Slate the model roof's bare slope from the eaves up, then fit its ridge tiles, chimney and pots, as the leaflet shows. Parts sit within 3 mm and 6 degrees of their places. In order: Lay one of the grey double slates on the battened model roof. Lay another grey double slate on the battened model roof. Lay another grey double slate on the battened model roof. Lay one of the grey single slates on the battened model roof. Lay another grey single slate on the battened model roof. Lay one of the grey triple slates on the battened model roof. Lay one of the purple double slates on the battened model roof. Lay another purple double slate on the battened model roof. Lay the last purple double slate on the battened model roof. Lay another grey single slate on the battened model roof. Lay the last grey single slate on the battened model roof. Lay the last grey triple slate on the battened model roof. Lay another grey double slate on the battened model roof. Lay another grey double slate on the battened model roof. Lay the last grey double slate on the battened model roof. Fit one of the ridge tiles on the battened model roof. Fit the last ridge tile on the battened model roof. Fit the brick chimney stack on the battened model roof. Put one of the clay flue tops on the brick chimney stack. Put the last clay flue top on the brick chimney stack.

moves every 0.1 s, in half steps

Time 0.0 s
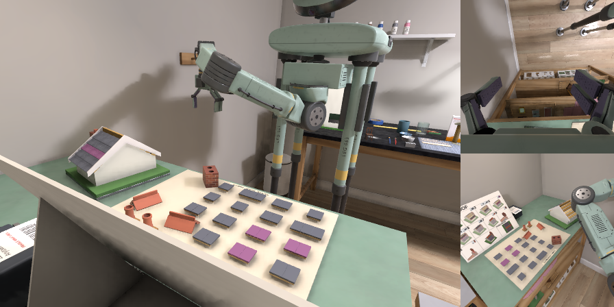C519 R474551534500600500582500442120e492508447

hold
R501500494
R504502482500498500500
R509502463500494500500
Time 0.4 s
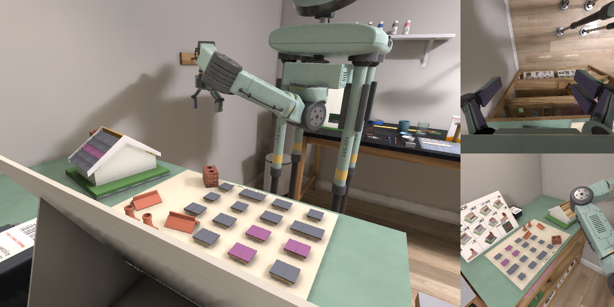C519 R475552531500600500582500443120e493508446

R513502443500490500460
R518502422500486500460
R522504404500484500460
R525504392500480498460
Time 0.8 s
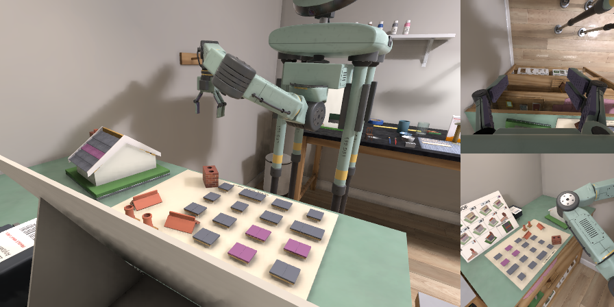C519 R479552514499600500588501452098e501510431

R527502389500478498460
R527502387498476498460
R525504390498476498460
R525504388498474498468e604502425
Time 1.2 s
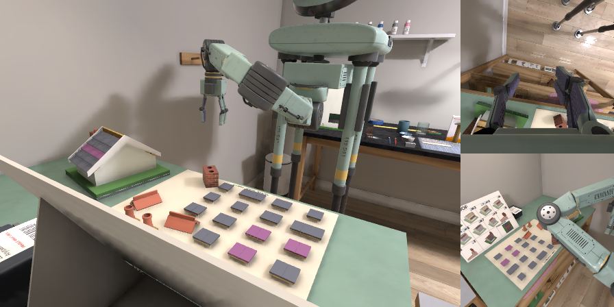C519 R485553490500600501595500468061e518514412

R525502390500474500500e617494434
R527502389498472500500e612504445
R527504389498472498500e609510455
R525504392500472498500e618494468
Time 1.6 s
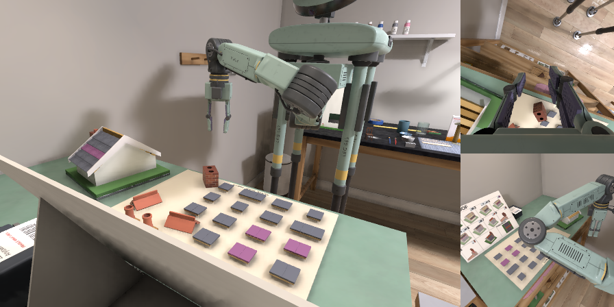C519 R490554466500600501599500489043e543515399

R525502392500470500500e616498476
R525502390498468500500e609504483
R525502388498470498500e610492495
R525502390498470498500e601488504
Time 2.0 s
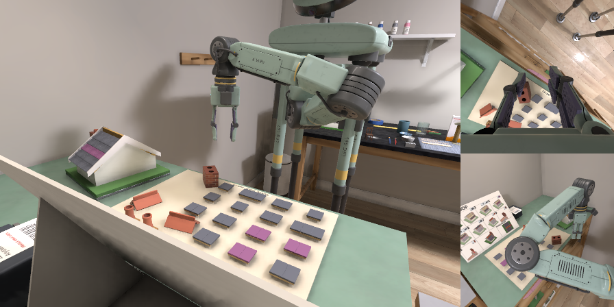C519 R496554442500600501599500511043e567515395

R527502387498468500500
R527504389498468500500e577510506
R525504388500468500500e576488516
R525502390500470500500e564482519
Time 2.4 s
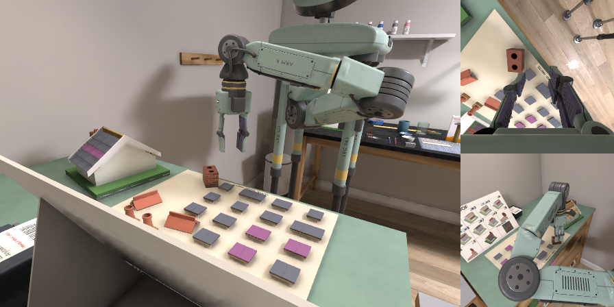C519 R501555422500600501595500531043e586515397

R525502390498470500500
R525504390498470500500
R525504388498470500500
R527502389498472498500
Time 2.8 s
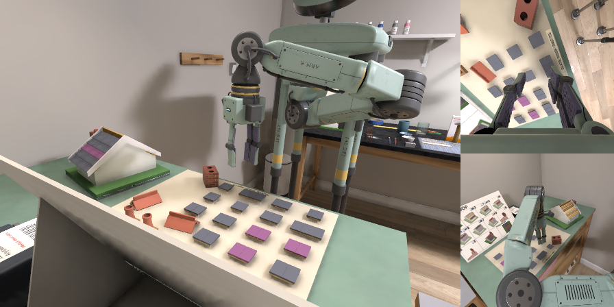C519 R507556395500600501584500554043e595516399

R525502390498472498500
R525504390498472500500
R523504390498474500500
R523504392498476500500
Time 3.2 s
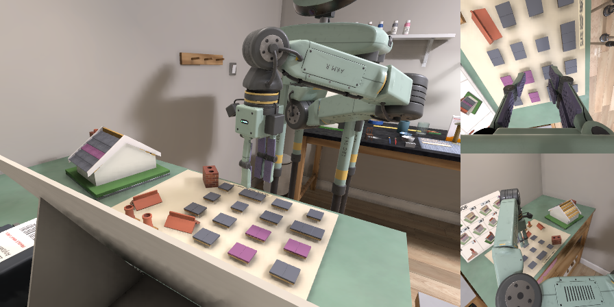C519 R513556371500600501572499570043e596517399

R523504394498476500500
R523504390498476500500
R521506392498480500500
R520510400498482500500
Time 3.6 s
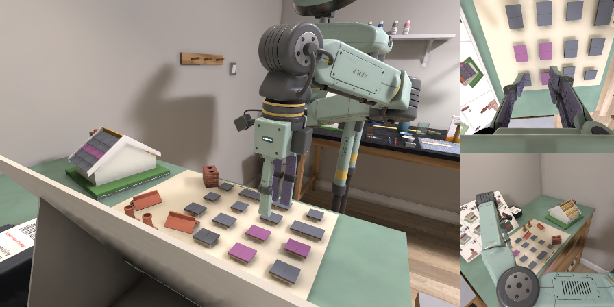C519 R519557348500600502559499580043e592518397

R517518418496486498500
R511524439496488498500
R503532462498492500500
R499530482498496500500
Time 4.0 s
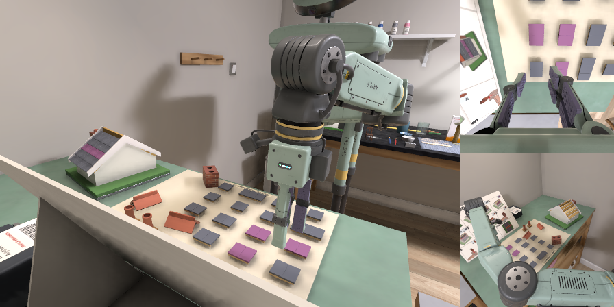C519 R521563336500600501553499585043e587521395

R497522492
R498510498
R498504500
hold
hold
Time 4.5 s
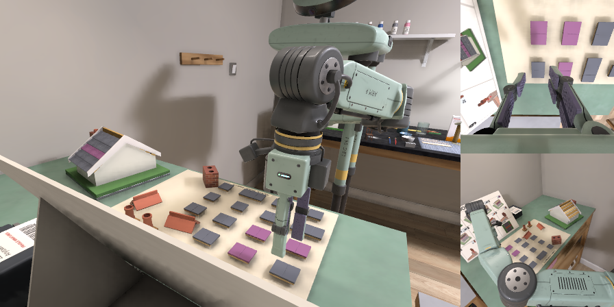C519 R521565336500600500553500585043e587522395

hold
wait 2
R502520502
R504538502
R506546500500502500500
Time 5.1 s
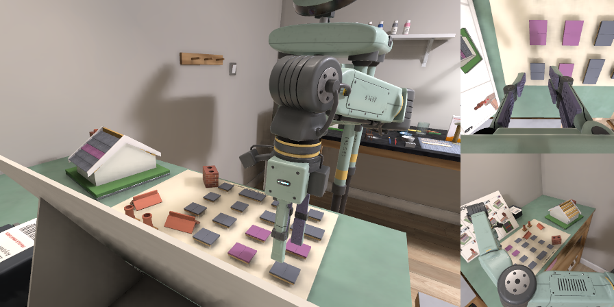C519 R522569336500600500553500585043e588524395

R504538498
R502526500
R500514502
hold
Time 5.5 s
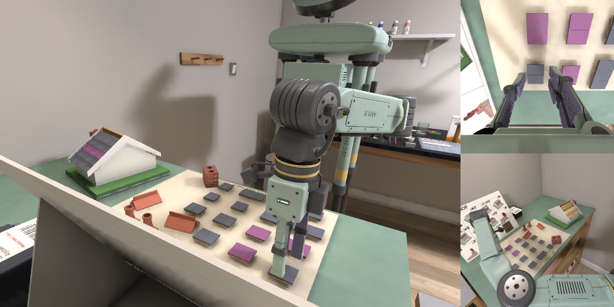C519 R522575336500600500553500585043e590527395

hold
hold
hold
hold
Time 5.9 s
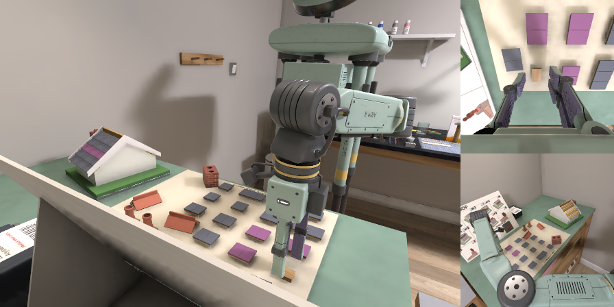C519 R522575336500600500553500585043e590527395

hold
hold
R500498498500506500509
R498494498500514500500
R494494497500524500500
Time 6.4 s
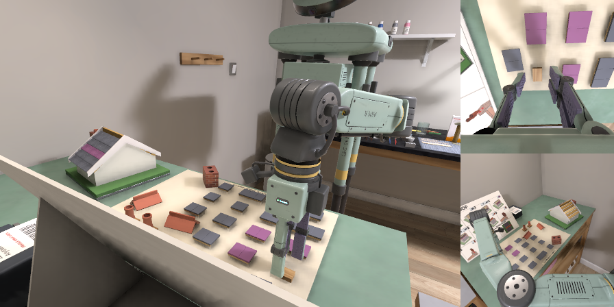C519 R522574336500600500558500582047e589527395

R490498495500536500500
R485500493500548500500
R483502491500556500500
R483504491500562500500
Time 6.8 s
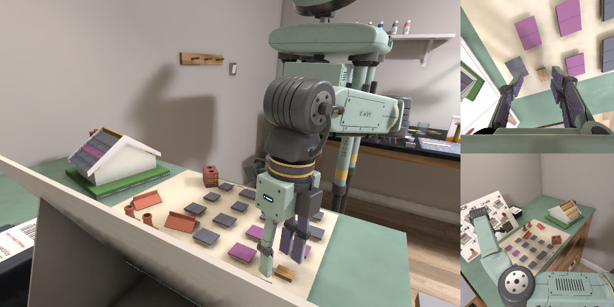C519 R520574335500600500578500563052e586527394

R485504491500564500500
R485502491500564500500
R483502491500566500500
R485504491500564500500
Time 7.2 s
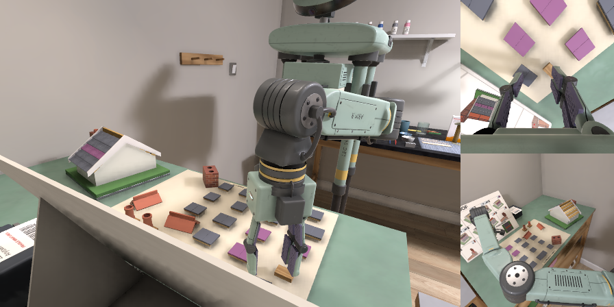C519 R516575332500600500599500513052e581528393

R485504491498562500500
R485502491498556500500
R485502493500550500500
R488504495500542500500
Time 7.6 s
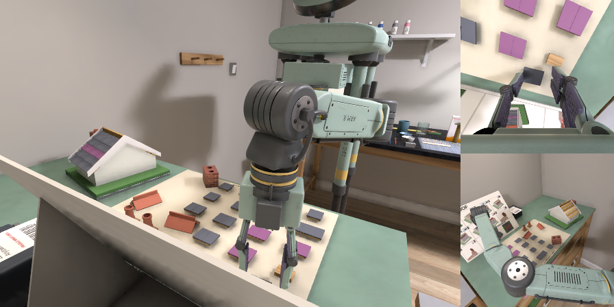C519 R512575331500600500596500471052e577529392

R492506495500534500500
R496506496500524500500
R496506498500516500500
R498504500
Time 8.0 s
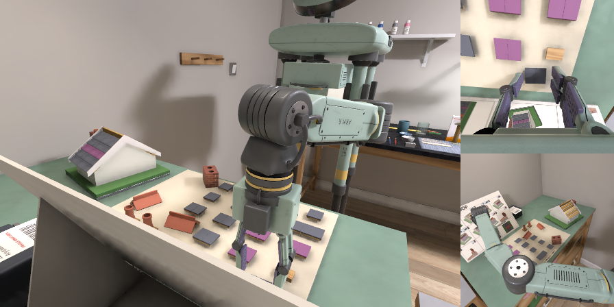C519 R511577330500600501588500453052e575529392

R500502500
hold
hold
hold
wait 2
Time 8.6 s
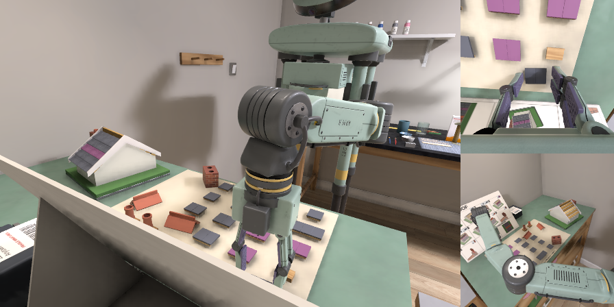C519 R511577330500600500588500453052e575530392

R500500500500494500486
R500498500500486500500
R500498500500474502500
R498498500500462502500
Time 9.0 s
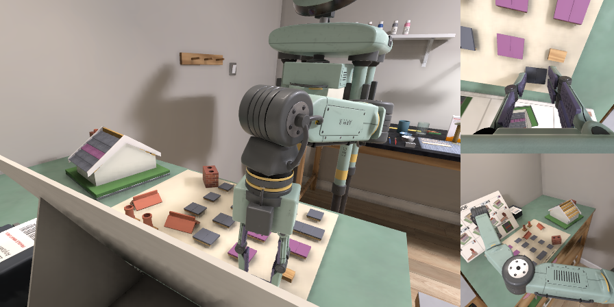C519 R511577330499600500594501466038e575529392

R498500500500450500500
R496500500500440500500
R496500500500436500500
R498500500500434500500
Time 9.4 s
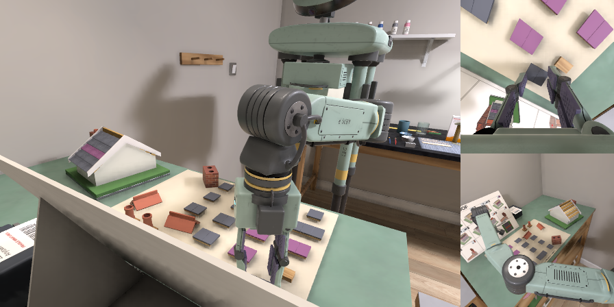C519 R510577330499600500600501509038e575529392

R498500500500432500500
R498500500498432500500
R498500500498432502500
R498500500500436502500
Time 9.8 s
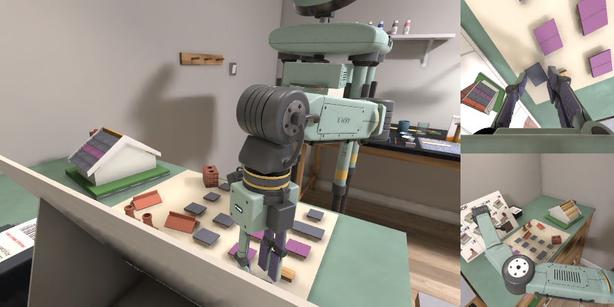C519 R510577330499600499583502556038e576528392

R498500500502440500500
R496498500500446500500
R498500500500454500500
R500500500500464500500
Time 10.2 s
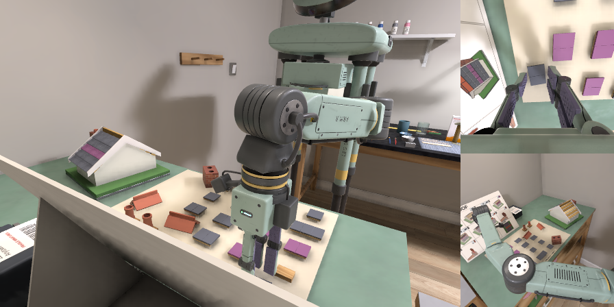C519 R510577330499600499556501583038e575528392

R498500500500476500500
R498500500500484502500
hold
R502500500500498500500
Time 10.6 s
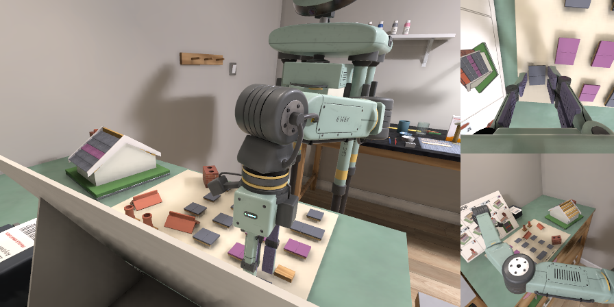C519 R509577330499600499548502588038e575528392

R500500500
hold
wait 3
R500508500
R500516500
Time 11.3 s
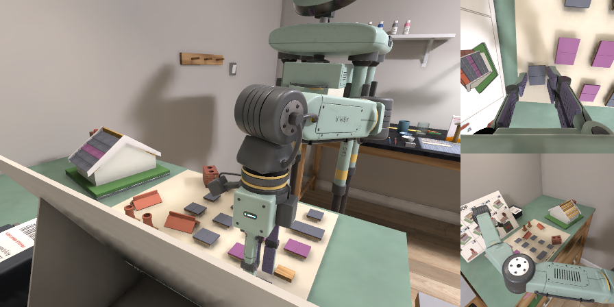C519 R509577330499600499548502588038e575528392

R500520500
R498518500
R500512500
R500506500
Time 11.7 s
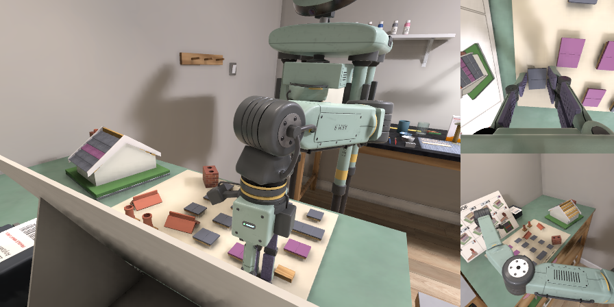C519 R509580330499600499548502588038e576529392

R500506498
R500506498500500500490
hold
hold
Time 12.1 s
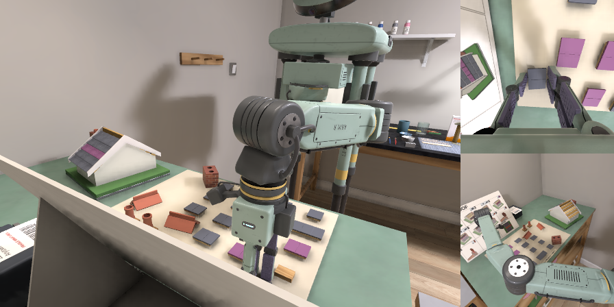C519 R509580330499600499548501588036e575529392

hold
hold
hold
R500506498498500500494
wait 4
R500494498
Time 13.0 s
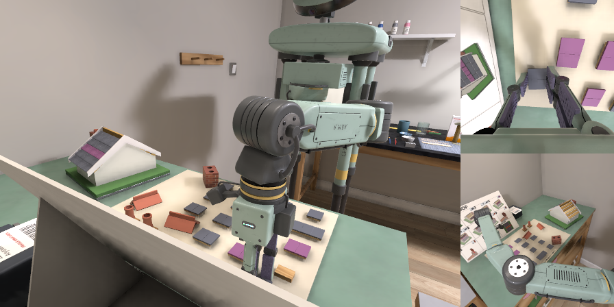C519 R509580330499600499548501588034e575529392

R498482502
R493464515498500502500
R485454531498502502500e508482503
R470454555496502502500e519484506
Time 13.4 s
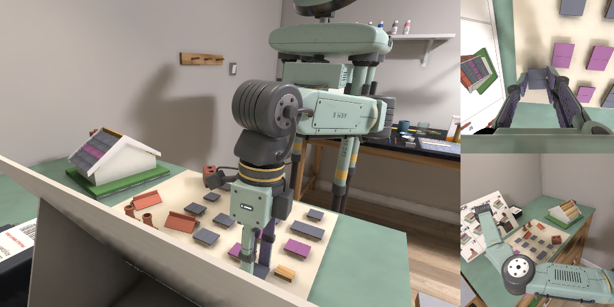C519 R508574333498600497548503588034e577527393

R460460576494504504500
R453468588492504505500
R450472595495504506500
R448478595495506506500
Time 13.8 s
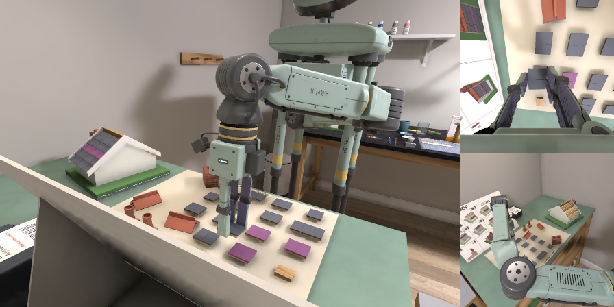C519 R499567349496600492550509586034e582523394

R448482597493506507500
R448484599493506507500
R448484597493506509500
R450486597491506509500
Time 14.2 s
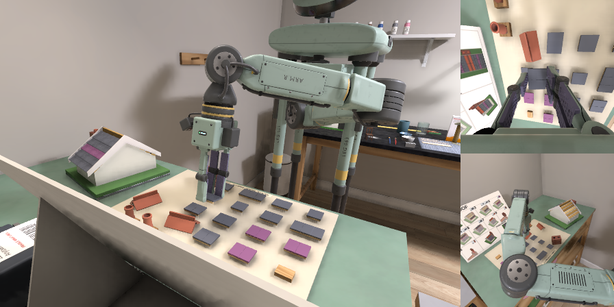C519 R487563372489598485553518583034e581519395

R448486599491506509500
R448486597491506507500
R446488597491508507500
R448490597491508507500
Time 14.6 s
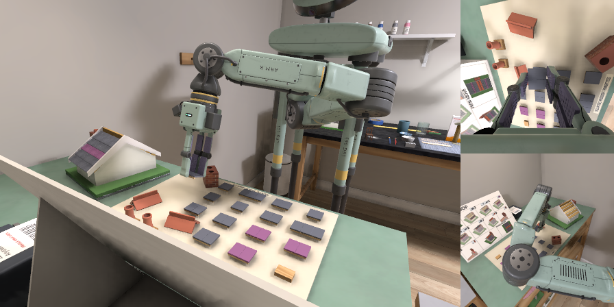C519 R476560393483596478556528578034e575514396

R448488599491506509500e448482504
R448488599491506509500
R448488595493506507500e430496504
R448488597493506507500e418506505
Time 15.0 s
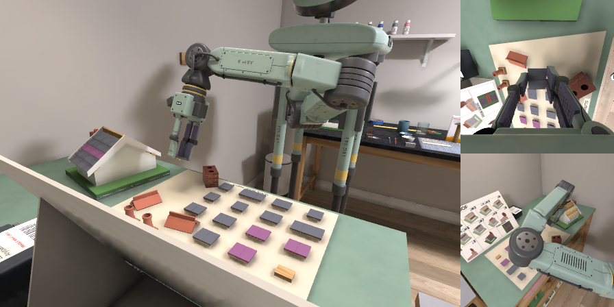C519 R466558411477593472557536574034e562511397

R448490597491506507500e417496513
R448488599491506507500e418478525
R448486599493506507500e414478531
R451488588493506507500e412506525
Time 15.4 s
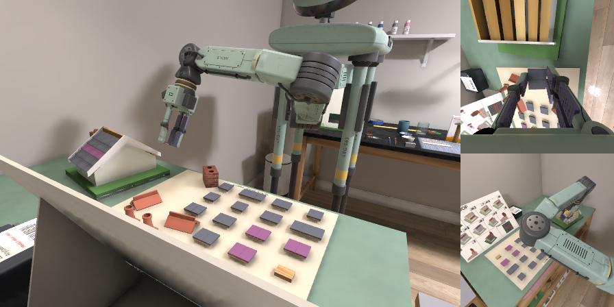C519 R453555435471590467558544568034e544508402

R455492582495504506500e414510529
R458498570496502504500e430502530
R464504551496502504500
R472516528
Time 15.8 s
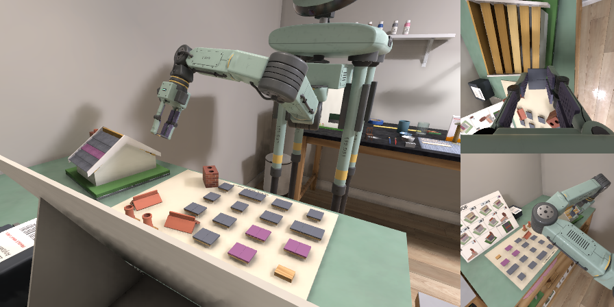C519 R444554450467587464558549565034e528508408

R479524510498502502500
R486522499
R494514495
R498506496
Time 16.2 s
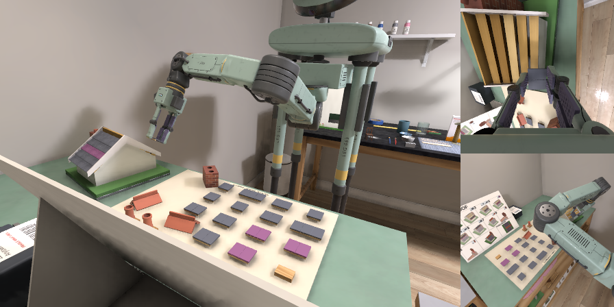C519 R441558451466587463558550564034e525510409

hold
hold
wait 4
R504494504
R506488505498500502500
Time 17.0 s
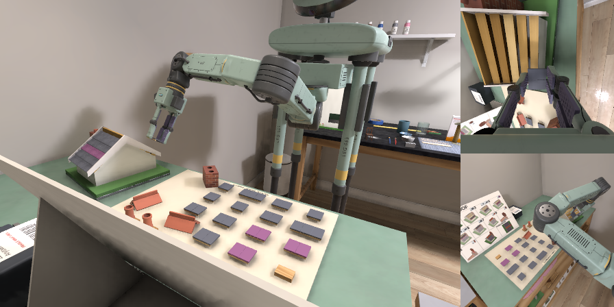C519 R441558451466587463558550564034e525510409

R504494504493502507500
R500506500489502509500
R496512496491500507500
R496510496496500502500
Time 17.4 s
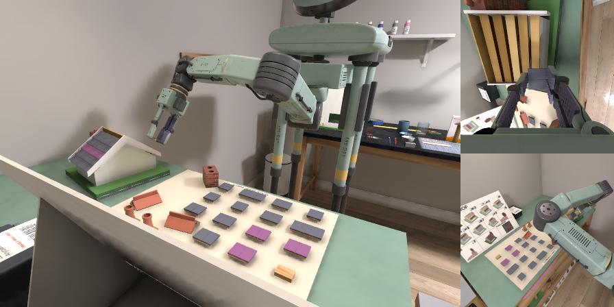C519 R441558451462582458556557561034e526508409

R498506498
hold
hold
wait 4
R497506492
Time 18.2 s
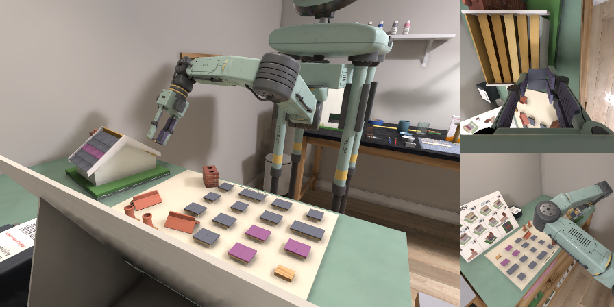C519 R441559450462582458556557560034e526509409

R495512486502498500500
R493516487
R493518491
R494516495
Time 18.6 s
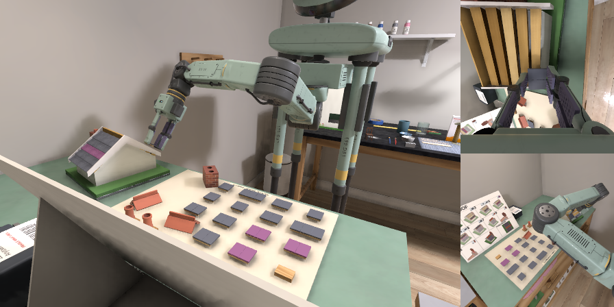C519 R440563448462583459556556561034e526511408

R494514495
R496512494
R498508496
R500504496
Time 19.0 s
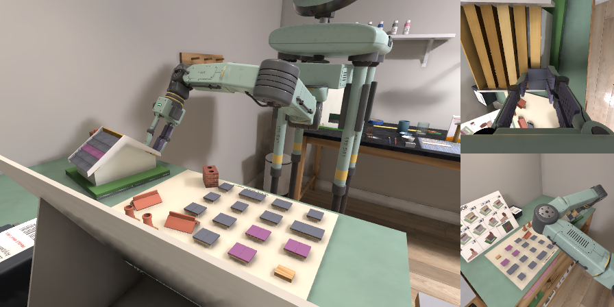C519 R439565447462583459556556561034e525512408

R500502496
hold
R500502498
hold
R500502500500500500510
R500502500500500500504
hold
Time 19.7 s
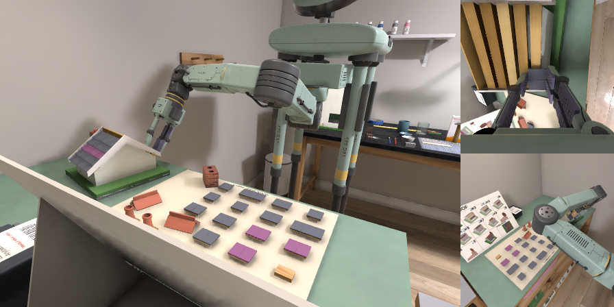C519 R439565446462583459556556561034e526512408

hold
hold
hold
hold
hold
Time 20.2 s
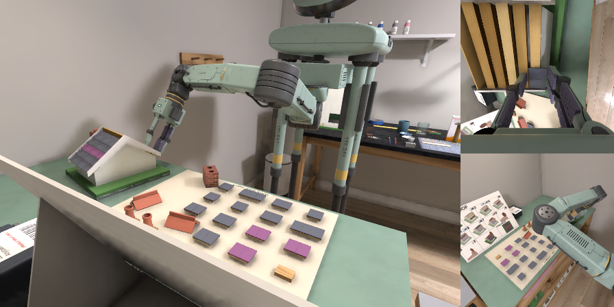C519 R439565446462583459556556561038e526512408

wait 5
R502492504
R509482507500500500505
R523474506502500498500
R534474499504500498500
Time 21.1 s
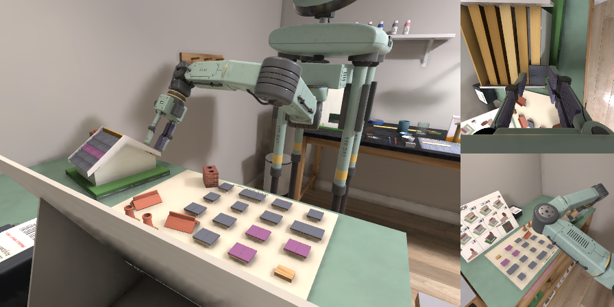C519 R441562447462583459556556562041e527511408

R551480484506498496500
R565490466507496493500
R578498451509496491500e581518459
R586504445511496491500
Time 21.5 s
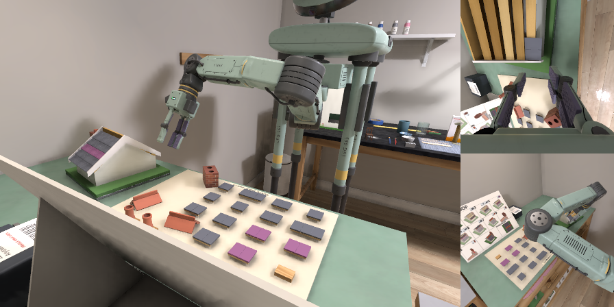C519 R452559443466586462556551565043e540511401

R589506440513496491500
R589504440513496489500
R591504438513494487500
R587504441513494487500
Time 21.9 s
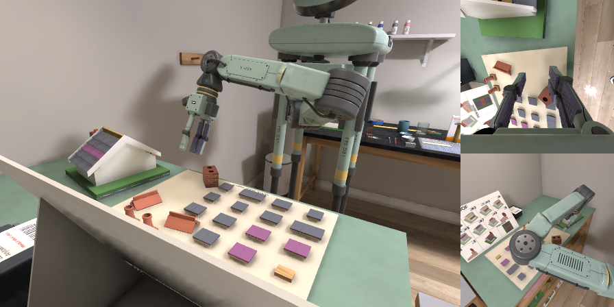C519 R473560429474592471558540571043e562517395

R591504438515494487500e601538490
R589504440515494487500e598532498
R589504440515494487500e605502513
R591504440515494487500e604498521
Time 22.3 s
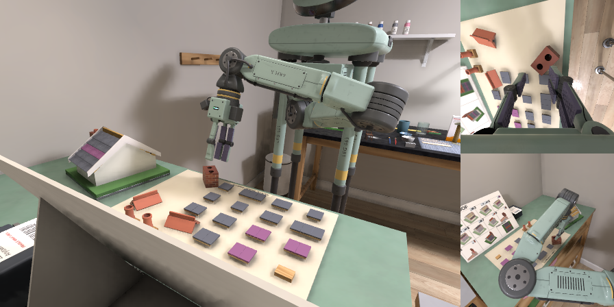C519 R493561416483596480558526577043e585522395

R589506440513494489500e596508524
R589508440513494489500e591496533
R589510440513494487500e585492535
R588510443513496489500e571504532
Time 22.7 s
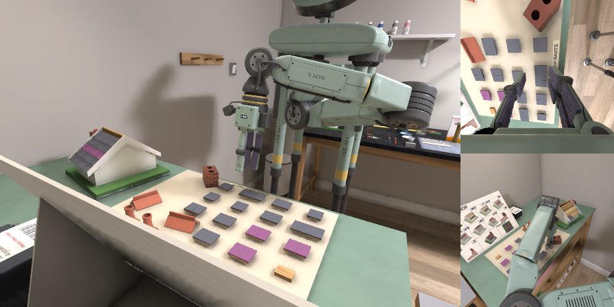C519 R510562405490599488556515581043e605522401

R586516443513496489500e567496537
R580522445511496491500e559492537
R565528456507496493500
R549534466505496494500
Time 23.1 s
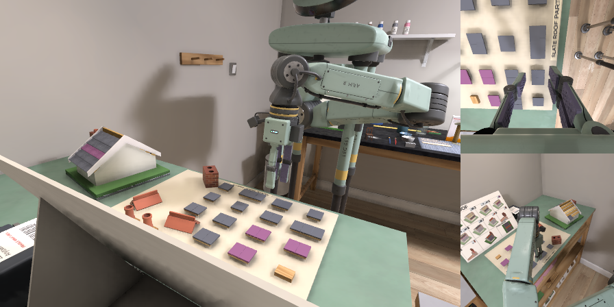C519 R529567392497600498554503584043e618523409

R530538479
R515534491502500496500
R506526498
R500516498
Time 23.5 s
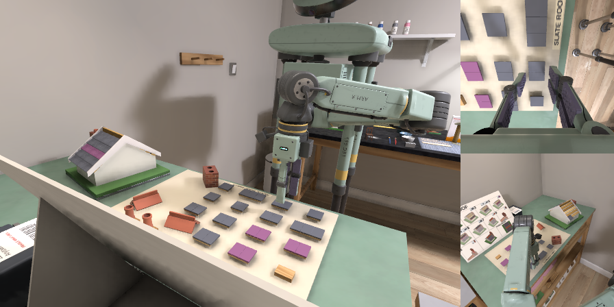C519 R533574389500600500554500584043e620526409

R498508500
hold
R500500500
hold
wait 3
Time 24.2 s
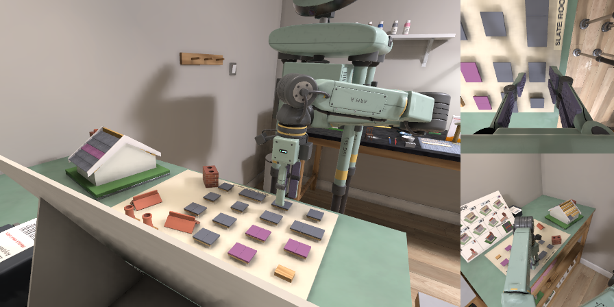C519 R533575389500600500554500584043e620527409

R500506500
R500512500500498500500
R500514500
R500514500
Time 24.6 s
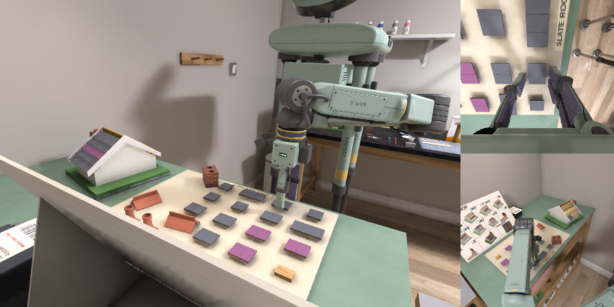C519 R533577389500600500553500585043e621528409

R500510500
R500506500
hold
hold
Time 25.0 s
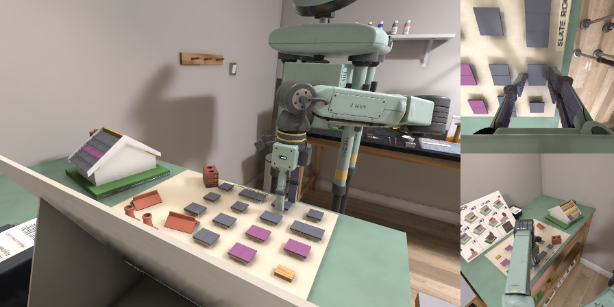C519 R533578389500600500553500585043e621528409

R500500500500500502485
hold
R500500500500500500500
hold
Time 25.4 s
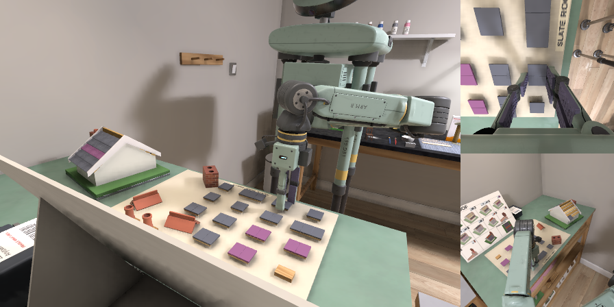C519 R533578389500600500553500585034e621529409

hold
hold
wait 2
R500488500
R498476502
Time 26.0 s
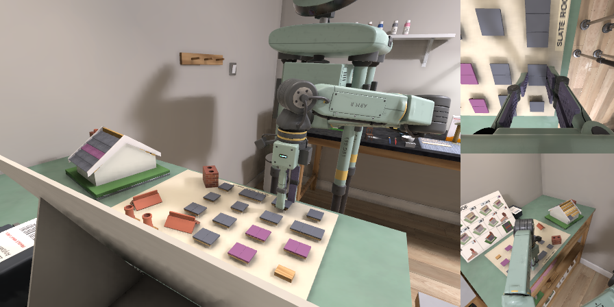C519 R533577389500600500553500585033e621528409

R489464509498500502500
R474458520496502502500
R451458536494504504500
R430462550492504505500
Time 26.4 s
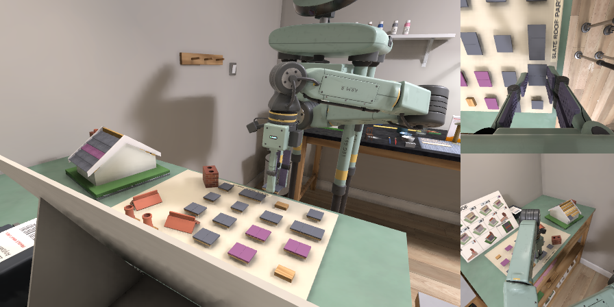C519 R526568395497600496554505584033e617523408

R419470559493502507500
R413478563491504509500
R413484563491504509500
R411486564489504509500
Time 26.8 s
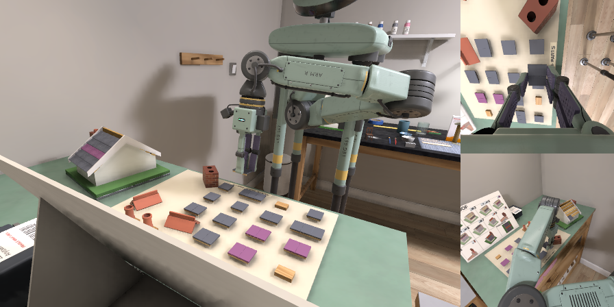C519 R507564408492599489556513582033e603516402

R409486566489504511500
R411488564489506511500e410474483
R411490564489506511500e398498478
R411492564489506511500e392500485
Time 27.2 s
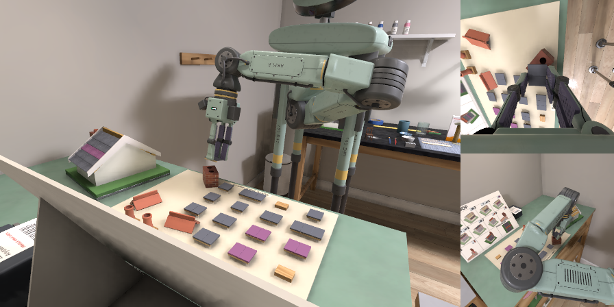C519 R488561422485597481558525578033e582510398

R409492566487506511500e385502490
R409492566487504511500e379502498
R411492566487504511500e387492511
R409492566487506511500e383496520
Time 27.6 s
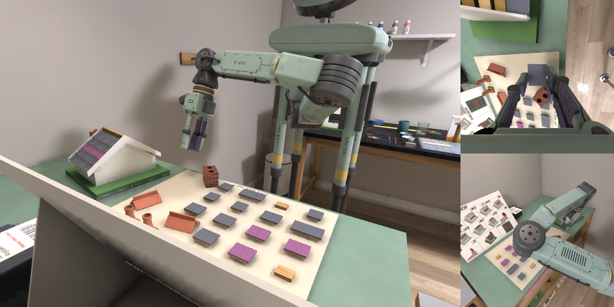C519 R468559436477593472558536573033e557509398

R409492564489506511500e384508524
R411492564489504509500e390500533
R409492566489504509500
R413490565489506509500
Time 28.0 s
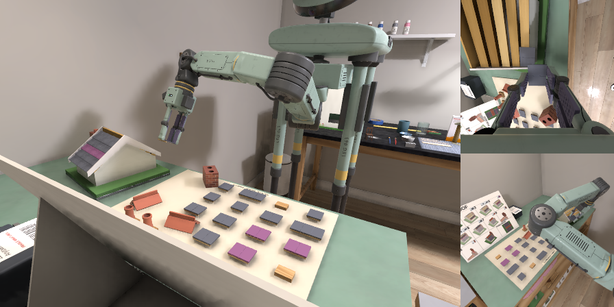C519 R448558450471589465558546568033e532508406

R415490563491506509500
R418494555491504509500
R426500546493504509500
R437506533495502506500
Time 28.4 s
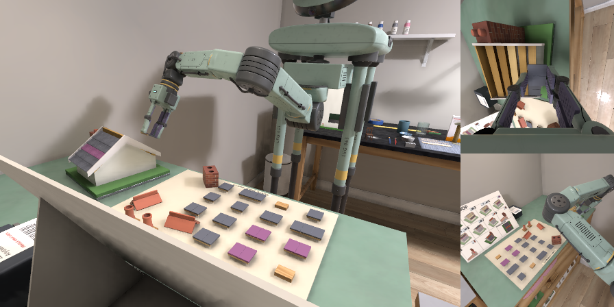C519 R432557462465585461557553563033e516506418

R453516514496502504500
R470524499
R483522491498502502500
R491514493
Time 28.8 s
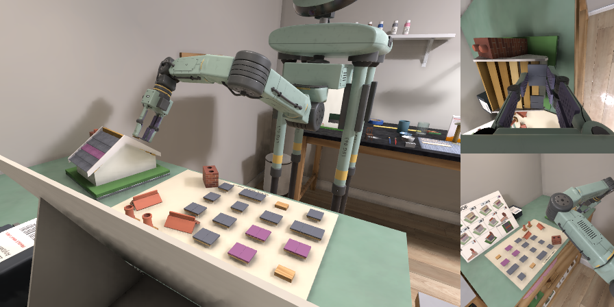C519 R426561462463584459557555561033e510508421

hold
R500502498
hold
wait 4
R498504496502500500500
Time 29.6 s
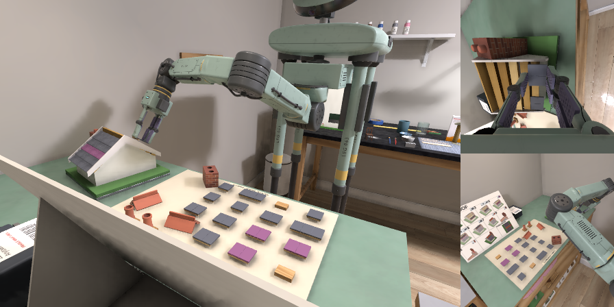C519 R426562462463584459557555561033e510508421

R496510494
R495512492502500500500
R496512494
R496508496
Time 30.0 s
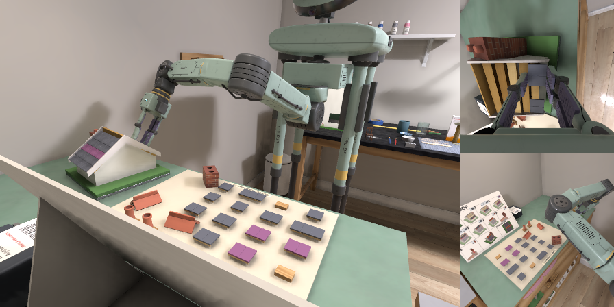C519 R425564461463584461557554562033e511510420

R496506498
R496504498
R496504498
hold
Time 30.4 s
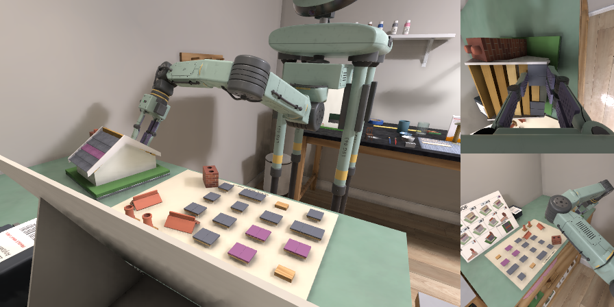C519 R424565460463584461557554562033e510510420

R498502500
hold
R500500500500500500510
R500500500500500500504
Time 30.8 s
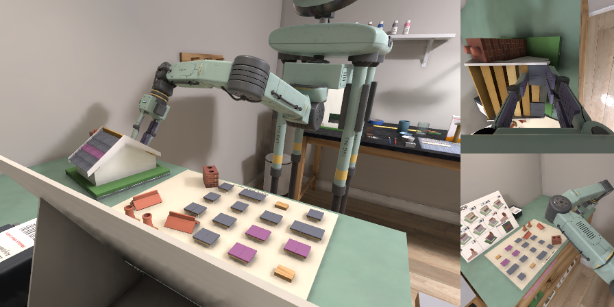C519 R424565460463584461557554562038e510510420

hold
hold
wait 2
R504492504
R511480507500500498505
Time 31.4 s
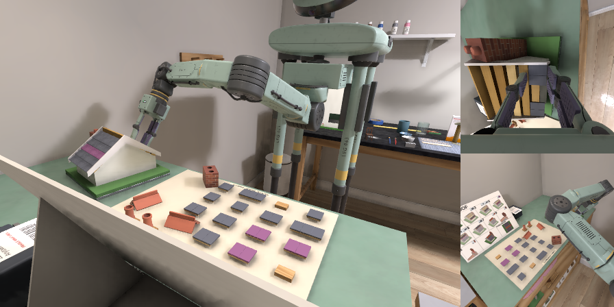C519 R424565461463584461557554562038e510510420

R524470502502498498500
R537468491504498498500
R554472469506498496500e547492464
R566482450507498493500e564500449
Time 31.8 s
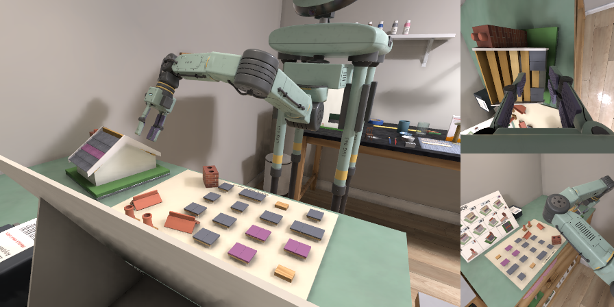C519 R432558458465586462557551564043e516507417

R577492433507496493500e579506441
R580498427509496493500
R582502423511496491500
R582506421511494489500
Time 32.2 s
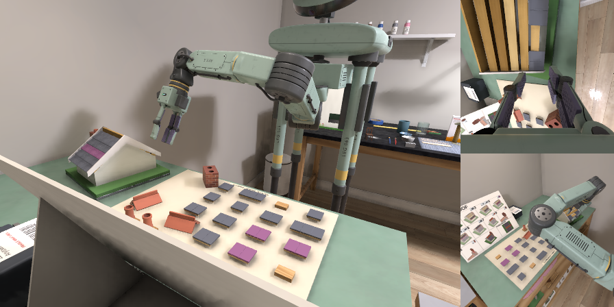C519 R449557443470590468558544569043e535509404

R584508423511494489500
R584510425511496489500
R584512425511496489500
R582512423511494489500
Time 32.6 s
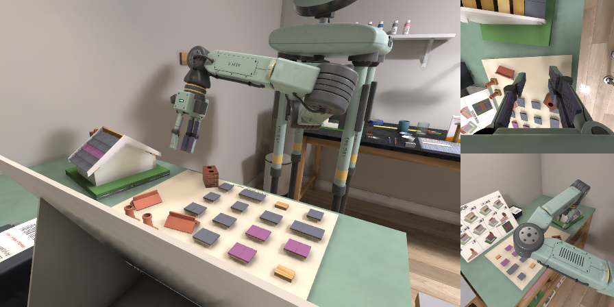C519 R467559427477594475558534574043e557514396

R582514423513494489500e593538482
R582514425513494489500e589538489
R582514425513494489500e588536495
R584512423511494489500
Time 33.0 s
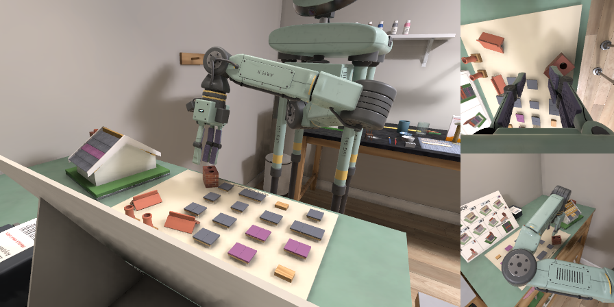C519 R485562411485597483557522579043e577522394

R580514427511496489500e583508511
R582514425511496489500e584488521
R584512423511496491500
R582510425509496491500
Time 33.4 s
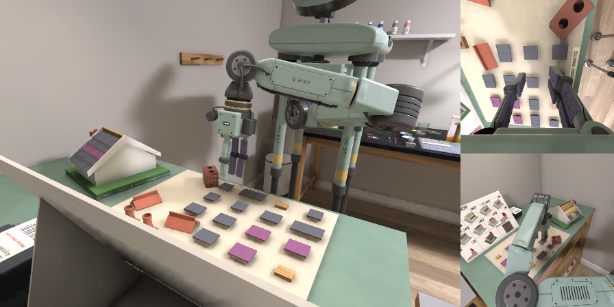C519 R502564395492599491556511582043e595523397

R582512425509496491500e560488525
R574512430509496491500e552480526
R565516440505496494500
R554524451504498496500
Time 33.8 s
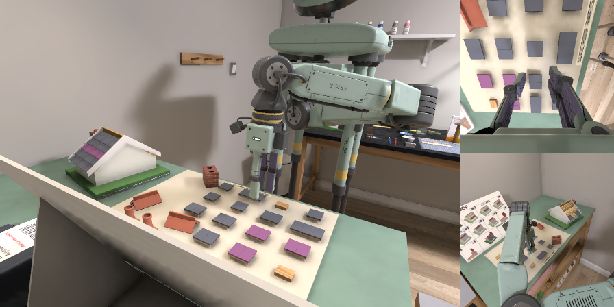C519 R517567381497600498554503584043e606523402

R533530467504498496500
R519534482
R505528494
R502518498
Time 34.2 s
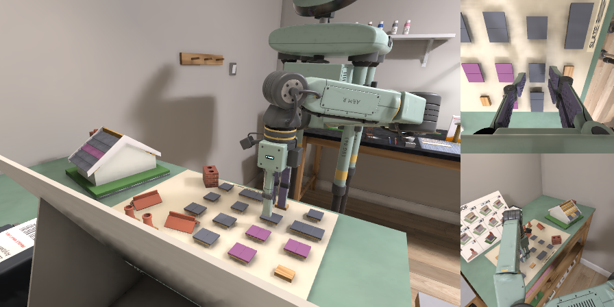C519 R523573375500600500553500585043e609526402

hold
R500502500
hold
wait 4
R500506500
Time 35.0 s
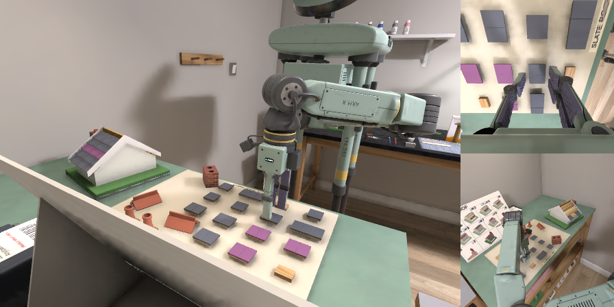C519 R523575375500600500553500585043e609527402

R500512500
R500516500502500500500
R500514500
R500510500
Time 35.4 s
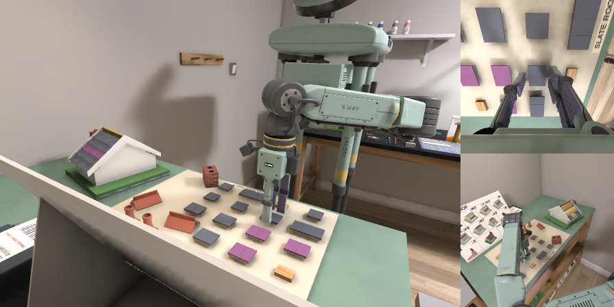C519 R523578375500600500553500585043e609528402

R500506500
R500504500
hold
hold
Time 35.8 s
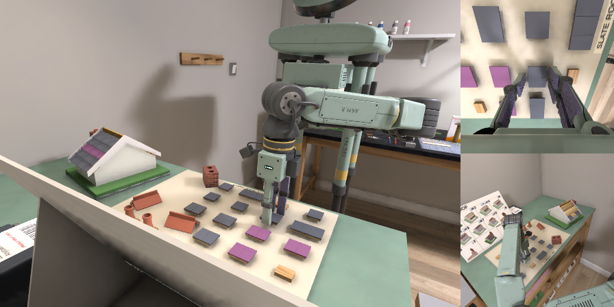C519 R523579375500600500553500585043e609529402

R500500500500500500485
hold
hold
hold
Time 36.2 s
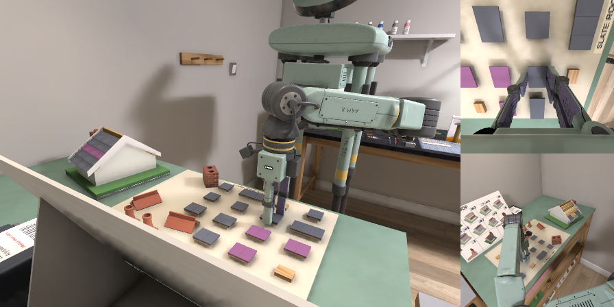C519 R523579375500600501553500585034e609529402

hold
hold
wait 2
R500488500
R498476502
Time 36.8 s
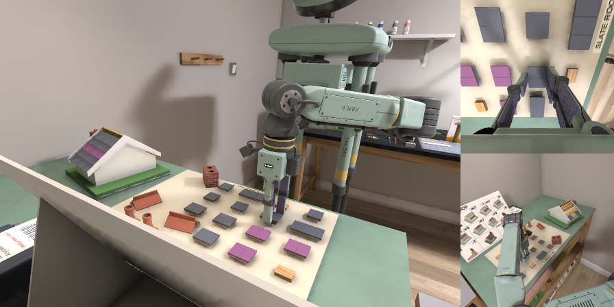C519 R523577375500600500553500585033e609528402

R491464509498500500500
R480458520496500502500
R461458537494502504500
R444464553492504505500
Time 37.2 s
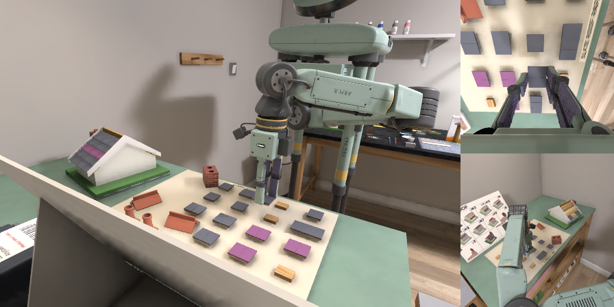C519 R517568381498600497554504584033e607524402

R431470564491504507500
R426476570491504509500
R426482572491504509500
R424484573489504509500
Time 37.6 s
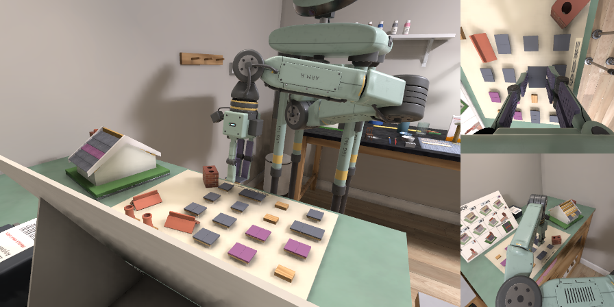C519 R504564394493599490556512582033e597518399

R422486573489504511500
R424488573489506511500
R424490573487506511500
R424492573487506511500e421480495
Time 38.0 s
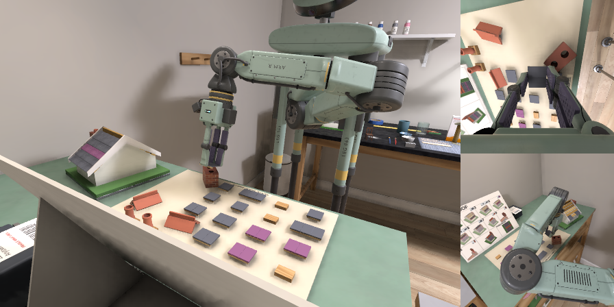C519 R485561412484597480558526578033e583511398

R424492573487506511500e409506488
R422492573489506511500e403506494
R422492573489504511500e404486508
R422490575487504511500e401492510
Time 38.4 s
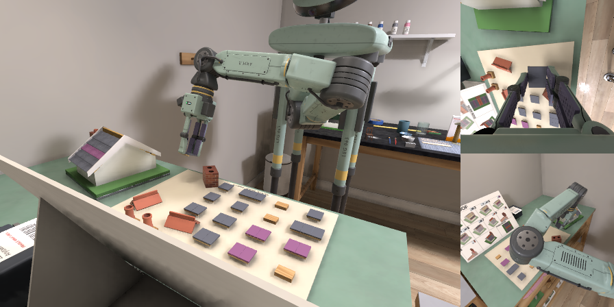C519 R470560425478594473558535574033e563510397

R422492577487506511500e393506513
R424494573487506511500e396498525
R422492573489504509500
R424488573489504509500
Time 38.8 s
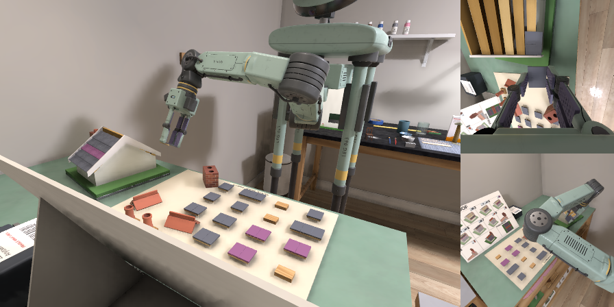C519 R452558443470588465557547567033e540509403

R427490568491504509500e407500542
R435494560493504509500e415522535
R442502547495504506500e432518532
R451508534494504504500e450508528
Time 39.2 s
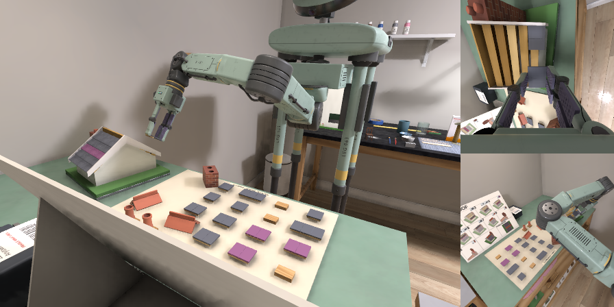C519 R439557454465585461557552563033e522510411

R463516515496502504500
R476524500
R485522493498502502500
R494512495
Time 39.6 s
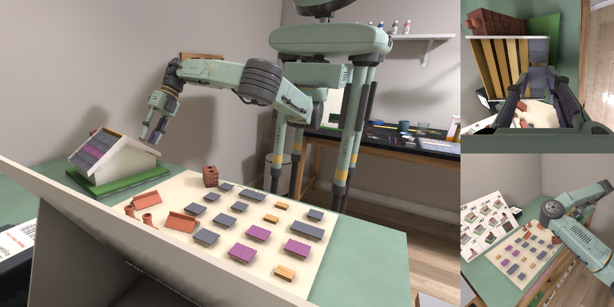C519 R433561455463583459557555561033e517512414

R498506496500500500500
R500502498
hold
hold
hold
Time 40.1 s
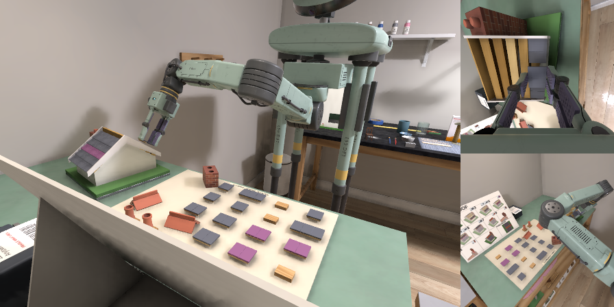C519 R433562455463584459557555561033e517512413

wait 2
R498506498
R496512496
R496514494
R496510494
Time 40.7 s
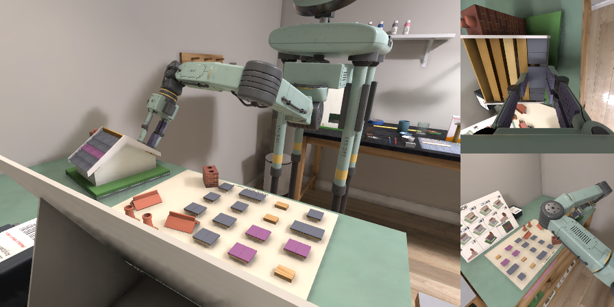C519 R432564454463583459557555561033e517513413

R498508496
R498506498
R498504498
R498502496
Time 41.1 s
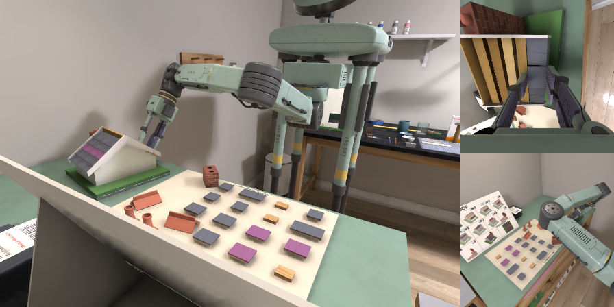C519 R432565454463584459557555561033e517514413

R498502498
R498502498
hold
R500500500500500500510
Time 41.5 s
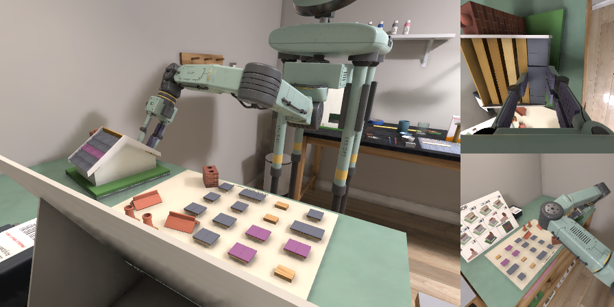C519 R431565453463584459557555561033e517514413

R500500500500500500504
hold
hold
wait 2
R504492504
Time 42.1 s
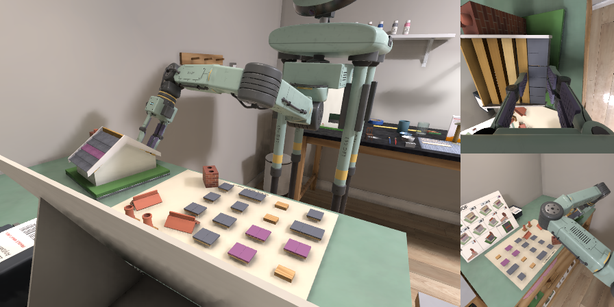C519 R431565453463584459557555561038e517514413

R511482507500500500505
R525474506
R538472499502498498500
R554480479506498496500
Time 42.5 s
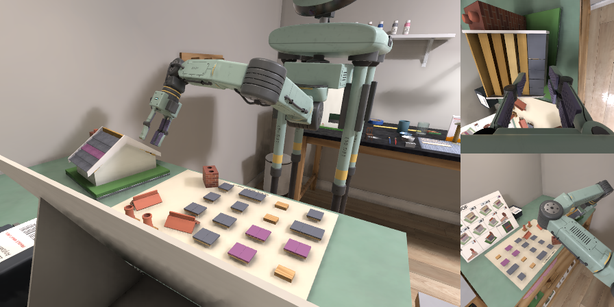C519 R436560454463584460556555562043e519511412

R571490462507498493500
R582500447507496493500
R589504440509496493500
R591504436509496491500e598524452
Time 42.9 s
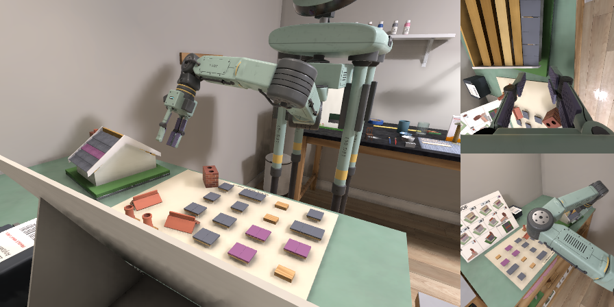C519 R453559444467587464557549566043e537512402

R589504438509496491500
R589504438511496491500
R591504436511494489500
R591504438511494489500
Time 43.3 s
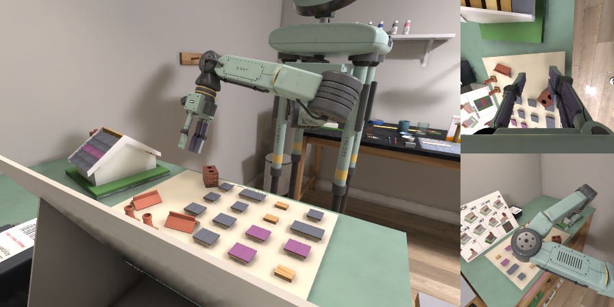C519 R472560431473592470558540571043e559518395

R593504436513496489500e614516495
R591502436513496489500e619502506
R591502438511494489500
R591502438511494489500
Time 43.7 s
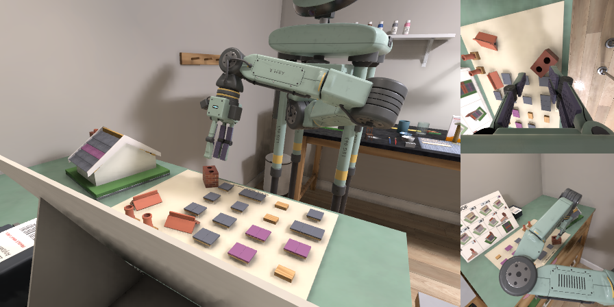C519 R492560418481596478558529576043e584521395

R589504440513496489500e600512522
R591504438513496489500e603496534
R591504438511494491500
R589506438511494491500e584502539
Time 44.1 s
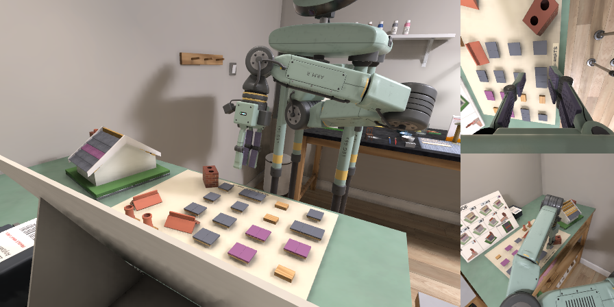C519 R511561405488598486557518580043e605523401

R589508436511496491500e578494544
R589508440509496489500e568492543
R589512440509496491500e560482547
R587516441509496491500e554488544
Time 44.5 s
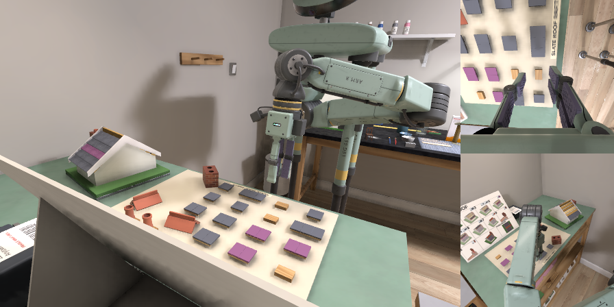C519 R531563392494600494555508583043e621522411

R582518445507496493500e539506531
R570526452505496494500
R553532463504498496500
R534536477502498496500
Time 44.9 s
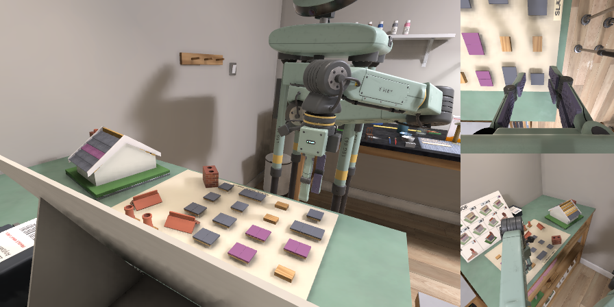C519 R546569382498600499554502584043e629525416

R517536487502498496500
R505528494
R500516498
R500506500
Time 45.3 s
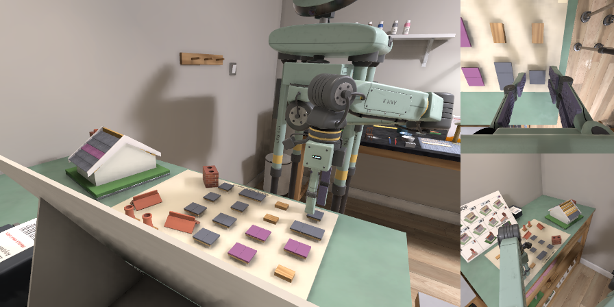C519 R548574380500600500553500585043e629527416

hold
hold
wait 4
R500508502
R500514502500502500500
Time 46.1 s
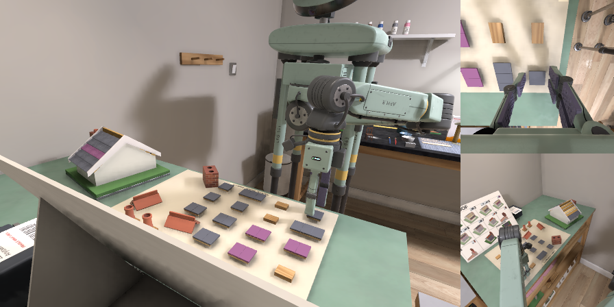C519 R548576380500600500553500585043e629528416

R500516500
R500514500
R500510500
R500506500
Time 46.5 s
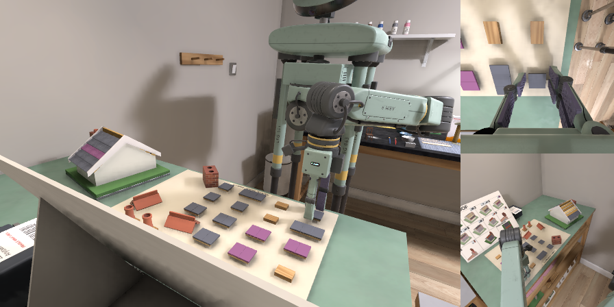C519 R548578380500600500554500584043e630529416

R500504500
hold
hold
R500500500500500500485
hold
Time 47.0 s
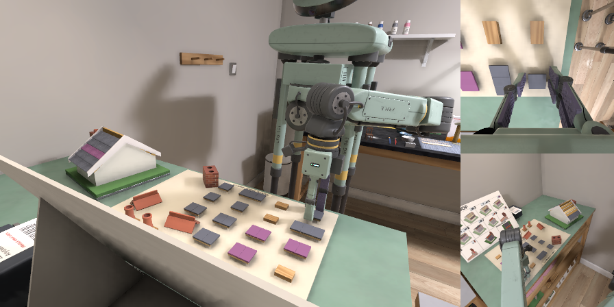C519 R548579380500600500554500584043e630530416

hold
hold
hold
hold
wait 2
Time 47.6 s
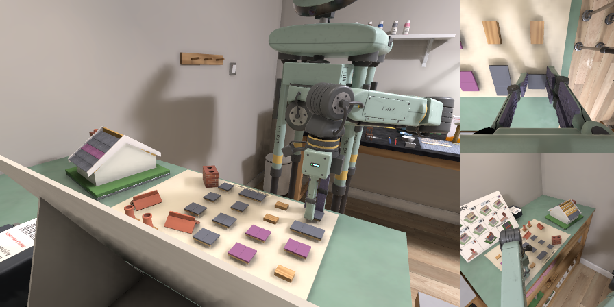C519 R548579380500600500554500584034e630530416

R500488500
R498476502500500502500
R487462509498500502500
R471454518496502502500
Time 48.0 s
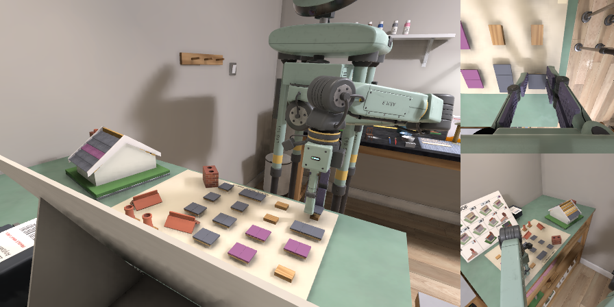C519 R547574381499600499554501584034e629527416

R449456532494502504500
R429462544495502506500
R416468553493504507500
R410474558491504507500
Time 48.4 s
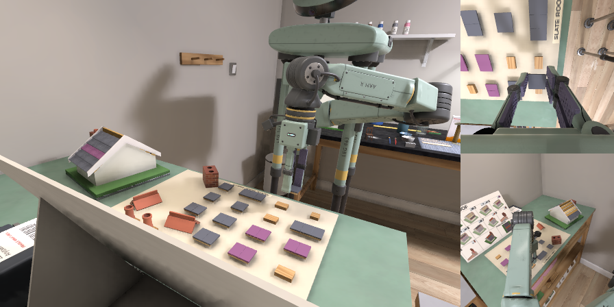C519 R533566389496600494555507583034e622521412

R408478558489504509500
R408482558491504511500
R408484558491506511500
R408486558489506511500
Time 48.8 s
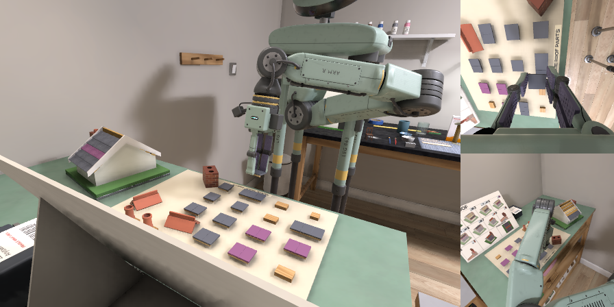C519 R513561402489599487557517580034e609514406

R406488558487504511500e419474473
R406488558487504511500e407496466
R405488558489506511500e399498468
R406488558489506511500e394498475
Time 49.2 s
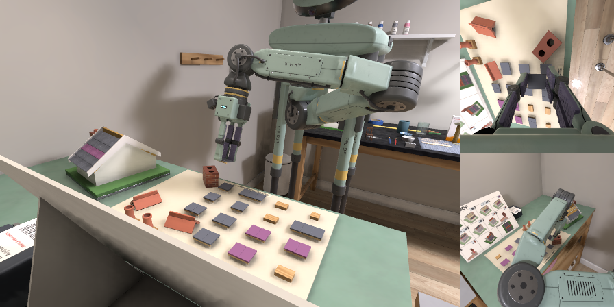C519 R493559414482596478558529576034e589511399

R407488560487504511500e388498481
R409490560487504511500e387488495
R406490558489506509500e386494500
R407488560489506509500e382500506
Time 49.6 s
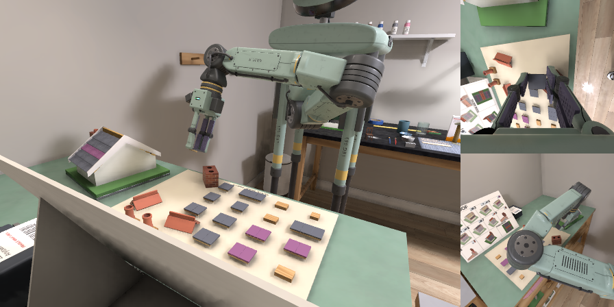C519 R473556427474592470558539571034e565509397

R408490558489504509500e389494517
R408488558489504511500e398482529
R410486556491504509500e396498531
R414490551491504509500e400514528
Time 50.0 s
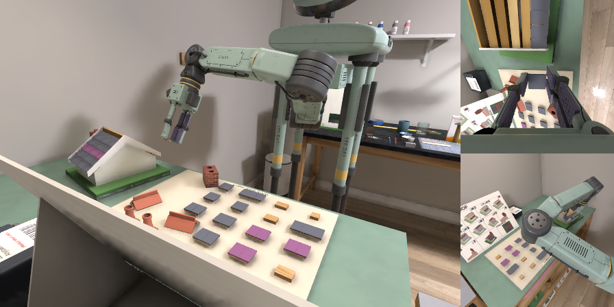C519 R453554440468588464558548566034e541508403

R425500540493504507500e418514529
R436506529494504504500
R455514512496502504500
R468522499
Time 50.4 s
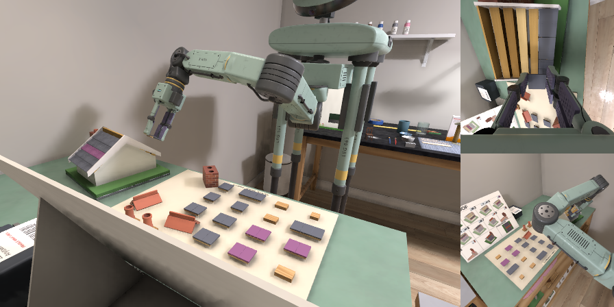C519 R440555446465585461557553563034e527510408

R483522493498502502500
R494514495
R498506496
hold
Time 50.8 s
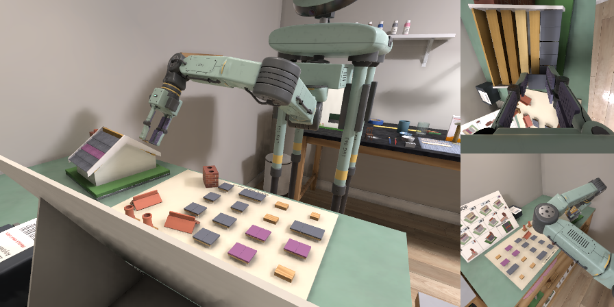C519 R437558445463584460557554562034e526511408

hold
hold
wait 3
R498508498502498500500
R498514496
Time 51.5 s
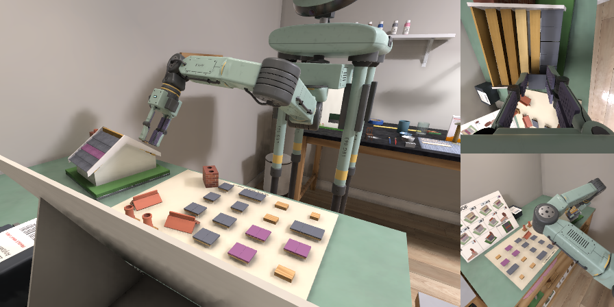C519 R437559445464585461557553563034e526511408

R496514494
R496512494
R498508494
R498506496
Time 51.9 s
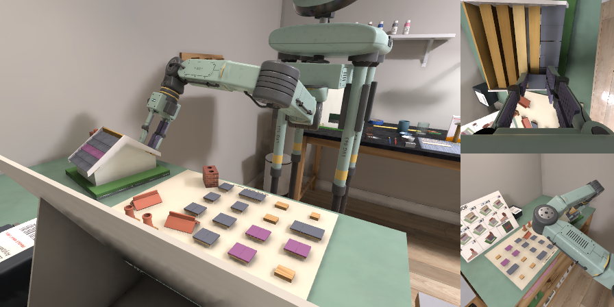C519 R436561444464585461557553563034e525513408

R500504496
R500504496
hold
R500502496
hold
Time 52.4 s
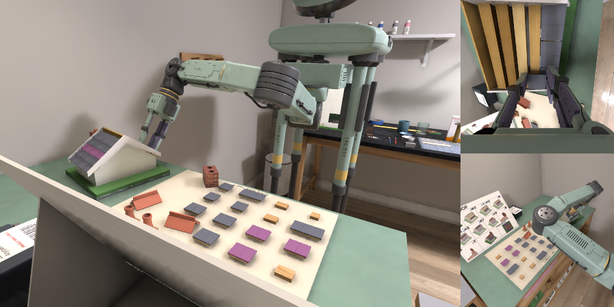C519 R436562443464585461557553563034e526513407

R500502498500500500510
R500502498500500500504
hold
hold
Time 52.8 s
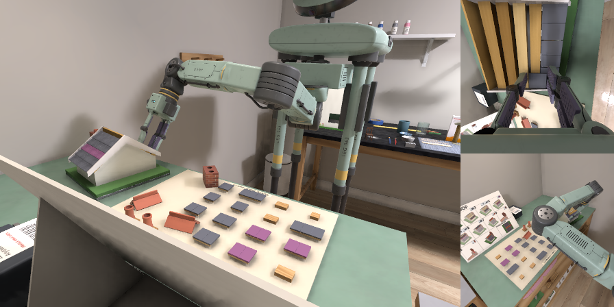C519 R436562443464585461557553563037e526513407

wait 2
R504492504
R511482507500500498505
R523472506502500498500
R534472497504498498500
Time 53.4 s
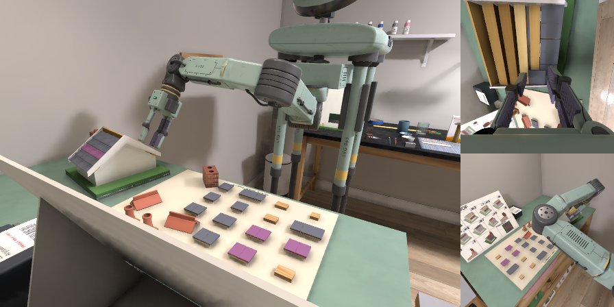C519 R438559444465585461557552563041e527511407

R548482476506496496500
R558496455507496493500
R571504438511496491500e579522459
R580508429515496489500e589530458
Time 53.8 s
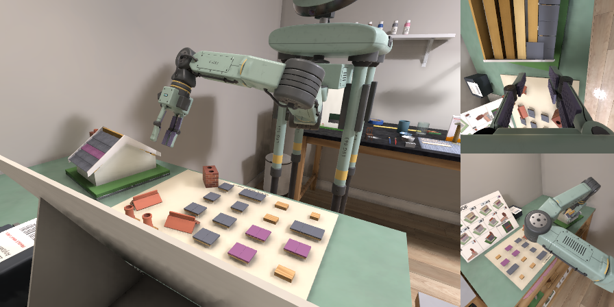C519 R451557436469589465558546567042e540513401

R586508423515494487500e597532462
R586508423515494487500
R584508425517494487500
R584508425517492487500
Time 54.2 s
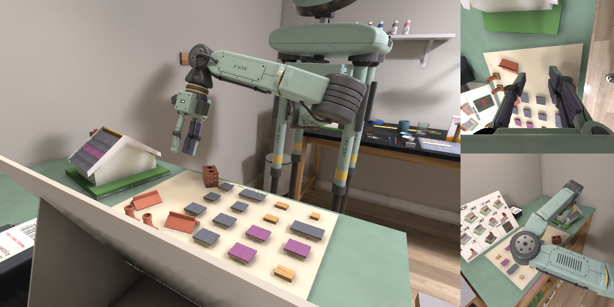C519 R469558420478594475558533574042e561519394

R586510423517492485500e592508496
R586510425517492485500e591494504
R582510427517494487500e581500507
R584514425517494487500e579498511
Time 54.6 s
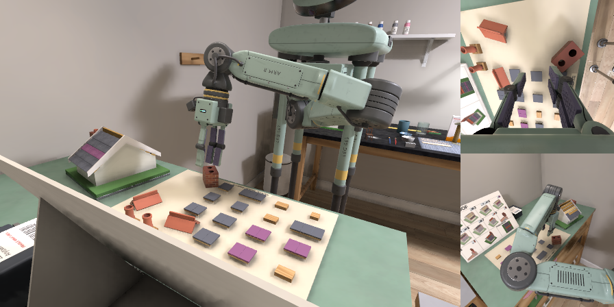C519 R487560404489598487557517581042e580521394

R580520427515494487500e572492516
R578524429513494489500e561500515
R567532440511496491500e547518508
R552540453507496491500e534526503
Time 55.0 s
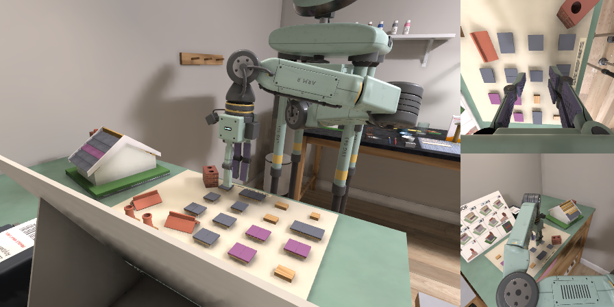C519 R504565389497600497555504584042e594522397

R530542471503498494500
R515540485504498496500
R506530496
R502516500
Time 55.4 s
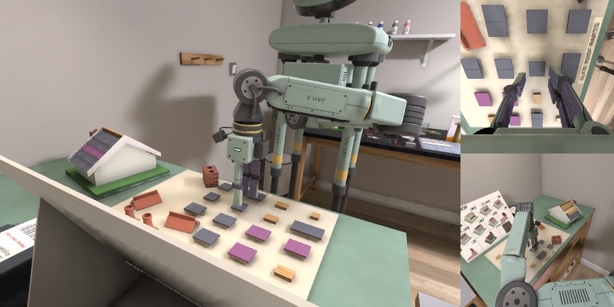C519 R508574385500600500553500585042e597527397

R500508500
hold
hold
hold
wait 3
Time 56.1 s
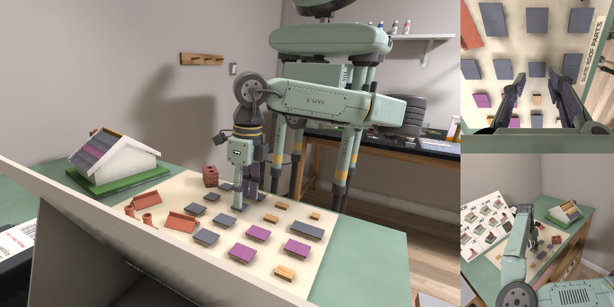C519 R508575385500600500553500585043e597527397

R500506500
R500514500
R500516500
R500514500
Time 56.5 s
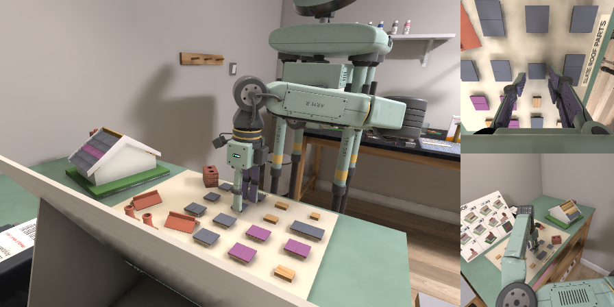C519 R508577385500600500553500585042e597528397

R500510500
R500506500
R500502500
R500502500500500498485
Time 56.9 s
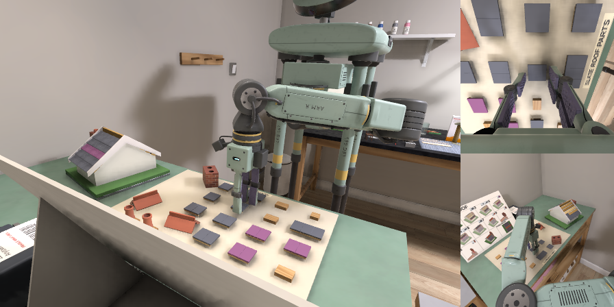C519 R508578385500600500553500585043e597529397

hold
hold
hold
hold
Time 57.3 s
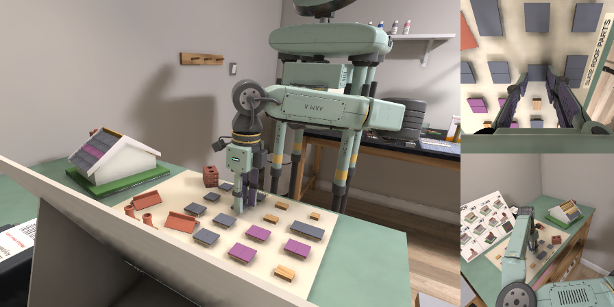C519 R508579385501600500553500585034e596529396

hold
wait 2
R500488500
R498476502498500502500
R491462511
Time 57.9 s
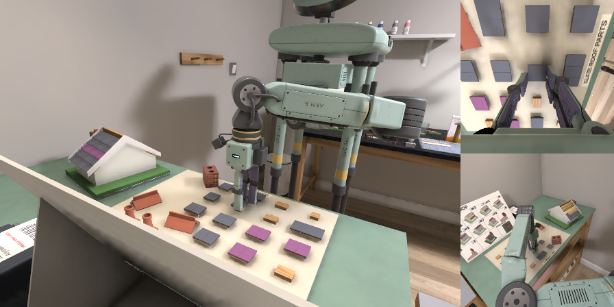C519 R508577385500600500553500585033e597528397

R478454522496502502500
R457454538494504504500
R440460555493504507500
R429468566491504509500
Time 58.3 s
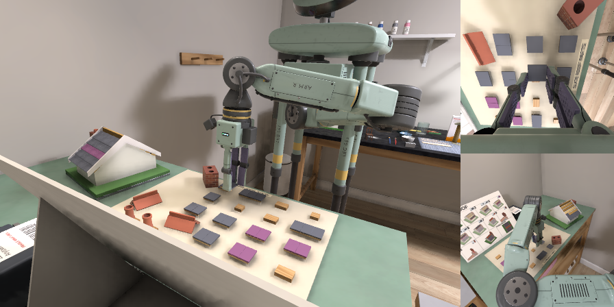C519 R499567393497600495555506583033e590522396

R426474570489504509500
R424478573489504509500
R420480575487504511500
R420482573487506511500
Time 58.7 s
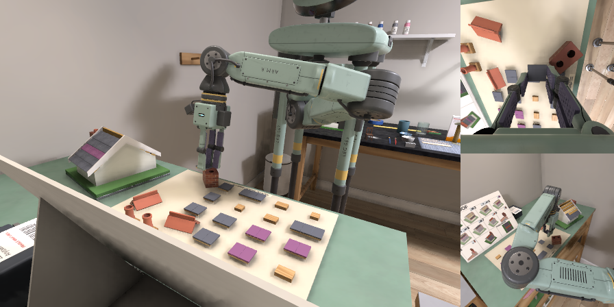C519 R483562408490599486557517581033e576515396

R422486573487506511500
R420486575487506513500
R420488575487506513500e408496510
R420488575487506511500e400514508
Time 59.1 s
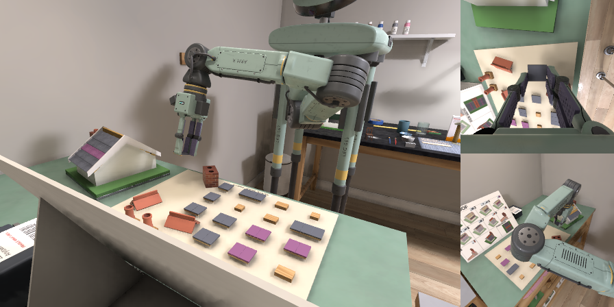C519 R466558424481596477558529576033e557510398

R420488573487506511500e401500520
R420488573487506511500
R420488575487506511500e407480542
R420486575487504511500e401506540
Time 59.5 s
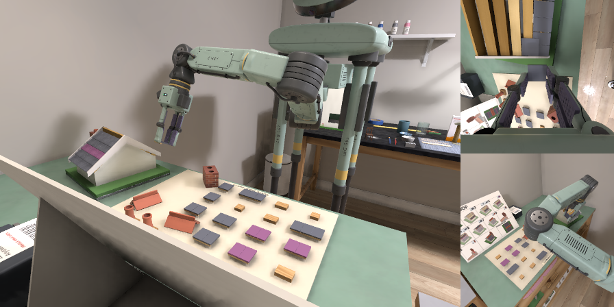C519 R451556438475592470559539571033e536508404

R422486575489504511500e403510544
R426488570491504509500e416498551
R431490562491504509500
R442498547493504507500
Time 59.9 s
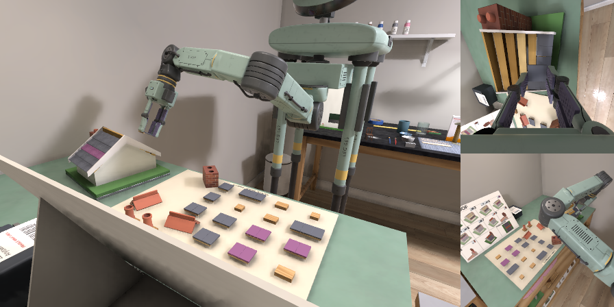C519 R432553455467587463557550565033e517508415

R449506532495504506500
R461516515496502504500
R474522502496502502500
R485522493498502502500
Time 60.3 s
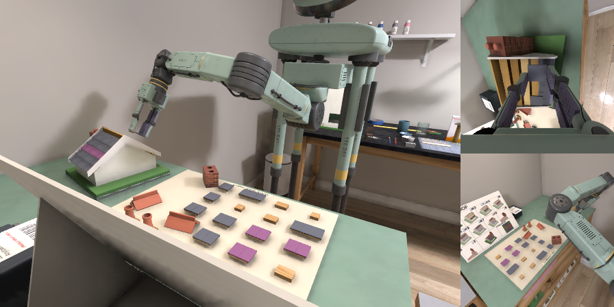C519 R424556459464584460557554562033e510509421

R493514493
R498508496
hold
hold
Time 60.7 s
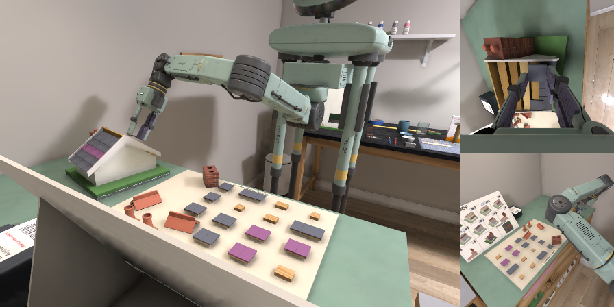C519 R423558459463584460557554562033e510510420

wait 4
R496504496
R494510495
R494514495
R496512496500498500500
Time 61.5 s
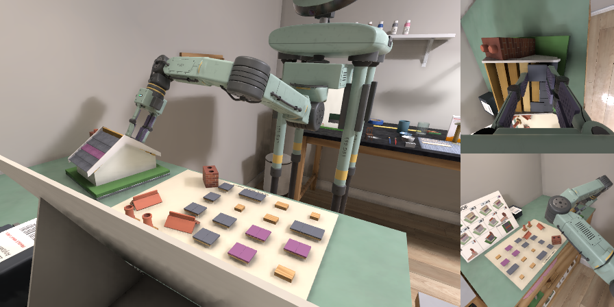C519 R422560458464584460557554562033e510511420

R496508496
R496506498
R496506498
R496504498
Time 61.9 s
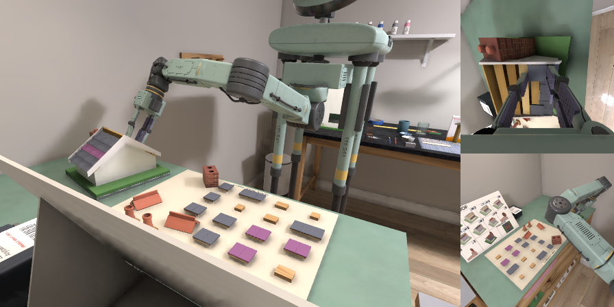C519 R421562457464584460556554563033e509512420

hold
R498502500
hold
R500500500500500500510
R500500500500500500504
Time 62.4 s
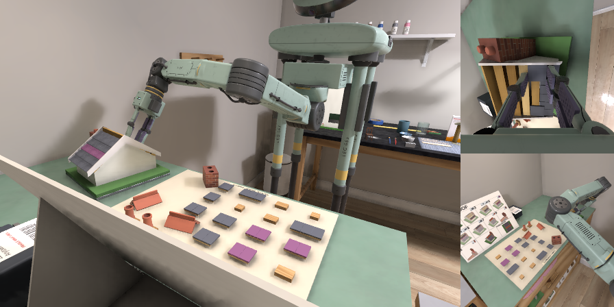C519 R421562457464584460557554563033e509512420

hold
hold
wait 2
R504492504
R511482507500500500505
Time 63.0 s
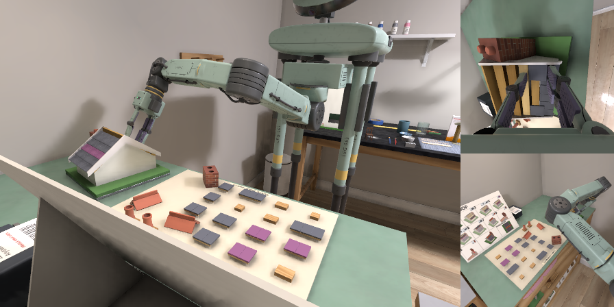C519 R421561457464584460557554563038e509512420

R522474502
R536474493502500498500
R554480473504498496500
R568492454506498496500
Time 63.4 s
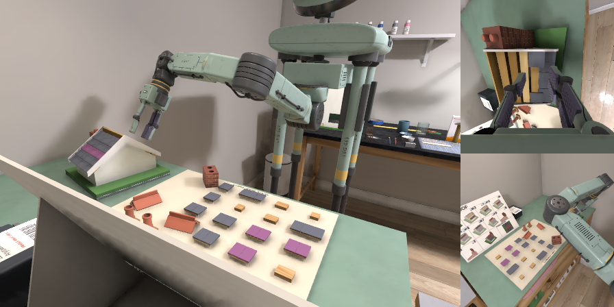C519 R429556456465585461557552563043e515509417

R577500439508498495500e575508442
R585504433509496493500e585516439
R586506429509496491500
R586506427509496491500
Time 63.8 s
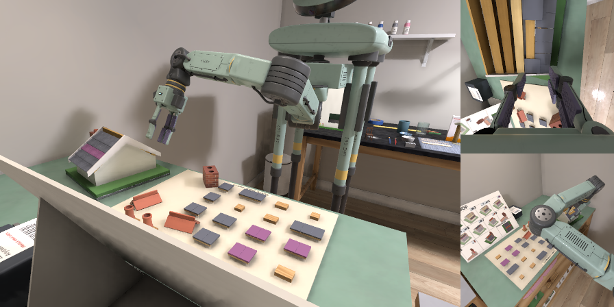C519 R446557442469589466558546567043e533511404

R584506429509496491500
R586506429509496491500
R588506428509496491500
R587506431511496491500e596532476
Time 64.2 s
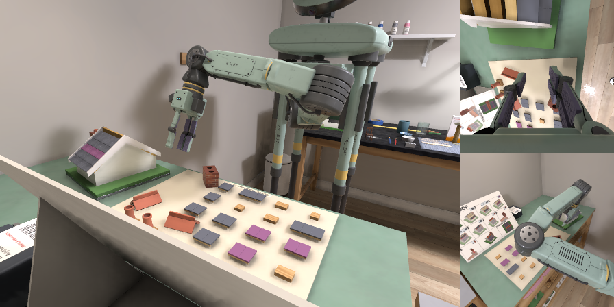C519 R464558427474592471558539572043e555515396

R586506427511494489500e597532482
R586506427511494489500e594528490
R584504429511496489500e594524496
R586504429511496491500e601500510
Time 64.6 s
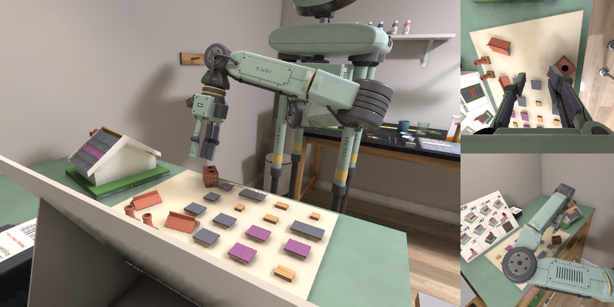C519 R483559412482596478558528576043e576521394

R587506431511494491500e600492518
R588506428509494491500e586510517
R584506429509496491500e578516518
R584508429511496491500e577492528
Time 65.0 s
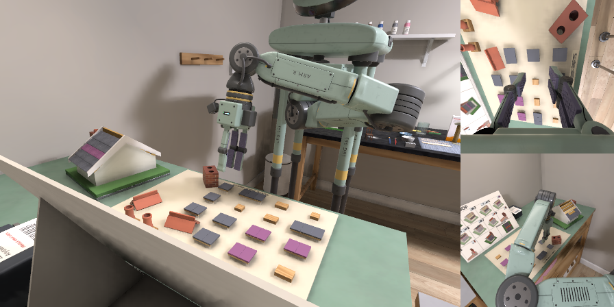C519 R501560397488598486557519580043e595523397

R587508431509496491500e571488530
R585508433509496491500
R586512429509496491500e554498528
R584516429507496491500e549486530
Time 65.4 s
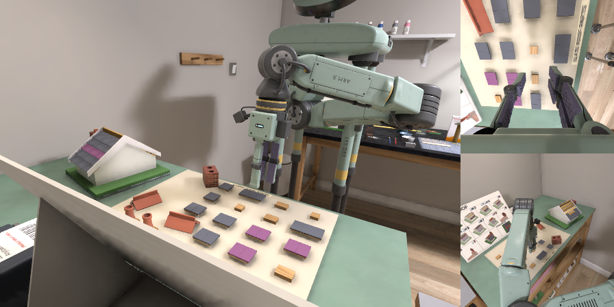C519 R520562382494600493555509583043e610522404

R581516435507496493500e540494525
R577520437507498493500
R566528444506498496500
R554534455504498496500
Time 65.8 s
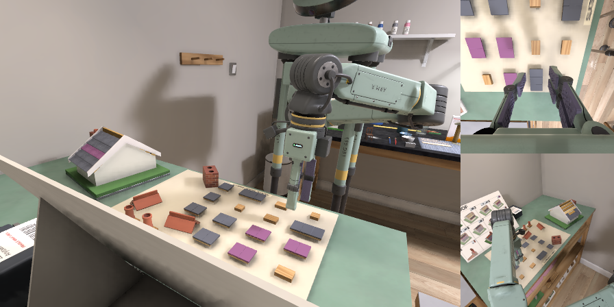C519 R536567368498600499554502584043e617523408

R534534473502498496500
R517534487
R505528494
R502518498
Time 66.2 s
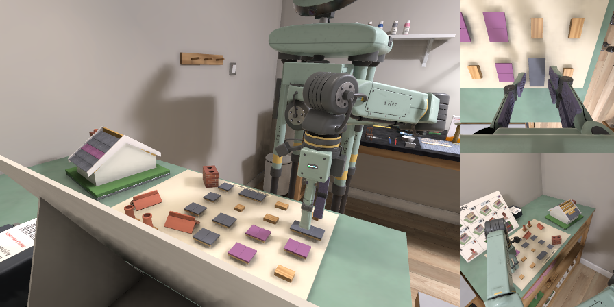C519 R541574364500600500553500585043e619527408

hold
hold
R500500500
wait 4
R498508500
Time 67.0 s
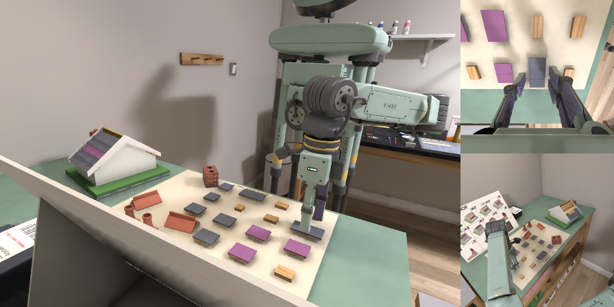C519 R541575364500600500553500585043e619527408

R498514500
R500516500
R502516500
R502512500
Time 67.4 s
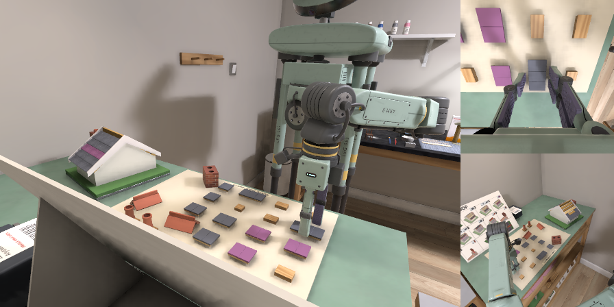C519 R541578364500600500553500585043e619529408

R500506498
hold
hold
R500500500502500500485
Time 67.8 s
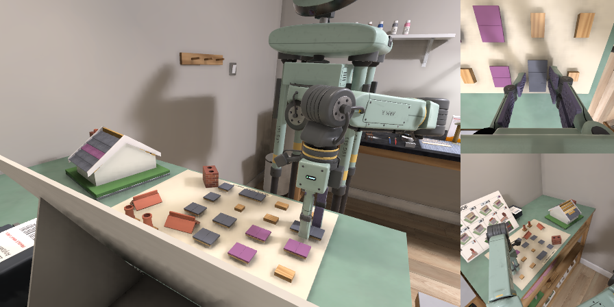C519 R541579364500600500553500585043e619529408

hold
hold
hold
hold
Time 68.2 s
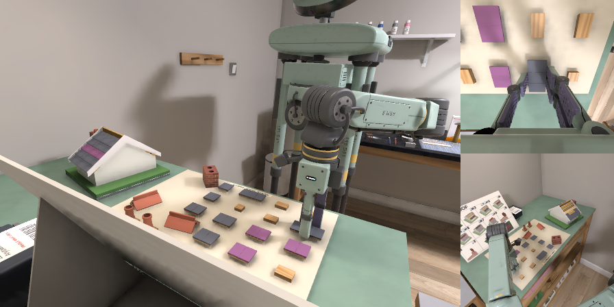C519 R541579364500600501553500585033e619529408

hold
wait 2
R500490500
R498476502498500500500
R487462511
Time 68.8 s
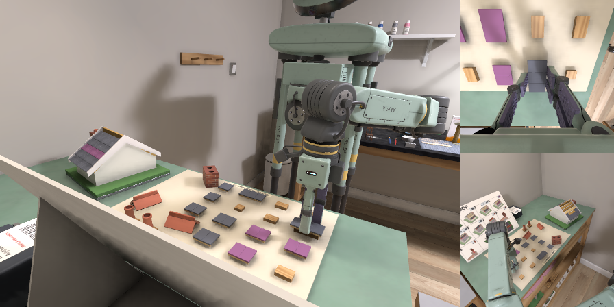C519 R540575365500600500553500585033e619528408

R474456522496502502500
R453458540494502504500
R434462556494502504500
R423470565493504507500
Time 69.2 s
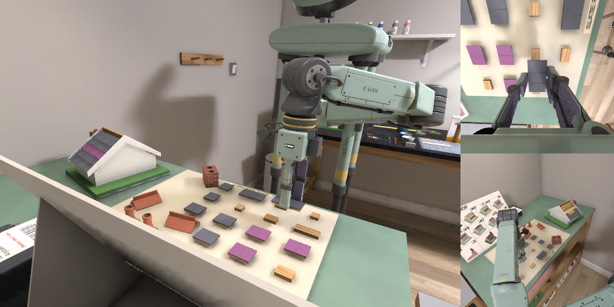C519 R531567372497600496554505584033e616523407

R417476567493504507500
R415480569493504509500
R416482571491504509500
R416484573489504509500
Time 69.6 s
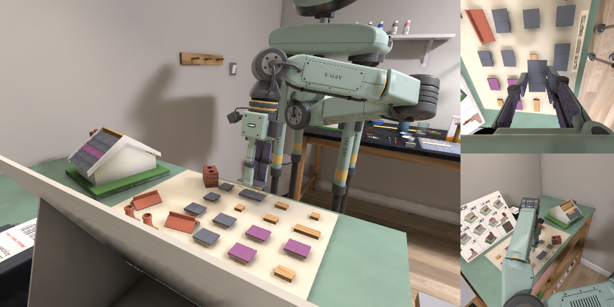C519 R511562389491599488556515581033e607518403

R416486571491504509500
R415488569491504509500
R417488569489504511500
R414488573489506511500e423478486
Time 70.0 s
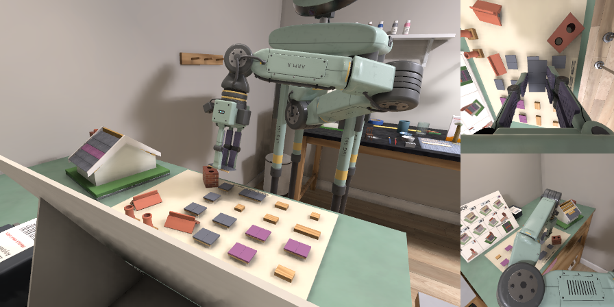C519 R493560404485597480557525578033e593511400

R416490571489506509500e410504477
R415490569489504509500e404504482
R414490571489504511500e399490494
R415490569489504509500e395500497
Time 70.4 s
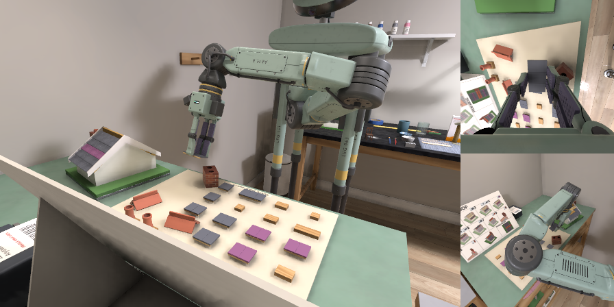C519 R475557420478594473558535573033e572510397

R416490571489506509500e392502503
R416492571491506509500e397486517
R416488571491504511500e393494521
R416488573491504509500e388508525
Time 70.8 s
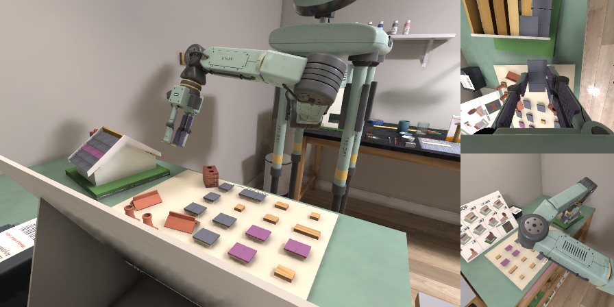C519 R456555435471590467558544569033e548509400

R417490569491504509500e397502535
R419490567491504509500e407488544
R423490563491504507500
R430498552493504507500
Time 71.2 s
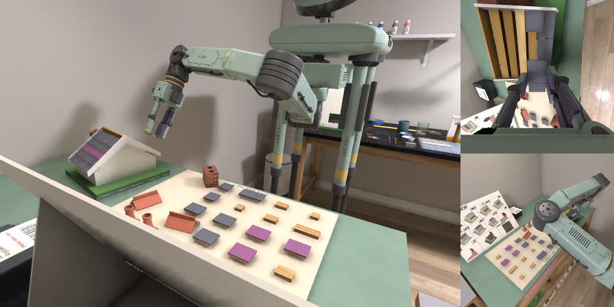C519 R439553449466586462558551564033e527507409

R441506537
R457516518498502504500
R470522501
R483520493498500502500
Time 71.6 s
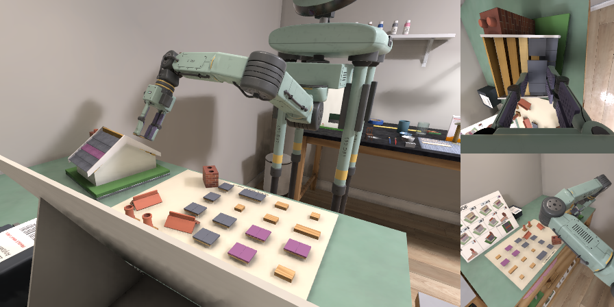C519 R431556453464585461557553563033e518508414

R492514495
hold
R500502498
hold
hold
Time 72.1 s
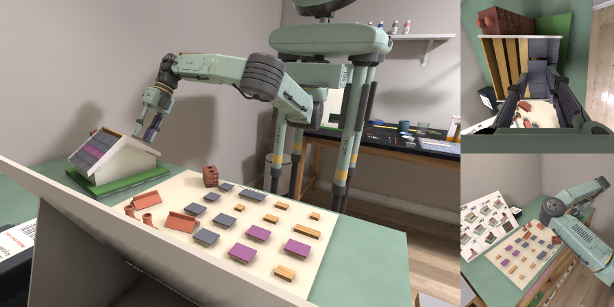C519 R430558452464584460557554562033e518509414

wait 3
R500506498500502500500
R498512496
R496514494
R496512494
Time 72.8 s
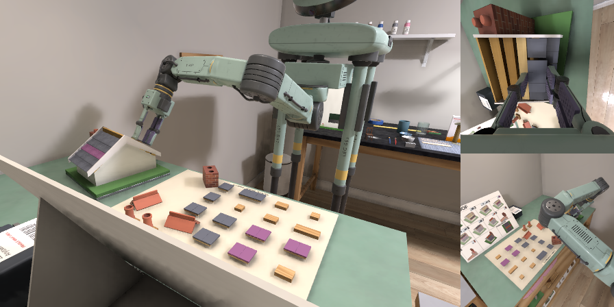C519 R429560451464584460557554562033e518510414

R496508496
R498506496
R498504498
R498504498
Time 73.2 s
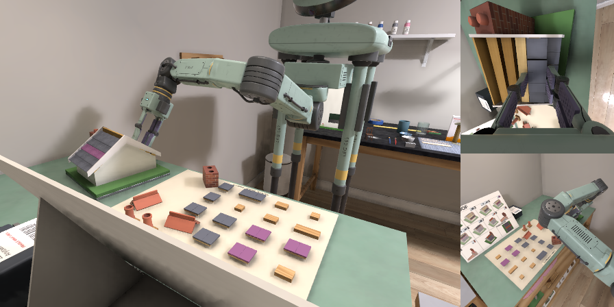C519 R429562450464584460557554562033e518511413

R498502498
R498502498
hold
R500500500500500500510
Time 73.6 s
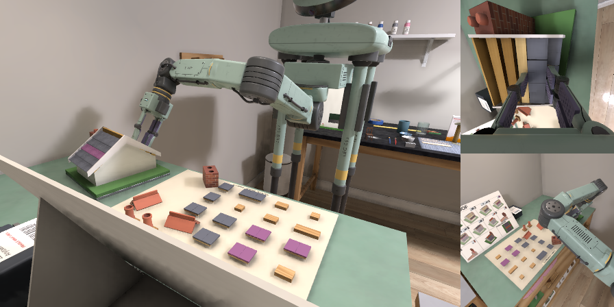C519 R428562450464584460557554562033e518511413

R500500500500500500504
hold
hold
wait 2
R504492504
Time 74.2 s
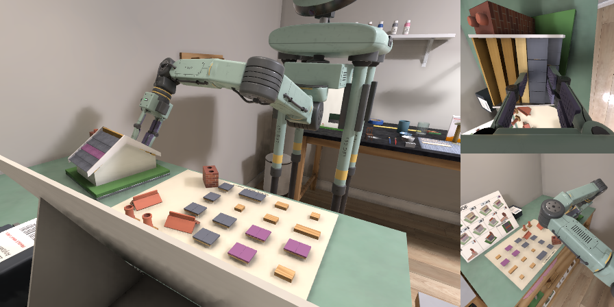C519 R428562450464584460557554562038e518511413

R511482507502500500505
R522472500
R535468489504500498500
R551474466506498496500
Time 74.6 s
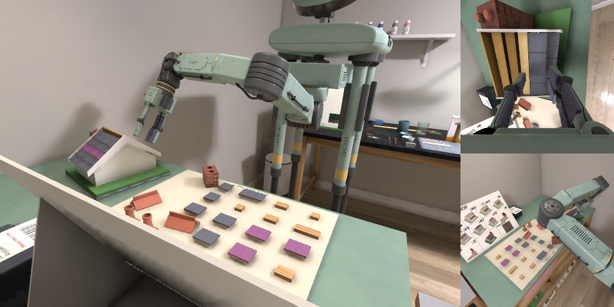C519 R433557450464585462558552563043e521508412

R566482444506498496500
R572492428508496495500e584512451
R576500423509496493500e588522452
R579504417509496491500e595524456
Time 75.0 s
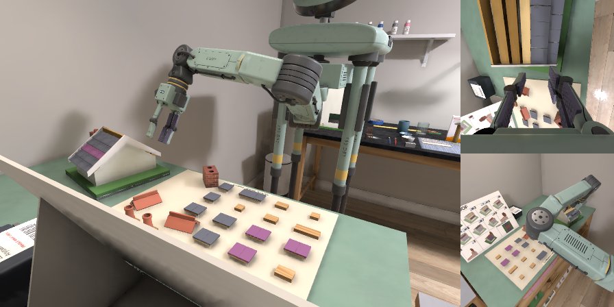C519 R448554436468588466558547567043e539510402

R579506417509496491500e595524464
R579510417509496489500e596528468
R577512417511494489500
R579512417511494489500
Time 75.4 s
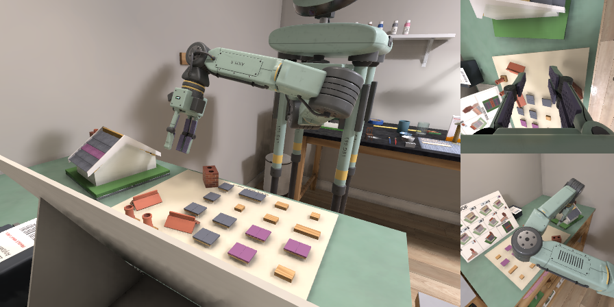C519 R465556419475592472559538572043e559516395

R579512417511494491500
R579514417511496491500
R578514419511496489500
R576514421511494489500
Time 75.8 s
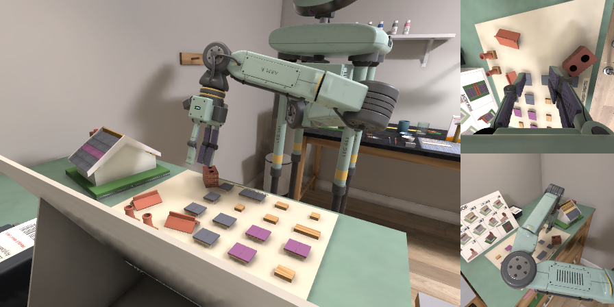C519 R480558403480596478558529576043e578522394

R576514421511494491500
R578514419511496491500
R578514419509496489500e562492517
R576514421509496491500e552488518
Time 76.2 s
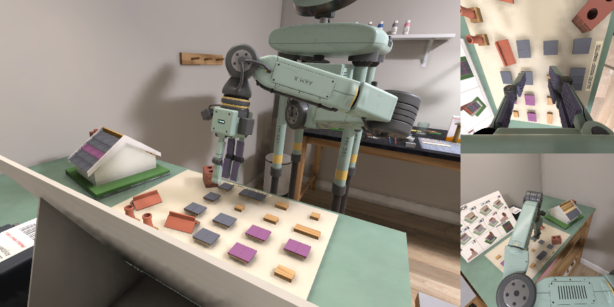C519 R498562384488598487557517580043e592525396

R578512419509494491500
R578514421509496491500
R578514419509496491500e531492513
R576512421507496491500e527478516
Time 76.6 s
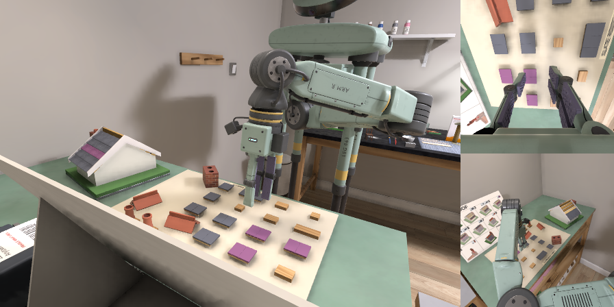C519 R515565367495600495556507583043e601525399

R574512424505496494500e521486512
R565520432506496496500
R552526446504498496500
R533530465502498496500
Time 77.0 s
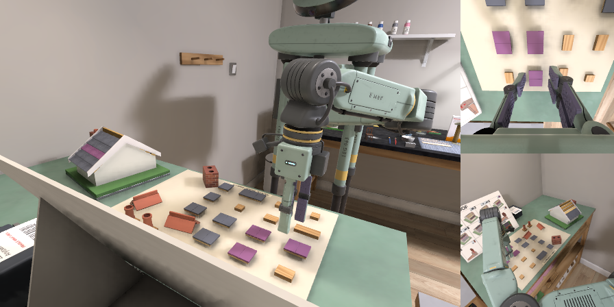C519 R529569353498600499554501584043e605525401

R517532483502498496500
R507528491
R502518498
R500508500
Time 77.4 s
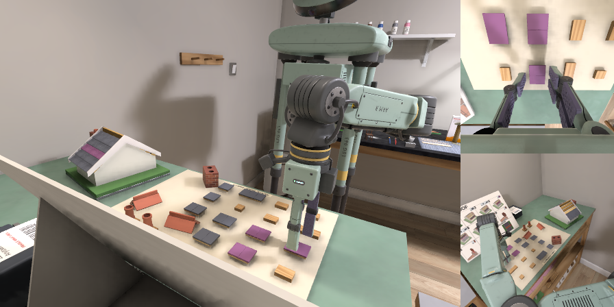C519 R531574350500600500553500585043e605527400

hold
hold
hold
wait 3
R500508500
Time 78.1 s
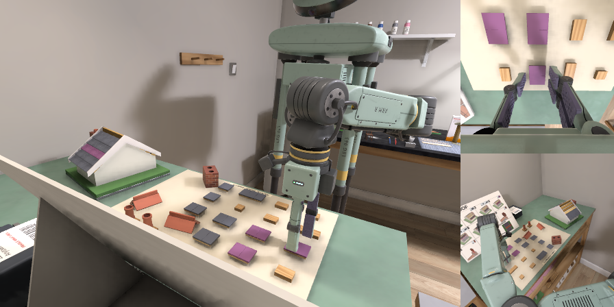C519 R531575350500600500553500585043e605527400

R500514502
R500516500500502502500
R500514500
R500512500500500500500
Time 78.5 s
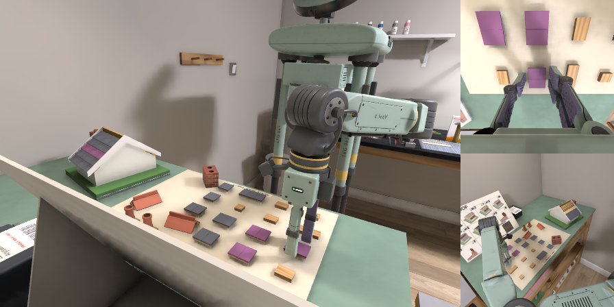C519 R531578350499600500554500584043e606529400

R500508500
hold
hold
R500498500500500500485
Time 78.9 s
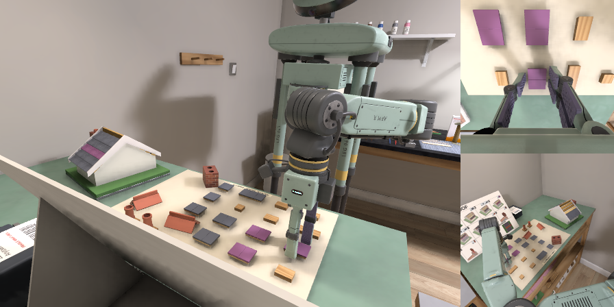C519 R531579350500600500554500584042e606530400

hold
R500500500
hold
hold
hold
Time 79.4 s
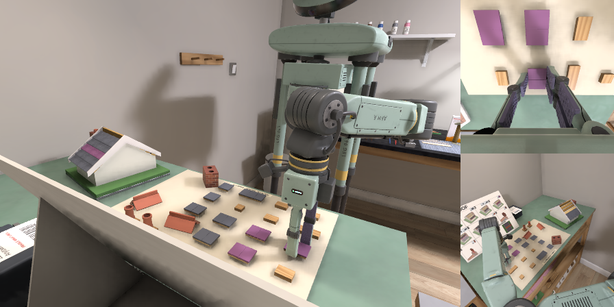C519 R531579350500600500554500584033e606529400

R500490500
R498478502
R491464511498500502500
R478456522496502502500
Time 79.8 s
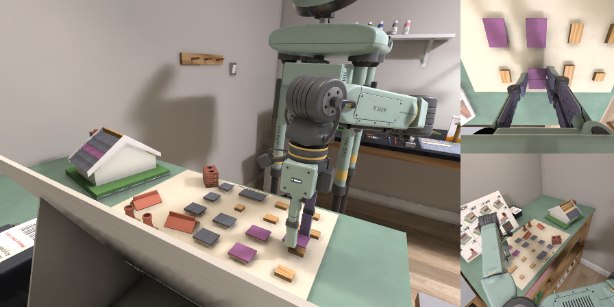C519 R530573352499600499554501584033e606527400

R461456539494502504500
R443458557494504504500
R433468566492504505500
R430472570493504507500
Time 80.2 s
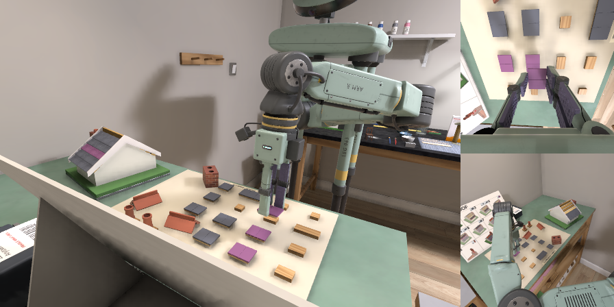C519 R517565364496600493556508583033e603522400

R428478574493502509500
R424478577491504509500
R426482574491504509500
R426484574491504509500
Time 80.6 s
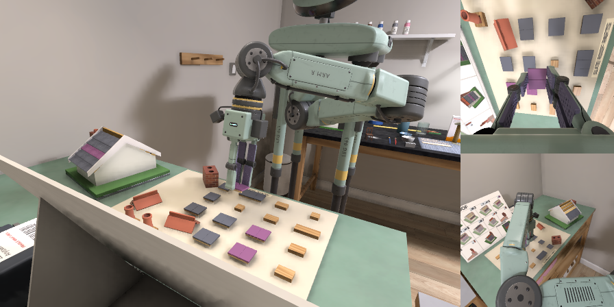C519 R501560380489598486557517580033e597518399

R426486574491504509500
R426486574489506509500
R426486574489506511500
R426486574489504511500
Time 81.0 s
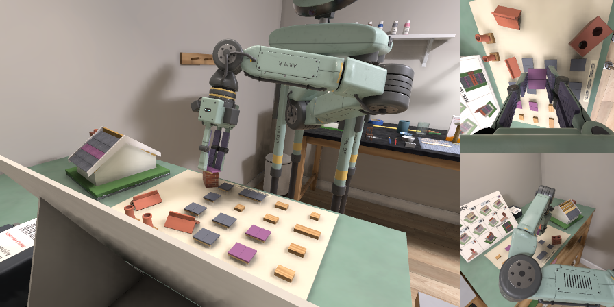C519 R485557396482596478558528576033e586513398

R424486577489504511500e429484494
R424486577489506509500e417508487
R424488575491506509500e413508491
R424490577491504509500e412488505
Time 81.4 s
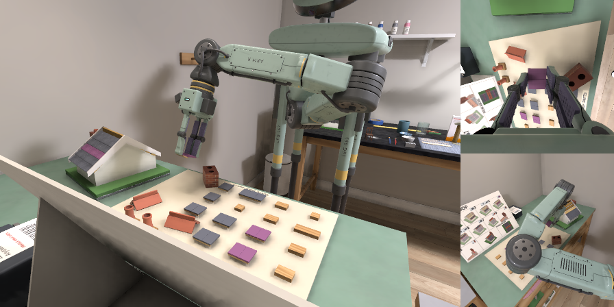C519 R469555412475593472559537572033e569512396

R424486579489504509500e406492508
R424486577489504509500e402506508
R424488577491504509500e401498518
R426488574491504509500e408482532
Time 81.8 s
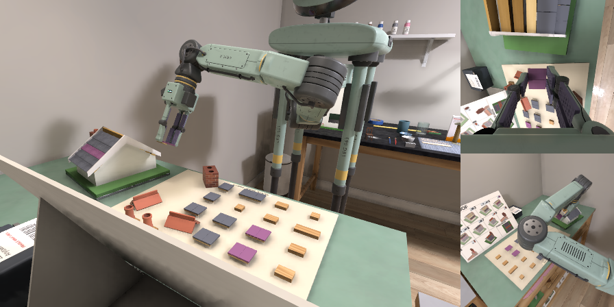C519 R453552429469589465558546567033e548510399

R430486570491504507500e415476537
R433488564493504507500e423480539
R440496551495502506500e435490534
R451506536496502504500e444514521
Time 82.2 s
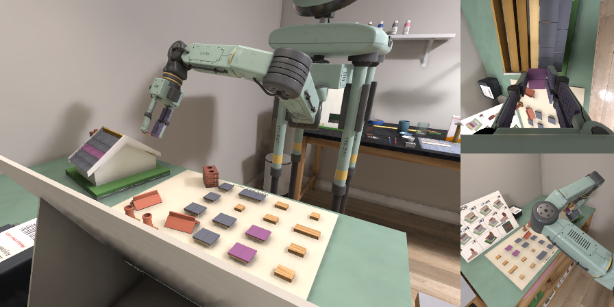C519 R439550442465585461557552563033e531506407

R465516517498502504500e458536505
R474524502498502502500e474536498
R486520495
R494512497
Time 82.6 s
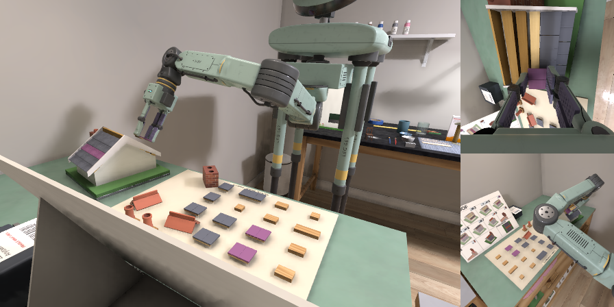C519 R434554442464585461557553562033e525512408

R498506496
hold
hold
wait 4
R498506498
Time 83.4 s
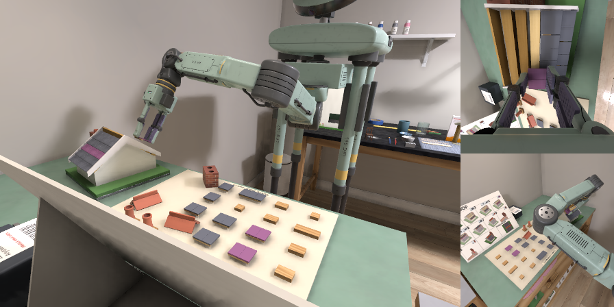C519 R434555442464585461557553562033e525512408

R496512496
R496514494
R496512494
R498508496
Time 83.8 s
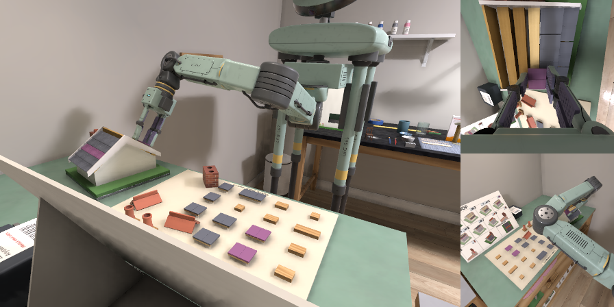C519 R433557441464585461557553562033e525514408

R498506496
R498504496
R498504496
R500502496
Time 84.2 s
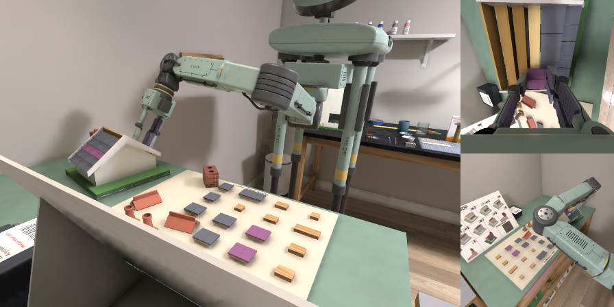C519 R433558440464585461557553562033e525514407

hold
hold
R500502500500500500510
R500502500500500500504
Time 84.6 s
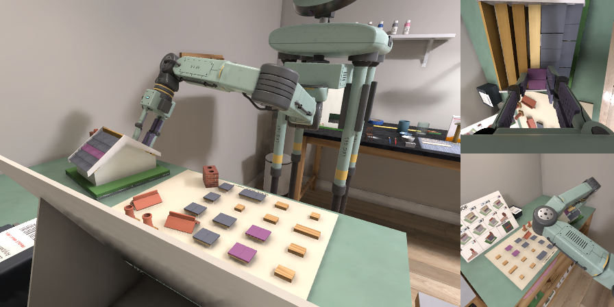C519 R433559440464585461557553562034e525514407

hold
hold
hold
hold
R504492504
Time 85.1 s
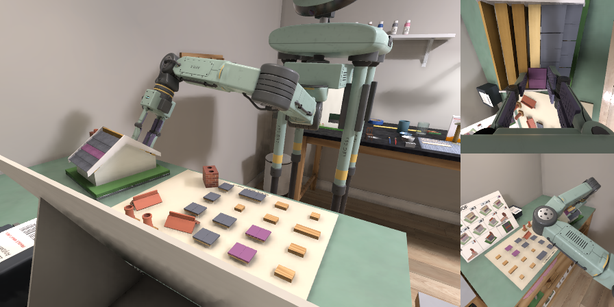C519 R433559440464585461557553562037e525514407

R508482505500500500506
R518474502502498500500
R528474494
R536482473504498498500
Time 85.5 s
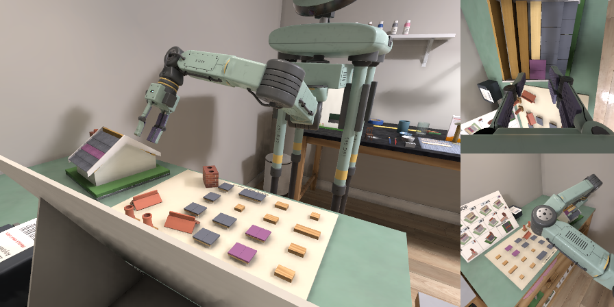C519 R437553440464585461557553563043e528512406

R544494452506498496500
R554504431507498493500
R560508421509496491500
R561508415511496491500e574528468
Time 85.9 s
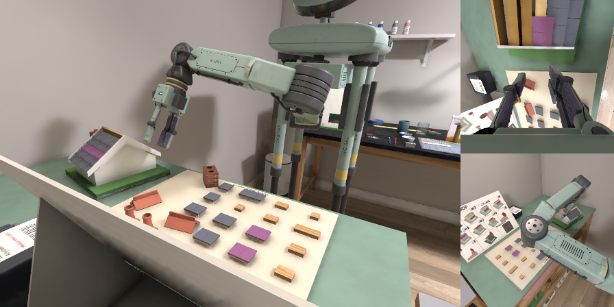C519 R449554425469589466558546568043e542514400

R561510413511496491500
R563510410511496491500
R563508412511494489500
R563508412511494489500
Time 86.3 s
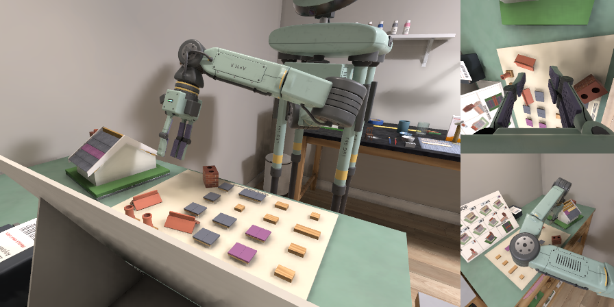C519 R463556406477593473558536573043e558520394

R561508415511496489500
R563510414513494489500
R563508414513494491500e550520496
R563510412513494491500e544514498
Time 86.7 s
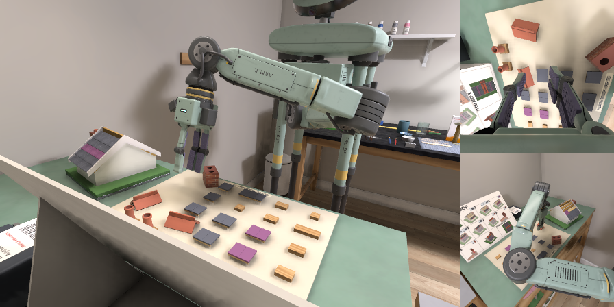C519 R475558389483597481558525578043e571524393

R561510415511496489500e543490504
R561510415511496489500e539484507
R561512417511494491500
R563516412511494491500
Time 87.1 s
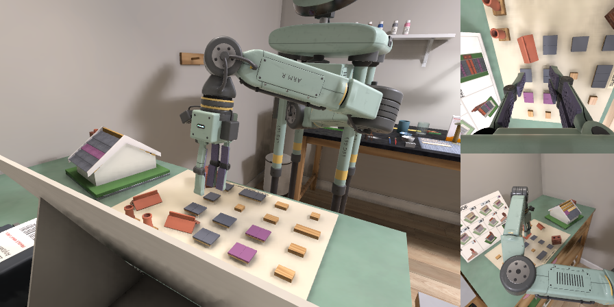C519 R490560369492599491556512582043e579523394

R559518415509496491500
R558522421507496491500e514490505
R556526423507496491500e508486505
R547530436505498494500
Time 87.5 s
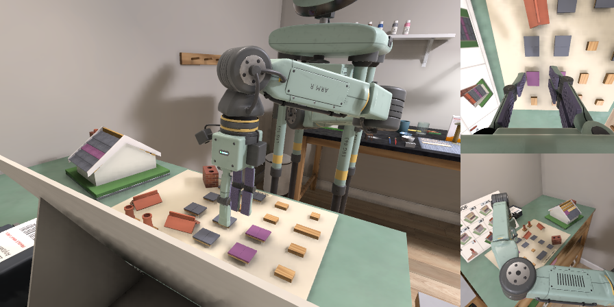C519 R502565352498600498554503584043e582523394

R534536451504498496500
R520538470502498498500
R511536485502498498500
R503528494
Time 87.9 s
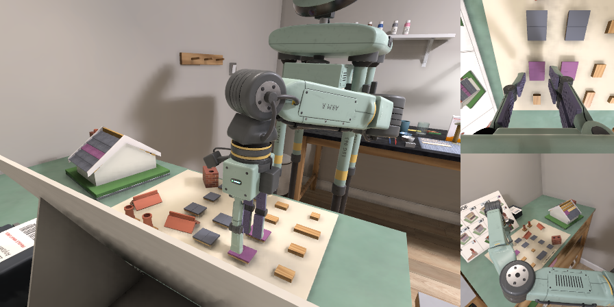C519 R506573346500600500553500585043e582527393

R500516498
hold
R500502502
hold
hold
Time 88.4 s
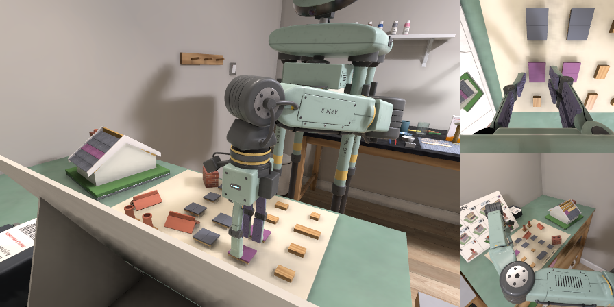C519 R506575346500600500553500585043e582528393

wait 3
R500508500
R502514498
R502516498
R500514500
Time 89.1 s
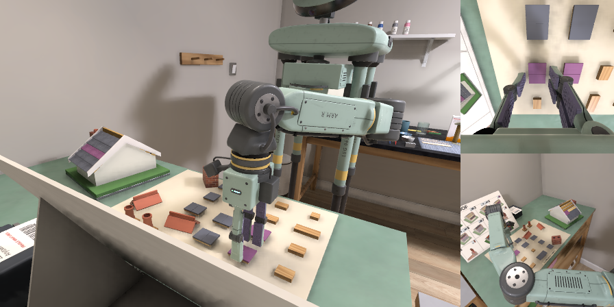C519 R506577346500600500553500585043e582529393

R500512500
R500508500
hold
R500500500
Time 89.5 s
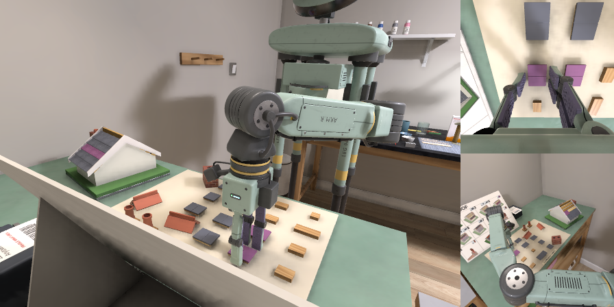C519 R506579346500600500553500585043e583530393

R500498500500500498485
hold
R500500500
hold
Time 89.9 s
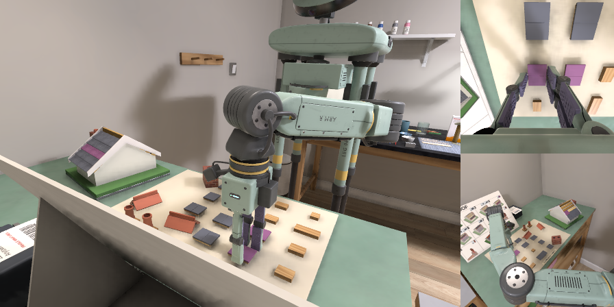C519 R506578346501600500553500585037e582529393

hold
hold
R500500500500500500494
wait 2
R500490500
R498480502
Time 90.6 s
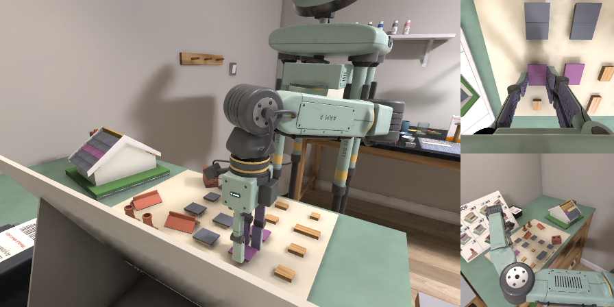C519 R506577346501600500553500585033e582529393

R489470513498500502500
R476464528496502502500
R462456547496502504500
R453454562494502504500
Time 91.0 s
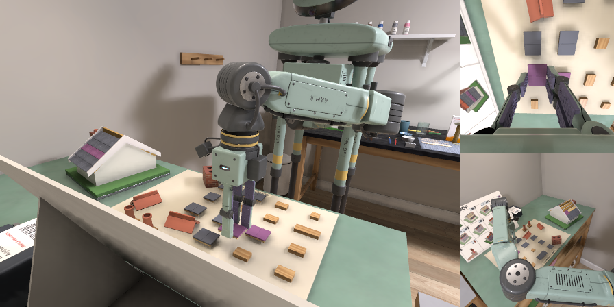C519 R500569354498600497554504584033e582525394

R448456575493504507500
R445458581493504507500
R443460587493504507500
R445464591493504509500
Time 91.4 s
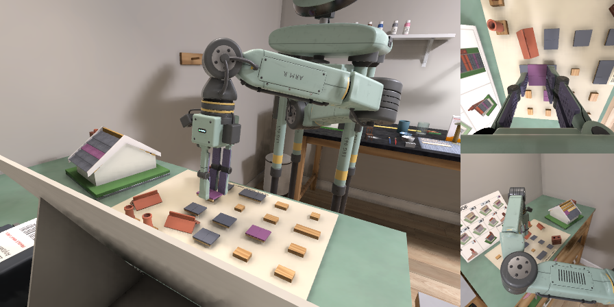C519 R488560371493599490556512582033e579519395

R445468591491504509500
R445470591491504509500
R443476591491504509500
R443480589491504509500
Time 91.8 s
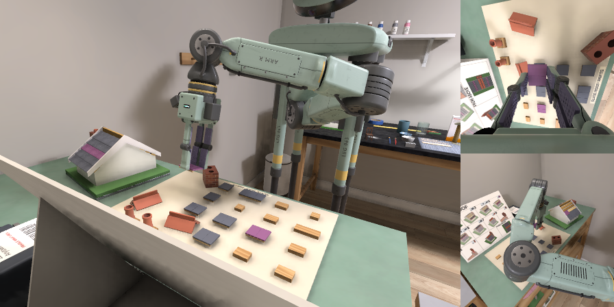C519 R478555388487598484557521579033e574513396

R439482587489504509500
R435484590489506509500
R433488588489506509500e434486507
R431490584489504511500e422514501
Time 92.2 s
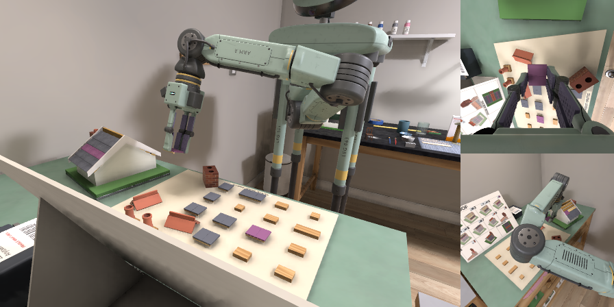C519 R463551409480595475558532575033e562508398

R429494584489504511500e416512507
R429496586489506509500e417492519
R429496584489506509500
R427496584491504509500e408498530
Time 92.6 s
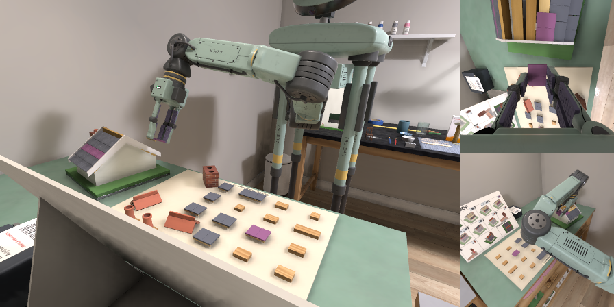C519 R447550428473591468558542569033e544508402

R427500582491504509500e402516532
R427504582491504509500e407510540
R430504580491504509500
R434504576493504507500
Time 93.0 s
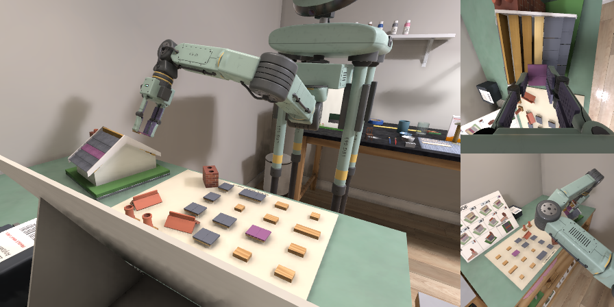C519 R432551445467587463558550565033e524509410

R441506565495504506500
R450510552496502504500
R461512535496502504500
R471516518
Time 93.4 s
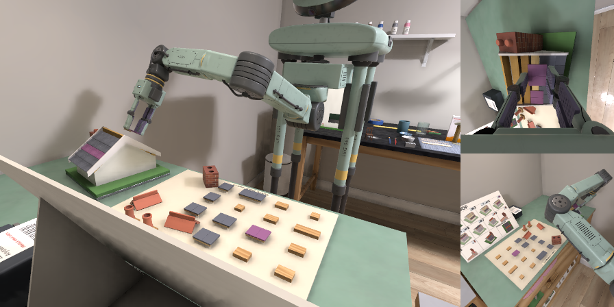C519 R422552455464585461557553563033e512508420

R482516503
R492512499
R498506498
R500502498
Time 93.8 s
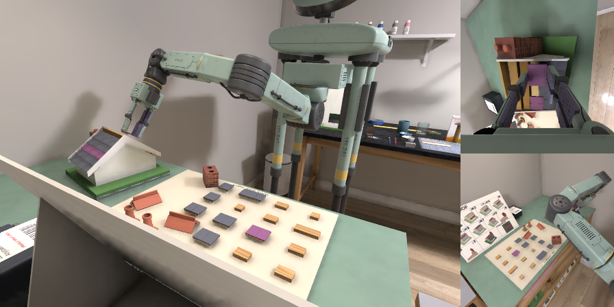C519 R420555455464584461557554562033e510510420

hold
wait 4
R498506496498500500500
R496510494
R494514495
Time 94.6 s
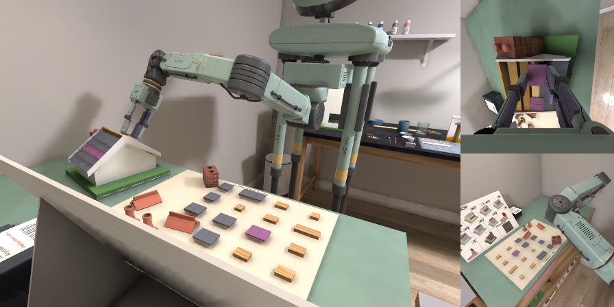C519 R420556455464584460557554562033e510510420

R496512496
R496508496
R496504498
R496504498
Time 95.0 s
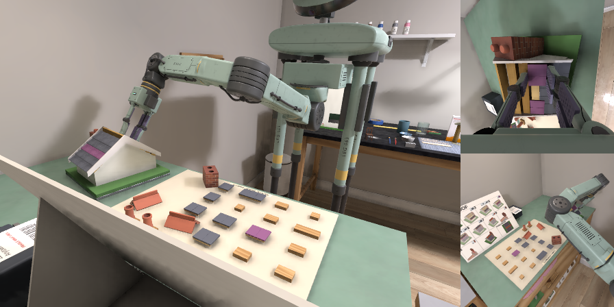C519 R419558454464584460557554562033e510511420

R496504498
hold
R498502500
hold
R498502500500500500510
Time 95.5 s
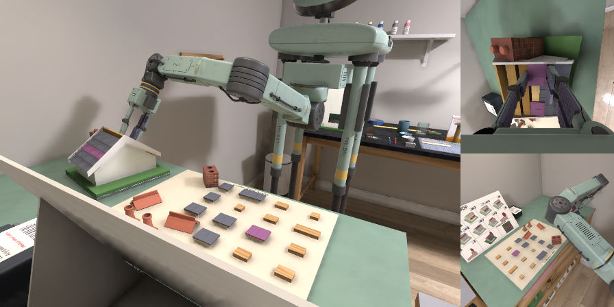C519 R418559454464584460557554562033e509511420

R498502500500500500504
hold
R500502500
hold
hold
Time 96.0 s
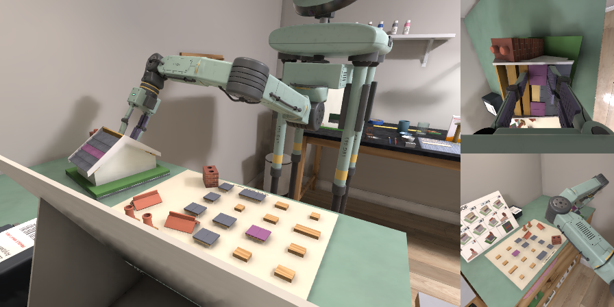C519 R418558454464584460557554562037e509511420

R504494504
R510484505500500500506
R526476498
R543476486502498498500
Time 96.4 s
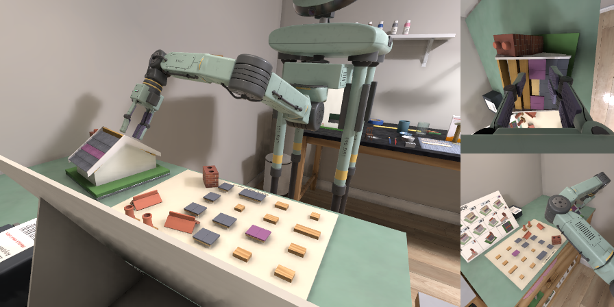C519 R422555454464584460557554562043e511510420

R561480467506498496500
R576488449508498495500e568502446
R583498435507496493500e581510439
R586506427509496491500e588514443
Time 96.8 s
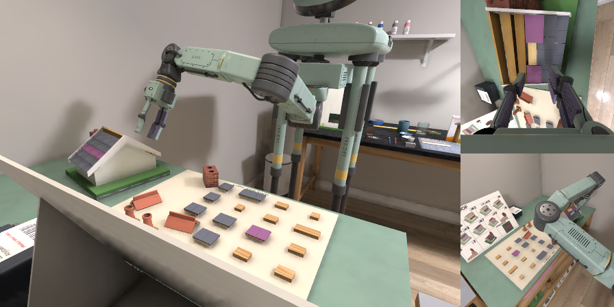C519 R438553442467587464557549566043e525509409

R586510423511496491500e592520446
R586512421511496491500
R584514419511494489500
R580512419513494489500
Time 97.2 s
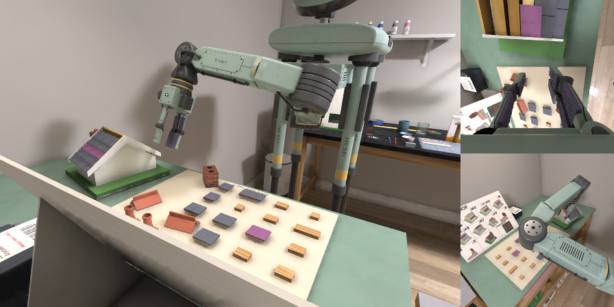C519 R456555426474592470558540571043e545514399

R581510417513494489500
R579508417513494489500
R580508419513496489500e581530485
R580506419513496489500e577530490
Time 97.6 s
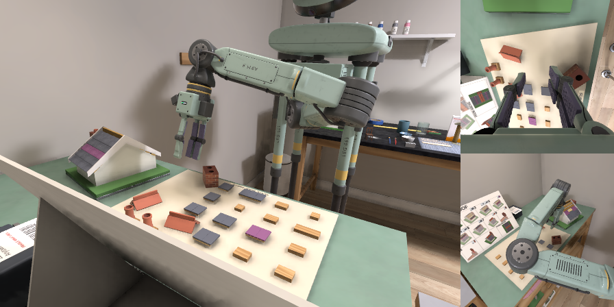C519 R473557408482596479558528576043e565520394

R578504419511494489500e578502501
R577506417511494489500e579486509
R578508419513494489500e569498508
R577512415513496489500
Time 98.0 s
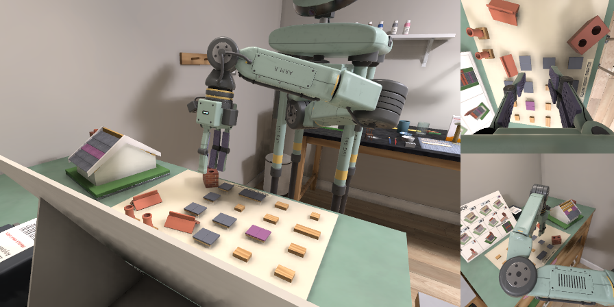C519 R490558391490599488557516581043e582521395

R573518418511496491500e553502510
R573522416509496491500e547488514
R571528418509496491500e539498511
R564534422509496491500
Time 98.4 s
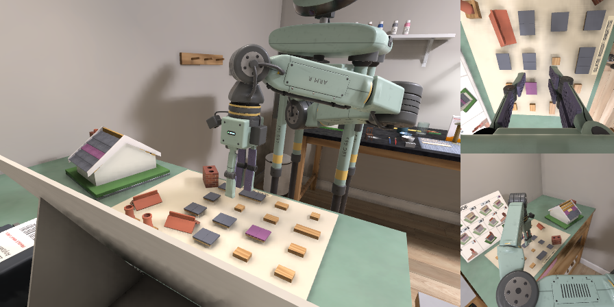C519 R505564373496600496555506583043e593521397

R554536429507496493500
R545536440504496496500
R531536459502498496500
R520534476
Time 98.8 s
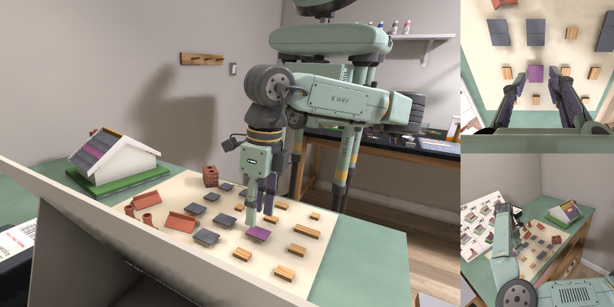C519 R514572362499600500554500584043e596526397

R509524487500500498500
R504514496
R498508500
hold
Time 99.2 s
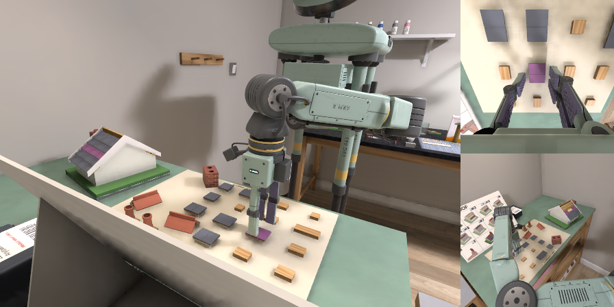C519 R515575361500600500554500584043e596527397

hold
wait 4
R500506500
R500514500
R500516500502500500500
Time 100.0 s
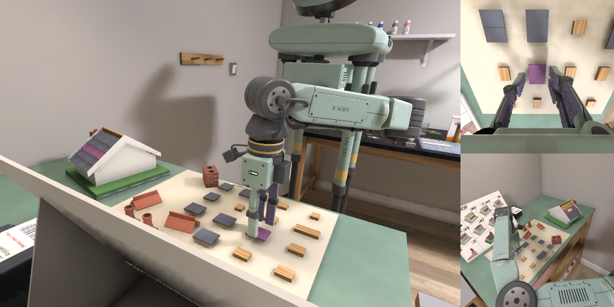C519 R514576361500600500554500584043e596528397

R502514500
R500510500
R500506500
R500504500
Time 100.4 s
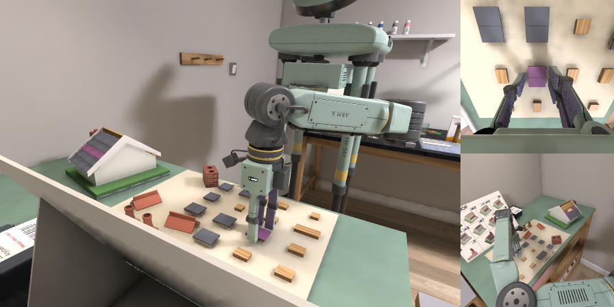C519 R514578361500600501554499584043e596529396

hold
hold
R500498500500498500485
hold
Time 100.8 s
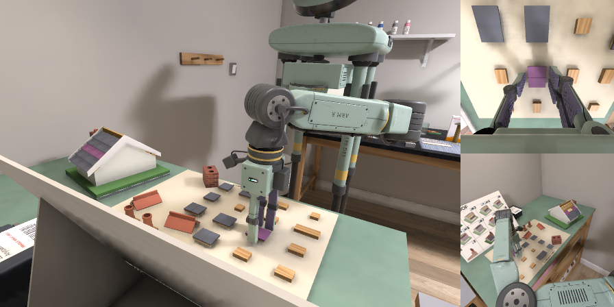C519 R515579361500600501553499585043e597529396

hold
hold
hold
hold
R500500500500500500494
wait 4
R500490500
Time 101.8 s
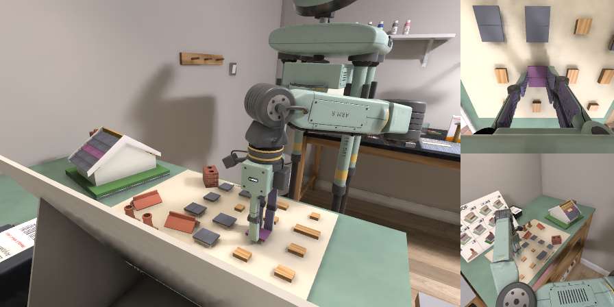C519 R515578361500600501553499585033e596529396

R498478502
R489466511498502502500
R476458524
R459452544496502502500
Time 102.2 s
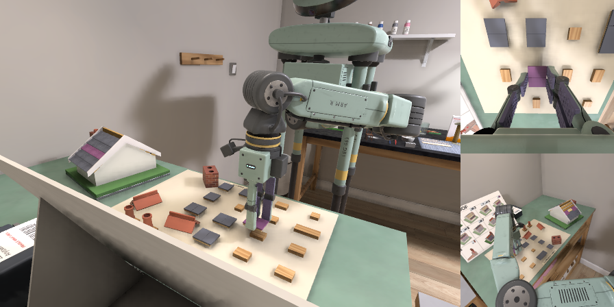C519 R512572363499600500554501584033e595526397

R447452559492502505500
R440460569491504507500
R436462576491504509500
R434466580491504509500
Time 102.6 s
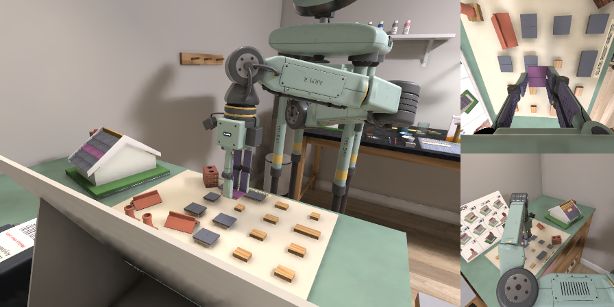C519 R500563377495600493555509583033e590520397

R437470582491504509500
R435474582489506511500
R434478580489506511500
R432482578489504509500
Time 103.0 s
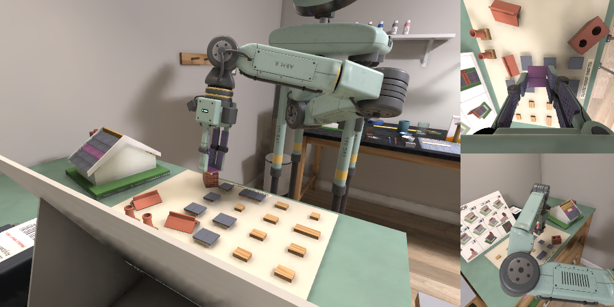C519 R486557395487598485557520580033e582514397

R430484578487504509500
R428488578487506511500
R428490574487506511500e426500498
R426492572489506511500e413514497
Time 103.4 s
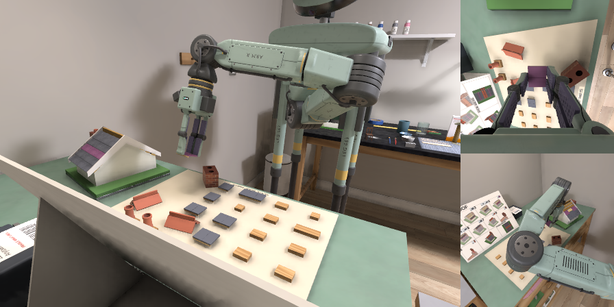C519 R470554411480595475558532575033e567509397

R424494573489506511500e414504505
R424494573487504511500e415484519
R422494575487506511500e405496522
R420494575489506509500e400512522
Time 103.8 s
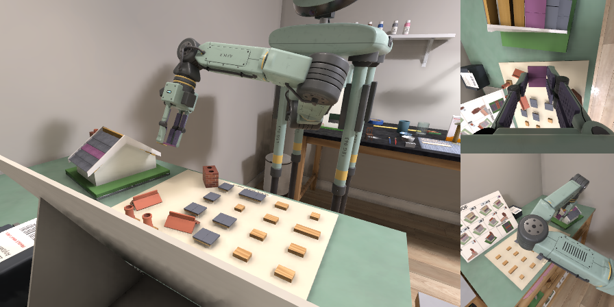C519 R453552427472590467558543569033e547509400

R424498571491504509500e406504530
R425498568491504509500e415490539
R429496564491504509500e423488543
R438500553493504507500
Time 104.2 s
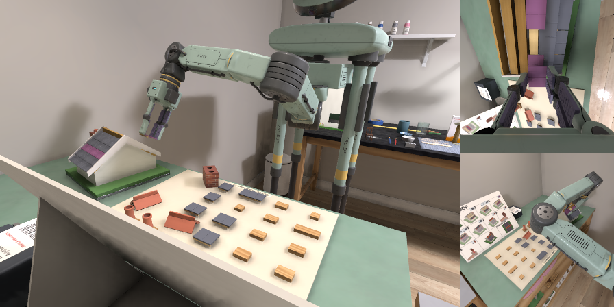C519 R437552442466586462557551564033e528508408

R448504545494502504500
R460508529
R471512514
R482512503500502502500
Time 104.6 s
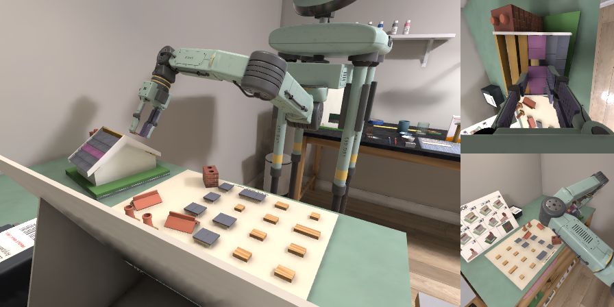C519 R428554449465585460557553563033e518508414

R492510497
R498506496
hold
hold
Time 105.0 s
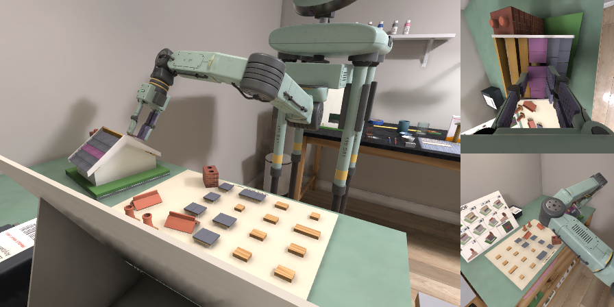C519 R427555448464584460557554562033e518509414

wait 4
R498506500502500498500
R496512498
R496514496502500498500
R496510494
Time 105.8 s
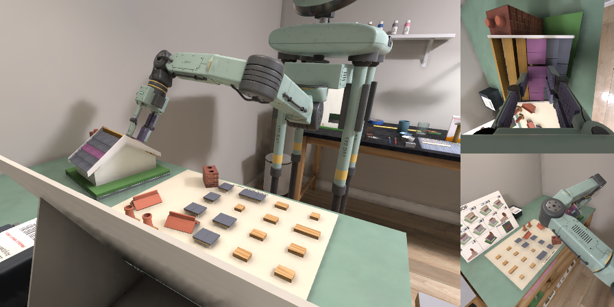C519 R426557448465585461558553563033e517510414

R496508496
R498506496
R498504498
R498502498
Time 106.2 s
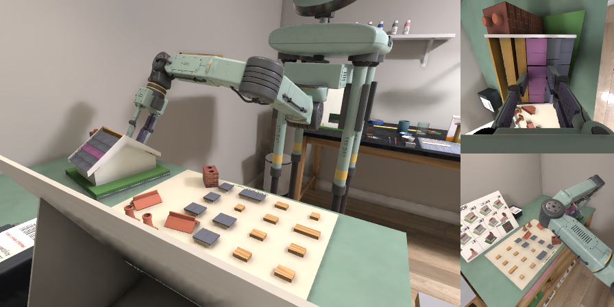C519 R426558447465585461558552563033e517511414

R498502498
hold
hold
R498502498500500500510
R498502498500500500504
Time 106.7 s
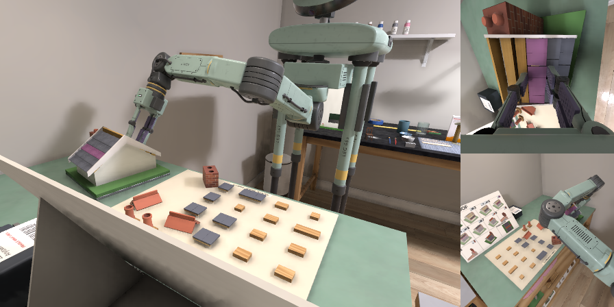C519 R426558447465585461558552563034e517511414

hold
R500500500
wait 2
R500500498
R498498498
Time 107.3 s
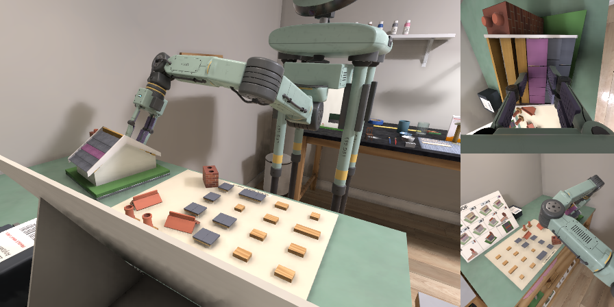C519 R425559447465585461558552563038e517511414

R498498496
R498498498
hold
hold
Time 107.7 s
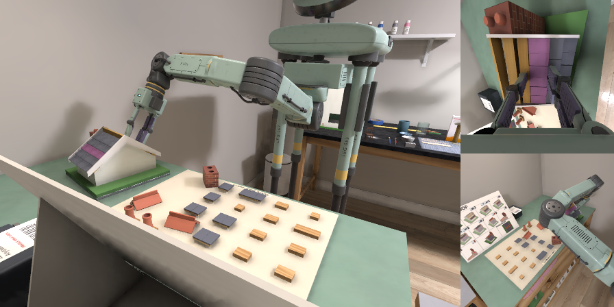C519 R425558446465585461558552563038e517511414

R502500502
R502498504
R502498502
hold
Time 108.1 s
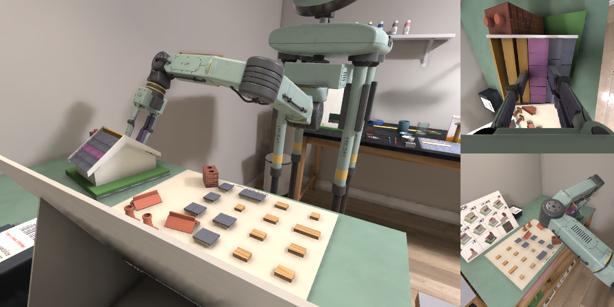C519 R425558447465585461558552563038e517511414

hold
hold
R504492504
R509480509502500500505
R517466515504498498500
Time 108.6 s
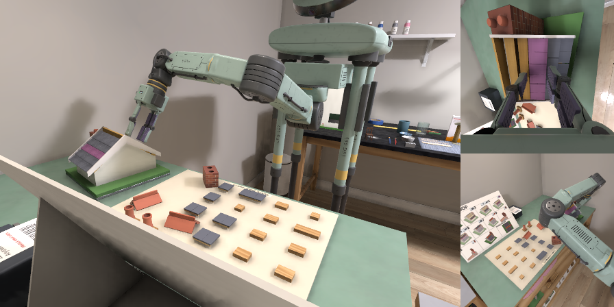C519 R427555448465586462558551563039e518510414

R525458516504498496500
R535460509506498496500
R544468500506498496500
R555486481507496493500
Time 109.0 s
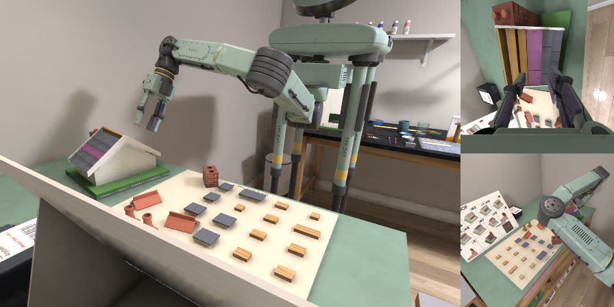C519 R435547449468588465558547566043e522506413

R564500469509496493500
R577510455511494491500e562522455
R584514447513494489500
R588514445515494487500
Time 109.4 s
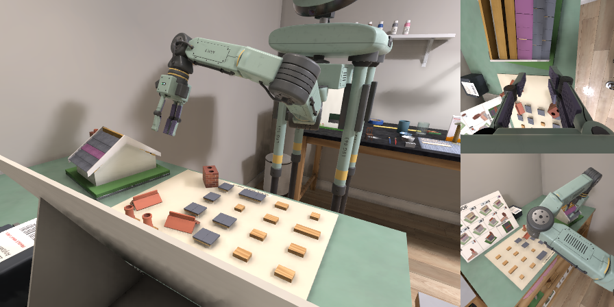C519 R452549439475593472558538572043e535509404

R592514442517494485500
R592514444517492485500
R592514442517492487500
R590516444517494487500e599508482
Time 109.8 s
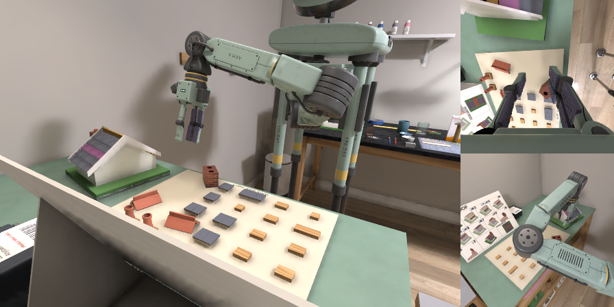C519 R471552428485597483558523578043e554515396

R592520444517494485500e601506488
R586524447515494487500e590514493
R582530449515494487500e592504500
R567536458511494489500e575504504
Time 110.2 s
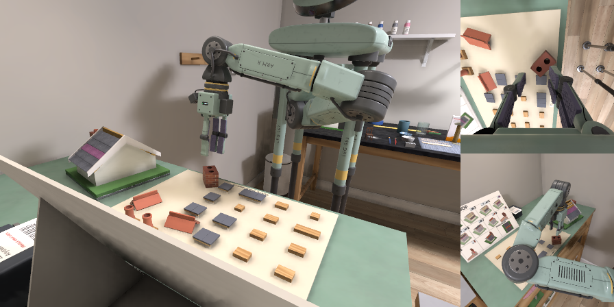C519 R489557417494600493556509583043e575516395

R555546467509494491500e558518501
R534556479509496493500
R519560486507498493500
R509552493504498496500
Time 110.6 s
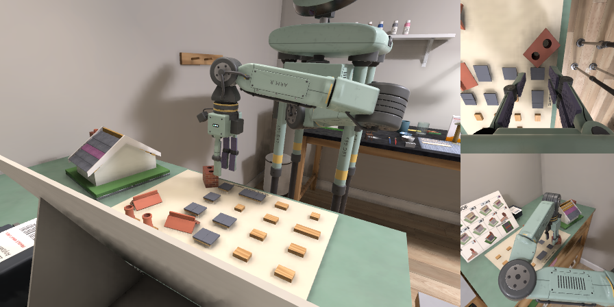C519 R496569413499600499554501584043e583522395

R504540498502498498500
R502526500502500498500
R500516500
hold
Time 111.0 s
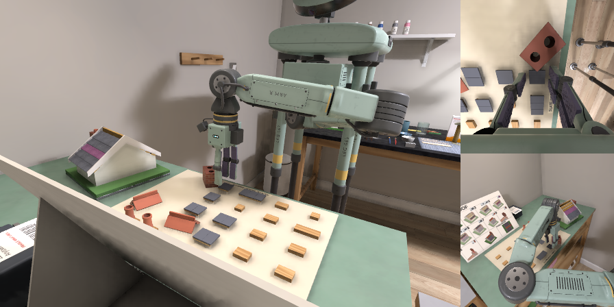C519 R496574412500600500554500584043e584525394

R500502502
hold
R500500500
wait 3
R500506500
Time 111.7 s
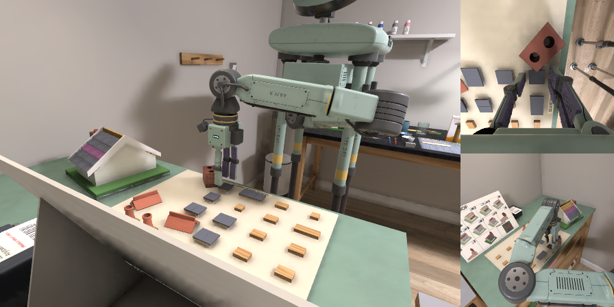C519 R496575413500600500554500584043e584525394

R498514498500498500500
R498516498
R498514500
R500512500
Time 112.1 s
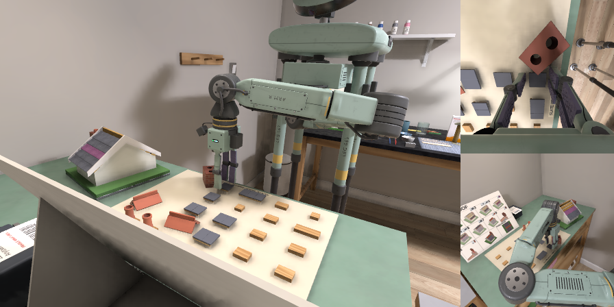C519 R496577412500600500553500585043e584526394

R500508500
hold
hold
R500500500500500500485
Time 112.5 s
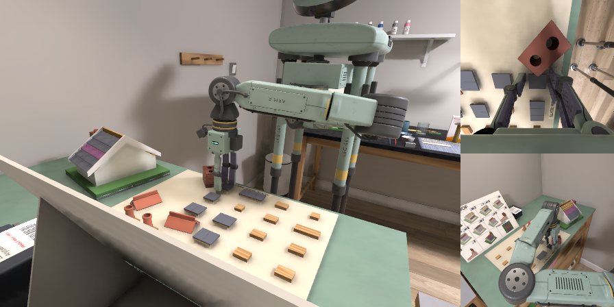C519 R496578412500600500553500585043e584527393

hold
hold
hold
hold
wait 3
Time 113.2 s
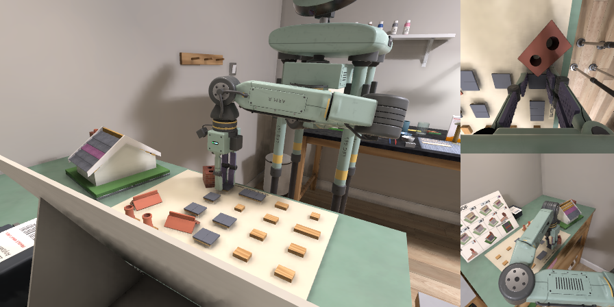C519 R496579412500600500553500585033e584527393

R500490500
R502476502
R504458506
R505444512498500502500
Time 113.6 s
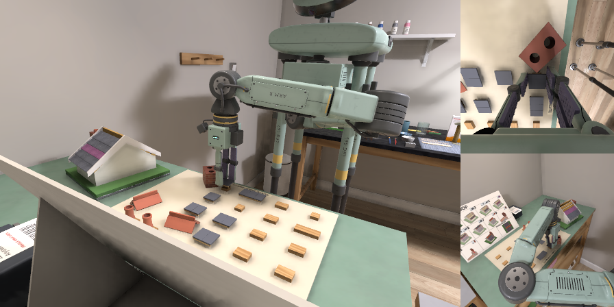C519 R496574413500600500553500585033e584525394

R504428522494502504500
R500420528491504507500
R487428531491504507500
R471440535489504507500
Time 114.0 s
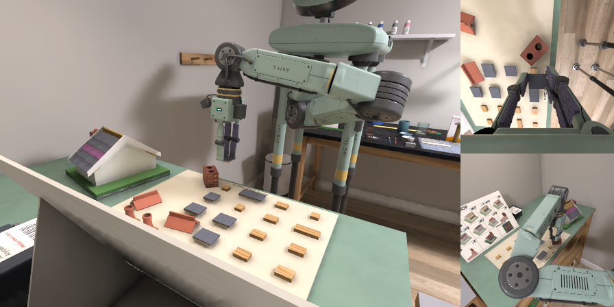C519 R496558418495600494554508584033e583516396

R447458539487506509500
R427472540485506511500
R411484542483508513500
R403490544481508516500e411476511
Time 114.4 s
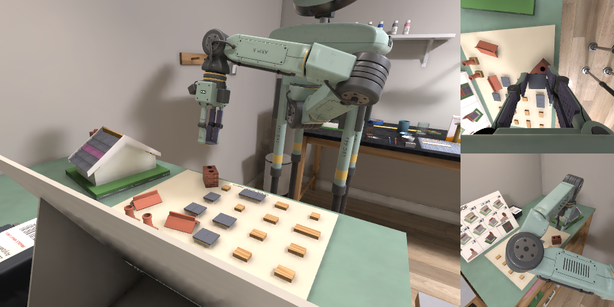C519 R481551427488598483557521579033e569507398

R403492544481508518500e402502506
R401492544481508518500e401504510
R399490541481508516500e404492522
R401490534481508516500e405508522
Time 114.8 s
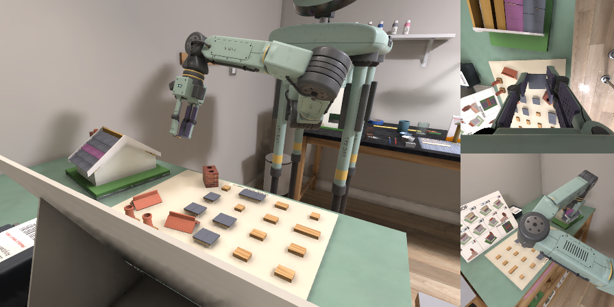C519 R463549435477593473558536573033e548505402

R400490526483508515500e410514524
R403496518485506513500e424504528
R414500509487504511500e440498529
R428504502491504509500
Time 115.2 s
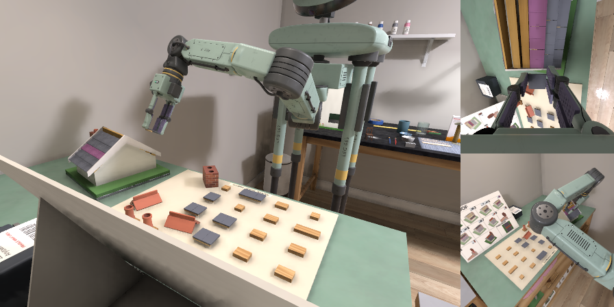C519 R440548441467586462557550565033e530506408

R447514492495504506500
R467520489496502504500
R483518489
R491512493
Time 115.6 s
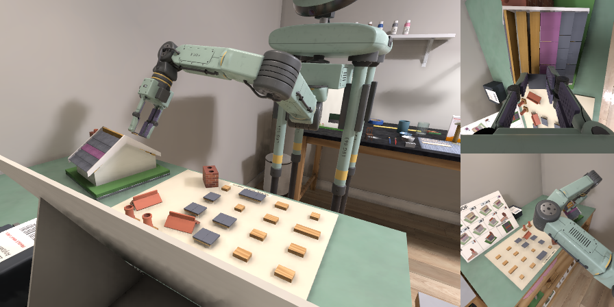C519 R432551439464584460557554562033e526508410

R498508496
hold
hold
hold
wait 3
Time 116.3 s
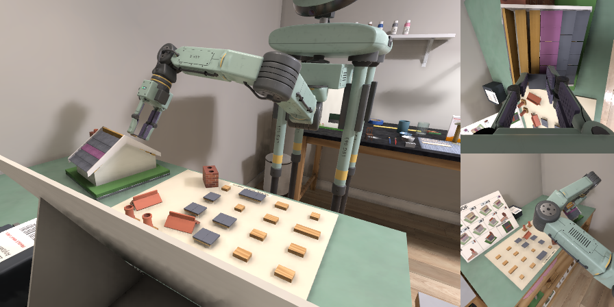C519 R431552439464584460557554562033e526508409

R496506496
R494510495502500498500
R494512495
R496512494
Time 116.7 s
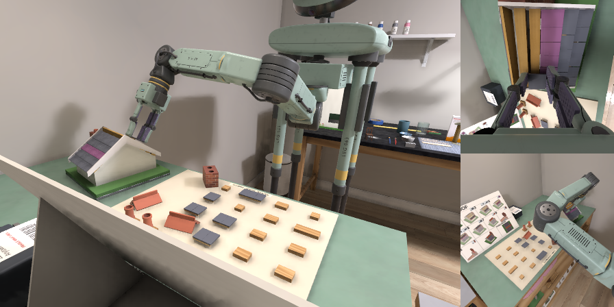C519 R430554438464585461557553563033e525509409

R498510494
R500506494
R500504496
R500502496
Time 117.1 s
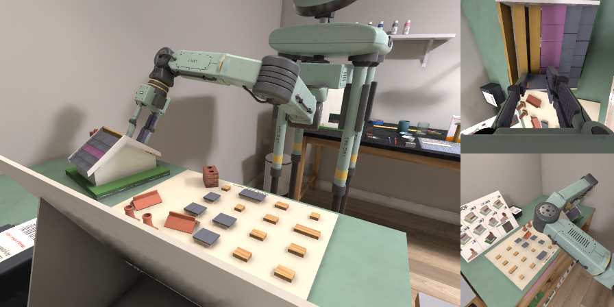C519 R430555437464585461557553563033e525510409

R498502496
hold
hold
R500500498500500500510
R500500498500500500504
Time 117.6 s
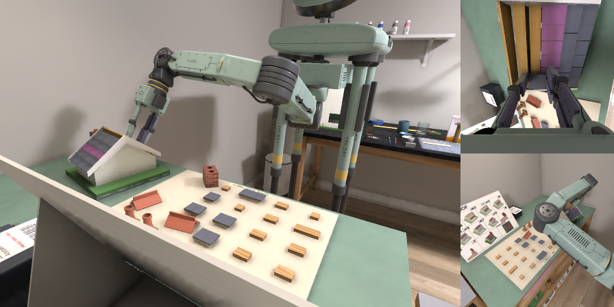C519 R430555437465585461557553563033e525510409

hold
R500502500
hold
hold
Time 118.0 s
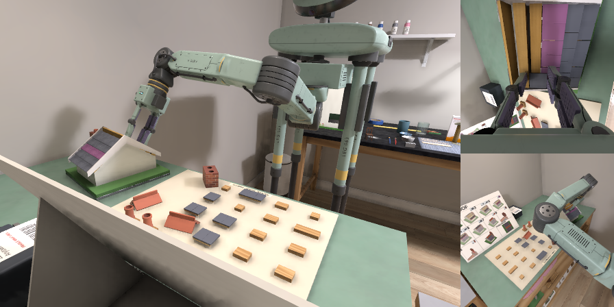C519 R430555436464585461557553563038e525510409

R502492504
R509484507500500500505
R523478506
R538480499
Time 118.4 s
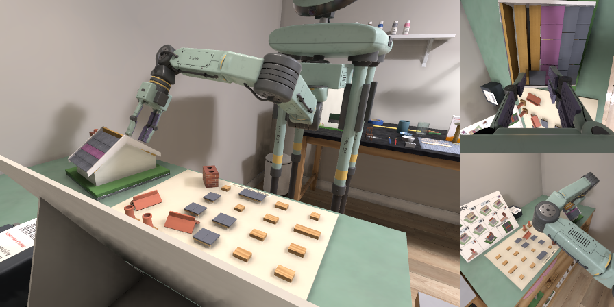C519 R432552437464585461557553563043e527509409

R559488487504498498500
R574500472509496493500
R581510457513496489500
R586516445517494487500e579530459
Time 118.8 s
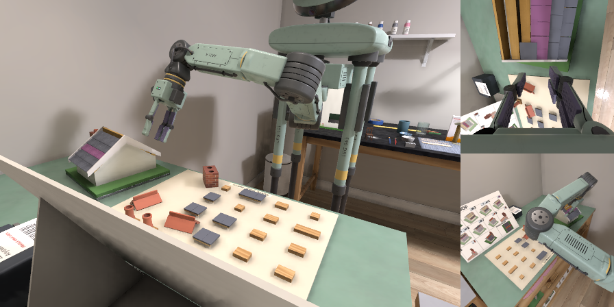C519 R447552432468588465558547567043e540509402

R583520441519492484500
R583522437521492482500
R581520435523492482500
R581520433523490482500
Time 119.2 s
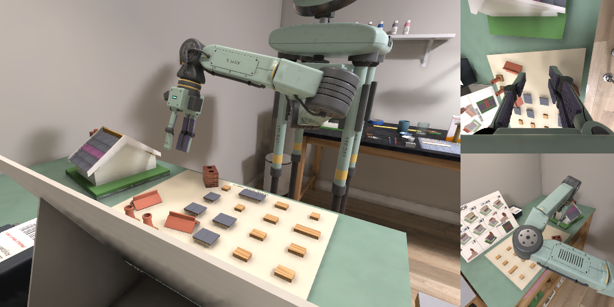C519 R465556419480595477558530575043e557516396

R579524431521490482500
R575530434521492484500e570518492
R571536436519492484500e568506498
R565540442517494487500e554512499
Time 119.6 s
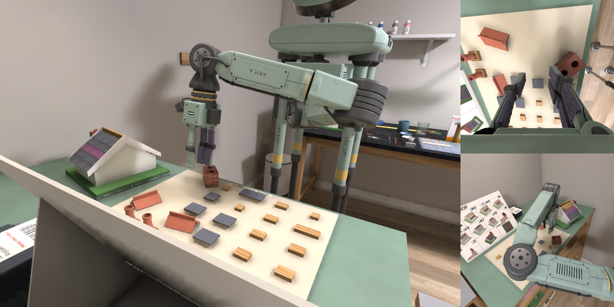C519 R479561406491599490556513582043e572520394

R552542453513494489500e542522498
R541544462509496491500
R526538474505498494500
R515532485504498496500
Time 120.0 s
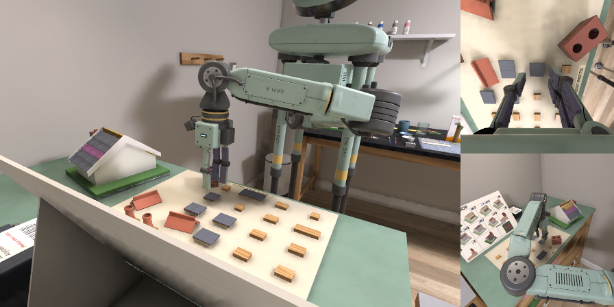C519 R490571396499600499554501584043e579525393

R508524495
R502516500
R500508500
hold
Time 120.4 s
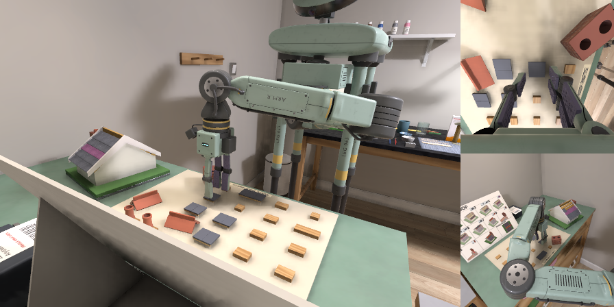C519 R491575396500600500553500585043e580527393

hold
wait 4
R500506500
R500514500
R500516500
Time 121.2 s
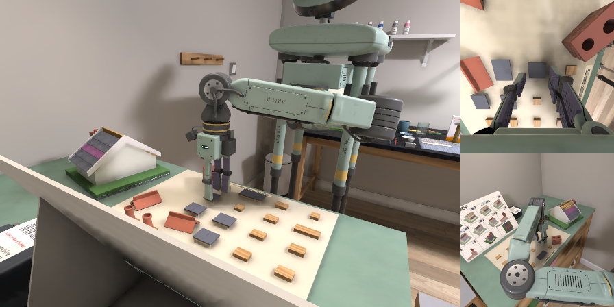C519 R491576396500600500553500585043e580528393

R500514500
R500512500
R500508500
hold
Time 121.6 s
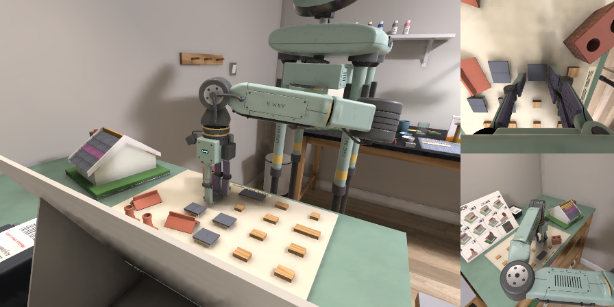C519 R491578396500600500553500585043e580529393

hold
R500500500500500500485
hold
hold
hold
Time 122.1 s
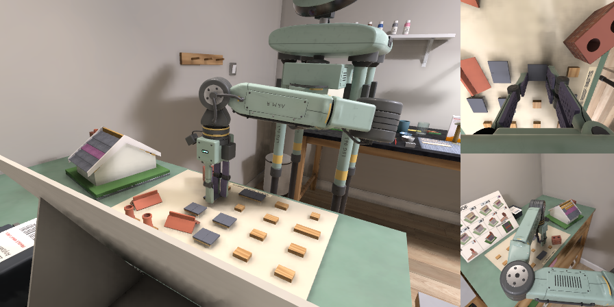C519 R491579396500600500553500585034e580529393

hold
hold
R500500500500500500494
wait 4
R500488500
R498474500
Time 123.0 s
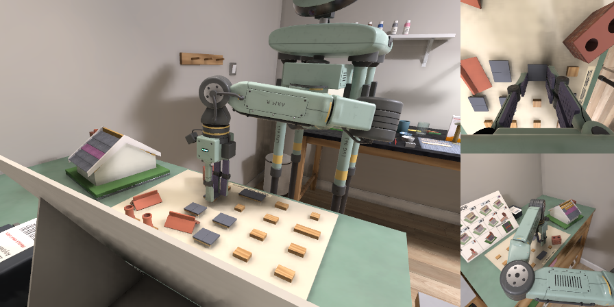C519 R491577396500600500553500585033e580529393

R491458507
R479446516498502502500
R459442534492504505500
R442442551491504507500
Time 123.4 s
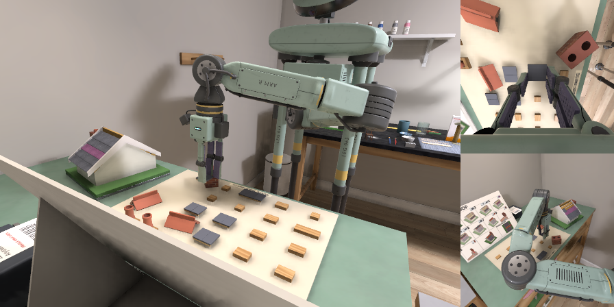C519 R486567399498600498554503584033e576522393

R433448562487504509500
R427454568485506513500
R422460575485506513500
R420466575483506513500
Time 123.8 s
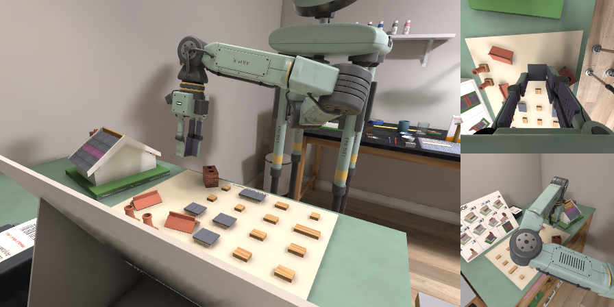C519 R468556416489598486557518580033e561514396

R418472571483508513500
R415478567483508515500
R411482568483508515500e416482529
R409486568481508516500e404508526
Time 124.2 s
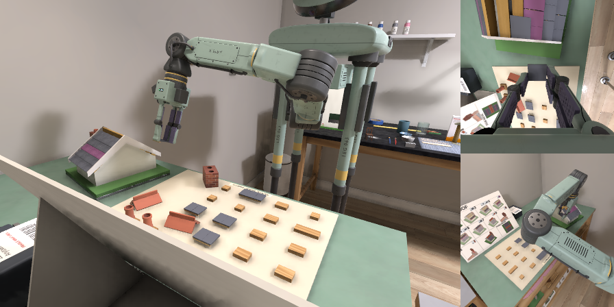C519 R450551430478594474559534574033e544507402

R409488566481506516500e404510532
R411490564483506513500e413496543
R413490561485506513500
R419492559487506511500
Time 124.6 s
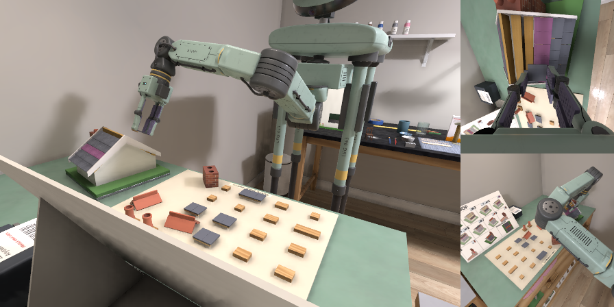C519 R431549444469588464558547566033e524507411

R428496550491504509500
R437500541493504507500e443514537
R452506526495502506500e452534522
R465514513e467532513
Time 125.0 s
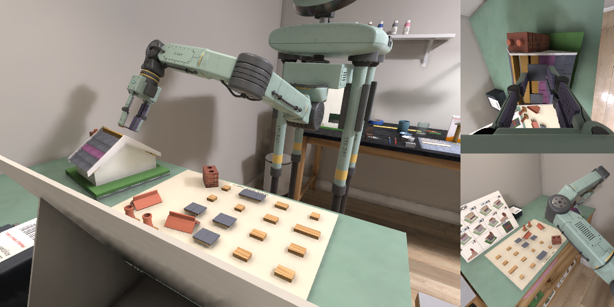C519 R419549452464585461557553563033e511509420

R480516502
R492512497
R498506496
hold
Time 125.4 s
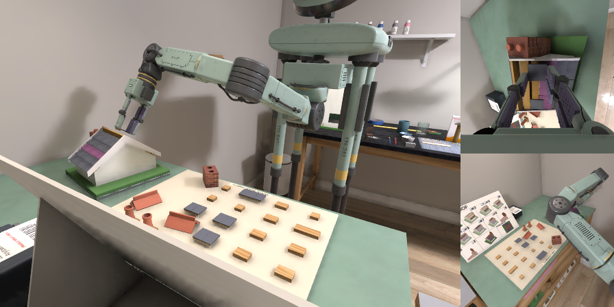C519 R417552452464584460557554563033e509511420

hold
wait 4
R498506498498502500500
R496512496
R494514495
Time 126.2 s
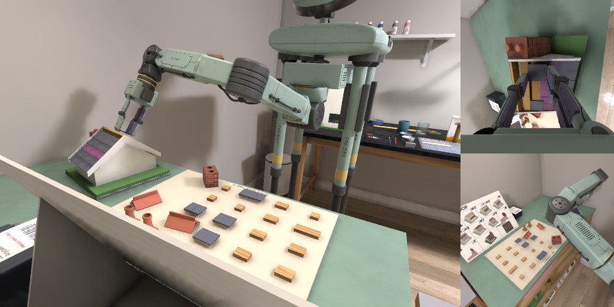C519 R416553451464584460557554562033e509512420

R494512495
R496508496
R496506498
R496504498
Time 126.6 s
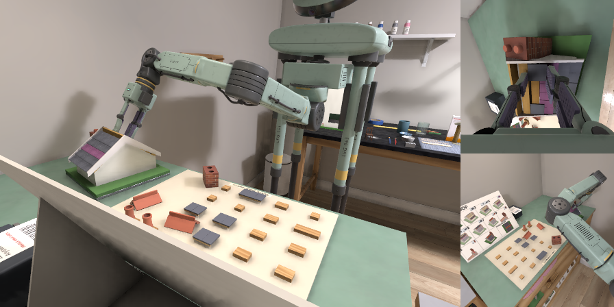C519 R415555450464584460557554562033e509513420

R496502498
hold
R498502500
hold
R500500500500500500510
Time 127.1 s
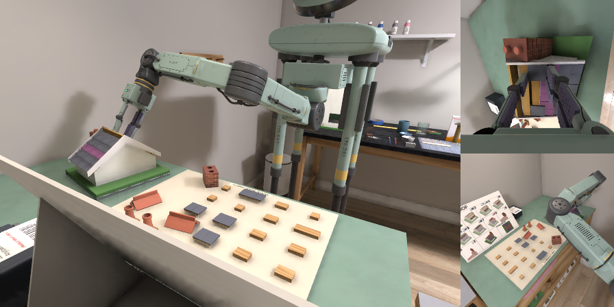C519 R415555450464584460557554562033e508513420

R500500500500500500504
hold
hold
hold
hold
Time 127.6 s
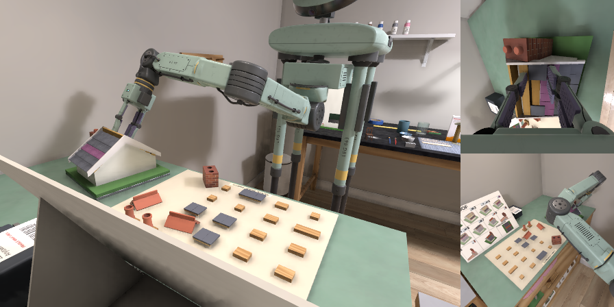C519 R415555450464584460557554562038e508513420

R504492504
R511484507500500500505
R522478504
R538480497502500500500
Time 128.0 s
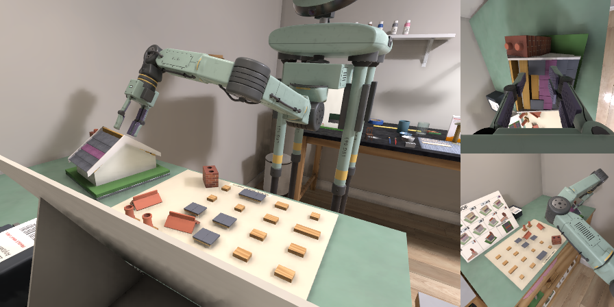C519 R418552451464584460557554562043e510512420

R559488483506498498500
R576498470507496493500
R585508459509496491500
R590514452511496491500
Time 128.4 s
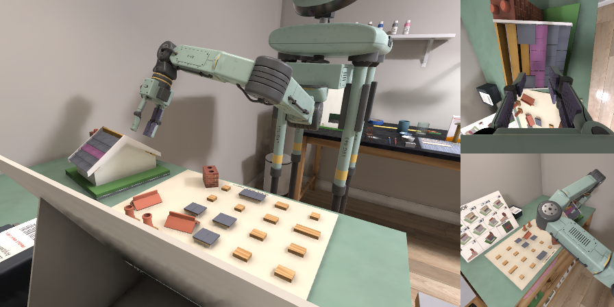C519 R434552444468588464558548566043e521511411

R594520446513494491500e582524443
R592522444513494489500e580530449
R590522442513494487500e581532455
R588520443513494487500e585528461
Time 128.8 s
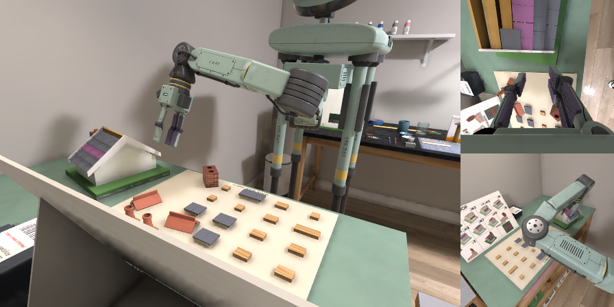C519 R454556433475593472558538572043e539516400

R589518440515494487500e592524466
R590514442515494487500e601496480
R590514442515494487500e603496485
R592512442515494487500
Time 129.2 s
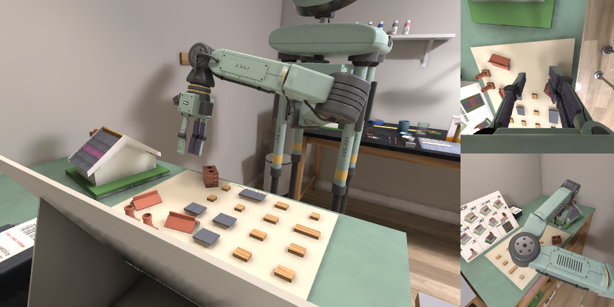C519 R473559420484597481558525578043e560518395

R592514446515494487500
R590516448515494489500e597500504
R592518450515494489500e599492512
R594520452513494489500e593508512
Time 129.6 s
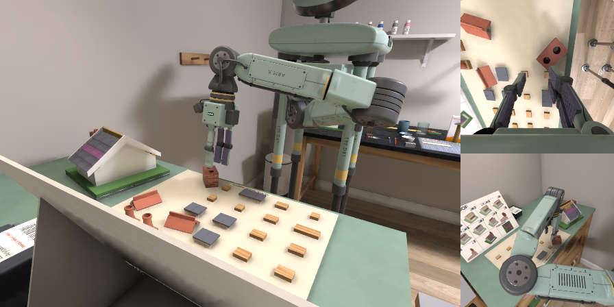C519 R493562409492599491556511582043e581520395

R593526456511496489500e588508517
R583530463511496491500e582496523
R576530470509496491500
R560528477505498494500
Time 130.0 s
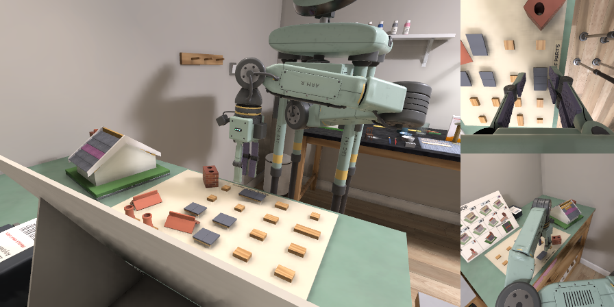C519 R510569402498600499554502584043e599521399

R543530482504498496500
R527528490
R514522497502500498500
R504514500
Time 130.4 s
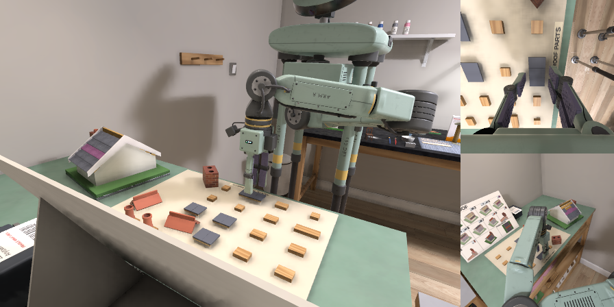C519 R515574400500600500554500584043e605525401

R498506500
hold
hold
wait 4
R500508500
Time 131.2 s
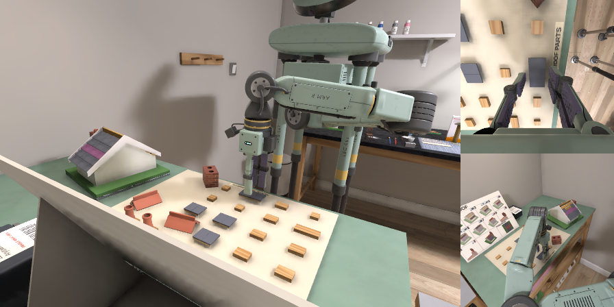C519 R515574400500600500554500584043e605526400

R500514500
R500518500500498500500
R500516500
R500512500
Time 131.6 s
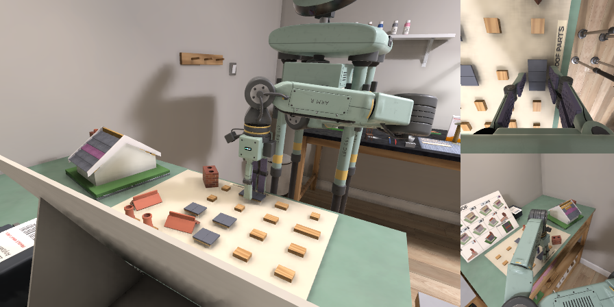C519 R515578400500600500553500585043e605527400

R500506500
hold
hold
R500500500500500500485
hold
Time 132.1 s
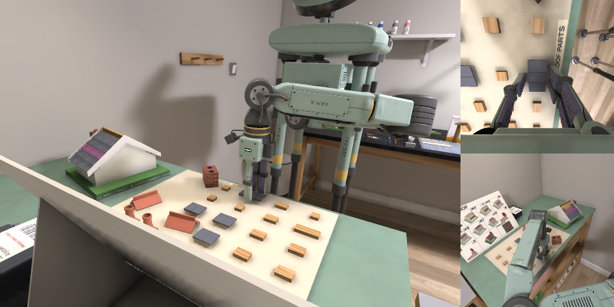C519 R515578400500600500553500585043e605527400

hold
hold
hold
hold
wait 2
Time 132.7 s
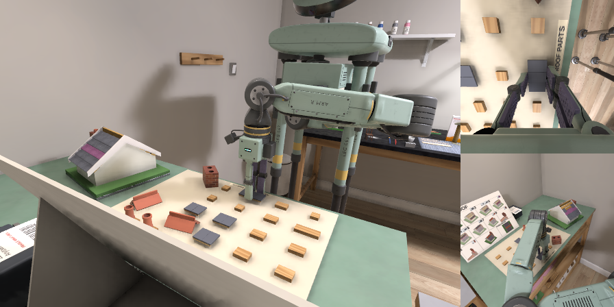C519 R515578400500600500553500585033e605527400

R500490500
R498478500
R488462503498502500500
R473450510496502502500
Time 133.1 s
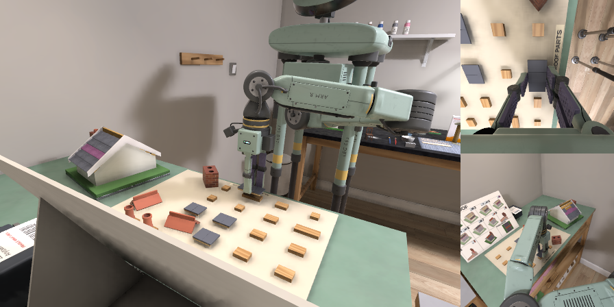C519 R513573401500600499554501584033e604525400

R450444520494502504500
R430448532493504507500
R419454539489504509500
R413458545487504511500
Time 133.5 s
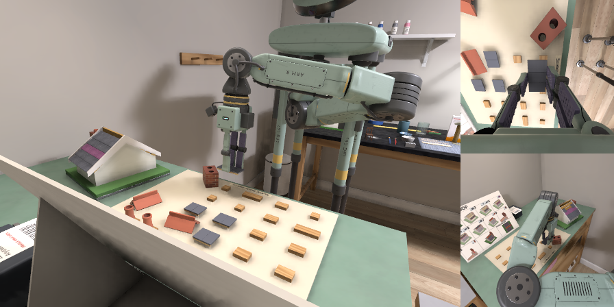C519 R498562408494600492555509583033e592517398

R412464550485506511500
R412470550485506511500
R408474550485506513500e416474501
R408478548485506513500e407500496
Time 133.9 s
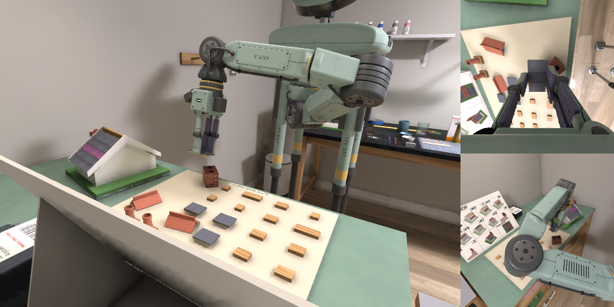C519 R481556417487598483557521579033e573509398

R406480548485508513500e404502500
R406484548483508513500e411486511
R404486550483506515500e405494516
R406488548483506513500e399508518
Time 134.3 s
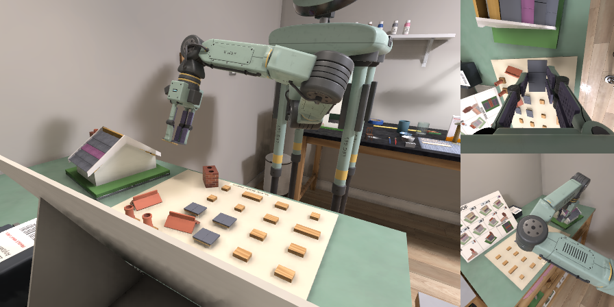C519 R458551429476593471558538572033e552508400

R406492548485506513500e404502526
R404492550485506513500e411490536
R410488550487506511500e417488541
R414490547489506509500e413514537
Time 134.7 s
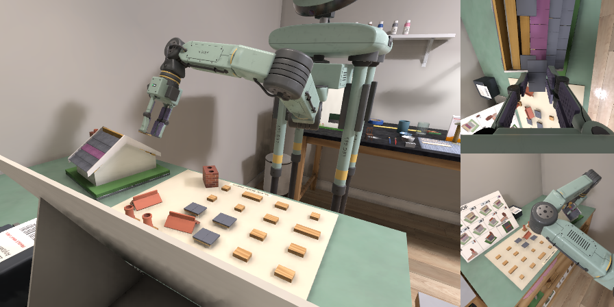C519 R441550439469588464558548566033e532507407

R425494538491504509500e426522532
R438500529493502507500e444510531
R453504518496502504500e462506523
R467510509
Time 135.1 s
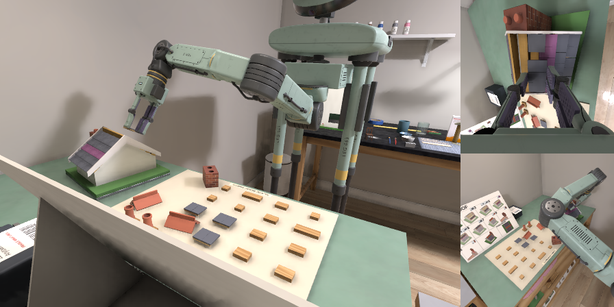C519 R426550446464584460557554562033e518510414

R482514500
R492510495
R498506496
hold
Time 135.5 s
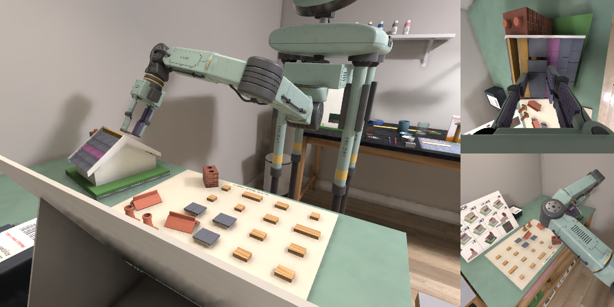C519 R424552445464584460557554562033e517511414

hold
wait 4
R498506498
R496510496
R494514495
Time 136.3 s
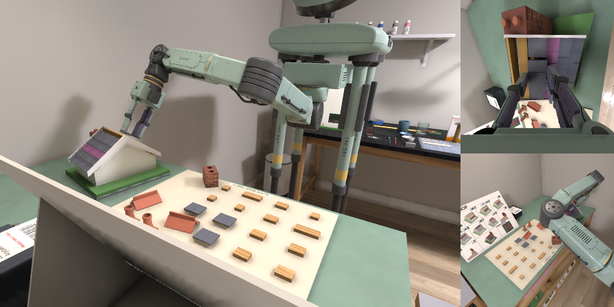C519 R424553445464584460557554562033e517512414

R496512494
R496508496
R498506496
R498504496
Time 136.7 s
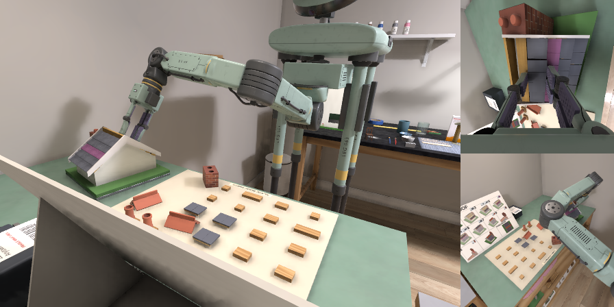C519 R423555444464584460557554562033e516513414

R498502496
R498502498
hold
hold
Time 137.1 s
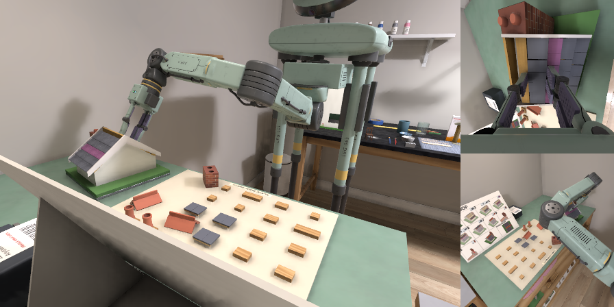C519 R422555443464584460557554562033e516513413

R500500500500500500510
R500500500500500500504
hold
hold
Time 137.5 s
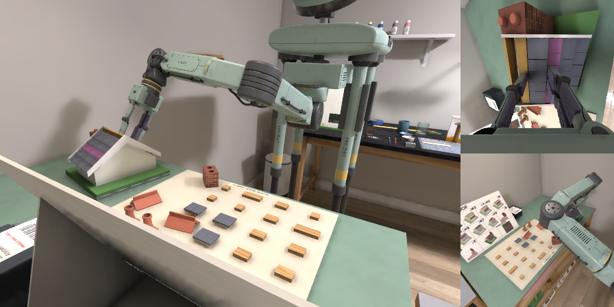C519 R422555443464584460557554562038e516513414

hold
hold
R502492504
R508484505500500500505
R522476502502498498500
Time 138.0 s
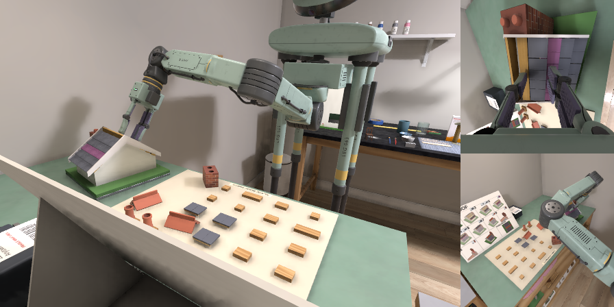C519 R424553444464584460557554562041e517512414

R538476495504498496500
R556482479508498495500
R571490460509496493500
R575502442513494489500
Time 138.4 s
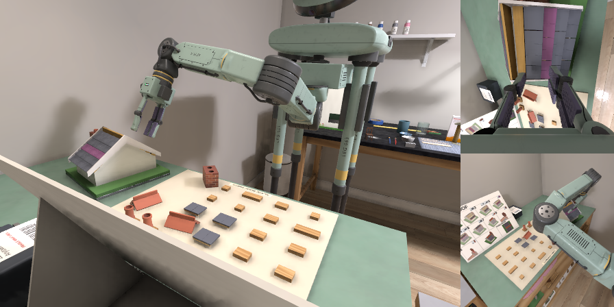C519 R435550440467587464557549566043e526510408

R571512432515494487500
R562524421517494487500e567536456
R555528415517494487500
R553526413517492487500
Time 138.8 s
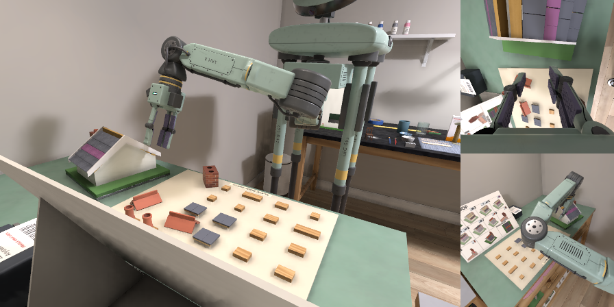C519 R450554421478594475558533574043e541517399

R557520413517492487500
R561516417519494486500
R565514418519494484500e563496489
R568518420517492485500e562492493
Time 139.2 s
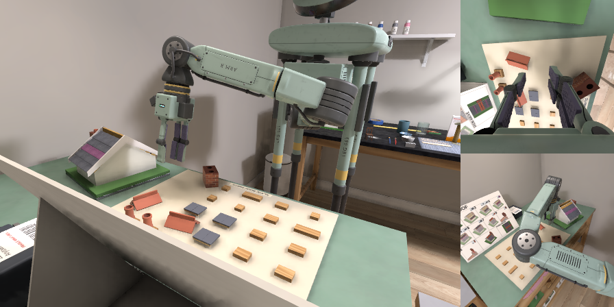C519 R463558403489599487557517580043e554520395

R566520422515492487500
R560532427513494489500
R552540431511496489500e540510495
R542544444509496491500e532496499
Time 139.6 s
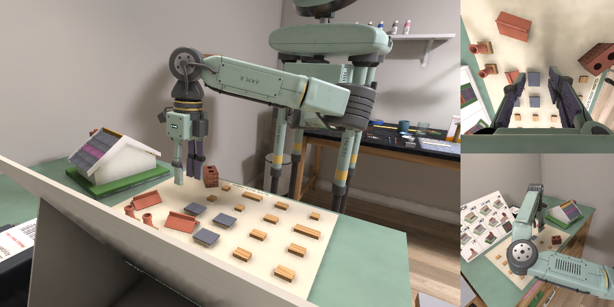C519 R475565388497600497554504584043e564522393

R530542455507496493500e522502498
R518538472
R509536485502498498500
R504526496
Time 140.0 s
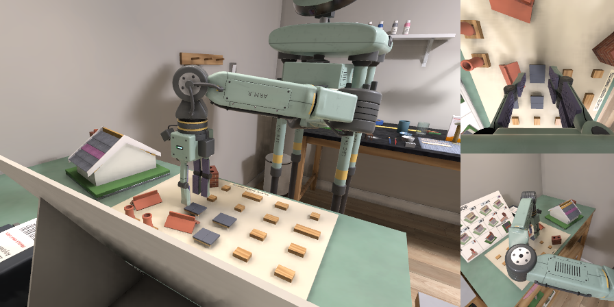C519 R479573383500600500553500585043e568524393

R502516498
hold
R500502500
hold
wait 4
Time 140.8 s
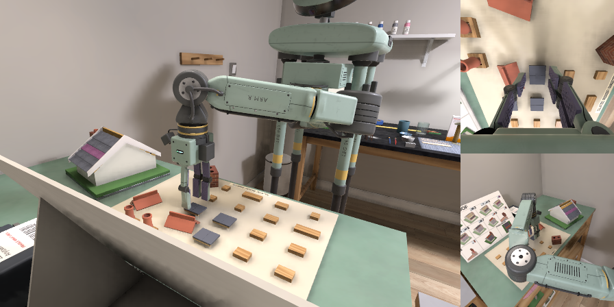C519 R479574383500600500553500585043e568525392

R500506500502502500500
R500514500
R500518500
R500514500
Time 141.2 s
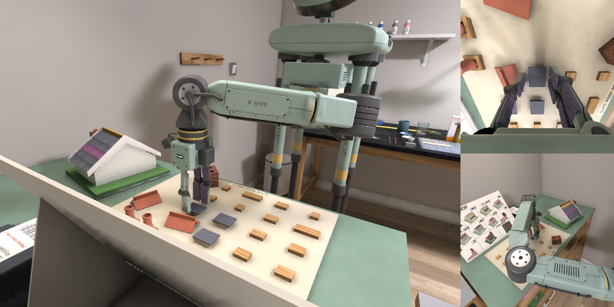C519 R479577383500600501554499584043e568527392

R500510500
R500508500
hold
hold
R500500500500500500485
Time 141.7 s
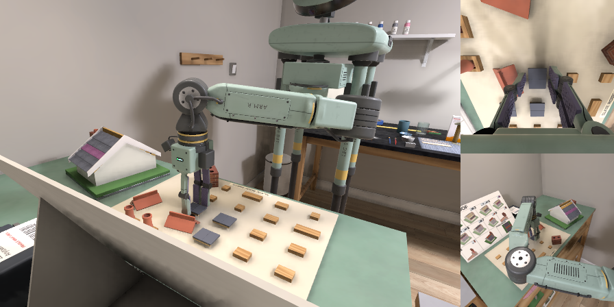C519 R479579383500600500554500584043e568527392

hold
hold
hold
hold
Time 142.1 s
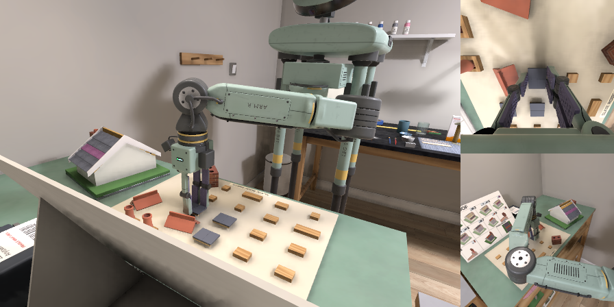C519 R479579383500600500554500584034e568527392

hold
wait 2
R500490502
R500476502
R495460510
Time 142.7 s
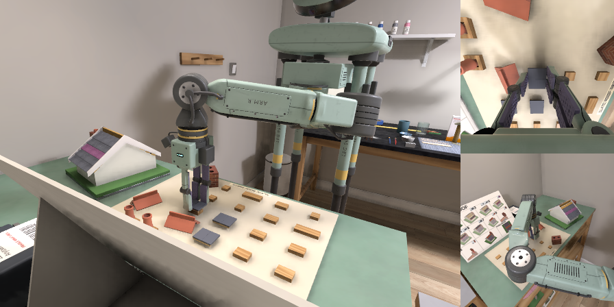C519 R479575383500600501553500584033e568526392

R488446521498502502500
R477438540491504507500
R467434559485504509500
R458442572481504514500
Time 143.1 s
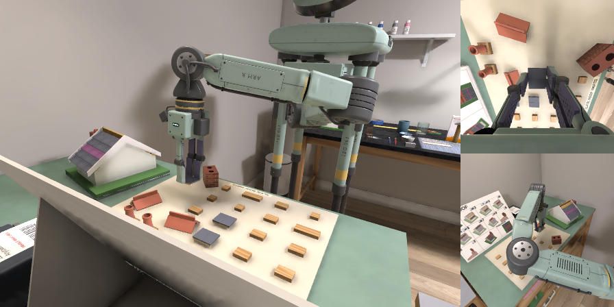C519 R473562393495600492555509583033e566519394

R450450576479506516500
R442458579477508518500
R436464578478508520500
R430470578476508520500e447474516
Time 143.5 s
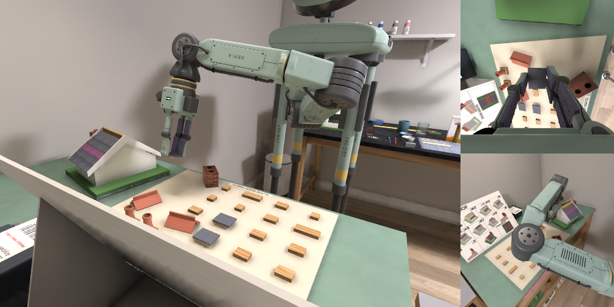C519 R461553410481595476557531576033e559510397

R426470572476508520500e433500512
R422472571476508520500e425500516
R421476569476508520500e419502521
R427478566477508518500e420508523
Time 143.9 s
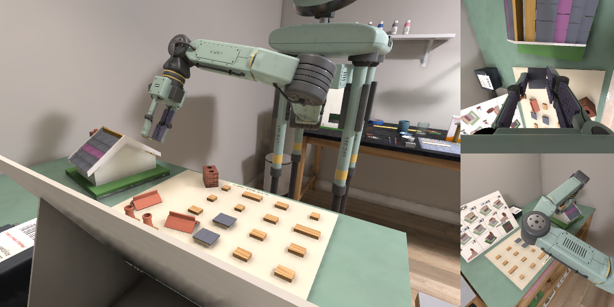C519 R444548425466586461555551566033e543509401

R431482564481506516500
R440488553485504511500
R449492542489504509500
R460502527493504507500
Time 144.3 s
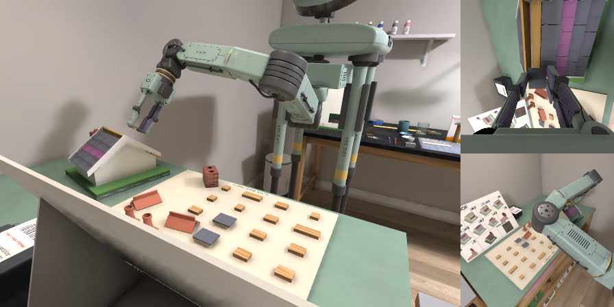C519 R432545436459578454553562558033e529508408

R471510510496502504500
R484512499498502502500
R492510497
hold
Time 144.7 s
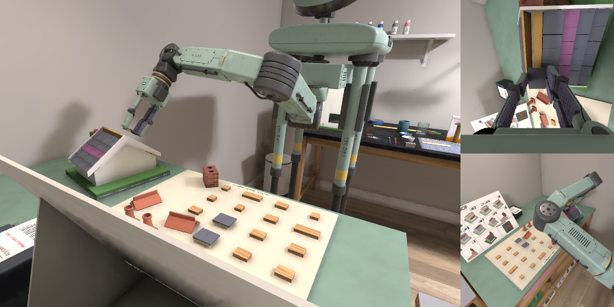C519 R429548436457577453553563557033e526508409

hold
hold
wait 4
R498506496500498502500
R496512494
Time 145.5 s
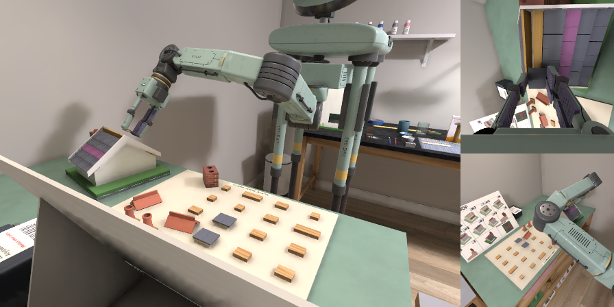C519 R428548435457577453552564557033e526509409

R496516494
R496512494
R498508494
R498506496
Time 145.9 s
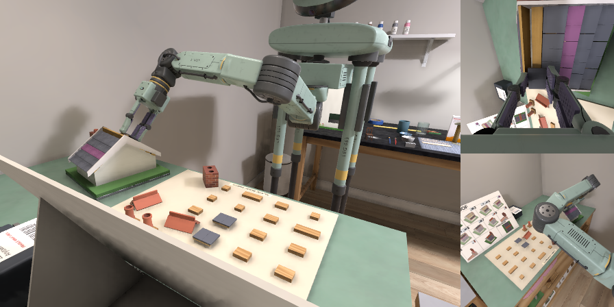C519 R427551434457577453551564557033e526510408

R500506496
R500504496
hold
hold
R500502498
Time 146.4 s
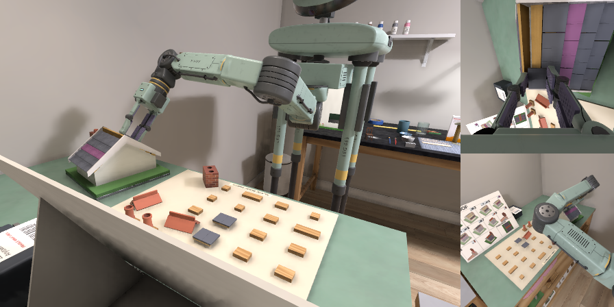C519 R427552434457577453552564557033e526510408

R500502498500500500510
R500500498500500500504
R500502498
hold
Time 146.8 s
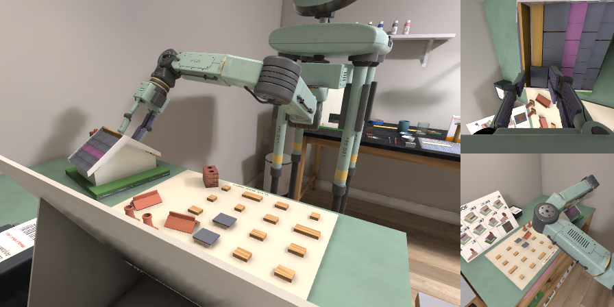C519 R427551433457577453551564557043e526510408

hold
hold
hold
R498502498
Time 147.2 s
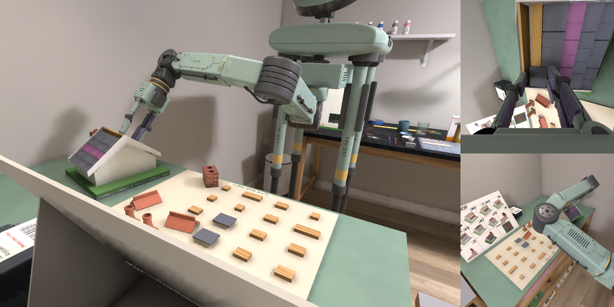C519 R428551433457577453552564557038e526511408

hold
hold
R502494504
R509486507500500500505
R522480502
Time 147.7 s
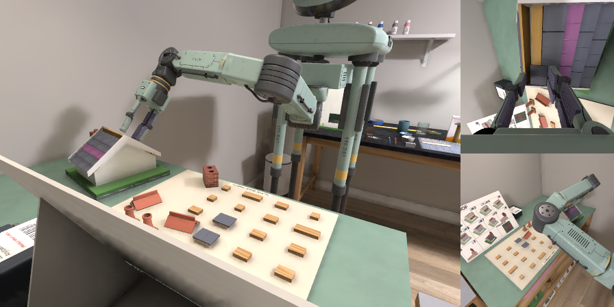C519 R429550434457577453552564557041e526510408

R533478489
R545486466504498498500
R556498447509498493500e563514465
R562510431513496489500e571524460
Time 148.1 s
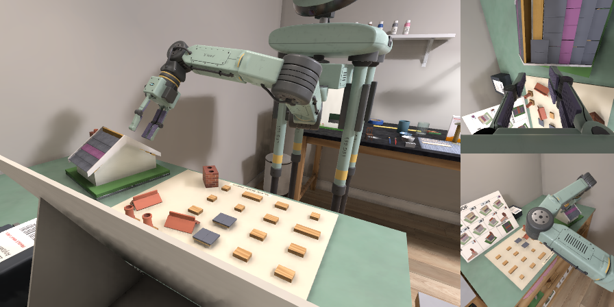C519 R439548426460580456553560560043e536510404

R566518420515496487500e573528464
R563524416517494487500
R563524414517494487500
R561522417519494484500
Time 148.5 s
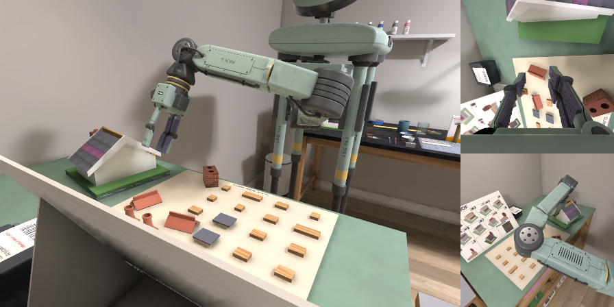C519 R453552408469589465556546569043e552516397

R563522416519494484500
R563520414519494484500
R565518414521492484500
R565516416521492484500e540522493
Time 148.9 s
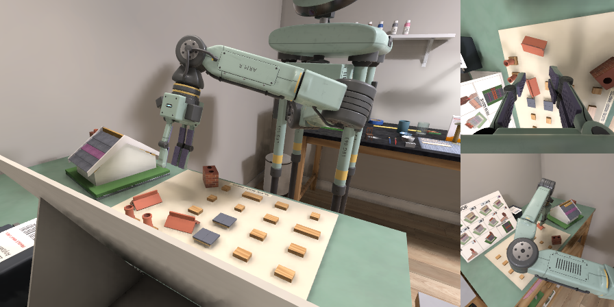C519 R467556390481596478556528578043e564521394

R565518414519494484500e532524493
R561522417517494485500
R559528417517494485500e522500500
R553534417517494487500e516490503
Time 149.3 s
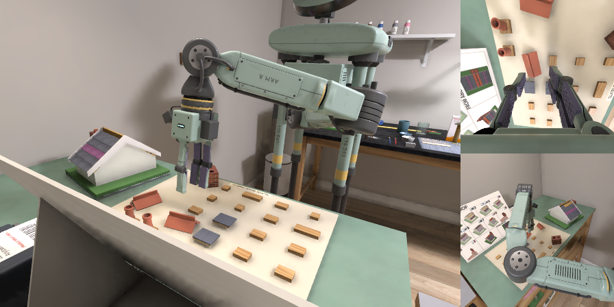C519 R480562372493599492555511583043e570524393

R548538422513496489500
R539538435509496489500
R530538445507496491500
R519536462506498496500
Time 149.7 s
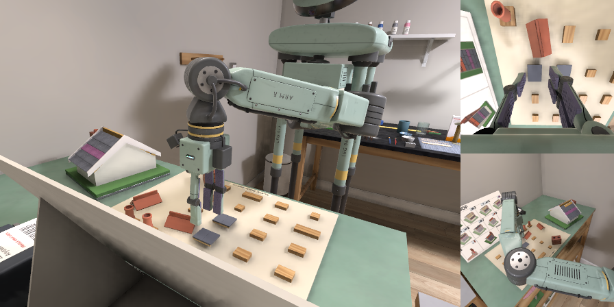C519 R488570359499600500553501585043e570526392

R512532477
R505522490
R502516496
hold
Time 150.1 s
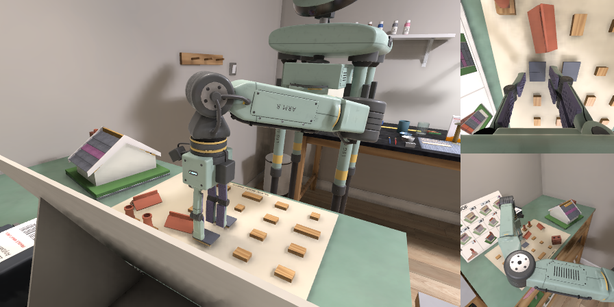C519 R489574357500600500553500585043e571529392

hold
R500500502
hold
hold
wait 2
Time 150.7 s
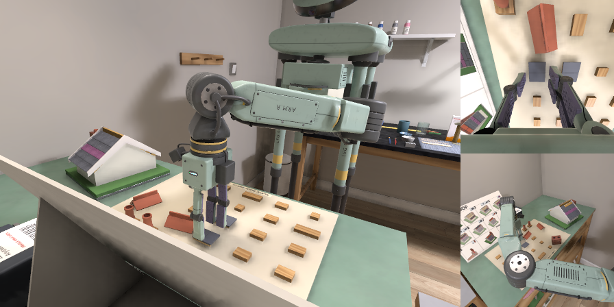C519 R489574357500600500553500585043e571529392

R500506500
R498514500502500498500
R500518500
R500516500
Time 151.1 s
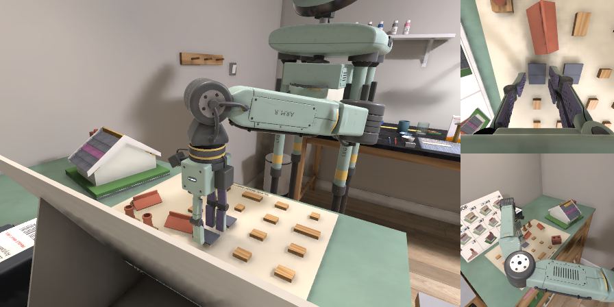C519 R489577357501600501553499585043e570530392

R500512500
hold
R500504500
R500502500500500500485
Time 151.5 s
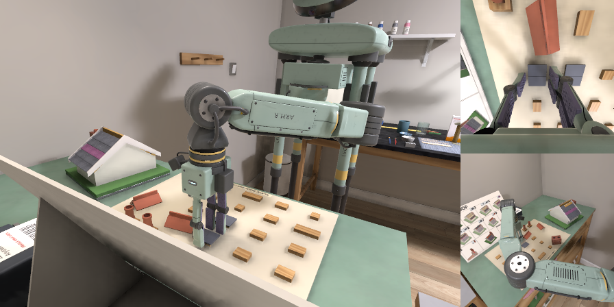C519 R489579357501600501553499585043e571531392

hold
hold
hold
hold
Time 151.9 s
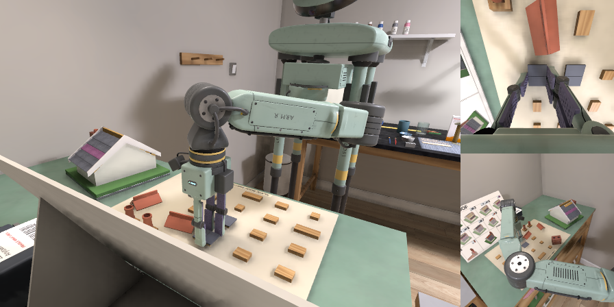C519 R489579357501600501553499585033e571531392

hold
R500500500500500500494
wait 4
R500488500
R500476500
R498456502
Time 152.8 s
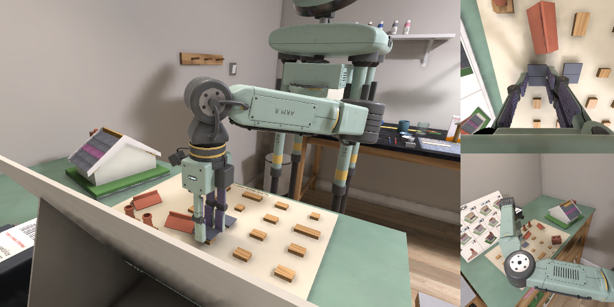C519 R489575357501600501553499585033e570530392

R497440506
R493420515496500502500
R490410527494502504500
R483408542491504507500
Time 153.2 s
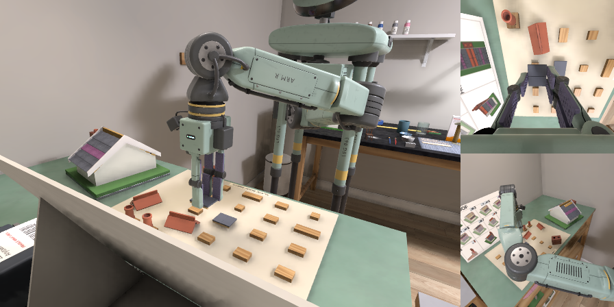C519 R487558361498600497554503584033e570521393

R477418556491504507500
R465430567491502507500
R456442576489504509500
R449456581487504511500
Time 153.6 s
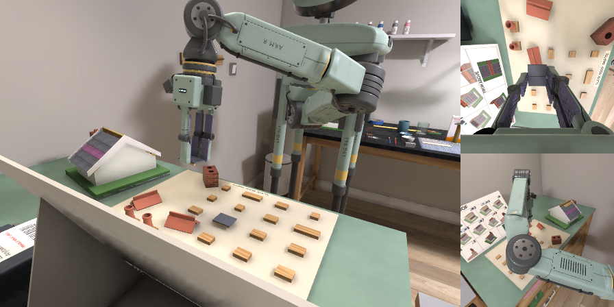C519 R479543376492599488556514582033e569512396

R443468583489504511500
R437478584489504511500
R435488582487504511500
R433492584485506511500
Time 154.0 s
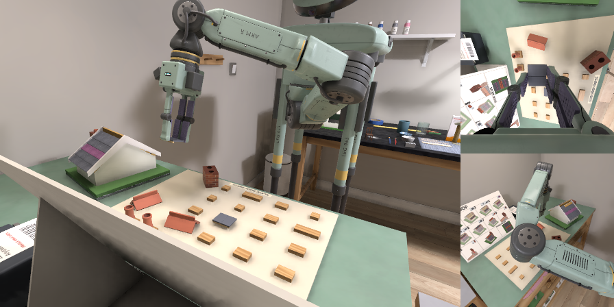C519 R465539394483596479556527578033e563507398

R433494584485506511500e451488510
R433496582487504513500e447494510
R431498584487504513500e432510508
R435498582485506511500e431508512
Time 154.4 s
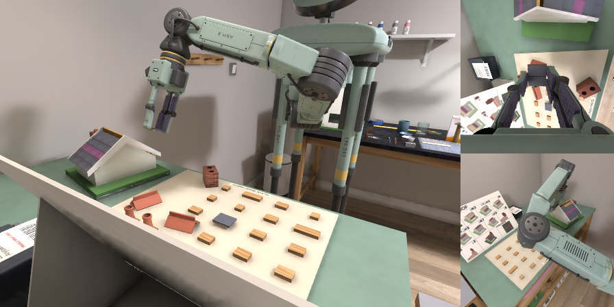C519 R451538412474592470556540573033e550506401

R433498586485506511500e432494522
R435496586485504511500e430486530
R435496586487504511500e422506529
R435500586487506511500e418510533
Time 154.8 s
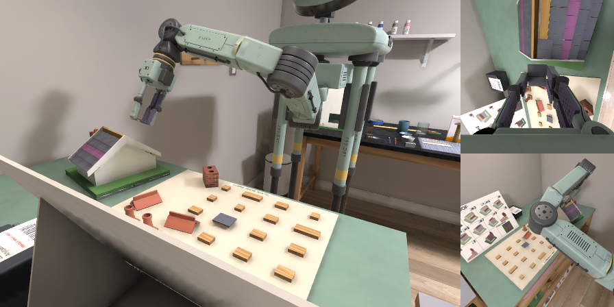C519 R436538430466586461555552566033e534505407

R435504582487504511500e425500540
R434506580489504511500
R436514572491504509500
R440526555493504507500
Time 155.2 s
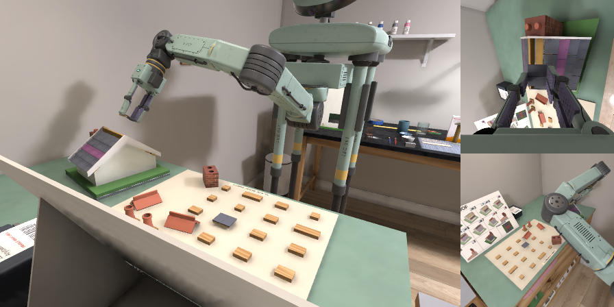C519 R422540447460580455553560560033e518505417

R449532536495502506500
R461532517494502504500
R472530500496502502500
R485522491
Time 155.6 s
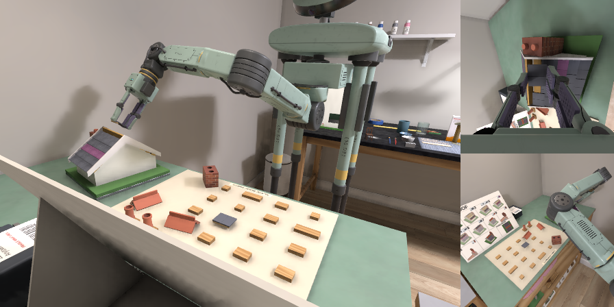C519 R415547450458577453552564557033e510507422

R493514493
R498506494
hold
hold
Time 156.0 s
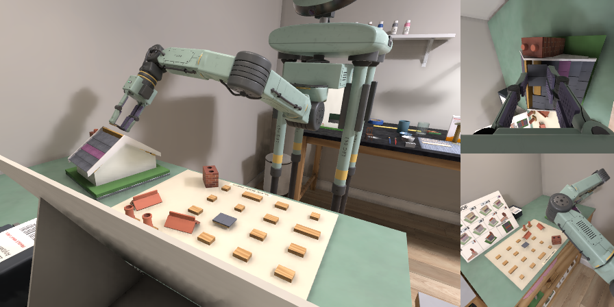C519 R414548449457577453552564557033e510508421

R500500500
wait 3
R498506498500500502500
R496510496
R494512495
R494512495
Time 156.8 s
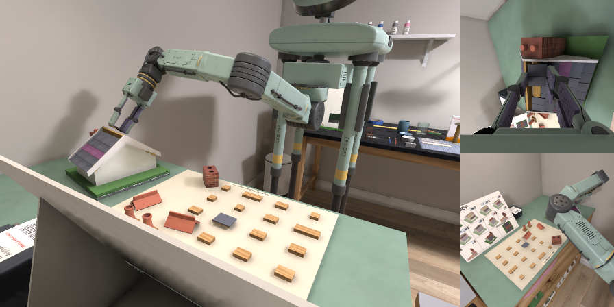C519 R413549448457577453552564557033e510509421

R496510496
R496506498
R496504498
R496502498
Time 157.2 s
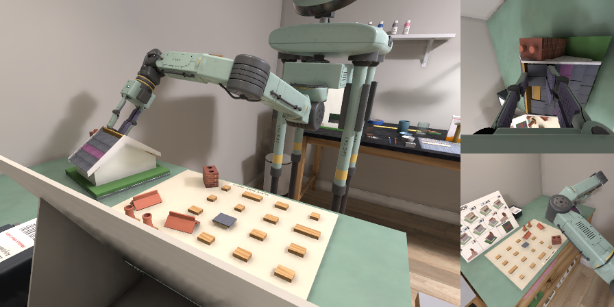C519 R412551447457577453552564557033e510510421

R498502500
R498502500
hold
R500500500500500500510
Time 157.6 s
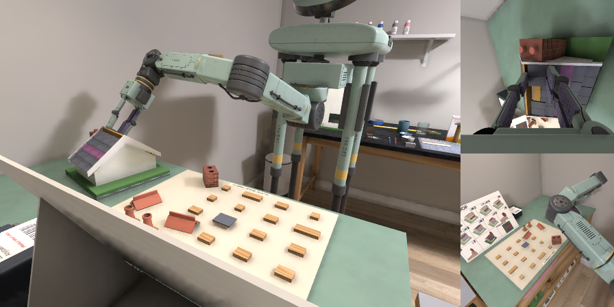C519 R412551447457577453552564557033e510510421

R500500500500500500504
hold
hold
hold
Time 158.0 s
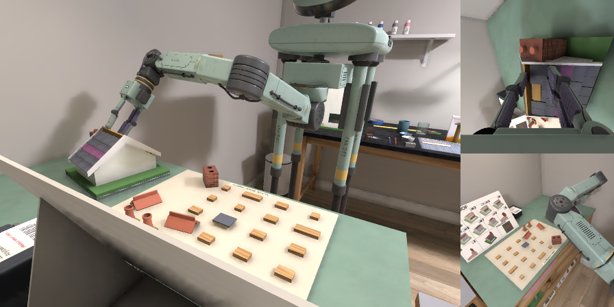C519 R412551447457577453552564557038e510510421

hold
R504492504
R513484507500500500505
R526476502
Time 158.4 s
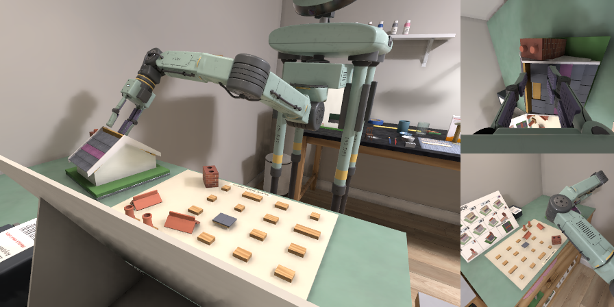C519 R413550448457577453552564557039e510509421

R541476491502500498500
R558482471508498495500
R570488452509496493500e562504451
R577500435513496489500
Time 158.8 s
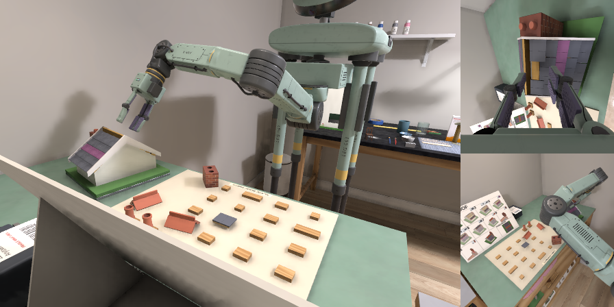C519 R425546443459580456553560560043e520507414

R578512427515496487500
R578518423515494487500
R578522421517494487500
R578524421519494484500
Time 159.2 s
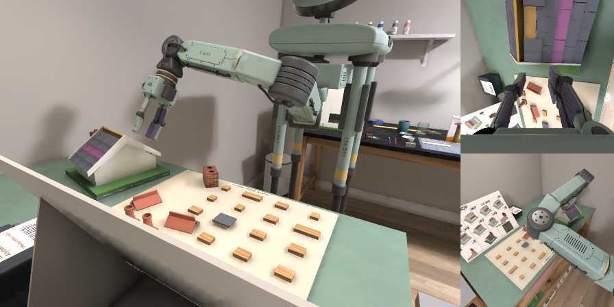C519 R441549427468587464555549568043e537511403

R578524423519494484500
R576522427519494484500e570536468
R578522427519494484500
R580524427519494484500
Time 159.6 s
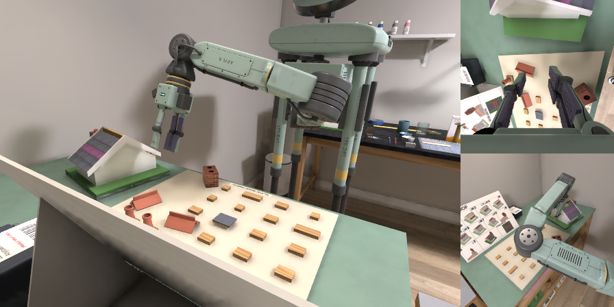C519 R458553411478595476557533576043e553519395

R582522429519494484500e575506490
R581522431519494484500e572494496
R579524431517494485500e564502497
R576528427515494487500
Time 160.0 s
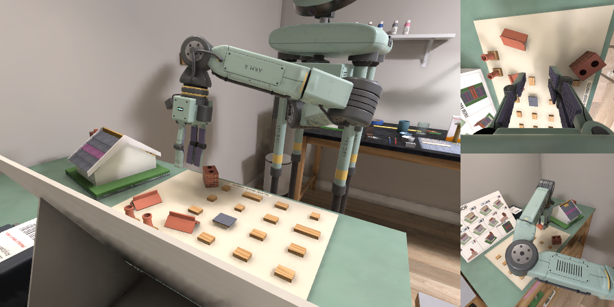C519 R475558396490599488556516581043e569520394

R574532426515494487500e556506501
R566532428513496489500e547492506
R560532429511496489500
R553534435507496493500
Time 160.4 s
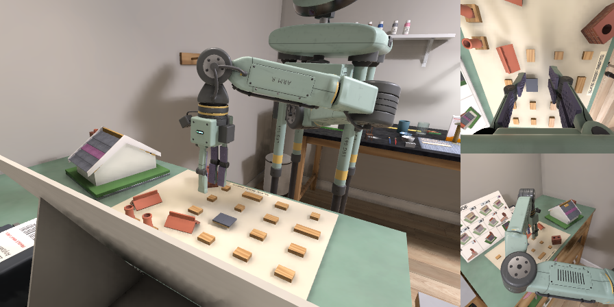C519 R490565381498600498554502584043e579521394

R542536448504498496500
R527532464
R516528477
R509524489
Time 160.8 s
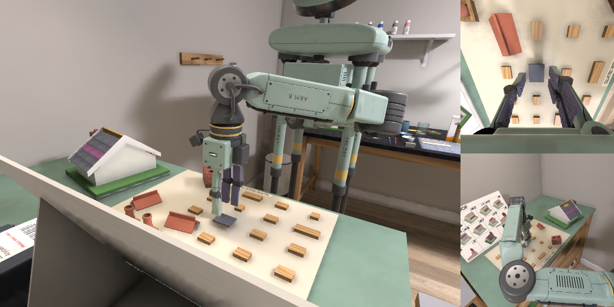C519 R497572372500600500553500585043e583525394

R502516498500500500500
hold
R500502500
R500500500
hold
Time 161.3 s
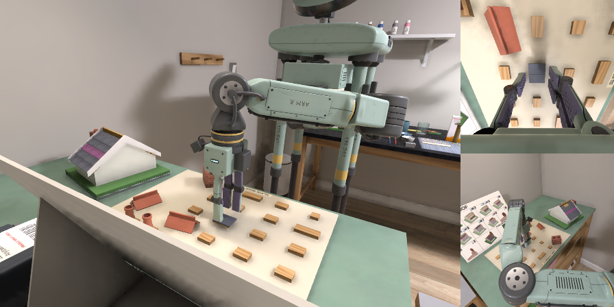C519 R497575372500600500553500585043e584527394

hold
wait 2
R500508500
R500514500
R500518500
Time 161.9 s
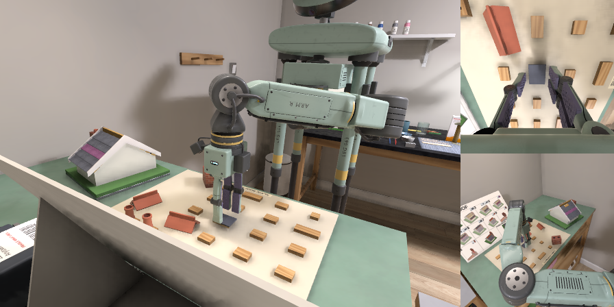C519 R497576372500600500553500585043e584527394

R500516500
R500512500
R500506500
hold
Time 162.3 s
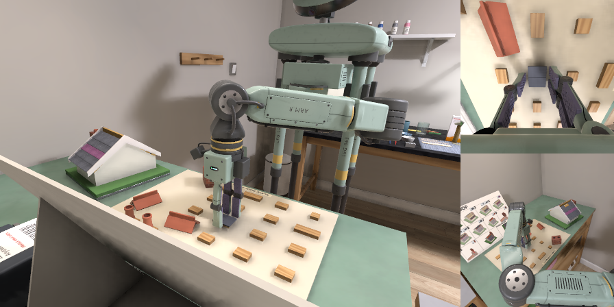C519 R497578372500600500553500585043e584528393

hold
R500500500500500500485
hold
hold
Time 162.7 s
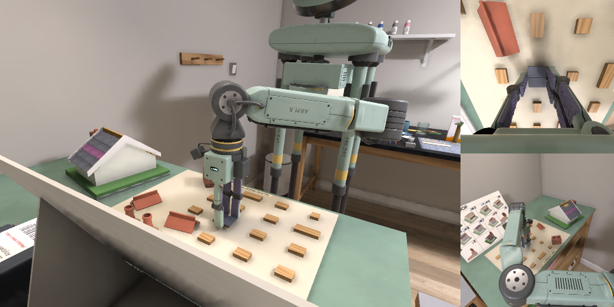C519 R497579372500600500553500585034e584528393

hold
hold
hold
R500488500
R498474502
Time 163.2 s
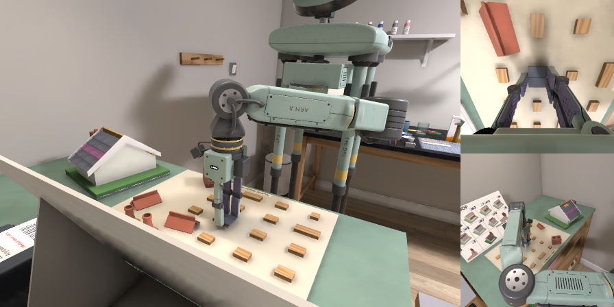C519 R497578372500600500553500585033e584528393

R499454510
R496442524
R488438545496502502500
R473440564492502505500
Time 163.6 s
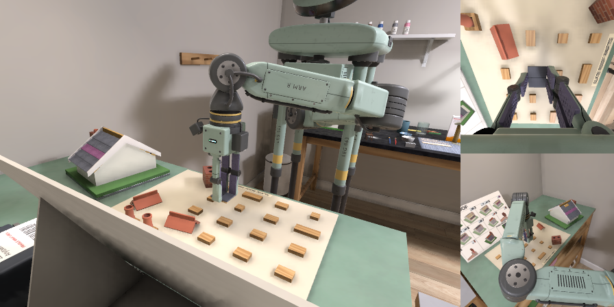C519 R495565379499600498554502584033e583522395

R456452578489502509500
R441466585487504511500
R429476584485506513500
R424480581485506513500
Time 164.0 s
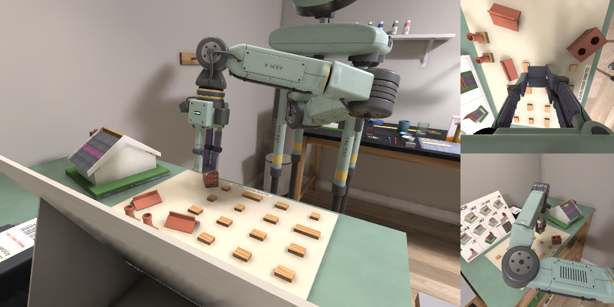C519 R482558396490599487556516581033e578515396

R420482581483506515500
R420482577481506516500
R418478579479508516500e429478510
R420476577479508518500e418502505
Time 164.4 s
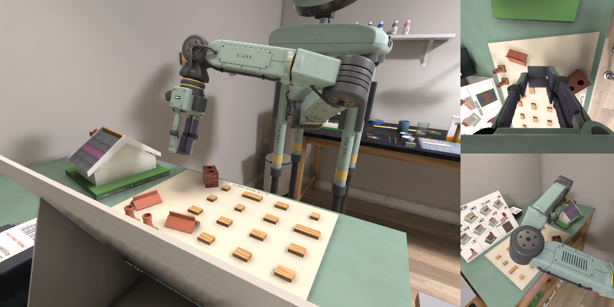C519 R464553413479594474557534575033e563509398

R420474573481506518500e417498511
R420472571481506516500e413486521
R416474571481506516500e404500524
R412476572481506516500e402500530
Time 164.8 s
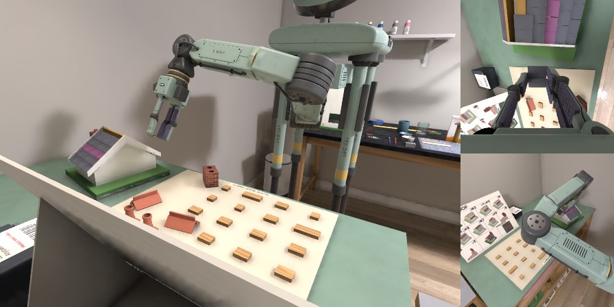C519 R447548429467587462555550567033e544509401

R413482563483506513500e413488539
R413484559483506513500e420482547
R424492549487504511500e431490542
R433496538491504509500e437510533
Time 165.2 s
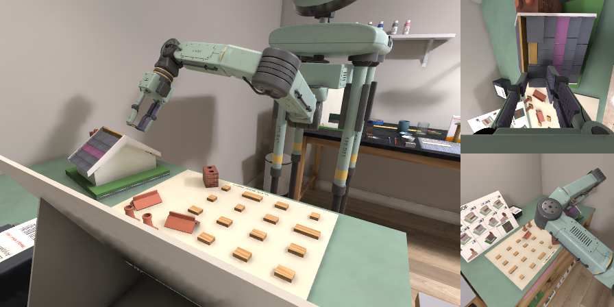C519 R431545440460580455553560560033e525506411

R448504522495504506500e449530518
R461512509496502504500e465530511
R476514500
R490512497
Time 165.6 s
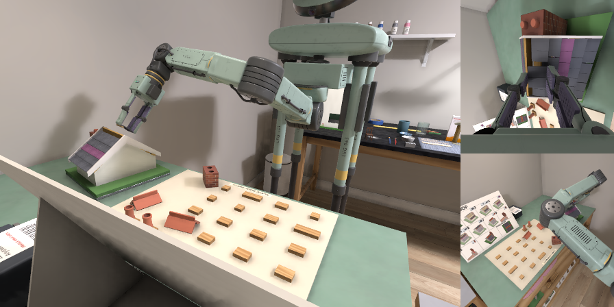C519 R422547443457577453552564557033e517511414

R498506496
hold
hold
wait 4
R498506498
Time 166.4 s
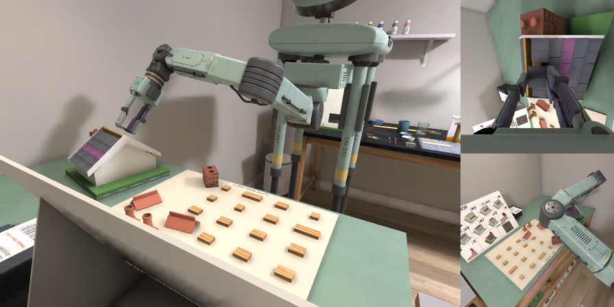C519 R421548442457577453552564557033e517511414

R494512497500500498500
R494516495
R494514495
R496510494
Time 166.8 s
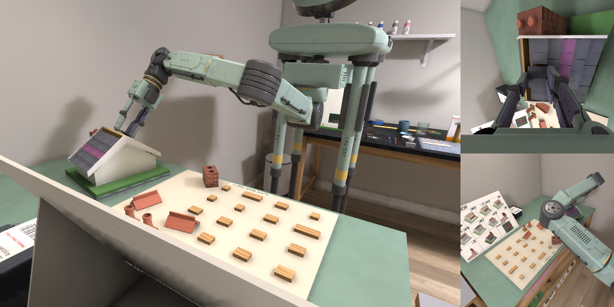C519 R420550441457577453552563557033e516513414

R498506496
R498504496
hold
R498500498
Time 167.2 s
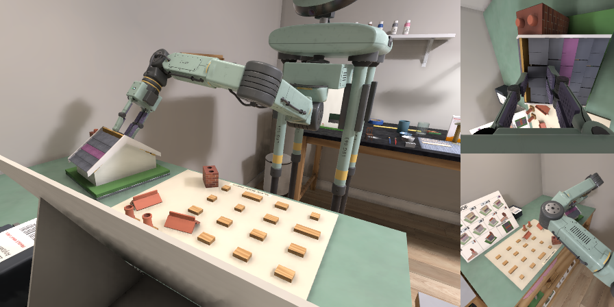C519 R420551440457577453552563557033e516513413

hold
hold
R500502500500500500510
R500502500500500500504
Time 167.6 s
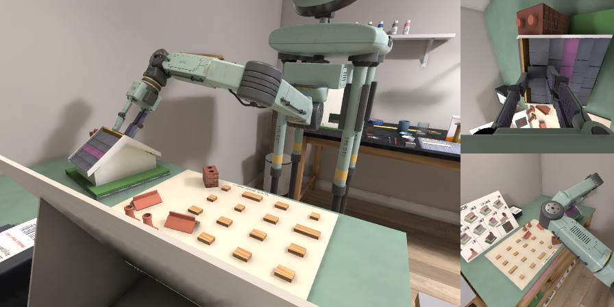C519 R420551440457577453552563557034e516513413

hold
hold
hold
hold
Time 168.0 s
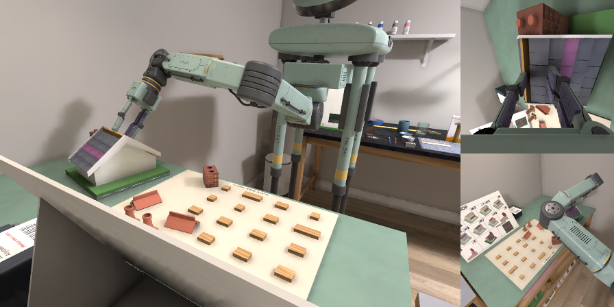C519 R420551440457577453552563557037e516513413

R504494504
R511484509500498500500
R521472508504492500500
R532466503508484499482
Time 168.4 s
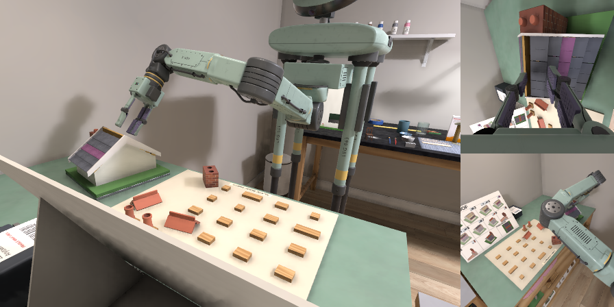C519 R423547442459578453550562560037e517511414

R545466482514474501500
R555474461518468500500
R561482437522458498500
R564486420528448498500
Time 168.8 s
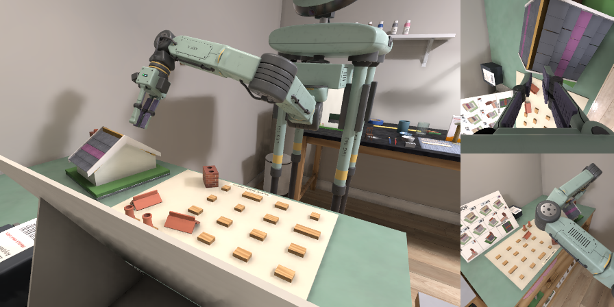C519 R435542432471585455531552579020e524509410

R557494411532442499500e540518469
R547500410532442499500e534518473
R537510409532442497500e535498483
R529518409530440498500e529496488
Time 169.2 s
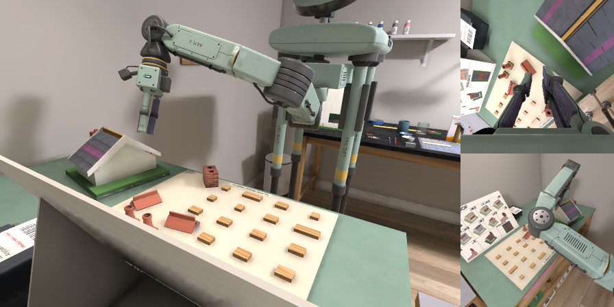C519 R444543413489594469493531595020e532511405

R523532414530440499500
R517550418530444499500e515524485
R512568429530446499500e513522487
R509576443526450500500
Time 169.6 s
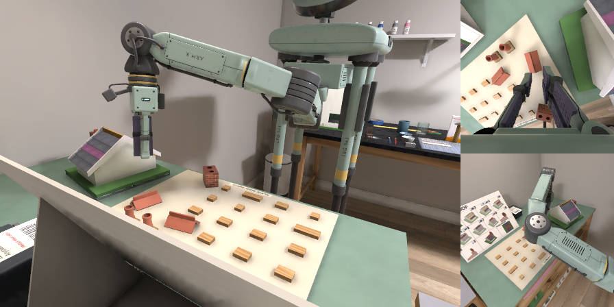C519 R448554397499599489454510588020e536515402

R507574459520460500500
R506568471516470501500
R505554486510480499500
R501540492506486500500
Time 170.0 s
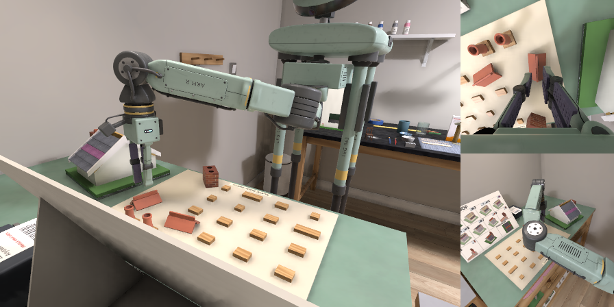C519 R449568391501600499436501577020e537524399

R500528498
R500516500
R500508500
R500502500
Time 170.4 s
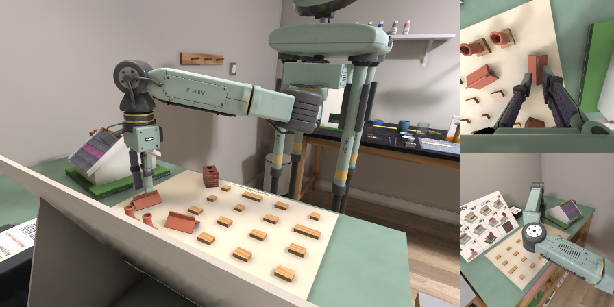C519 R449571391500600500435500576020e537526398

hold
hold
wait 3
R498508498
R496516498
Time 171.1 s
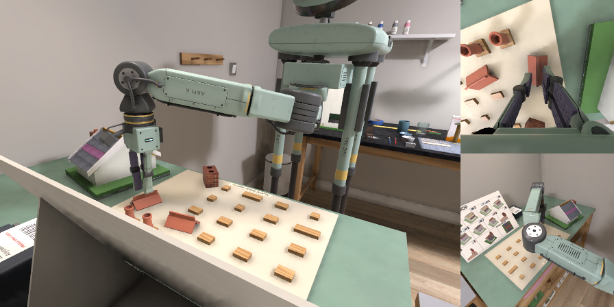C519 R449571391500600500435500576020e537526398

R496520498
R498516498500500502500
R500512500
R500508500
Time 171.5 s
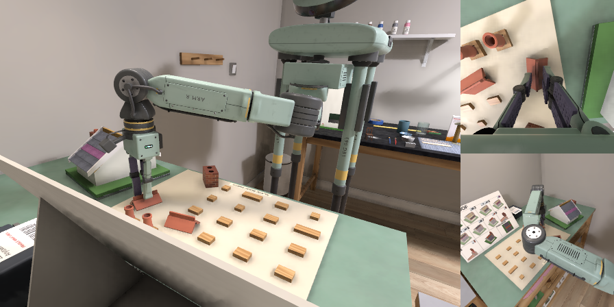C519 R448575391500600500435500576020e537528398

R500506500
hold
R500500500
R500498500500500500480
hold
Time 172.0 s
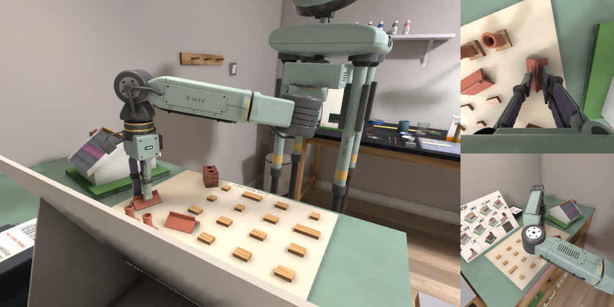C519 R448576391500600500435500576019e537528397

R500500500
hold
hold
hold
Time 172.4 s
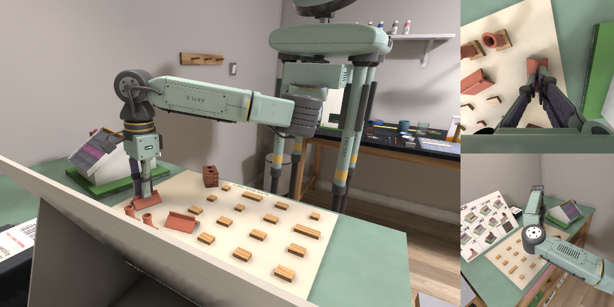C519 R448576391500600500435500576004e537528397

hold
hold
R500490500
R498476500
R492456503500510500500
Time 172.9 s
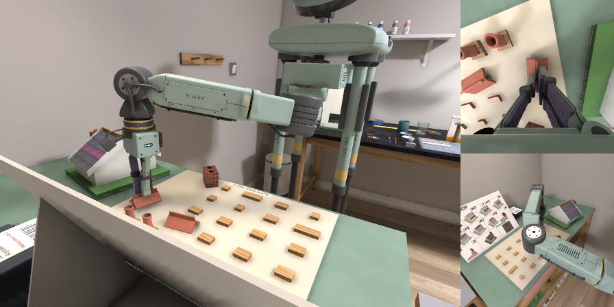C519 R448573391499600500435500576003e537527398

R484440505500522500500
R473424510500538500500
R461416515500552498500
R452418526498560500500
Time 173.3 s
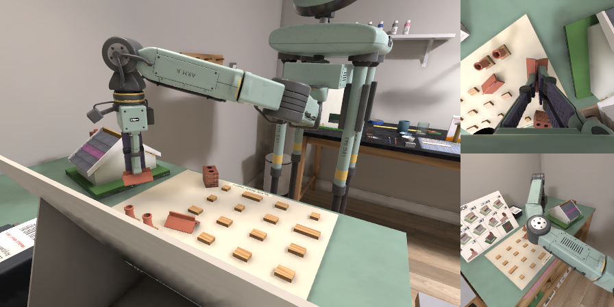C519 R442558393500600501458499591003e529520403

R447428537498564500500
R445436543498566500500
R448444550500566500500
R457448558500566500500
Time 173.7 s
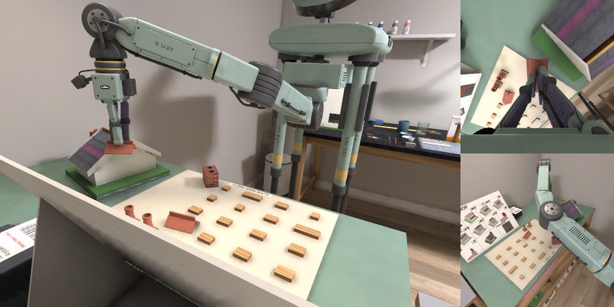C519 R431544402500600500504500600003e515513414

R463452567498566500500
R468464577498562500500
R471478585500560500500
R474494578500550500500
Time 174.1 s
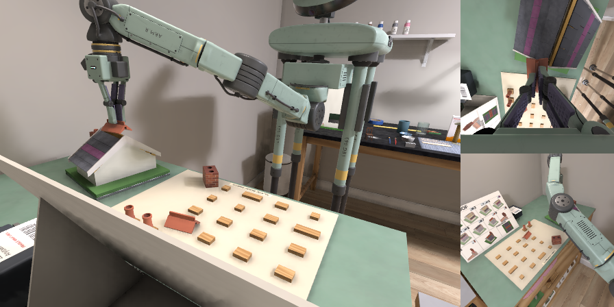C519 R424536418500600500549500587003e507509424

R477504564500536500500
R482514548502526500500
R488520529502518500500
R495520514
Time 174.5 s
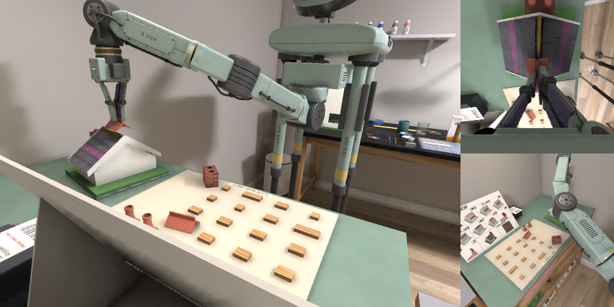C519 R420538428500600500567500574003e504510427

R500514504
R500508500
hold
hold
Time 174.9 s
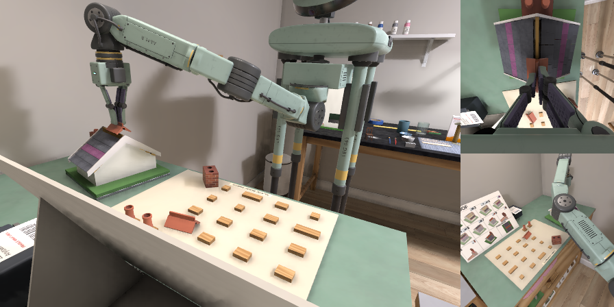C519 R420540429500600500567500574003e504511426

hold
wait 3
R500504500
R498510502500500502500
R498516500
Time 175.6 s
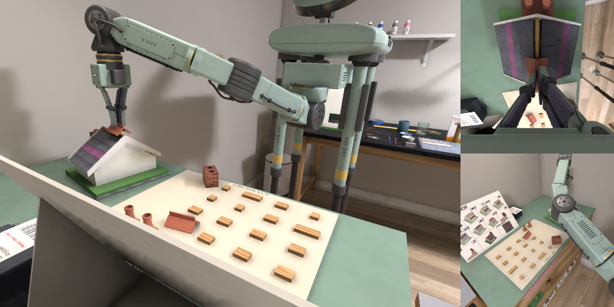C519 R420542429499600500567500574003e504512425

R500516500
R500514500
R500510500
R502506498
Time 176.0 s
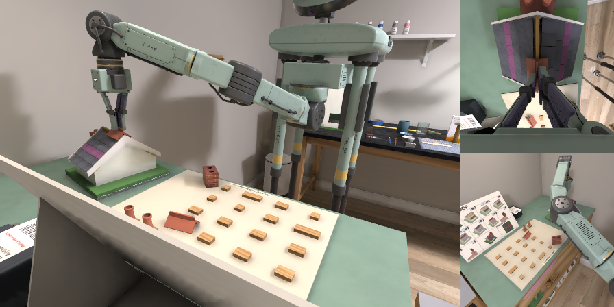C519 R420544429499600500567500574003e505513424

R502504498
R502504498
R502504500
R502506500
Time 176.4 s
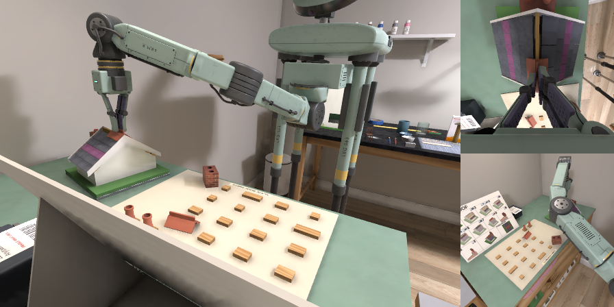C519 R420545429499600500567500574003e506514423

R500506500
hold
hold
R500502498500500500510
hold
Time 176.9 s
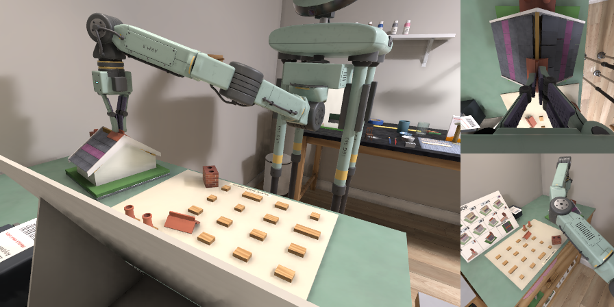C519 R420546429499600500567500574004e506514423

hold
hold
hold
hold
R500494500
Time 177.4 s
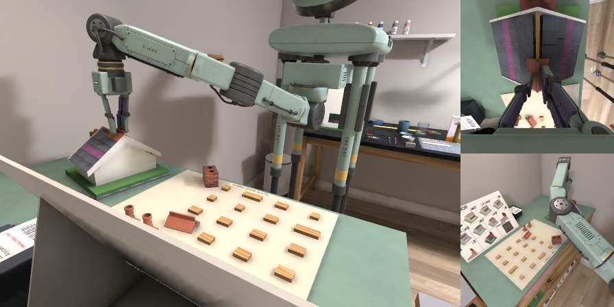C519 R420546429499600500567500574016e506514423

R500484502
R504472498500500500504
R507462491500498500500
R518464480500496500500
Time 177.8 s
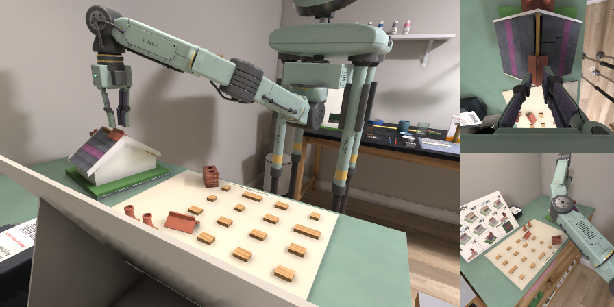C519 R421541428499600500567500574020e506511424

R531478467500496500500
R546496448500494500500
R561508433500490500500
R568520424500488500500
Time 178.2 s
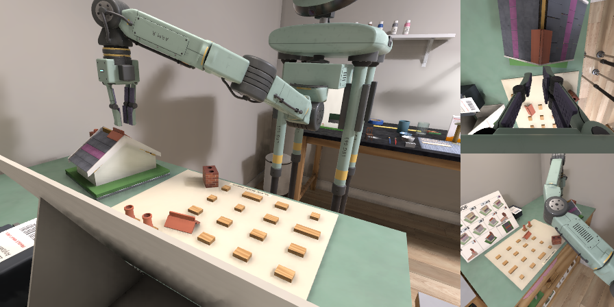C519 R430538418499600500563501578020e515511416

R570526422502486498500
R572530422502486498500e576506449
R572532422500486498500e579504455
R572532422500484500500e575510460
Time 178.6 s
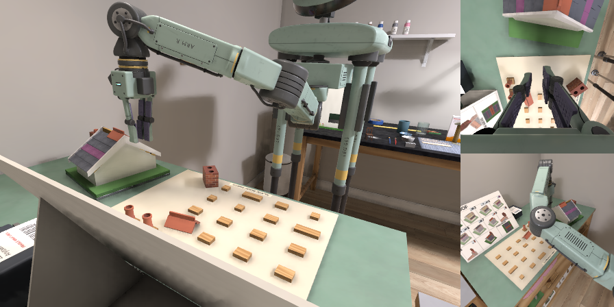C519 R446545401499600500555501584020e531512404

R570534424502484500500
R568538424500484498500
R568540424500486498500
R566542426500486500500
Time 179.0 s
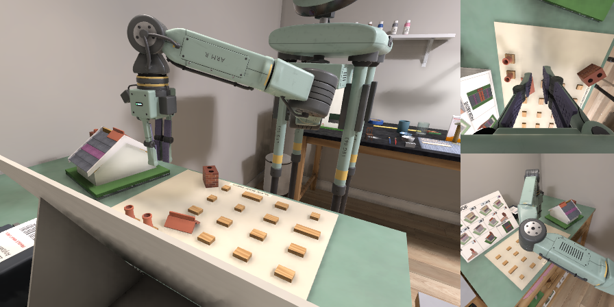C519 R460553385500600500545500589020e546517398

R564546426500488500500
R553548439500490498500
R544552452500492498500
R530548469500494500500
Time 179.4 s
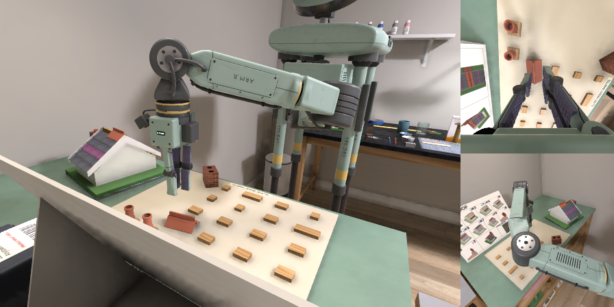C519 R471562372500600500538500593020e557522394

R517544483500496500500
R505534494
R500522498500498500500
R500512500
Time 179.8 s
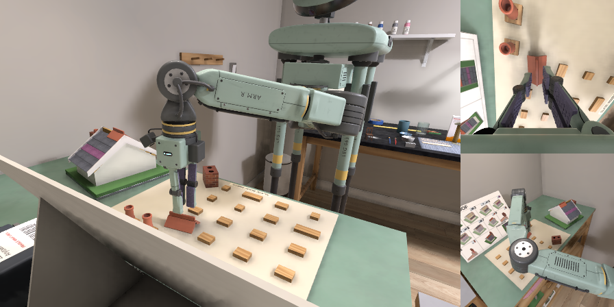C519 R474571369500600501535500594020e560526393

hold
hold
hold
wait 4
R500508500
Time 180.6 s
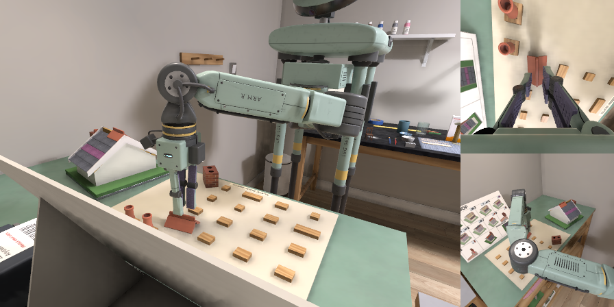C519 R474571369500600500535500594020e560526393

R498516500498500500500
R498520500
R498516500
R500512500
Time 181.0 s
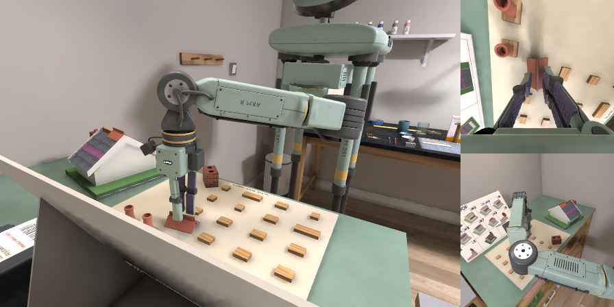C519 R474575369500600500535500594020e560528392

R500508500
hold
R500502500
R500502500500500500480
hold
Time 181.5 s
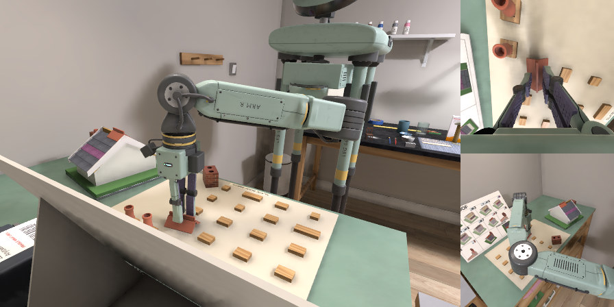C519 R474576369500600500535500594019e561528392

hold
hold
hold
hold
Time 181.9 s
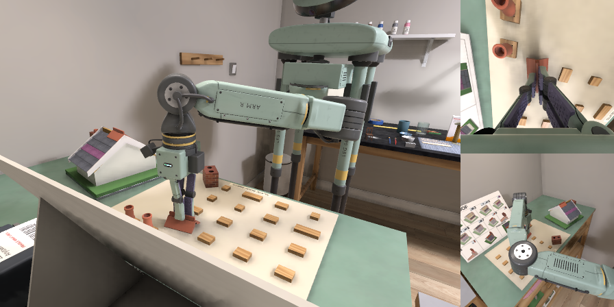C519 R474576369500600500535500594003e561528392

hold
hold
R500488500
R498476502
R491460511500502500500
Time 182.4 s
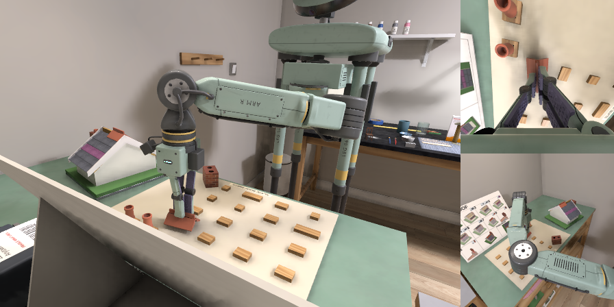C519 R474574369500600500535501594003e560527393

R482446524500504500500
R467438543500506498500
R455438558500508498500
R445438567500510500500
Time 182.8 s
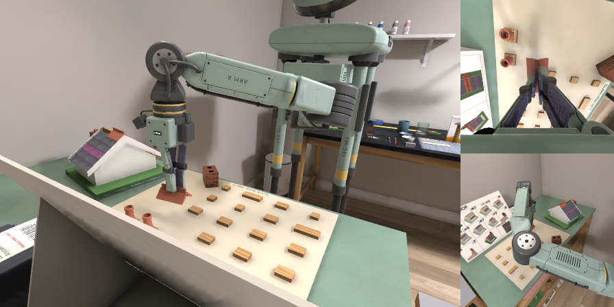C519 R467561378500600500539500592003e553520395

R446440569500510500500
R444440573500512500500
R442440573500512500500
R440444575500512502500
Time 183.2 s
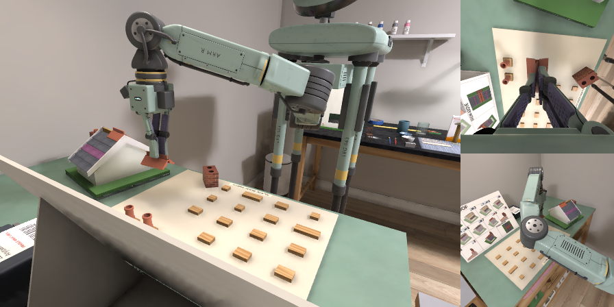C519 R455548393500600499547500588003e541513400

R440450573500512502500
R438454575500512500500
R434458580500514500500
R430464580500514500500
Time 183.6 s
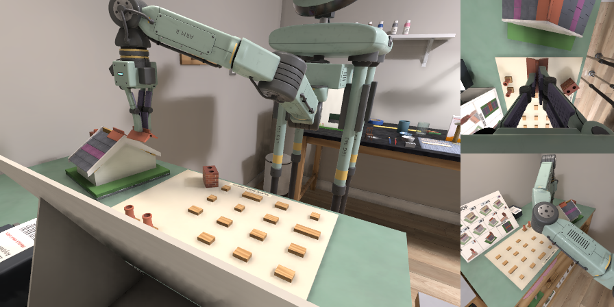C519 R442538409500600500555500584003e527508409

R428470576500512500500
R428478574500512502500
R424486575500512502500
R422496571500510502500
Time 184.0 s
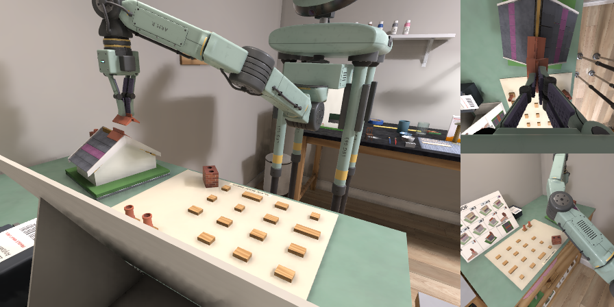C519 R428533424500600500562500579003e510505424

R421506567498510502500
R430516554498508502500
R439522543498506502500
R458526528
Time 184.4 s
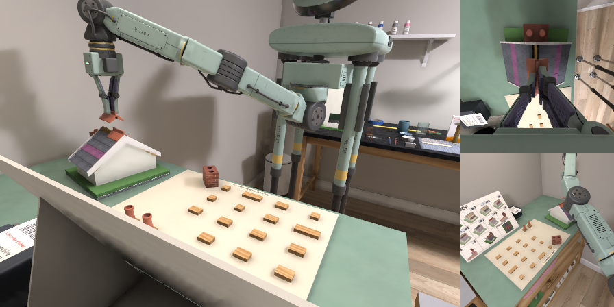C519 R411535438500600500567500574003e495507442

R473528516500502500500
R486524505
R496516500
R502508498
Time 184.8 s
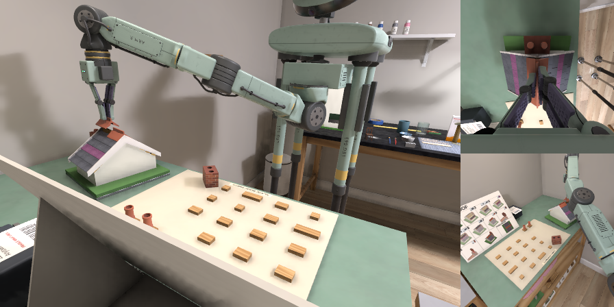C519 R407540440500600500568500574003e492510445

hold
hold
hold
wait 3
R498506500
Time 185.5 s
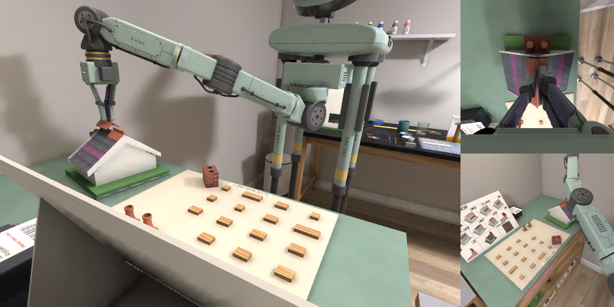C519 R408540440500600500568500574003e493510444

R498512500
R500514500
R500512500
R500510500500498502500
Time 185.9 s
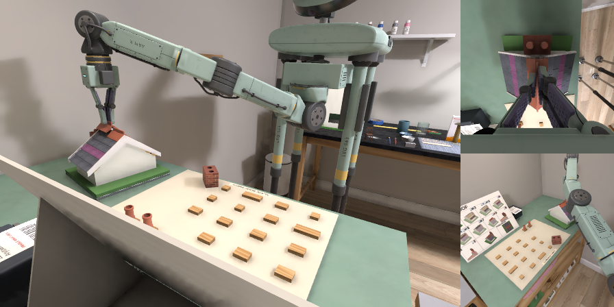C519 R407543440500600500568500574003e493511443

hold
R502504498500500500500
R504502498
hold
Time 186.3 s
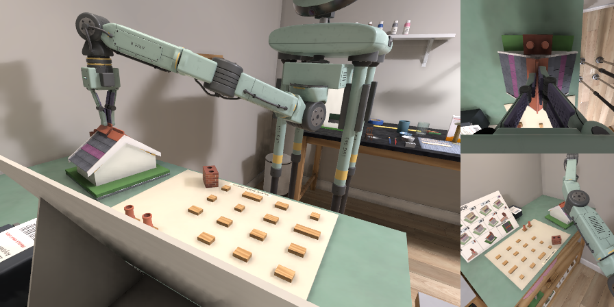C519 R408544440499600500567501574003e494512441

R500504500
R500506500
R500508500
R500508500
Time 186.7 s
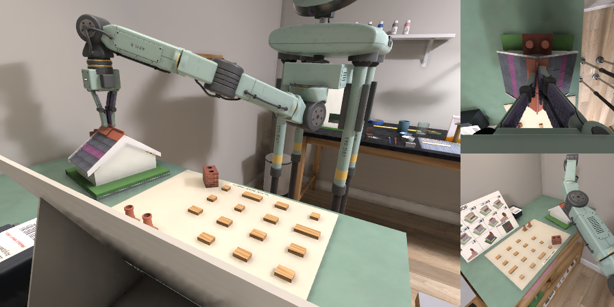C519 R408545440499600500567501574003e494512440

R500508500
hold
hold
R498502500500500500510
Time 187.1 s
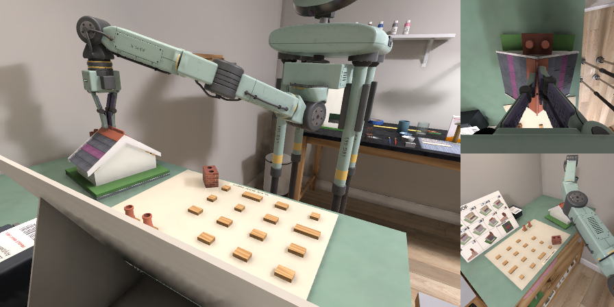C519 R408546440499600500567501574003e494513439

hold
hold
hold
R500498500
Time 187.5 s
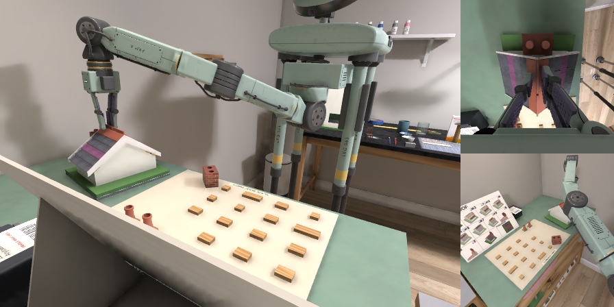C519 R408546440499600500567501574016e494513439

R500490500
R502478502
R510466503
R520458504
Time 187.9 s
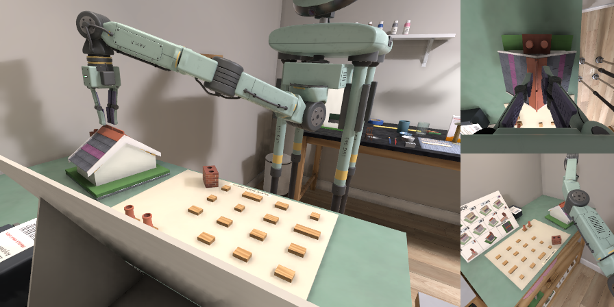C519 R409542440499600500567501574016e494511441

R541460505
R559472509
R567490508
R563506509
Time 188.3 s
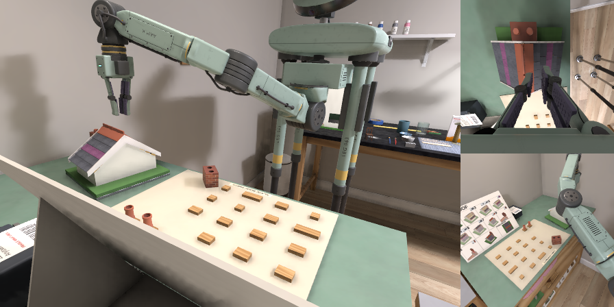C519 R419536442499600499567501574016e504507429

R551516508
R537516507
R522510504
R514504503502500498500
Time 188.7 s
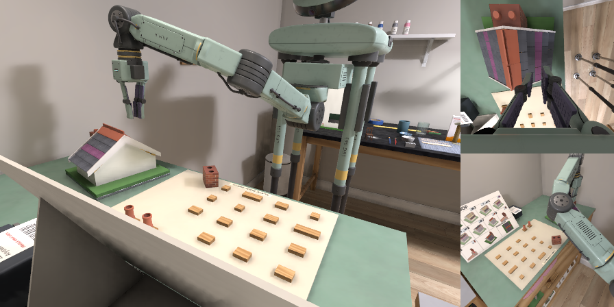C519 R428539443499600499567501574016e511507421

hold
hold
R500500500
hold
B501500500
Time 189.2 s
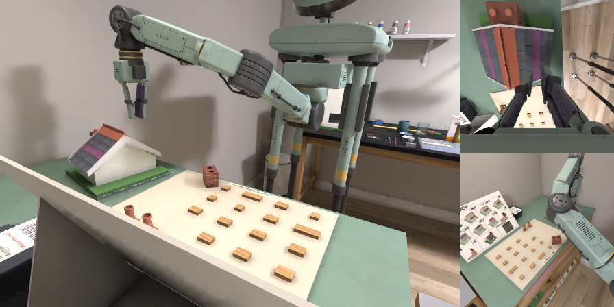C519 R429539443500600500567500574016e511507421

B509497500
B523492500
B537487500
R496506496 B543485501
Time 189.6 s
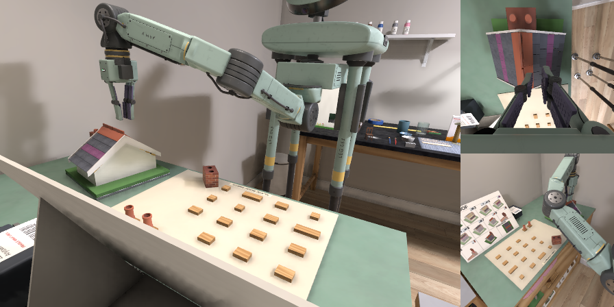C519 R419539437500600500567500574016e504507416

B540487501
B527491500
B512496500
hold
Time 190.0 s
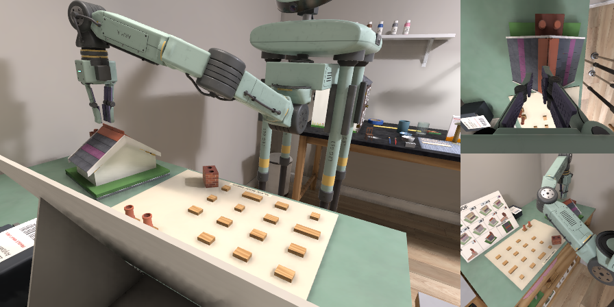C519 R410539430500600500567500574016e493507408

hold
hold
hold
hold
hold
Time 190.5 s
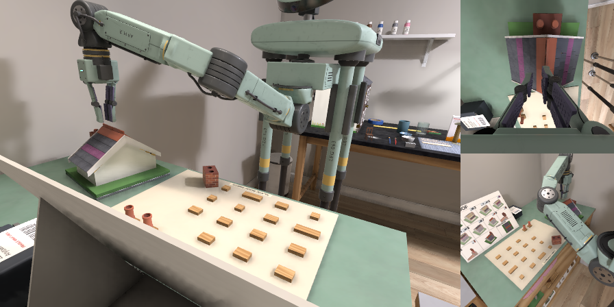C519 R411539430500600500567500574016e494507408

R500488500
R502478500500500500540
R512472499500498500540
R526476496500494500540
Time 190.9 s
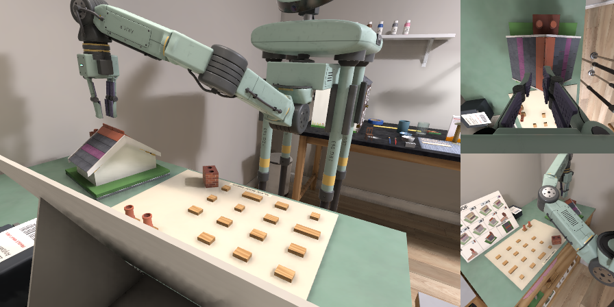C519 R412536430500600500567500574021e494505409

R546492492500488500540
R568506492500482500538
R586520493500474500500
R600528494502468498500
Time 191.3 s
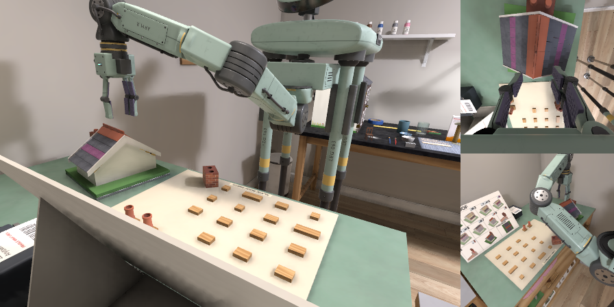C519 R426536429499600499556501583059e506504400

R606534491502462498500
R605536489502458498500
R605542485502454498500
R605544481502454498500
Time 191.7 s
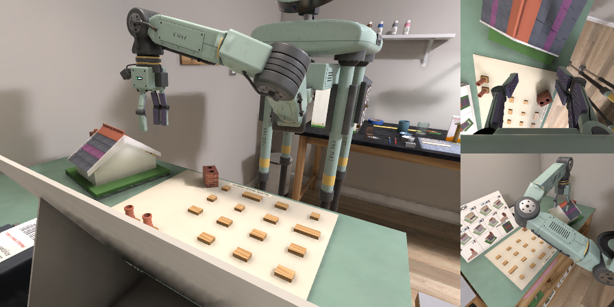C519 R448543427499600499529501596070e528505390

R602546477502454498500
R600548478502456498500
R601550480502458498500
R597548482502462498500
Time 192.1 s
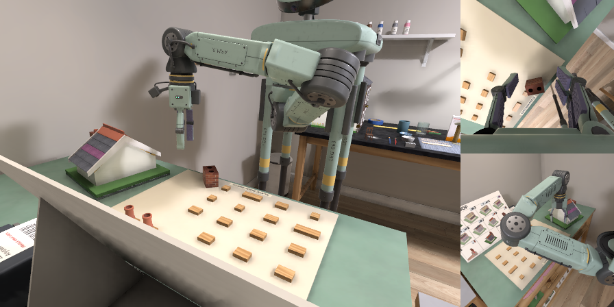C519 R467552423499600500501500600070e551508385

R583542487500470498500
R570540492500476500500
R546538498502484500500
R526536500502488498500
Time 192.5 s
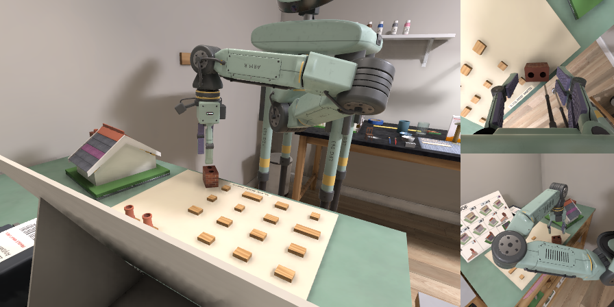C519 R485562420499600500479500598070e568511385

R510528499e506514496
R502518500
hold
hold
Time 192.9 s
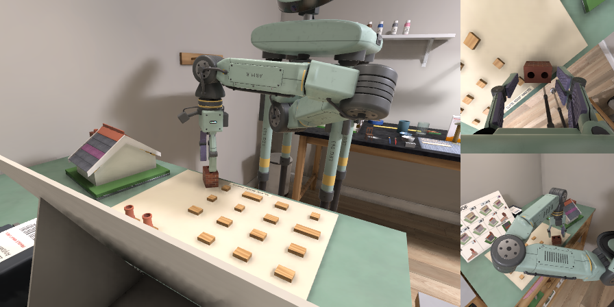C519 R486567420500600500476500597070e569513385

hold
R500500500
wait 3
R500508500
R500516502
R500522502
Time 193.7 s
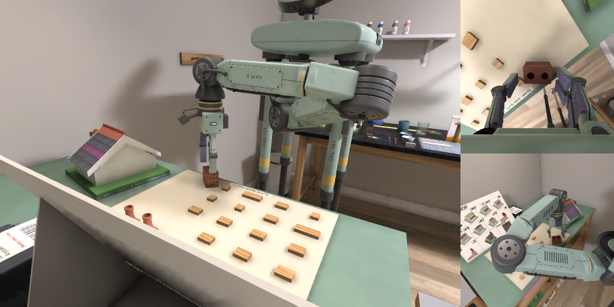C519 R486568420500600500476500597070e569514385

R500524502
R500522500
R500518500
R500512500
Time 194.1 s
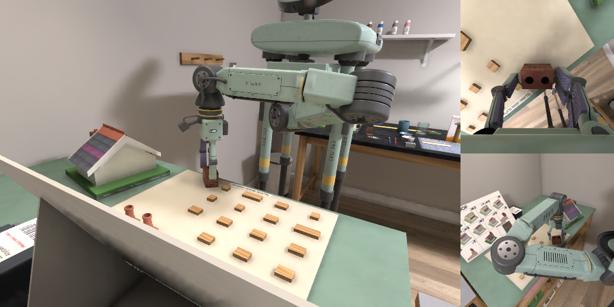C519 R486573420500600500476500597070e568516384

R500508500
hold
hold
R500500500500502500477
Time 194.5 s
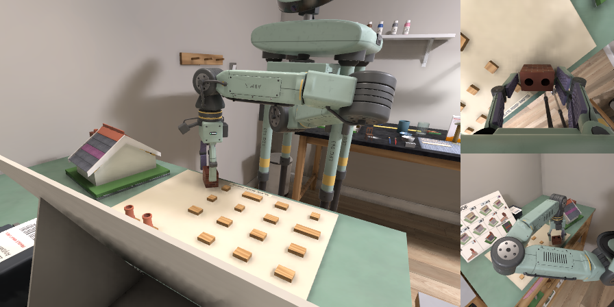C519 R486574421500600500476500597070e568516384

hold
hold
hold
hold
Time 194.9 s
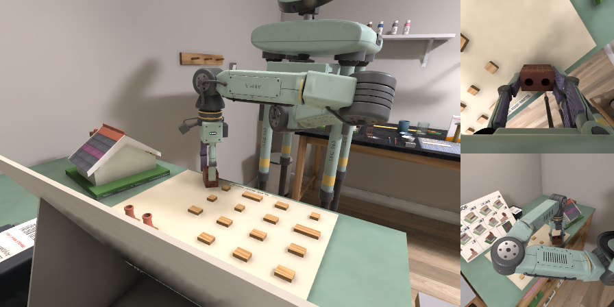C519 R486574421500600500477500597056e568516384

hold
hold
hold
R500490500
R498476502
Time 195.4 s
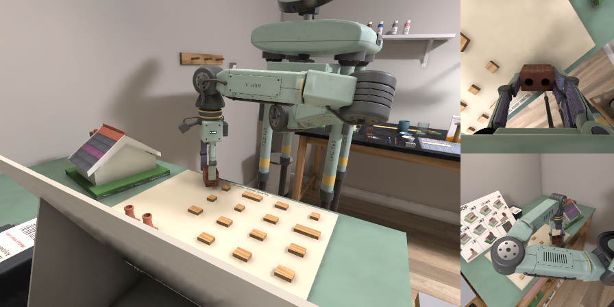C519 R486574421500600500477500597056e568516384

R491458507500502500500
R479446512500508500500
R460438521500514500500
R441436533500518500500
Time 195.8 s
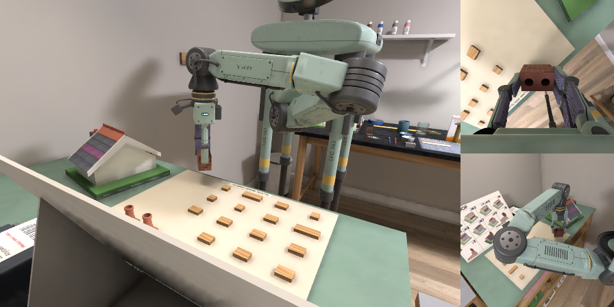C519 R480561424500600500484500599056e563511385

R427438536500524500500
R419440535500528500500
R416442531500530500500
R412442529500530502500
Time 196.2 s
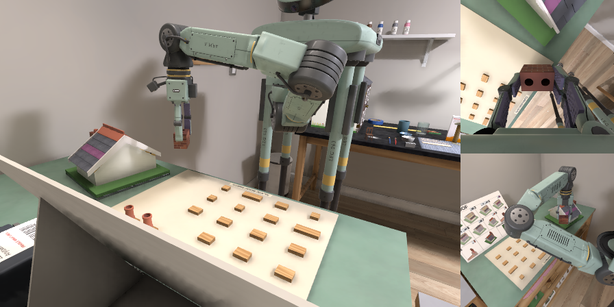C519 R462548431501600500505500600056e542504387

R412444527500532502500
R412448525498532502500
R408450528498532502500
R408454528500532502500
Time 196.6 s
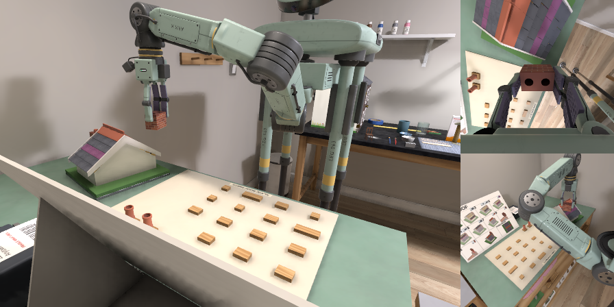C519 R443536437501600500529499596056e521500394

R408460530500532502500
R402468532500534502500
R400480532498532502500
R398490533498530502500
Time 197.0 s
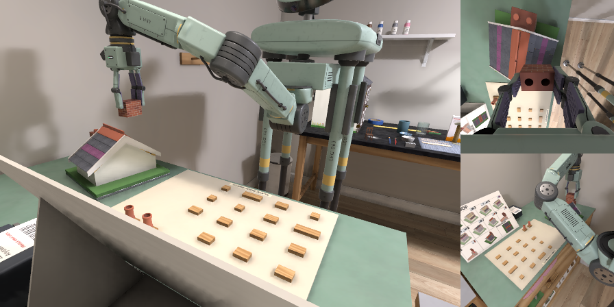C519 R422530444501600501551499586056e501499407

R402502528498526502500
R406512524498524504500
R417518517498520504500
R429524512500516502500
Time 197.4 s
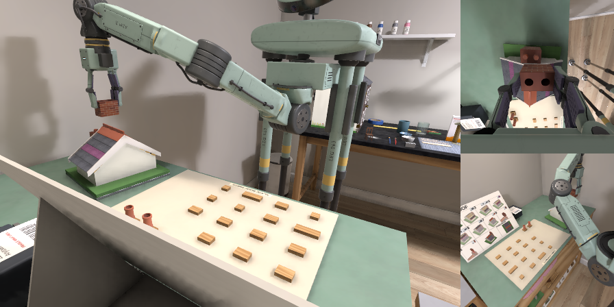C519 R405532449501600501564499577056e484503422

R451526508500510502500
R468528505498506502500
R486522499
R496516498
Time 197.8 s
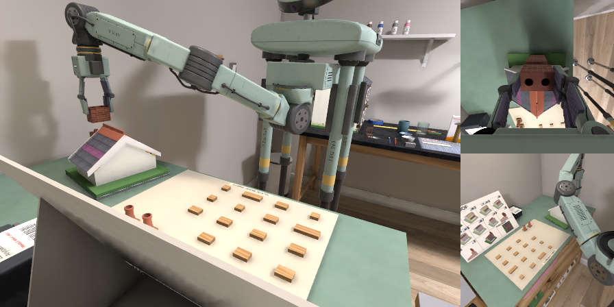C519 R397537450500600500568500573056e479506428

hold
hold
R500500500
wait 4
R498506498
R498510498
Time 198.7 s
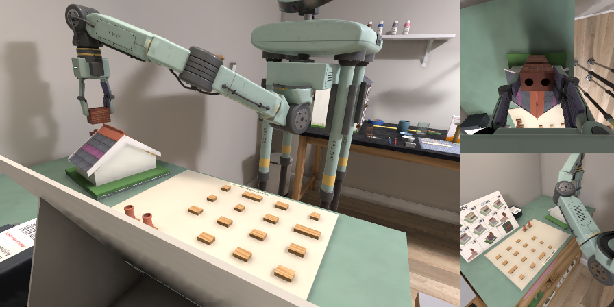C519 R397538450500600500568500574056e479506427

R500514498500500498500
R502516498
R502516498
R502514498
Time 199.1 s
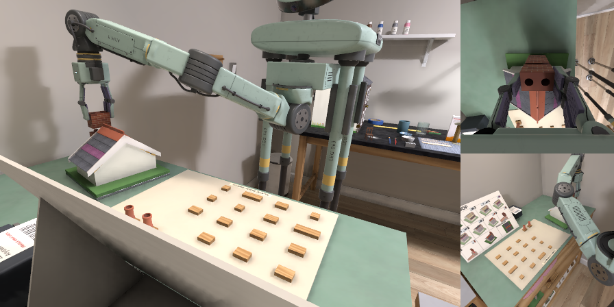C519 R397541450501600500568499574056e479508426

R502512498
R502514500
R500514500
R500512500
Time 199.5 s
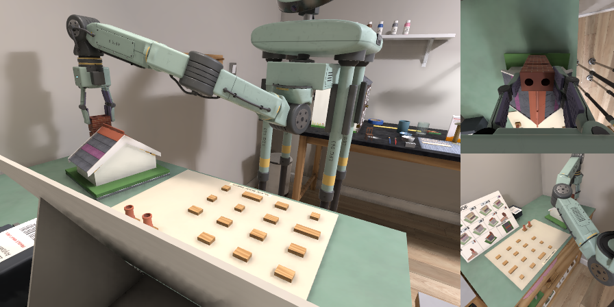C519 R397544449501600500568500574056e480509424

R500510500
R500508500
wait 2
R500500500500500500500
hold
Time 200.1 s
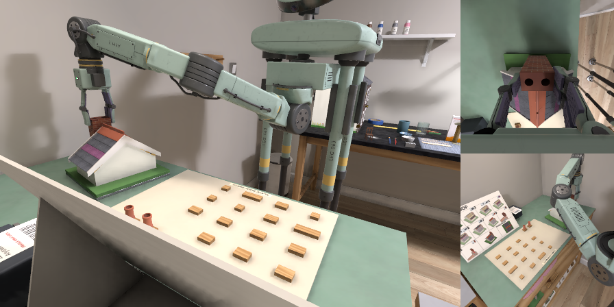C519 R397545449500600500568500574056e480509423

hold
hold
R500502500500500500510
hold
hold
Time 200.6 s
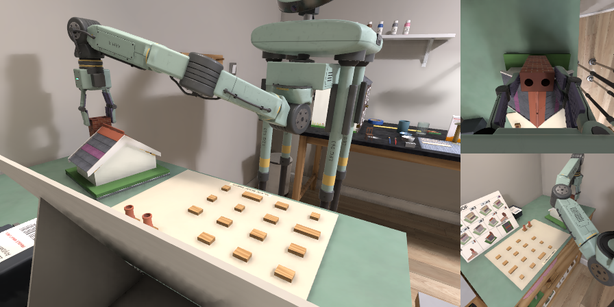C519 R397546449500600500568500574061e480510423

hold
R500496500
R500488500
R500476500
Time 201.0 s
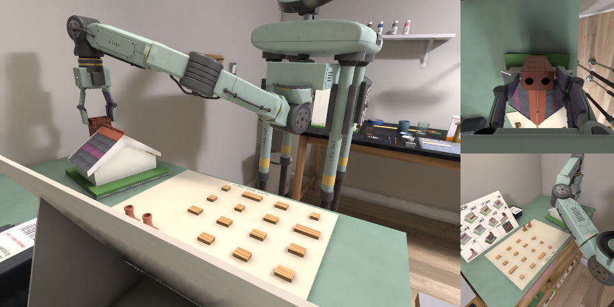C519 R397544449500600500568500574066e480509424

R500462500
R502456496
R505462486
R511474469500496500468
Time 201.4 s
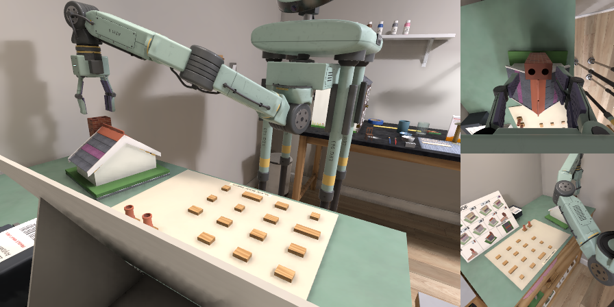C519 R398536447500600500568500574066e480506426

R520486446500486500500
R528494427500478500500
R539502414500470500500
R548506406500462500500
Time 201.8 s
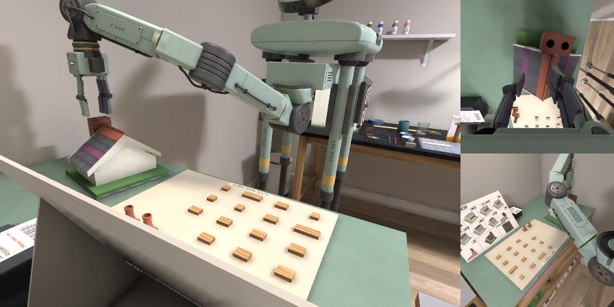C519 R405535431500600500553500585041e487504417

R552508405500458500500
R554508403500454498500
R554510407500452498500
R554514407500450500500
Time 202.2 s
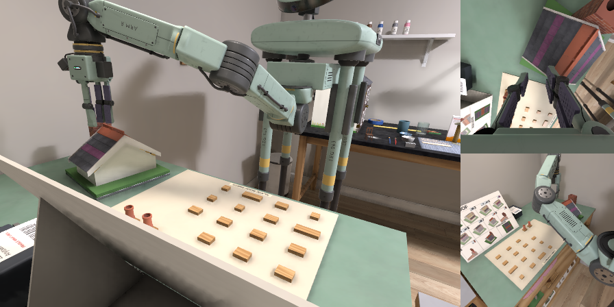C519 R417537411500600500521500598034e500504404

R554518407500450500500
R554522405500448500500
R553526409500448500500
R553532413500450500500
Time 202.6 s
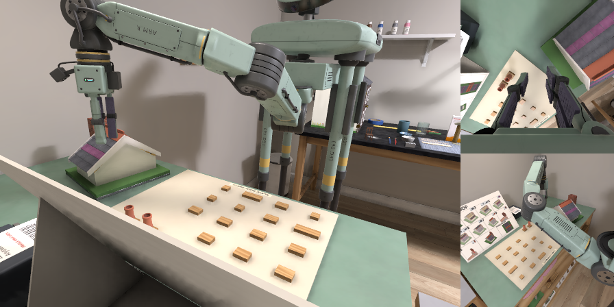C519 R428542391499600500482500598034e514505395

R555540415500452498500
R554550421500456498500
R552558431500460500500
R549562440500464500500
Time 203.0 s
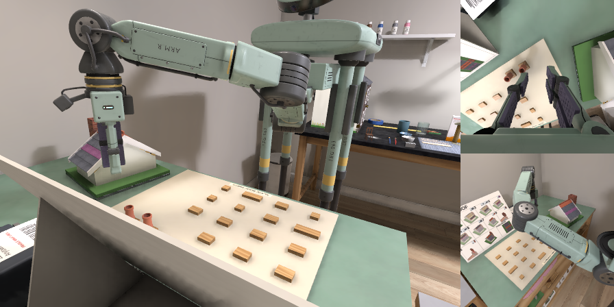C519 R440553375500600500452500588034e526509388

R540560454500472500500
R530558469500478500500
R517548485500486500500
R507536493500492500500
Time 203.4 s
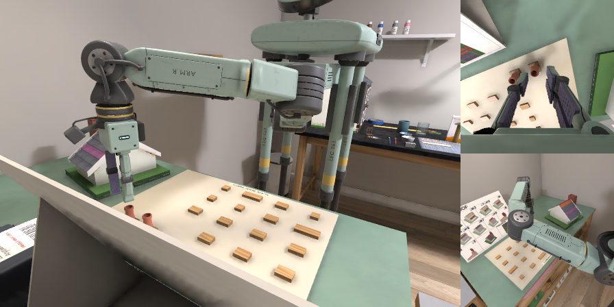C519 R445565369500600500440500580034e534514385

R502524498
R500512500
R500506500
hold
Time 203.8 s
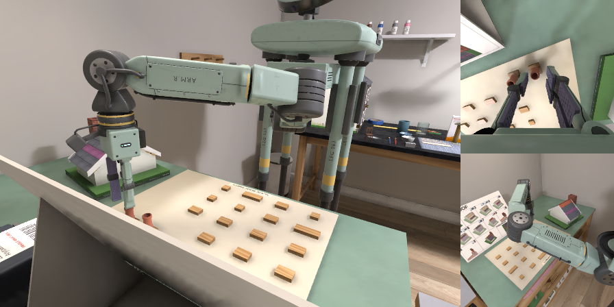C519 R445567369500600500439500580034e534515384

hold
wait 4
R502506500
R504516498
R506524498
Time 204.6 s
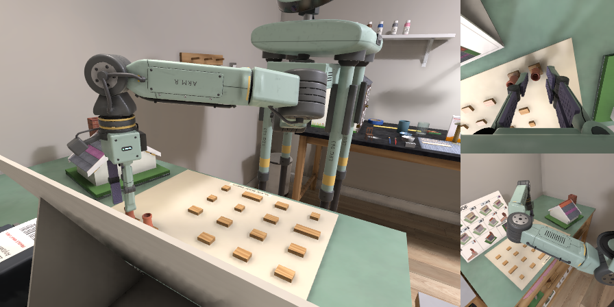C519 R446570369500600500439500580034e535516384

R506528498
R504524498
R500518500
R500514500
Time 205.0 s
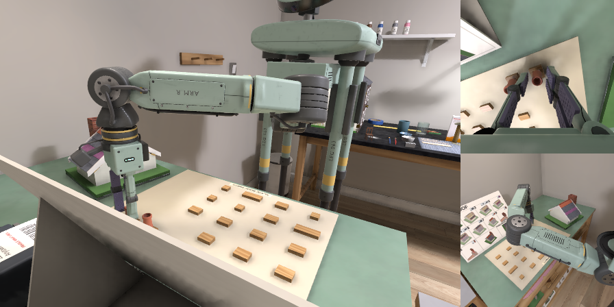C519 R446574369500600500439500580034e536518383

R500510500
hold
hold
R500500500500498500476
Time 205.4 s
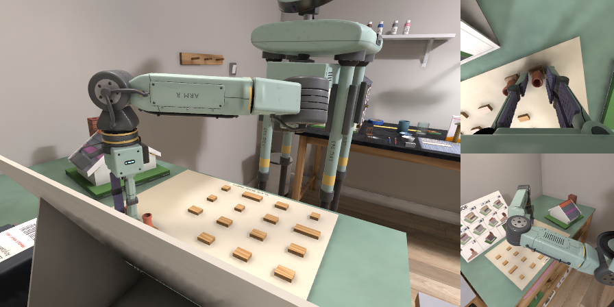C519 R446575369500600500439500579033e536519383

hold
hold
hold
hold
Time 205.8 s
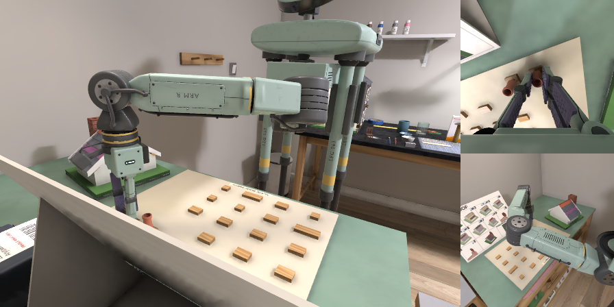C519 R446575369500600500439500579018e536519383

hold
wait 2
R500490500
R500476502
R497460508
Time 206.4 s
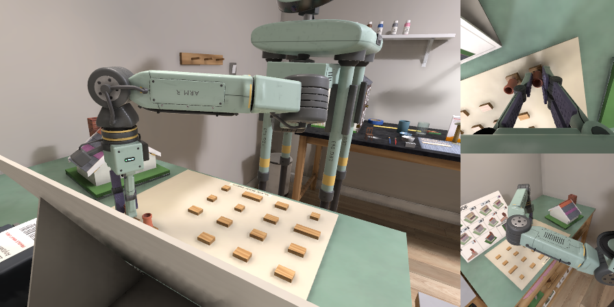C519 R446573369500600500439500579017e536517383

R492448519
R483434536500502500500
R474430552498504502500
R465432565498504504500
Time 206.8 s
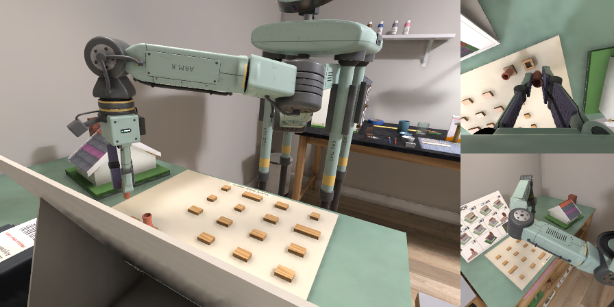C519 R443560376499600499440500580017e533511386

R458436574498504504500
R450442576499504506500
R444450579499506506500
R442456579499506506500
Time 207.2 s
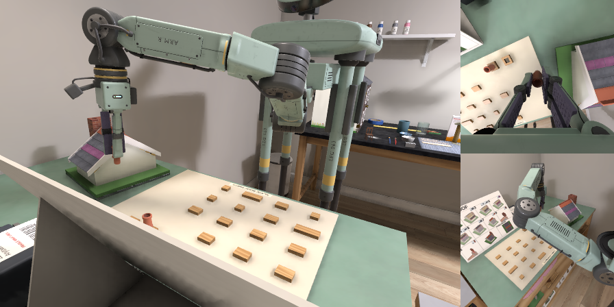C519 R434549390495600498442499582017e524504391

R440460577499506508500e444504521
R438460579499508508500e440510521
R438464579499508508500
R441462585499506508500
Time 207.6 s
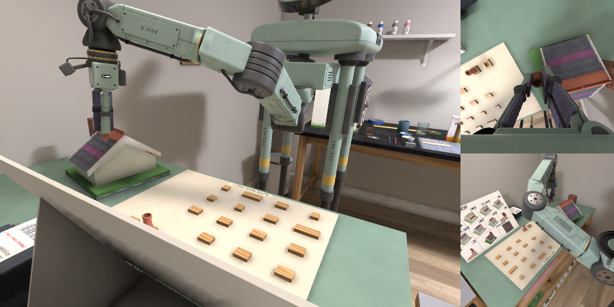C519 R420539409490599498447497585017e512504397

R445462585499506508500
R451466584499506508500
R451470586499506508500e449498542
R451478588499506508500e443510541
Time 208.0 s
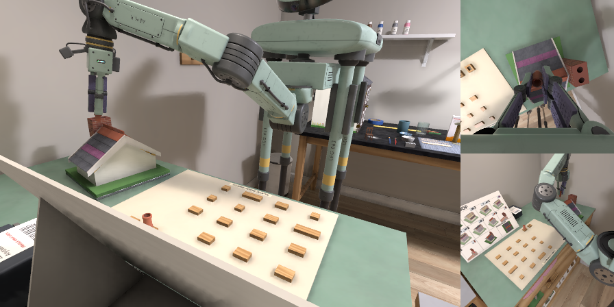C519 R409531427484599497451495587017e500501406

R453486584499504506500e446508545
R458494570498502504500
R465500559498502504500
R473508542
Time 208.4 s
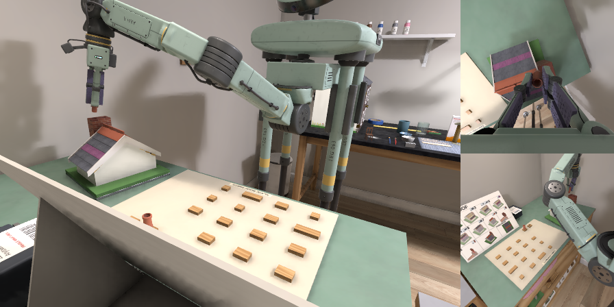C519 R399530443481598496453495588017e490502416

R480514526500502502500
R489516511
R496514502
R500508500500500502500
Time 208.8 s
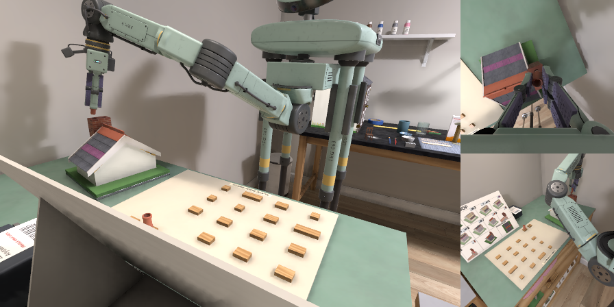C519 R397532447480598496454494589017e488503417

hold
hold
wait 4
R498502500
R498506500
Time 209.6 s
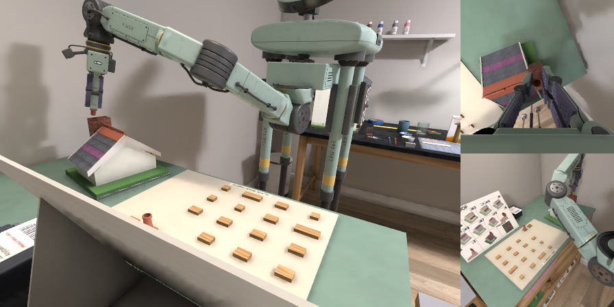C519 R397533447480598496454494589017e488503417

R498510500502500500500
R500510498
R500510498
R502508500
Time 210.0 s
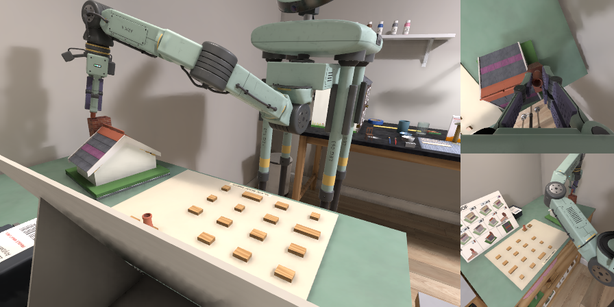C519 R396535447480598497454493589017e488504416

hold
R502502502
R504502502
hold
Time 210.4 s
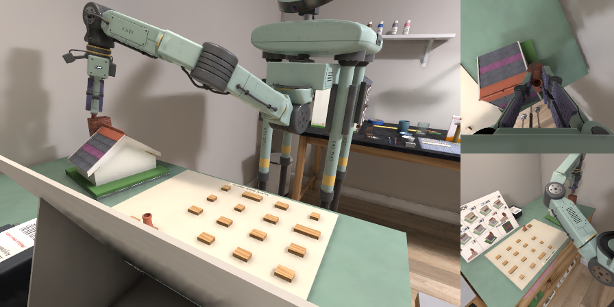C519 R397536447480598497454493589017e488504415

R502500500500500496500
R498502500501500490500
R494502500503500484500
R492504499504500480500
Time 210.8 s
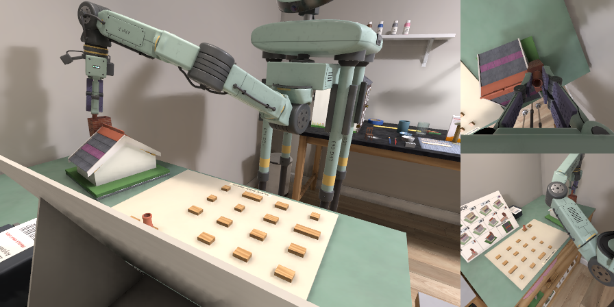C519 R397536447486599498454495589017e485505419

R492506499504500480500
R494508499503500484500
R494510499501500488500
R496510498501500492500
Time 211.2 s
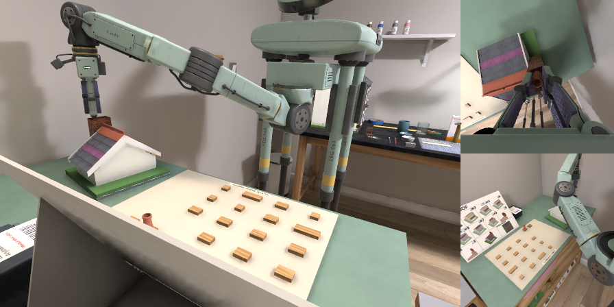C519 R395538447499600501454499589017e479507427

R498510500
R500508500
hold
R500502500
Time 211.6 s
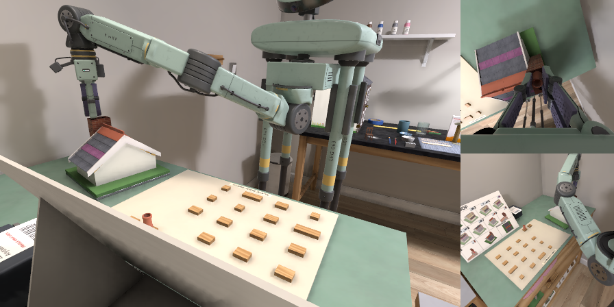C519 R395539446501600501453499588017e478508428

hold
hold
R500500500500500500510
R500500500500500500508
hold
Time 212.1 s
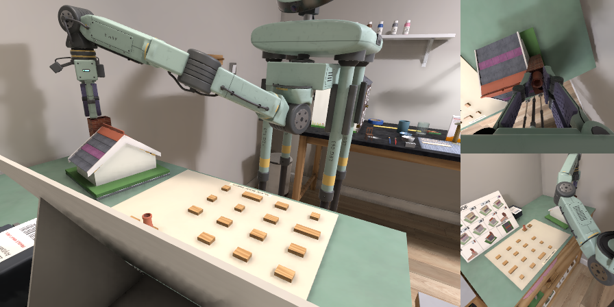C519 R395539447501600501453499589024e478508428

hold
hold
R500490500
R500478500
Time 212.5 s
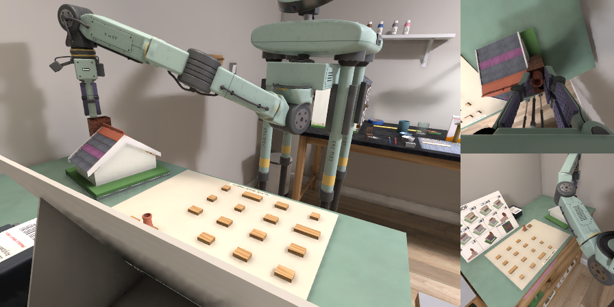C519 R395538446501600501453499588026e478507428

R500462500
R502452498500500500508
R507456491
R512466481
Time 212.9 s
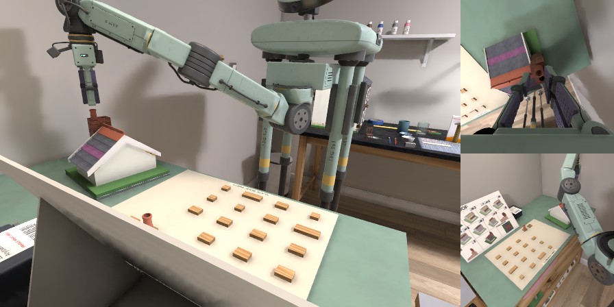C519 R396529445500600501453499588026e478503433

R525482462498498500500
R538494445
R550508430500498500500
R556516421502496500500
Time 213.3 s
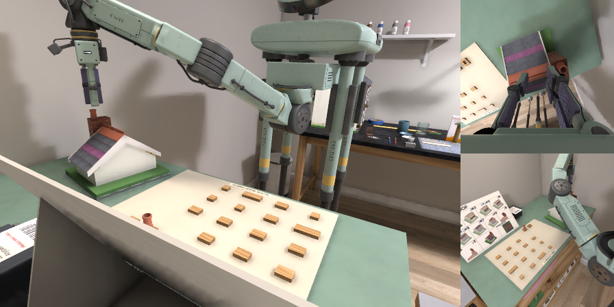C519 R405529433500600500452500588034e485502421

R559520413500494500500
R561520413
R561522411500496498500
R561524413502494498500
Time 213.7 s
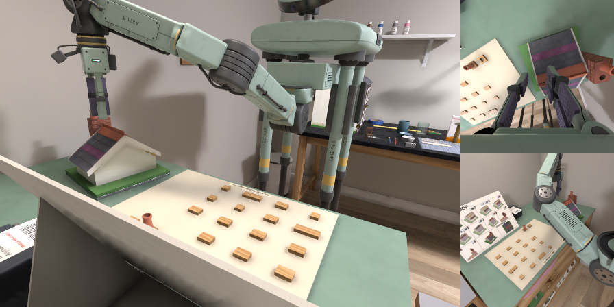C519 R418533414500600500449500586034e500503405

R559528417500494498500
R563530414500494500500
R563530414500494500500
R561532419500494498500
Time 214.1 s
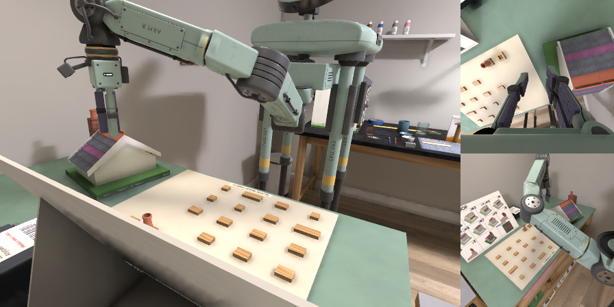C519 R431539396499600500445499584034e515507394

R564536420500496498500
R566540420500496500500
R562542425500494500500e564530469
R560544425e558532473
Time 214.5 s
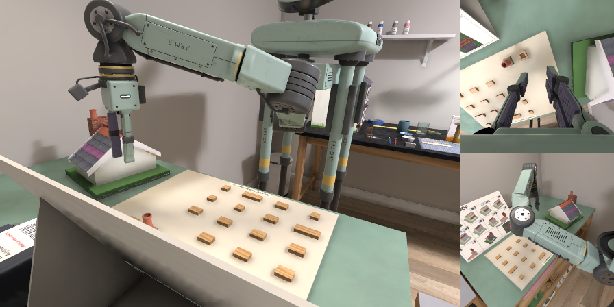C519 R445548379499600500442499581034e530512386

R554550429500496498500
R552554431498496498500
R543552440498496500500
R534550451500496500500
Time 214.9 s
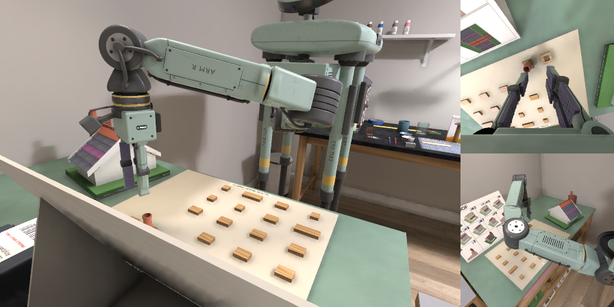C519 R454558366500600500440500580034e541518382

R521542468
R510538481
R505526492
R502518498
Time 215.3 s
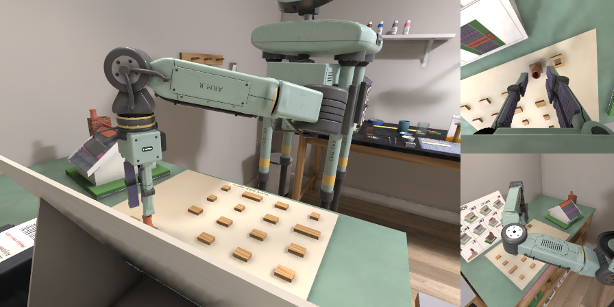C519 R457566362500600500439500579034e544522381

R500508500
hold
hold
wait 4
R502508500
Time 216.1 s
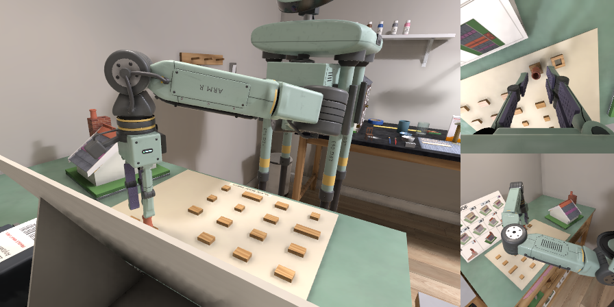C519 R457567362500600500439500579034e544523380

R502516500
R504524500
R504528500
R502526500
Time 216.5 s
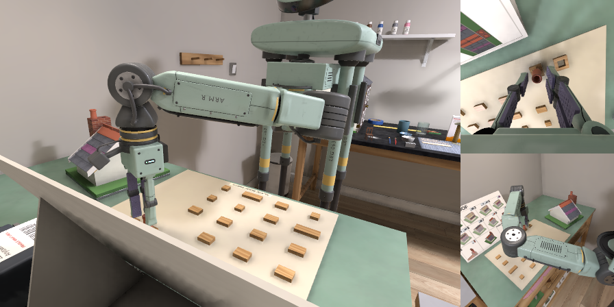C519 R458573362500600500439500579034e545525380

R500520500
R500514500
R500510500
hold
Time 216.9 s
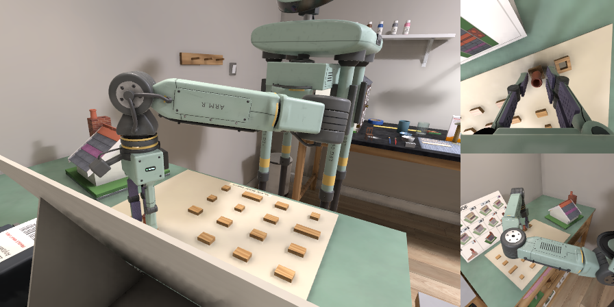C519 R458575362500600500439500579034e546527379

hold
R500500500500500500476
hold
hold
hold
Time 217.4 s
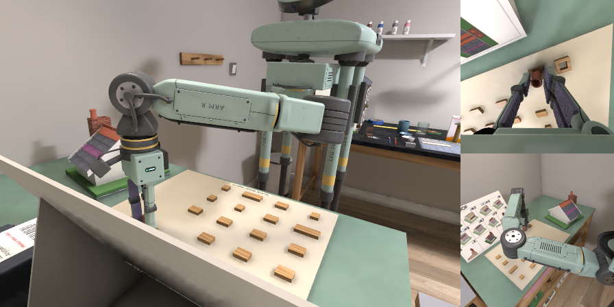C519 R458575362500600500439500579021e546527379

hold
hold
hold
hold
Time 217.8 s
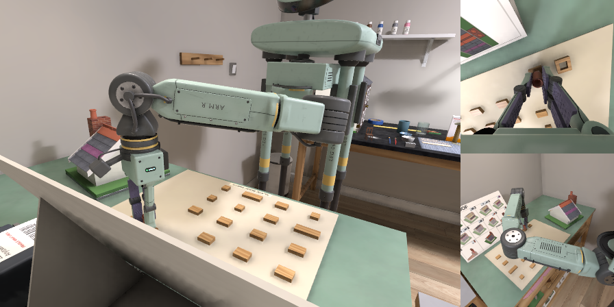C519 R458575362500600500439500579018e546527379

R500488500
R500474502
R497458506
R491446515
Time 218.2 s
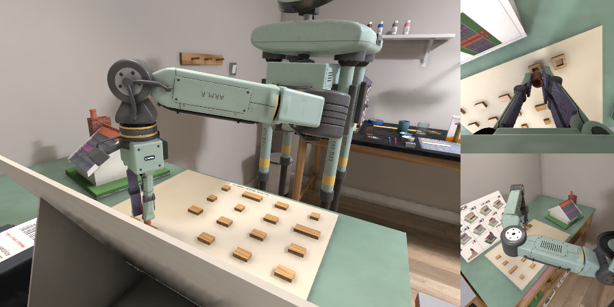C519 R457569362500600500439500579018e545524380

R479440536498502502500
R465440557
R456446572498504504500
R453450580500504504500
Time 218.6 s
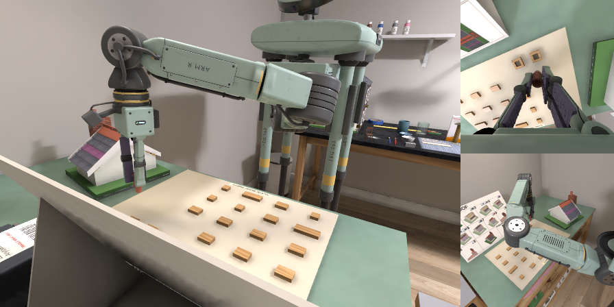C519 R450557375497600499441500581018e540517382

R451450582500504506500
R447450585500504506500e453478516
R447452583499506506500e451478518
R449452585499506506500e450476522
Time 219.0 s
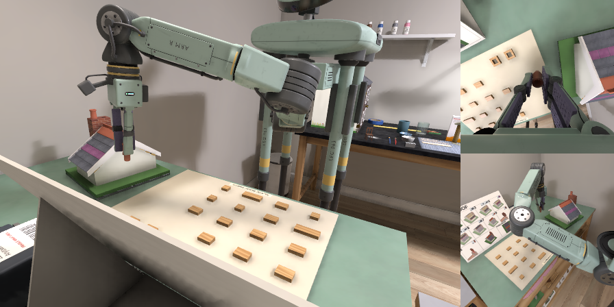C519 R440547391494600498443498582018e530512386

R451450586499506506500
R453450586499506506500
R457452586499504508500
R459456588501504508500
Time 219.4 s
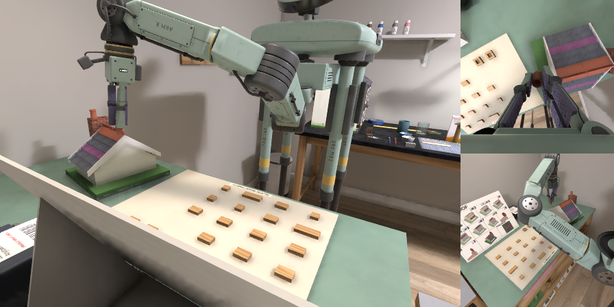C519 R429535412488599497447496585018e520505392

R460458594501506508500
R458462594499506506500
R452472594499506506500
R446482593499504506500
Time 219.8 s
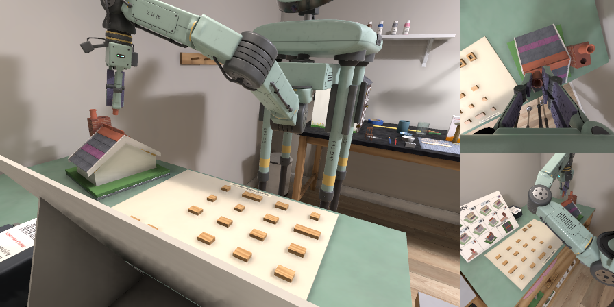C519 R419528432484599497451495587018e509500401

R439494587499504506500
R436500578499504506500
R441506563500504506500
R450512552
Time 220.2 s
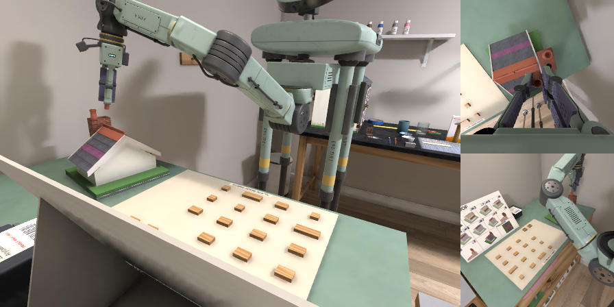C519 R406528448481598497454494588018e496499412

R461518537500502504500
R472520522
R485518509
R494514502
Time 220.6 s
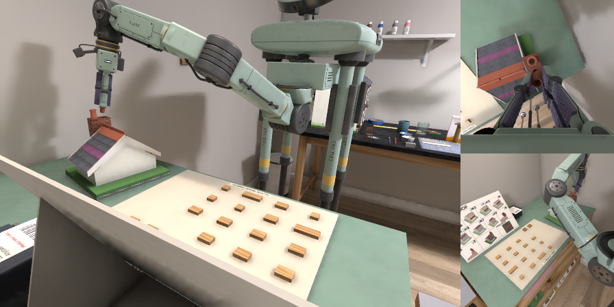C519 R401532452480598497454493589018e490500416

R500508498
hold
R500500500
hold
hold
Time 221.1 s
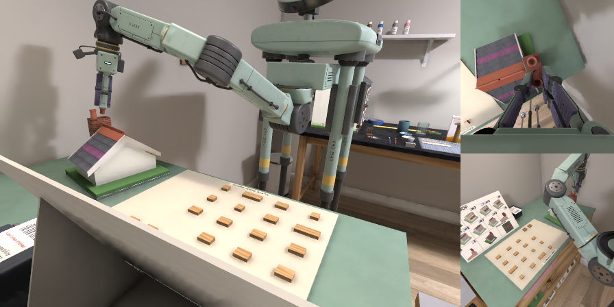C519 R401533452480598497454493589018e491501416

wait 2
R500502498500502500500
R500508498500504500500
R500510498500504500500
R500510498500504500500
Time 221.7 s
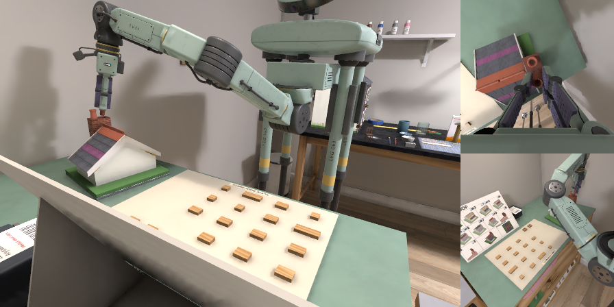C519 R401534452480598497456493589018e491502415

R502510500
R502508500
R500504500
R502502500
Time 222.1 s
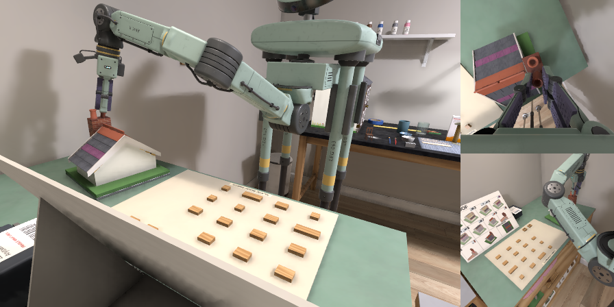C519 R401536452479598497457493590018e491502414

R504502502
hold
R502500502
R500502500501500492500
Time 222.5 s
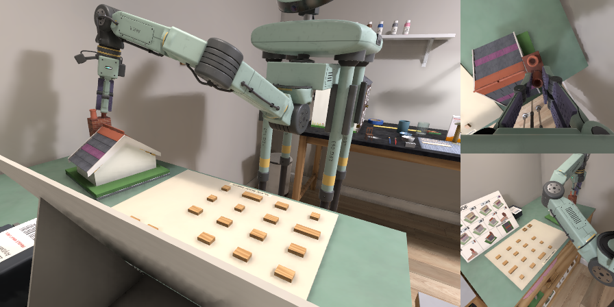C519 R402536452479598497457493590018e491502414

R496502498503500484500
R492504499504500478500
R492506499504500478500
R494508499502500482500
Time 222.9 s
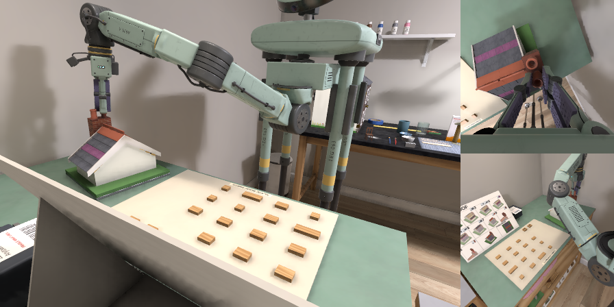C519 R401537452492600500456496590018e485504421

R496510500501500488500
R496510500499500492500
R498510500
R500508500
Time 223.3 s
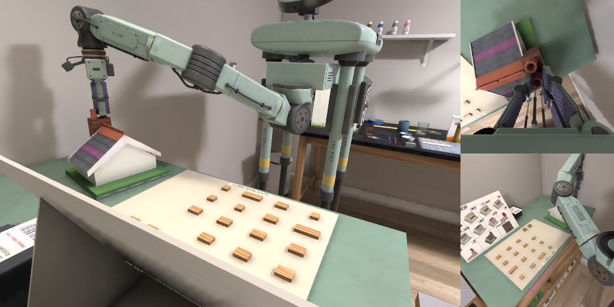C519 R400539452500600501456499590018e481505424

R500506498
hold
hold
R500502500500500500510
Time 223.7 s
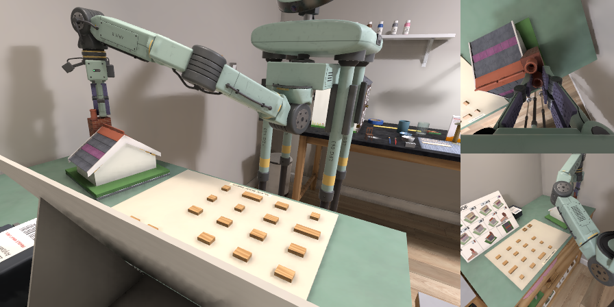C519 R400539452500600501456499590018e481506424

R500502500500500500508
hold
hold
R500498500
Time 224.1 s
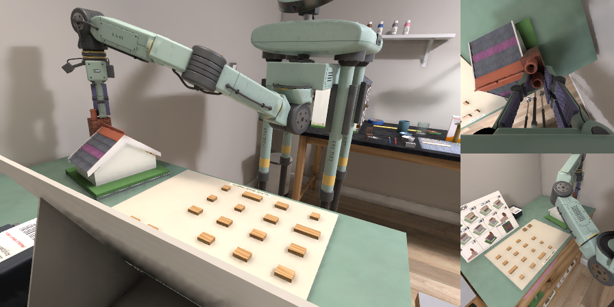C519 R400540451500600501456499590026e481506424

R500490500
R500478500
R500462500
R502454500500500500534
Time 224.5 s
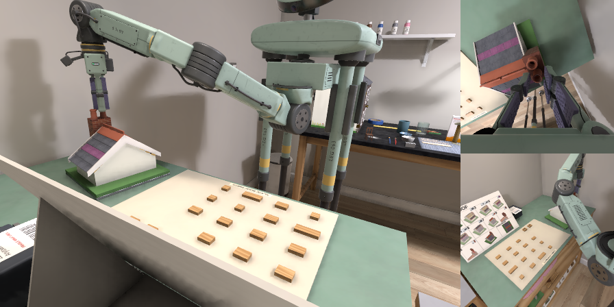C519 R400535451500600501456499590026e481504426

R506458501500500502500
R514468501500500504500
R530482501499500506500
R547494504499500510500
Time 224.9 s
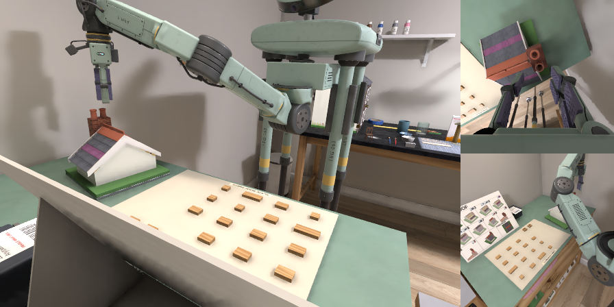C519 R404528452496600500456498590054e485500424

R565502509499500514500
R581504509499500516500e576494419
R589506511499500516500e570514422
R585506509499500516500e560524431
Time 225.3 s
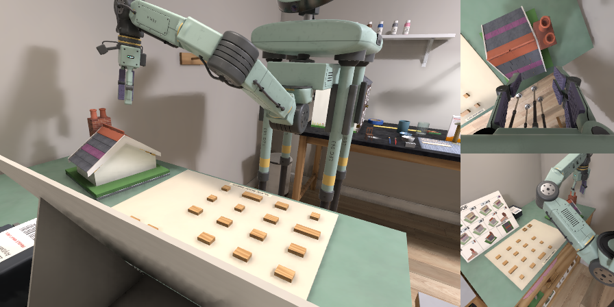C519 R421529454484599499457494590060e499499408

R575504508499500514500e554518447
R563502507501500510500
R549502506500500506500
R537502505
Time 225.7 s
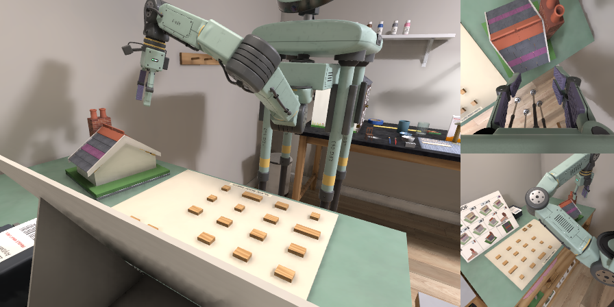C519 R434529455476597498457491590060e510502399

R524502502500500500500
R512500501
R506500501
R502500500500500500500
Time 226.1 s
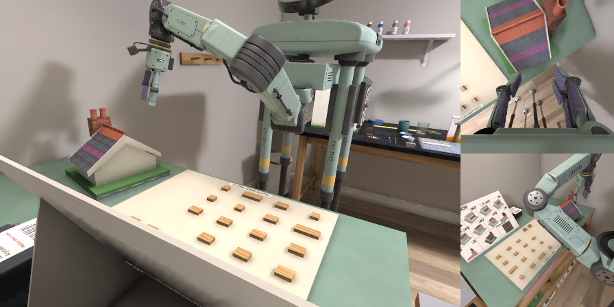C519 R437530456476597498457491590060e512501398

hold
hold
hold
hold
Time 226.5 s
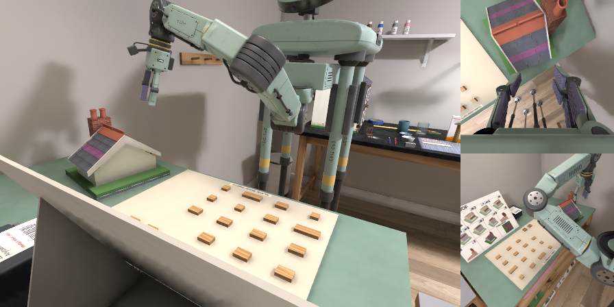C519 R436530455475597498457491590060e513501398

hold
hold
hold
hold
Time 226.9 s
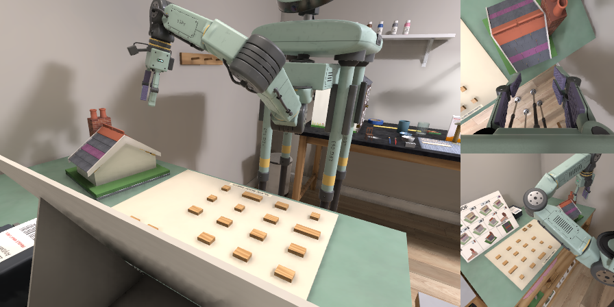C519 R436530455475597498457491590060e512501398

done
